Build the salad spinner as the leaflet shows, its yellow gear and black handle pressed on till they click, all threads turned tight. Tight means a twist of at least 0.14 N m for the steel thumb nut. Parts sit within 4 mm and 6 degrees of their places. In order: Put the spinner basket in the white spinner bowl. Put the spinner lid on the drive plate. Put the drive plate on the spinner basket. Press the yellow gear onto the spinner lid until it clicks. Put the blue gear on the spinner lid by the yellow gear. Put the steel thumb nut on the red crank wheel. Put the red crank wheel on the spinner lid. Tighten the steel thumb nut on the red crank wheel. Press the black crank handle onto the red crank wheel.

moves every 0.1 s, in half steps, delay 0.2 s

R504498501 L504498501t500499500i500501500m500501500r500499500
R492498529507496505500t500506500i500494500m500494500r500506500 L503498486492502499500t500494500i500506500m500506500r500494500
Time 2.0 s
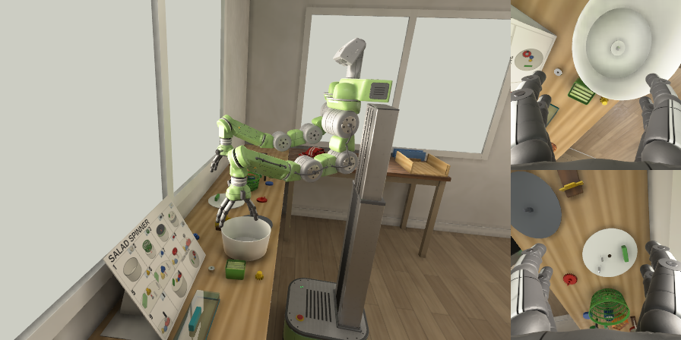C518 R465621613500600500408500540126t518426647i518574647m482574647r482426647e538580629 L488634506499600501589501546126t518574647i518426647m482426647r482574647e559588535

R476500570519492513500t500511500i500489500m500489500r500511500 L503498461480506502500t500488500i500512500m500512500r500488500
R463496606529486519500t500514504i500480505m500480505r500520505 L501494441470510500500t500489500i500511500m500511500r500489500
R458492625536484519500t500499499i500501499m500501499r500499499 L503490431464512500500t500491500i500511500m500511500r500489500
R457484635540482518500t500498499i500501499m500501499r500499499 L500484426460514499500t500494500i500511500m500511500r500489500
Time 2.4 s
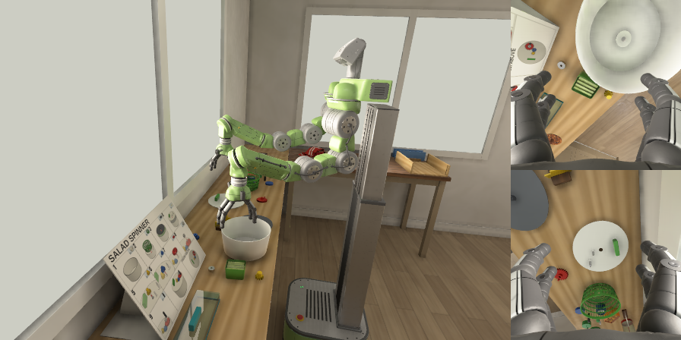C518 R460621625493599511407489534109t518437648i518562648m482562648r482438648e538581632 L488634499499599489591506542110t518563647i518437647m482437647r482563647e559588535

R457478646544482520500 L502478422458516498500t500495500i500511500m500511500r500489500
R460468651548480519500t500504500i500498500m500498500r500502500 L499468419455516497500t500495500i500511500m500511500r500489500
R462456656554478517500t500525502i500465501m500465501r500535501 L499462417453518496500t500493500i500511500m500511500r500489500
R466444658559478514500t500501499i500500499m500500499r500500499 L497452418451518496500t500492500i500511500m500511500r500489500e499504502
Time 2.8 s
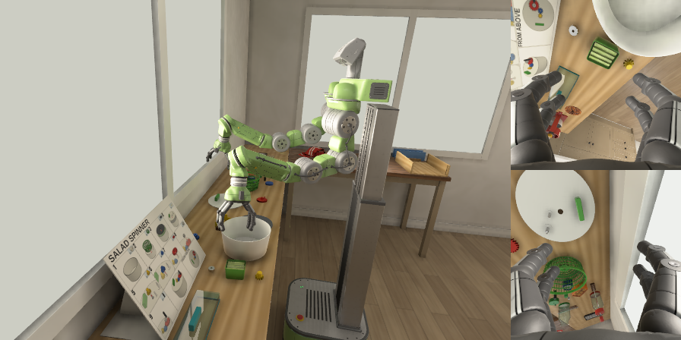C518 R451617655477590537406470516111t518436647i518563647m482563647r482437647e539584638 L488630482498592462595514529089t518555647i518450647m482450647r482550647e559590535

R472434660562478511500 L497444418448520492500t500492500i500511500m500511500r500489500e503500503
R477422657566478506500t500488498 L494434421446522490500t500491500i500510500m500510500r500490500
R483412653569476503500 L492426425444522489500t500491500i500505500m500505500r500495500
R481396652574476500500i500515498m500513498 L487416434441522486500t500492500i500504500m500504500r500496500
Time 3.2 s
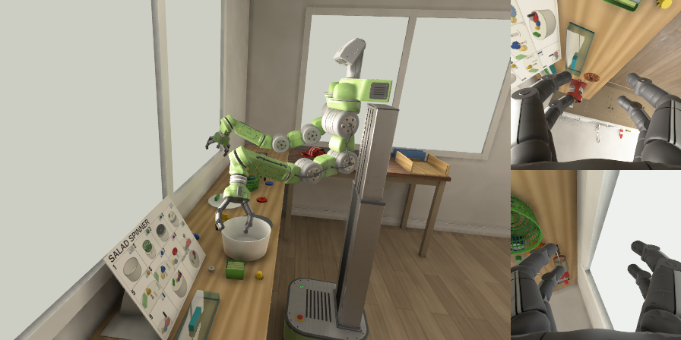C518 R445605686464567565408464486096t518438647i518550648m482552648r482440647e540587645 L487619464494574433598516510066t518545647i518463647m482463647r482537647e559590535

R481392646577478497500i500522497m500520497 L481410445440524483500t500499500
R480388637579480492500i500528496m500527496 L471404456439524481500t500487498i500522495m500522495r500478495
R478386624581484488500i500534495m500534495 L465400467438524478500t500497500i500501500m500501500r500499500
R476382610582486482500i500538493m500539494 L459398479436526476500t500496500i500501500m500501500r500499500
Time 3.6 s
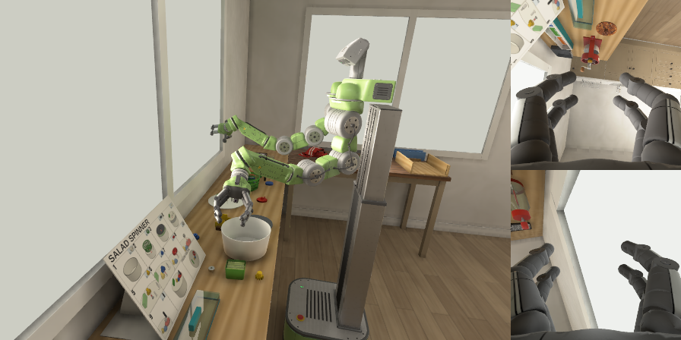C518 R445583713451529582413483454089t518437647i518542648m482540648r482438646e546593653 L485600450488544411599506489050t518537647i518471646m482471646r482529646e560592535

R476386593584486478500i500542491m500544492 L455396490437526474500i500490502m500490502r500510502
R472392579585488475500i500544490m500548490 L448400503436526471500
R469404563585490470500i500544489m500551488e488486528 L443402516437524469500i500496500m500496500r500504500e508504503
R466416548583492468500i500542488m500550487e498486542 L436412531437524467500e509504503
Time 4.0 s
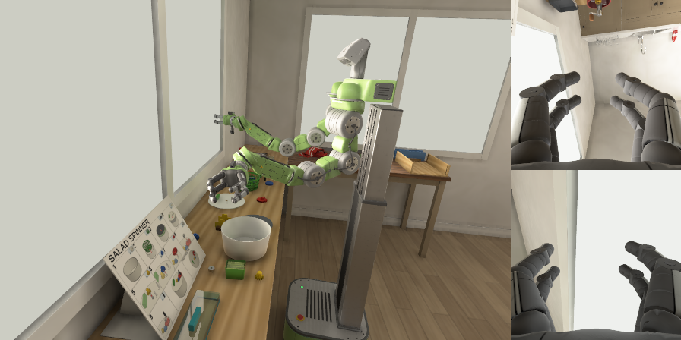C518 R448561730440490579422528444098t518437647i518551646m482544647r482437646e552597661 L478577446475506403595480475048t518533647i518469647m482469647r482531647e560595536

R480516504496500501500t500509500i500527492m500539490r500508500 L489526500511496504500 B500500500
R468550489459506515500i500510496
Ri500498501m500523492
Ri500503500m500527492
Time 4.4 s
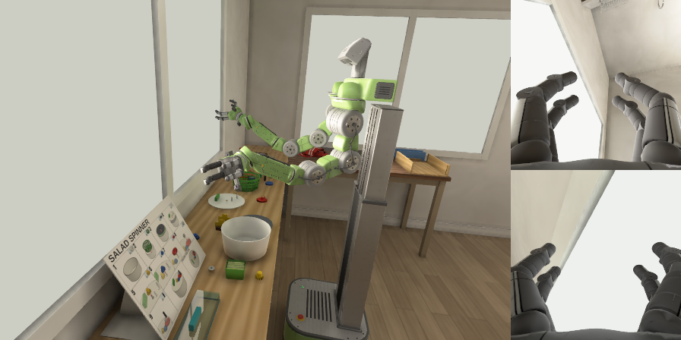C518 R450557733433484572429543444111t518444647i518571643m482558646r482443646e556599663 L477573448473500404593475474049t518533647i518467646m482467646r482533646e560594536

R470516502i500503500m500528492 L492506499
Ri500503500
Ri500502501
R480508510504508501500t500494500i500507500m500537489r500495500 L486500504499500497500
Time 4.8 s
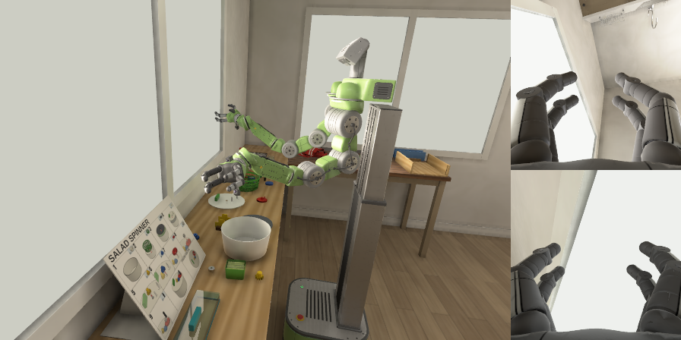C518 R449558731434485574428541444102t518446647i518564644m482553646r482445646e555599663 L477575446473501404593476474049t518533647i518467646m482467646r482533646e560594536

R503496522513510498500t500491500i500509500m500541487r500492500 L479488505489504494500
R527484537523514495500i500508501 L473472510479508488500
R550478545530514492500i500500501 L474462514470510483500
R562476547536514489500i500492502m500523490 L475454517467510480500
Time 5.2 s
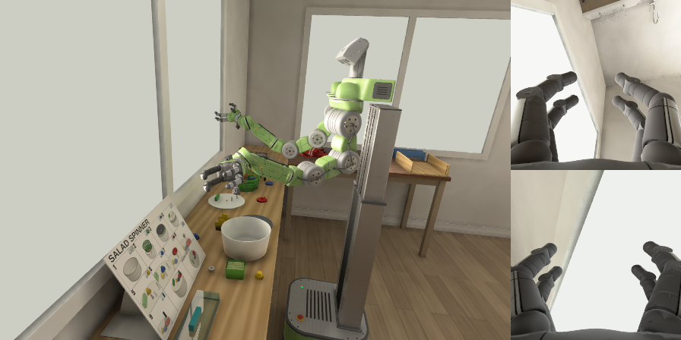C518 R452555734436479574427546449119t518438647i518573645m482571644r482439647e558600664 L474572447471496404592470473049t518533647i518467646m482467646r482533646e560595536

R562464547540514489500i500491501m500498501 L476452521465512479500
R557458543541512487500m500477510 L478448526463514479500
R550458539541510485500m500473511 L477454530460514475500
R542466538543510481500m500480507 L468458536457514472500
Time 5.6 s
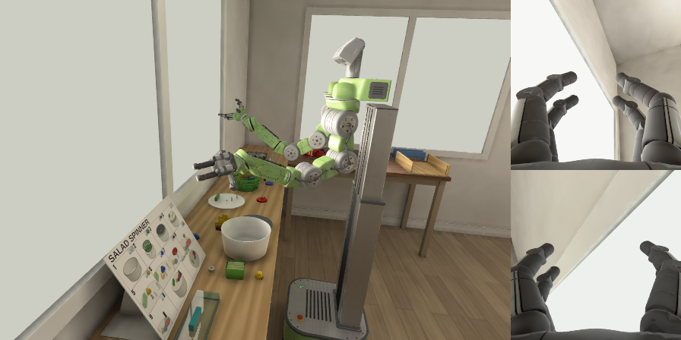C518 R462549744439466572429564470111t518437647i518564646m482583640r482437646e564603667 L467562452461478410584451476049t518533647i518467646m482467646r482533646e561596536

R536474536544510477500 L460464543456514470500
R531478532545508475500 L455470550454516467500
R529484527544506471500 L453478556453516465500
R530490523545506467500 L454486558453516465500
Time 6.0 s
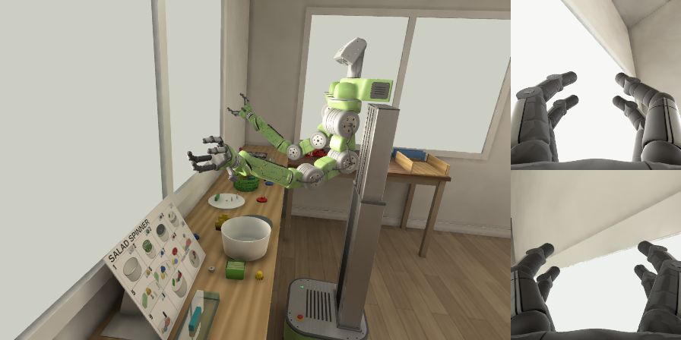C518 R470543751437455563439579497110t518437647i518564646m482564646r482437646e568603672 L459554461446462424568428487049t518533647i518467646m482467646r482533646e562597536

R529498519546506465500 L455496563452516462500
R526506517547506463500 L455506563451516459500
R522518516544504460500 L453520562451516458500
R519530513542502458500 L455532563452514456500
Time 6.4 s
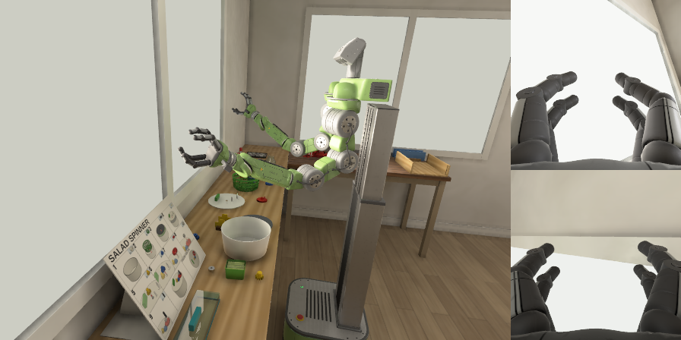C518 R475543755428453551461588527110t518437647i518564646m482564647r482437646e575598675 L448553474428457445546412509049t518533647i518467646m482467646r482533646e563599537

R517542512542502453500 L458546559453514454500
R518552510541500451500 L463556557453514452500
R519562511539498450500 L470566551453512452500
R524570510536498447500 L476572545456512451500
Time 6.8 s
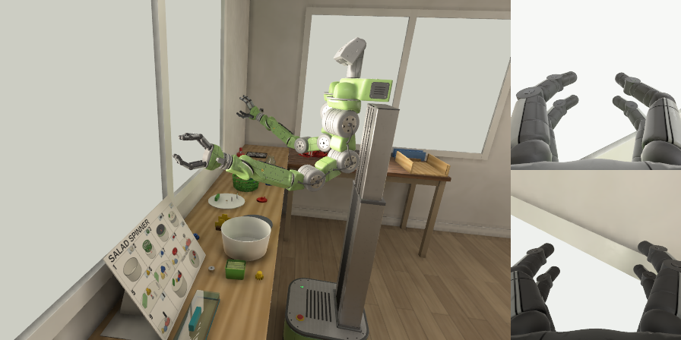C518 R478551757415465540490584553110t518437647i518564646m482564647r482437646e581594676 L438562487412468466518409537049t518533647i518467646m482467646r482533646e564598537

R526578509534496446500 L483580536456512451500
R532588507531494443500 L489584530458510451500
R536594506529492442500 L497590522460508450500
R542598506527492442500 L504590514462508451500
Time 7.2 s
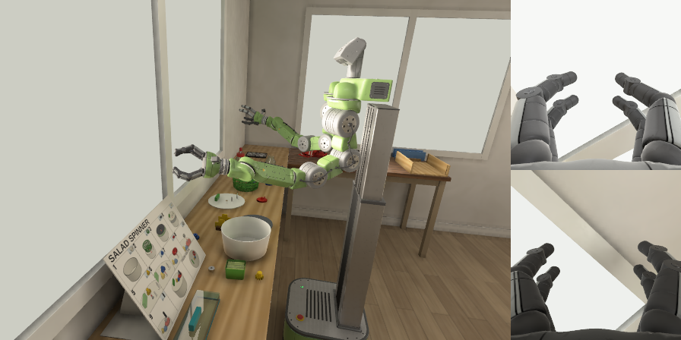C518 R482569759406491532518567572110t518437647i518564646m482564647r482437646e585592678 L434579496403492479492423563049t518533647i518467646m482467646r482533646e566595538

R551602505525490441500 L511590506464508451500
R559602501521488440500 L519588500466506452500
R566600498517488440500 L526584492468504453500
R573598498515486439500 L530578487469504455500
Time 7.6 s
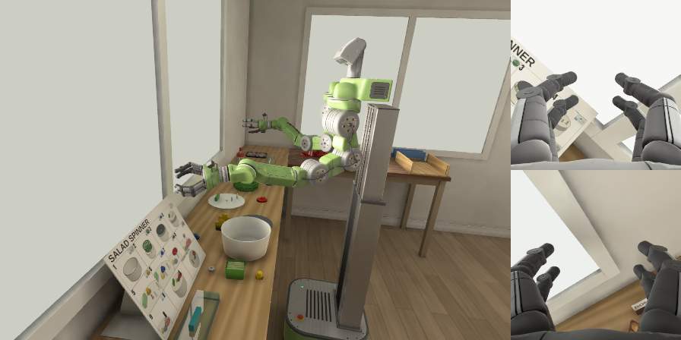C518 R492591760407525527535541584110t518437647i518564646m482564647r482437646e589591678 L435599498404521482474449582049t518533647i518467646m482467646r482533646e567592538

R580596494512484441500 L533572484472504458500e500502500
R586590492510484440500 L536568483473502461500e500512500
R592586490508484441500 L539560480475500462500e500512500
R596576487505484443500 L539552480478500465500
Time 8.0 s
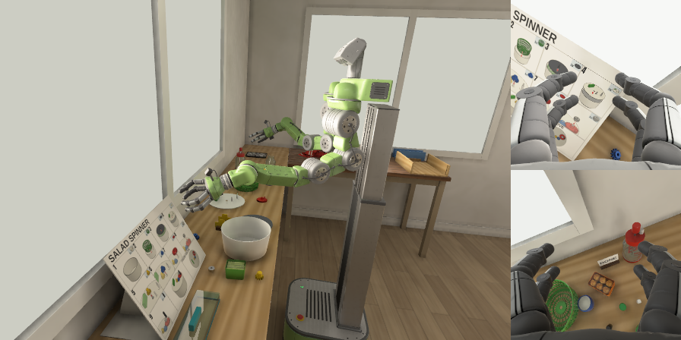C518 R508612759422559522538516591110t518437647i518564646m482564647r482437646e592591678 L442615495413544477464476590049t518533647i518467646m482467646r482533646e568592539

R597568483505482444500 L537542479481500468500
R600560482502482446500 L534536480484500473500
R600550480499482449500 L521518488491500484500
R598540479496484450500 L510506495
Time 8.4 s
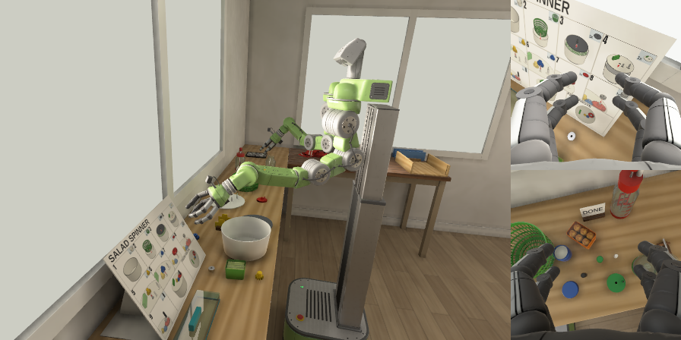C518 R529628756448584517530499595110t518437647i518564646m482564647r482437646e594590677 L450625491425559470462498592049t518533647i518467646m482467646r482533646e568592539

R595530478496484452500
R593524477495484454500
R588516480494484456500
R583510480494486458500
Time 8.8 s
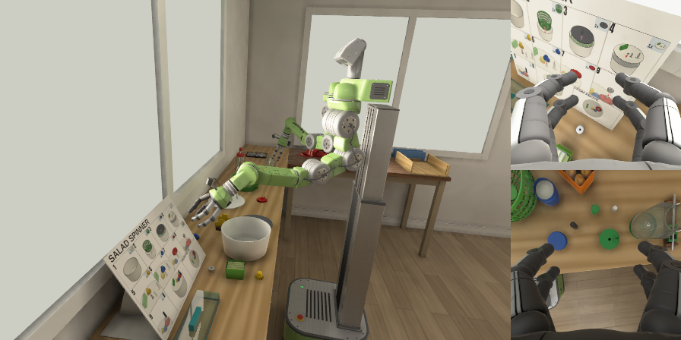C518 R550635751478597511517493598110t518437647i518564646m482564647r482437646e595588675 L451626490426560470462500592049t518533647i518467646m482467646r482533646e568592539

R577504480494486462500
R570500480493486466500
R564496482492488468500
R552492484495490473500
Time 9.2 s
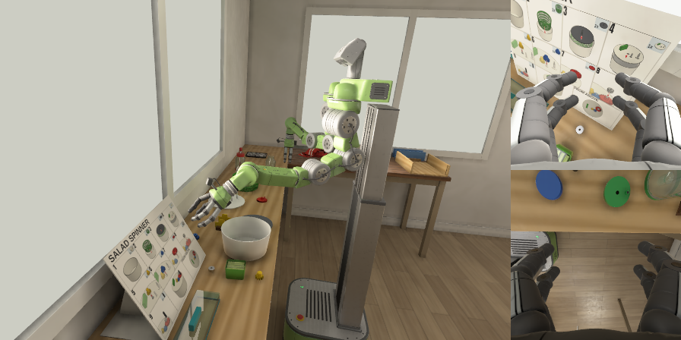C518 R567637748504600506505494600110t518437647i518563646m482564647r482437646e596586674 L451626491426560470462500592049t518533647i518467646m482467646r482533646e568592539

R529494489497494484500
hold
R503500499
hold
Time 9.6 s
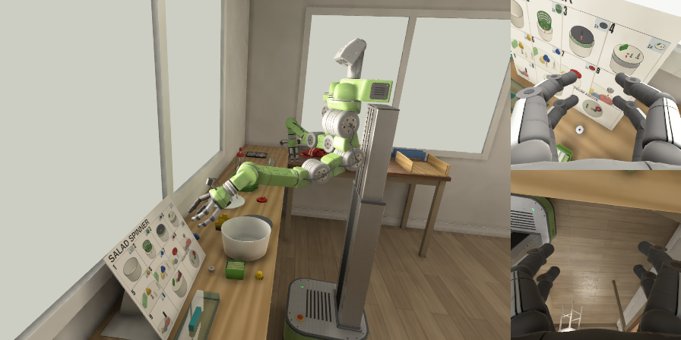C518 R574636745516599504500496600110t518437647i518564646m482564647r482437646e596585674 L451626490426560470462500592049t518533647i518467646m482467646r482533646e568592539

hold
R500498500
hold
R503498499
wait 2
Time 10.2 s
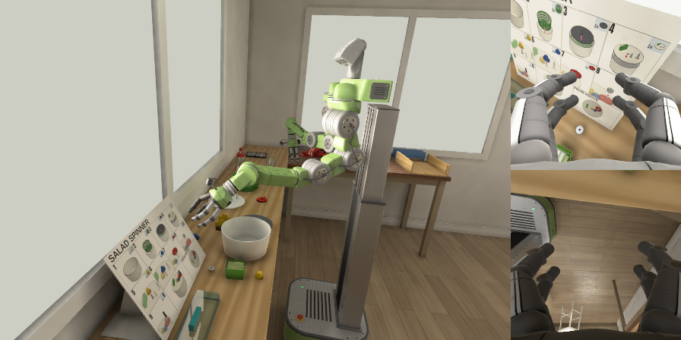C518 R574636746516599503500497600110t518437647i518564646m482564647r482437646e596585674 L451626491426560470462500592049t518533647i518467646m482467646r482533646e568592539

R500500500 L501500498
R500510506 L497508497
R497522514 L491516495
R494536523 L486524493
R494544530 L482528492
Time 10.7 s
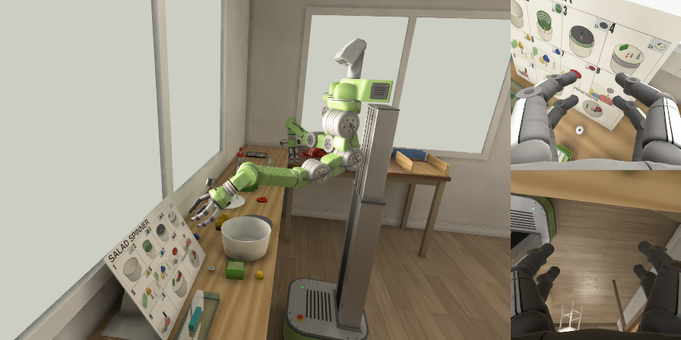C518 R574637746516599503500497600110t518437647i518564646m482564647r482437646e595586675 L450627490426560470462500592049t518533647i518467646m482467646r482533646e567593538

R493546532500500500500 L484526492
R494544530 L489520494
R496534524
R499524516 L501502498
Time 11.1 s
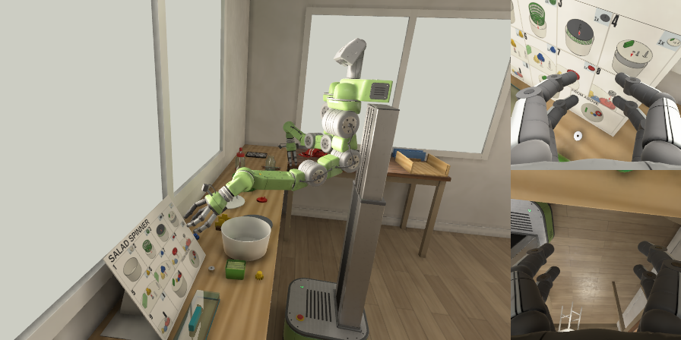C518 R572646753517599503500497600110t518437647i518564646m482564647r482437646e593589681 L446633489426561470462500592049t518533647i518467646m482467646r482533646e564594537

R499510508
hold
hold
hold
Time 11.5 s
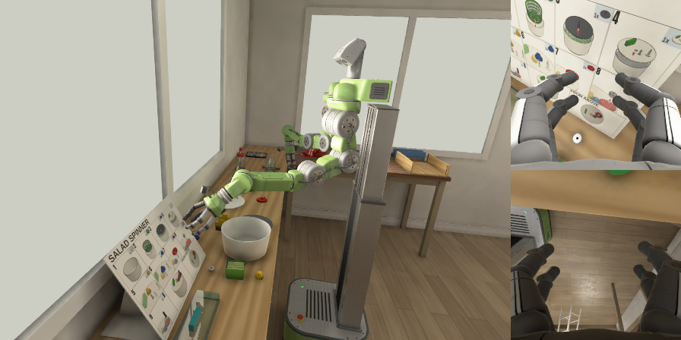C518 R572651756516599503501497600110t518437647i518564646m482564647r482437646e592590683 L446633489426560470462500592049t518533647i518467646m482467646r482533646e563594537

B501501504
B503503514
B505507529
B507511545
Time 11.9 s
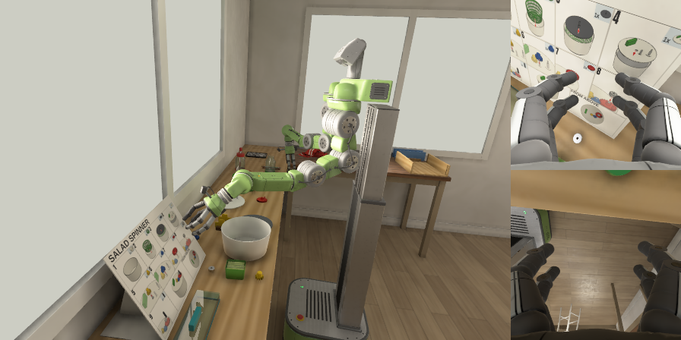C518 R570651755516599503500497600110t518437647i518564646m482564647r482437646e590590682 L446633487427560469461500592049t518533647i518467646m482467646r482533646e564594536

B510514557
L501504492 B512517567
B513519573
B513519576
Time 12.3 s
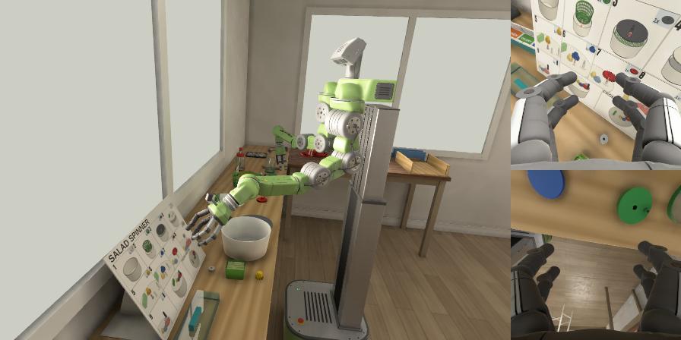C518 R545651743516599505486497599110t518437647i518564646m482564647r482437646e572590672 L458633461431560459449500586049t518533647i518467646m482467646r482533646e568594523

B512518575
B511517570
B510516562
B509513551
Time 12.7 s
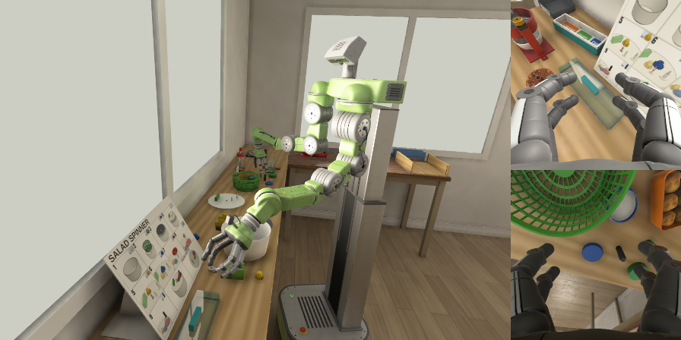C518 R508651717514599509466497594110t518437647i518564646m482564647r482437646e551590654 L483634423442561446432500573049t518533647i518467646m482467646r482533646e578594508

L502498501 B507509537
B504505521
hold
hold
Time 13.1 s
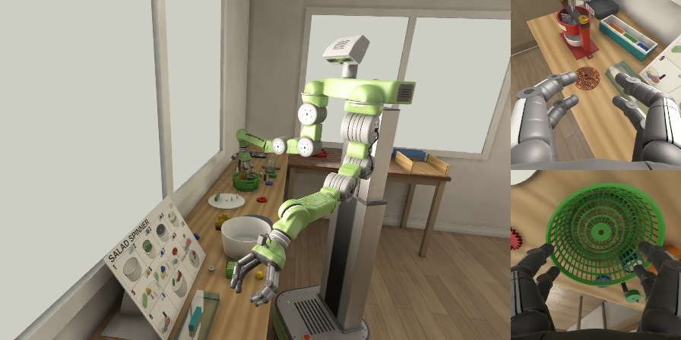C518 R489650696513599511453496588110t518437647i518564646m482564647r482437646e540590642 L503634402449561439423500564049t518533647i518467646m482467646r482533646e584594500

hold
hold
hold
hold
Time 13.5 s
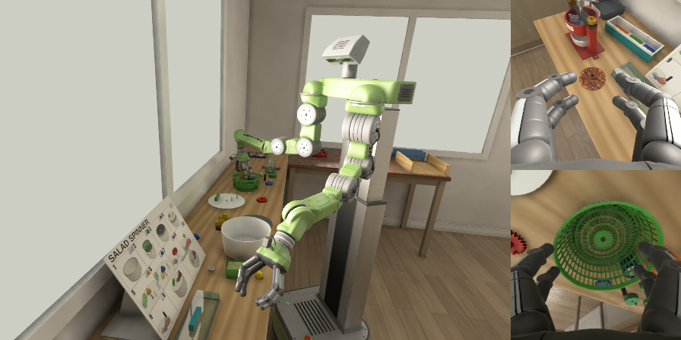C518 R488651697513599510453497588110t518437647i518564646m482564647r482437646e541590642 L504633402449560438423500563049t518533647i518467646m482467646r482533646e584594500

hold
hold
R504500501
hold
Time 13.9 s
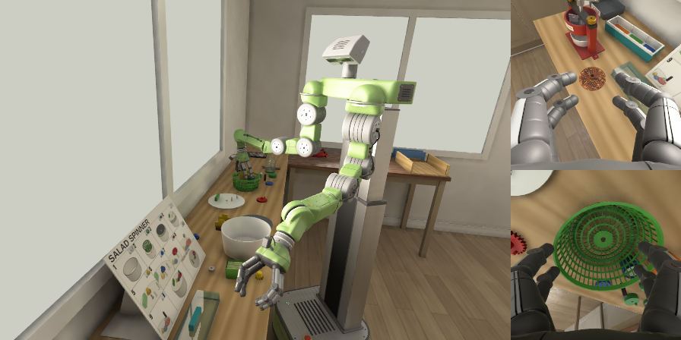C518 R488651696513599511453497588110t518437647i518564646m482564647r482437646e540590642 L504634401450561438423500563049t518533647i518467646m482467646r482533646e584594500

R504498501
R506492513500498500500
R512486527
R515482535501496498500
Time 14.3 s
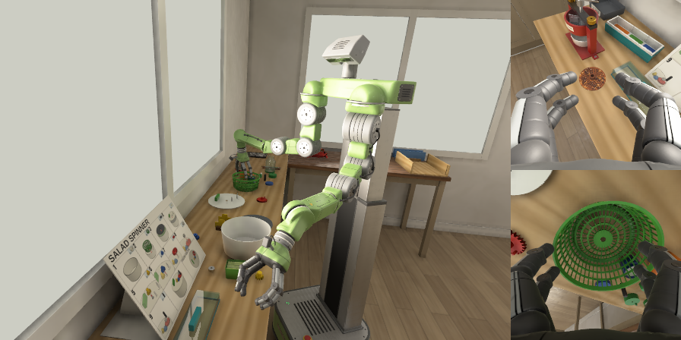C518 R488651697513599510453497588110t518437647i518563646m482564647r482437646e541589642 L504633402450560438423500563049t518533647i518467646m482467646r482533646e584594500

R516484533
R511490523
hold
hold
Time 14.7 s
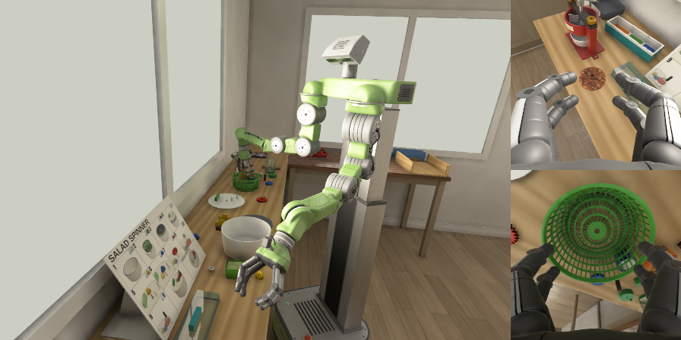C518 R491648703514598511451497587110t518437647i518564646m482564647r482437646e540588646 L504633402450560438423500563049t518533647i518467646m482467646r482533646e584594500

hold
hold
R503510499
R502524501502498501500
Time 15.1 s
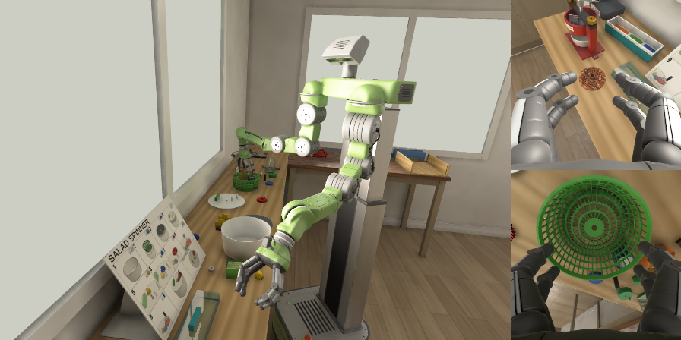C518 R491648704514598511451497587110t518437647i518564646m482564647r482437646e540588646 L504633402450560438423500563049t518533647i518467646m482467646r482533646e584594500

R502538501
R500546500
R502550501
R502550501
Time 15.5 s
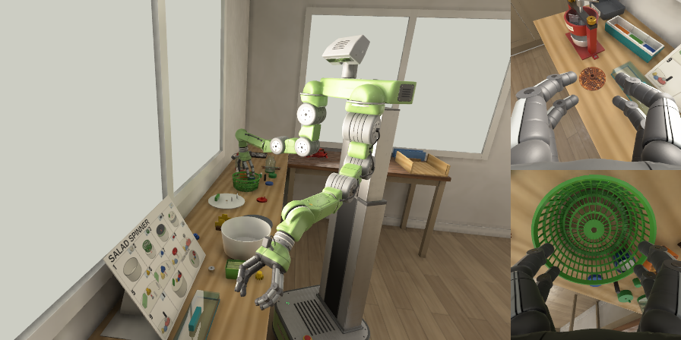C518 R491653704514598512450497587110t518437647i518564646m482564647r482437646e540591646 L504633402450560438423500563049t518533647i518467646m482467646r482533646e584594500

R503548499
R503548499
R501546498
R502544501
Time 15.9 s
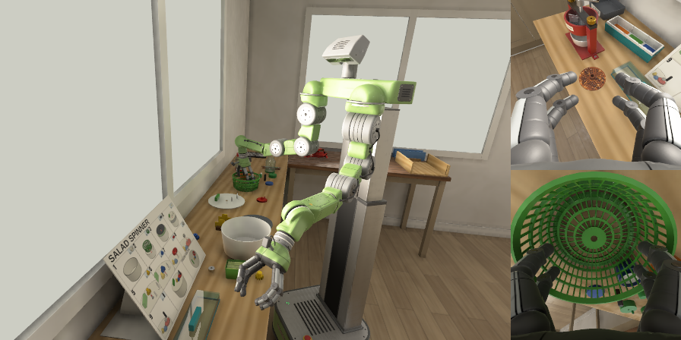C518 R491664704514598512450497587110t518437647i518564646m482564647r482437646e540594646 L504633402450560438423500563049t518533647i518467646m482467646r482533646e584594500

R502534501
R502526501
R500512500
hold
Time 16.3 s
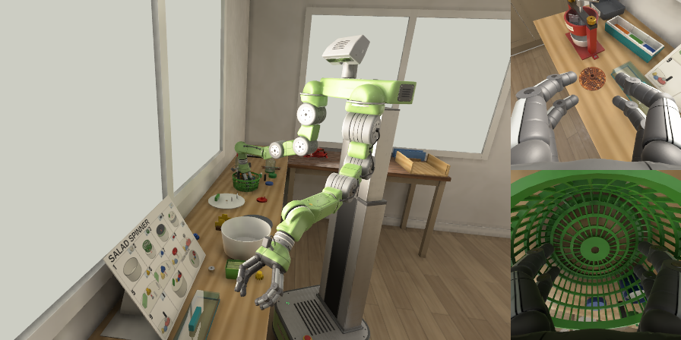C518 R491672704514598512450497587110t518437647i518564646m482564647r482437646e539596647 L504633402450560438423500563049t518533647i518467646m482467646r482533646e584594500

hold
hold
R503498499t500498500i500502500m500502500r500497500
Rt500487496i500512497m500512497r500487497
Rt500474490i500526491m500526491r500474491
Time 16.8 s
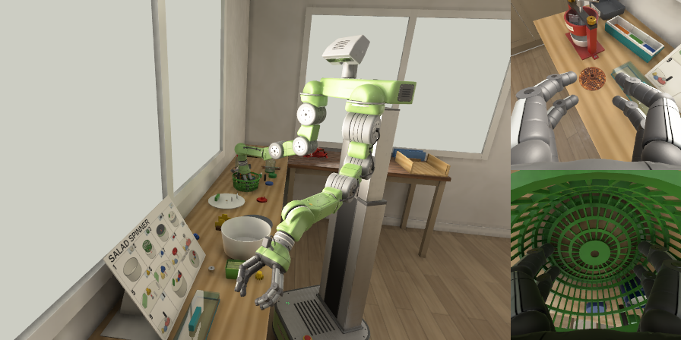C518 R491674704513598512450496587111t518437647i518564646m482564647r482437646e539597647 L504633402450560438423500563049t518533647i518467646m482467646r482533646e584594500

Rt500470485i500533485m500533485r500467485
Rt500471483i500533483m500530483r500470484
hold
Rt501470480i500539477m500537478r500470480
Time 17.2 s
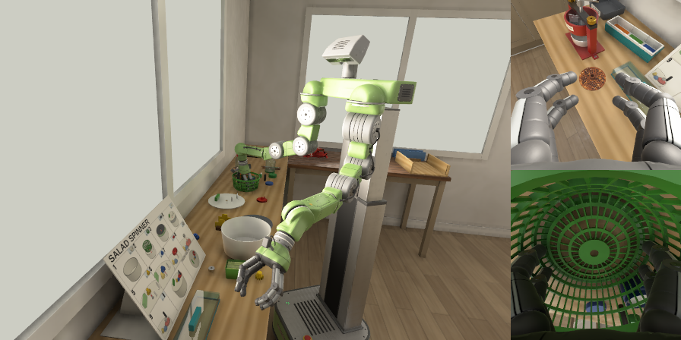C518 R491673704513598512450496587125t518426644i518567648m482569647r482425645e539597646 L504633402450560438423500563049t518533647i518467646m482467646r482533646e584594500

Rt501468477i500546471m500544472r500467477
Rt502464473i500552464m500549466r500464472
Rt502461468i500557456m500554458r500460468
Rt503459464i500561447m500559449r500457462
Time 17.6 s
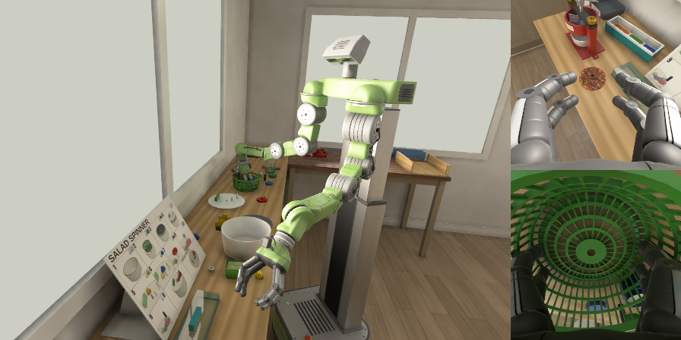C518 R490673704513598513450495587126t517423642i518564651m482566650r482422645e539597646 L504633401450560438423500563049t518533647i518467646m482467646r482533646e584594500

Rt503457459i500564441m500563441r500454456
R504502501t503456459i500564440r500451451
R504492499t504456459m500563441r500451450
R504480499r500451449
R502468501t504456459r500451449
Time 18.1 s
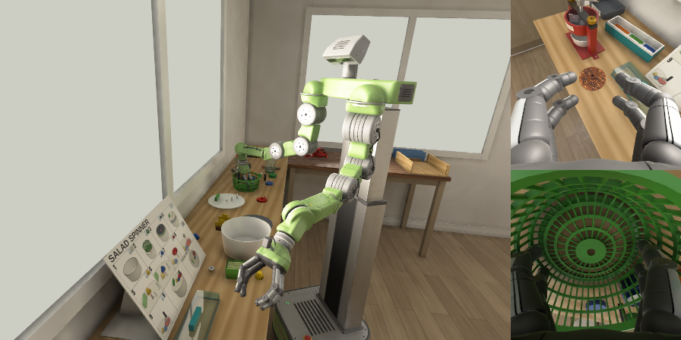C518 R491673704513598513450495587126t517423642i518564651m482565650r482422645e539597646 L504633401450560438423500563049t518533647i518467646m482467646r482533646e584594500

R502470501m500563441r500450448
R503482499t505456459r500450447
Rr500450446
Rt505456458
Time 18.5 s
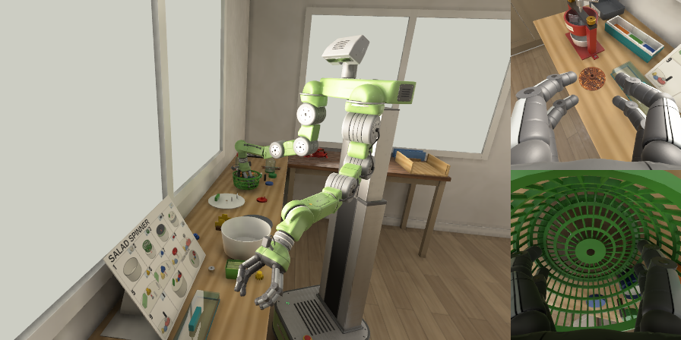C518 R491668704513598512450496587126t517422642i518564651m482565650r482421644e540595646 L504633402450560438423500563049t518533647i518467646m482467646r482533646e584594500

Rt506456458
Rt506455458
Rt506455458
hold
Rt507456458
Rt507456458
Rt507456458
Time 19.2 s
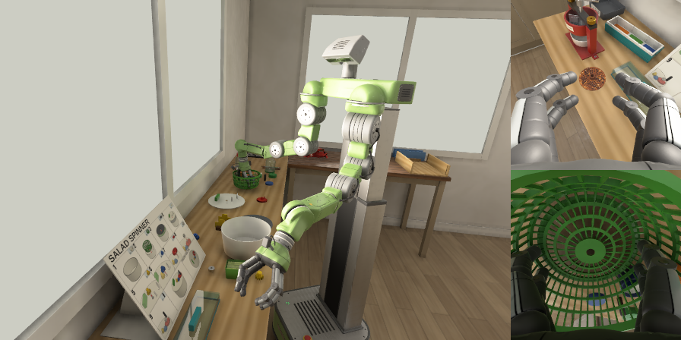C518 R491668704513598512450496587126t517422642i518564651m482565650r482421644e540595646 L504633402450560438423500563049t518533647i518467646m482467646r482533646e584594500

Rt506456458
Rt506456458
Rt506455458
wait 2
Rt506455457
Rt506455457
R502484501
R503466499t506455457
R501444496t506455457
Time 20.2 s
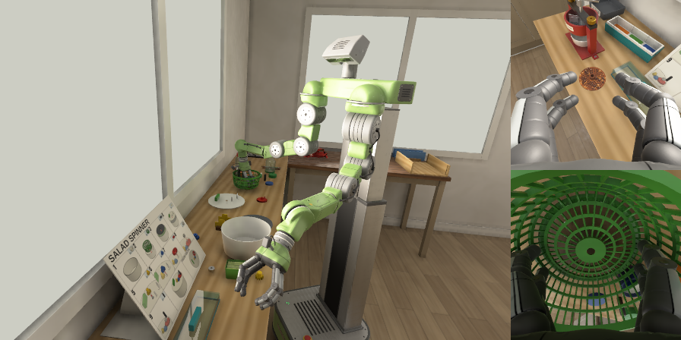C518 R491668704513598512450496587126t519422642i518564651m482565650r482421644e540595646 L504633402450560438423500563049t518533647i518467646m482467646r482533646e584594500

R501430490t506455457
R498422482t506454456
R495420471500498500500t506454456
R492428457t506454456
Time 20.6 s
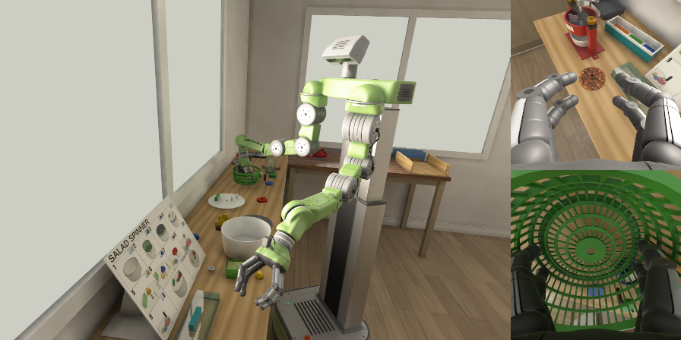C518 R490656703513598512450496587126t519422641i518564651m482565650r482421644e541591644 L504633402450560438423500563049t518533647i518467646m482467646r482533646e584594500

R488438445500496500500
R486454431t505454456e504488470
R482466419498496499500e506494466
R480480406498494499500t505454456
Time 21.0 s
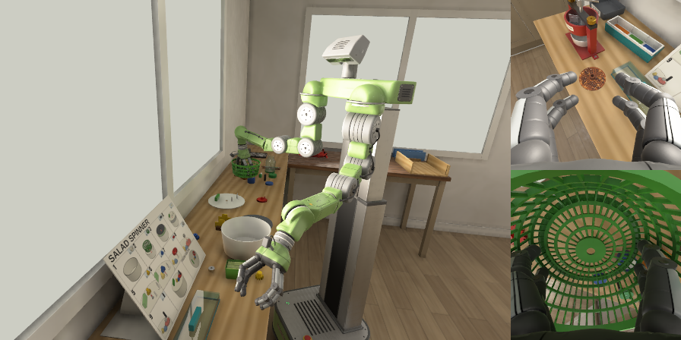C518 R488642694512598513448495585126t519422641i518564651m482565650r482421644e542587638 L504633402450560438422500563049t518533647i518467646m482467646r482533646e584594500

R477488397498494499500t505454456
R477496390499494497500t505454456e506504460
R473498389498494499500t505454456e502506463
R474502387498494499500t505454456e500510464
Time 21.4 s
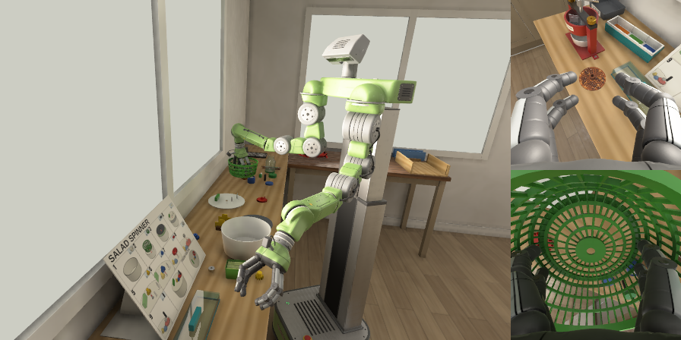C518 R484639674512598513445495583126t519422642i518564651m482565650r482421644e544586630 L504633402450560438422500563049t518533647i518467646m482467646r482533646e584594500

R474500385498494499500t505454456e497504465
R476500388498492499500t505454456e497500467
R478500386498492499500t505454456e494496468
R485500387498494499500t505454456e494504468 Le498496499
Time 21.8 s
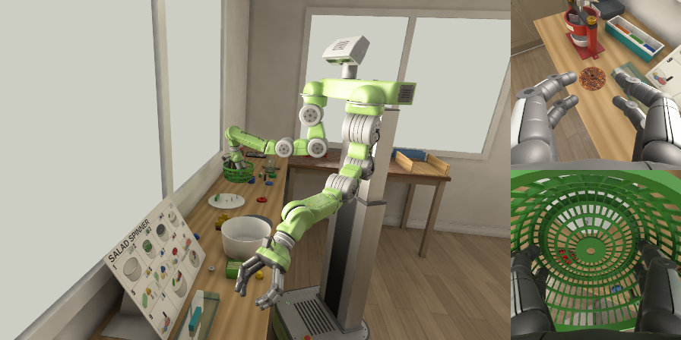C518 R478639651512598514441496581126t519422642i518564651m482565650r482421644e545587623 L504633402450560438422500563049t518533647i518467646m482467646r482533646e584594500

R488500388498494499500t505454456e494502468
R492500389497494501500t505454456e496498469
R496500391497494501500t505454456
R500500390498492499500t505454456
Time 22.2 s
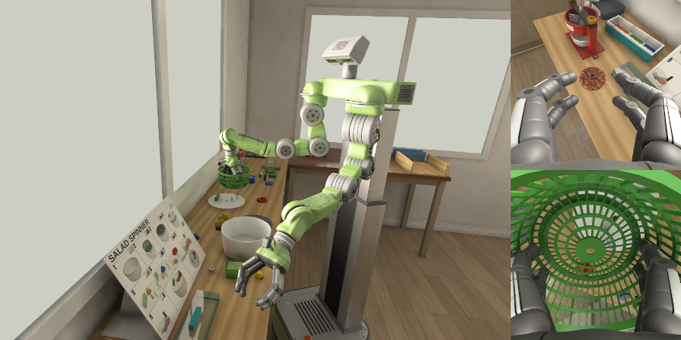C518 R474639628512598515437496578126t519422642i518564651m482565650r482421644e544587616 L504633401450560438422500563049t518533647i518467646m482467646r482533646e584593500

R504498391500492500500t505454456
R509498391500494500500t505454456
R512498392497494501500t505454456
R517498391497494501500t505454456e495492466
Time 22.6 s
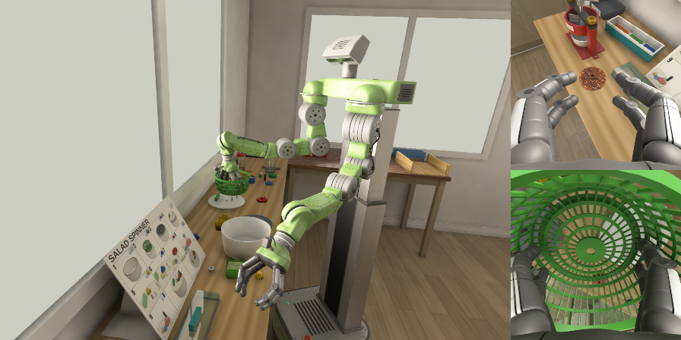C518 R474639605511598516433495574126t519422641i518564651m482565650r482421644e543585610 L504633401450560438422500563049t518533647i518467646m482467646r482533646e584593500

R521500391498492499500t505454456e494496464
R525500392498492499500t505454456e492494461
R527498391498492499500t505454456e495492460
R533500393498494499500t505454456
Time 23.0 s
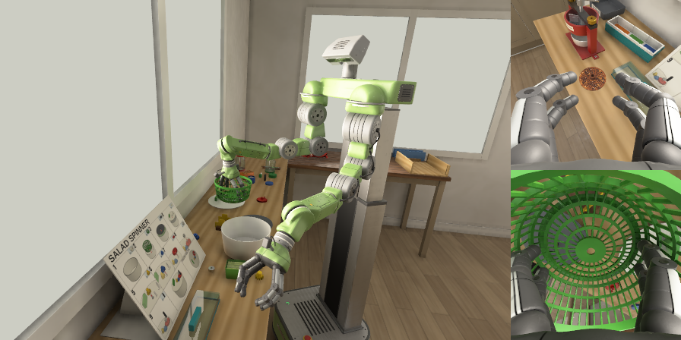C518 R478639583510598516430495571126t519422641i518564651m482565650r482421644e542583602 L504633401450560438422500563049t518533647i518467646m482467646r482533646e584593500

R536498392498494499500t505454456
R539498395497494501500t505454456
R539498395497492501500t505454456
R539500395498492499500t505454456
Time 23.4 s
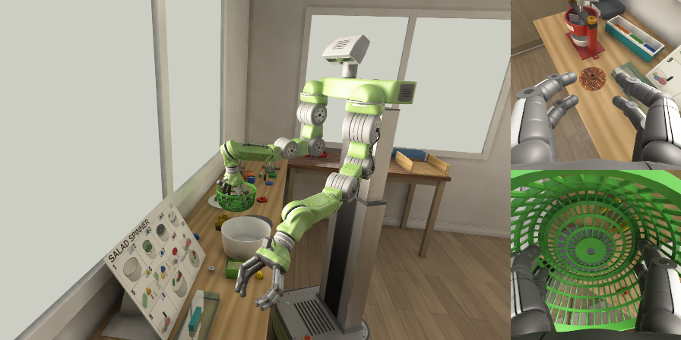C518 R484639560509598516426496568126t519422641i518564651m482565650r482421644e542581593 L504634401450560438422500563049t518533647i518467646m482467646r482533646e584593500

R538498392498492499500t505454456e489490439
R537500394498494499500t505454456e490492437 Le498504499
R536502398498494499500t505454456
R528514421t505454456
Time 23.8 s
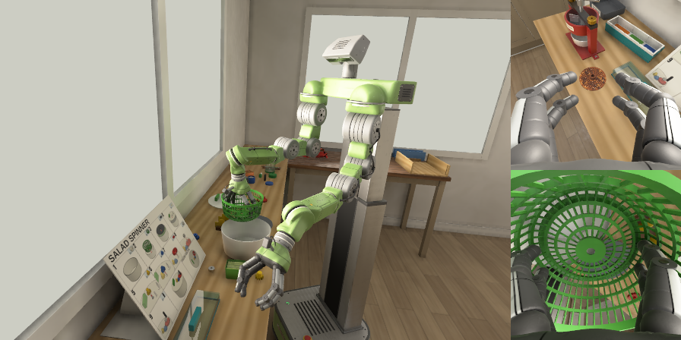C518 R492640538508598517423495563126t519422641i518564651m482565650r482421644e540579581 L504634401450560438422500563049t518533647i518467646m482467646r482533646e584594500

R518534453497496501500t505454456
R508544482t505454456
R503542497t505454456
R501526504t505454456
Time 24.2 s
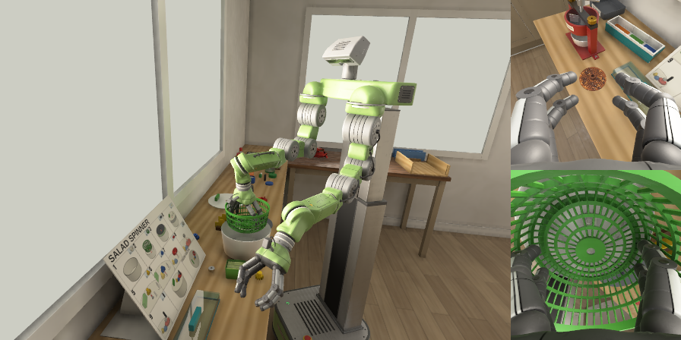C518 R497644523508598517421495561126t519422641i518564651m482565650r482421644e540579573 L504634401450561438422500563049t518533647i518467646m482467646r482533646e585594500

Rt505454456
R501500503t505454456
Rt505454456
Rt505454456
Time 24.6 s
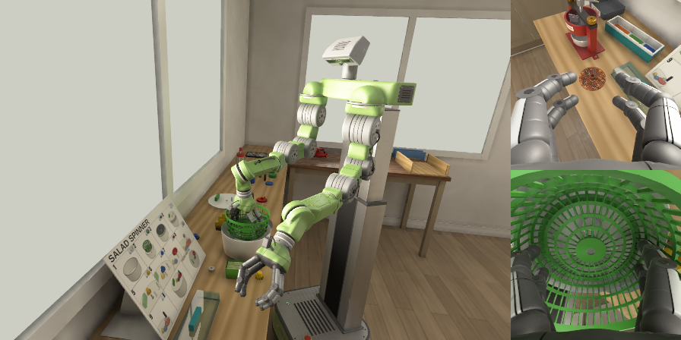C518 R497649523508598517421496561126t519422641i518564651m482565650r482421644e540581573 L504633401450560438423500563049t518533647i518467646m482467646r482533646e584594500

Rt505454456
Rt505454456
R500496506t505454456
hold
Rt504454456
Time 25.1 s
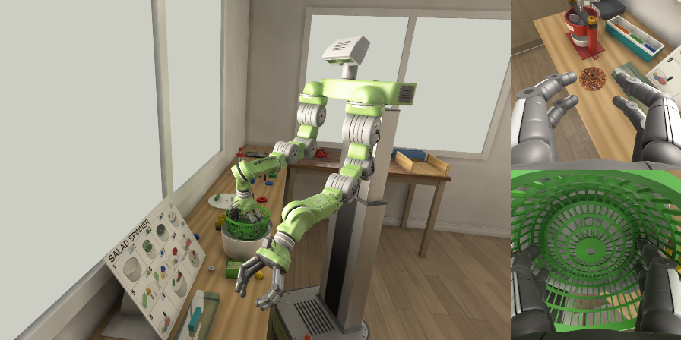C518 R497649523507598516421496561126t519422641i518564651m482565650r482421644e540581574 L504633401450560438423500563049t518533647i518467646m482467646r482533646e585594500

hold
Rt504454456
Rt504454456
Rt504454456
Rt504454456
Rt504454456
Rt504454456
Rt504454456
Rt504454456
Rt504454456
R500504500t504454456
R499516496t504454456
R499532496t504454456
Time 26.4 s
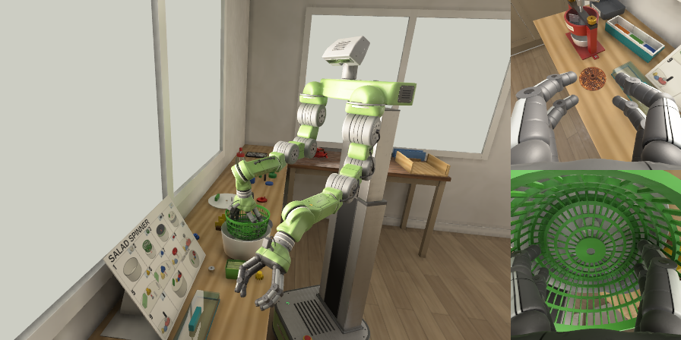C518 R496650523507598516421496561126t518422641i518564651m482565650r482421644e539581574 L504633401450560438423500563049t518533647i518467646m482467646r482533646e584594500

R500546500t504454456
R501550503t504454456
R501548504t504454456
R501540504t504454456
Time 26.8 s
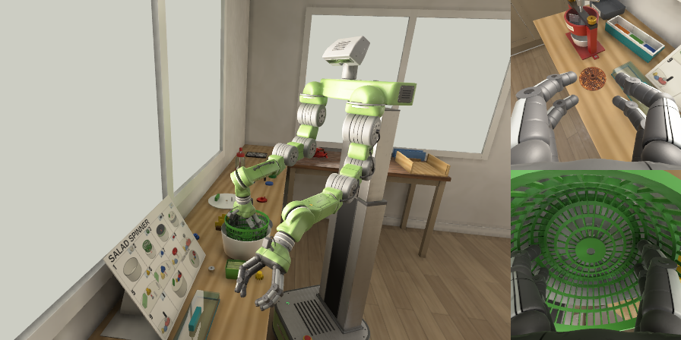C518 R496658522508598517421496561126t518422641i518564651m482565650r482421644e538585572 L504634401450560438423500563049t518533647i518467646m482467646r482533646e584594500

R501530503t504454456
R501526503t504454456
R501524503t504454456
R503524503t504454456
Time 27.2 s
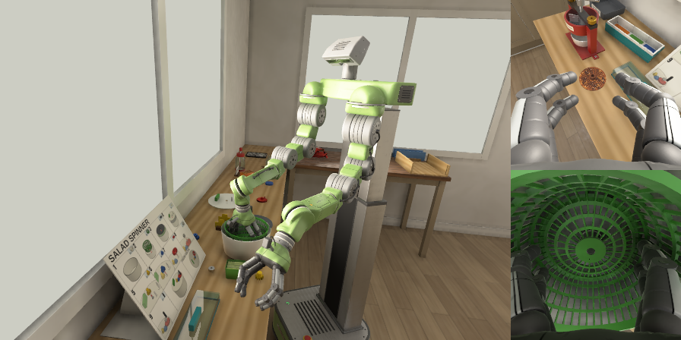C518 R496666522508598517421496561126t518422641i518564651m482565650r482421644e538587572 L504633401450560438423500563049t518533647i518467646m482467646r482533646e585594500

R502520501t504454456
R501514503t504454456
Rt504454456m500563441
Rt504454456
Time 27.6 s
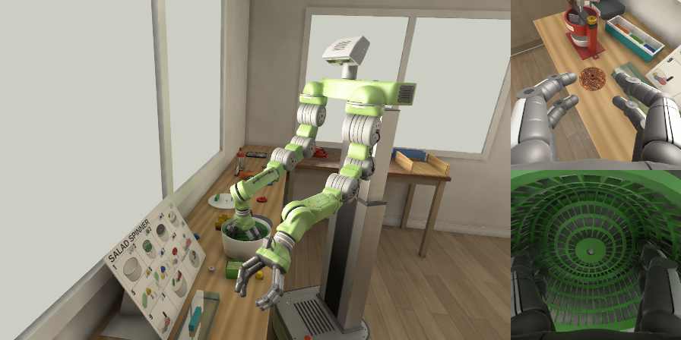C518 R496670522507598516421496561126t518422641i518564651m482565650r482421644e538589571 L504633401450560438423500563049t518533647i518467646m482467646r482533646e584594500

Rt503462471i500554460m500553461r500460466
Rt501489497i500512493m500513494r500500499
Rt500500503i500502496m500506496r500511502
Rt500506504i500503496m500504497r500512502
Rt500512503i500501498m500501498r500508502
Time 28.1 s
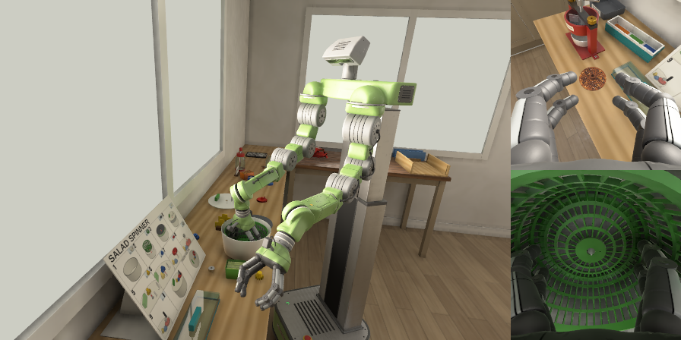C518 R496670522508598516421496561126t519421643i518564649m482565649r482421644e537589571 L504633401450560438423500563049t518533647i518467646m482467646r482533646e584594500

Rt500509502i500499499m500498499r500507501
Rt500506501m500497500
Rt500503500i500499500m500498500
Rt500503500
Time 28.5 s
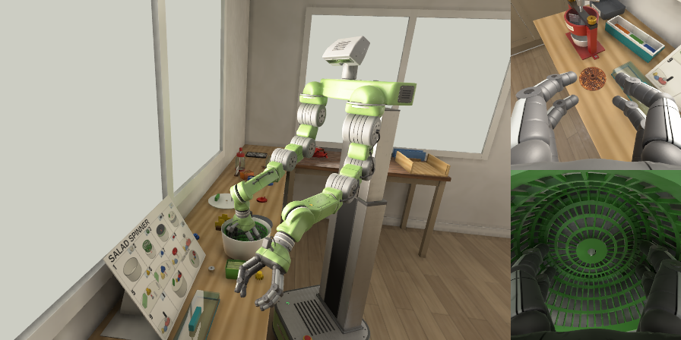C518 R496671522508598516421496561116t518432647i518565647m482565647r482434646e538589571 L504634401450561438423500563049t518533647i518467646m482467646r482533646e584594500

Rt500512502i500480502m500480502r500520502
Rt500499500i500499500m500501500r500501500
Rt500498499i500504499m500504499r500496499
hold
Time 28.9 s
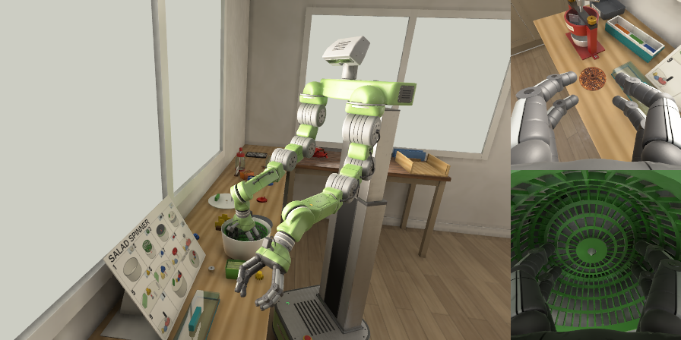C518 R496670522507598516421496561098t518440648i518554648m482555648r482446648e538589571 L504633401450560438423500563049t518533647i518467646m482467646r482533646e584594500

hold
hold
R501480503t500503500i500499500m500499500r500502500
R501458503t500506500i500495500m500496500r500505500
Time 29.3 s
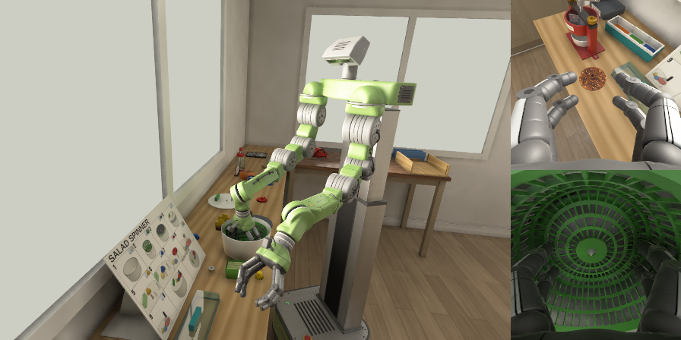C518 R496670522507598516421496561111t518436647i518563646m482564647r482437646e538589571 L504633401450560438423500563049t518533647i518467646m482467646r482533646e584594500

R501434503m500496500
R503420503i500496500m500496500
R501406504t500509502i500483502m500483502r500518502
R498404512500498500500t500498500i500497500m500498500r500503500
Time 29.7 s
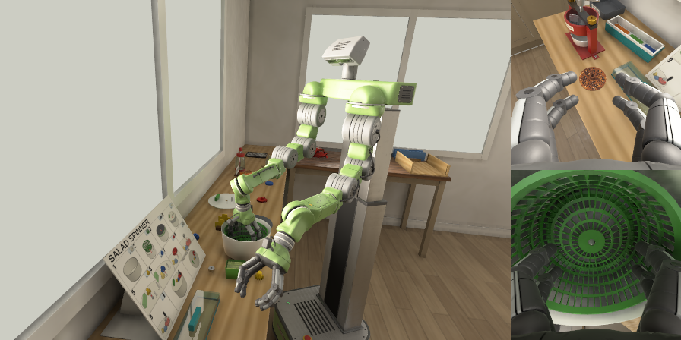C518 R496659522507598516421496561101t518442647i518559646m482560647r482441646e539585573 L504634401450560438423500563049t518533647i518467646m482467646r482533646e585594500

R491420533497496501500t500502500i500495500m500497500r500505500
R482446557495494502500t500506499i500495499m500496499r500505499
R473476584492492504500t500510499i500489499m500491499r500511499
R467496601492488504500t500510500i500489500m500490500r500511500
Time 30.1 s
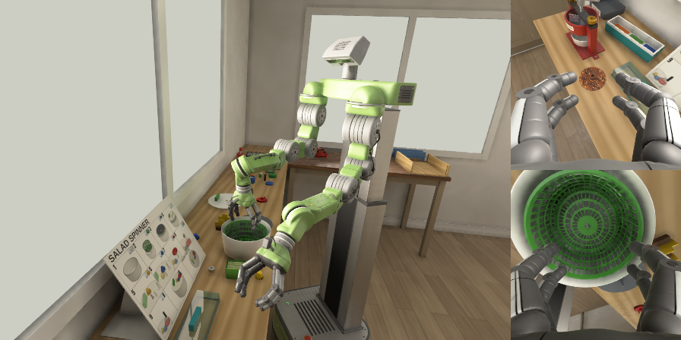C518 R494643528505599514419496559088t518446647i518550647m482552647r482450647e541579579 L504634401449561438423500563049t518533647i518467646m482467646r482533646e584594500

R464508610492486506500t500509500i500490500m500489500r500505500
R462508610490486505500t500507500i500495500m500490500r500505500
R462510610490488505500t500506500i500496500m500495500r500505500
R464510608490488505500t500504500m500497500
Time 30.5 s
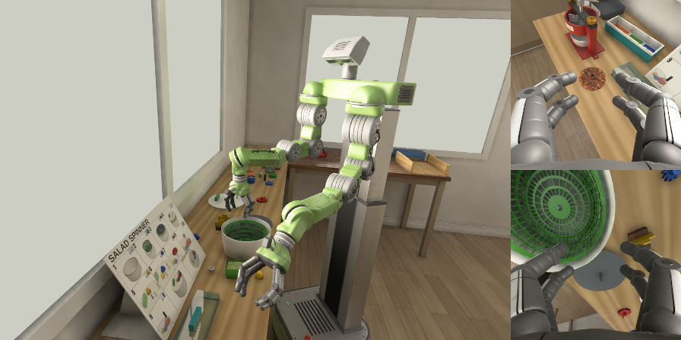C518 R486643549501600507415497552064t518458647i518538647m482539647r482460647e545585594 L504633401449560438423500563049t518533647i518467646m482467646r482533646e584594500

R464510610489486507500t500502500i500497500m500496500r500503500
R464510610489486507500t500514497i500478495m500477495r500521495
R462508610490486505500t500502500i500499500m500499500r500501500
R462510610490488505500i500505501r500496501
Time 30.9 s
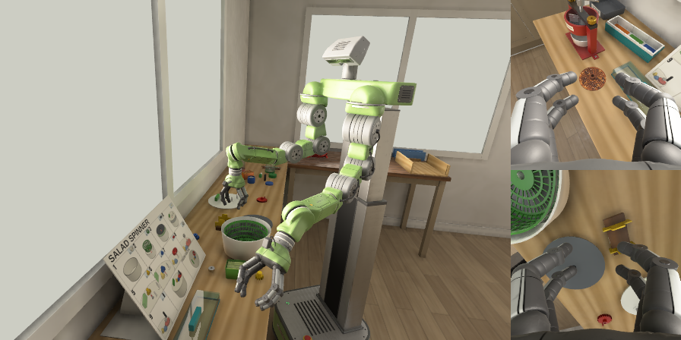C518 R478645570497600498410498544050t518465646i518531646m482531646r482468646e550589605 L504633401449560438423500563049t518533647i518467646m482467646r482533646e584594500

R462510608490488505500r500490502
R464510608490486505500m500505500
R462508610488486504500
R462508610488486504500
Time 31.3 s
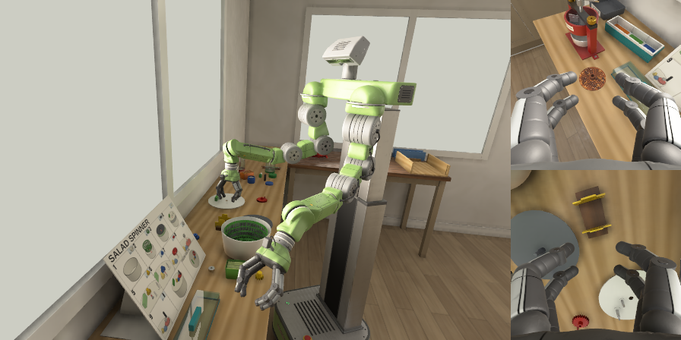C518 R470647592495599489407499535055t518464647i518535647m482535647r482465647e550592612 L504633401449560438423500563049t518533647i518467646m482467646r482533646e584594500

R462510610488488504500
R462510610490488505500
R462510608490486503500
R464508608489486502500
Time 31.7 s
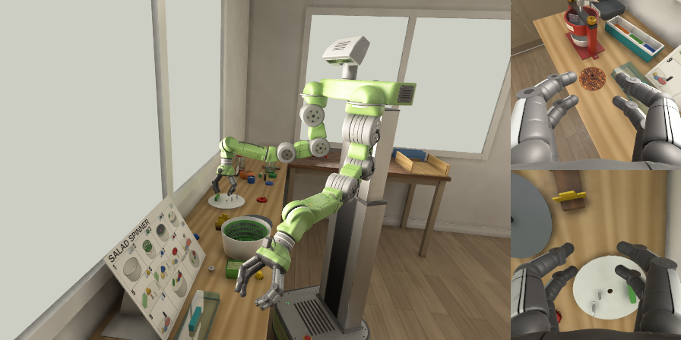C518 R462650614493598480404499527056t518464647i518536647m482536647r482464647e543593619 L504633401449560438423500563049t518533647i518467646m482467646r482533646e584594500

R462508608489488502500
R464508604489488502500
R468510591490490503500
R476512574492492504500
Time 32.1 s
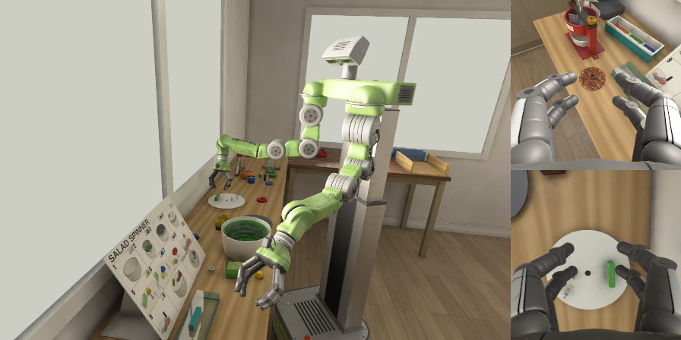C518 R454652636495595470402500517056t518464647i518536647m482536646r482464647e531590630 L504633402449560438423500563049t518533647i518467646m482467646r482533646e584594500

R486518546
R495522520499498502500
R501516504
Re498550499
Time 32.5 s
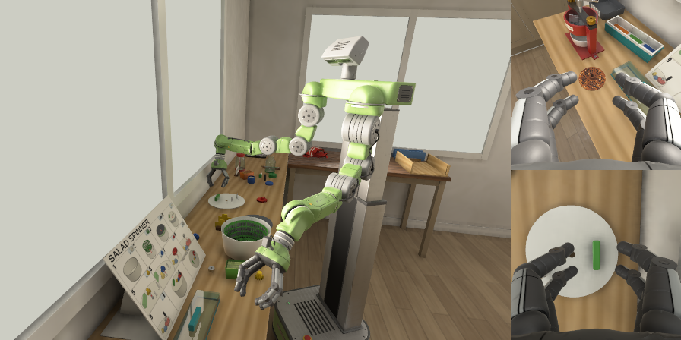C518 R450655647495594466401500514056t518464647i518536647m482536646r482464647e524588637 L504633402450560438423500563049t518533647i518467646m482467646r482533646e584594500

R501498498502500501500
hold
R503500499t500503500i500497500m500497500r500503500
R502510501t500509500i500491500m500492500r500508500
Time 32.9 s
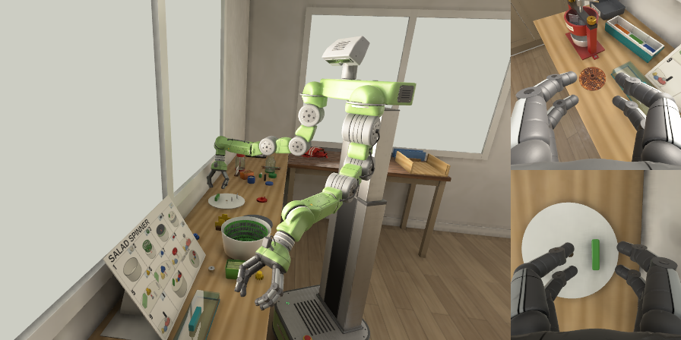C518 R450656647495594467401500513056t518464647i518536647m482536646r482464647e524589637 L504633402450560438423500563049t518533647i518467646m482467646r482533646e584594500

R502524501500502500500t500503499i500495499m500496499r500504499
R502536501t500514496i500480495m500481495r500520495
R502540501500502500500t500504500i500496500m500497500r500503500
R504538501t500503501i500499501m500498501r500502501
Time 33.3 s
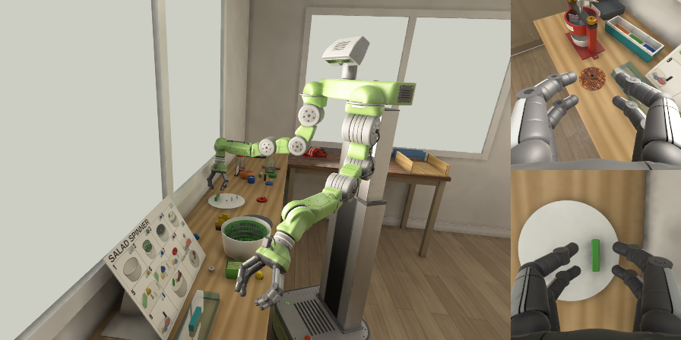C518 R450661647495594467401500514038t518472646i518526646m482527645r482473645e524590638 L504633402450560438423500563049t518533647i518467646m482467646r482533646e584594500

R504532501500502500500t500507499i500489498m500489498r500511498
R502528501t500500501i500502501m500500501r500499501
R503526499t500498501i500503501
R503524499
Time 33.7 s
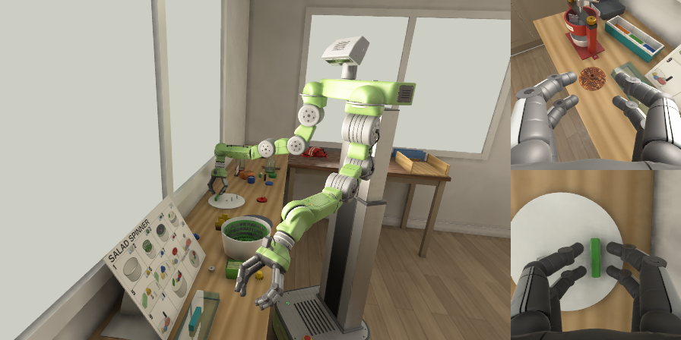C518 R450668647495594466401500515022t518479645i518518645m482518645r482482645e523593638 L504633402450560438423500563049t518533647i518467646m482467646r482533646e584594500

R503520499
R503512499
Ri500501500m500501500
hold
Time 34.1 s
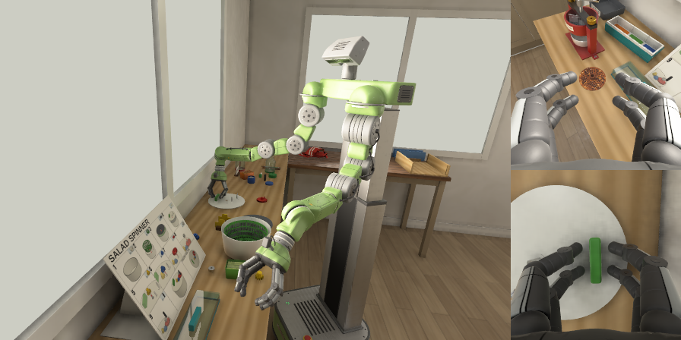C518 R450673647495594467401500515033t518475647i518524647m482524646r482475647e522594638 L504633402450560438423500563049t518533647i518467646m482467646r482533646e584594500

Rt500503500i500497500m500498500r500503500
Rt500505500i500495500m500496500r500505500
R502500501t500505500i500495500
Rt500505500i500495500m500496500r500505500
Rt500505500i500495500m500496500r500505500
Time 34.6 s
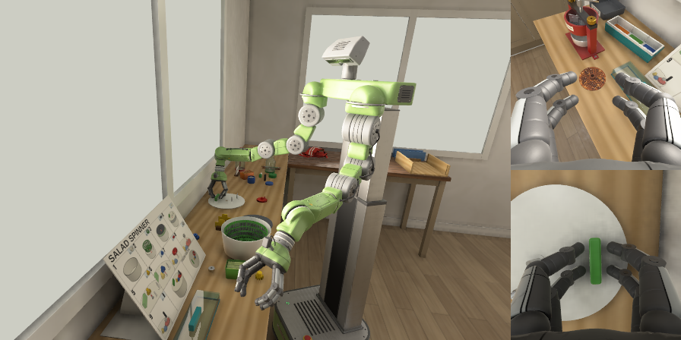C518 R450673647495594467401500515025t518480647i518521647m482522646r482479646e522594638 L504633402450560438423500563049t518533647i518467646m482467646r482533646e584594500

Rt500505500i500495500m500496500r500505500
Rt500505500i500495500m500496500r500505500
Rt500501500i500495500m500496500r500505500
Ri500498500m500496500r500505500
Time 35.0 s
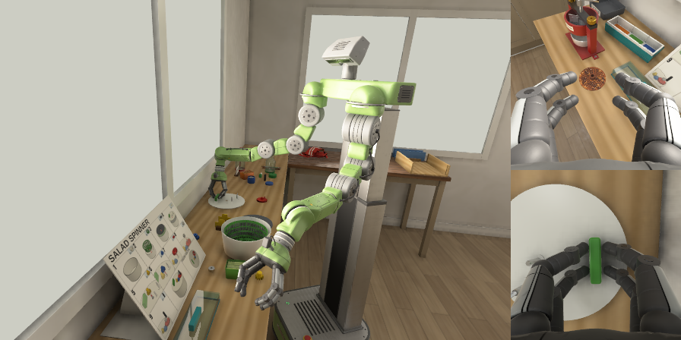C518 R450673647495594467401500515014t518485647i518515647m482517646r482484646e522594638 L504633402450560438423500563049t518533647i518467646m482467646r482533646e584594500

Ri500500499m500496500r500502500
Rm500499500r500499500
Rt500513495i500482493m500485494r500516493
Rt500524488i500467482m500470483r500532482
Rt500531482i500458472m500460473r500542472
Rt500528484i500462476m500464477r500538476
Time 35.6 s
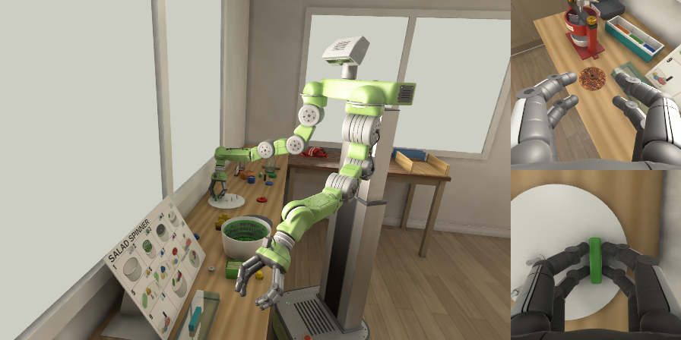C518 R450673647495594467401500515011t518486647i518513646m482513646r482486646e522594638 L504633402450560438423500563049t518533647i518467646m482467646r482533646e584594500

Rt500521489i500469483m500472484r500529484
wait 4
R503500497
hold
hold
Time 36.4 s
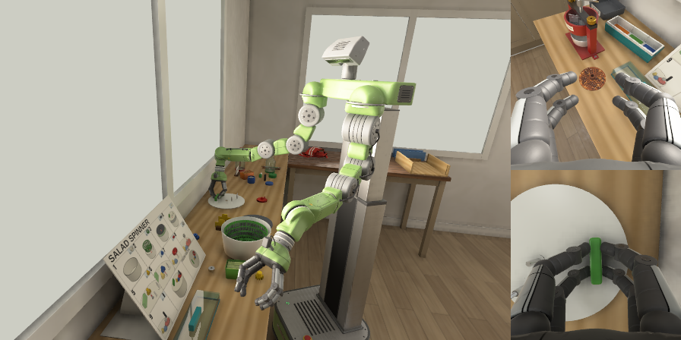C518 R450673647495594467401500515010t518487646i518513646m482513646r482487646e522594638 L504633402450560438423500563049t518533647i518467646m482467646r482533646e584594500

hold
R503486499 L494500517500504500500
R503470499 L485502537500510500500
R500452500 L475504559500516500500
R502440501 L467504575499522502500
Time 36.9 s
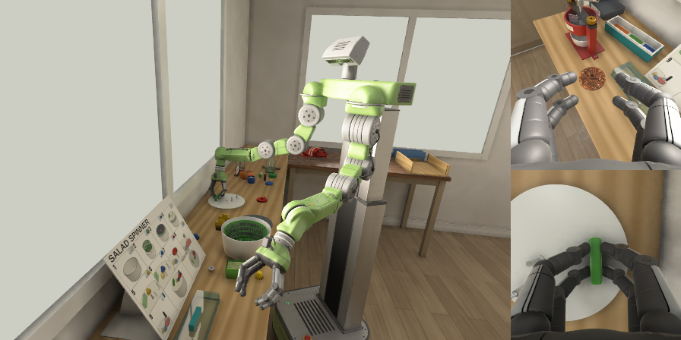C518 R451672646495594467401500515010t518487646i518513646m482513645r482487646e523593638 L503634404449561439424500565049t518533647i518467646m482467646r482533646e585594502

R502436501t500524487i500466480m500468481r500533481 L459508594499528502500
R502440501t500527485i500462476m500464478r500536477 L452508608499532502500
R500452500t500529483i500459473m500461475r500540474 L446508619499534502500
R503466499 L443510622499536502500
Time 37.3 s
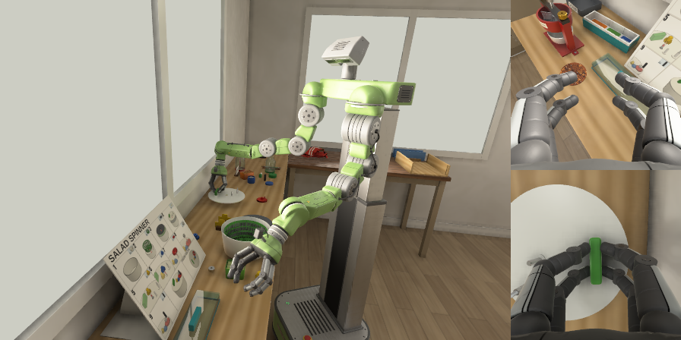C518 R450660646494594467401500515009t518487646i518513646m482513645r482487646e525590637 L495635421439560448435500576049t518533647i518467646m482467646r482533646e588595508

R503482499 L442510624499538502500
Rr500539474 L442510624501538503500
L444508624501536503500
L448510626501536503500
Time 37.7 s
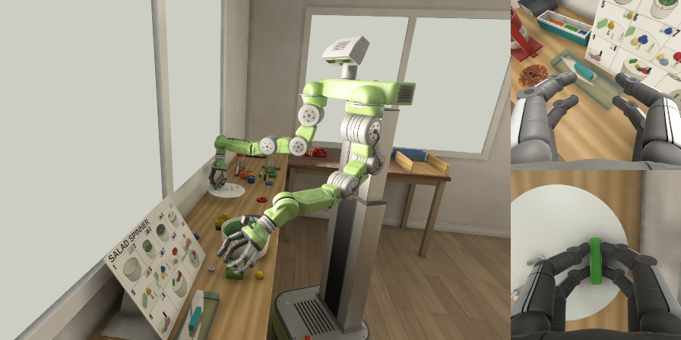C518 R450655646495594467401500515009t518487646i518512646m482513645r482488646e525588637 L483637446428559464456501590049t518533647i518467646m482467646r482533646e591597514

L451510627501538503500
L456510627501538503500
L460510628501538503500
L463510629501536503500
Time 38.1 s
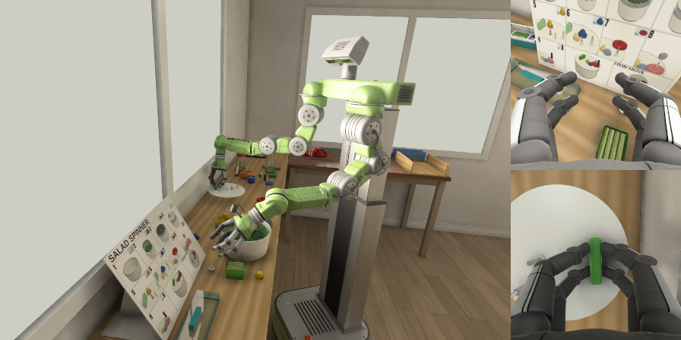C518 R450655646495594467401500515009t518487646i518512646m482513645r482488646e524588637 L472639472421558483479500598049t518533647i518467646m482467646r482533646e591598517

L465508630501536503500
L469510631502536501500
L473510632502538501500
L477508632501538503500
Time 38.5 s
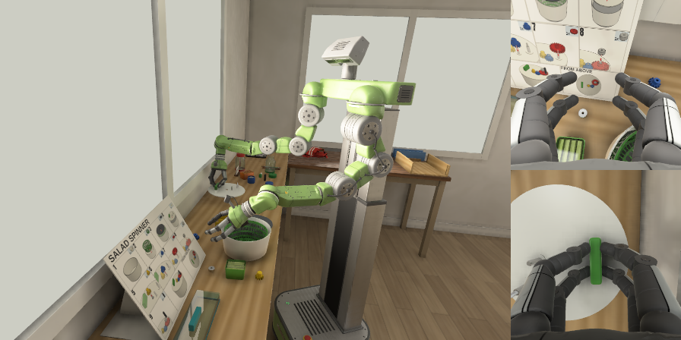C518 R450655646495594467401500515009t518487646i518512646m482513645r482488646e524588637 L464641500418557503504500600049t518533647i518467646m482467646r482533646e589599519

L481510633501536503500
L483508634501536503500
L487508635502536501500
L490508636502536501500
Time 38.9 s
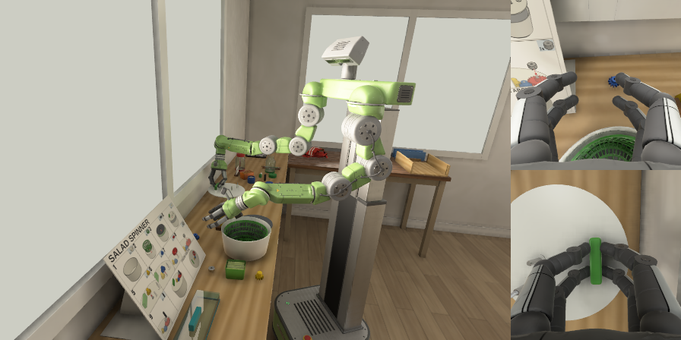C518 R450655646495594467401500515009t518487646i518512646m482513645r482488646e525588637 L459644527421557523528500596049t518533647i518467646m482467646r482533646e584600521

L492508637501536503500
L494508638501536503500
L494508638502536501500
L494508638502536501500
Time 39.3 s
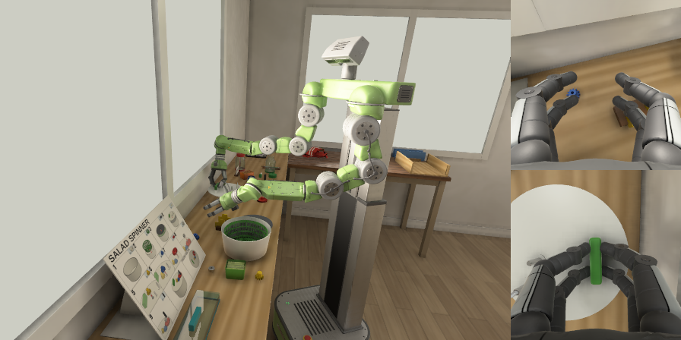C518 R450655646495594467401500515009t518487646i518512646m482513645r482488646e525588637 L457646556429556542551501586049t518533647i518467646m482467646r482533646e577601525

L494508631502536501500
L493508623502532501500
L496506602502526501500
L497508582502522501500
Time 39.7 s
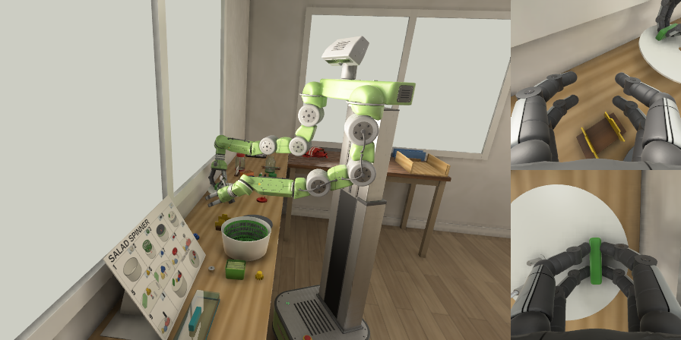C518 R450655646495594467401500515009t518487646i518512646m482513645r482488646e525588637 L456648584441555558570500571049t518533647i518467646m482467646r482533646e566600531

L500516549500514500500
L501520522500508500500
L502516505
hold
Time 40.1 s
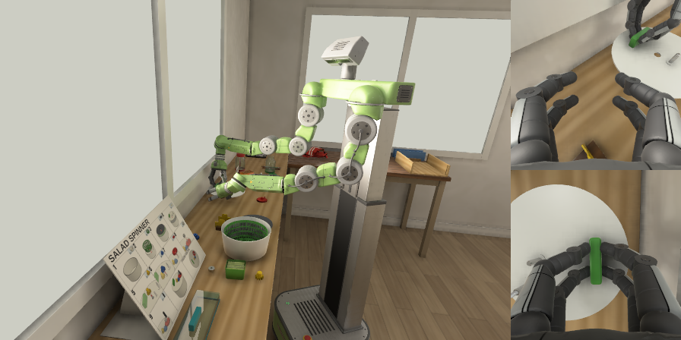C518 R450655647495594467401500515009t518487646i518512646m482513645r482488646e525588637 L455651599449555566579500561049t518533647i518467646m482467646r482533646e559599536

hold
hold
hold
hold
L503496497
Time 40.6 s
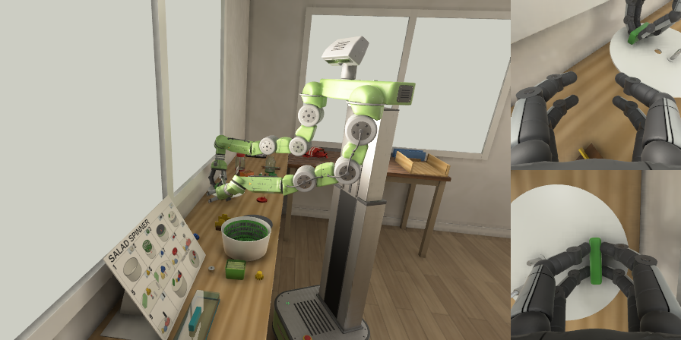C518 R450655646495594467401500515009t518487646i518512646m482513645r482488646e525588637 L455653600449555566579500561049t518533647i518467646m482467646r482533646e558599536

hold
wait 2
B498502500
Ri500459472 B490508500
B479517499
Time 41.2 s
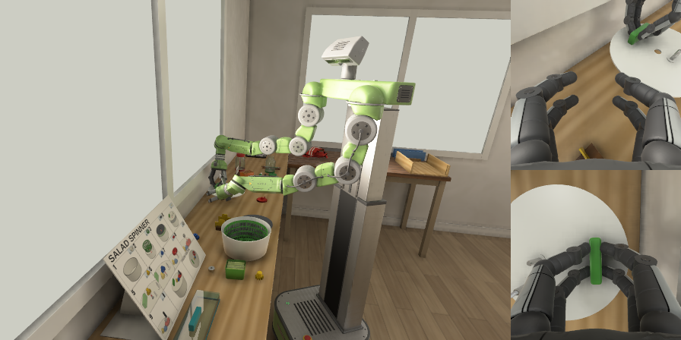C518 R450655646495594467401500515009t518487646i518512646m482513645r482488646e525588637 L455652599449555566579500561049t518533647i518467646m482467646r482533646e559599535

R510492497500500500500 B468527499
B460534499
B454539499
B450541498
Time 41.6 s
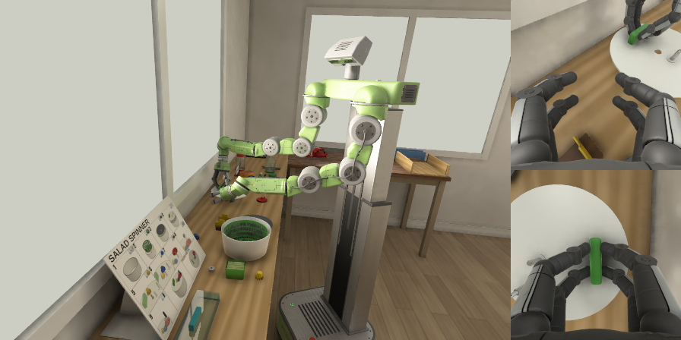C518 R461656643495594466401501515009t518487646i518512646m482513645r482488646e539588631 L465653595450556566580500561049t518533647i518467646m482467646r482533646e573599530

B450542498
B454539498
B460534499
B467527499
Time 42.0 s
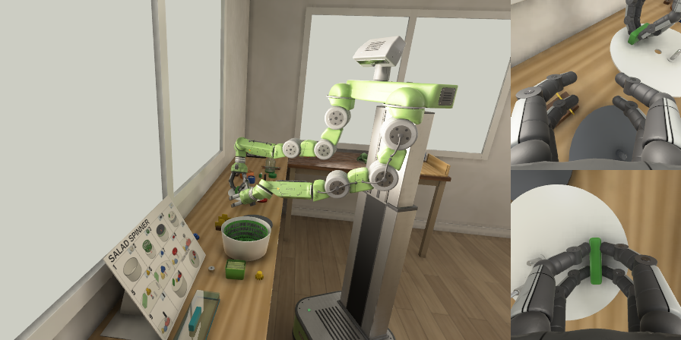C518 R487654632495594467401500516009t518487646i518512646m482513645r482488646e563588622 L491652585450555567580500560049t518533647i518467646m482467646r482533646e596599520

R498500499 B477519500
B488509500
hold
hold
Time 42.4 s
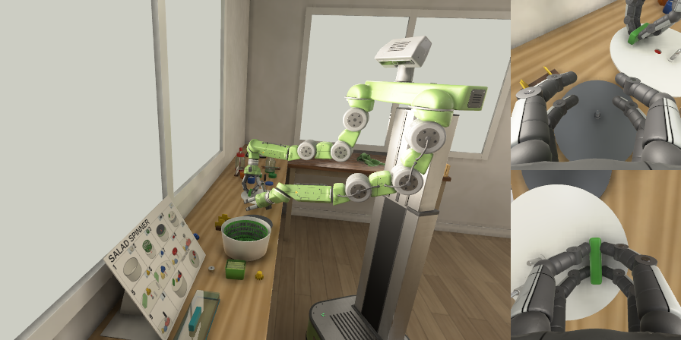C518 R502654626494594467401500516009t518487646i518512646m482513645r482488646e575588617 L506652579450555567580500560049t518533647i518467646m482467646r482533646e608599515

hold
hold
hold
hold
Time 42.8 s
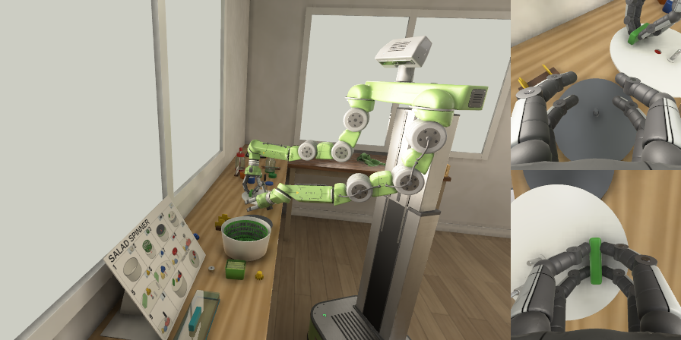C518 R500656627495594466401501516009t518487646i518512646m482513645r482488646e575588617 L504653580450555567580500560049t518533647i518467646m482467646r482533646e608599515

hold
hold
hold
hold
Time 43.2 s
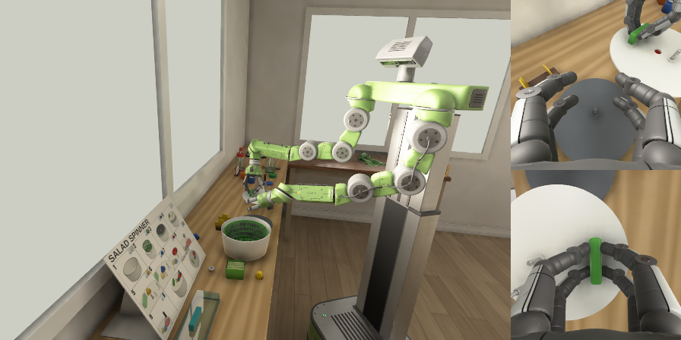C518 R502654627494594467401500516009t518487646i518512646m482513645r482488646e575588617 L506652579450555567580500560049t518533647i518467646m482467646r482533646e609599515

L503512499t500496500i500504500m500504500r500496500
L505528498t500495500i500509500m500509500r500491500
L505542498t500495500i500505500m500505500r500495500
L504546499t500495500i500505500m500505500r500495500
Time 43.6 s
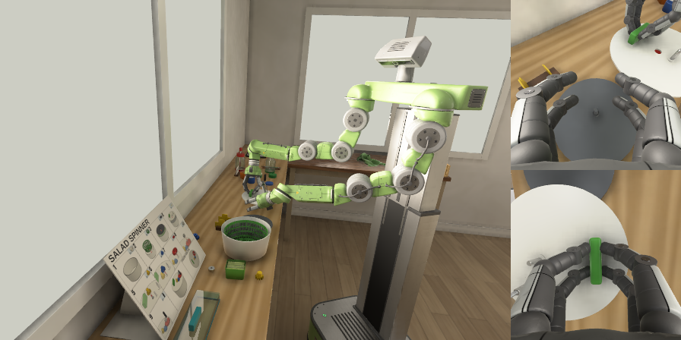C518 R501655627495594466401500516009t518487646i518512646m482513645r482488646e575588617 L505654580450555567580500560046t518531647i518469647m482469647r482531647e608600515

L502542501t500499500i500501500m500501500r500499500
L502536501t500495498i500508498m500508498r500492498
L503530499t500497500i500502500m500502500r500498500
L505524498t500496499i500505499m500505499r500495499
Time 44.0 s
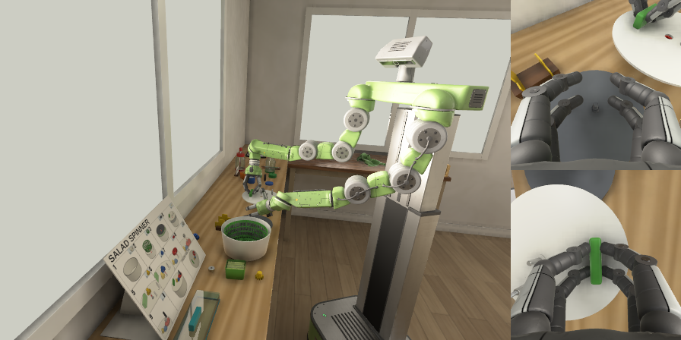C518 R501655627495594467401500516009t518487646i518512646m482513645r482488646e575588617 L505664580450555567580500560035t518526647i518475646m482475646r482525646e606602516

L505512498t500491498i500512497m500512497r500488497
Lt500498500i500503500m500503500r500497500
Lt500503502i500496502m500496502r500504502
Lt500502502i500498502m500498502r500502502
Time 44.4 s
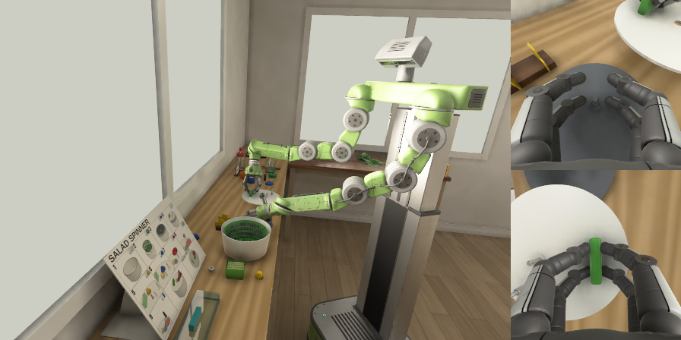C518 R501655627495594467401500516009t518487646i518512646m482513645r482488646e575588617 L506668580450555567580500560018t518518645i518484644m482484644r482516644e605602516

Lt500497501i500503501m500503501r500497501
Lt500495500
Lt500494500i500505500m500505500r500495500
Lt500494500i500505500m500505500r500495500
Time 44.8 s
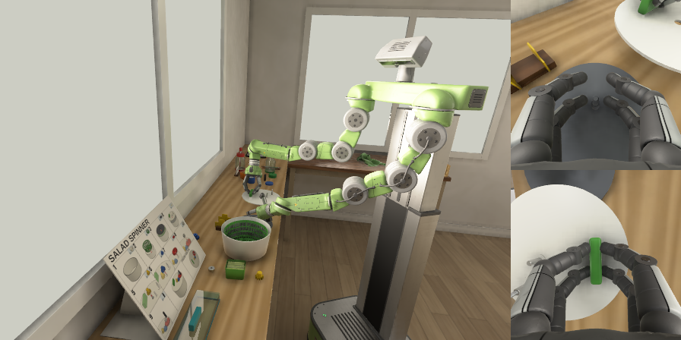C518 R501655627495594466401500516009t518487646i518512646m482513645r482488646e575588617 L505668580450555567580500560020t518519647i518483647m482483647r482517647e605602516

Lt500494500i500505500m500505500r500495500
Lt500494500i500505500m500505500r500495500
Lt500494500i500505500m500505500r500495500
Lt500494500i500505500m500501500r500499500
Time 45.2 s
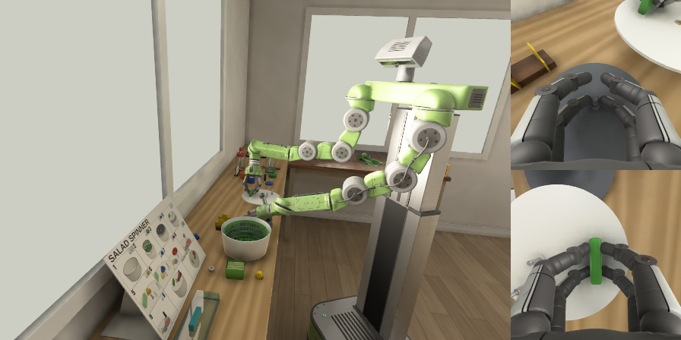C518 R501655627495594466401500516009t518487646i518512646m482513645r482488646e575588617 L506668580450555567580500560007t518511647i518488647m482488647r482512647e605602516

Li500505500
Lt500498498i500504498m500506497r500494497
Lt500493495i500510494m500514494r500486494
Lt500497498i500504497m500507497r500493497
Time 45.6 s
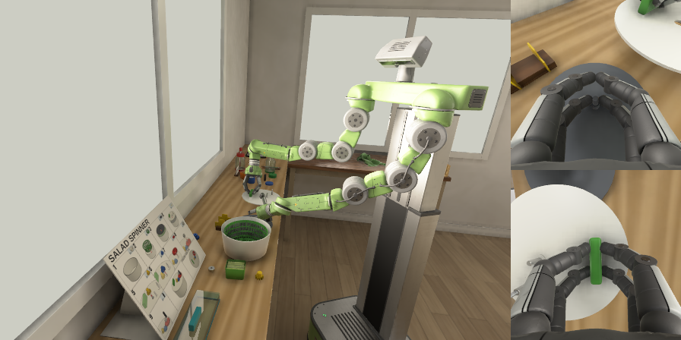C518 R501655627495594466401500516009t518487646i518512646m482513645r482488646e575588617 L505668580450555567580500560000t518506646i518493646m482490647r482510647e605602516

Lt500498499
Li500503499m500506498r500494498
R504496499
R506490508500508500500
R507482517500516500500 L503494499
R507472528500526500500 L503480499
R508464537500534500500 L503460499
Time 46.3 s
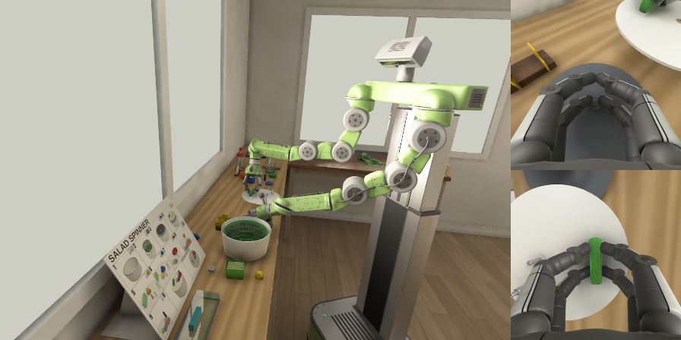C518 R501653629493594467402500521009t518487646i518512646m482513645r482488646e577587617 L505668580450555567580500560000t518506646i518493646m482490647r482510647e605602516

R511458546500540500500 L503436497
R512454551500544500500 L505422493
R513452553500548500500 L505412487500496500500
R512454551500546500500 L508412477500494500500
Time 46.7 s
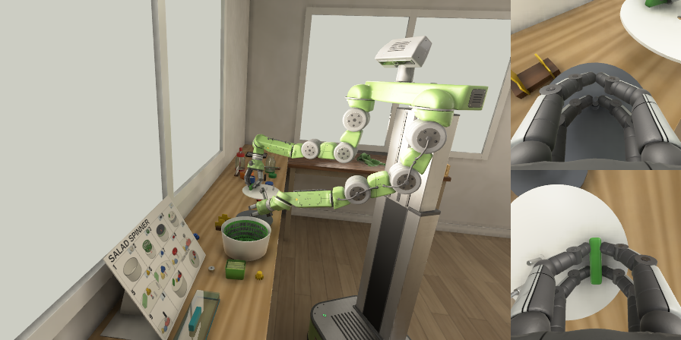C518 R503646638484594470412500547009t518487646i518512646m482513645r482488646e581585619 L506657579450555567580500560000t518506646i518493646m482490647r482510647e608600515

R509460546501542498500 L509418467500490500500
R508464539501536498500i500459471 L510426459500488500500
R507472528500526500500 L513436450502486501500
R508480520500518500500 L517446440502484501500
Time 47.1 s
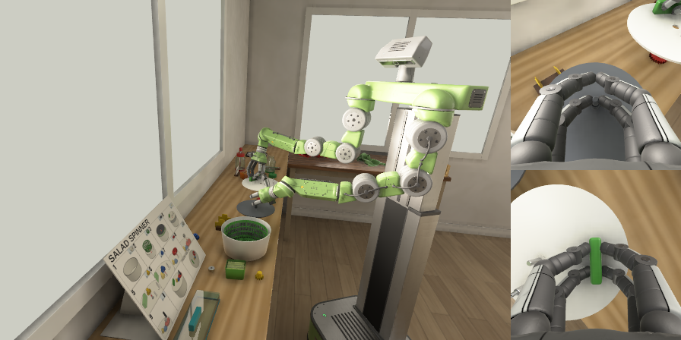C518 R504638648476594476430500571009t518487646i518512646m482513645r482488646e584582621 L507640573446555563576500565000t518506646i518493646m482490647r482511647e615597512

R505488510500510500500 L518458430500480500500
L519466422500478500500
R503496499 L523478411500474500500
L525488403500472500500
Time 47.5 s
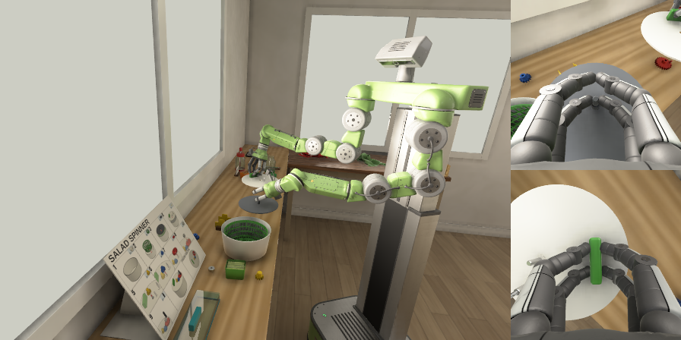C518 R504636651474594478436500577009t518487646i518512646m482513645r482488646e585581622 L510631559438555555566500575000t518506646i518493646m482490647r482510647e624596508

L526494397500470500500
L525498392499468502500
L526500390499468502500
L527500393500468500500e548508489
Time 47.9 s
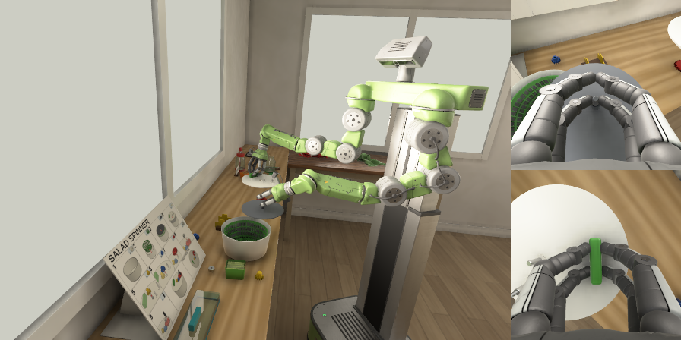C518 R504636651474594478436500577009t518487646i518512646m482513645r482488646e585581622 L514629539427555541549500587000t518506646i518493646m482490647r482510647e636597503

Re497500501 L523500404500472500500e539512492
L519502420500476500500
L513508445500482500500
L509514467
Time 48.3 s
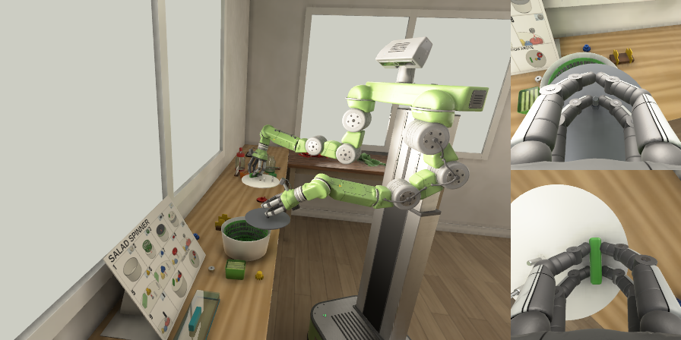C518 R504636651474594478436500577009t518487646i518512646m482513645r482488646e585582622 L518629519421555527532499595000t518506646i518493646m482490647r482510647e645598501

L505512485498496499500
L504504495
hold
hold
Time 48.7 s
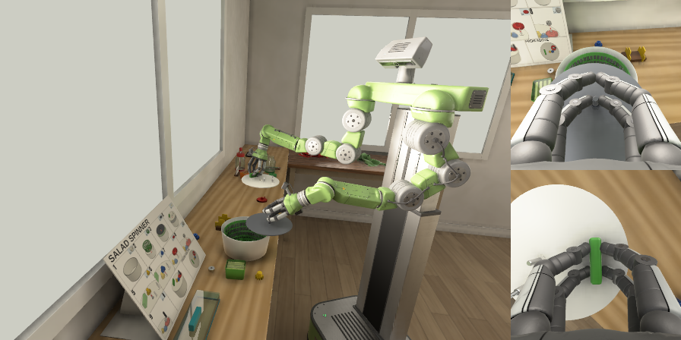C518 R504636651474594478436500577009t518487646i518512646m482513645r482488646e585582622 L519632515420555523527500596000t518506646i518493646m482490647r482510647e647599501

hold
hold
R503496497
hold
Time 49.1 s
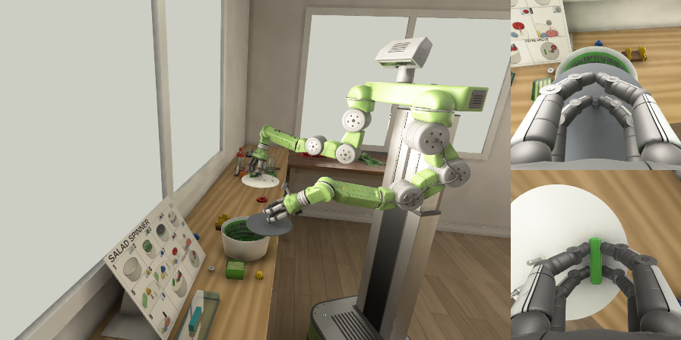C518 R504636651474594478436500577009t518487646i518512646m482513645r482488646e585582622 L519632515420555523527500596000t518506646i518493646m482490647r482510647e647599501

R505496498
hold
hold
R503496499
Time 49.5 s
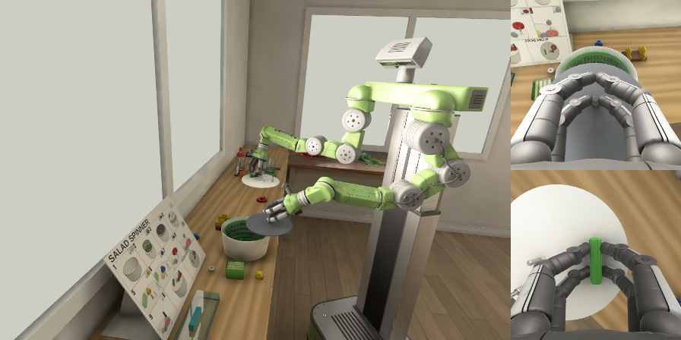C518 R505636651474594478436500577009t518487646i518512646m482513645r482488646e585582621 L519632515420555523527500596000t518506646i518493646m482490647r482510647e647599501

hold
hold
hold
hold
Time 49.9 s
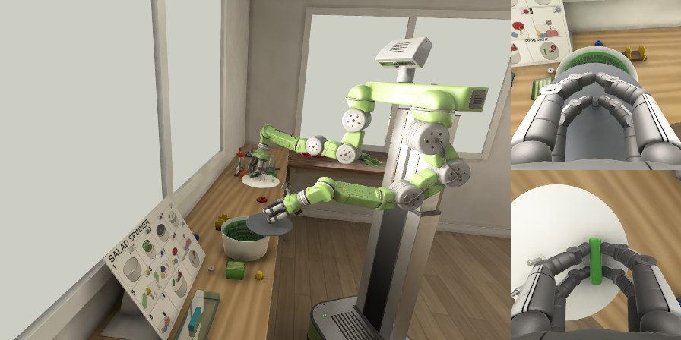C518 R505636651474594478436500577009t518487646i518512646m482513645r482488646e585582621 L519632515420555523527500596000t518506646i518493646m482490647r482510647e647599501

hold
L490502503
L477504507
L457508513
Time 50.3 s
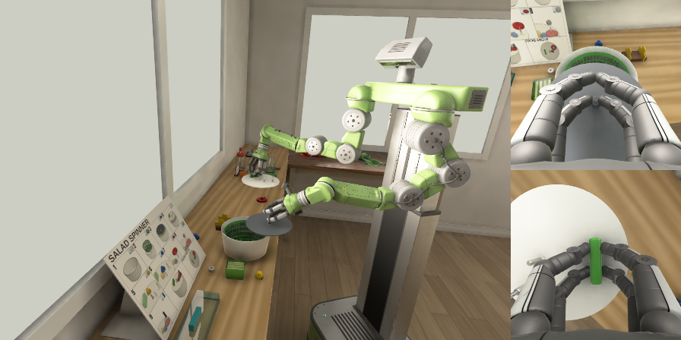C518 R505636651474594478436500577009t518487646i518512646m482513645r482488646e585582621 L518632515420555523527500596000t518506646i518493646m482490647r482510647e646599501

L445510517501500503500
L436512520
L433512521
L438510519
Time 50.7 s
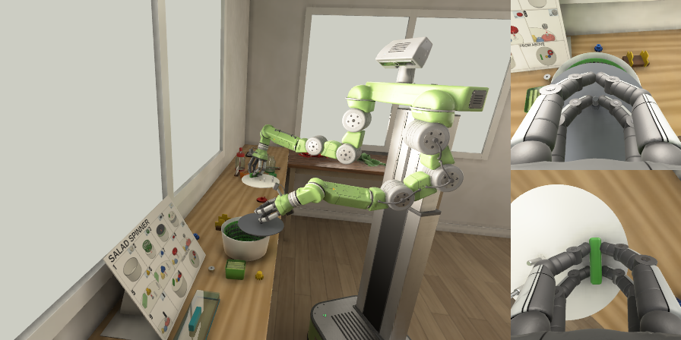C518 R505636651474594478436500577009t518487646i518512646m482513645r482488646e585582621 L507635518420555523527500596000t518506646i518493646m482490647r482510647e635599502

L452510515
L471510511
L485512505
L496514501
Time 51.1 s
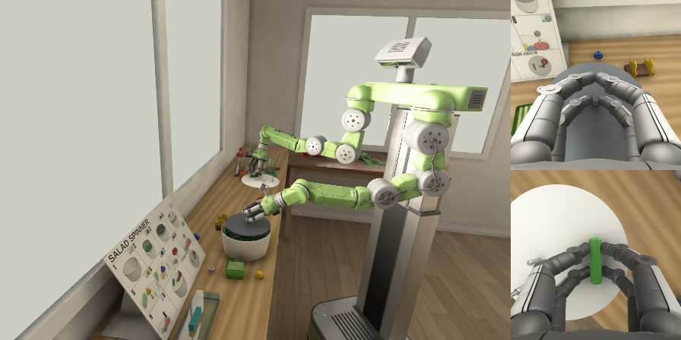C518 R504636651474594478436500577009t518487646i518512646m482513645r482488646e585582621 L496637522420555523527500596000t518506646i518493646m482490647r482510647e624599503

L501518498
L503520499
L503522499
L503520499
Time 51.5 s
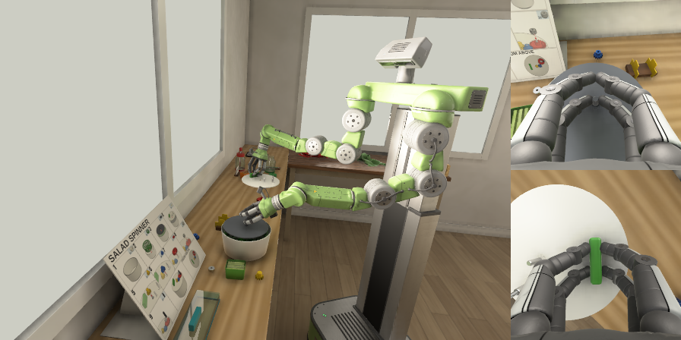C518 R505636651474594478436500577009t518487646i518512646m482513645r482488646e585582621 L495641522419555523527500596000t518506646i518493646m482490647r482510647e623600503

L503518499
L503510499
hold
hold
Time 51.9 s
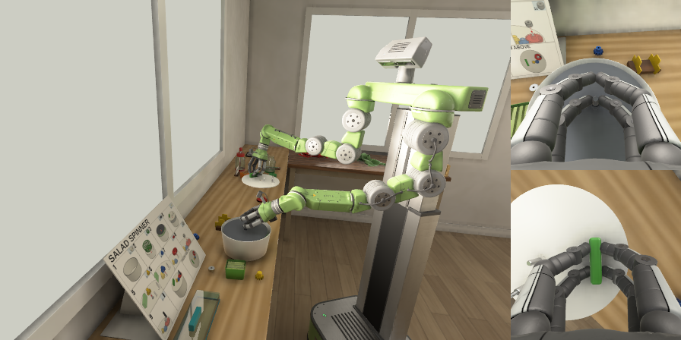C518 R505636651474594478436500577009t518487646i518512646m482513645r482488646e585582621 L495645522419554523527500596000t518506646i518493646m482490647r482510647e622601503

hold
Lt500502500i500499500m500502499r500498499
Lt500509500i500492500m500495499r500505499
Lt500514501i500487501m500490500r500510500
Li500488501m500490500r500510500
Lt500507500
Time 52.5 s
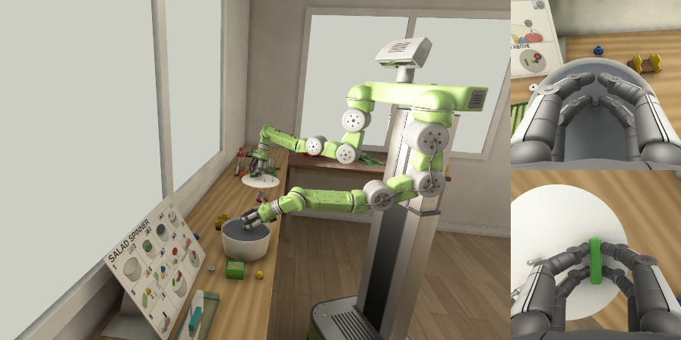C518 R505636651474594478436500577009t518487646i518512646m482513645r482488646e585582621 L495645522419555523527500596012t518514646i518487646m482486646r482514646e622601503

Lm500497500r500503500
hold
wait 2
R503484492 L503480499
R502472482500502500500 L504462495
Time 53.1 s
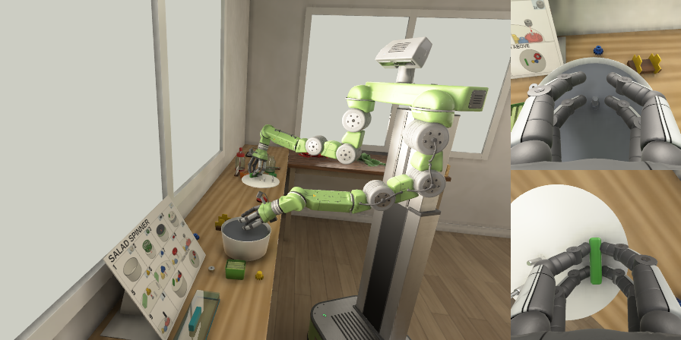C518 R505636651474594478436500577009t518487646i518512646m482513645r482488646e585582621 L495645522419555523527500596026t518521646i518479647m482479647r482521647e622601503

R501474456500506500500 L508450482500496500500
R502486427498510499500 L513454462500490500500
R500494403498512499500e525518452 L522468431500484500500e508492496
R498494389500512500500 L530486407501480498500e531498485
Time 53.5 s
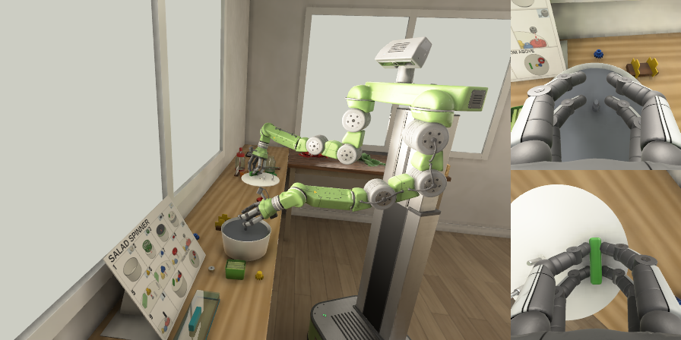C518 R504632645473594479438500579009t518487646i518512646m482513645r482488646e588581617 L496638520419555521525500597026t518521646i518479647m482479647r482521647e625599502

R499496383500512500500 L536496392501476498500
R499496383498514499500 L536498390498474499500
R500498384498514499500 L534496391498474499500
R500498386497514501500 L535496394501474498500
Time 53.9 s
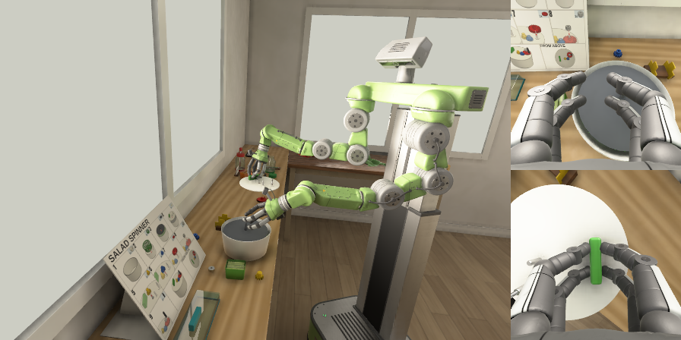C518 R503632623472594482446500584009t518487646i518512646m482513645r482488646e594584606 L502636501417556509511499599026t518521646i518479647m482479647r482521647e631599500

R502498386497512501500 L535496394501474498500
R504498385498512499500 L536498392501474498500
R507496384500514500500 L536496392498474499500
R509498384500514500500 L538496392498474499500
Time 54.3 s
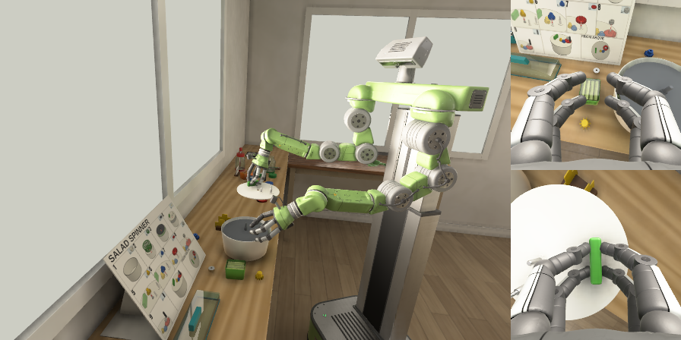C518 R503632599470594484454500589009t518487646i518512646m482513645r482488646e598585598 L508635479418557495493499600026t518521646i518479647m482479647r482521647e636598497

R512498386498514499500 L539498393501474498500
R514496386498514499500 L539496395501474498500
R516496387497514501500 L539496395499474497500
R518498388497512501500 L539498395499474497500
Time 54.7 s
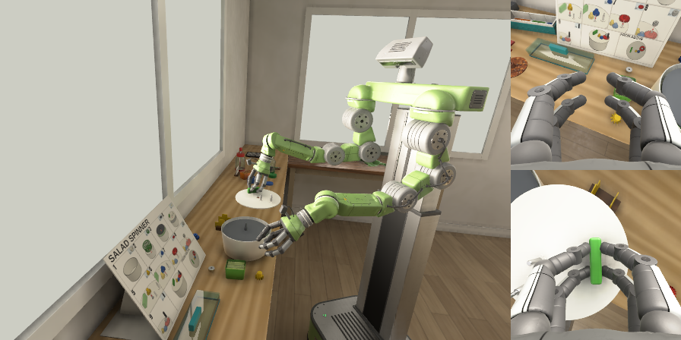C518 R505632576469594488464500593009t518487646i518512646m482513645r482488646e600586592 L516635456420557481476499597026t518521646i518479647m482479647r482521647e638598495

R520498388498512499500 L541496396501472498500
R521498386498514499500 L543496396501472498500
R524498388498514499500i499458470r499539475 L543496396500474500500
R526498388498514499500 L543496396498474499500
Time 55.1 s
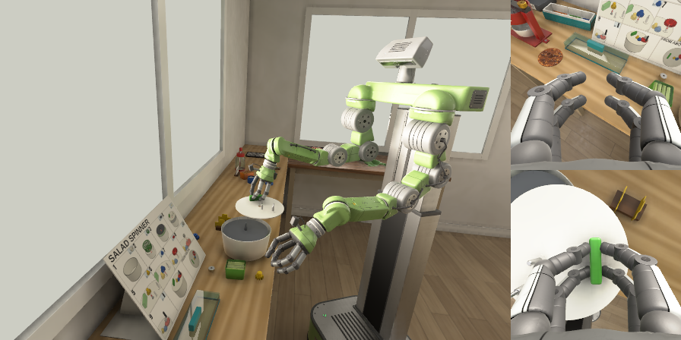C518 R508632552467594491473499596009t518487646i518512646m482513645r482488646e599585585 L524634434426559467458499591026t518521646i518479647m482479647r482521647e637597492

R526496388498512499500 L542496398501474498500
R523496392497512501500 L541496400501474498500
R521498404497512501500 L538496409501478498500
R519502422498510499500 L533496425499480497500
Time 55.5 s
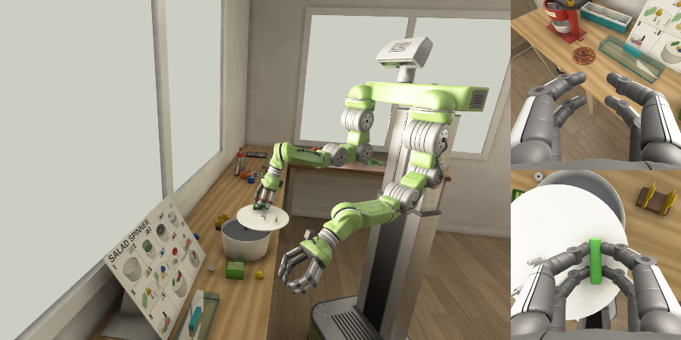C518 R513632529467594494482500598009t518487646i518512645m482513645r482487646e596582575 L532634412434559455443499582026t518521646i518479647m482479647r482521647e635597487

R513510451498506499500 L526498443500484500500
R507516479 L520496462500490500500
R503512497 L510494482
L503494497498498499500
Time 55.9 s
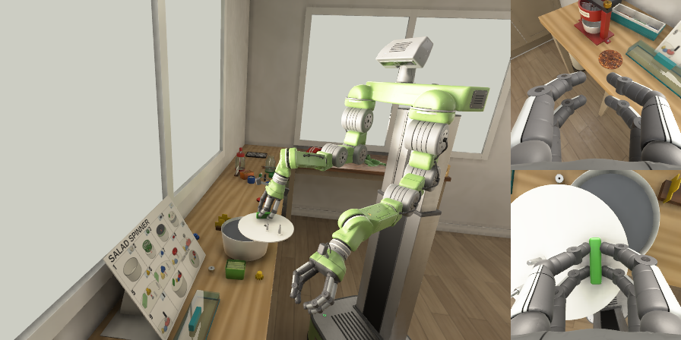C518 R515633515467594497489500599009t518487646i518512645m482513645r482487646e594581569 L538634397440560447433499574026t518521646i518479647m482479647r482521647e632596483

hold
hold
hold
hold
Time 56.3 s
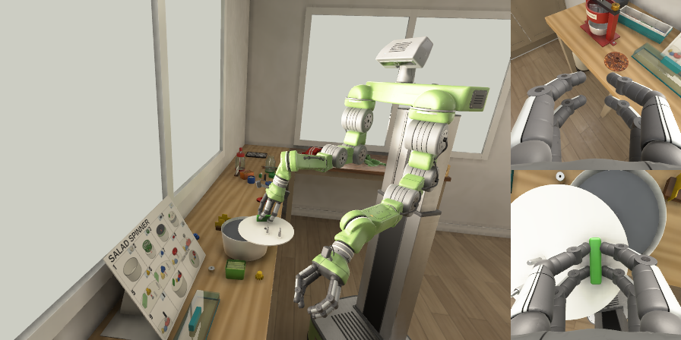C518 R516635515467594496488500599009t518487646i518512645m482513645r482487646e594582569 L539634395441560446432499573026t518521646i518479647m482479647r482521647e632596482

R501498504 L502498505
L502498507
hold
hold
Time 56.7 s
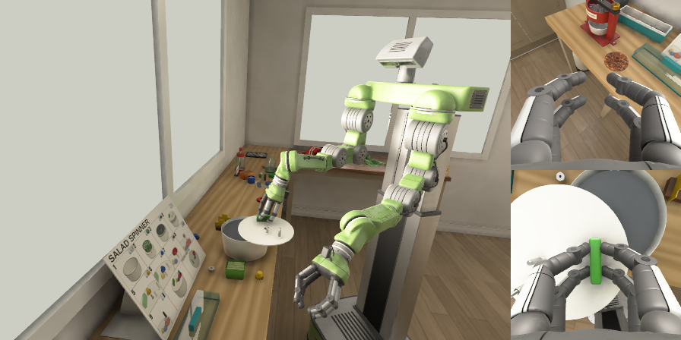C518 R515635515467594496488500599009t518487646i518512645m482513645r482487646e594582569 L539634396441560446432499573026t518521646i518479647m482479647r482521647e632596483

hold
R493498513
R483500524
R473500535
R463500544499500502500
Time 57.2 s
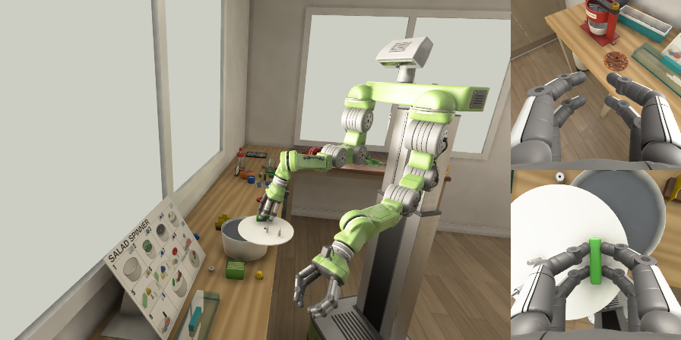C518 R514635516466594496488500599009t518487646i518512645m482513645r482487646e593582570 L539634396441560446432499573026t518521646i518479647m482479647r482521647e632596483

R454500554
R449500561
R452500559
R456500553
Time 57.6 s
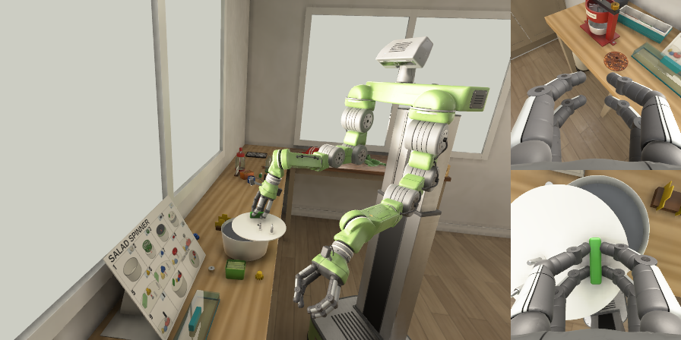C518 R506635525466594496488500599009t518487646i518512645m482513645r482487646e590582573 L539634396441560446432499573026t518521646i518479647m482479647r482521647e632596483

R467504541
R475504529
R487506519
R494510511
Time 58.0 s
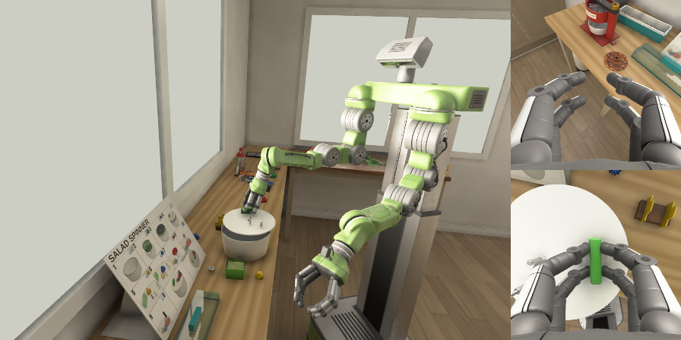C518 R497636535466594496488500599009t518487646i518512645m482513645r482487646e586582575 L539634396441560446432499573026t518521646i518479647m482479647r482521647e632596483

R498514506
R501516504
R503518503
R502520501
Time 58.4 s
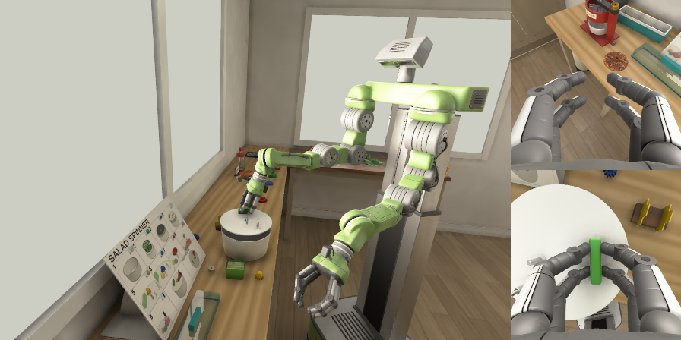C518 R495639536466594496488500599009t518487646i518512645m482513645r482487646e585584575 L539634396441560446432499573026t518521646i518479647m482479647r482521647e632596483

R502520501
R501520503
R503518503
R503516503
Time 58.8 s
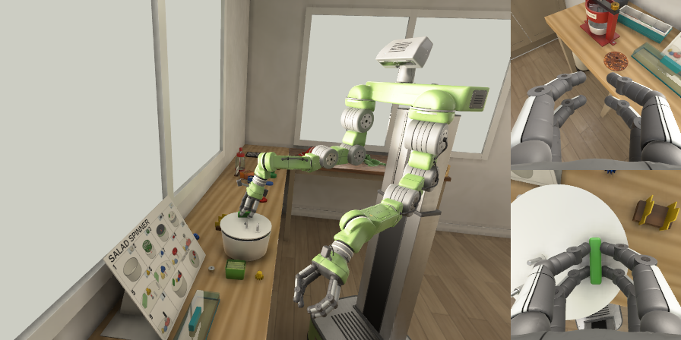C518 R495644536466594496488500599009t518487646i518512645m482513645r482487646e585585575 L539634396441560446432499573026t518521646i518479647m482479647r482521647e632596483

R504510501
hold
L501498503
R501500503
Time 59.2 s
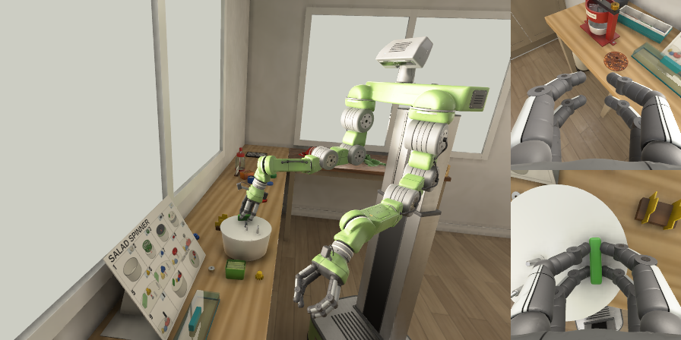C518 R496647536466594496488500599009t518487646i518512646m482513645r482487646e585586576 L539634396441560446432499573026t518521646i518479647m482479647r482521647e632596483

Rt500522488i499466479m499470483r499531483
Rt500508497i500487495m500489496r500511496
Rt500499500i500500501m500500501r500500501
Rt500499500i500501500m500501500r500499500
Rt500499500i500501500m500501500r500499500
Rt500499499i500502499m500502499r500498499
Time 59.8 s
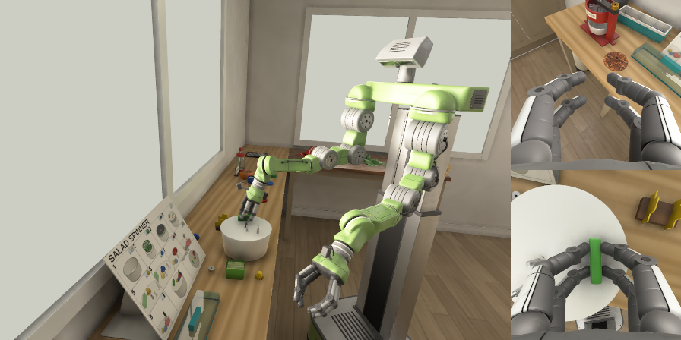C518 R496646536466594496488500599014t518484647i518514647m482515646r482485646e585586575 L539634396441560446432499573026t518521646i518479647m482479647r482521647e632596483

Rt500495500i500506500m500505500r500494500
Rt500491500i500509500m500510500r500490500
Rt500493500m500512501r500489501
Rm500511501r500490501
R504498501m500508501r500492501
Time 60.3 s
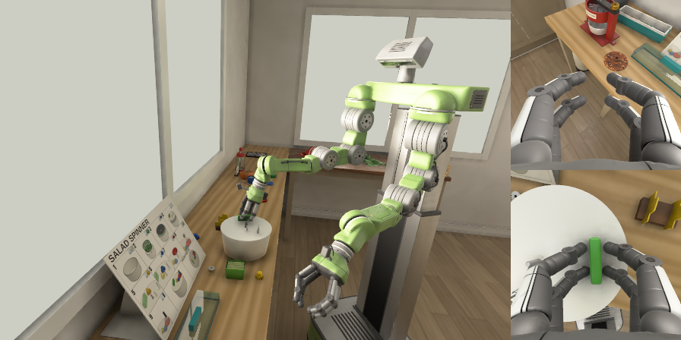C518 R496647536466594496488500599027t518478647i518521646m482520645r482480646e585586575 L539634396441560446432499573026t518521646i518479647m482479647r482521647e632596483

R509488503m500506501
R520474505m500503501
R528456505m500497500r500502500
R534450506m500495500r500505500
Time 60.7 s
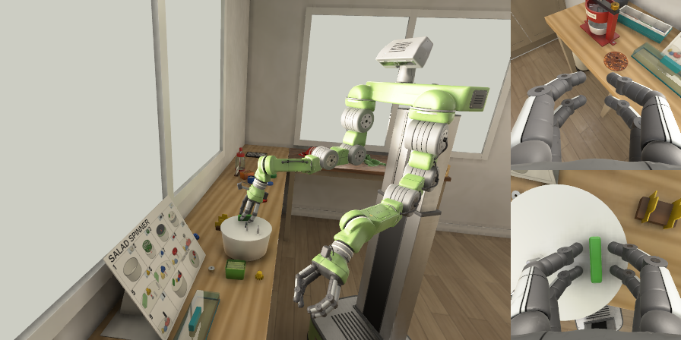C518 R497645537466594496488500599032t518476646i518524646m482529647r482471647e587586576 L539634396441560446432499573026t518521646i518479647m482479647r482521647e632596483

R530454504m500495500
R524468504e513498505
R514482503e504504499 Le498502499
hold
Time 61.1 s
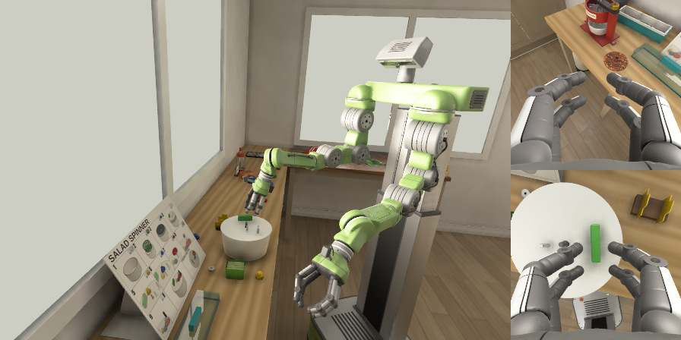C518 R503636537465594496488500599032t518476646i518524646m482525647r482475647e592584578 L539634396441560446432499573026t518521646i518479647m482479647r482521647e632596483

hold
hold
R502482501
R505468493501498504500t500497500i500504500m500503500r500497500
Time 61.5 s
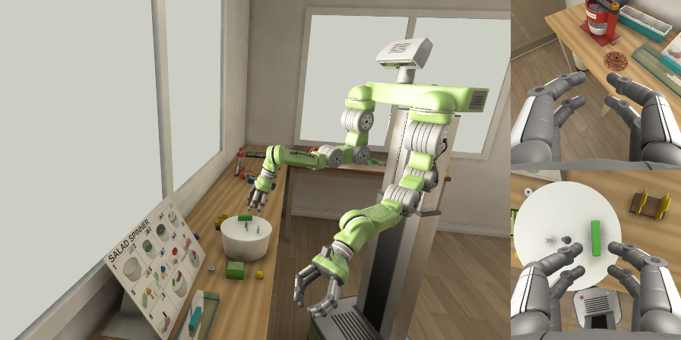C518 R503635537466594496488500599032t518476646i518524646m482524647r482476647e592585578 L539634396441560446432500573026t518521646i518479647m482479647r482521647e632596483

R506464470499492510500t500491500i500509500m500509500r500491500
R512476447499486516500
R515486421496480524500
R517496402493476532500
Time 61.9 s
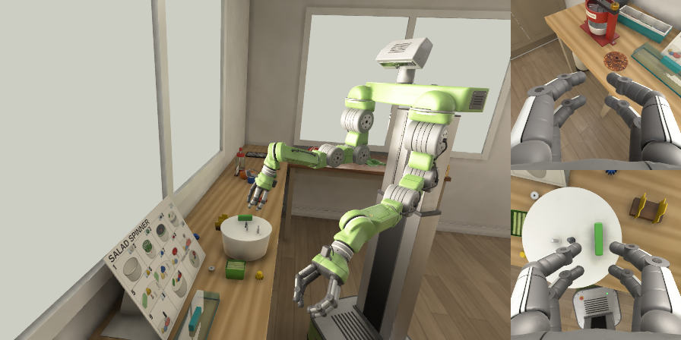C518 R504630533462592494485500599043t518470646i518529647m482529647r482471647e594584577 L539634396441560446432500573026t518521646i518479647m482479647r482521647e632596483

R519500392491472533500
R519500390488472534500
R519502390486472533500
R521504393484472533500
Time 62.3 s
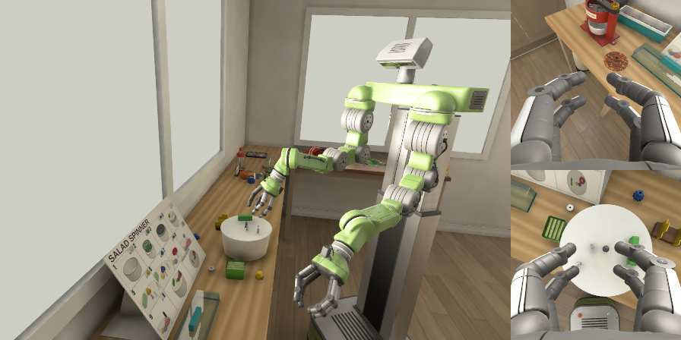C518 R507628512446582482468499595050t518467646i518533646m482533647r482467647e599589573 L539634396441560446432499573026t518521646i518479647m482479647r482521647e632596483

R519510398483472530500
R515520410483474526500
R511536426486480523500
R510552442488484517500
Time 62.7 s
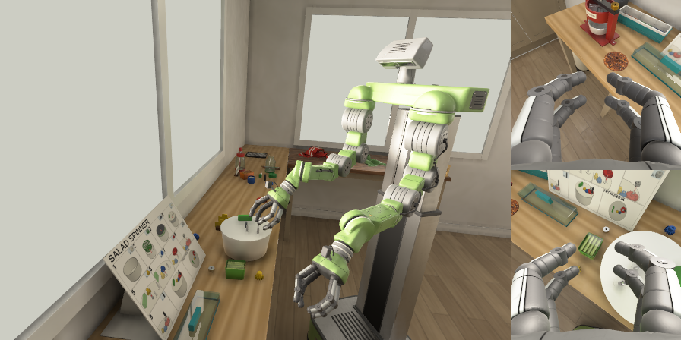C518 R510630490435566464451499587050t518467646i518533646m482533647r482467647e602595571 L539634396441560446432499573026t518521646i518479647m482479647r482521647e632596483

R507572462492488512500
R505586480493492508500
R502590494
R502582501
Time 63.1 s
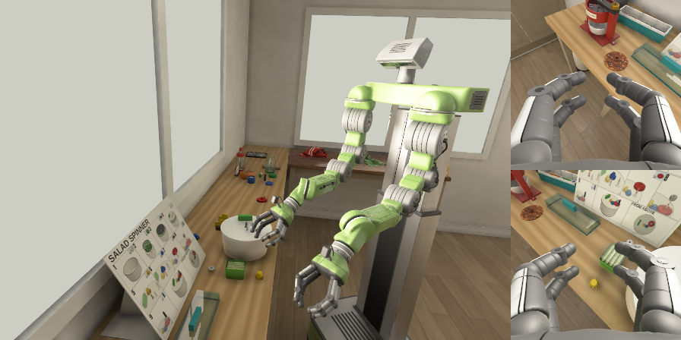C518 R511641478432556453442499582050t518467646i518533646m482533647r482467647e602601568 L539634396441560446432499573026t518521646i518479647m482479647r482521647e632596483

R501564503
R501546504
R501522504
hold
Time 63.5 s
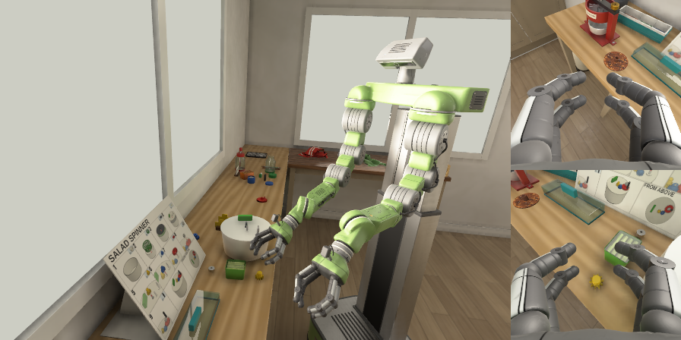C518 R512657477432555451442500581050t518467646i518533646m482533647r482467647e601605567 L539634396441560446432499573026t518521646i518479647m482479647r482521647e632596483

R501500503
hold
R501498503
R501500503t500502500i500497500m500497500r500503500
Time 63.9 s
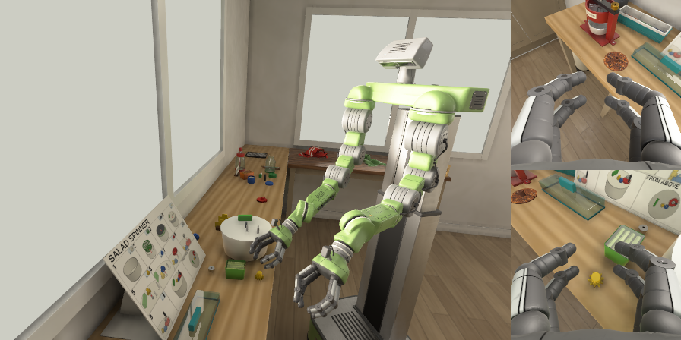C518 R512659478432555451442500581050t518467646i518533646m482533647r482467647e601606567 L539634396441560446432499573026t518521646i518479647m482479647r482521647e632596483

R500510500t500508500i500495500m500495500r500505500
R500522500t500504500m500495500r500505500
R498530499t500504500i500495500m500494500r500505500
R500534500501500498500t500504500i500495500m500494500r500505500
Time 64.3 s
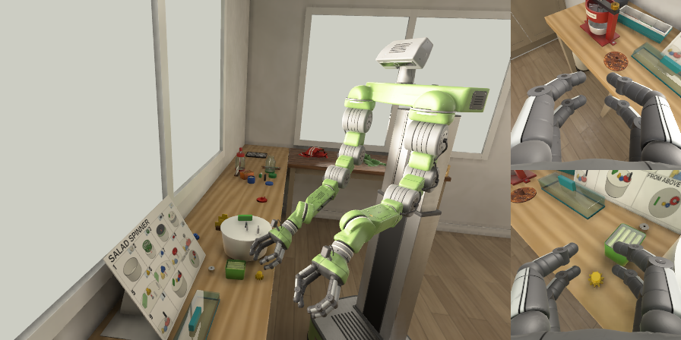C518 R511661477432555451442500581041t518472646i518529647m482529647r482471647e600606566 L539634396441560446432499573026t518521646i518479647m482479647r482521647e632596483

R500530500t500501500i500498500m500497499r500502500
R501528503t500507499i500491498m500490498r500510498
R501524503t500501500i500498500m500497500r500503500
R501520503t500507498i500490497m500490497r500510497
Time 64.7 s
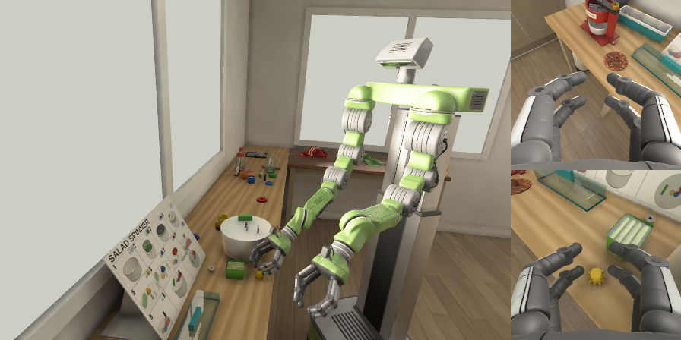C518 R511668477433556452442500581032t518476646i518524646m482523646r482476646e599607565 L539634396441560446432499573026t518521646i518479647m482479647r482521647e632596483

R501512503t500499501i500502501m500503501r500497501
hold
hold
Rt500502500i500498500m500498500r500502500
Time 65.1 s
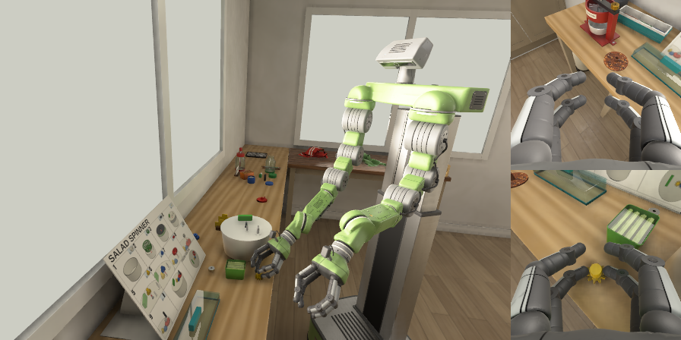C518 R511671477433556452442500581027t518478646i518521646m482521646r482479646e598608564 L539634396441560446432499573026t518521646i518479647m482479647r482521647e632596483

Rt500505500i500495500m500495500r500505500
Rt500505500
Rt500505500i500496500m500495500r500505500
Rt500505500i500496500m500495500r500505500
Rt500505500i500496500m500495500r500505500
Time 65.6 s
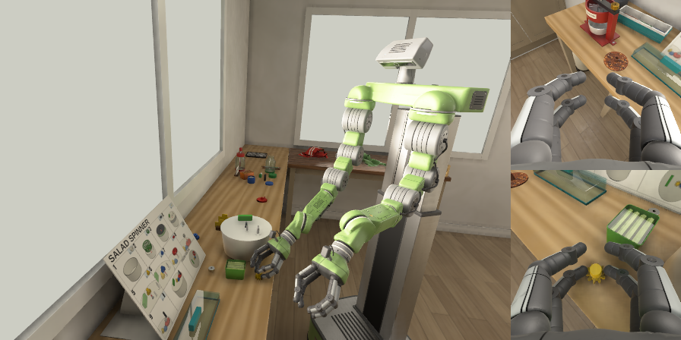C518 R511671477433556452442500581020t518482647i518518646m482518647r482481646e598608564 L539634396441560446432499573026t518521646i518479647m482479647r482521647e632596483

Rt500505500i500496500m500500499r500499500
Rt500505500i500496500m500500499r500499500
Rt500505500i500496500
Rt500505500i500496500
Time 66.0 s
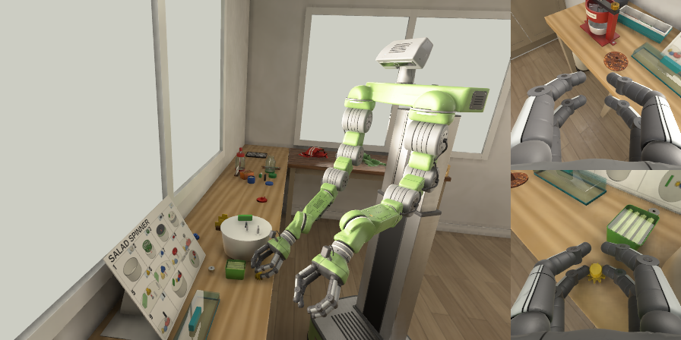C518 R511671477433556452442500581009t518488647i518514646m482516647r482483647e598608564 L539634396441560446432499573026t518521646i518479647m482479647r482521647e632596483

Rt500505500i500495500m500501500
Ri500495500
Ri500495500
Rt500502499i500497499m500497500r500504499
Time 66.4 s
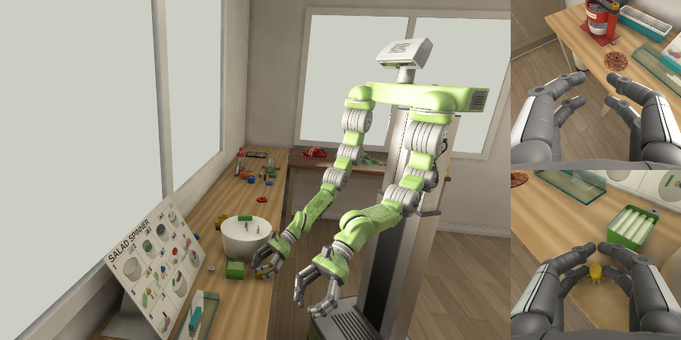C518 R511671477433556452442500581000t518494647i518509647m482517646r482482647e598608564 L539634396441560446432499573026t518521646i518479647m482479647r482521647e632596483

Rt500505498i500495498m500494499r500507498
Rt500502499i500496499m500496500r500506499
Rt500503499i500495498m500497499r500504499
Rt500504498i500493497m500496498r500505498
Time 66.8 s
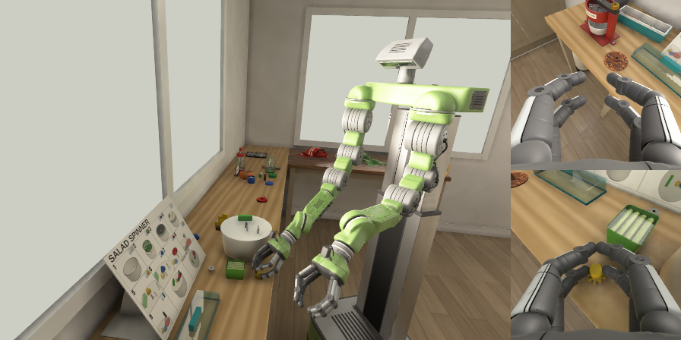C518 R511671477433556452442500581000t518495647i518508647m482516647r482484647e598608564 L539634396441560446432499573026t518521646i518479647m482479647r482521647e632596483

Rm500495498
hold
hold
R502480501i500494497
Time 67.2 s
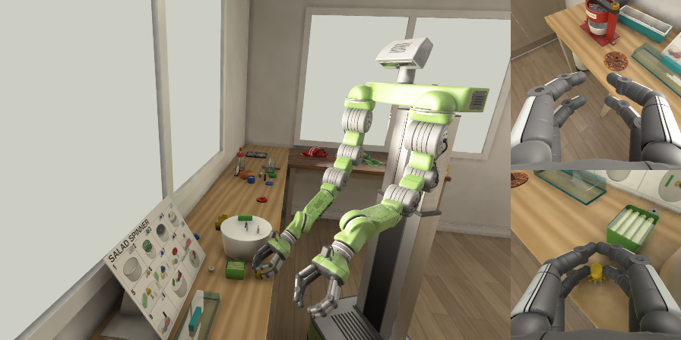C518 R511671477433556452442500581000t518495647i518507647m482516647r482485646e598608564 L539634396441560446432499573026t518521646i518479647m482479647r482521647e632596483

R502460501t500503498
R501436503i500495497
R501422504i500495498
R501406504
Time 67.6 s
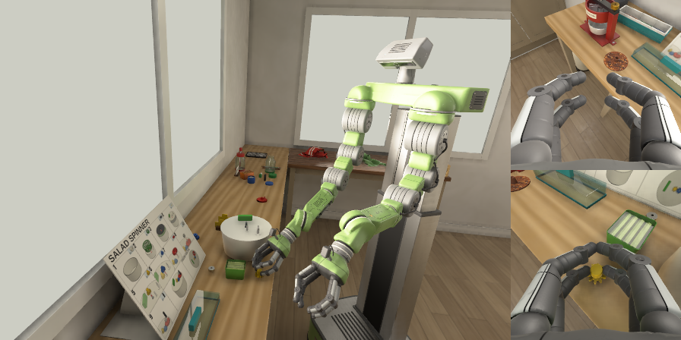C518 R511666477433556452442500581000t518495646i518507646m482516647r482485646e599607565 L539634396441560446432499573026t518521646i518479647m482479647r482521647e632596483

R500398506
R497402514
R491412525500498500500i500495498
R487426538500496500500
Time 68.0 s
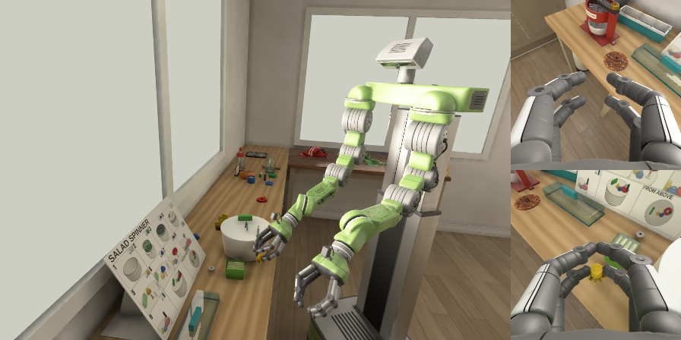C518 R511647478433556451441500581000t518495646i518507646m482516647r482485646e601602568 L539634396441560446432499573026t518521646i518479647m482479647r482521647e632596483

R482436551500496500500i500496498
R479452565500494500500e505500534 Le498498499
R476466576500492500500t500502498
R471480589500492500500
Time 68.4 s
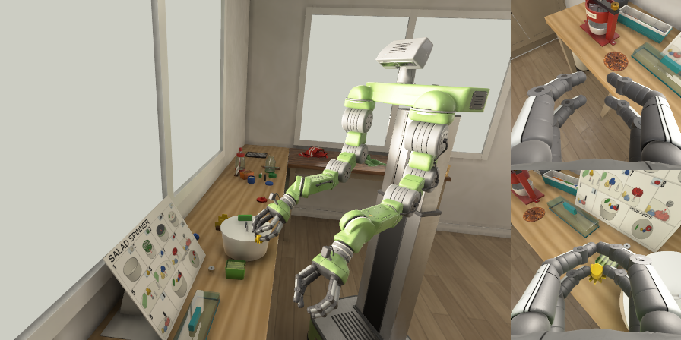C518 R508633486434556450439500580000t518495646i518507646m482516647r482485646e603600575 L539634396441560446432499573026t518521646i518479647m482479647r482521647e632596483

R468488599499492502500t500502499
R466496605500490500500
R466500603500490500500t500503499
R470506587500492500500
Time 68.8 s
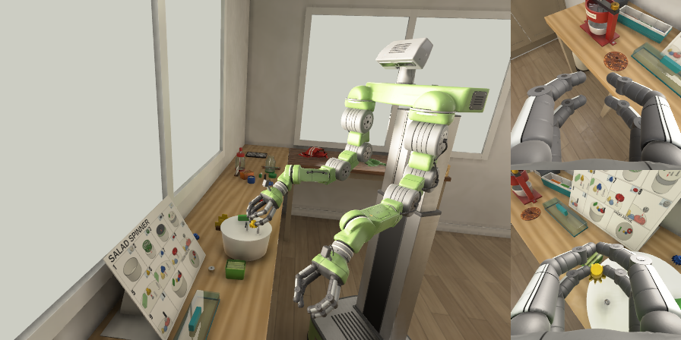C518 R502629504437556446434500576000t518494646i518507646m482516647r482485646e604601583 L539634396441560446432499573026t518521646i518479647m482479647r482521647e632596482

R476510568500494500500
R488520540
R495524520
R500518506
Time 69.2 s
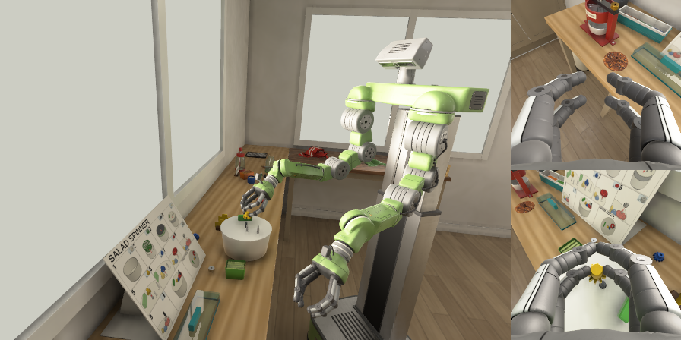C518 R496630520441556442430500572000t518494646i518507646m482516647r482485646e604602587 L539634396441560446432499573026t518521646i518479647m482479647r482521647e632596482

hold
hold
hold
R504506499
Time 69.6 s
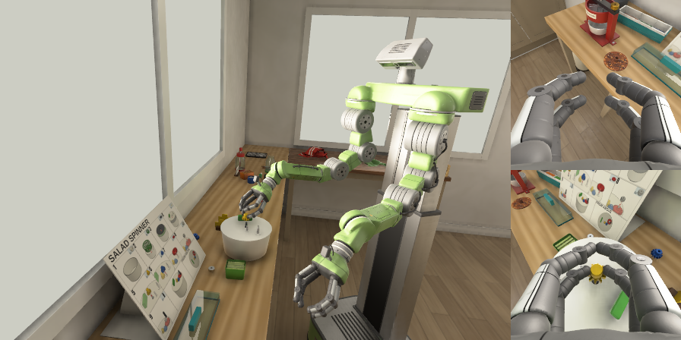C518 R496634521441556442430500572000t518494646i518507646m482516647r482485646e604603587 L539634396441560446432499573026t518521646i518479647m482479647r482521647e632596483

R507516498
R504520499
R502520501
R502518501
R502520501
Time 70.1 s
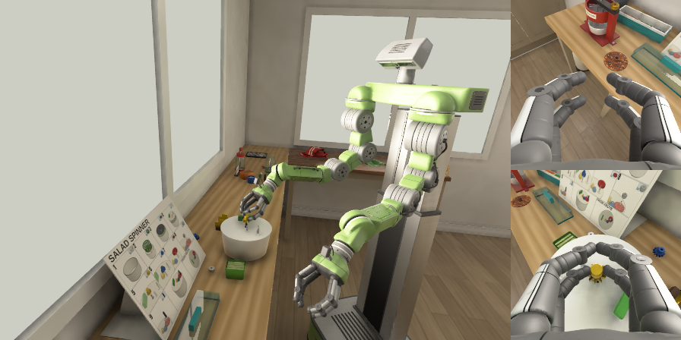C518 R496637521441556442430500572000t518494646i518507646m482516647r482485646e604604587 L539634396441560446432499573026t518521646i518479647m482479647r482521647e632596483

R501518503
R501516503t500502499
R501510503
hold
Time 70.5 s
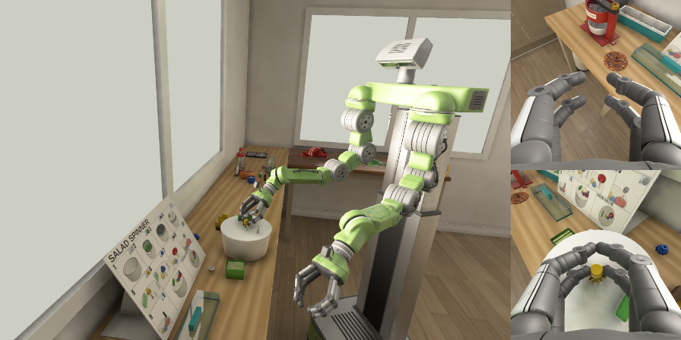C518 R496641521441556442430500572000t518494646i518507646m482516647r482485646e604605588 L539634396441560446432499573026t518521646i518479647m482479647r482521647e632596483

Ri500497499
hold
R504500501
R502508501
R501514503
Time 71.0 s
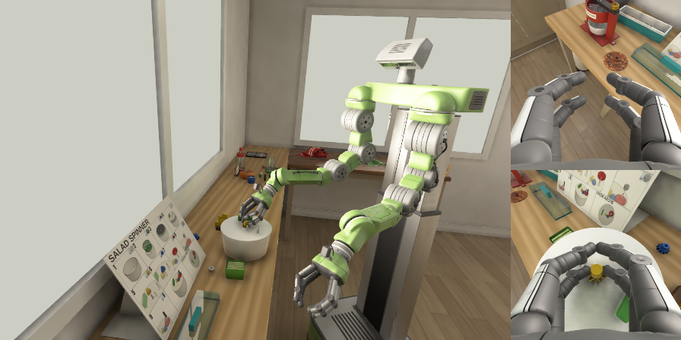C518 R496642521441556442430500572000t518494646i518507646m482516647r482485646e604605588 L539634396441560446432499573026t518521646i518479647m482479647r482521647e632596483

R501520503
R503528503
R504536501m500496499
R504542501
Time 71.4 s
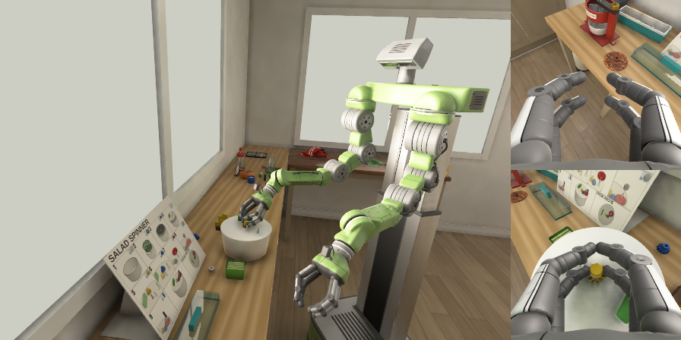C518 R496643521440555442430500572000t518494646i518507646m482516646r482485646e604606587 L539633396441560446432499573026t518521646i518479647m482479647r482521647e632596482

R504550501t500503499
R504558501
R503564503
R506570502
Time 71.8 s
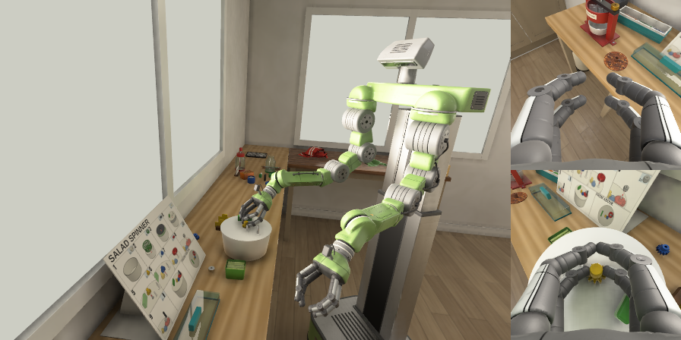C518 R496643521439553442431499572000t518494646i518507646m482515645r482484646e604606587 L540633396441560446432499573026t518521646i518479647m482479647r482521647e632596482

R506570502
hold
R505560504
R506548502
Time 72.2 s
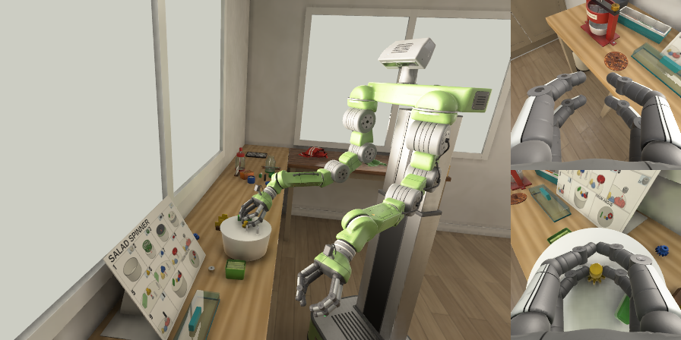C518 R496643521438553442431498572000t518494646i518507646m482515644r482483645e604606587 L540633396441560446432499573026t518521646i518479647m482479647r482521647e632596482

R506536502
R506524502r500506499
R506514502
R506504502t500502499
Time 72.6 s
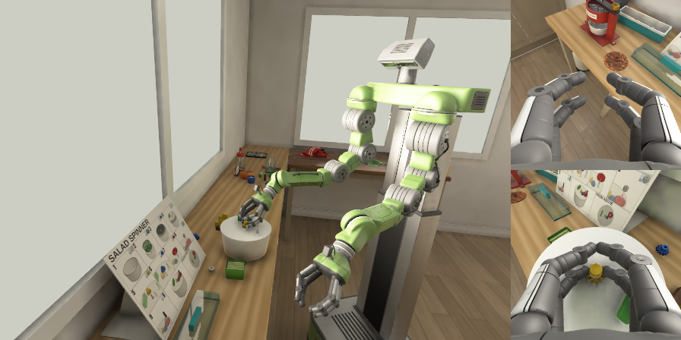C518 R496643521439554442431499572000t518494646i518507646m482515645r482483646e604606587 L539633396441560446432499573026t518521646i518479647m482479647r482521647e632596482

R506504502
hold
hold
hold
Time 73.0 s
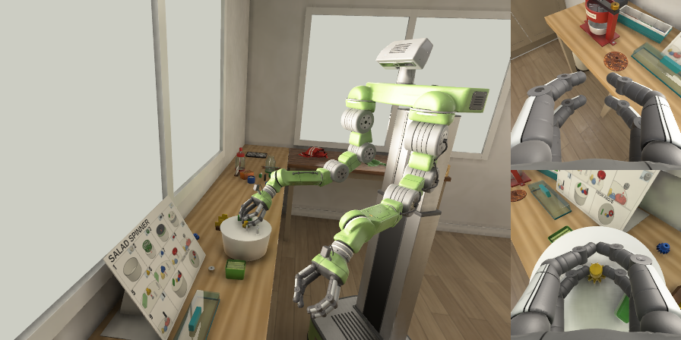C518 R496643521440556442430500572000t518494646i518507646m482515646r482484646e604605587 L539634396441560446432499573026t518521646i518479647m482479647r482521647e632596482

hold
R503500503
R503498503
Rt500498499i500501499m500498499r500502499
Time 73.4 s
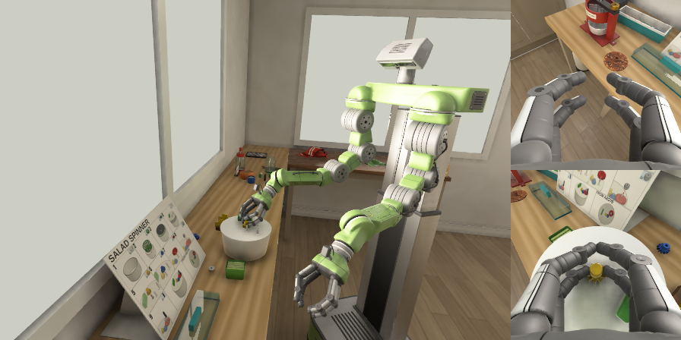C518 R496643521440556442430500572000t518494646i518507646m482515646r482484646e604605587 L539634396441560446432499573026t518521646i518479647m482479647r482521647e632596482

R502496501t500489500i500510500m500502500r500498500
Rt500484501i500515501m500505501r500495501
Rm500505501r500495500
hold
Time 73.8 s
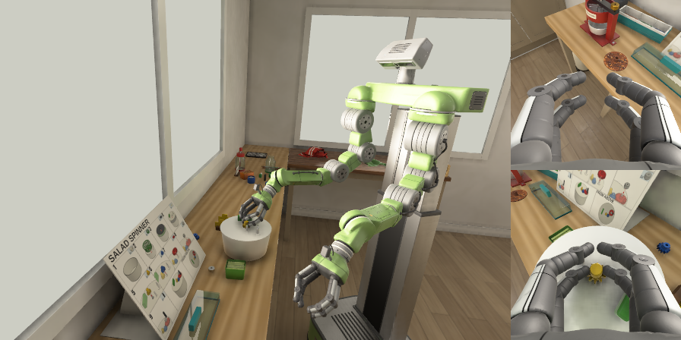C518 R496642521441556442430500572015t518484646i518515646m482518646r482482646e605605588 L539634396441560446432499573026t518521646i518479647m482479647r482521647e632596483

R501500503m500502500
hold
Ri500500499
Rt500501500i500499500
Ri500499500
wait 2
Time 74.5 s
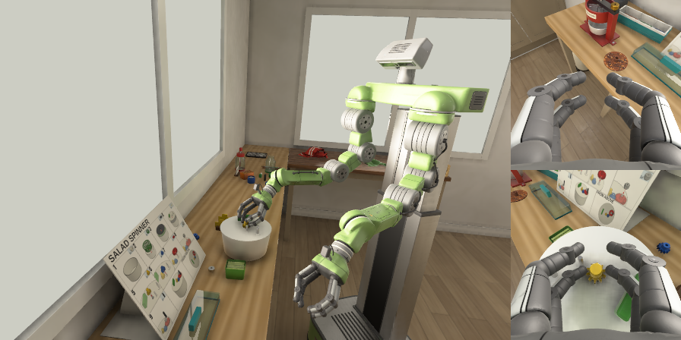C518 R496642521441556442430500572027t518479647i518521647m482521647r482479646e604605588 L539634396441560446432499573026t518521646i518479647m482479647r482521647e632596483

R502482501
R499466502t500497500i500503500m500503500r500497500
R494454506499504502500t500492500i500508500m500508500r500492500
R481458512499508502500t500489500i500511500m500511500r500489500
R456476523500518500500m500509500
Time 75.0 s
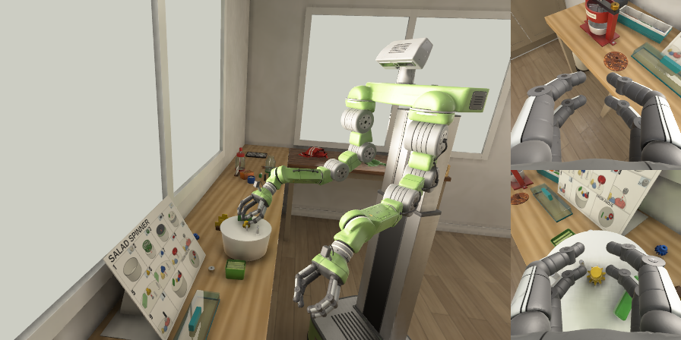C518 R496637521440556443431500572033t518475647i518524647m482524647r482476646e604604587 L539634396441560446432499573026t518521646i518479647m482479647r482521647e632596483

R431496533500526500500
R418512539499532502500
R417516539499534502500
R426516536499530502500
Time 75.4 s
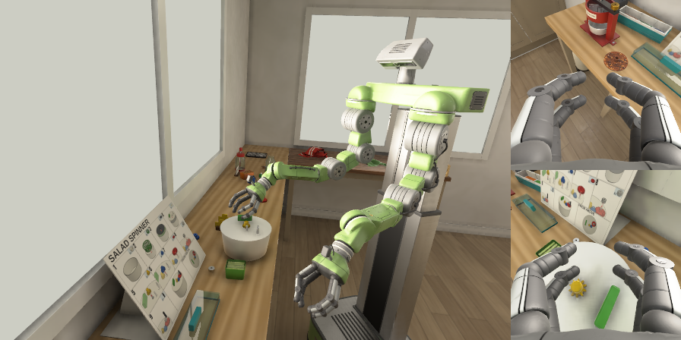C518 R483635527431555453443500582049t518467647i518532647m482533647r482468646e598602585 L539634396441560446432499573026t518521646i518479647m482479647r482521647e632596482

R438512531499526502500
R455510525499520502500
R470506519499514502500
R485504512500508500500
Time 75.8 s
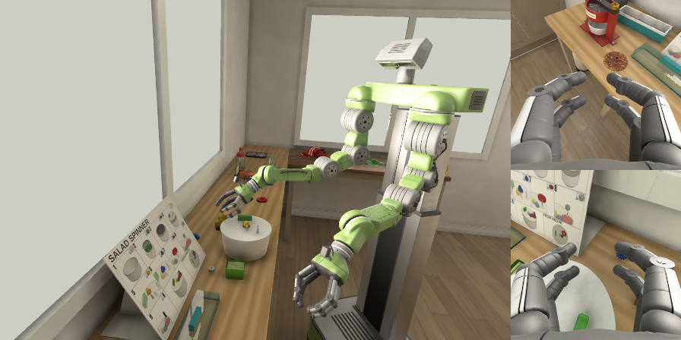C518 R469638533424555466459500591049t518467647i518533647m482533647r482467646e589600583 L539634396441560446432500573026t518521646i518479647m482479647r482521647e632596483

hold
hold
hold
R502498501
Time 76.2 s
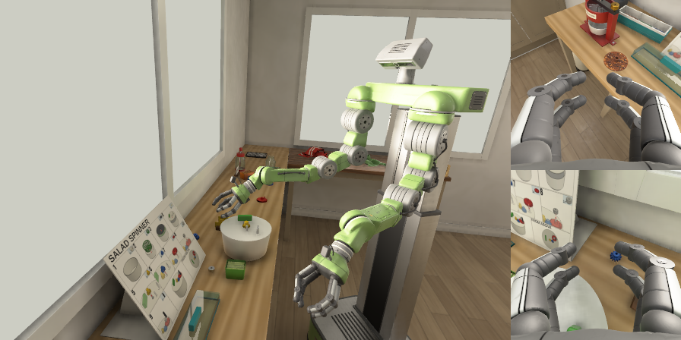C518 R467639535422555468462500593049t518467647i518533647m482533647r482467646e588600582 L539634396441560446432499573026t518521646i518479647m482479647r482521647e632596483

hold
B507497500
B519490499
B533483499
B541479499
B546477499
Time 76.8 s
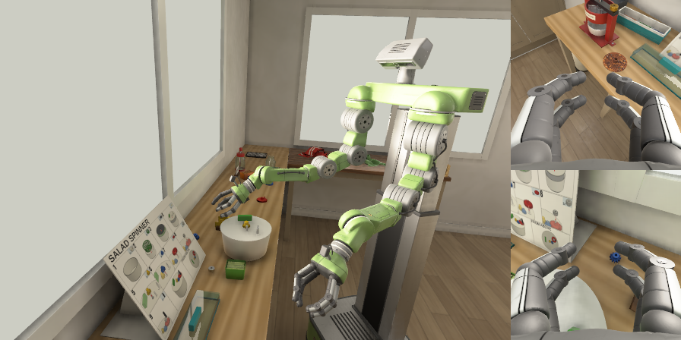C518 R464637535422554469462499593050t518467647i518533647m482533647r482467646e580600583 L535633397441560446432499574026t518521646i518479647m482479647r482521647e625596484

B543478498
B536482498
B523489499
hold
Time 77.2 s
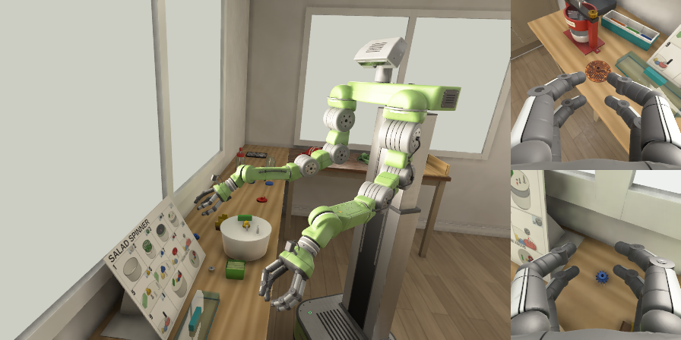C518 R440640540423555469463500593050t518467647i518533647m482533647r482467646e561600587 L511634401441560446433500574026t518521646i518479647m482479647r482521647e605596487

hold
hold
hold
hold
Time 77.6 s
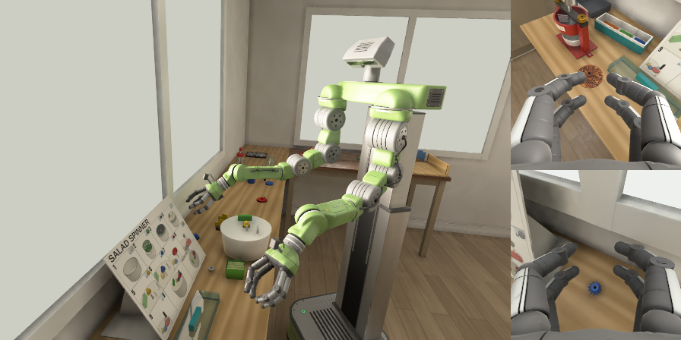C518 R438638541422554469463500593050t518467647i518533647m482533647r482467646e560600588 L509633402441560446432499574026t518521646i518479647m482479647r482521647e603596488

hold
hold
hold
hold
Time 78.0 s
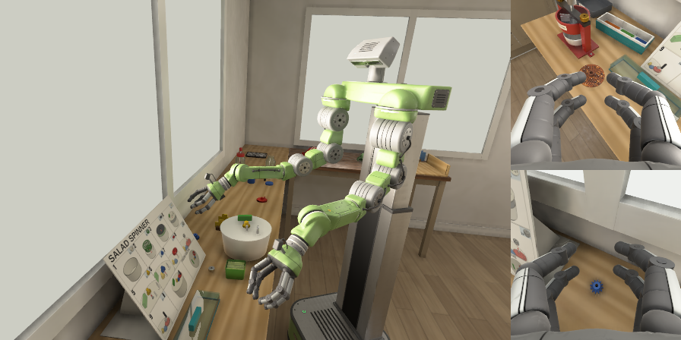C518 R437639541422555469463500593050t518467647i518533647m482533647r482467646e559600587 L508634402441560446433500574026t518521646i518479647m482479647r482521647e603596488

hold
R504500501
R499516502
R497532501
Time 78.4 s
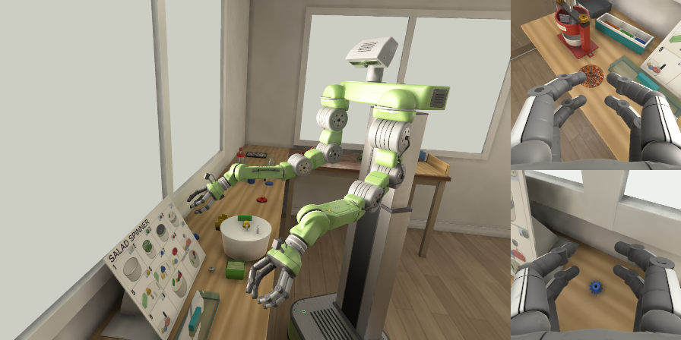C518 R438638541422554469463500593050t518467647i518533647m482533647r482467646e559600588 L509633402441560446433499574026t518521646i518479647m482479647r482521647e603596488

R500548500
R503558499
R504562499
R504556501
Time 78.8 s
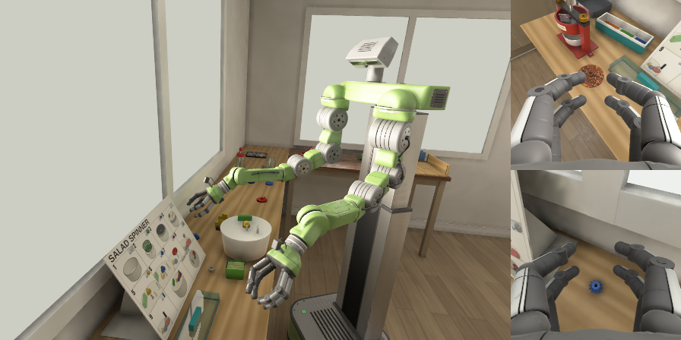C518 R438646541422555469463500593050t518467647i518533647m482533647r482467646e558602587 L508634402441560446433500574026t518521646i518479647m482479647r482521647e603596488

R504548501
R502532501
R502518501
hold
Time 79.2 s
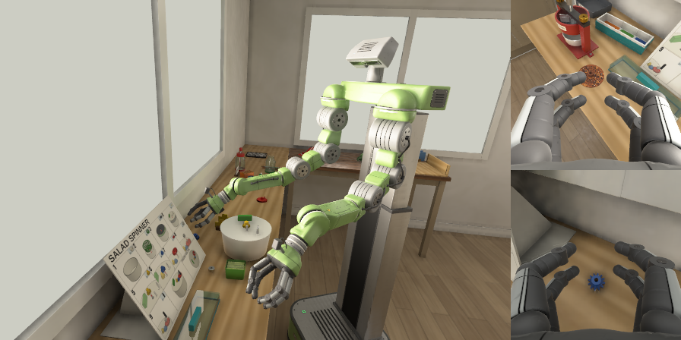C518 R438657540422555469463500593050t518467647i518533647m482533647r482467646e557604587 L509634402441560446433499574026t518521646i518479647m482479647r482521647e603596488

hold
hold
R501510503t500505500i500495500m500495500r500505500
R501524503
R500534500t500506500i500495500m500495500r500505500
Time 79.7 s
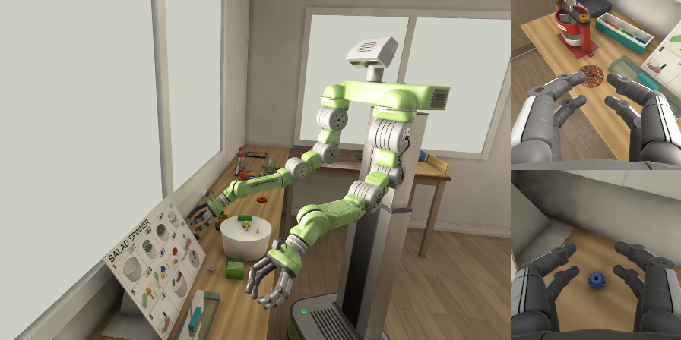C518 R438659540422555469463500593049t518467647i518533647m482533647r482467646e556604586 L509634402441560446433499574026t518521646i518479647m482479647r482521647e603596488

R500534500t500505500i500494500m500495500r500505500
R502532501t500502499i500497499m500497499r500502499
R502528501t500507498i500489497m500489497r500510498
R502524501t500501500i500498500m500498500r500501500
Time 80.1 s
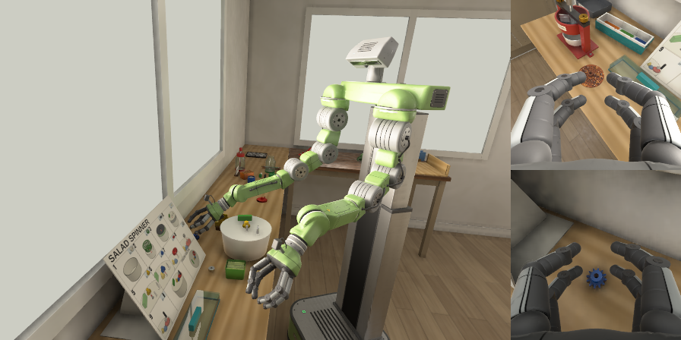C518 R438666540422555469463500593035t518475647i518526647m482526647r482474646e554605586 L509634402441560446433500574026t518521646i518479647m482479647r482521647e603596488

R501520503t500506499i500491498m500492498r500508498
R503514503t500498501i500504501m500503501r500498501
Ri500504501m500503501
hold
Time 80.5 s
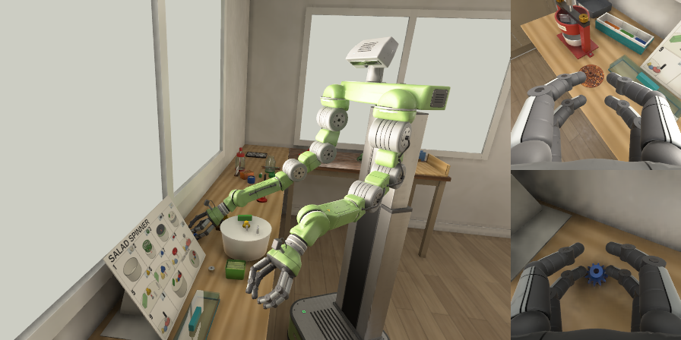C518 R438671540422555469463500593024t518479646i518519645m482520645r482480645e553606585 L509634402441560446433499574026t518521646i518479647m482479647r482521647e603596488

Rt500502501i500498501m500499501r500501501
Rt500505500i500496500m500496500r500504500
Rt500505500i500495500m500495500
Rt500506500i500495500m500495500r500505500
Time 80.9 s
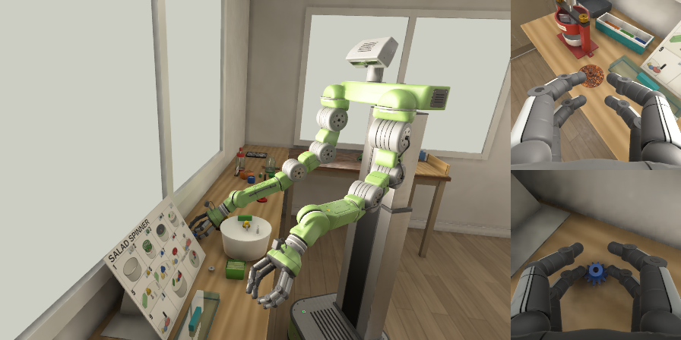C518 R438671540422555469463500593028t518478647i518522647m482523647r482478647e553606585 L509634402441560446433499574026t518521646i518479647m482479647r482521647e603596488

Rt500505500i500495500m500495500r500504500
Rt500505500i500495500m500495500r500504500
Rt500506500i500495500m500495500r500505500
Rt500505500i500495500m500499500r500499500
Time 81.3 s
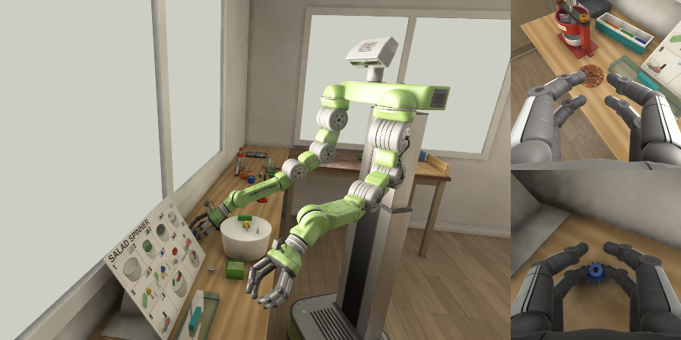C518 R438671540422555469463500593015t518485647i518516647m482517647r482483647e553606585 L509634402441560446433499574026t518521646i518479647m482479647r482521647e603596488

Rt500506500i500495500m500500499r500500499
Rt500506500i500495500
Rt500505500i500495500r500501500
Ri500495500r500500501
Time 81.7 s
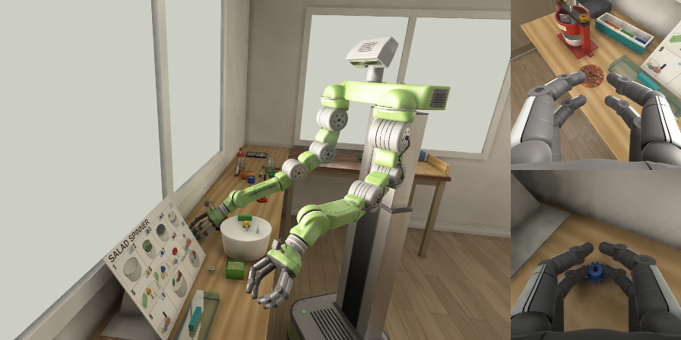C518 R438671540422555469463500593003t518492647i518511647m482516647r482482647e553606585 L509634402441560446433499574026t518521646i518479647m482479647r482521647e603596488

Rt500503498i500496498m500496499r500503499
Rt500507496i500490495m500489497r500511496
Rt500503498i500496497m500495499r500505498
hold
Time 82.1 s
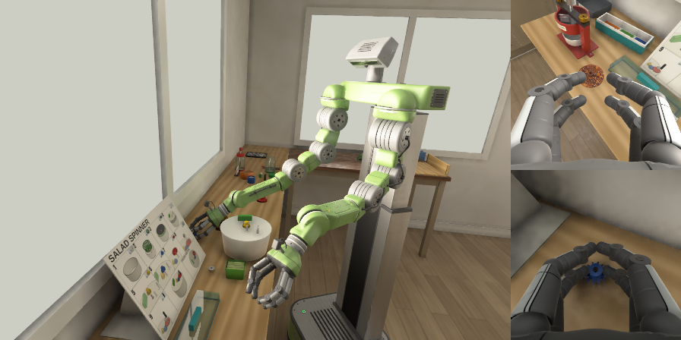C518 R438671540422555469463500593000t518495647i518508647m482516646r482483647e553606585 L509634402441560446433499574026t518521646i518479647m482479647r482521647e603596488

hold
hold
R502480501t500503499
R502458501
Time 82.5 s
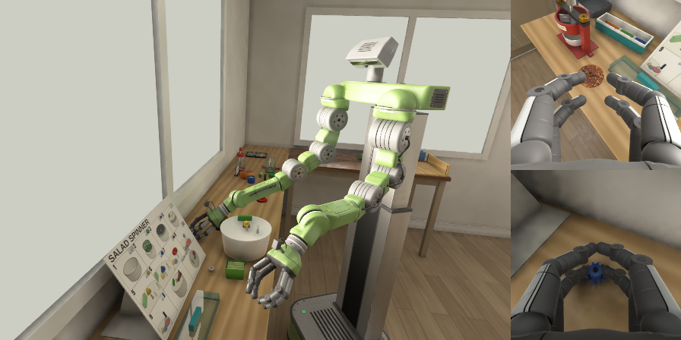C518 R438671540422555469463500593000t518495646i518508646m482515646r482483646e553606585 L509634402441560446433499574026t518521646i518479647m482479647r482521647e603596488

R504436499500498500500
R511424498500496500500
R519416494500490500500
R529416491500486500500t500502499
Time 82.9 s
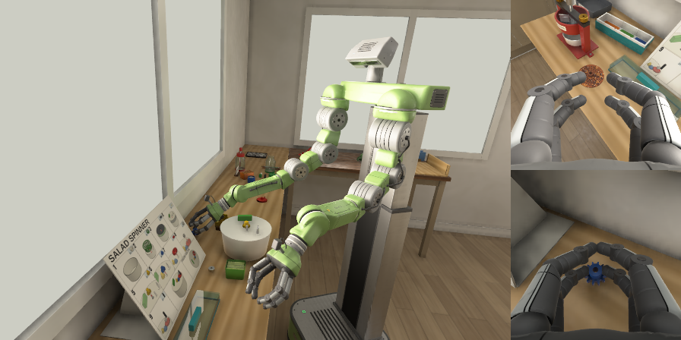C518 R439660540423555468462500592000t518495646i518508646m482515646r482483646e557605586 L509634402441560446433499574026t518521646i518479647m482479647r482521647e603596488

R539424486500480500500
R552432480500474500500
R562442473500466500500
R572454470498462499500
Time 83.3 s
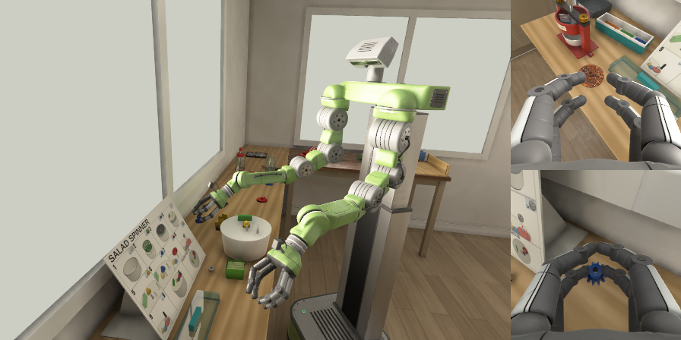C518 R446644536427555458450500587000t518495646i518508646m482515646r482483646e564603590 L509634402441560446433499574026t518521646i518479647m482479647r482521647e603596488

R584466466498456499500
R592476460500450500500
R597480458500446500500
R600482457498446499500
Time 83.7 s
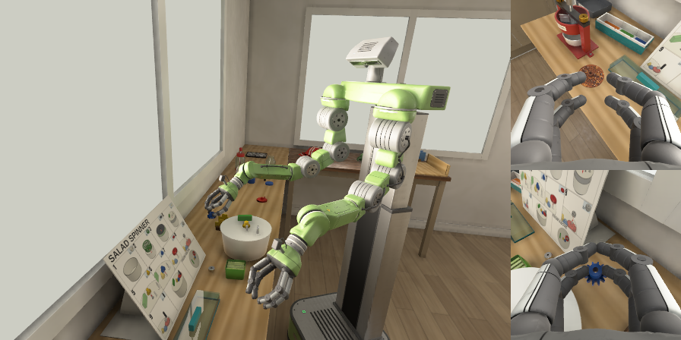C518 R463637529442555439427500569000t518495646i518508646m482515646r482483646e572603593 L509634402441560446433499574026t518521646i518479647m482479647r482521647e603596488

R602486455498446499500
R600486457498446499500
R590488460498450499500
R578488466498456499500
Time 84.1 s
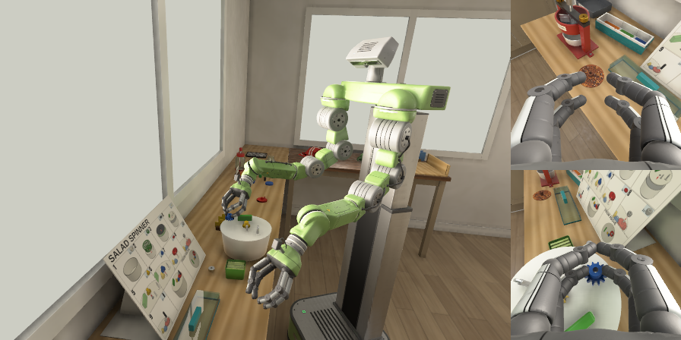C518 R484634519468555423408499538000t518495646i518508646m482515646r482483646e576603594 L509634402441560446433499574026t518521646i518479647m482479647r482521647e603596488

R560492474501466498500i500497499
R542494483501476498500
R522498491
hold
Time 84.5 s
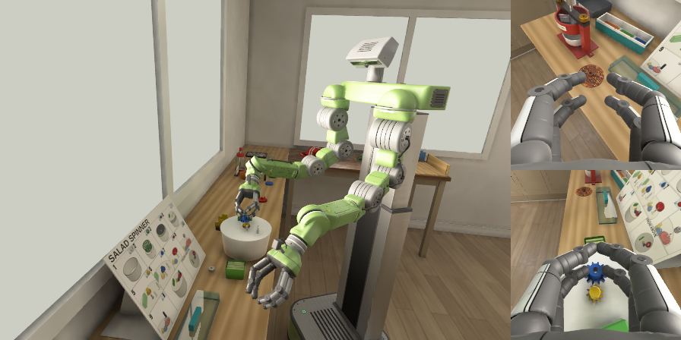C518 R497632513487555417401500515000t518495646i518508646m482515646r482483646e576603594 L509634402441560446433499574026t518521646i518479647m482479647r482521647e603596488

R502500501500498500500
hold
hold
R502504501498496499500
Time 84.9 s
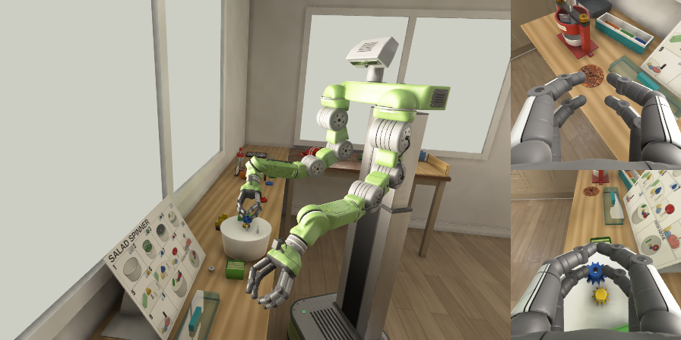C518 R498632513489555417401500513000t518495646i518508646m482515646r482483646e576602593 L509634402441560446433499574026t518521646i518479647m482479647r482521647e603596488

R500508500498494499500
R499514502
R499518502500498500500
R501522503
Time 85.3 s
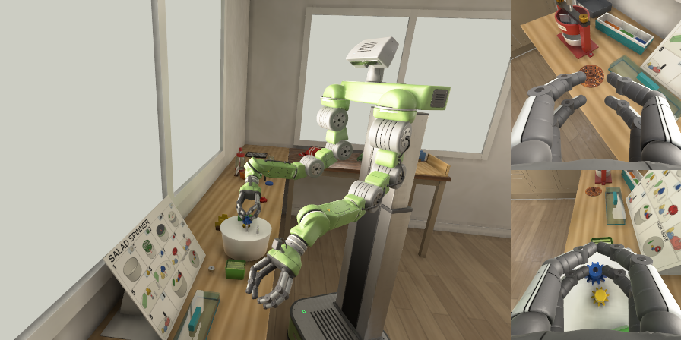C518 R497633513492554416401500510000t518495646i518508646m482515646r482483646e575603593 L509634402441560446433499574026t518521646i518479647m482479647r482521647e603596488

R502522501
R504524501
R502522501
R501520503
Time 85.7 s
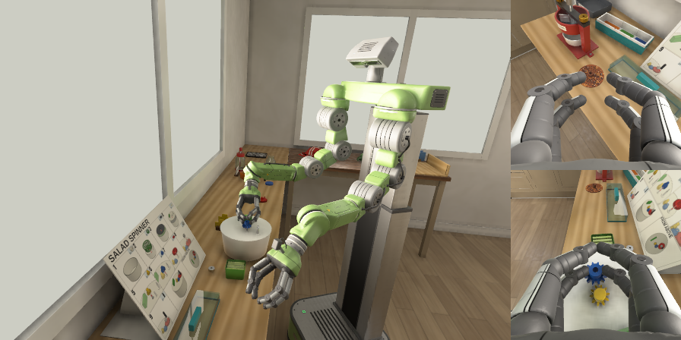C518 R498638513492554416400500510000t518495646i518508646m482515646r482483646e574604593 L509634402441560446433499574026t518521646i518479647m482479647r482521647e603596488

R501518503
R501510503
hold
hold
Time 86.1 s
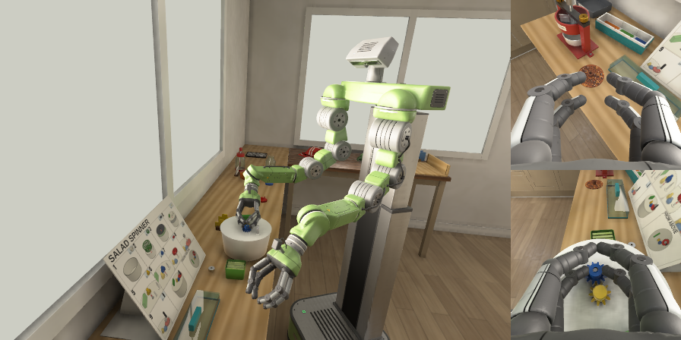C518 R497642513492554416400500510000t518495646i518508646m482515646r482483646e574605593 L509634402441560446433499574026t518521646i518479647m482479647r482521647e603596488

hold
R502500501t500497499i500501499m500499499r500502499
Rt500489500i500508500m500504500r500498500
Rt500484500i500513500m500506500r500495500
Rt500487501i500512501m500507501
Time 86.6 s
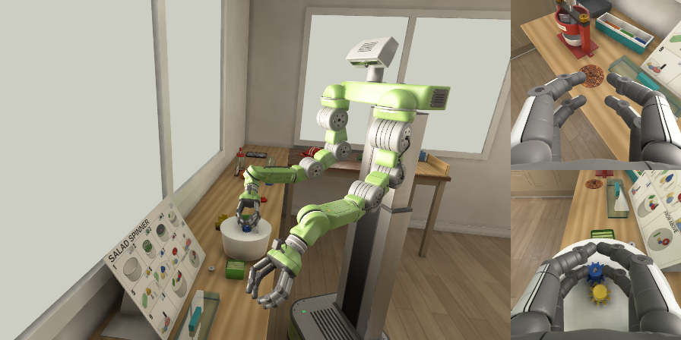C518 R497642513492554416400500510003t518491646i518510646m482516646r482482646e574605593 L509634402441560446433499574026t518521646i518479647m482479647r482521647e603596488

hold
hold
R501498503m500501500
hold
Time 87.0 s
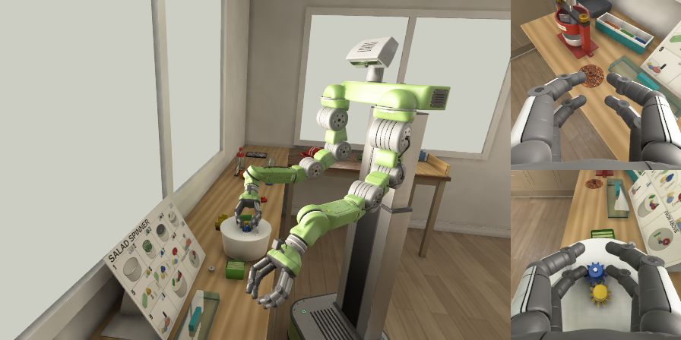C518 R497642513492554416400500510027t518478647i518521647m482523647r482478646e574605593 L509634402441560446433499574026t518521646i518479647m482479647r482521647e603596488

hold
R501482503m500499500 L495502515501504498500t500506500i500494500m500494500r500506500
R501464504t500497500i500503500m500502500r500498500 L485508531501510498500t500511500i500488500m500489500r500511500
R498450512500502500500t500492500i500508500m500507500r500492500 L477514549503514497500t500510500m500489500r500511500
R493452527502506501500t500487500i500513500m500513500r500487500 L470520562504518495500t500506500
R481468555502512501500t500489500i500512500r500488500 L461524575505522493500
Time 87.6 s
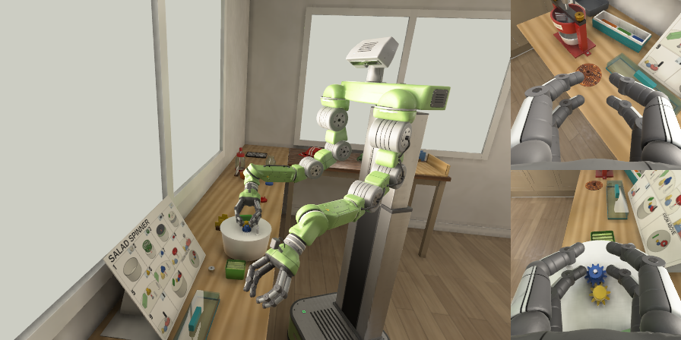C518 R497638513492554417400500510031t518477647i518523647m482523647r482477646e575604593 L506635406439561449436500577041t518529646i518472647m482472647r482528647e603596489

R470488581502516501500 L456528584507526492500
R464504598501520498500r500497500 L453526587505528491500
R463506601501522498500i500501500 L452528589505528491500
R463508601502522501500 L452528589505528493500
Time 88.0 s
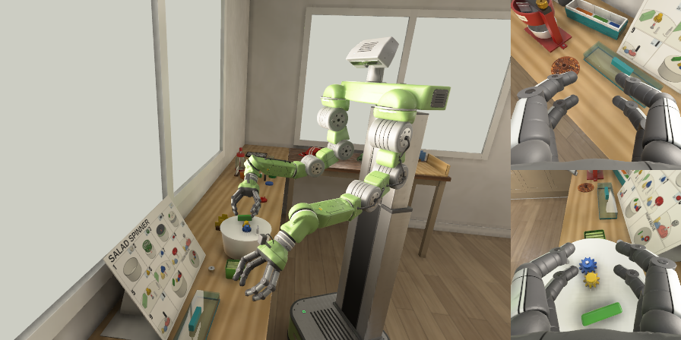C518 R492633525484556418402500519055t518464647i518535647m482535647r482465646e577603597 L498641421435566462449500586049t518533646i518467647m482467647r482533647e601596491

R463508599504522501500m500501500 L454528588505528493500
R467508601503522499500 L454530588503528491500
R469508601503524499500 L453528587503528491500
R474508603503524499500 L453528587503528491500
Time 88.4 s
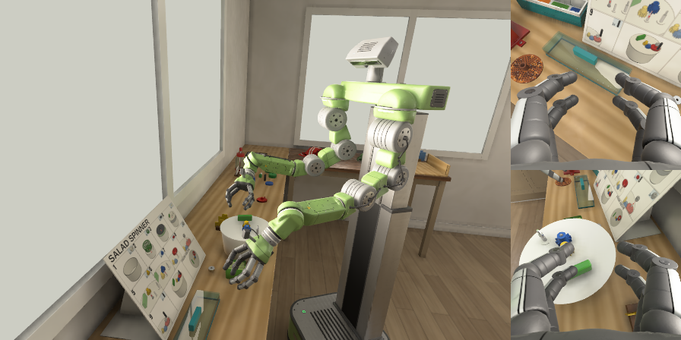C518 R484634546472556422406500534056t518464647i518536647m482536647r482464646e579603600 L488647440433571476466500594049t518533646i518467647m482467647r482533647e596597492

R479508603504524499500 L452528589503528491500
R483508604503524499500 L452528589503528491500
R487508604503524499500 L453528587501528490500
R493508606503524499500 L455528586501528492500
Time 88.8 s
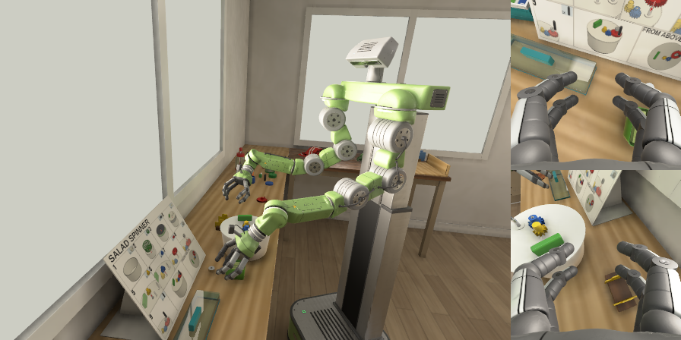C518 R478636567460558429413501549056t518464647i518536647m482536647r482464646e580603603 L478653458435576490485500599049t518533646i518467647m482467647r482533647e588596493

R497508605504526499500 L456526582501526492500
R501508606503526499500 L462524573501522492500
R504510605503524499500 L466518562500520494500
R504518597503522499500 L477514547499516496500
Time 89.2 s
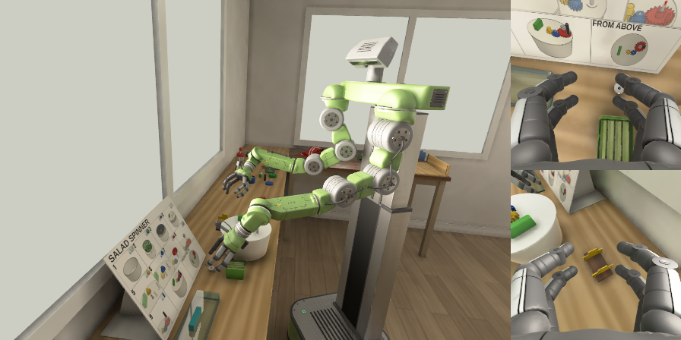C518 R476638589449559438423500563056t518464647i518536647m482536647r482464646e582603605 L468660476440580502504500600049t518533646i518467647m482467647r482533647e578594495

R505528582503520499500 L484508533501512498500
R507544564503518499500 L494504517501506498500
R509554548503514499500
R507560528 L502498501
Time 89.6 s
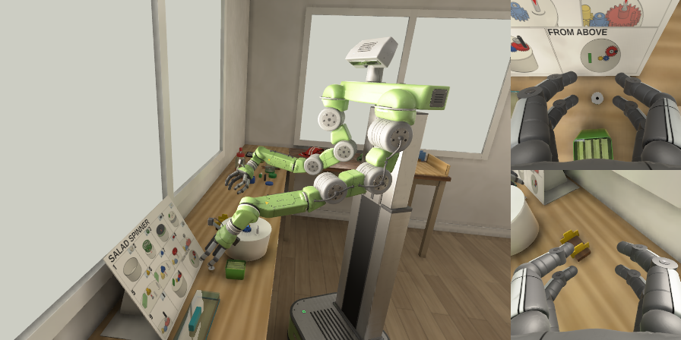C518 R477643609441560446433501574056t518464647i518536647m482536647r482464646e583605607 L463663485443582508514500599049t518533646i518467647m482467647r482533647e572592496

R508558513500504500500
R507550505
R506538500
R505520498
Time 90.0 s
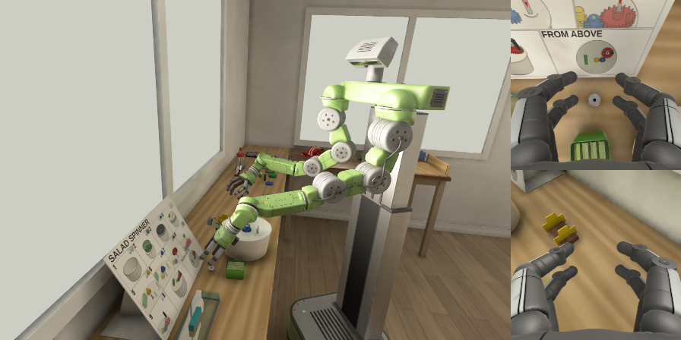C518 R478655614439561449437501577056t518464647i518536647m482536647r482464646e583608608 L463663485443582508514500599049t518533646i518467647m482467647r482533647e572592496

hold
R503498499
L503498499
hold
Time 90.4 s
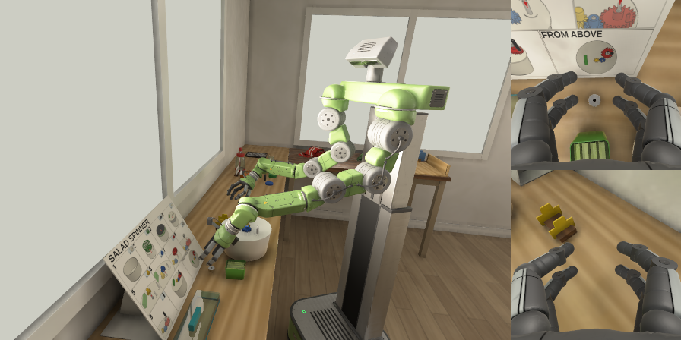C518 R478659614439561450437501578056t518464647i518536647m482536647r482464646e583609608 L463663485443582508514500599049t518533646i518467647m482467647r482533647e572592496

hold
R501498498 L503498499
L501498496
hold
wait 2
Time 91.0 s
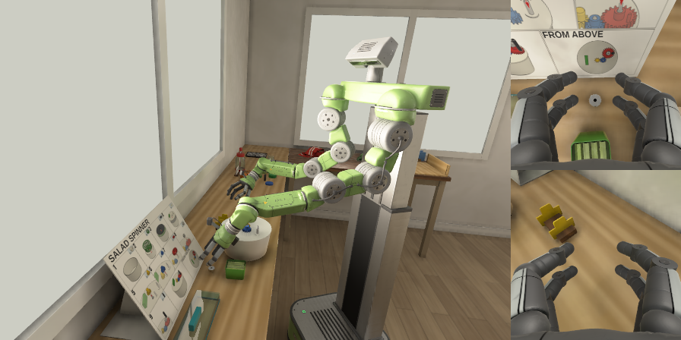C518 R478659614439561450437501578056t518464647i518536647m482536647r482464646e583609608 L463663485443582508514500599049t518533646i518467647m482467647r482533647e572592495

L504510501t500498500i500503500m500503500r500497500
L504522501t500495500i500506500m500505500r500495500
L504532499m500505500r500495500
L504532499t500495500i500505500m500505500r500495500
L504530499t500498500i500504499m500503499r500497499
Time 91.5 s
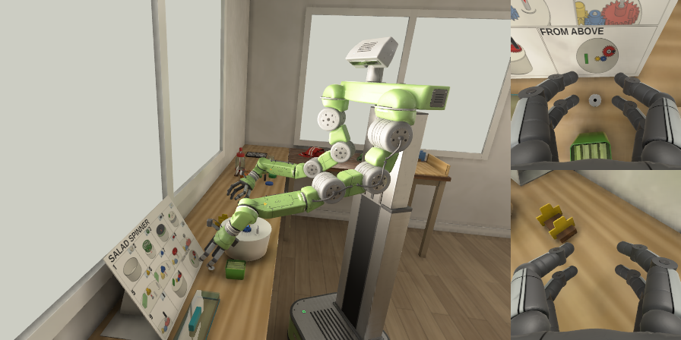C518 R478659614439561450437501578056t518464647i518536647m482536647r482464646e583609608 L463666485443582508514500599043t518530646i518471647m482470647r482530647e571593495

L504526499t500493498i500511497m500511497r500489497e494514498
L503522499t500499500i500503499m500503500r500497500
L503520499t500493498i500510497m500510498r500491498
R503498499 Lt500502501i500495501m500497501r500503501
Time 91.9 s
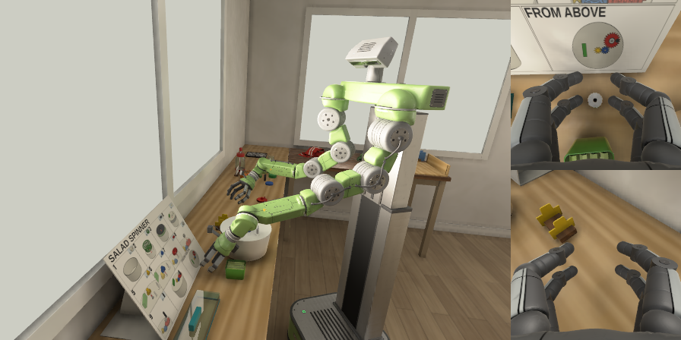C518 R478659614439561450437501578056t518464647i518536647m482536647r482464646e583609608 L463672485443582508514500599029t518524646i518479645m482478645r482522645e570596495

L502504501t500502501m500496501r500504501
hold
Lt500496501i500503501m500503501r500497501
Li500504500m500504500
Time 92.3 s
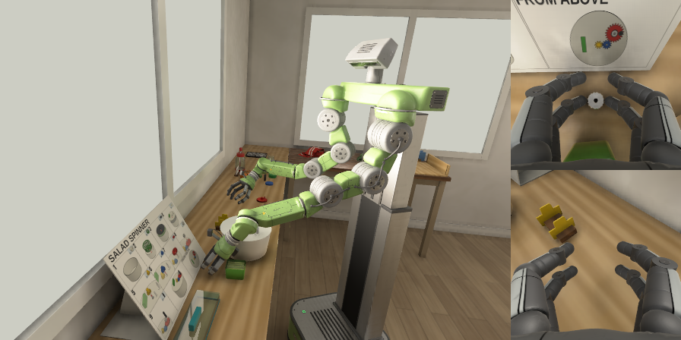C518 R478659614439561450437501578056t518464647i518536647m482536647r482464646e583609608 L463674485443582508514500599032t518524646i518476646m482477646r482524646e570596495

Lt500495500i500504500m500505500
Lt500494500i500505500m500505500r500495500
Lt500494500m500505500r500495500
Lt500494500i500504500m500502500r500495500
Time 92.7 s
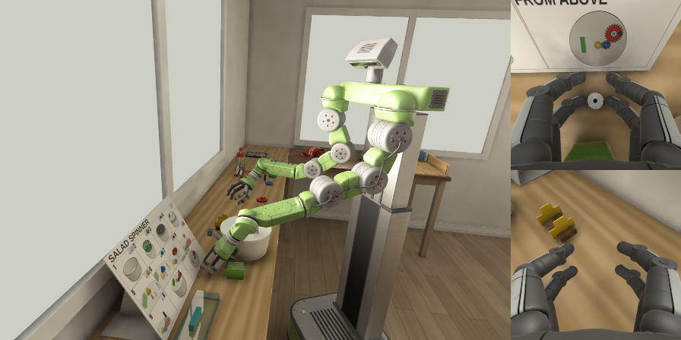C518 R478659614439561450437501578056t518464647i518536647m482536647r482464646e583609608 L463674485443582508514500599024t518519647i518480646m482480646r482520647e570596495

Lt500494500i500505501m500499500r500500499
Lt500494499i500505500r500500499
L503500499t500494500i500505500
Lt500495500i500506500
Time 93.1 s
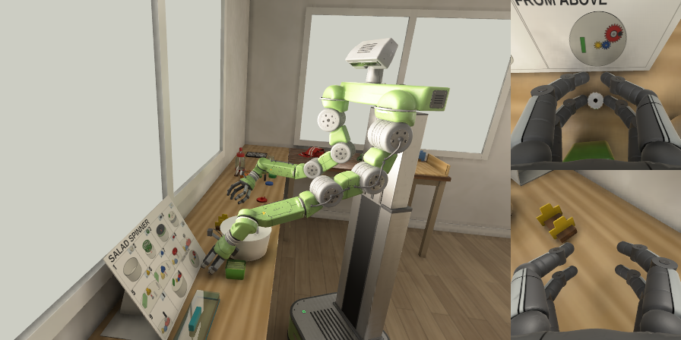C518 R478659614439561450437501578056t518464647i518536647m482536647r482464646e583609608 L463674485443582508514500599010t518511647i518485647m482480647r482519647e570596495

Lt500496500i500505500
Lt500497500i500506500
Lt500499500i500502500m500502500r500499500
Lt500495498i500507497m500508498r500493498
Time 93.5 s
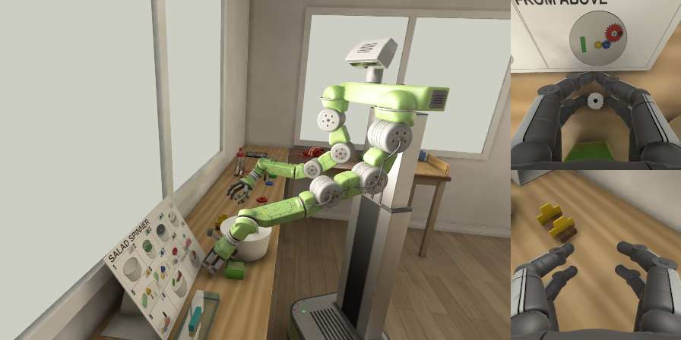C518 R478659614439561450437501578056t518464647i518536647m482536647r482464646e583609608 L463674485443582508514500599000t518505647i518491647m482480647r482520647e570596495

Lt500490494i500515492m500516494r500485494
Lt500490494i500515492m500516494r500484494
Lt500498499i500504498m500504499r500496499
Lt500499499i500503498
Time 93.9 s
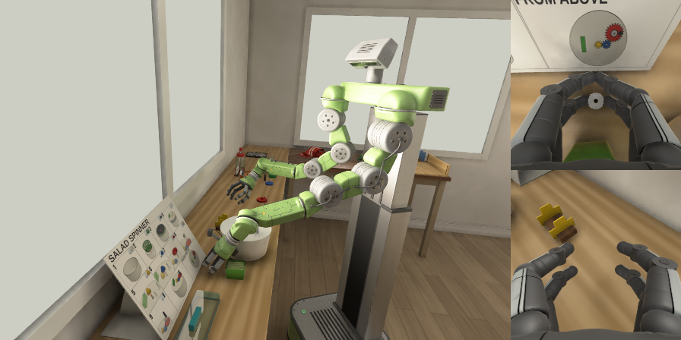C518 R478659614439561450437501578056t518464647i518536647m482536647r482464646e583609608 L463674485443582508514500599000t518504646i518493646m482483646r482518646e570596495

Li500503498m500504499
hold
hold
hold
Li500503499
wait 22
Re497498501 L503480499e506506502
L505460498500498500500
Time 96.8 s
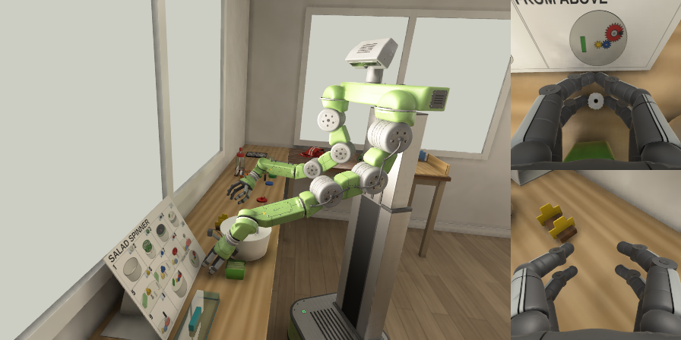C518 R478659614439561450437501578056t518464647i518536647m482536647r482464646e583609608 L463674485443582508514500599000t518505646i518492646m482482647r482519646e570596495

L510442489500496500500
L521436478500492500500
L537440456502484501500
L552450436502476501500
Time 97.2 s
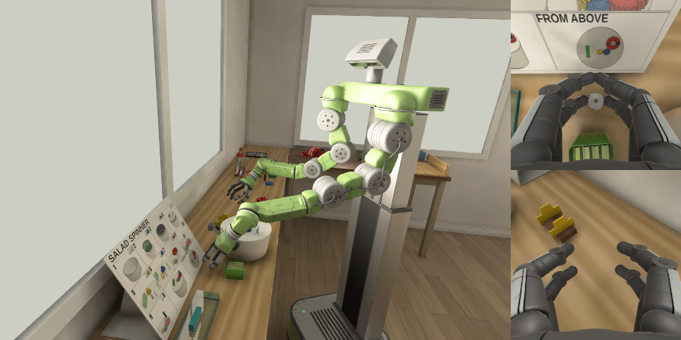C518 R478659614439561450437501578056t518464647i518536647m482536647r482464646e583609608 L465664483443582506512500599000t518505646i518492646m482482647r482519646e574596495

L563460422500472500500
L566462415500472500500i500504498
L568464414500470500500
L568464414500470500500
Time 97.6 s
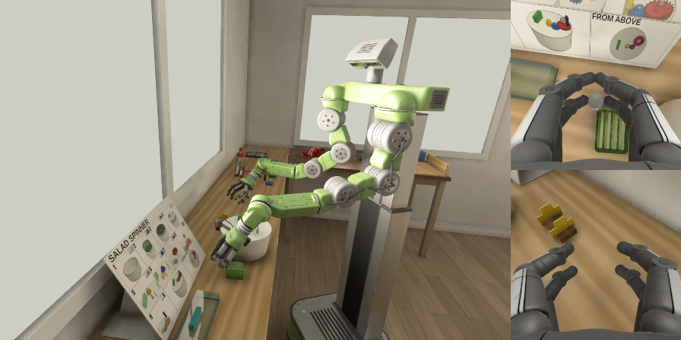C518 R478659614439561450437501578056t518464647i518536647m482536647r482464646e583609608 L477655468442582497494500600000t518505646i518492646m482482647r482519646e586596494

R502498501 L570466414499468497500i500504499
L568466414499468497500
L568466414500470500500
L568466414500470500500
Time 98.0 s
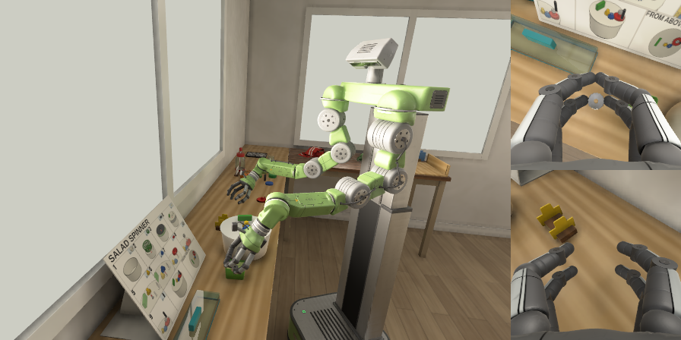C518 R478659614439561450437501578056t518464647i518536647m482536647r482464646e583609608 L490648450445582484472500596000t518505646i518492646m482482647r482519646e595595493

L569464412500468500500
L566464413498468499500
L568464414498470499500
L565466417500470500500
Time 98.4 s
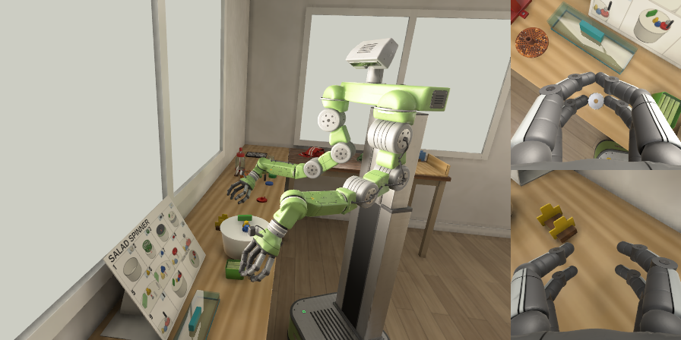C518 R478659614439561450437501578056t518464647i518536647m482536647r482464646e583609608 L504641432449582473452499588000t518505646i518492646m482482647r482519646e600593491

L560470426500474500500
L551474437498476499500
L540480452499482497500
L526484467500488500500
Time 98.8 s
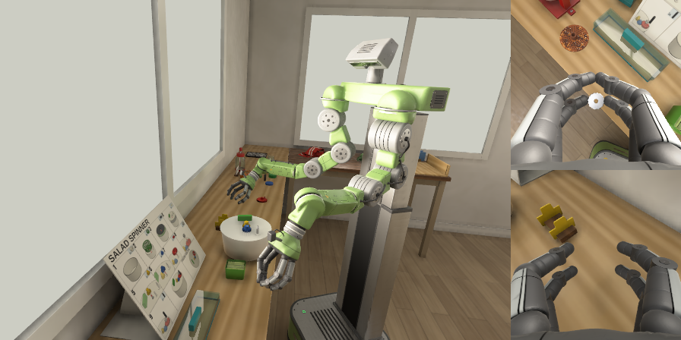C518 R478659614439561450437501578056t518464647i518536647m482536647r482464646e583609608 L516635416455582464437499578000t518505646i518492646m482482647r482519646e603591489

L515490482500494500500
hold
hold
hold
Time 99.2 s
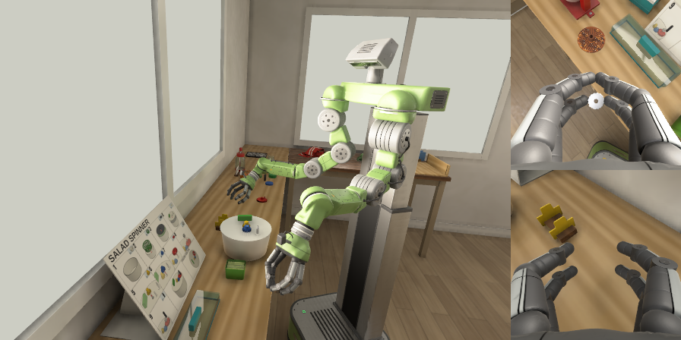C518 R478659614439561450437501578056t518464647i518536647m482536647r482464646e583609608 L520633411457582462433500574000t518505646i518492646m482482647r482519646e603590488

hold
Li500503498
L501500503
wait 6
B498499498
B488496489
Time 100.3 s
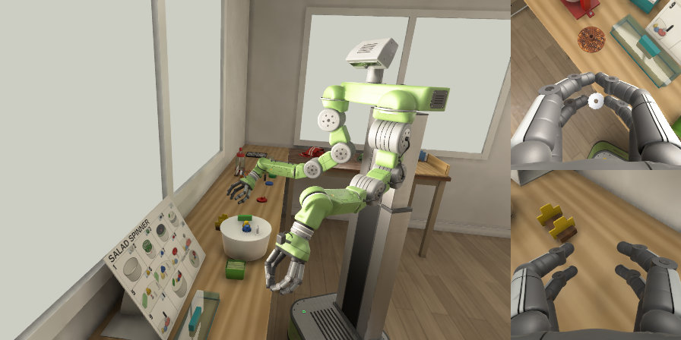C518 R478659614439561450437501578056t518464647i518536647m482536647r482464646e583609608 L520633412457582462433500574000t518505646i518492646m482482647r482519646e603590488

B472492477
R507496505500500500500 Li500504499 B457488465
L515486512 B448486458
B447485457
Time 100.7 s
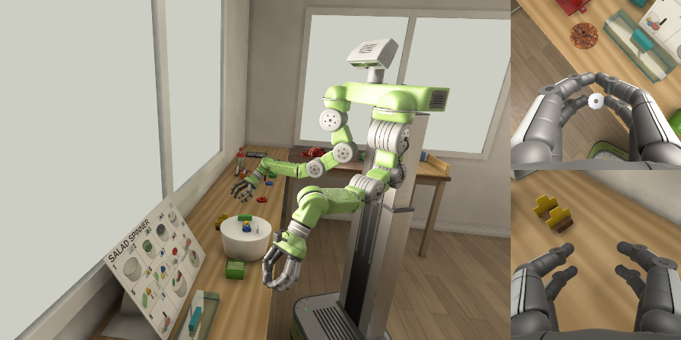C518 R489660626437562454441501581056t518464647i518536647m482536647r482464646e595609615 L518635422456582465437500578000t518505646i518492646m482482647r482519646e608590495

B454487463
B468491474
B486496487
hold
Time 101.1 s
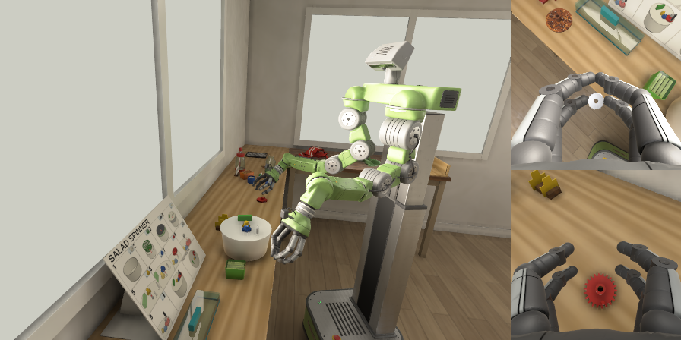C518 R517658653431560460450501587056t518464647i518536647m482536647r482464646e617609629 L525631448451581468446500584000t518505646i518492646m482482647r482519646e617590507

hold
hold
hold
hold
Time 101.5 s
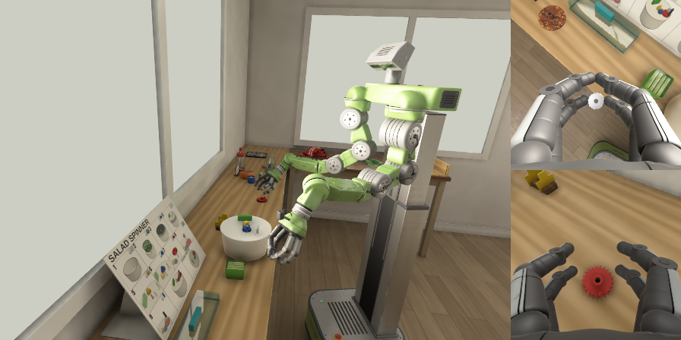C518 R514660652432562461451501587056t518464647i518536647m482536647r482464646e618609629 L521635446452582469446500584000t518505646i518492646m482482647r482519646e617590508

hold
hold
hold
hold
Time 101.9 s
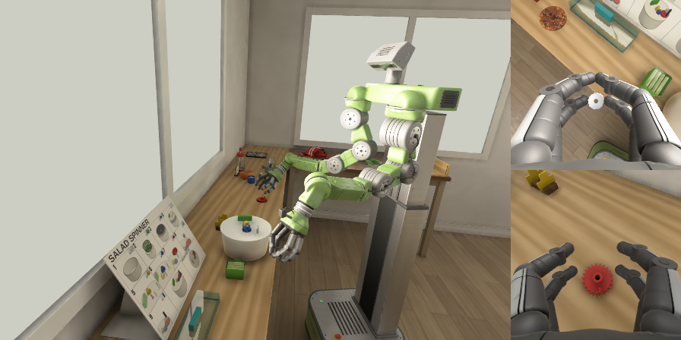C518 R516659653431561461451501587056t518464647i518536647m482536647r482464646e618609630 L524633447451582469446500584000t518505646i518492646m482482647r482519646e618590508

hold
hold
hold
hold
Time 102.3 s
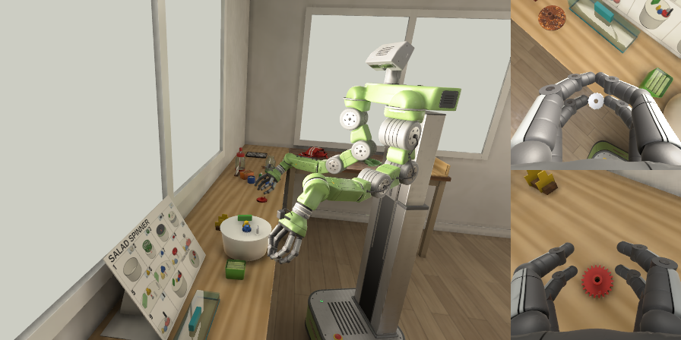C518 R515659653431561461451501587056t518464647i518536647m482536647r482464646e618609630 L522634447452582469446500584000t518505646i518492646m482482647r482519646e618590508

hold
hold
hold
hold
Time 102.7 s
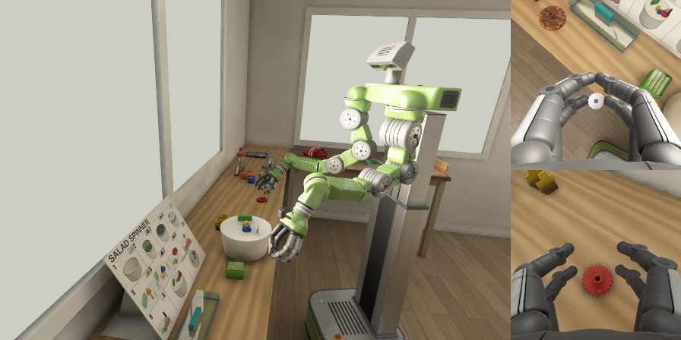C518 R516659653431561461451501587056t518464647i518536647m482536647r482464646e618609630 L523633447452582469446500584000t518505646i518492646m482482647r482519646e618590508

hold
hold
hold
hold
hold
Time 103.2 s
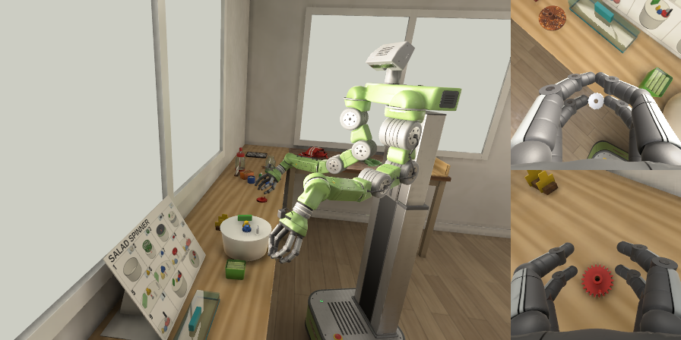C518 R516659653431561461451501587056t518464647i518536647m482536647r482464646e618609629 L523633447452582469446500584000t518505646i518492646m482482647r482519646e618590508

hold
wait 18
R504510501t500505500i500496500m500495500r500504500
R503522503t500510500i500490500m500490500r500510500
R503532503t500503500i500498500m500498500r500502500
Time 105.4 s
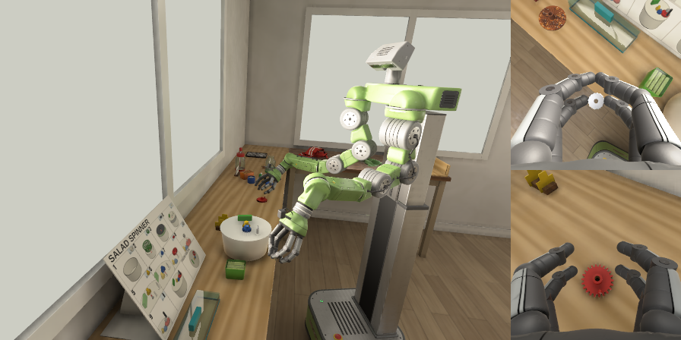C518 R516660653431561461451501587054t518465647i518535647m482535647r482465646e618609630 L523633447452582469446500584000t518505646i518492646m482482647r482519646e618590508

R503534503502500501500t500506498i500491498m500491498r500509498
R503532503t500503500i500498500m500497500r500502500
R504528501t500505500i500495500m500495500r500504500
R502524501t500503501i500497501m500497501r500503501
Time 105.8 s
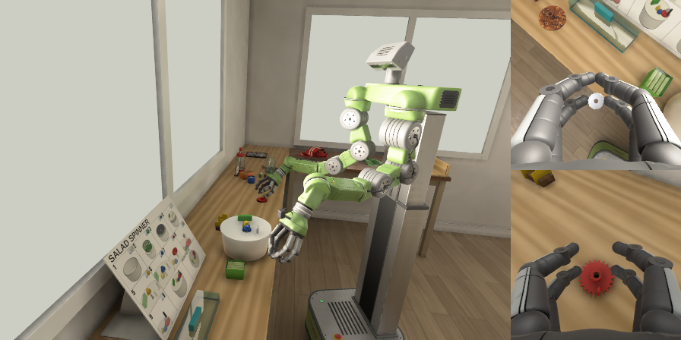C518 R516667654431561461451500587038t518473646i518527646m482526646r482473646e617611630 L523633447452582469446500584000t518505646i518492646m482482647r482519646e618590508

R503520499t500505498i500491498m500491497r500509498
R503512499t500501500i500499500m500498500r500501500
Ri500500501r500500501
Ri500502501
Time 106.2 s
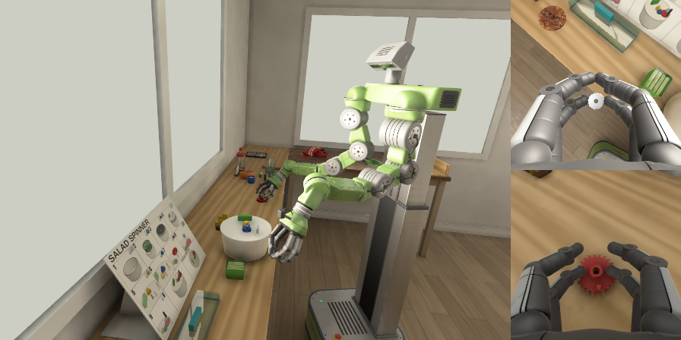C518 R516671654431561461451500587028t518478646i518521646m482521645r482479645e617612631 L523633447452582469446500584000t518505646i518492646m482482647r482519646e618590508

Rt500502500i500498500m500498500r500501500
R502500501t500505500i500495500m500495500r500505500
Ri500495500r500505500
Rt500504500i500495500m500495500r500505500
Rt500505500i500495500m500495500r500505500
Ri500495500m500495500r500505500
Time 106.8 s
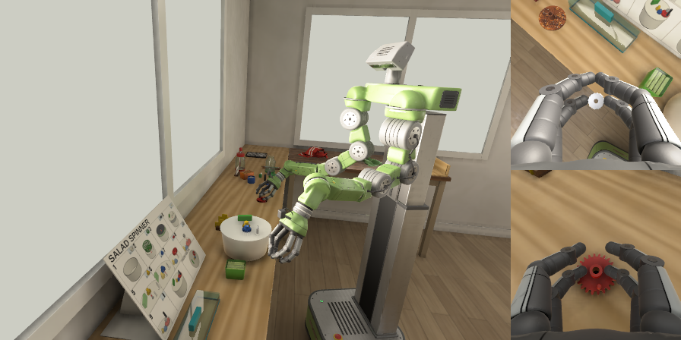C518 R516671654431561461451500587022t518481646i518519647m482518647r482480647e617612631 L523633447452582469446500584000t518505646i518492646m482482647r482519646e618590508

Rt500504500i500495500m500500499r500505500
Rt500505500i500495500m500501500r500502500
Ri500495500r500500499
Rt500505500i500495500
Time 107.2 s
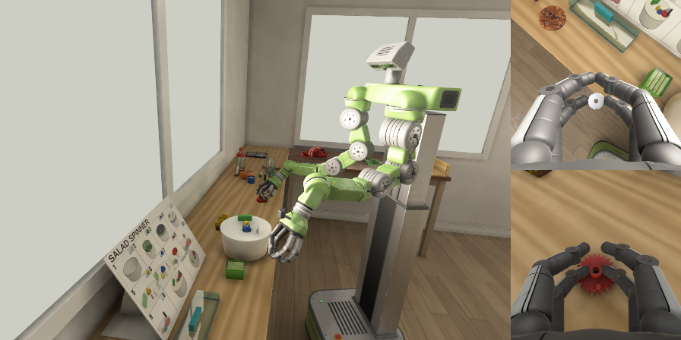C518 R516671654431561461451500587011t518486646i518513647m482517647r482484647e617612631 L523633447452582469446500584000t518505646i518492646m482482647r482519646e618590508

Rt500505500i500495500
Rt500505500i500495500
Rt500501500i500499500m500499500
Rt500503498i500494497m500493498r500507498
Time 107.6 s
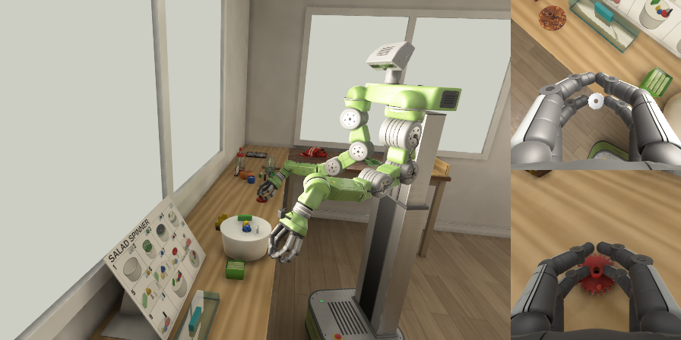C518 R516671654431561461451500587000t518493646i518508647m482517647r482483646e617612631 L523633447452582469446500584000t518505646i518492646m482482647r482519646e618590508

Rt500508495i500486492m500485494r500515494
Rt500514493i500479488m500478490r500522491
Rt500507496i500488494m500487495r500513495
Rt500501500i500498499m500497499r500503499
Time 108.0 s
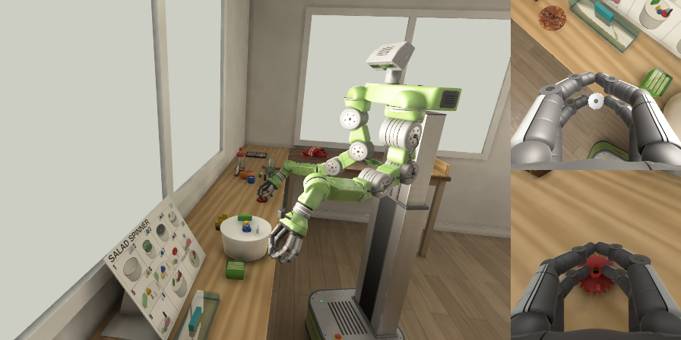C518 R516671654431562461451500587000t518494645i518505646m482514646r482485646e617612631 L523633447452582469446500584000t518505646i518492646m482482647r482519646e618590508

Rt500499499
Rt500500499i500498499
Ri500498499
hold
Ri500498499
Rt500502500
hold
Ri500497499
R502500501
hold
Rt500502499
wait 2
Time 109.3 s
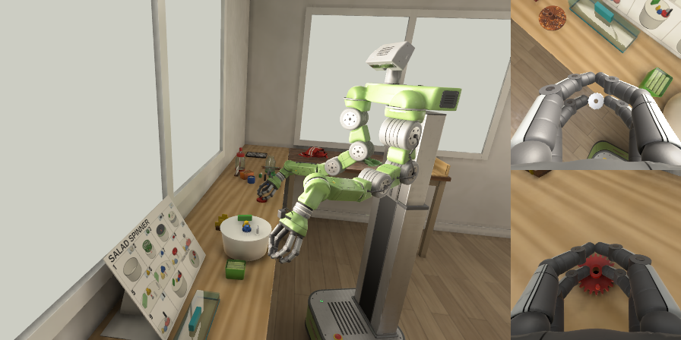C518 R516671654431561461451500587000t518493646i518506646m482515646r482484646e617612631 L523633447452582469446500584000t518505646i518492646m482482647r482519646e618590508

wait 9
Li500503498
hold
hold
Li500503499
hold
hold
hold
hold
hold
Li500504499
hold
hold
hold
hold
R499482502
R499462504
R494436504
R494426500
R489414494
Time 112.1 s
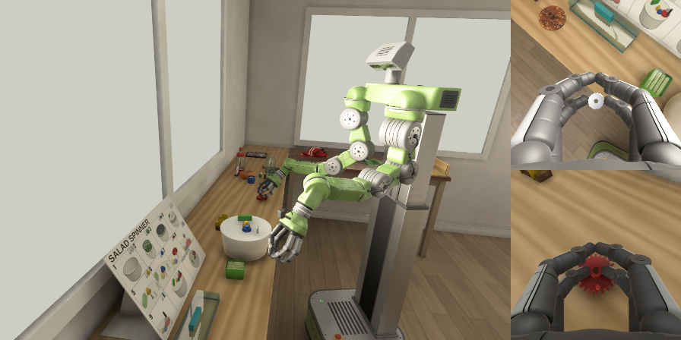C518 R516665654431562461451500587000t518493646i518506646m482515646r482484646e617610630 L523633447452582469446500584000t518505646i518492646m482482647r482519646e618590508

R489412488
R486416480
R485424471500498500500
R482432462500496500500
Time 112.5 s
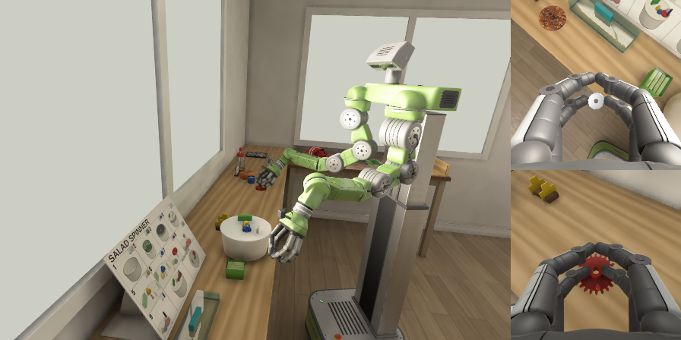C518 R513647652431562462451500587000t518493646i518506646m482515646r482484646e617606629 L523633447452582469446500584000t518505646i518492646m482482647r482519646e618590508

R480440455
R479450446497496501500
R479456438497496501500
R477466426500494500500
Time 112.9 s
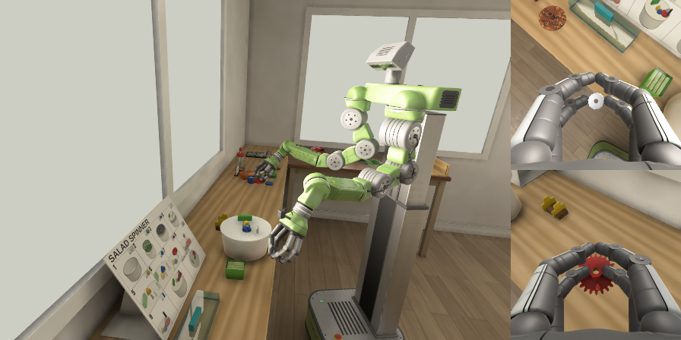C518 R509635643432562460449500586000t518493646i518506646m482515646r482484646e617603628 L523633447452582469446500584000t518505646i518492646m482482647r482519646e618590508

R476474417500494500500
R474482410500494500500
R472488403499494502500
R472494397499494502500
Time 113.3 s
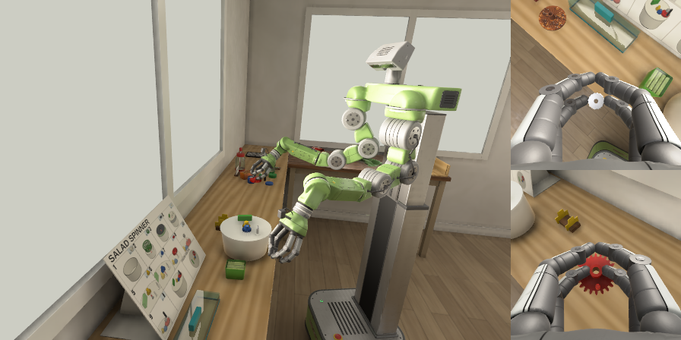C518 R503630626434562458446500584000t518493646i518506646m482515646r482484646e616601626 L523633447452582469446500584000t518505646i518492646m482482647r482519646e618590508

R476498394497494501500
R477498395498494499500
R482498394500494500500
R486498394499494502500
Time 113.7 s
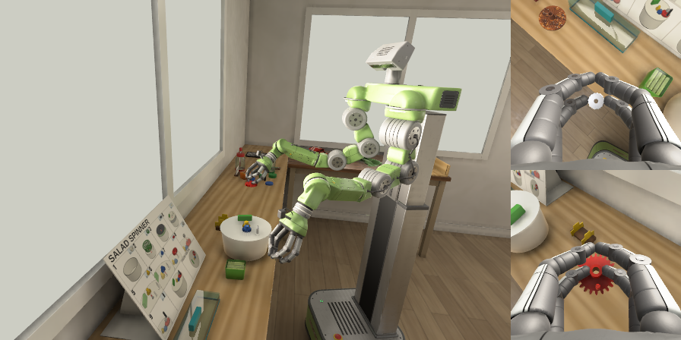C518 R498629604436562455443500582000t518493646i518506646m482515646r482484646e614601623 L523633447452582469446500584000t518505646i518492646m482482647r482519646e618590508

R492498396499494502500
R496500395500492500500
R499498394500492500500
R505498396498494499500
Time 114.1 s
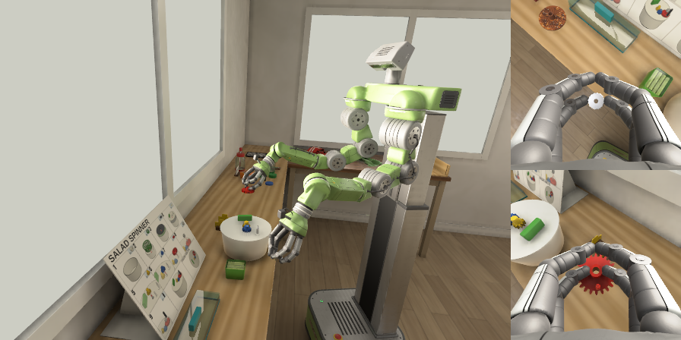C518 R495629582438562452439500579000t518493646i518506646m482515646r482484646e610601619 L523633447452582469446500584000t518505646i518492646m482482647r482519646e618590508

R509498395497494501500
R514498395499494502500
R518498394500494500500
R522498393500492500500
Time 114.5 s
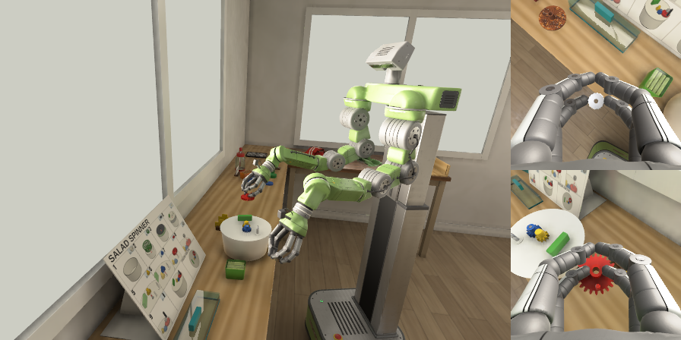C518 R496629560439562450436500577000t518493646i518506646m482515646r482484646e607601614 L523633447452582469446500584000t518505646i518492646m482482647r482519646e618590508

R526498395500492500500
R529498394500492500500
R528498395498494499500
R530498396497494501500
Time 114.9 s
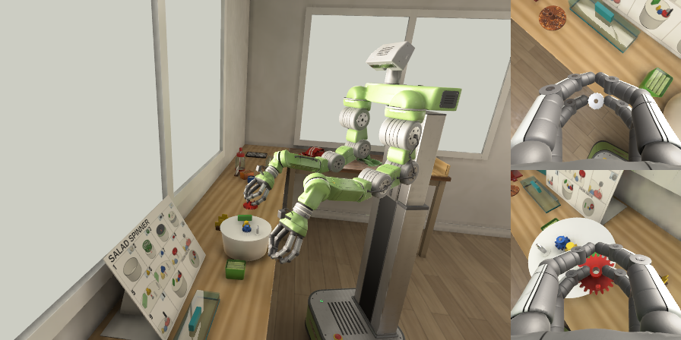C518 R501629538442562447432499573000t518493646i518506646m482515646r482484646e604599608 L523633447452582469446500584000t518505646i518492646m482482647r482519646e618590508

R529496400497494501500
R527498410500494500500
R523498423500494500500
R516504448
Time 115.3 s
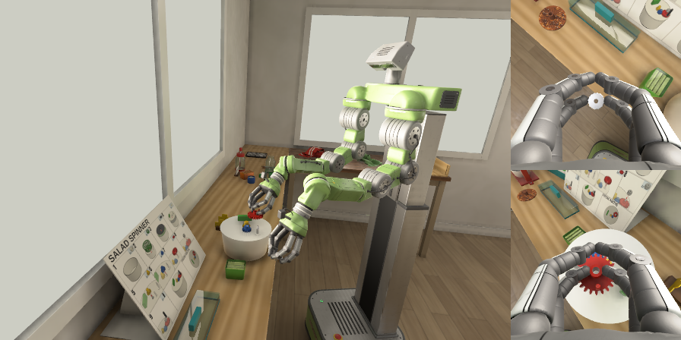C518 R506629516444562444429500571000t518493646i518506646m482515646r482484646e601598599 L523633447452582469446500584000t518505646i518492646m482482647r482519646e618590508

R510508472
R506506489
hold
hold
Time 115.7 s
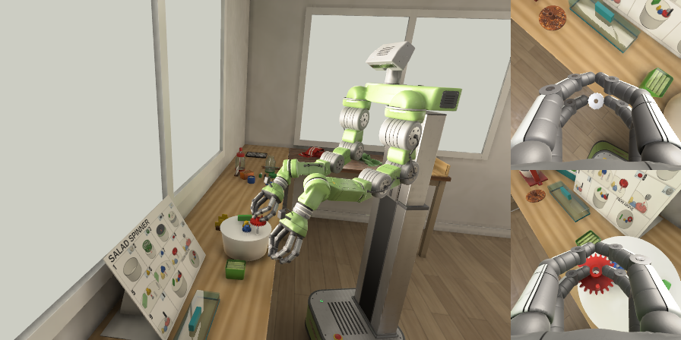C518 R508631508445562444428500570000t518493646i518506646m482515646r482484646e600597595 L523633447452582469446500584000t518505646i518492646m482482647r482519646e618590508

hold
hold
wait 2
R502496505
hold
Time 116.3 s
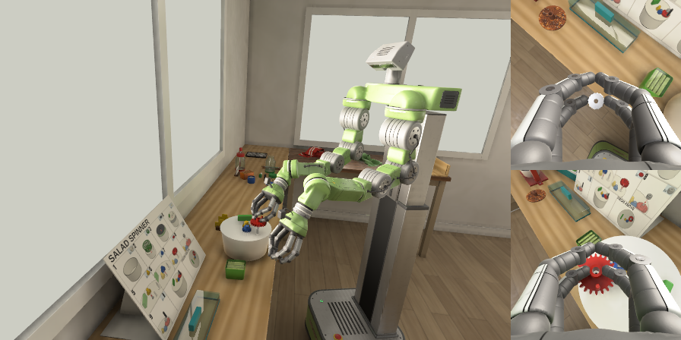C518 R508631508445562443428500570000t518493646i518506646m482515646r482484646e600597595 L523633447452582469446500584000t518505646i518492646m482482647r482519646e618590508

hold
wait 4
R501498503
hold
hold
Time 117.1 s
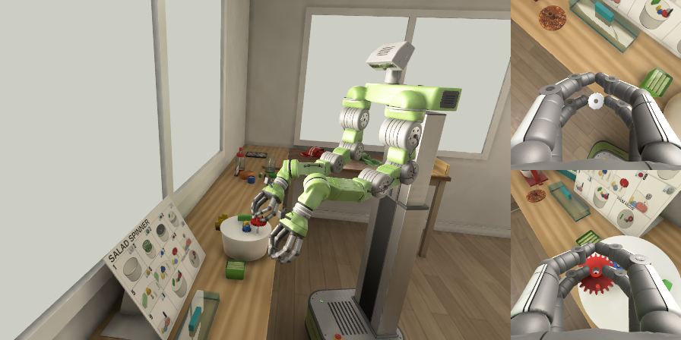C518 R508631509445562443428500570000t518493646i518506646m482515646r482484646e600597596 L523633447452582469446500584000t518505646i518492646m482482647r482519646e618590508

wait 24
R502498501500494500500
R500498500500490500500
R500498500500490500500
R500500500498490499500
R502506501498492499500
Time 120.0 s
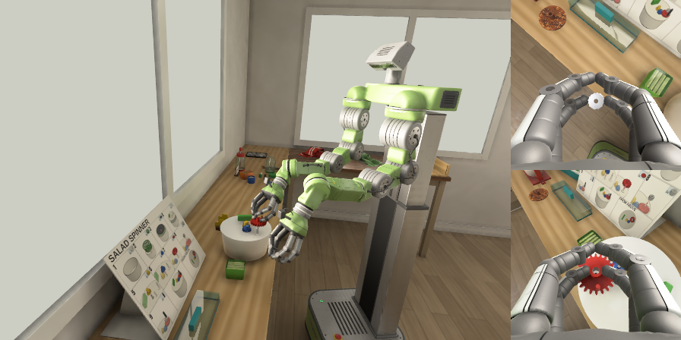C518 R508631508448562441425500566000t518493646i518506646m482515646r482484646e599597596 L523633447452582469446500584000t518505646i518492646m482482647r482519646e618590508

R501512503
R503518503
R503522503
R501524503
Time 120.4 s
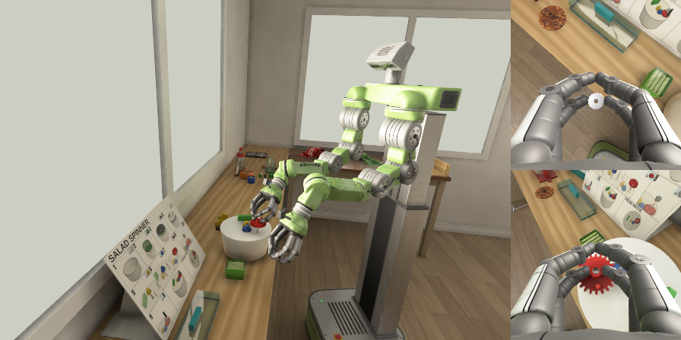C518 R508633508450562439422500563000t518493646i518506646m482515646r482484646e599597596 L523633447452582469446500584000t518505646i518492646m482482647r482519646e618590508

R501522503
R501522503
R502520501
R502520501
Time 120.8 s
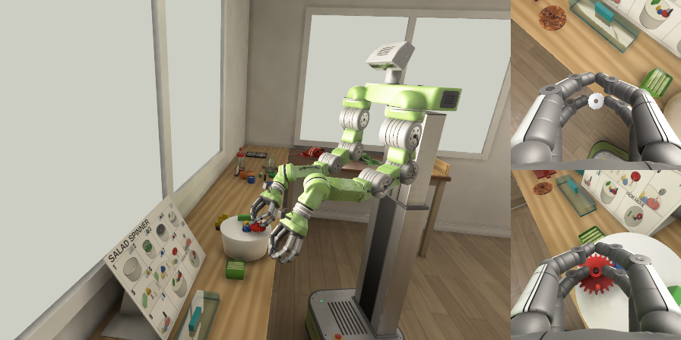C518 R508638508451562439422500563000t518493646i518506646m482515646r482484646e599599596 L523633447452582469446500584000t518505646i518492646m482482647r482519646e618590508

R503518503
R503512503
hold
hold
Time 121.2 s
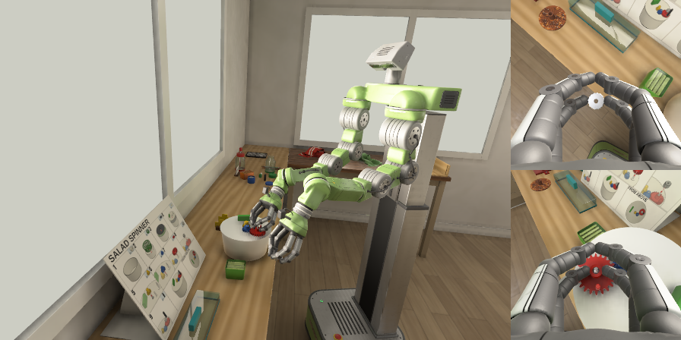C518 R508642508450562439422500563000t518493646i518506646m482515646r482484646e599600596 L523633447452582469446500584000t518505646i518492646m482482647r482519646e618590508

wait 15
Rt500501500i500498499m500497499r500503499
Rt500495500i500504500m500501500r500500499
Rt500489501i500512501m500505501r500496501
Rt500487501i500515501m500506501r500495501
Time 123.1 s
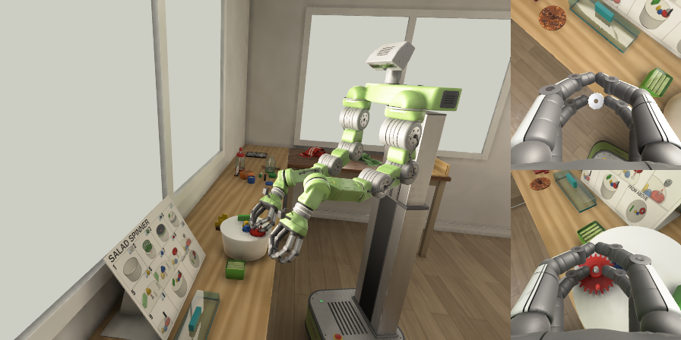C518 R508642508450561439422500563000t518492646i518507646m482515646r482484646e599600596 L523633447452582469446500584000t518505646i518492646m482482647r482519646e618590508

Rm500506501r500495501
R501500503m500506501r500495501
Rm500506501
Rr500496501
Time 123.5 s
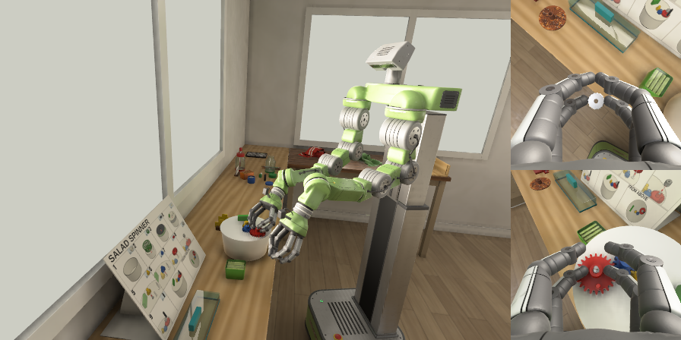C518 R508642508450561439422500563026t518479647i518521647m482520646r482479646e599600596 L523633447452582469446500584000t518505646i518492646m482482647r482519646e618590508

hold
Rr500497500
hold
hold
hold
Rr500500501
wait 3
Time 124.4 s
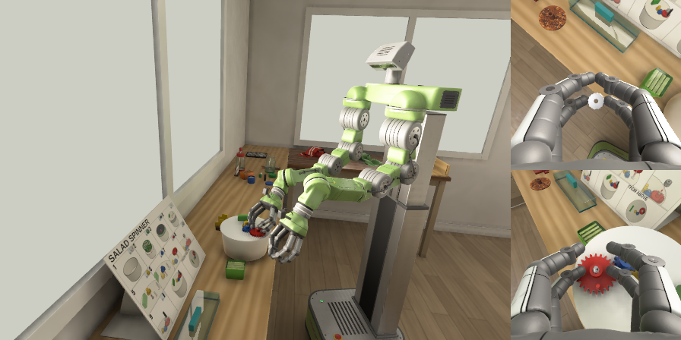C518 R508642508450561439422500563027t518479647i518522647m482522647r482477647e599600596 L523633447452582469446500584000t518505646i518492646m482482647r482519646e618590508

Rm500501500r500501500
hold
Rm500500501
Rm500499500r500501499
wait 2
Rm500499500r500501500
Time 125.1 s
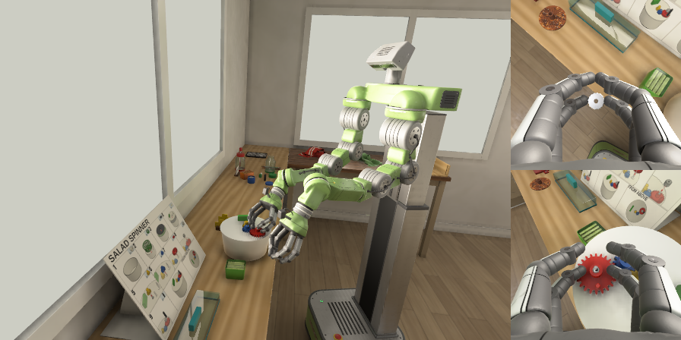C518 R508642508450561439422500563027t518479647i518522647m482523647r482478646e599600596 L523633447452582469446500584000t518505646i518492646m482482647r482519646e618590508

hold
Rm500499500
hold
Rm500498500
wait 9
Rm500498500
Rr500500501
hold
hold
hold
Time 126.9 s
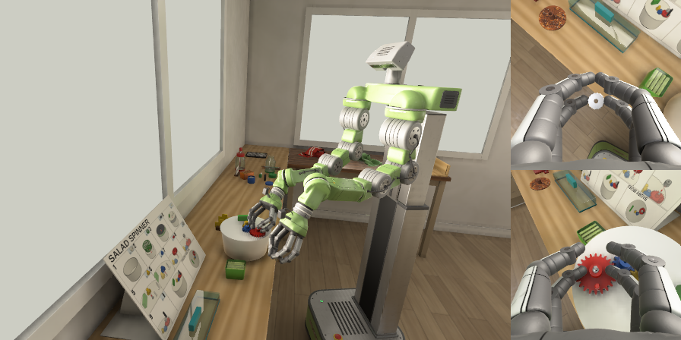C518 R508642508450561439422500563027t518479647i518522647m482520647r482479647e599600596 L523633447452582469446500584000t518505646i518492646m482482647r482519646e618590508

hold
Rm500500499
hold
Rm500501500r500499500
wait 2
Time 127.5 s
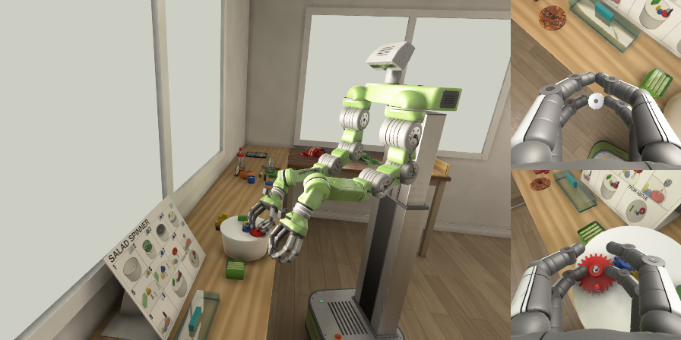C518 R508642508450561439422500563027t518479647i518522647m482520646r482479647e599600596 L523633447452582469446500584000t518505646i518492646m482482647r482519646e618590508

Rr500499500
hold
Rm500501501
Rm500502501
hold
Rr500498500
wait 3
Rm500503501
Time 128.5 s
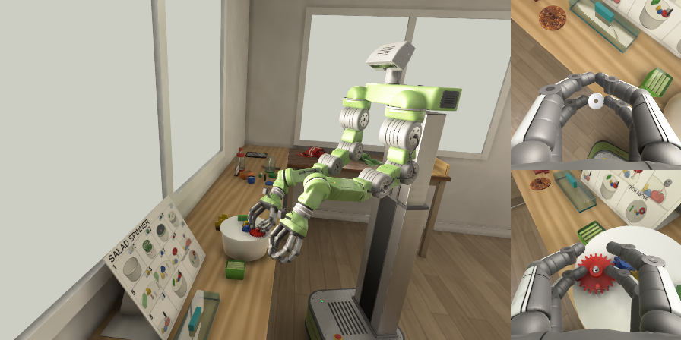C518 R508642508450561439422500563027t518479647i518522647m482521647r482478646e599600596 L523633447452582469446500584000t518505646i518492646m482482647r482519646e618590508

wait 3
Rr500500501
hold
Rm500504501
Rm500503500
hold
hold
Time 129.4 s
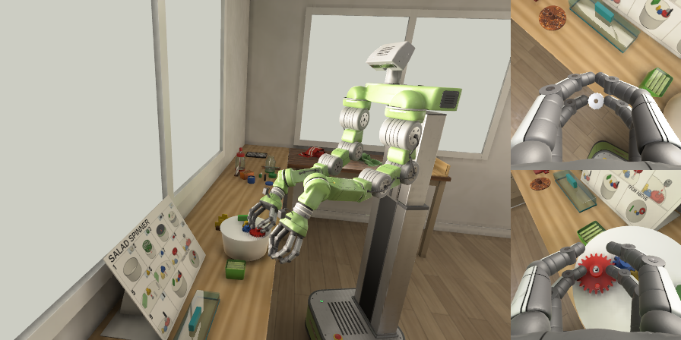C518 R508642508450561439422500563027t518479647i518522647m482523647r482478647e599600596 L523633447452582469446500584000t518505646i518492646m482482647r482519646e618590508

Rr500500499
hold
Rm500500501
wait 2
Rm500499500
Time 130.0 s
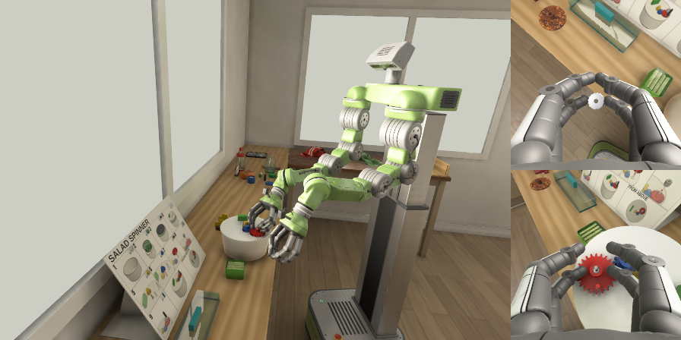C518 R508642508450561439422500563027t518479647i518522647m482523647r482478646e599600596 L523633447452582469446500584000t518505646i518492646m482482647r482519646e618590508

hold
Rr500501501
Rm500499500
hold
hold
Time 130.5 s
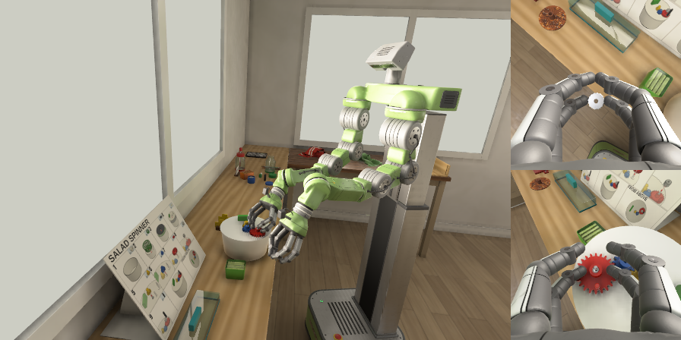C518 R508642508450561439422500563027t518479647i518522647m482522647r482478647e599600596 L523633447452582469446500584000t518505646i518492646m482482647r482519646e618590508

R501484503m500498500 L498498518500504500500e501506504
R501464503t500504500i500497500m500496500r500504500 L492498535500508500500
R498444506499496502500t500506500i500495500m500494500r500506500 L487500555500514500500
R493444514500492500500t500506500i500495500m500494500r500506500 L484498569500518500500
R480462533500482500500t500506500i500495500m500494500r500506500 L481498584500524500500
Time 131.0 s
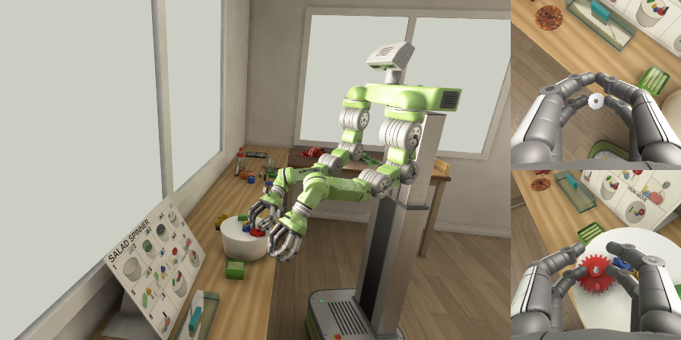C518 R508638508451562439422500563024t518481647i518520647m482520647r482481647e599599596 L521634451451582471449500586000t518505646i518492646m482482647r482519646e618591510

R470482551500472500500t500506500i500495500m500494500r500506500 L478498594500526500500
R462498561500466500500t500506500i500495500m500494500r500506500 L474502599500526500500
R459502564498464499500t500506500i500495500m500494500r500506500 L473502601500526500500
R459506564500462500500t500506500i500495500m500494500r500506500 L473500601500528500500
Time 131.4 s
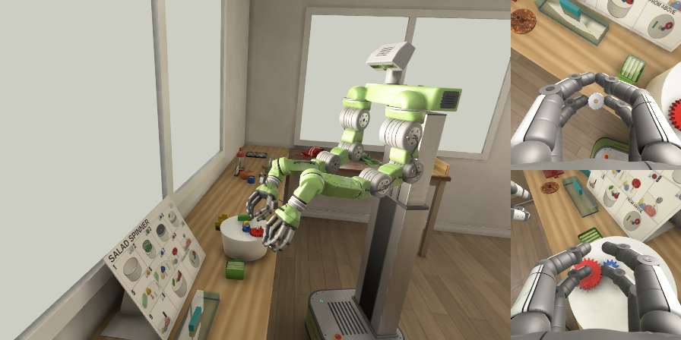C518 R504632515460562432414500551009t518489647i518514647m482513647r482488647e593597599 L517634468447582479464500593000t518505646i518492646m482482647r482519646e620592514

R461504563500464500500i500495500m500494500r500506500 L476500600502528501500
R466502554500468500500i500495500 L476500598502528501500
R473502546500472500500t500502499i500498499m500497498r500503498 L478498594502526501500
R479502535500480500500t500505498i500494498m500493497r500507497 L479498584500524500500
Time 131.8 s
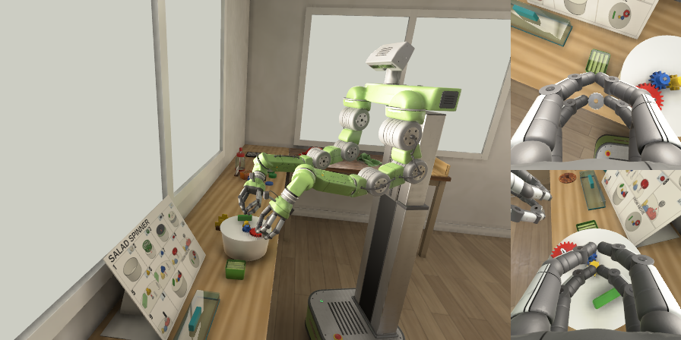C518 R495633528478562424404500528000t518495647i518509647m482507648r482493648e580593603 L511634489444582490482500598000t518505646i518492646m482482647r482519646e620592517

R486500527500486500500i500494497m500492496r500508496 L484500571500520500500
R495500513m500493497 L489500551500514500500
Rr500507497 L494500536502510501500
Ri500495498 L497498520
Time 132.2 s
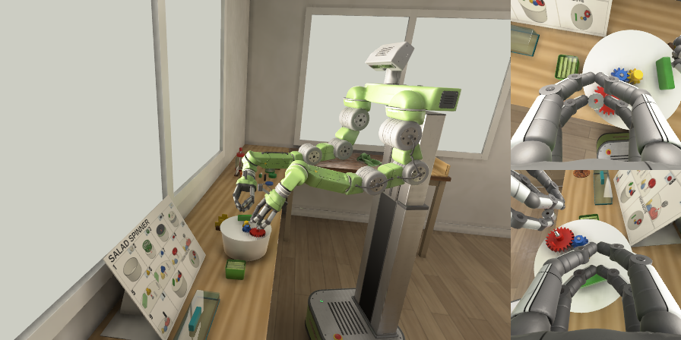C518 R491634534489561422401500514000t518496647i518508647m482506647r482494647e573589605 L507635506443582498498501600000t518505646i518492646m482482647r482519646e618592519

R503496499500500500500t500503498r500506497
R502498501m500494497
hold
hold
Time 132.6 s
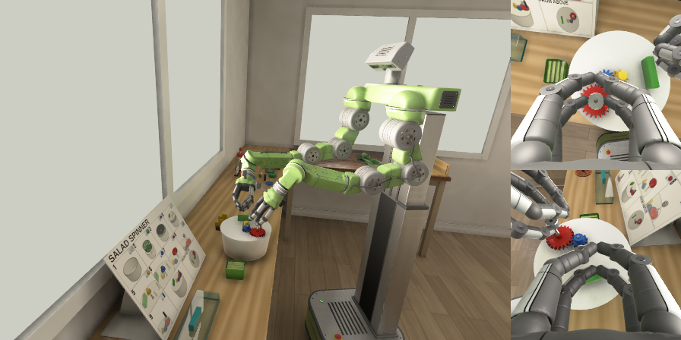C518 R491634534489561422401500514000t518496647i518508647m482506647r482494647e572589605 L506635509443582501501500600000t518505646i518492646m482482647r482519646e618592520

hold
L504498501
hold
Rm500495498r500505498 L504498499
hold
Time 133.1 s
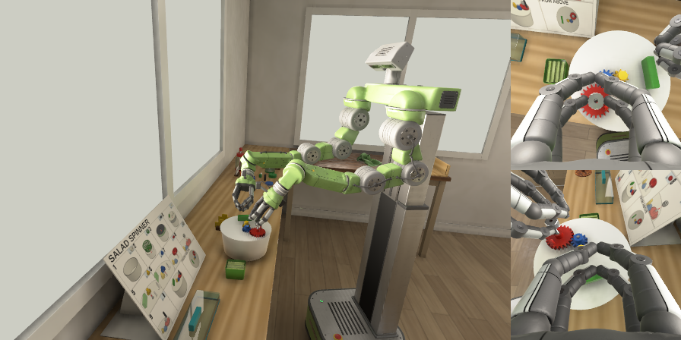C518 R491634534489561422401500514000t518496646i518508647m482506647r482494647e572589605 L506635509443582501501500600000t518505646i518492646m482482647r482519646e618592520

Ri500496498
hold
Rt500503498r500505497
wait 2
Rm500496498r500504498
Rt500502499
hold
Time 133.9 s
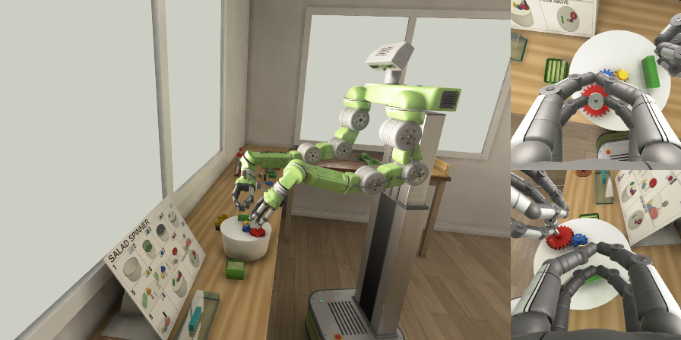C518 R491634534489561422401500514000t518495646i518508646m482507646r482494646e572589605 L506635509443582501501500600000t518505646i518492646m482482647r482519646e618592519

Rm500496498
hold
hold
hold
hold
hold
hold
hold
Rr500504498
hold
Rm500497498
hold
hold
hold
hold
hold
hold
Ri500497498
hold
hold
hold
hold
Rr500503498
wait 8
L503504503
Re496496499 L502510505497502501500e497512501
Re496494499 L502512505e497518501
Re496494499 L501510503500500500500e496518499
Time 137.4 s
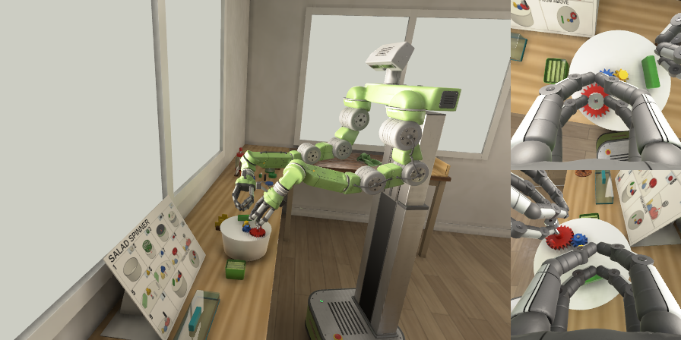C518 R491634534489561422401500514000t518495646i518508646m482507646r482494646e572589605 L506635509443582501501500600000t518505646i518492646m482482647r482519646e618593520

L502510501
L502510501
L502506501
hold
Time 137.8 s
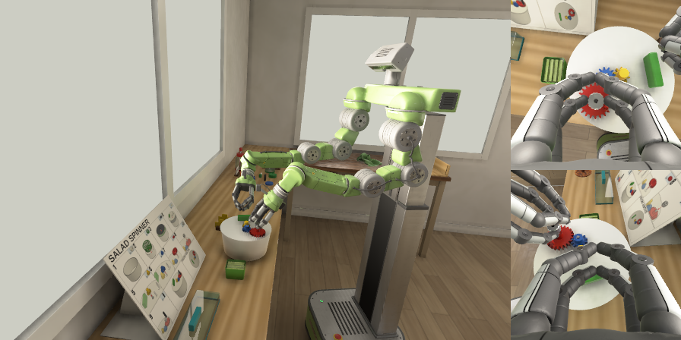C518 R491634534489561422401500514000t518495646i518508646m482507646r482494646e572588605 L506638509443582501501500600000t518505646i518492646m482482647r482519646e618595520

hold
Ri500496499
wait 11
Lt500499500i500502499m500504499
Lt500507500i500495500m500500499r500499499
Lt500515501i500487501m500496500r500503500
Lt500518501i500484501m500494500r500505500
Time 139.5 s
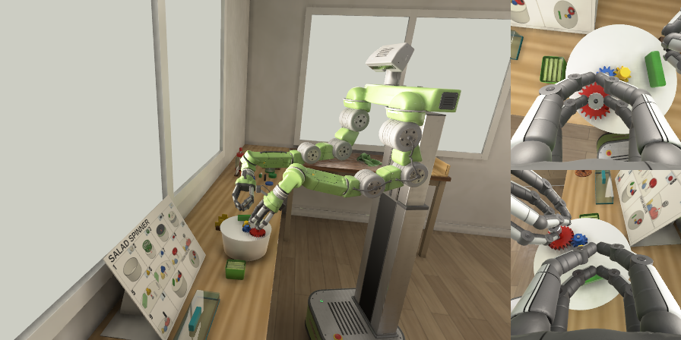C518 R491634534489561422401500514000t518495646i518508646m482507646r482494646e572588605 L506639509443582501501500600000t518507646i518491646m482482647r482519646e618595520

Lt500512500i500488500
Lt500505500
Li500498500
hold
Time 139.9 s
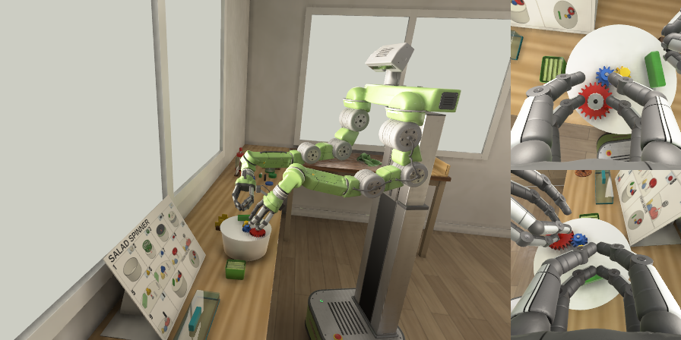C518 R491634534489561422401500514000t518495646i518508646m482507646r482494646e572588605 L506639509443582501501500600031t518524646i518477646m482476647r482524646e618595520

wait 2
R503498503 L504482501
R504496506 L504464501t500501500
L504454501499496496500
L505458504500490487500
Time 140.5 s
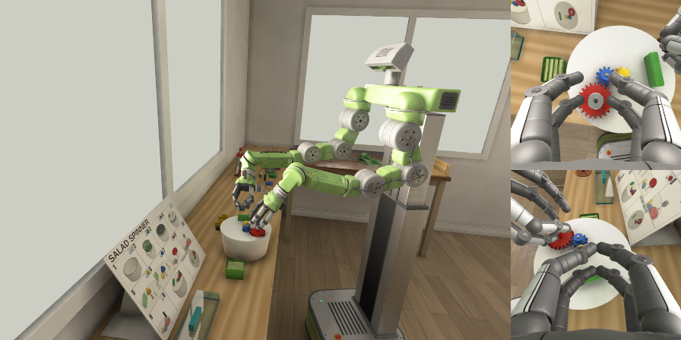C518 R491634534489561422401500514000t518495646i518508646m482507646r482494646e573588605 L506636509443582501501500600032t518524647i518476647m482476647r482524646e618594520

L508476507503480473500
L510494508504472463500
L511506506504466457500
L513508507507466456500
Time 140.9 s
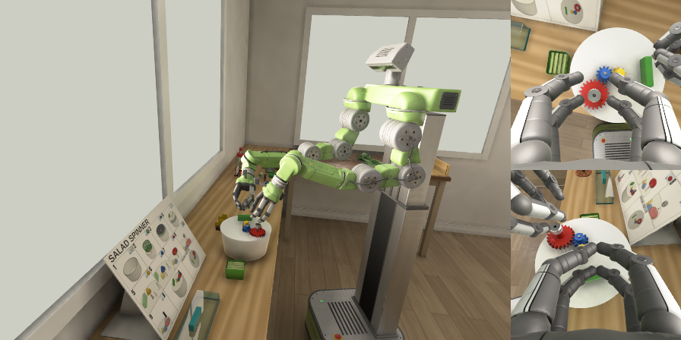C518 R492633535489561422401500514000t518495646i518508646m482507646r482494646e573588605 L508631510457590496489499599033t518525647i518476647m482476647r482524646e611588520

Rr500504499 L513508505511466457500
L515508505513466458500
L513508505513470464500
Ri500497499 L511506504512474470500
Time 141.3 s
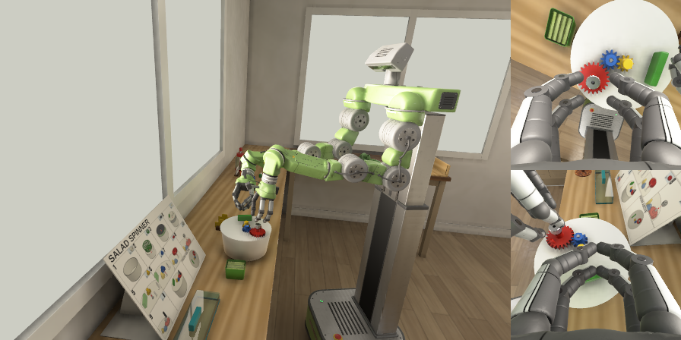C518 R491634535489561422401500514000t518495646i518508646m482507646r482494646e573588605 L511633511488599495465500594033t518525647i518476647m482476647r482524646e596577520

L510504501512480479500
L508502501509486486500
L506502500505494493500
hold
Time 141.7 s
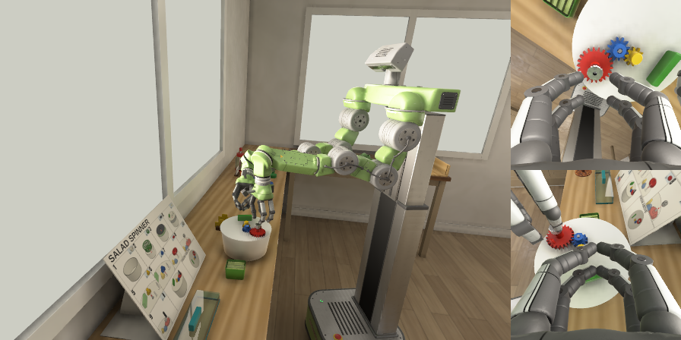C518 R491634535489561422401500514000t518495646i518508646m482507646r482494646e573588605 L513635512505600503451500587033t518525647i518476647m482476647r482524646e587572518

L502498501500500500500
hold
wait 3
R504498499
hold
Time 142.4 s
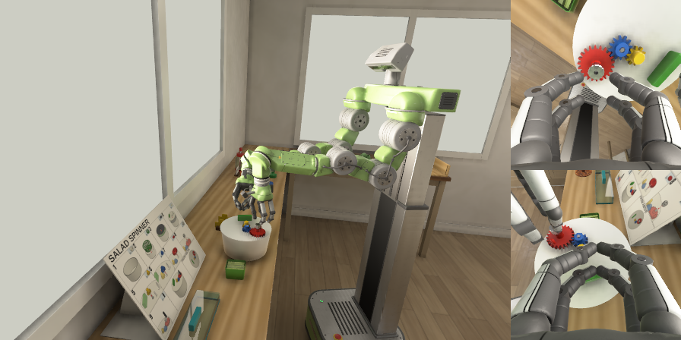C518 R491634535489561422401500514000t518495646i518508646m482507646r482494646e573588605 L513635512506600503451500587033t518525647i518476647m482476647r482524646e587572517

hold
hold
R502510501 L504506501
R502522501 L504514501
R504526501 L504520501501498498500
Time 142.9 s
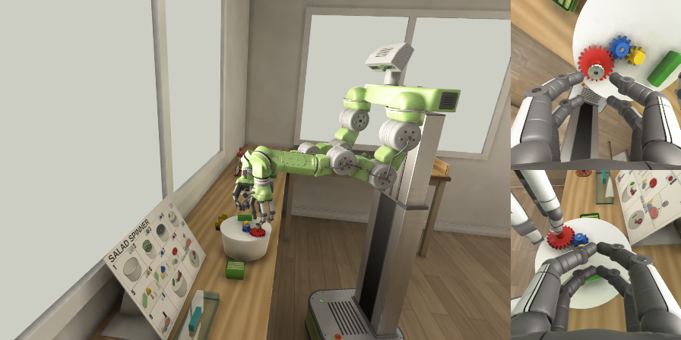C518 R492634534489561422401500514000t518495646i518508646m482507646r482494646e573589605 L513635512506600503451500587033t518525647i518476647m482476647r482524646e587572517

R504520501 L502518501
R502516501 L502514501500500500500
R502514501 L504512501
R504516501 L504508501
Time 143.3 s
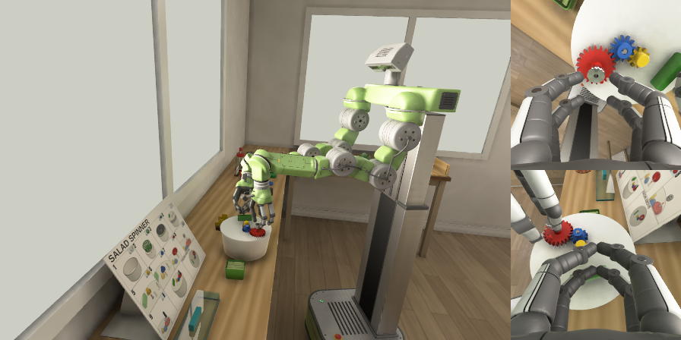C518 R492639534489561422401500514000t518495646i518508646m482507646r482494646e573590605 L513639512507600504450500587033t518525647i518476647m482476647r482524646e586574517

R506524502
R504530501r500503499
R504534501503500499500
Rr500503499
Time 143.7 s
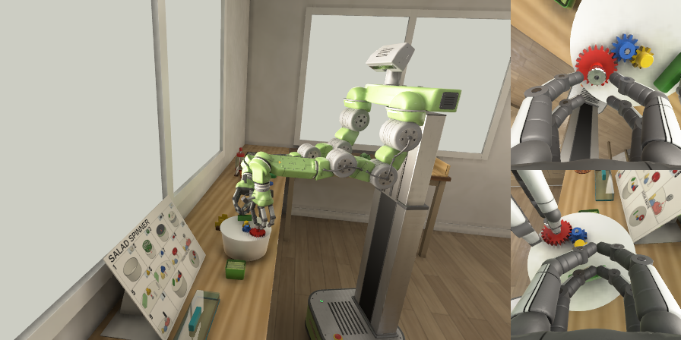C518 R491639534488561421401499514000t518495646i518508646m482507645r482494645e572590605 L514640512506600503450500587033t518525647i518476647m482476647r482524646e586574517

R506536502i500496498
hold
Lt500497500i500503500m500503500r500498500
Lt500495500i500505500m500505500r500495500
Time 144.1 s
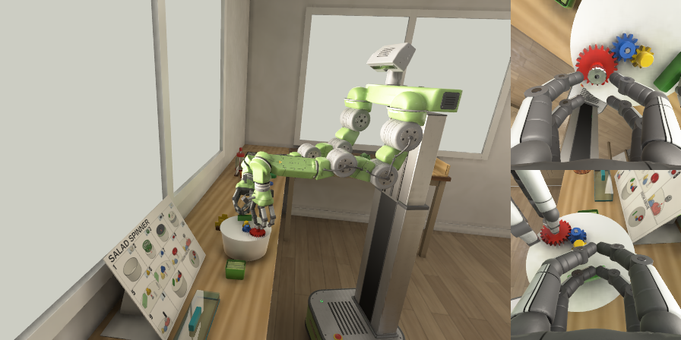C518 R491639534488560421401499514000t518495646i518508646m482506645r482493645e572590604 L514640512506600503450500587033t518525647i518476647m482476647r482524646e586575517

Lt500495500i500505500m500505500
Lt500495500i500505500m500505500r500495500
Lt500495500i500505500m500505500r500495500
Lt500500499i500506500m500505500r500495500
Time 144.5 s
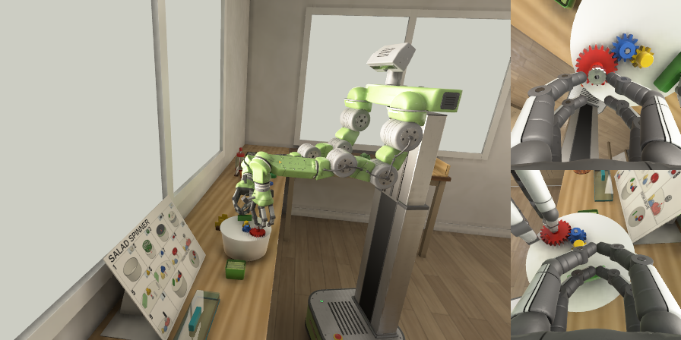C518 R491639534488560421401499514000t518495646i518508646m482506645r482493645e572590604 L514640512506600504450500587023t518520647i518481647m482481647r482519646e586575517

Rr500505500 Lt500500499i500501499m500505500r500495500
Ri500497499 Li500500499m500505500r500495500
Lm500505500r500495500
Lm500505500r500495500
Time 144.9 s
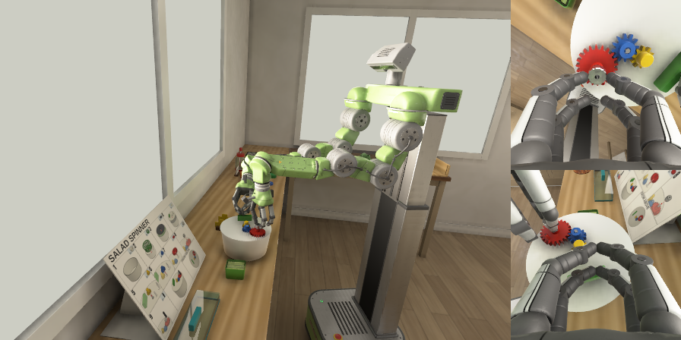C518 R491639534488560421401499514000t518495646i518508646m482506645r482493645e572590604 L514640512506600503450500587022t518520647i518482647m482487647r482513646e586575517

Lm500505500r500495500
Lm500505500r500495500
Lm500505500r500495500
Lt500497499i500505498m500504498r500496498
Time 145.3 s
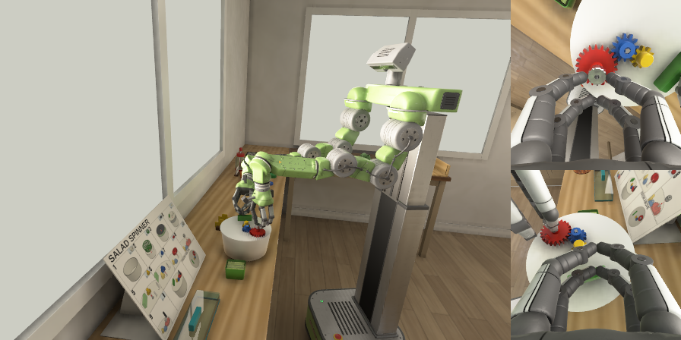C518 R491639534488560421401499514000t518495646i518508646m482506645r482493645e572590604 L514640512506600503450500587023t518520647i518481647m482492647r482508647e586575517

Lt500492498i500511496m500510495r500491495
Lt500488496i500517494m500515491r500485492
Lm500515492
Rm500497500 Lt500488496i500517494r500485493
Lm500515493
hold
Rm500497499
hold
hold
L496502501
L492502499
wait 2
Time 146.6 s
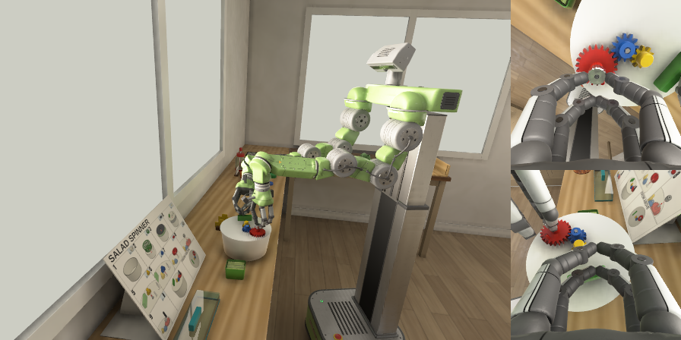C518 R491639534488560421401499514000t518495646i518508646m482506645r482493645e572590605 L514640512506600503450500587019t518518646i518483646m482495646r482506646e585574517

L496502499500504500500
L497502497500522500500
L498502493500546500500
L498502489500576500500
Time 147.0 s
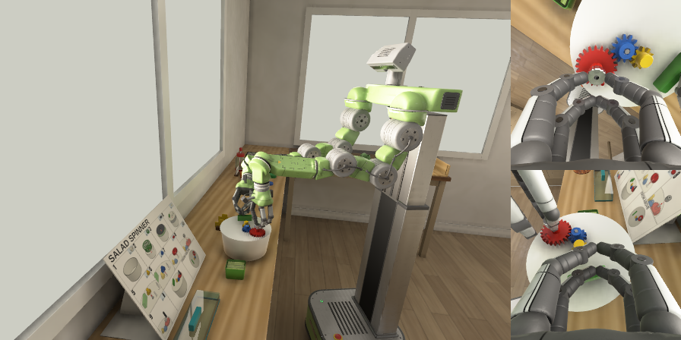C518 R491639534488560421401499514000t518495646i518508646m482506645r482493645e572590604 L513640512506600503452500588019t518518646i518483646m482495646r482506646e585575517

L496502486500600500500
L495502485500614500500
L493502485500616500500
L489502488501616498500
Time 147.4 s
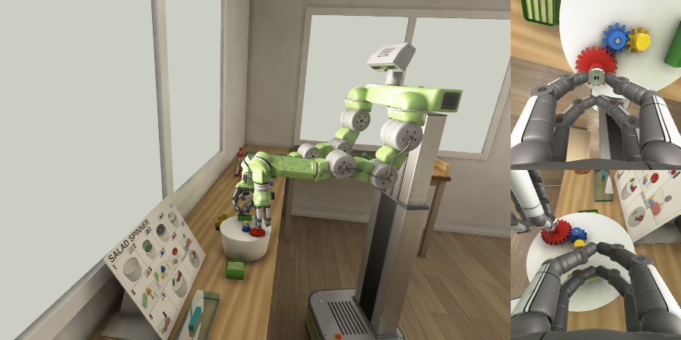C518 R491639534488560421401499514000t518495646i518508646m482506645r482493645e572590605 L514640509507600499507500600019t518517646i518483647m482495646r482506646e585578517

L487502489501616498500
L484502492500616500500
L483504494500616500500
L482504498500616500500
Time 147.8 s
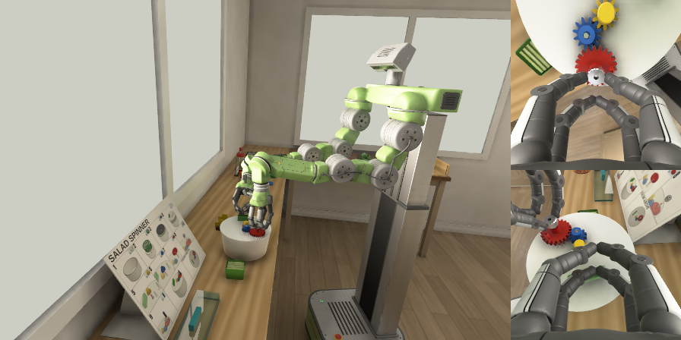C518 R491639534488561421401499514000t518495646i518508646m482506645r482493645e572590605 L512640506505600495577500564019t518517646i518483647m482495646r482506646e585582517

L482502502501616498500
L481502506501616498500
L482504509501616498500
L485502512500616500500
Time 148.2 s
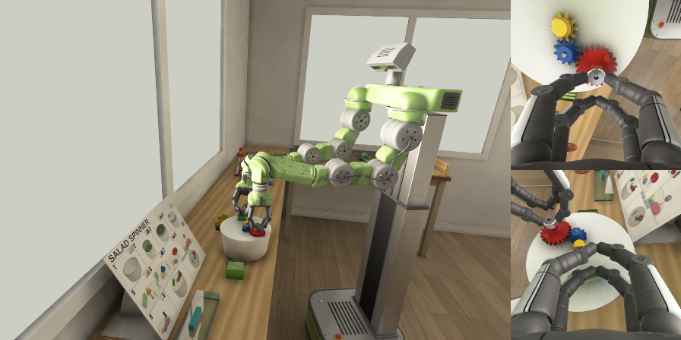C518 R491639534488561421401499514000t518495646i518508646m482506645r482493645e572590605 L509640505499600493599500489019t518517646i518482647m482495646r482506646e584586517

L487502512500616500500
L488504515500616500500
L492504516501616498500
Ri500496499 L496502518501616498500
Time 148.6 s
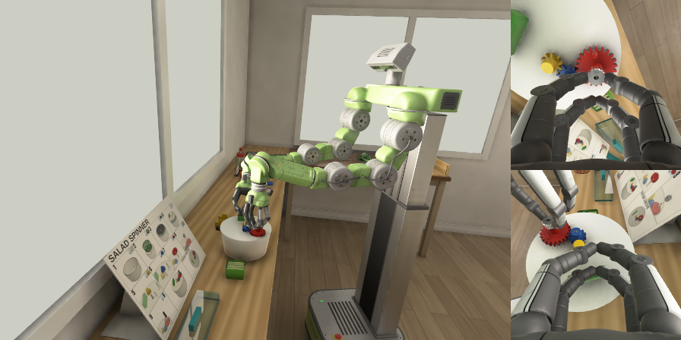C518 R491639534488561421401499514000t518495646i518508646m482506645r482493645e572590605 L505640507494600496561500421019t518517646i518483647m482495646r482506646e584590517

L499502516501616498500
L503504516500616500500
L505504515500616500500
L509504512498616499500
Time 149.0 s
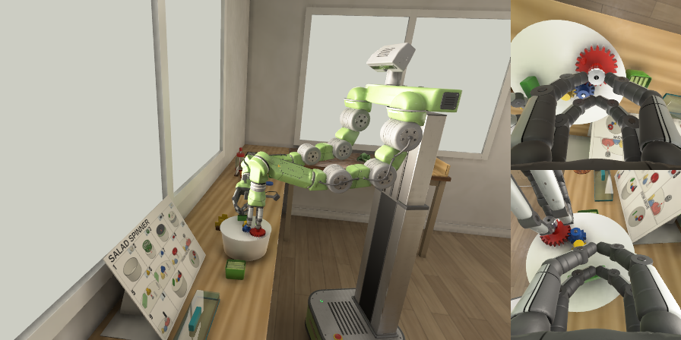C518 R491639534488561421401499514000t518495646i518508646m482506645r482493645e572590605 L504640510493600501485500401019t518518646i518483647m482495646r482506646e584592517

L511504510499616497500
L514502507499614497500
L516502503501616498500
L515504499500616500500
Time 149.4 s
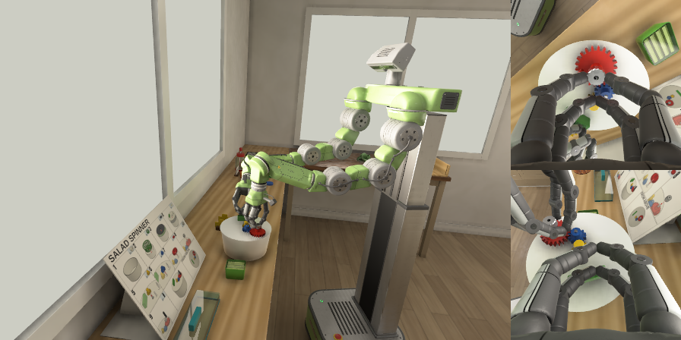C518 R491639534488560421401499514000t518495646i518508646m482506645r482493645e572590604 L506640514496600505418500443019t518518646i518483647m482495646r482506646e583594517

L514504496500612500500
L512502496500592500500
L508502494501570498500
Rm500497499 L502502494501540498500
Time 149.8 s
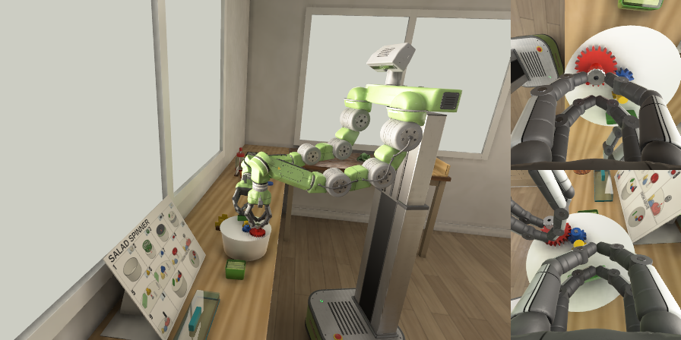C518 R491639534488560421401499514000t518495646i518508646m482506645r482493645e572590604 L510641514501600507401500517019t518517646i518483647m482495646r482506646e583596517

L499502496
hold
hold
Ri500497498 Lt500492497i500513495m500511495r500489495
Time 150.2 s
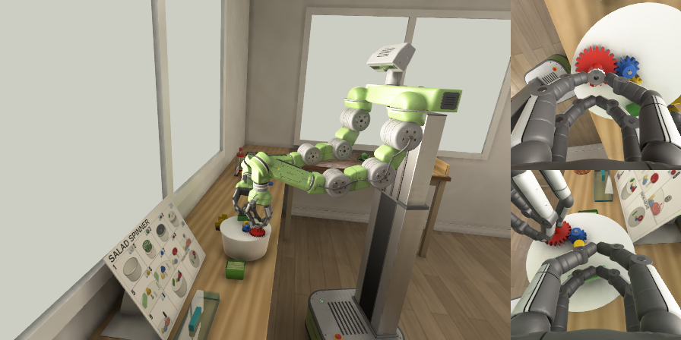C518 R491639534488560421401499514000t518495646i518508646m482506645r482493645e572590604 L511640514503600507408500540020t518518647i518482647m482494646r482506646e583596517

Lt500497499i500505498m500504498r500496498
Rr500504499 Lt500501500i500499500m500499500r500501500
Lt500501500i500499500m500499500r500501500
Lt500502500i500498500m500498500r500502500
Lt500502500i500498500m500498500r500502500
Lt500505500i500495500m500493500r500507500
Rr500504500 Lt500507500i500494500m500485500r500515500
Lt500504500i500497500m500486500
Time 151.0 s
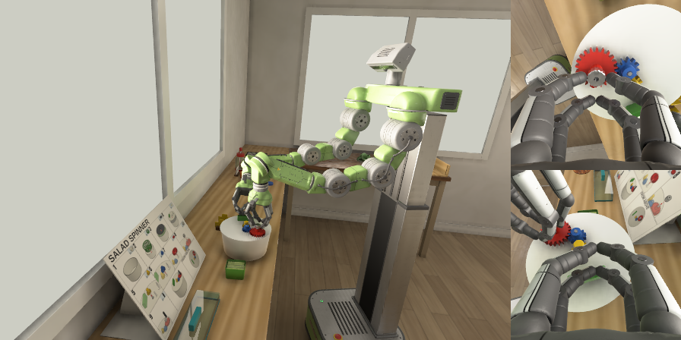C518 R491639534488560421401499514000t518495646i518508646m482506645r482493645e572590604 L511641513503600507408500540025t518521647i518480647m482492646r482509646e583596517

Lt500499500
L497502501500496500500t500498500
L496502501500476500500
L491502501500452500500m500499500
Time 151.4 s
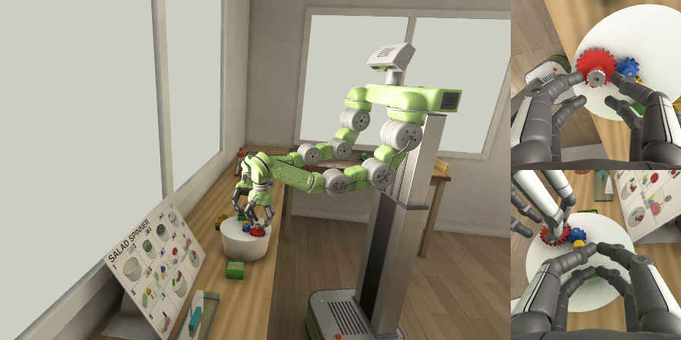C518 R491639534488560421401499514000t518495646i518508646m482506645r482493645e572590604 L511641514503600507408500540033t518525647i518475647m482478646r482523646e583596517

L487502502500422500500
L483500500500398500500r500501500
L484502499498384499500
L483502494498382499500
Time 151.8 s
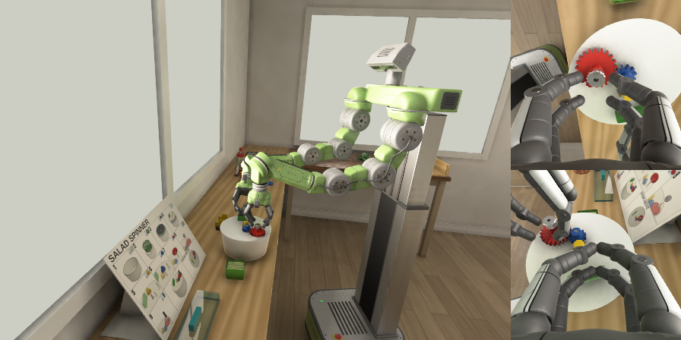C518 R491639534488560421401499514000t518495646i518508646m482506645r482493645e572590604 L509641514500600507400500500033t518524647i518475647m482476646r482523646e583594517

L484502490500382500500
L485500488499384502500
Ri500496499 L490500486499382502500
L493500485500382500500
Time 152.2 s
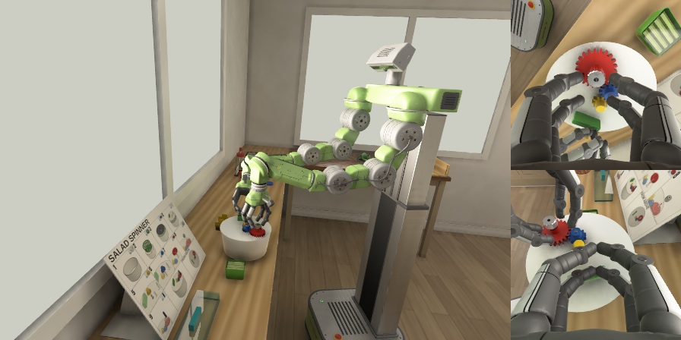C518 R491639534488560421401499514000t518495646i518508646m482506645r482493645e572590604 L506641512495600505433500426033t518524647i518475647m482476646r482524646e584591517

L497502484500382500500e503492499
L499502485500382500500e502494501
L503502486500382500500
L505500485500382500500
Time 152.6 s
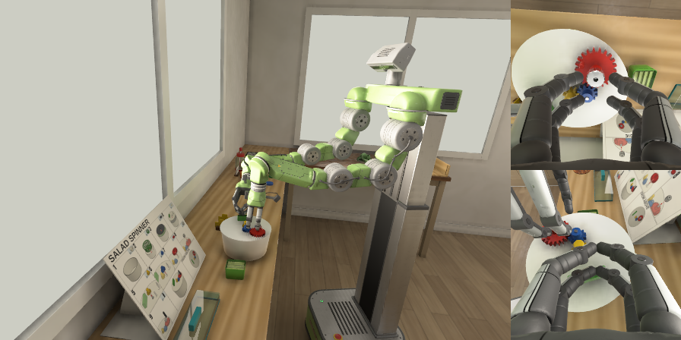C518 R491639534488560421401499514000t518495646i518508646m482506645r482493645e572590604 L505641509493600499510500400033t518524647i518475647m482476646r482524646e584590517

L508502488500382500500
L510502489500384500500
L513500492500382500500
L515500495500382500500
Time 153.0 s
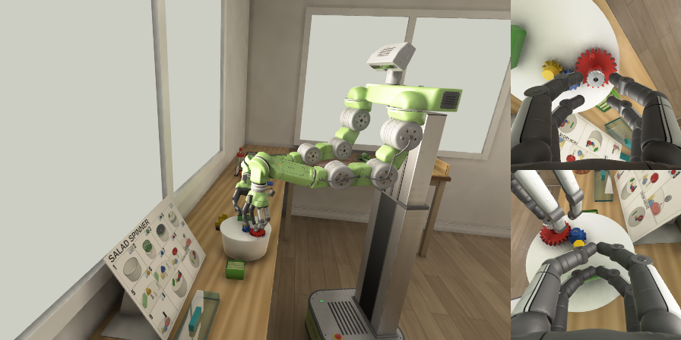C518 R491639534488560421401499514000t518495646i518508646m482506645r482493645e572590604 L507641506496600495581500441033t518524647i518475647m482476646r482524646e585586517

L515502499500382500500
L514502503498382499500e500490500
L513500507498382499500e499496502
L511500510500382500500e500500500
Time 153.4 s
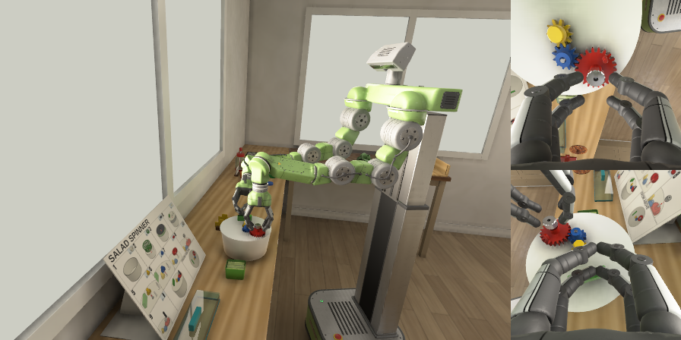C518 R491639534488560421401499514000t518495646i518508646m482506645r482493645e572590604 L510641505501600494598500520033t518524647i518475647m482476646r482524646e585581517

L509500512500382500500e500500500
L508504513500382500500e500498500
L505502515500382500500e500500500
L503502516500382500500e502498501
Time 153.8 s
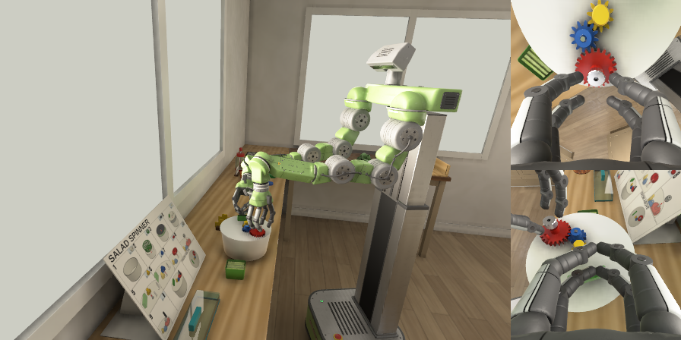C518 R491639534488560421401499514000t518495646i518508646m482506645r482493645e572590604 L513641507506600496552500586033t518524647i518475647m482476646r482524646e585581517

L499502516500382500500e500502500
L492500516500384500500
L493502513500404500500
Re502506501 L493500508500430500500e502502501
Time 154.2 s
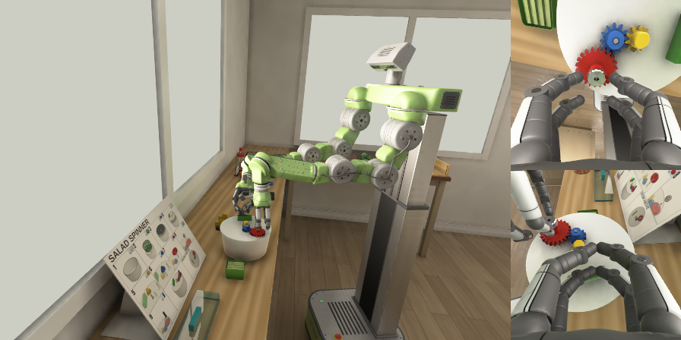C518 R491639534488560421401499514000t518495646i518508646m482506645r482493645e572590604 L513641511507600502471500596033t518524647i518475647m482476646r482524646e585581517

L496502505500462500500
hold
hold
hold
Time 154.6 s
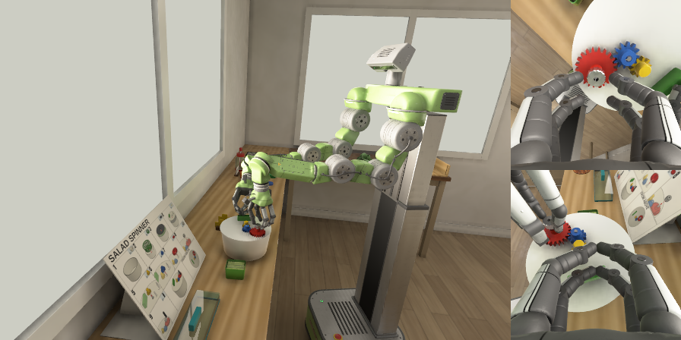C518 R491639534488560421401499514000t518495646i518508646m482506645r482493645e572590604 L513641512505600505434500575033t518524647i518475647m482476646r482524646e585581517

Lt500499500i500502500m500501500
L496502499t500495499i500507498m500506499r500494499
Lt500498500i500503500m500502500r500499500
Lt500495500i500505500m500504500r500496500
Lm500504501r500497501
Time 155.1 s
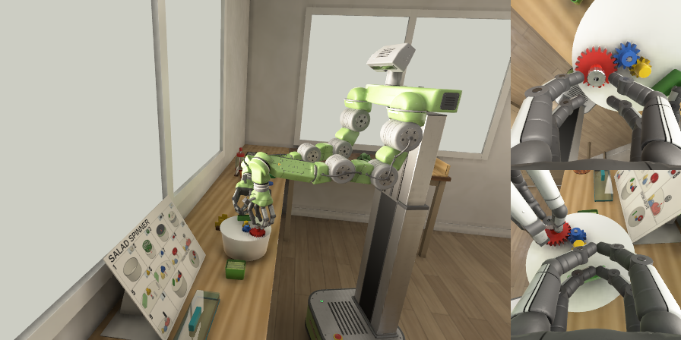C518 R491639534488560421401499514000t518495646i518508646m482506645r482493645e572590604 L512641512505600505434500575026t518522646i518479646m482479646r482522646e585581517

Lt500495500i500505500
Lt501500500i500500499m500505500r500496500
Lt500501500i500500499m500506500r500495500
Lm500506500r500495500
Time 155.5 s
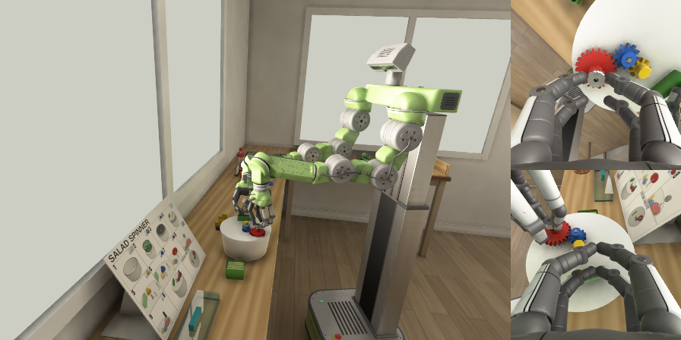C518 R491639534488560421401499514000t518495646i518508646m482506645r482493645e572590604 L512641512505600505434500575022t518519647i518481647m482483647r482519647e585581517

Lm500505500r500495500
Ri500497499 Li500499501m500506500r500495500
Lm500506500r500495500
Lm500506500r500495500
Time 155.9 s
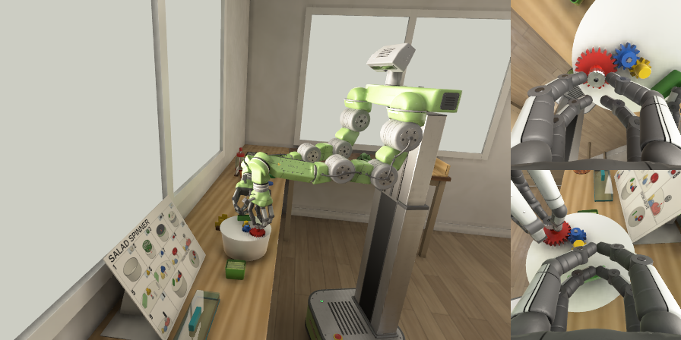C518 R491639534488560421401499514000t518495646i518508646m482506645r482493645e572590604 L512641512505600505434500575024t518520647i518480646m482489647r482513647e585581517

Lr500495500
Lr500495500
Lt500495499i500508498m500507497r500494498
Lt500497499i500504499m500502499r500496499
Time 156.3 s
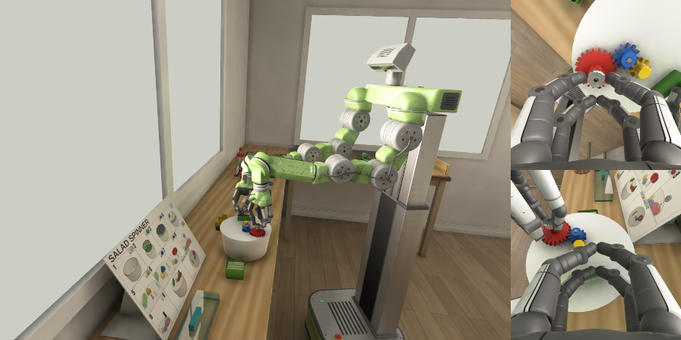C518 R491639534488560421401499514000t518495646i518508646m482506645r482493645e572590604 L512641512505600505434500575023t518519647i518481647m482494647r482507647e585581517

Lt500499500i500501500m500503499r500497499
Lt500495498i500507497m500509496r500491496
Lt500490497i500514495m500515493r500485493
Lt500487495i500518493m500519490r500481490
L498500499500504500500i500517494r500482491
L501500498500524500500r500482491
L502500494500548500500
L504500489500580500500
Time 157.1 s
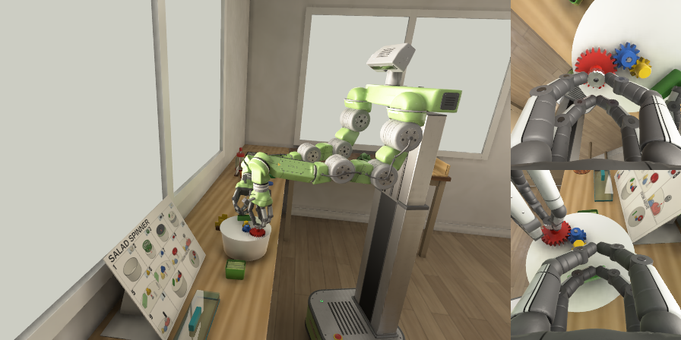C518 R491639534488560421401499514000t518495646i518508646m482506645r482493645e572590604 L512641512506600504439500579019t518517646i518482646m482496647r482506647e585581517

L503500486500602500500
L501500484500614500500
L498500482500618500500
L493500483498618499500
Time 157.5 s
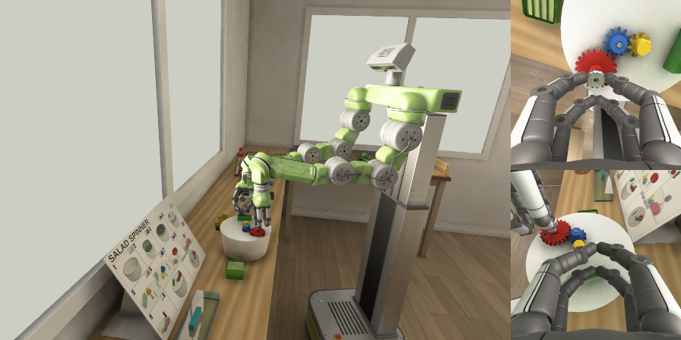C518 R491639534488560421401499514000t518495646i518508646m482506645r482493645e572590604 L513641509507600500501500600019t518517646i518482646m482496647r482506647e585584517

L491500484498618499500
L488500487500618500500
L485500488501618498500
L484500492500618500500
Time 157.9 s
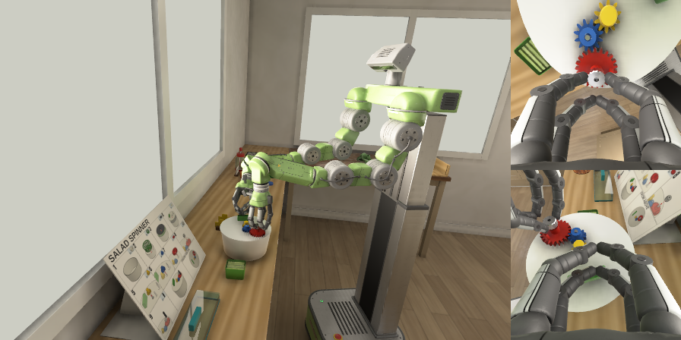C518 R491639534488560421401499514000t518495646i518508646m482506645r482493645e572590604 L512641506505600495575500567019t518518646i518483646m482496647r482506647e584588517

L482500496500616500500
Rr500505500 L481500500500618500500
L482500502500618500500
L483500505500618500500
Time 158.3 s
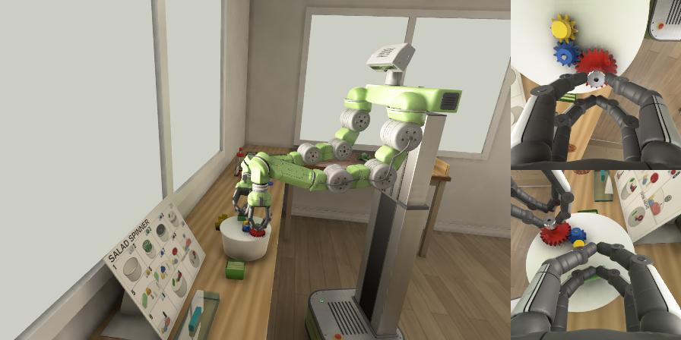C518 R491639534488560421401499514000t518495646i518508646m482506645r482493645e572590604 L508641505499600493599500489019t519518646i518483646m482496647r482506647e584592517

L484500509500618500500
L485500512500618500500
L489500513501618498500
L493500514499618497500
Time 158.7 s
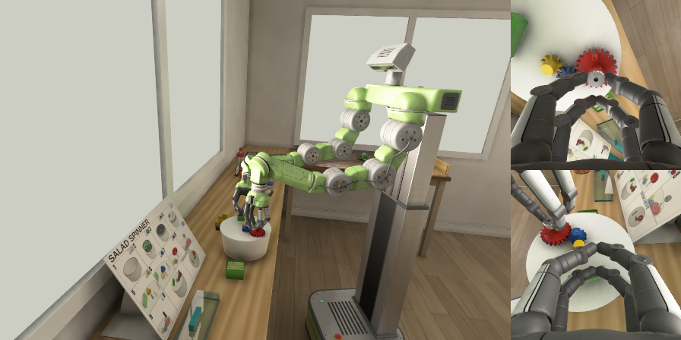C518 R491639534488560421401499514000t518495646i518508646m482506645r482493645e572590604 L505641507494600496559500419019t519518646i518483646m482496647r482506647e583595517

Ri500496499 L496500518500618500500
L500502517500620500500
L503502516500618500500
Ri500496498 L505500515501618498500
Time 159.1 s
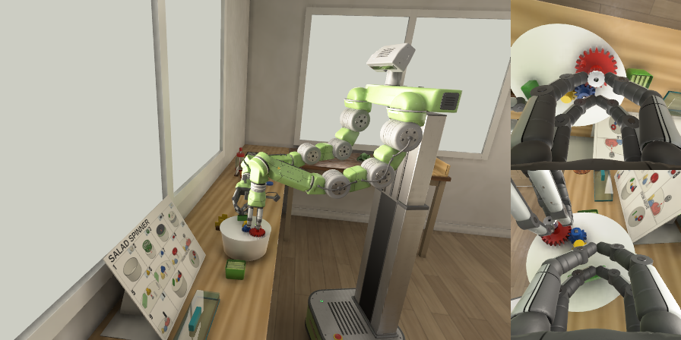C518 R491639534488560421401499514000t518495646i518508646m482506645r482493645e572590604 L505641510493600501480500402019t518517646i518483647m482496647r482506647e583597517

L508500513501618498500
L511500510500618500500
L514500509500618500500
L515502505500618500500
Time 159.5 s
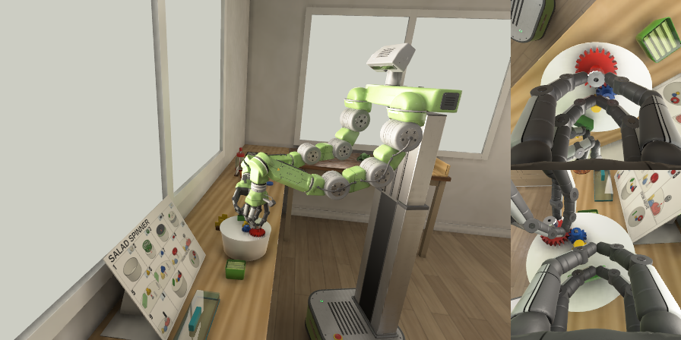C518 R491639534488560421401499514000t518495646i518508646m482506645r482493645e572590604 L507641513496600506414500449019t518518646i518483647m482496647r482506647e582598517

L515502501498614499500
L511500500498594499500
Ri500497499r500504500 L507500498501570498500
L503500499501538498500
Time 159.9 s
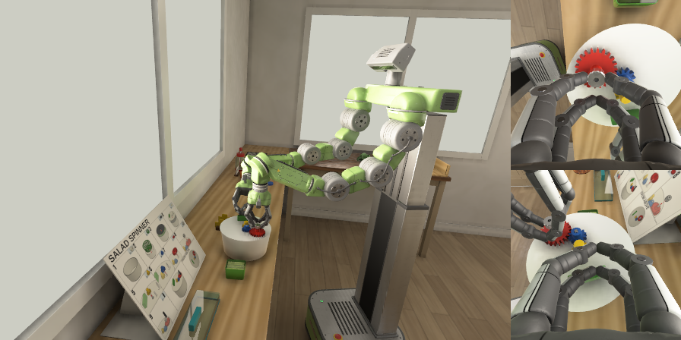C518 R491639534488560421401499514000t518495646i518508646m482506645r482493645e572590604 L510641514501600506403500524019t518518646i518483647m482496647r482506647e582600517

L500500500500514500500
hold
hold
hold
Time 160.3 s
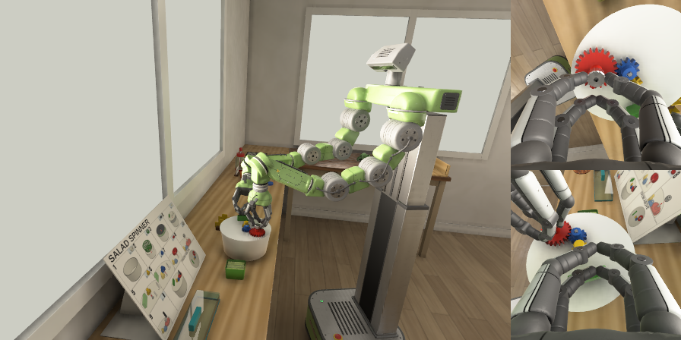C518 R491639534488561421401499514000t518495646i518508646m482506645r482493645e572590604 L511641513503600506408500540019t518518646i518483647m482496647r482506647e582600517

hold
hold
L499500502
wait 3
Lt500494498i500508497m500509496r500491496
Lt500501500i500501500m500501500r500499500
Li500499500m500499500r500501500
Lt500501500i500499500m500499500r500501500
Lt500502499i500498499m500498499r500502499
Lt500503500i500498500m500498500r500502500
Lt500508500i500492500m500488500r500512500
Lt500506500i500493500m500483500r500515500
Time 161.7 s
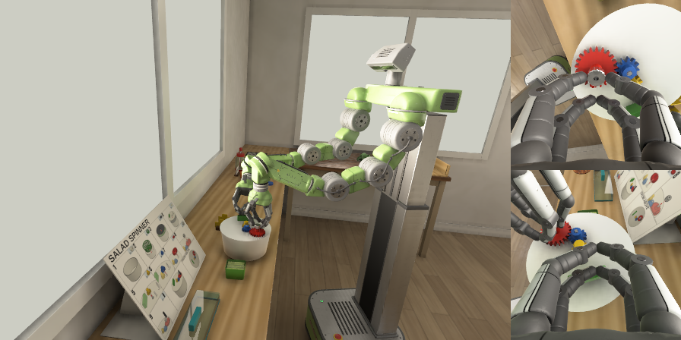C518 R491639534488560421401499514000t518495646i518508646m482506645r482494645e572590604 L511641514502600506408500540024t519520646i518480647m482493647r482509647e582600517

Lt500502500i500496500
Lt500498500i500501500
L496502499500488500500
L494502500500466500500i500502500
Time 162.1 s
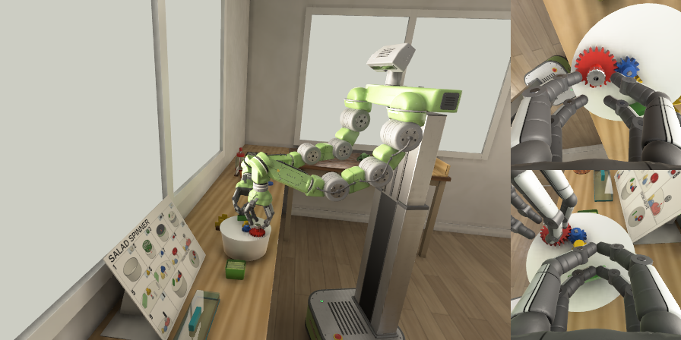C518 R491639534488560421401499514000t518495646i518508646m482506645r482494645e572590604 L511641514502600506408500540036t519526646i518474647m482478647r482522647e582600517

Rr500503500 L491502501500436500500
L485500501500408500500
L481500500500390500500
L482502496500382500500
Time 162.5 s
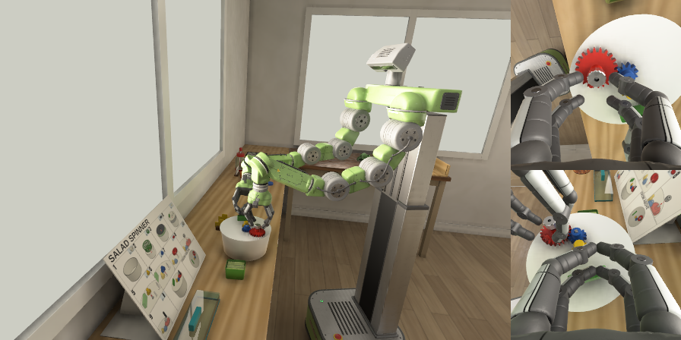C518 R491639534488560421401499514000t518495646i518508646m482506645r482493645e572590604 L510641514500600507400500510032t519524646i518476647m482476647r482524647e582599517

L486502493500382500500
L486500491500382500500
Rm500498500 L488500487500382500500
L490502486500382500500
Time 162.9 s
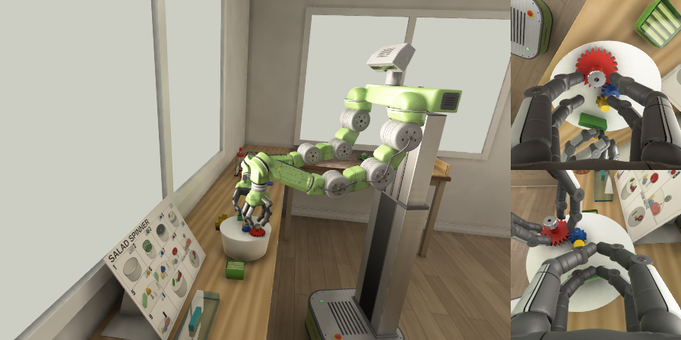C518 R491639534488560421401499514000t518495646i518508646m482506645r482493645e572590604 L506641513495600505425500434032t519524646i518476647m482476647r482524647e583596517

L493502483499382502500
L497502484499382502500e504496499
L501502484500382500500e502498501
L503500484500382500500
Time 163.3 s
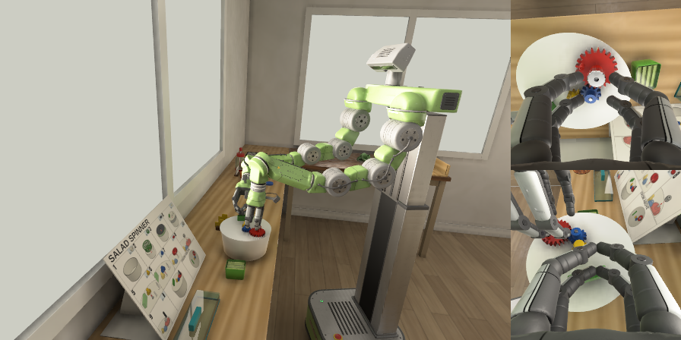C518 R491639534488560421401499514000t518495646i518508646m482506645r482493645e572590604 L505641509493600500499500400032t519524646i518476647m482476647r482524647e583594517

L507500486500382500500
L510502489500384500500
L512502491500384500500
L513500494500382500500
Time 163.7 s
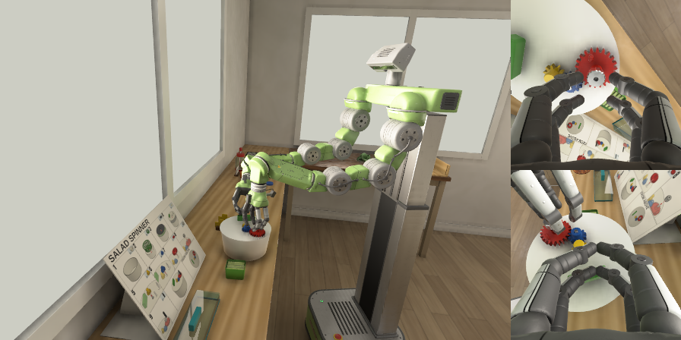C518 R491639534488560421401499514000t518495646i518508646m482506645r482493645e572590604 L506641506496600495573500432032t519524646i518476647m482476647r482524647e584592517

L516502497500382500500
L515502501499382502500
L513502505500382500500e502482501
L512500508500382500500
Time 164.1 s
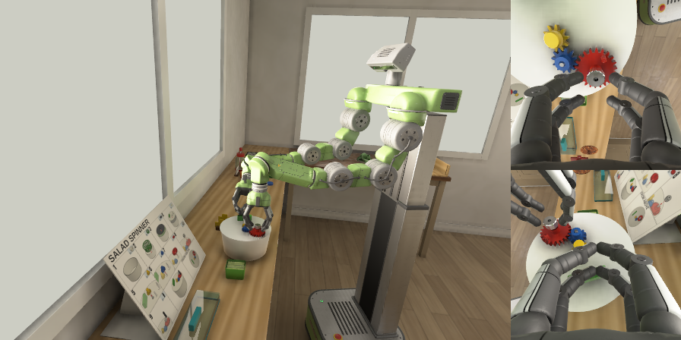C518 R491639534488560421401499514000t518495646i518508646m482506645r482493645e572590604 L510641505501600493600500509032t519524646i518476647m482476647r482524647e585587517

L511500510500382500500
L511502512500382500500
L507502515500382500500e500486500
L503500516500382500500e500494500
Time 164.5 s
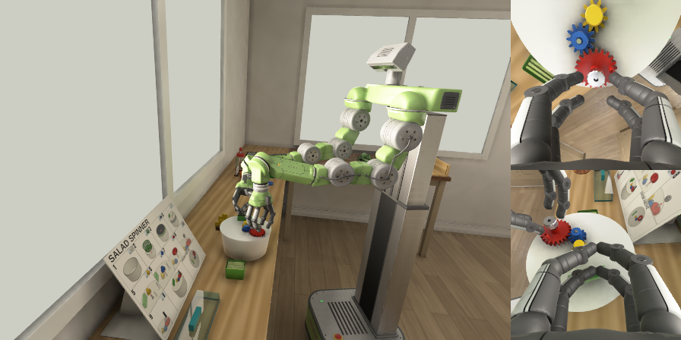C518 R491639534488560421401499514000t518495646i518508646m482506645r482493645e572589604 L512641507506600496560500580032t519524646i518476647m482476647r482524647e585582517

L499502516500382500500e500502500
L495500515500382500500e500494500
L495502513500396500500e502496501
L494500511500418500500e502502501
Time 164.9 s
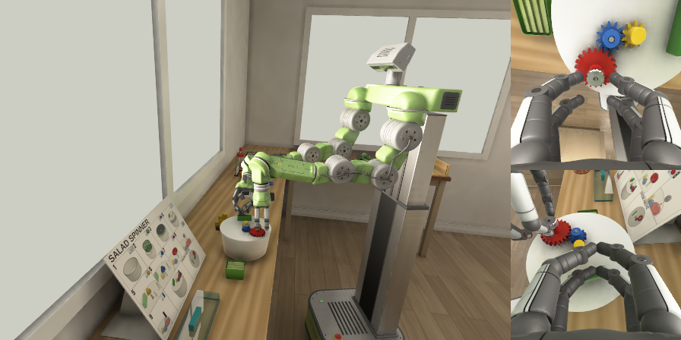C518 R491639534488560421401499515000t518495646i518508646m482506645r482493645e572589604 L513641510507600501481500598032t519524646i518476647m482476647r482524647e585581517

L495504507500446500500e502504501
L495502502500474500500
hold
hold
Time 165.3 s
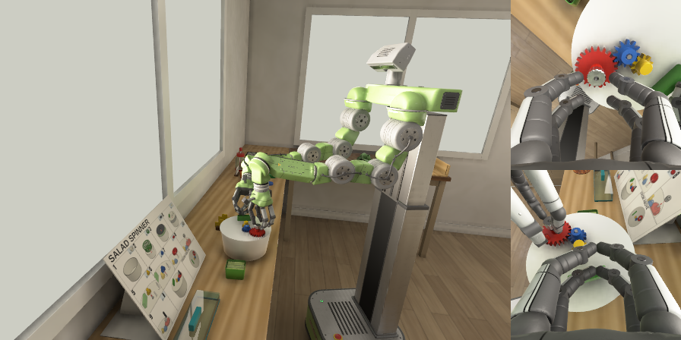C518 R491639534488560421401499515000t518495646i518508646m482506645r482493645e572589604 L512641512505600504435500576032t519524646i518476647m482476647r482524647e585581517

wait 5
L498502499i500501500m500502500r500498500
Lt500496499i500507498m500508498r500493498
Lt500498500i500502500m500503500r500497500
L498502499t500496500i500504500m500505500r500495500
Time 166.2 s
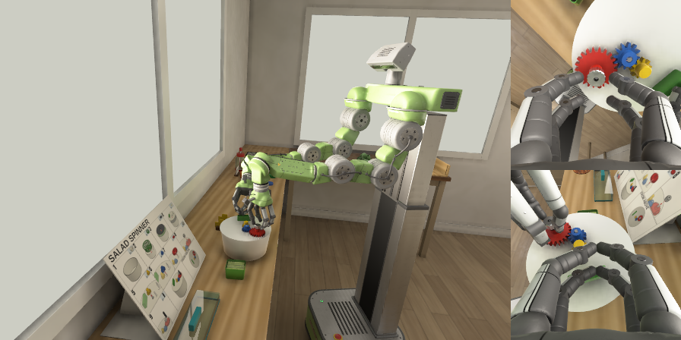C518 R491639534488560421401499515000t518495646i518508646m482506645r482493645e572589604 L512641512505600504434500576030t519523646i518478646m482478647r482522646e585581517

Lt500496501i500503501m500504501
Lt500496500i500504500m500505500r500495500
Lt499500500i500505500m500506500r500495500
Lt500501500i500500499m500506500r500495500
Lm500506500r500495500
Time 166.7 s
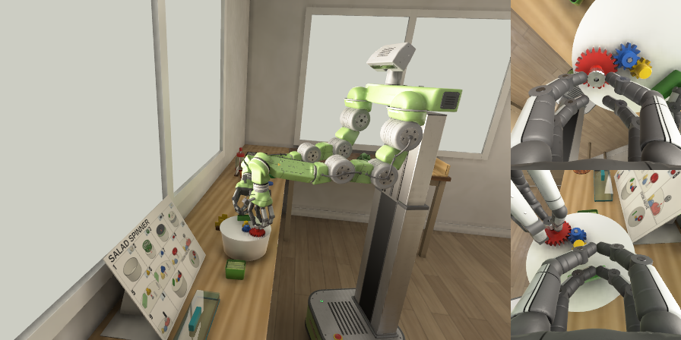C518 R491639534488560421401499515000t518495646i518508646m482506645r482493645e572589604 L512641512505600504434500576022t519519647i518481647m482484647r482516646e585581517

Li500499500m500506500r500495500
Lm500506500r500495500
Lm500506500r500495500
Lr500495500
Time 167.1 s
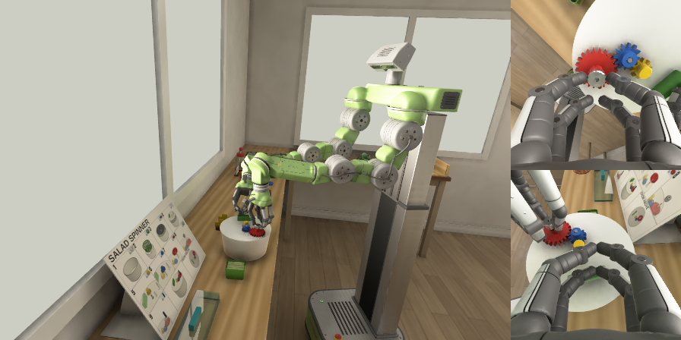C518 R491639534488560421401499514000t518495646i518508646m482506645r482493645e572589604 L512641512505600504434500576024t519520647i518480647m482491647r482510647e585581517

Lt500496499i500505499m500505498r500496499
Lt500491497i500511496m500511494r500490495
Rt500502499 Lt500499500i500501500m500503499r500498499
Rr500502500 Lt500496499i500506498m500508497r500492497
Lt500491497i500513496m500514494r500486494
Lt500488495i500517493m500519490r500482491
L498500499500504500500r500482491
L501500496500522500500i500517493
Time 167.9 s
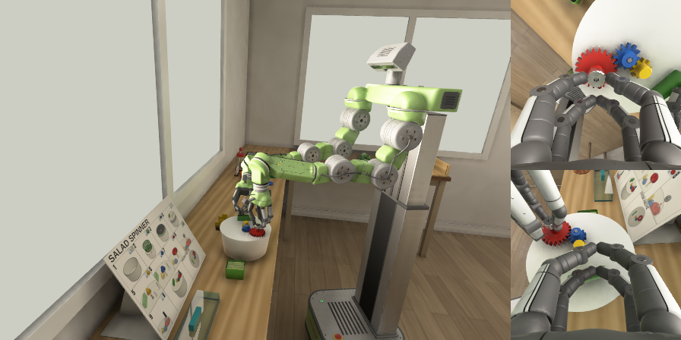C518 R491639534488560421401499515000t518495646i518508646m482506645r482493645e572589604 L512641512505600504435500576020t519518647i518482646m482496647r482507647e585581517

L502500494500548500500
L504500489500580500500t500489496i500516494
Rr500503500 L503500486500604500500
Re500506500 L500500483500614500500e498526499
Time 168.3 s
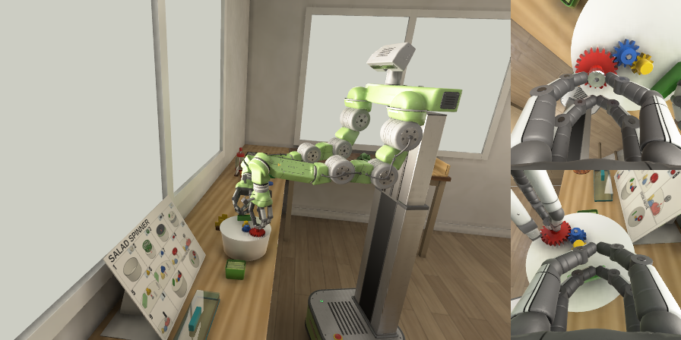C518 R491639534488560421401499515000t518495646i518508646m482506645r482493645e572589604 L513641511506600503454500589019t519518646i518483646m482496647r482507647e585582517

L497500484500618500500
L493500483500618500500
L491500484500618500500
L488500487498618499500
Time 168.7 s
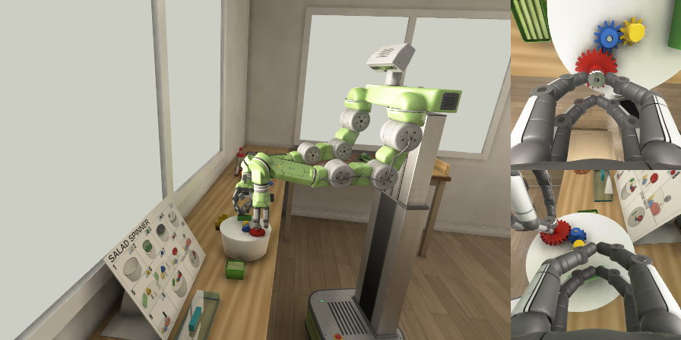C518 R491639534487560421401498515000t518495646i518508646m482506645r482493645e572589604 L513641508506600498532500595019t519518646i518483646m482496647r482507647e585587517

L484500490498618499500
L484500492500618500500
L482500496500618500500
L484502499500618500500
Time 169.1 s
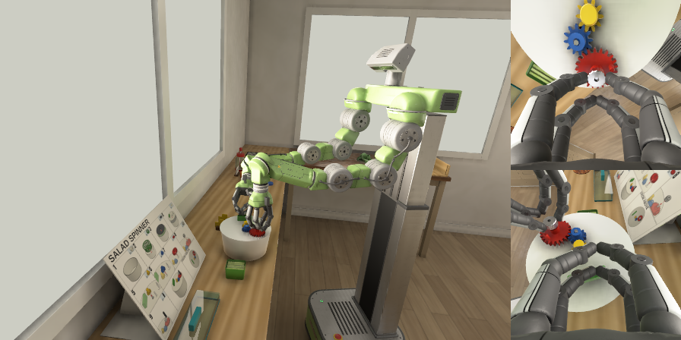C518 R491639534488560421401498515000t518495646i518508646m482506645r482493645e572589604 L511641505503600493591500541019t519518646i518483646m482496647r482507647e584591517

L482500502500618500500
L483500505501618498500
L484502509498620499500
L488502511498620499500
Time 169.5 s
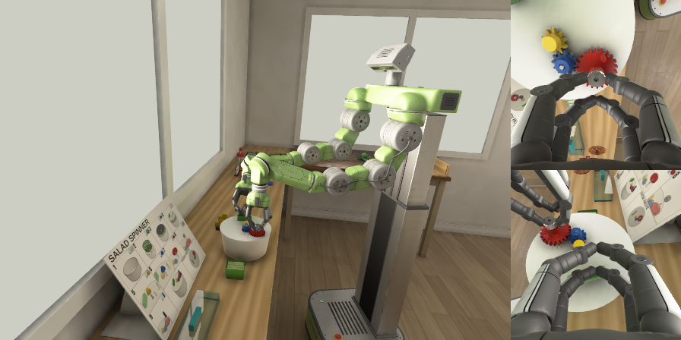C518 R491639534488560421401498515000t518495646i518508646m482506645r482493645e572589604 L507641505497600494592500460019t519518646i518483646m482496647r482507647e583595517

L491500514500618500500
L493500514501618498500
L495500515500618500500
L499500516500618500500
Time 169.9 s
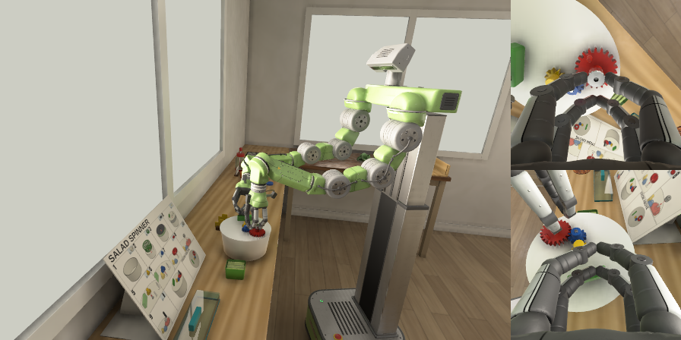C518 R491639534488560421401498514000t518495646i518508646m482506645r482493645e572589604 L505641508493600498531500405019t519518646i518483646m482496647r482507647e583597517

L503500516500618500500
L506502513500618500500
L509502512498618499500
L511500510498618499500
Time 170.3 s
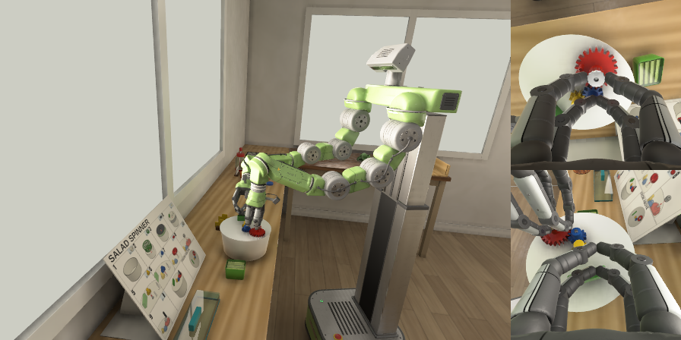C518 R491639534488560421401498514000t518495646i518508646m482506645r482493645e572589604 L505641512494600504451500413019t519518646i518483646m482496647r482507647e583599517

L514500507501618498500
L516502503501620498500
L515502501500614500500
Rt500503499 L511500500498594499500
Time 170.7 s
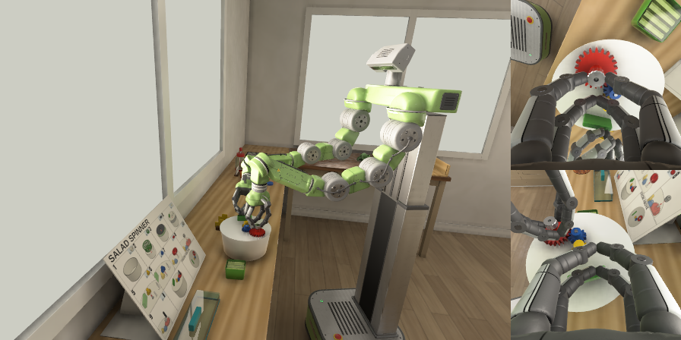C518 R491639534488560421401498514000t518495646i518508646m482506645r482493645e572589604 L508641514498600507402500478019t519518646i518483646m482496647r482507647e582600517

L507500498498570499500
L503500499500538500500
hold
hold
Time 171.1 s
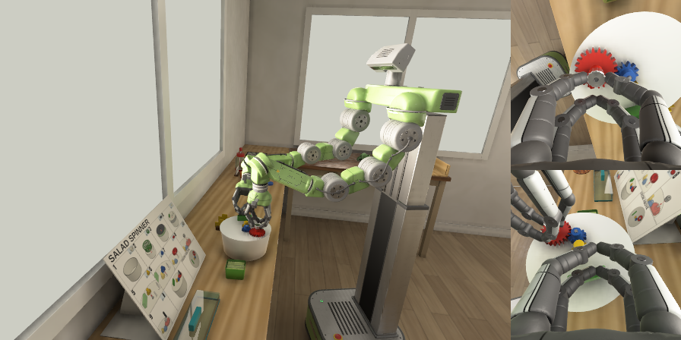C518 R491639534487560421401498514000t518495646i518508646m482506645r482493645e572589604 L510641513502600506408500538019t519518646i518483646m482496647r482507647e582600517

Lt500492497i501513495m500514493r500486494
Lt500497499i500504499m500505498r500495498
Lt500501500i500499500m500499500r500501500
Lt500501500i500499500m500499500r500501500
L500502500t500502500i500499500m500498500r500502500
Lt500502500i500498500r500502500
Rt500502499 Lt500505500i500495500m500493500r500507500
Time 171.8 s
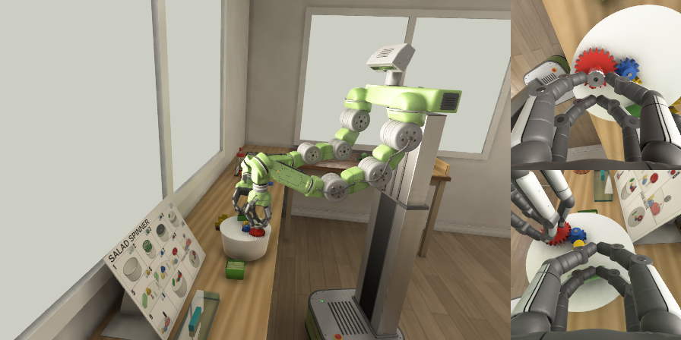C518 R491639534487560421401498515000t518495646i518508646m482506645r482493645e572589604 L511641513502600506408500540023t519520646i518480647m482494647r482509647e582600517

Lt500507500i500493500m500486500r500514500
Rm500499500 Lt500505500i500496500m500484500
Lt500501500i500499500
L498502499501498498500t500498500i500502500
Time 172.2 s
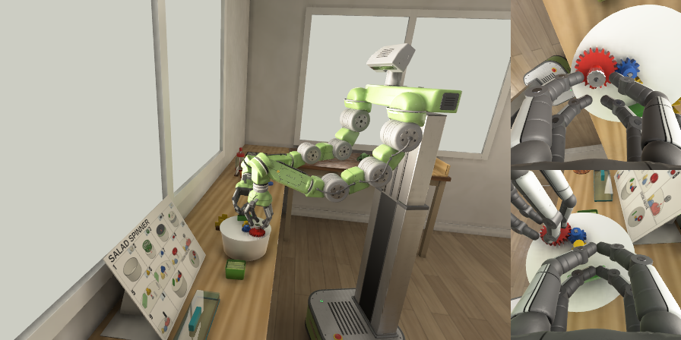C518 R491639534487560421401498514000t518495646i518508646m482506645r482493645e572589604 L511641513502600506408500540036t519526647i518475647m482482647r482520647e582601517

L496502501500478500500m500498499
L491500501500452500500
L487500502500420500500
L483500500500396500500m500499500
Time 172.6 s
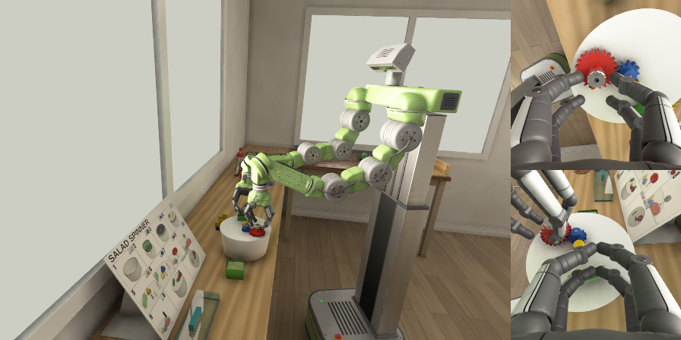C518 R491639534488560421401498514000t518495646i518508646m482506645r482493645e572589604 L510641514501600507403500525032t519524647i518476647m482477647r482523647e582600517

L484502499500386500500
L483500494500384500500
L484500490500382500500
L487502489500382500500
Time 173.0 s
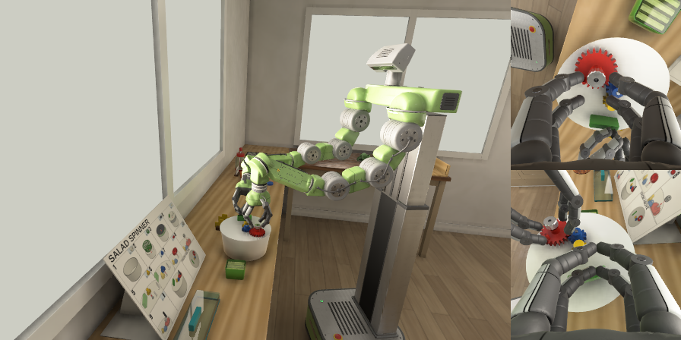C518 R491639534488560421401498514000t518495646i518508646m482506645r482493645e572589604 L507641513497600506413500450032t519524647i518476647m482476646r482523647e582598517

L489502488500382500500
L493502485500382500500
L495500483500382500500
L500500483499386502500
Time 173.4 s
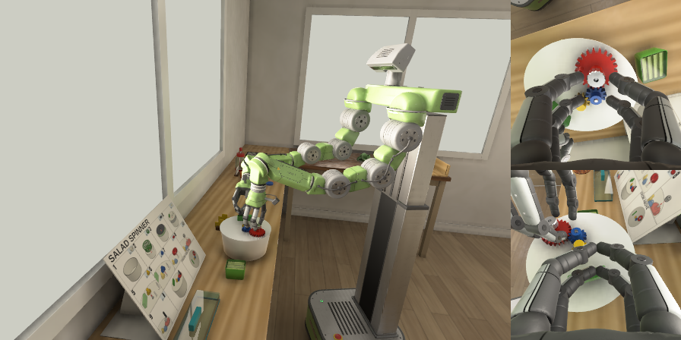C518 R491639534488560421401498514000t518495646i518508646m482506645r482493645e572589604 L505641510494600502479500402032t519524647i518476647m482476646r482523647e583596517

L500500487499406502500
L501502490500432500500
L499502496500462500500
hold
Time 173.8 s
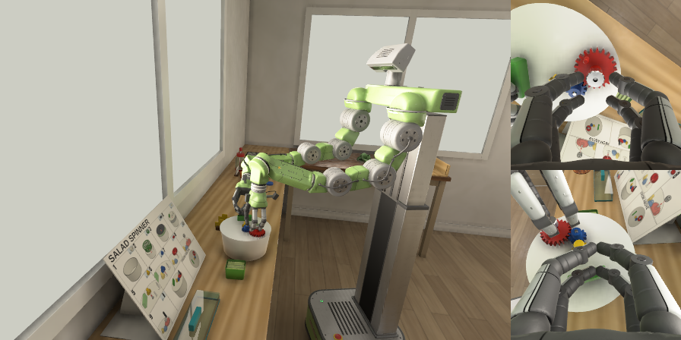C518 R491639534488560421401498514000t518495646i518508646m482506645r482493645e572589604 L505641507493600497544500410032t519524647i518476647m482476646r482523647e584594517

hold
Le494510500
hold
hold
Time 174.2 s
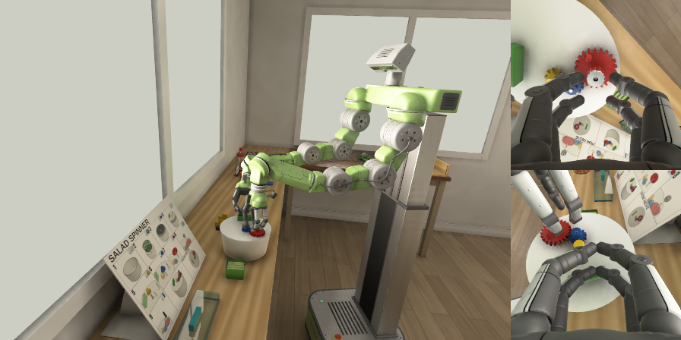C518 R491639534488560421401498514000t518495646i518508646m482506645r482493645e572589604 L505641507494600496550500413032t519524647i518476647m482476646r482523647e584594517

L499500502501500498500t500497500i500503500m500502500r500498500
L499498502t500497499i500505498m500504499r500494498
Lt500494498i500510497m500510497r500489496
Lt500496500i500504500m500504500r500495500
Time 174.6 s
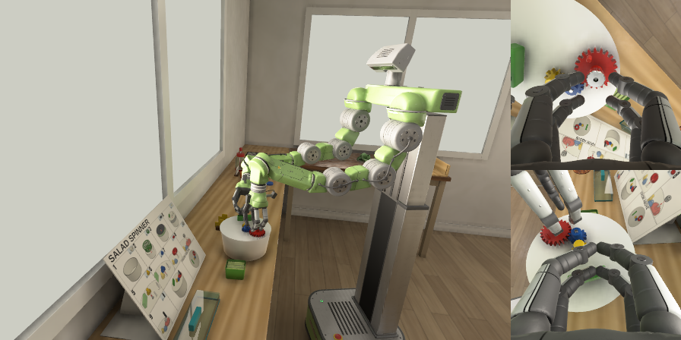C518 R491639534488560421401498514000t518495646i518508646m482506645r482493645e572589604 L505641507494600497550500413027t519522646i518479646m482478646r482521647e583594517

Li500498501m500502501r500498501
Lt500503501i500497501m500501502r500499502
Lm500503501r500496501
Lm500504500r500495500
Lm500505500r500495500
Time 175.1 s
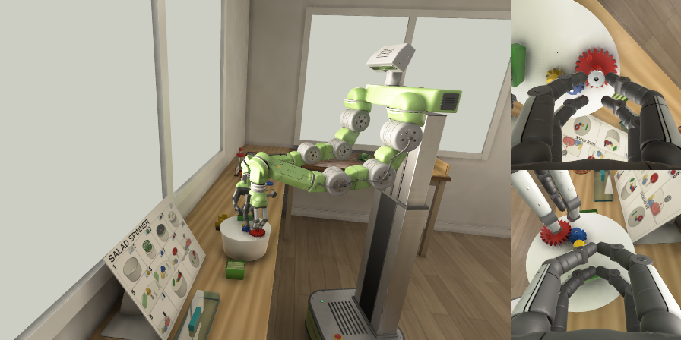C518 R491639534488560421401498514000t518495646i518508646m482506645r482493645e572589604 L505641507494600497550500413025t519521646i518479646m482483647r482515647e583594517

Lm500505500r500494500
Lm500505500r500495500
Lm500505500r500494500
Lm500505500
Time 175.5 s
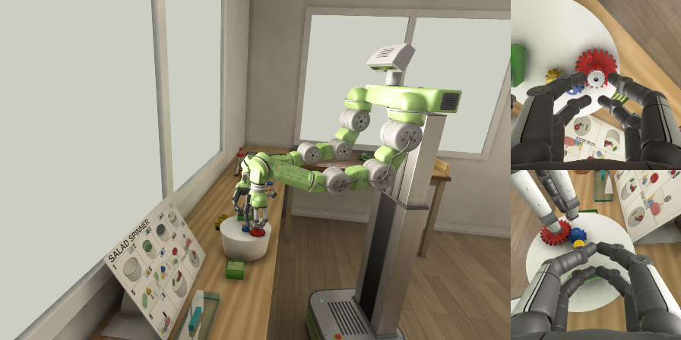C518 R491639534488560421401498514000t518495646i518508646m482506645r482493645e572589604 L505641507494600497550500413027t519522647i518479647m482488647r482509647e583594517

Lm500505500
Lt500497499i500505499m500505498r500495498
Lt500492498i500512497m500510495r500488495
Lt500496500i500504500m500504499r500498499
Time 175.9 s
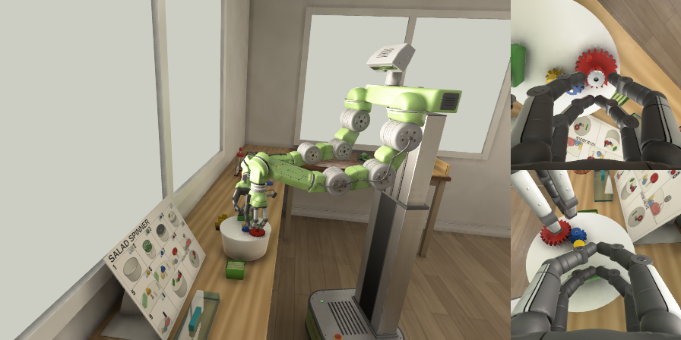C518 R491639534488560421401498514000t518495646i518508646m482506645r482493645e572589604 L505641507494600497550500413026t519522646i518480646m482492647r482506647e583594517

Lt500502501i500499500m500501500r500498499
Lt500498499i500506498m500508497r500492496
Lt500493497i500513495m500514493r500485493
Lt500489496i500517494m500518491r500482491
L500502500500502500500t500491497r500482491
L499500502500516500500t500491497
L496500505500536500500
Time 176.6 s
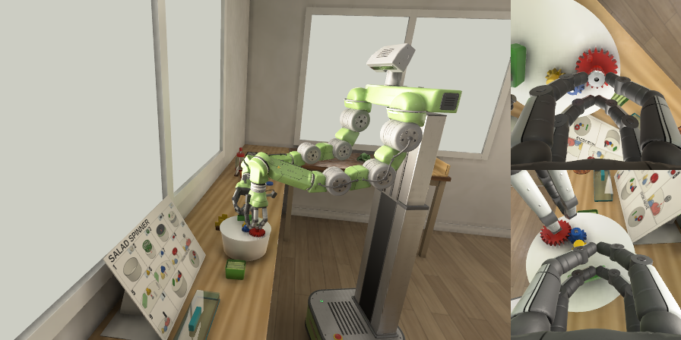C518 R491639534488560421401498514000t518495646i518508646m482506645r482493645e572589604 L505641507494600497550500413019t519518646i518483646m482493647r482504647e583594517

L495502507500560500500
Rt500503499 L496502511500580500500
L498500512500588500500
L500502513501588498500
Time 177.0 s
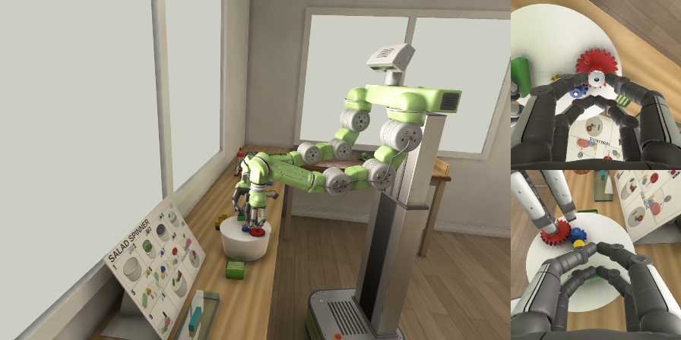C518 R491639534488560421401499514000t518495646i518508646m482506645r482493645e572589604 L505641509493600499521500402019t519518646i518483646m482493647r482504647e583595517

L502502511501588498500
L502500511500586500500
L503500510500572500500
Rm500498500 L502502507500554500500
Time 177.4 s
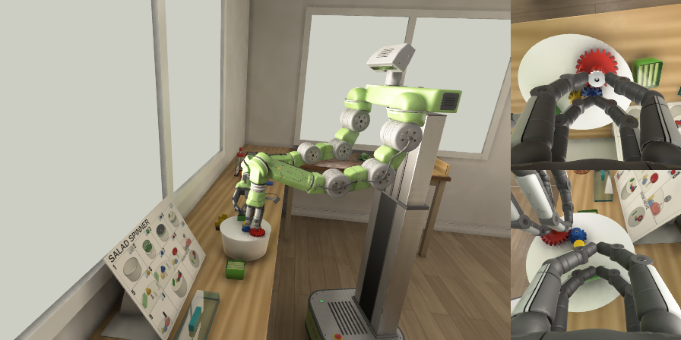C518 R491639534488560421401498514000t518495646i518508646m482506645r482493645e572589604 L505641511494600503460500409019t519518646i518483646m482493647r482504647e583596517

L501500504500530500500
hold
hold
hold
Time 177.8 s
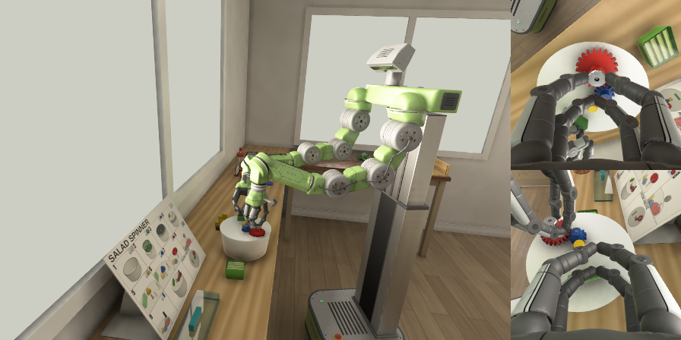C518 R491639534488560421401498514000t518495646i518508646m482506645r482493645e572589604 L506641513495600505433500426019t519519646i518483646m482493647r482504647e583597517

L499502502500512500500t499480491i500529485m500531481r500469480
Rt500502499 L501502503500524500500t499467481i500545469m500545462r500455461
L501500503501530498500t499462475i500551459m500550451r500450450
L501500503501530498500t500461474i500551458m500550450r500450449
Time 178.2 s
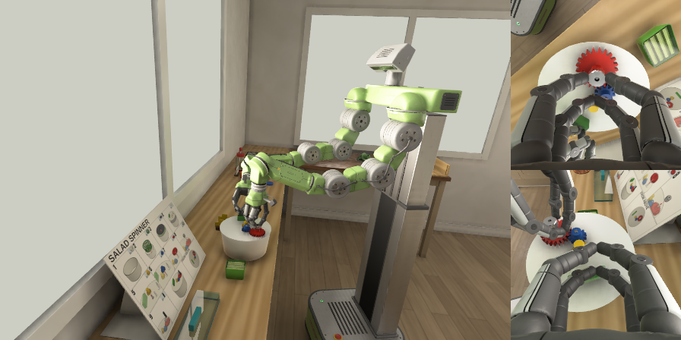C518 R491639534488560421401498514000t518495646i518508646m482506645r482493645e572589604 L506641513495600505429500430018t519518646i518484646m482494646r482503646e583597517

L501500503500530500500t500462475
L503500503500528500500
L501500503500518500500
L499500502500508500500
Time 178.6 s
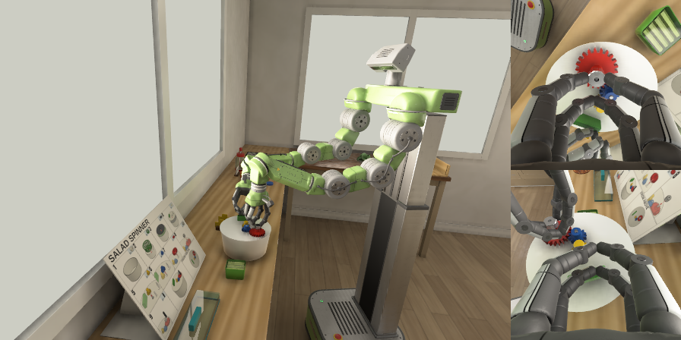C518 R491639534488561421401499514000t518495646i518508646m482506645r482493645e572589604 L507641513496600506416500446017t519517645i518484645m482494646r482502646e583597517

hold
hold
L499500502500514500500
L501500503500528500500
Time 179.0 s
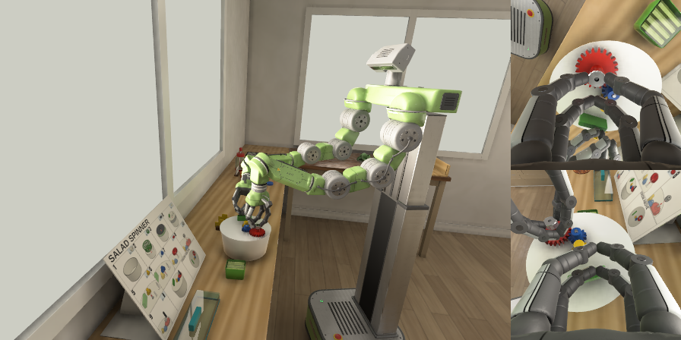C518 R491639534488561421401498514000t518495646i518508646m482506645r482493645e572589604 L507641513497600506413500451017t519517645i518484645m482494646r482502646e583597517

L503500503500536500500
L503500503500534500500
L501500503500522500500
hold
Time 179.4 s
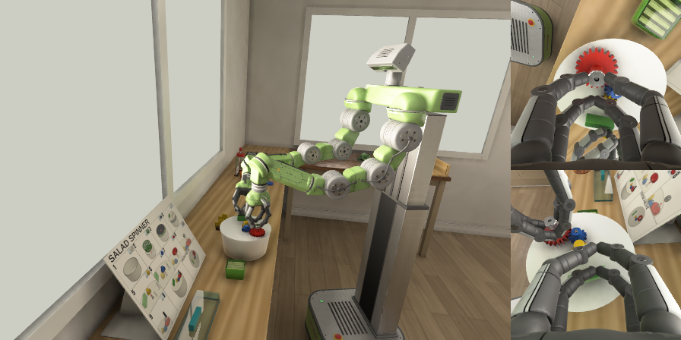C518 R491639534488561421401498514000t518495646i518508646m482506645r482493645e572589604 L508641514498600507406500467017t519517645i518484645m482494646r482502646e583598517

hold
Lt499470484i500542472m500543466r500458465
Lt500489496i500517494m500517492r500483492
Lt500501500i500500501m500500501r500500501
Lt500501500i500499500m500499500r500501500
Lt500501500i500499499m500499499r500501499
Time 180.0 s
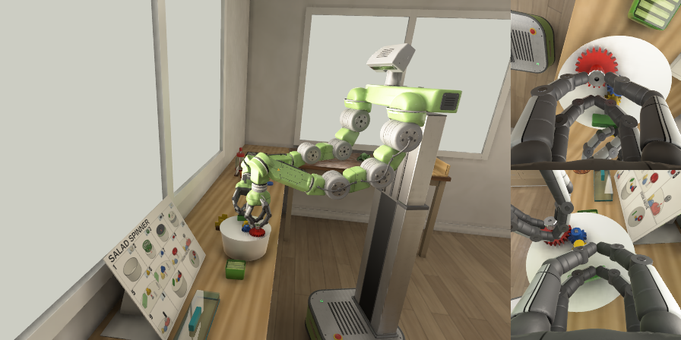C518 R491639534487561421401498515000t518495646i518508646m482506645r482493645e572589604 L508641514498600507404500473019t520518645i518483647m482493647r482504647e583598517

Lt500501499i500499499m500499498r500501498
Lt499505500i500495500m500494499r500506499
Lt499510500i500492500m500487500r500513500
Lt499508501i500494500m500486500r500517500
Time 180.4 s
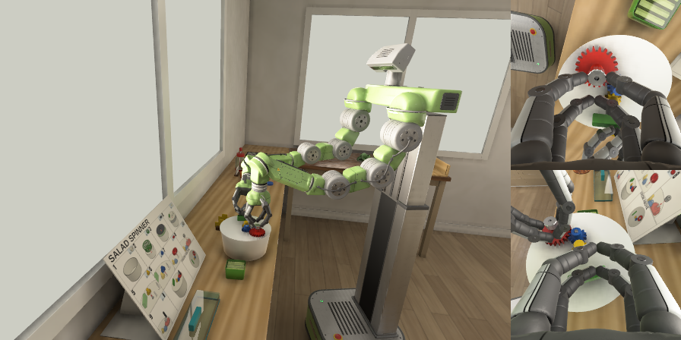C518 R491639534488560421401498514000t518495646i518508646m482506645r482493645e572589604 L508641514498600507404500473025t519521645i518480646m482490646r482507646e583598517

Lt500503501i500498500
Lt500498501i500501500m500495500r500508500
Lt500496500
Lt500496500
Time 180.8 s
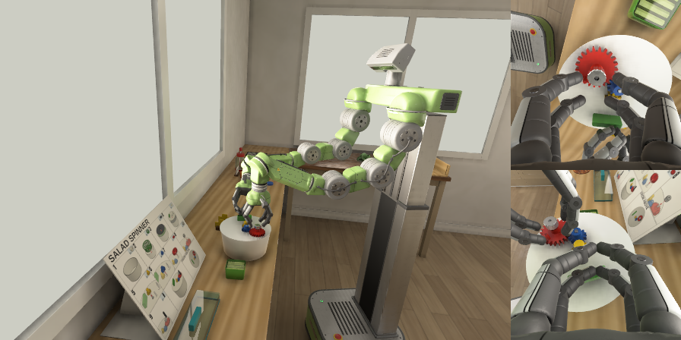C518 R491639534488560421401498514000t518495646i518508646m482506645r482493645e572589604 L508641514498600507404500474037t519528646i518475646m482477646r482523646e583598517

hold
hold
R508516503 L500484500
R509496505 L501466498
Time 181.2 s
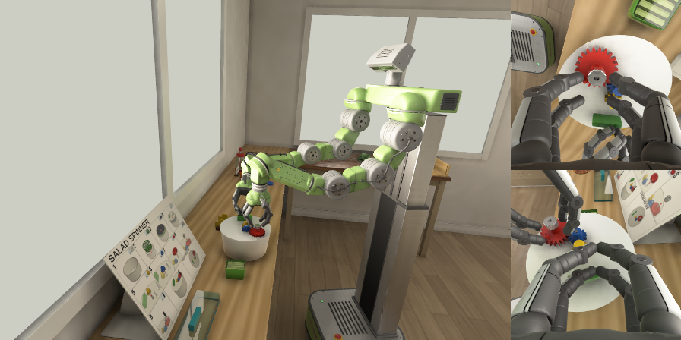C518 R491639534488560421401498514000t518495646i518508646m482506645r482493645e572589604 L508641514498600507404500474032t519524646i518476646m482476646r482524646e583598517

R507476515501504498500t500495500i500504500m500505501r500495501 L508454488500496500500e498486495
R507460534500510500500t500482501i500516501m500518502r500481502 L525456477500492500500e510484489
R508466568500520500500t500474500i500523500m500527501r500473501 L550468454500486500500
R509488601500530500500i500520500 L570484433500480500500
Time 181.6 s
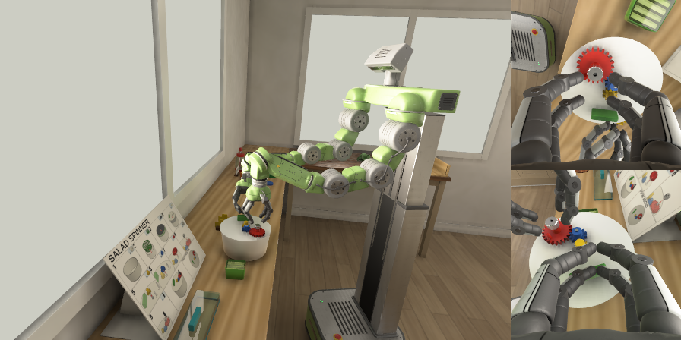C518 R491635537486562422402500518008t518489647i518513646m482512646r482488646e575588606 L509634511498600507404500471032t519524646i518476646m482476646r482524646e584595516

R508512622498536499500m500512500 L580502422499476497500
R503512626497538501500r500496500e564544546 L575502418499476497500
R501516630497538501500i500501500m500500499 L573504418501476498500
R499514629500538500500m500499500r500501500 L573504419500476500500
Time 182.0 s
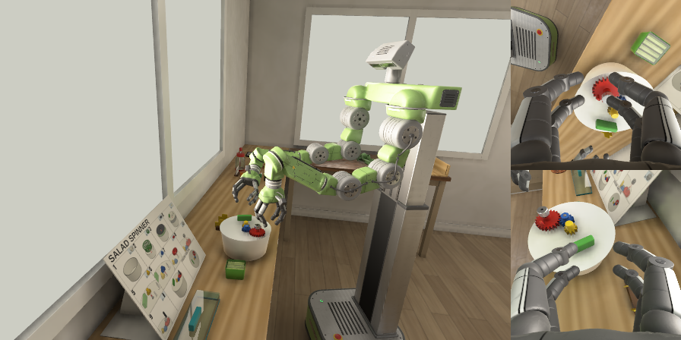C518 R492635560468561427408500540048t518468646i518532647m482533647r482467647e588593616 L523632496497600506410500457032t519524646i518476646m482476646r482524646e595597511

R499514629500540500500m500499500 L575502420498476499500
R502512628499540502500 L576502423499476497500
R506514629499540502500t500501500i500499500r500501500 L567502430501478498500
R504512628499540502500m500499500r500501500 L556502441500482500500
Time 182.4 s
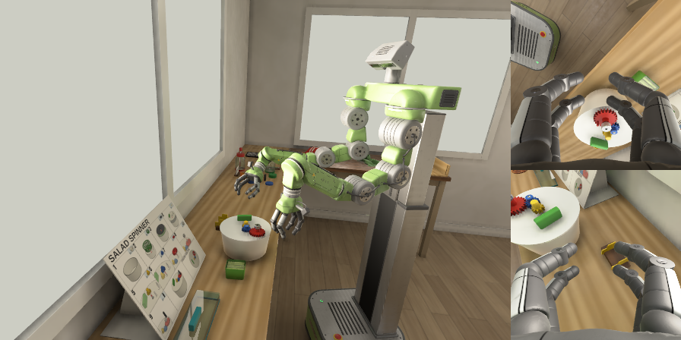C518 R491637586449560438423500563048t518468646i518532647m482532647r482467647e600598622 L538633480496600506419500442032t519524646i518476646m482476646r482524646e606598507

R505514627500540500500r500502500 L540500457498486499500
R505514625500540500500m500499500 L528500469499490497500
R510516624500540500500r500501500 L516500484
R512514623501540503500
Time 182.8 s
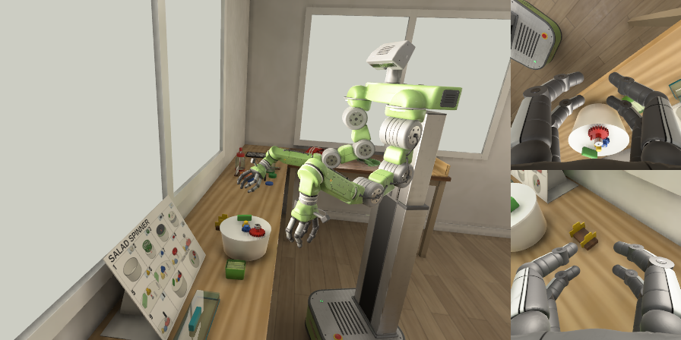C518 R492640613434559454443500582046t518469646i518531647m482532647r482469647e608600625 L547633470496600506425500433032t519524646i518476646m482476646r482524646e611598504

R514512624501540503500
R517512622500540500500
R517512620500540500500
R520514619501540503500
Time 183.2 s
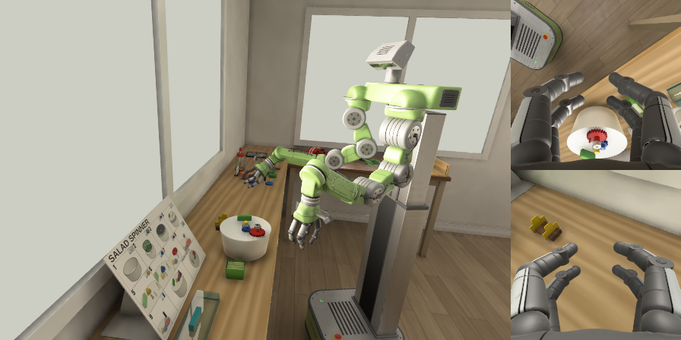C518 R494642638424559473467500594046t518469646i518531647m482531647r482469647e614601627 L548633469496600506426501433032t519524646i518476646m482476646r482524646e611598504

R522514618501542503500
R525514617502542501500
R527512617500540500500
R529514616500540500500
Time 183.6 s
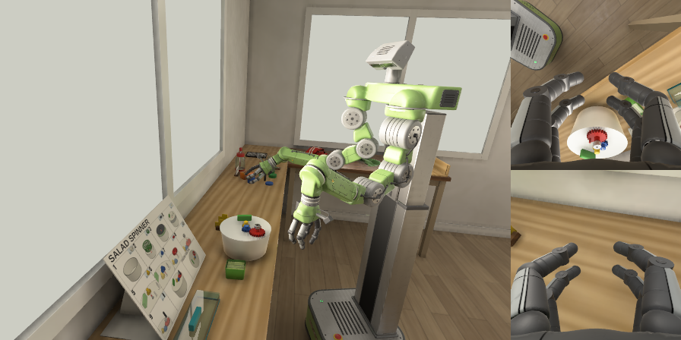C518 R498645663419558496495500600046t518469646i518531647m482531647r482469647e616602628 L548633469496600506426501433032t519524646i518476646m482476646r482524646e611598504

R532514615502540501500
R534514614502542501500
R535512612502540501500
R538512611502540501500
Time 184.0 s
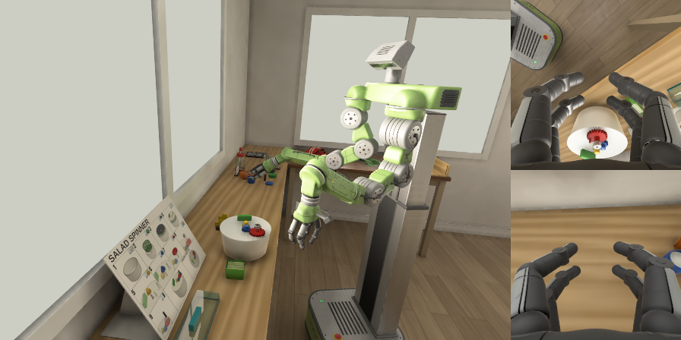C518 R504648687420558518522500598046t518469646i518531647m482531647r482469647e616603630 L548633469496600506426501433032t519524646i518476646m482476646r482524646e611598504

R538514611502540501500
R540514611502542501500
R538512611502542501500
R538512611502540501500
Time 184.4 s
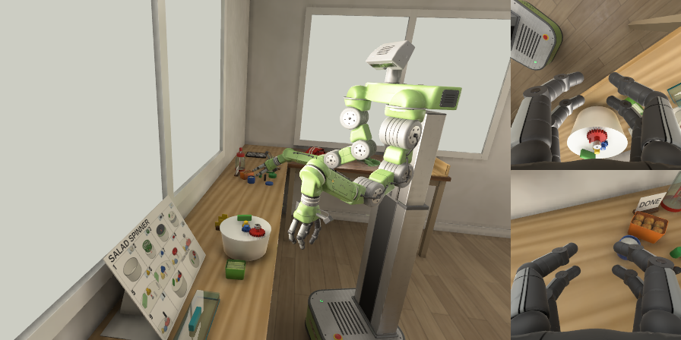C518 R512650710428557539548500588046t518469646i518531647m482531647r482469647e614603634 L548633469496600506426501433032t519524646i518476646m482476646r482524646e611598504

R536512608502540501500
R535512599500536500500
R529508586500532500500
R524506572502526501500
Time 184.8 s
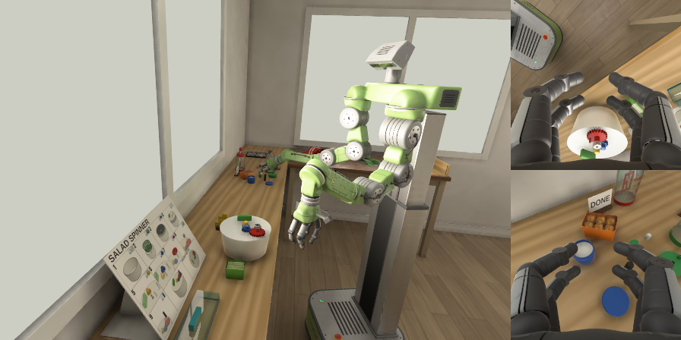C518 R520653732440556557569501572046t518469646i518531647m482531647r482469647e609602641 L548633469496600506426501433032t519524646i518476646m482476646r482524646e611598504

R518506553502520501500
R513504536500514500500
R509500518501508498500
R504498506
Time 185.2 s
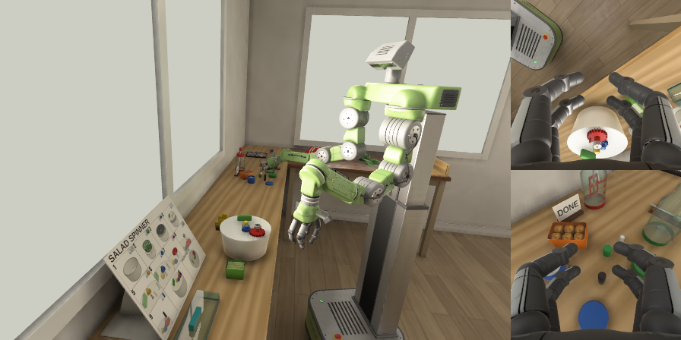C518 R523654744449556565579501561046t518469646i518531647m482531647r482469647e605601647 L548633470496600505426501433032t519524646i518476646m482476646r482524646e611598504

hold
hold
hold
hold
L504498499
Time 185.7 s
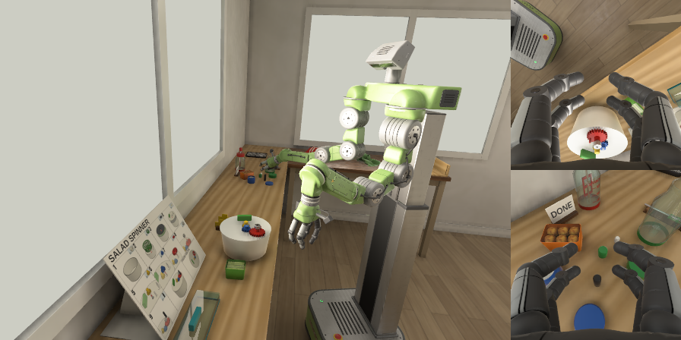C518 R524654745450556566580500560046t518469646i518531647m482531647r482469647e605601647 L548633470496600505426501433032t519524646i518476646m482476646r482524646e611598504

R501498498 L505498498
hold
L503498499
hold
R503500499t500502500i500497500m500497500r500503500
R504510499t500504500i500495500m500495500r500505500
R504520499t500504500i500495500m500495500r500505500
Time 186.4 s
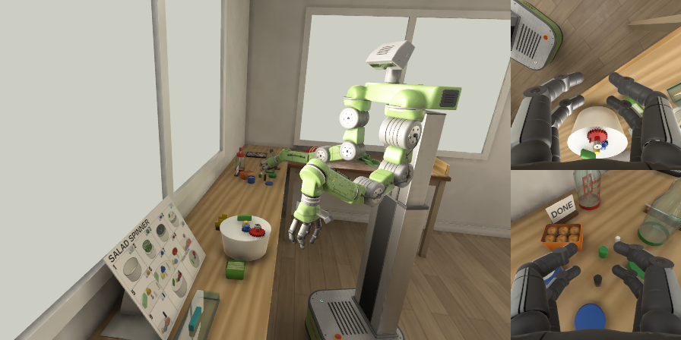C518 R524654745450556566580500560046t518469646i518531647m482531647r482469647e605601647 L548633469496600505426501433032t519524646i518476646m482476646r482524646e611598504

R504528499t500504500i500495500m500495500r500505500
R504530499t500504500i500495500m500495500r500505500
R504530499t500504500
R504524499499502502500t500502500i500496499m500496499r500504499
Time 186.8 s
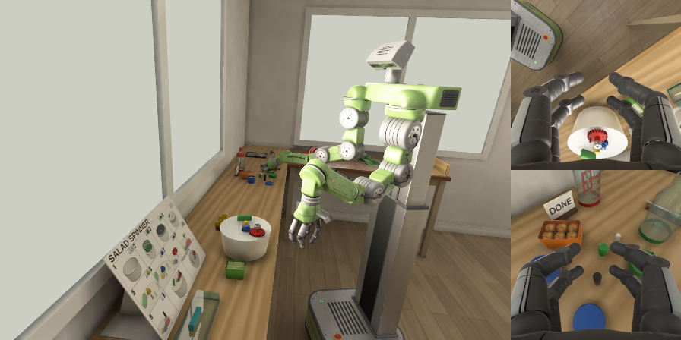C518 R524659745450556566580500560035t518474646i518525647m482525647r482475647e605602648 L548633469496600505426501433032t519524646i518476646m482476646r482524646e611598504

R503522499t500507499i500489497m500488497r500512497
R503518499500500500500t500501500i500498500m500497500r500503500
R502510501i500502501m500503501r500497501
hold
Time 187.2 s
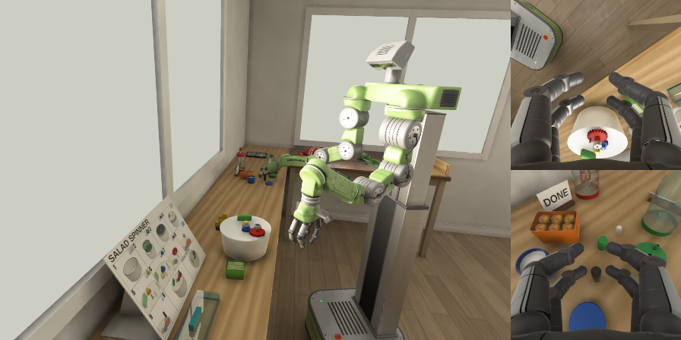C518 R524664745450556566580501559022t518480646i518517645m482517645r482483645e604604649 L548633469496600505426501433032t519524646i518476646m482476646r482524646e611598504

Ri500503501
Rt500502500i500498500m500497500r500503500
Rt500504500i500495500m500495500r500505500
R501498498m500495500r500505500
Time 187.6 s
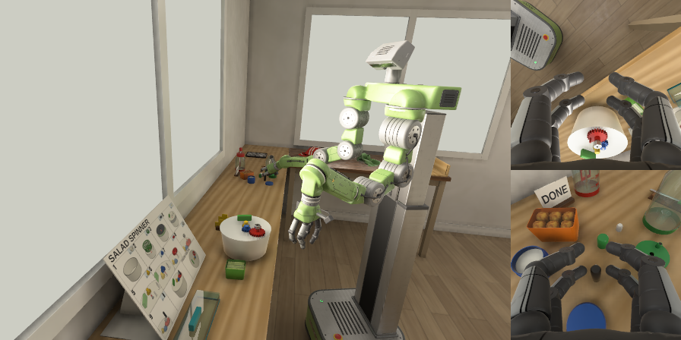C518 R524665745450556566580500560026t518479646i518521647m482521647r482479647e604604649 L548633469496600505426501433032t519524646i518476646m482476646r482524646e611598504

Rt500504500i500495500m500495500r500505500
Rt500504500i500495500m500495500r500505500
Rt500504500i500495500m500495500r500505500
Rt500504501i500495500m500499500r500501500
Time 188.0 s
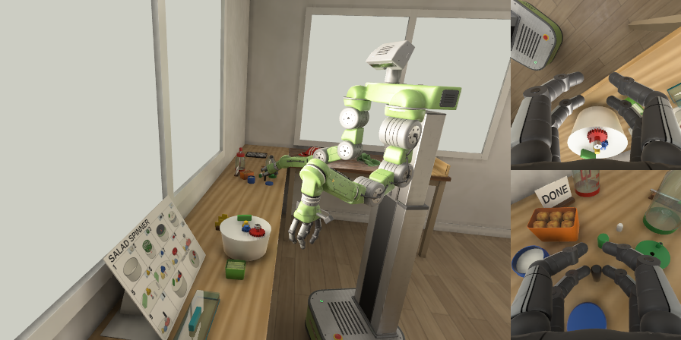C518 R524665745450556566580500560015t518484646i518515647m482515647r482485647e604604649 L548633469496600505426501433032t519524646i518476646m482476646r482524646e611598504

Rt500504500i500495500
Rt500504500i500495500
Rt500505500i500495500
Rt500504500i500495500
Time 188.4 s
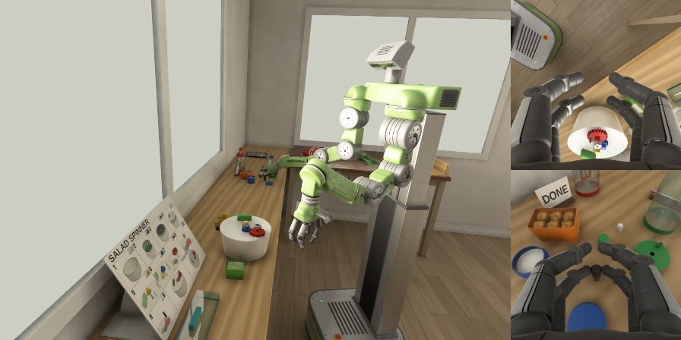C518 R524665745450556566580500560004t518489646i518509647m482515647r482485647e604604649 L548633469496600505426501433032t519524646i518476646m482476646r482524646e611598504

Rt500505500
Rt500501500i500497499m500496499r500504499
Rt500506497i500491495m500488496r500511496
Rt500502498i500495497m500493498r500507498
Rm500494498r500506498
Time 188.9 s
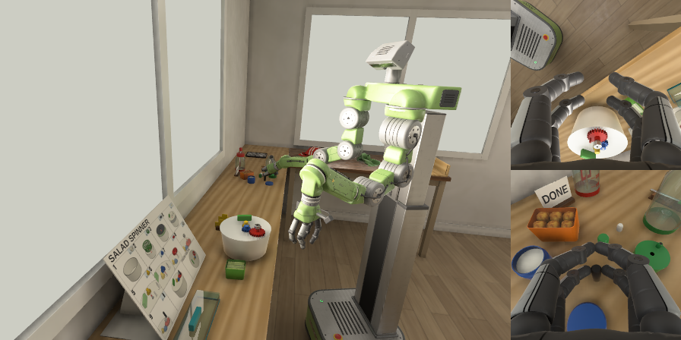C518 R524665745450556566580500560000t518492647i518506647m482515647r482486647e604604649 L548633469496600505426501433032t519524646i518476646m482476646r482524646e611598504

R503498499
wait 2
R503480499
R503458499
R501432498
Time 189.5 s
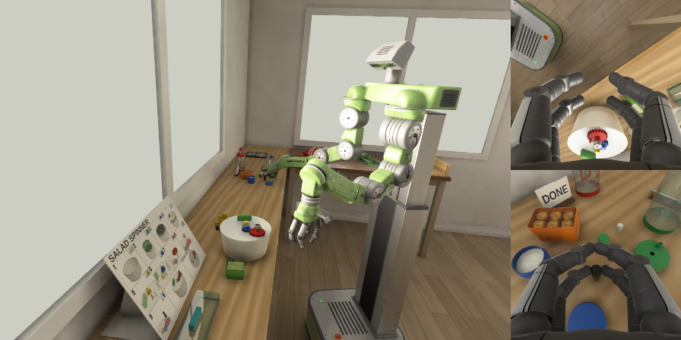C518 R524665745450556566580500560000t518492646i518505646m482514647r482486647e604604649 L548633469496600505426501433032t519524646i518476646m482476646r482524646e611598504

R499418496
R495406485500496500500
R490400475500494500500
R483404464500492500500
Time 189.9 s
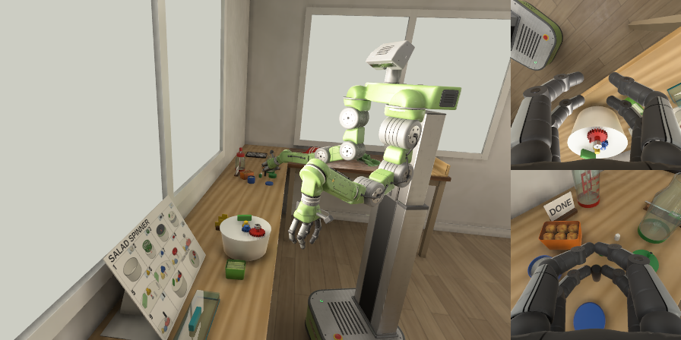C518 R524651744450556566580500560000t518492646i518505646m482514647r482486647e606600646 L548633469496600505426501433032t519524646i518476646m482476646r482524646e611598504

R478412454500488500500
R472426441500484500500
R467438429500482500500
R459452416500480500500
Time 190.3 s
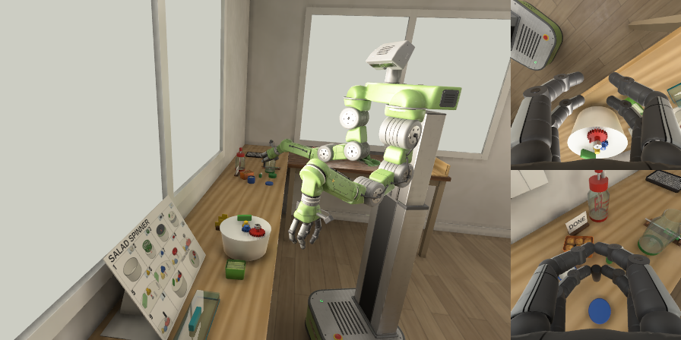C518 R520633736446556563576500565000t518492646i518505646m482514647r482486647e608595641 L548633469496600505426501433032t519524646i518476646m482476646r482524646e611598504

R453464405499478502500e508500471
R447478392499474502500e508508471
R443490385500470500500t500502499e505508472
R440496380500468500500
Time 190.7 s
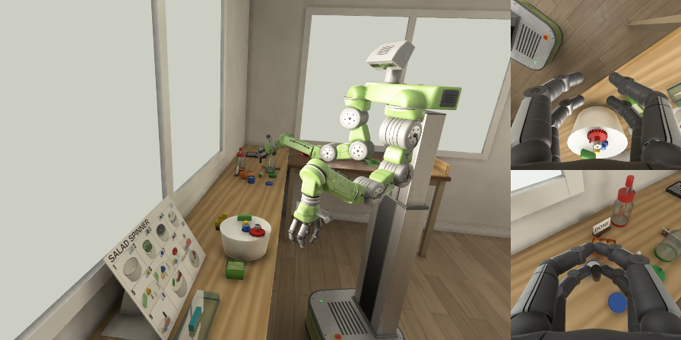C518 R511624718437556554566500576000t518492646i518505646m482514647r482486647e610595635 L548633469496600505426501433032t519524646i518476646m482476646r482524646e611598504

R439500377500468500500
R442500376500470500500
R442498374499468502500
R446500375497468501500i500497499
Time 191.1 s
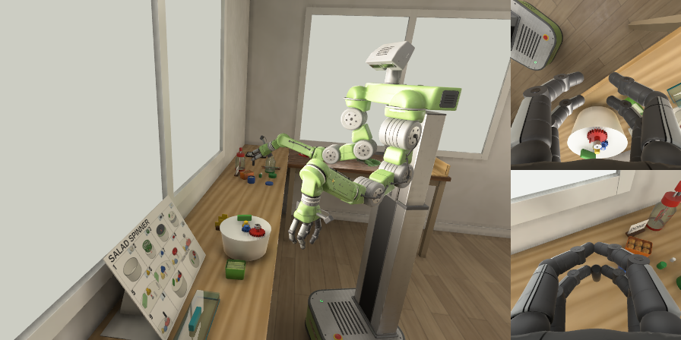C518 R498623693428556540548499588000t518492646i518505646m482514647r482486647e611595630 L548633469496600505426501433032t519524646i518476646m482476646r482524646e611598504

R452500375497468501500
R459500375500468500500
R466500374500468500500i500497498
R474498374500470500500
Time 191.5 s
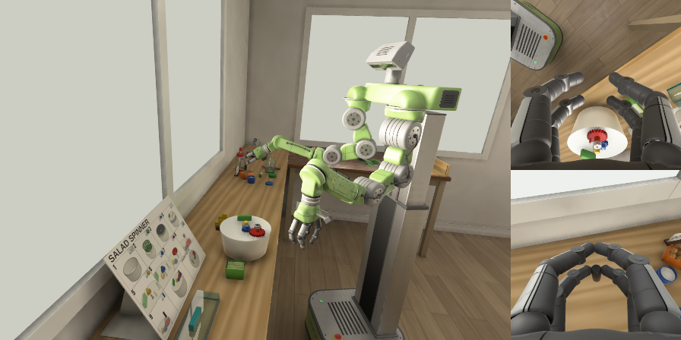C518 R487623667420556524528500596000t518492646i518505646m482514647r482486647e610596627 L548633469496600505426501433032t519524646i518476646m482476646r482524646e611598504

R480498374497470501500
R487500375497470501500t500503499i500496499
R491500374498468499500
R497498374500468500500
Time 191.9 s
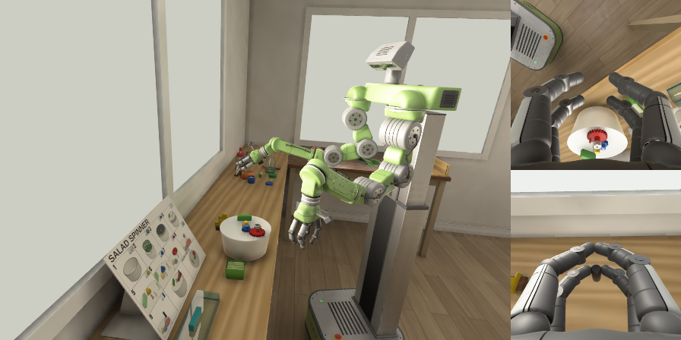C518 R481623640417556507508500600000t518492646i518505646m482514647r482486647e609596624 L548633469496600505426501433032t519524646i518476646m482476646r482524646e611598504

R504498374499470502500
R513500373499470502500i500496498
R519500373498470499500t500502499
R523498373498470499500i500497498
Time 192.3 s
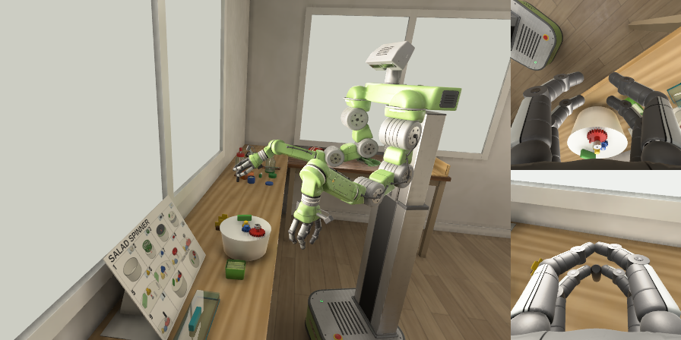C518 R481623614418556489487499599000t518492646i518505646m482514647r482486647e610596620 L548633469496600505426501433032t519524646i518476646m482476646r482524646e611598504

R530498371498470499500
R537498371500470500500
R543498371500470500500
R545498372500470500500
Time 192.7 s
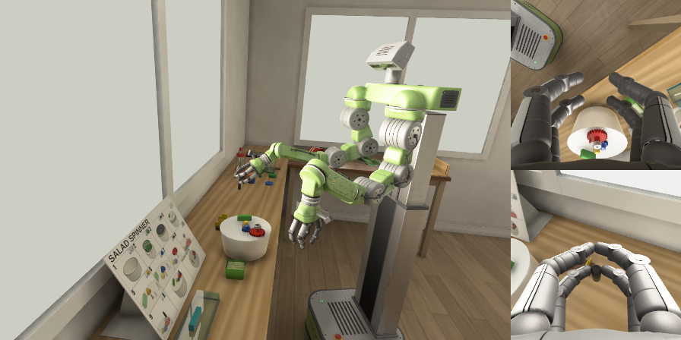C518 R486623586422556473467500594000t518492646i518505646m482514647r482486647e611596617 L548633469496600506426501433032t519524646i518476646m482476646r482524646e611598504

R547498372498470499500
R547498372498470499500
R547498370498468499500i500496499
R547500370500468500500
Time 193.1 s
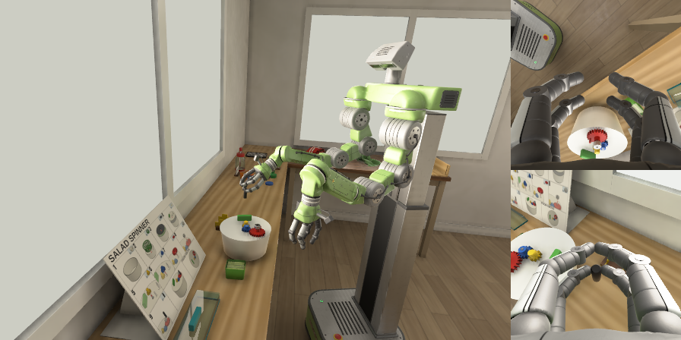C518 R495623559429556457448500586000t518492646i518505646m482514647r482486647e611596613 L548633469496600506426501433032t519524646i518476646m482476646r482524646e611598504

R547500370500470500500
R545498376498472499500
R540498385498474499500t500503499
R534506408498478499500
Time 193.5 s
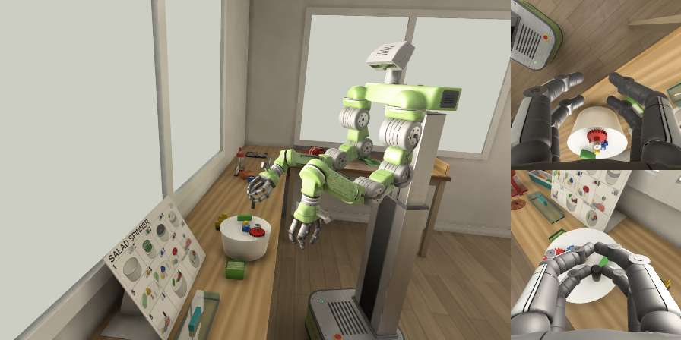C518 R505623532439556444432499573000t518492646i518505646m482514647r482486647e608595607 L548633469496600505426501433032t519524646i518476646m482476646r482524646e611598504

R525514435498484499500
R514524465500490500500
R507526486t500502499
R503518499
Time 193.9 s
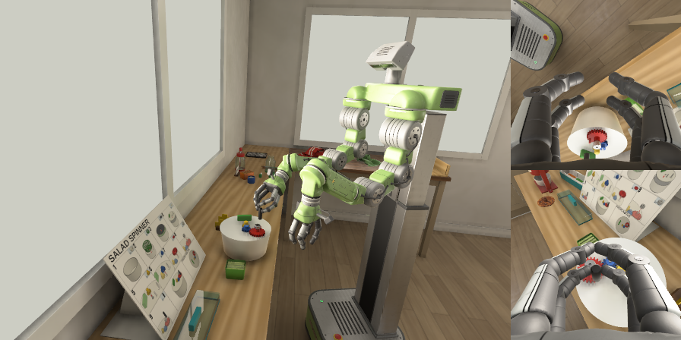C518 R511625514448556436422500563000t518492646i518505646m482514647r482486647e604595602 L548633469496600506426501433032t519524646i518476646m482476646r482524646e611598504

R501506503497500501500
hold
hold
hold
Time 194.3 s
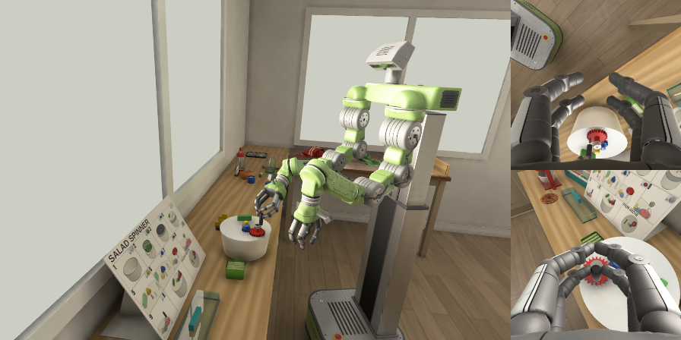C518 R511629513448556435422500562000t518492646i518505646m482514647r482486647e604596602 L548633469496600506426501433032t519524646i518476646m482476646r482524646e611598504

hold
R502498505
hold
hold
hold
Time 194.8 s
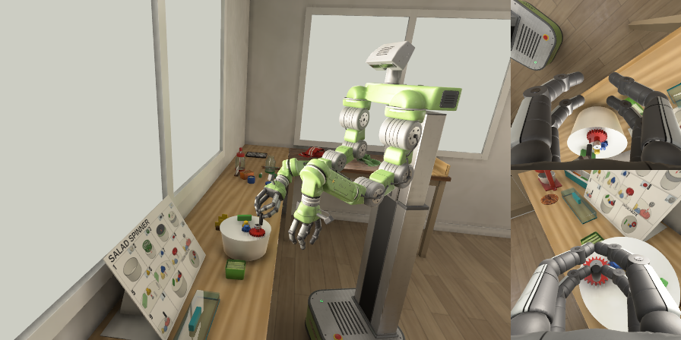C518 R511629513448556435422500562000t518492646i518505646m482514647r482486647e605596602 L548633469496600506426501433032t519524646i518476646m482476646r482524646e611598504

R499502502501500498500
R497506501503498499500
R499510502
R501510503500500500500
R501510503
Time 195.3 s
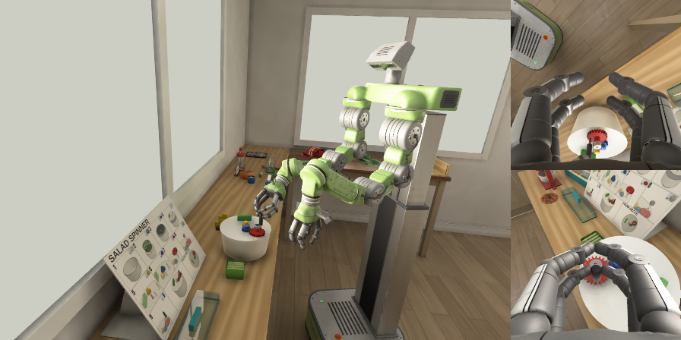C518 R511630513449557435421500562000t518492646i518505646m482514647r482486647e604596601 L548633469496600506426501433032t519524646i518476646m482476646r482524646e611598504

R501510503
R501512503
R501510503
R501506503
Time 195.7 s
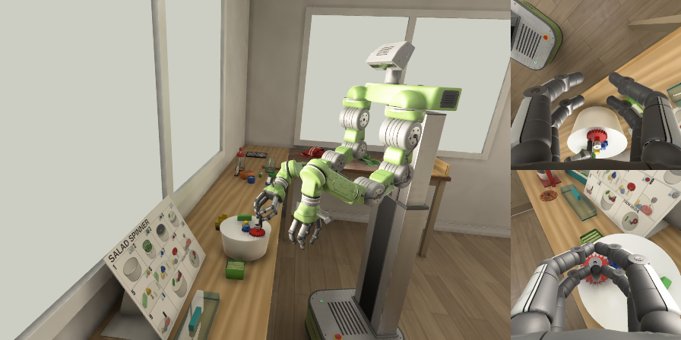C518 R511632513449557435421500562000t518492646i518505646m482514647r482486647e604597601 L548633469496600506426501433032t519524646i518476646m482476646r482524646e611598504

hold
hold
hold
Rt500501499i500498499m500495498r500505498
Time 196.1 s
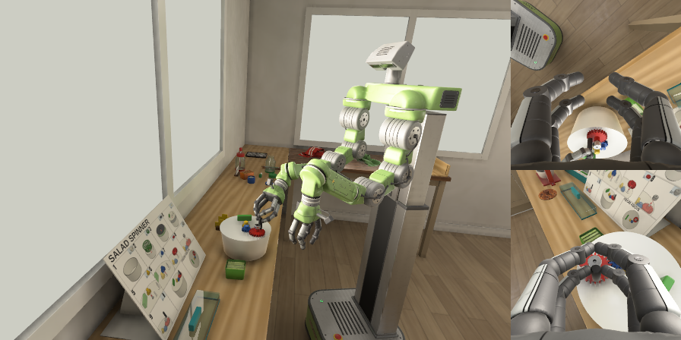C518 R511634513449557435421500562000t518492646i518505646m482514647r482486647e604597601 L548633469496600506426501433032t519524646i518476646m482476646r482524646e611598504

Rt500495500i500505500m500500499r500500499
Rt500490500i500512500m500504499r500496499
Rt500489501i500514501m500506500r500494500
hold
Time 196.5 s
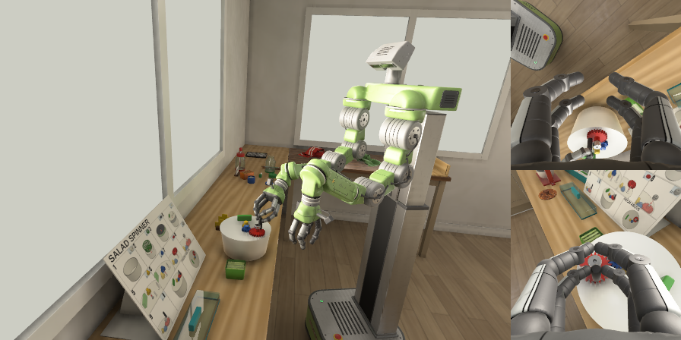C518 R511634513449557435421500562006t518487646i518509646m482515646r482485646e604597601 L548633469496600506426501433032t519524646i518476646m482476646r482524646e611598504

hold
Ri500502500m500501500
hold
R503492503
R503480503
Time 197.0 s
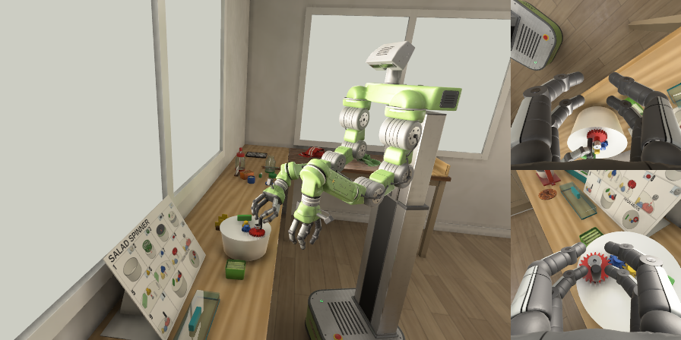C518 R511634513449557435421500562024t518480647i518520647m482520647r482480647e604597601 L548633469496600506426501433032t519524646i518476646m482476646r482524646e611598504

R501472503
R501470503
R501478504
R501486503
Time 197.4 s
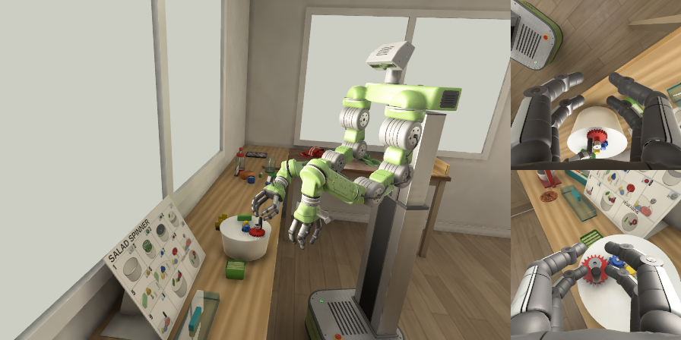C518 R511629513449557435421500562024t518480647i518520647m482520647r482480647e604596601 L548633469496600506426501433032t519524646i518476646m482476646r482524646e611598504

hold
hold
Rt500506500i500494500m500495500r500505500
hold
Rt500506500i500494500m500495500r500505500
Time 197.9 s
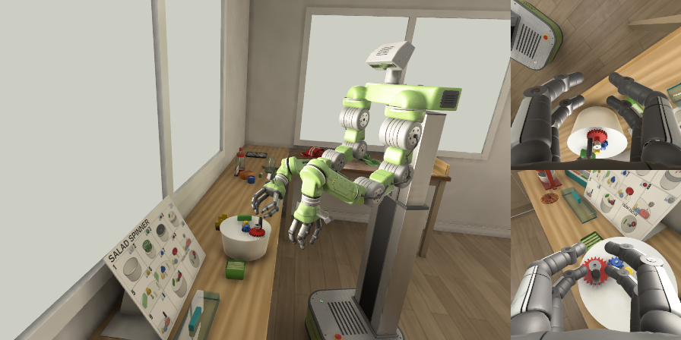C518 R511628513449557435421500562023t518480647i518519647m482520647r482480647e604596601 L548633469496600506426501433032t519524646i518476646m482476646r482524646e611598504

Rt500506500i500494500m500495500r500505500
Rt500506500i500494500m500495500r500505500
Rt500506500i500494500m500495500r500505500
Rt500506500i500494500m500495500r500505500
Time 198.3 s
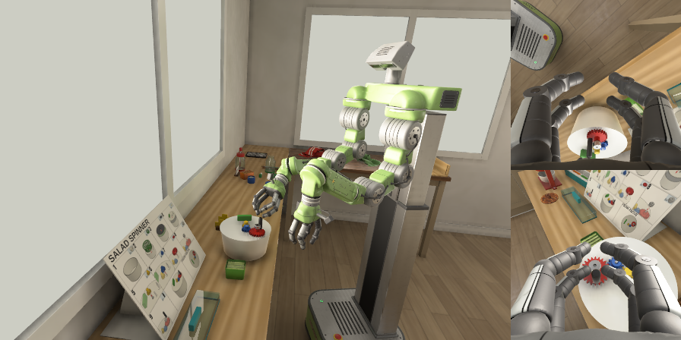C518 R511628513449557435421500562007t518489647i518512647m482514647r482486647e604596601 L548633469496600506426501433032t519524646i518476646m482476646r482524646e611598504

Ri500495500m500495500r500505500
R501500503m500495500r500506500
R501506503t500504498i500494497m500496498r500504498
R501510503t500506498i500492497m500495498r500505498
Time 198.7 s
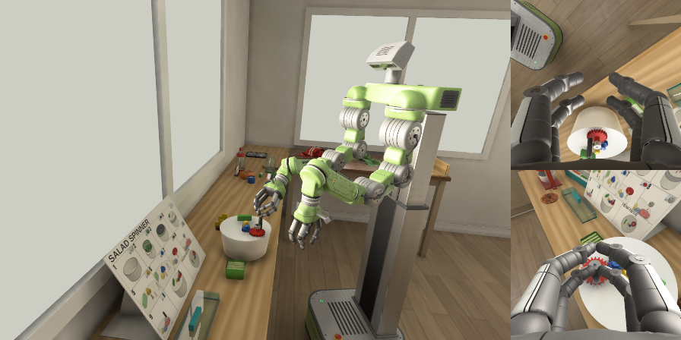C518 R511628513449557435421500562000t518494648i518507648m482508647r482492647e604596601 L548633469496600506426501433032t519524646i518476646m482476646r482524646e611598504

R501512503t500505498
R501508503t500505498i500492497m500495498r500505498
Rr500504498
hold
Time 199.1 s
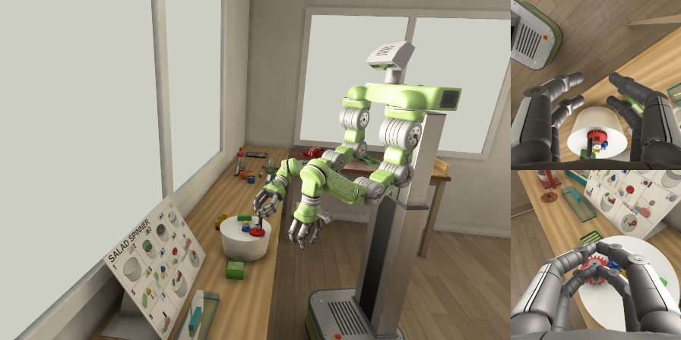C518 R511629513449556435421500562000t518495647i518507648m482507647r482494646e604596601 L548633469496600506426501433032t519524646i518476646m482476646r482524646e611598504

Ri500493497
hold
R503506503t500504498
hold
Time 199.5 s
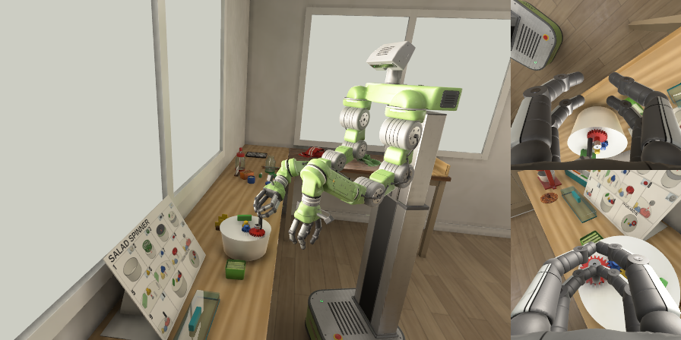C518 R511630513449556435421500562000t518495647i518507648m482506646r482494646e604596601 L548633469496600506426501433032t519524646i518476646m482476646r482524646e611598504

R503510503
R503516503i500494497
R503524503t500504498m500496498
R503532503
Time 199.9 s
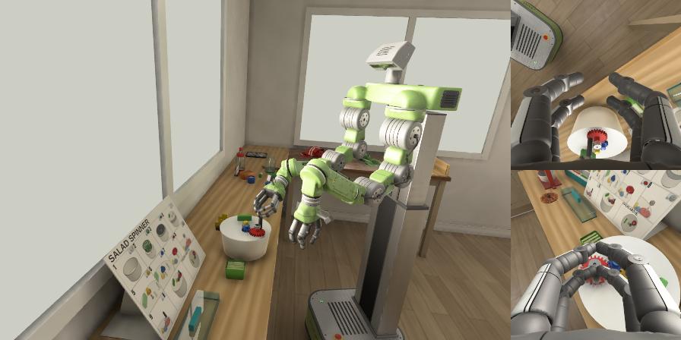C518 R511630513449556435421500562000t518494647i518506648m482506646r482494646e604596601 L548633469496600506426501433032t519524646i518476646m482476646r482524646e611598504

R502538505t500503497
R501544504t500503498r500502500
R501550504t500503498
R501558504i500495497r500501501
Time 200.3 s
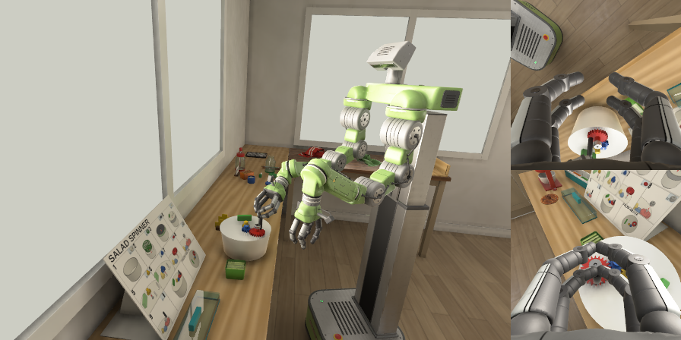C518 R511630513448555434421500562000t518494647i518506647m482508646r482496644e604597601 L549632469496600506426501433032t519524646i518476646m482476646r482524646e611598504

R501560504m500495498 L496502501500500500500
hold
R500554506m500496498
R500544506
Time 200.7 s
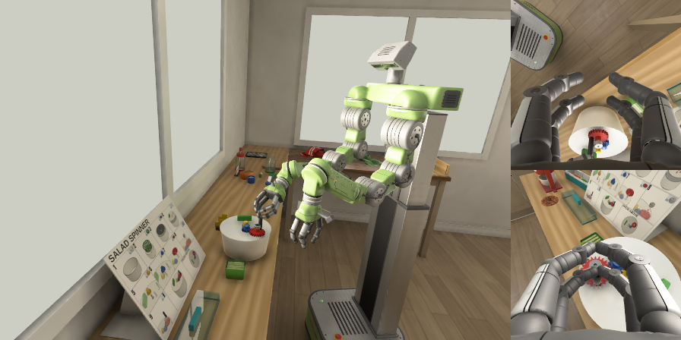C518 R511630513448554434422500562000t518494646i518506646m482508646r482496643e604597601 L549632470495600505426500433032t519524646i518476646m482476646r482524646e611598504

R500534506t500503498i500496498
R501524504 L494502498
R501514504m500496499
R501506504t500502499r500500501
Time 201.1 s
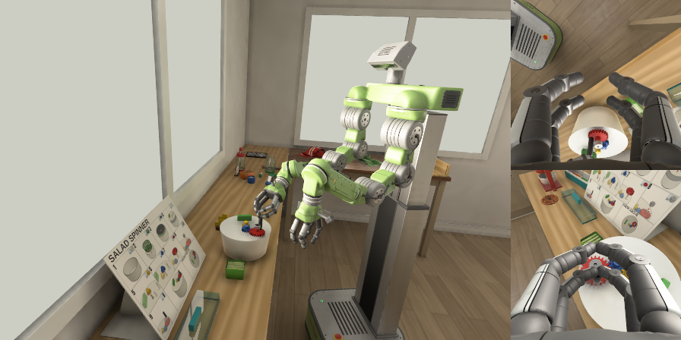C518 R511630513448555434421500562000t518494646i518506646m482508646r482496643e604597601 L549633469496600506426501433032t519524646i518476646m482476646r482524646e611598504

R502502505
hold
R503502503
Rr500502500
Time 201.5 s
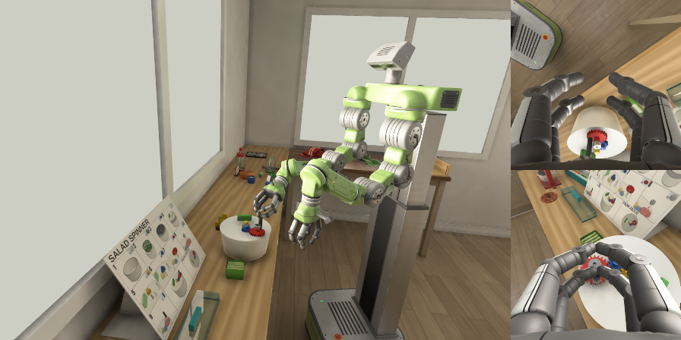C518 R511630513449557435421500562000t518494646i518506646m482508646r482494644e604596601 L548633469496600506426501433032t519524646i518476646m482476646r482524646e611598504

hold
R503494503
R503480503
R506462508t500500499i500499499m500499499r500499500
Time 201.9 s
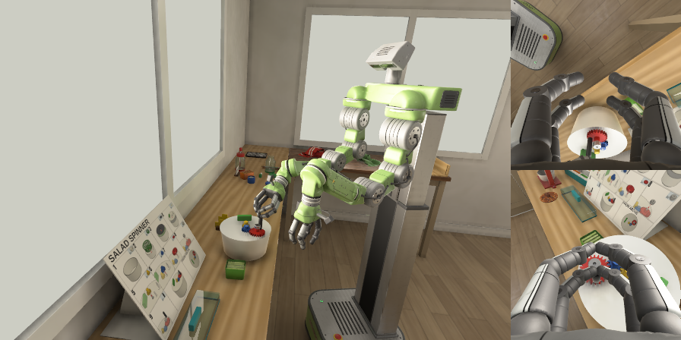C518 R511630513449557435421500562000t518493646i518506646m482508646r482494645e604596602 L548633469496600506426501433032t519524646i518476646m482476646r482524646e611598504

R510450520t500489501i500511501m500509501r500489502
R520448539t500477501i500523502m500521501r500478502e518502521 Le498498499
R530446555t500476501i500525501m500523501r500477501e529502531
R534452561e533506533
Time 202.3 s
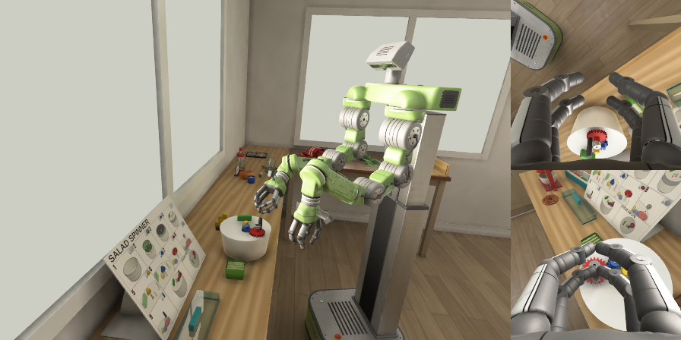C518 R512622516449557435421500562008t518487646i518511646m482512646r482488646e606595604 L548633469496600506426501433032t519524646i518476646m482476646r482524646e611598504

R531456557t500495499i500508499
R524468547
R517474536t500501500i500500499
R512486521i500499500m500500499
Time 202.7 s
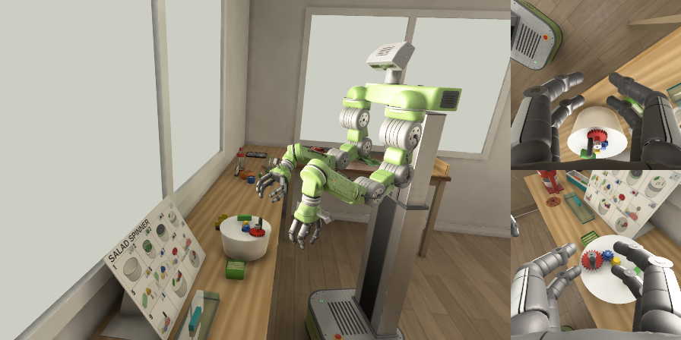C518 R518613527449556435421500562048t518468646i518532647m482531647r482469647e613595610 L548633469496600506426501433032t519524646i518476646m482476646r482524646e611598504

hold
R503498503m500499500r500501500
Rt500501500i500499500
hold
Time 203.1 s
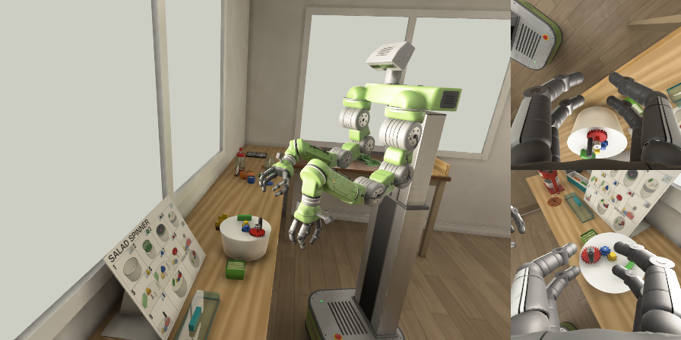C518 R520610531449557435421500562047t518468647i518532647m482531646r482469647e615595612 L548633469496600506426501433032t519524646i518476646m482476646r482524646e611598504

hold
hold
hold
hold
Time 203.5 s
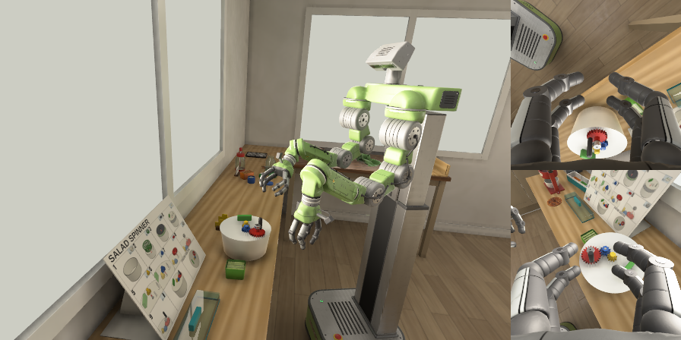C518 R520610531449557435421500562046t518469647i518531647m482531647r482469647e615595612 L548633469496600506426501433032t519524646i518476646m482476646r482524646e611598504

hold
hold
hold
hold
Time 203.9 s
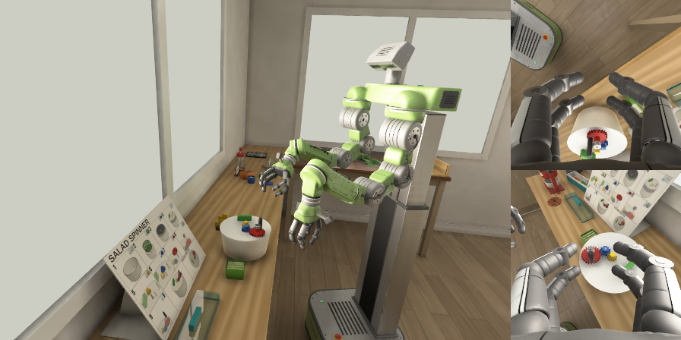C518 R520610531449557435421500562046t518469647i518531647m482531647r482469647e615595612 L548633469496600506426501433032t519524646i518476646m482476646r482524646e611598504

done
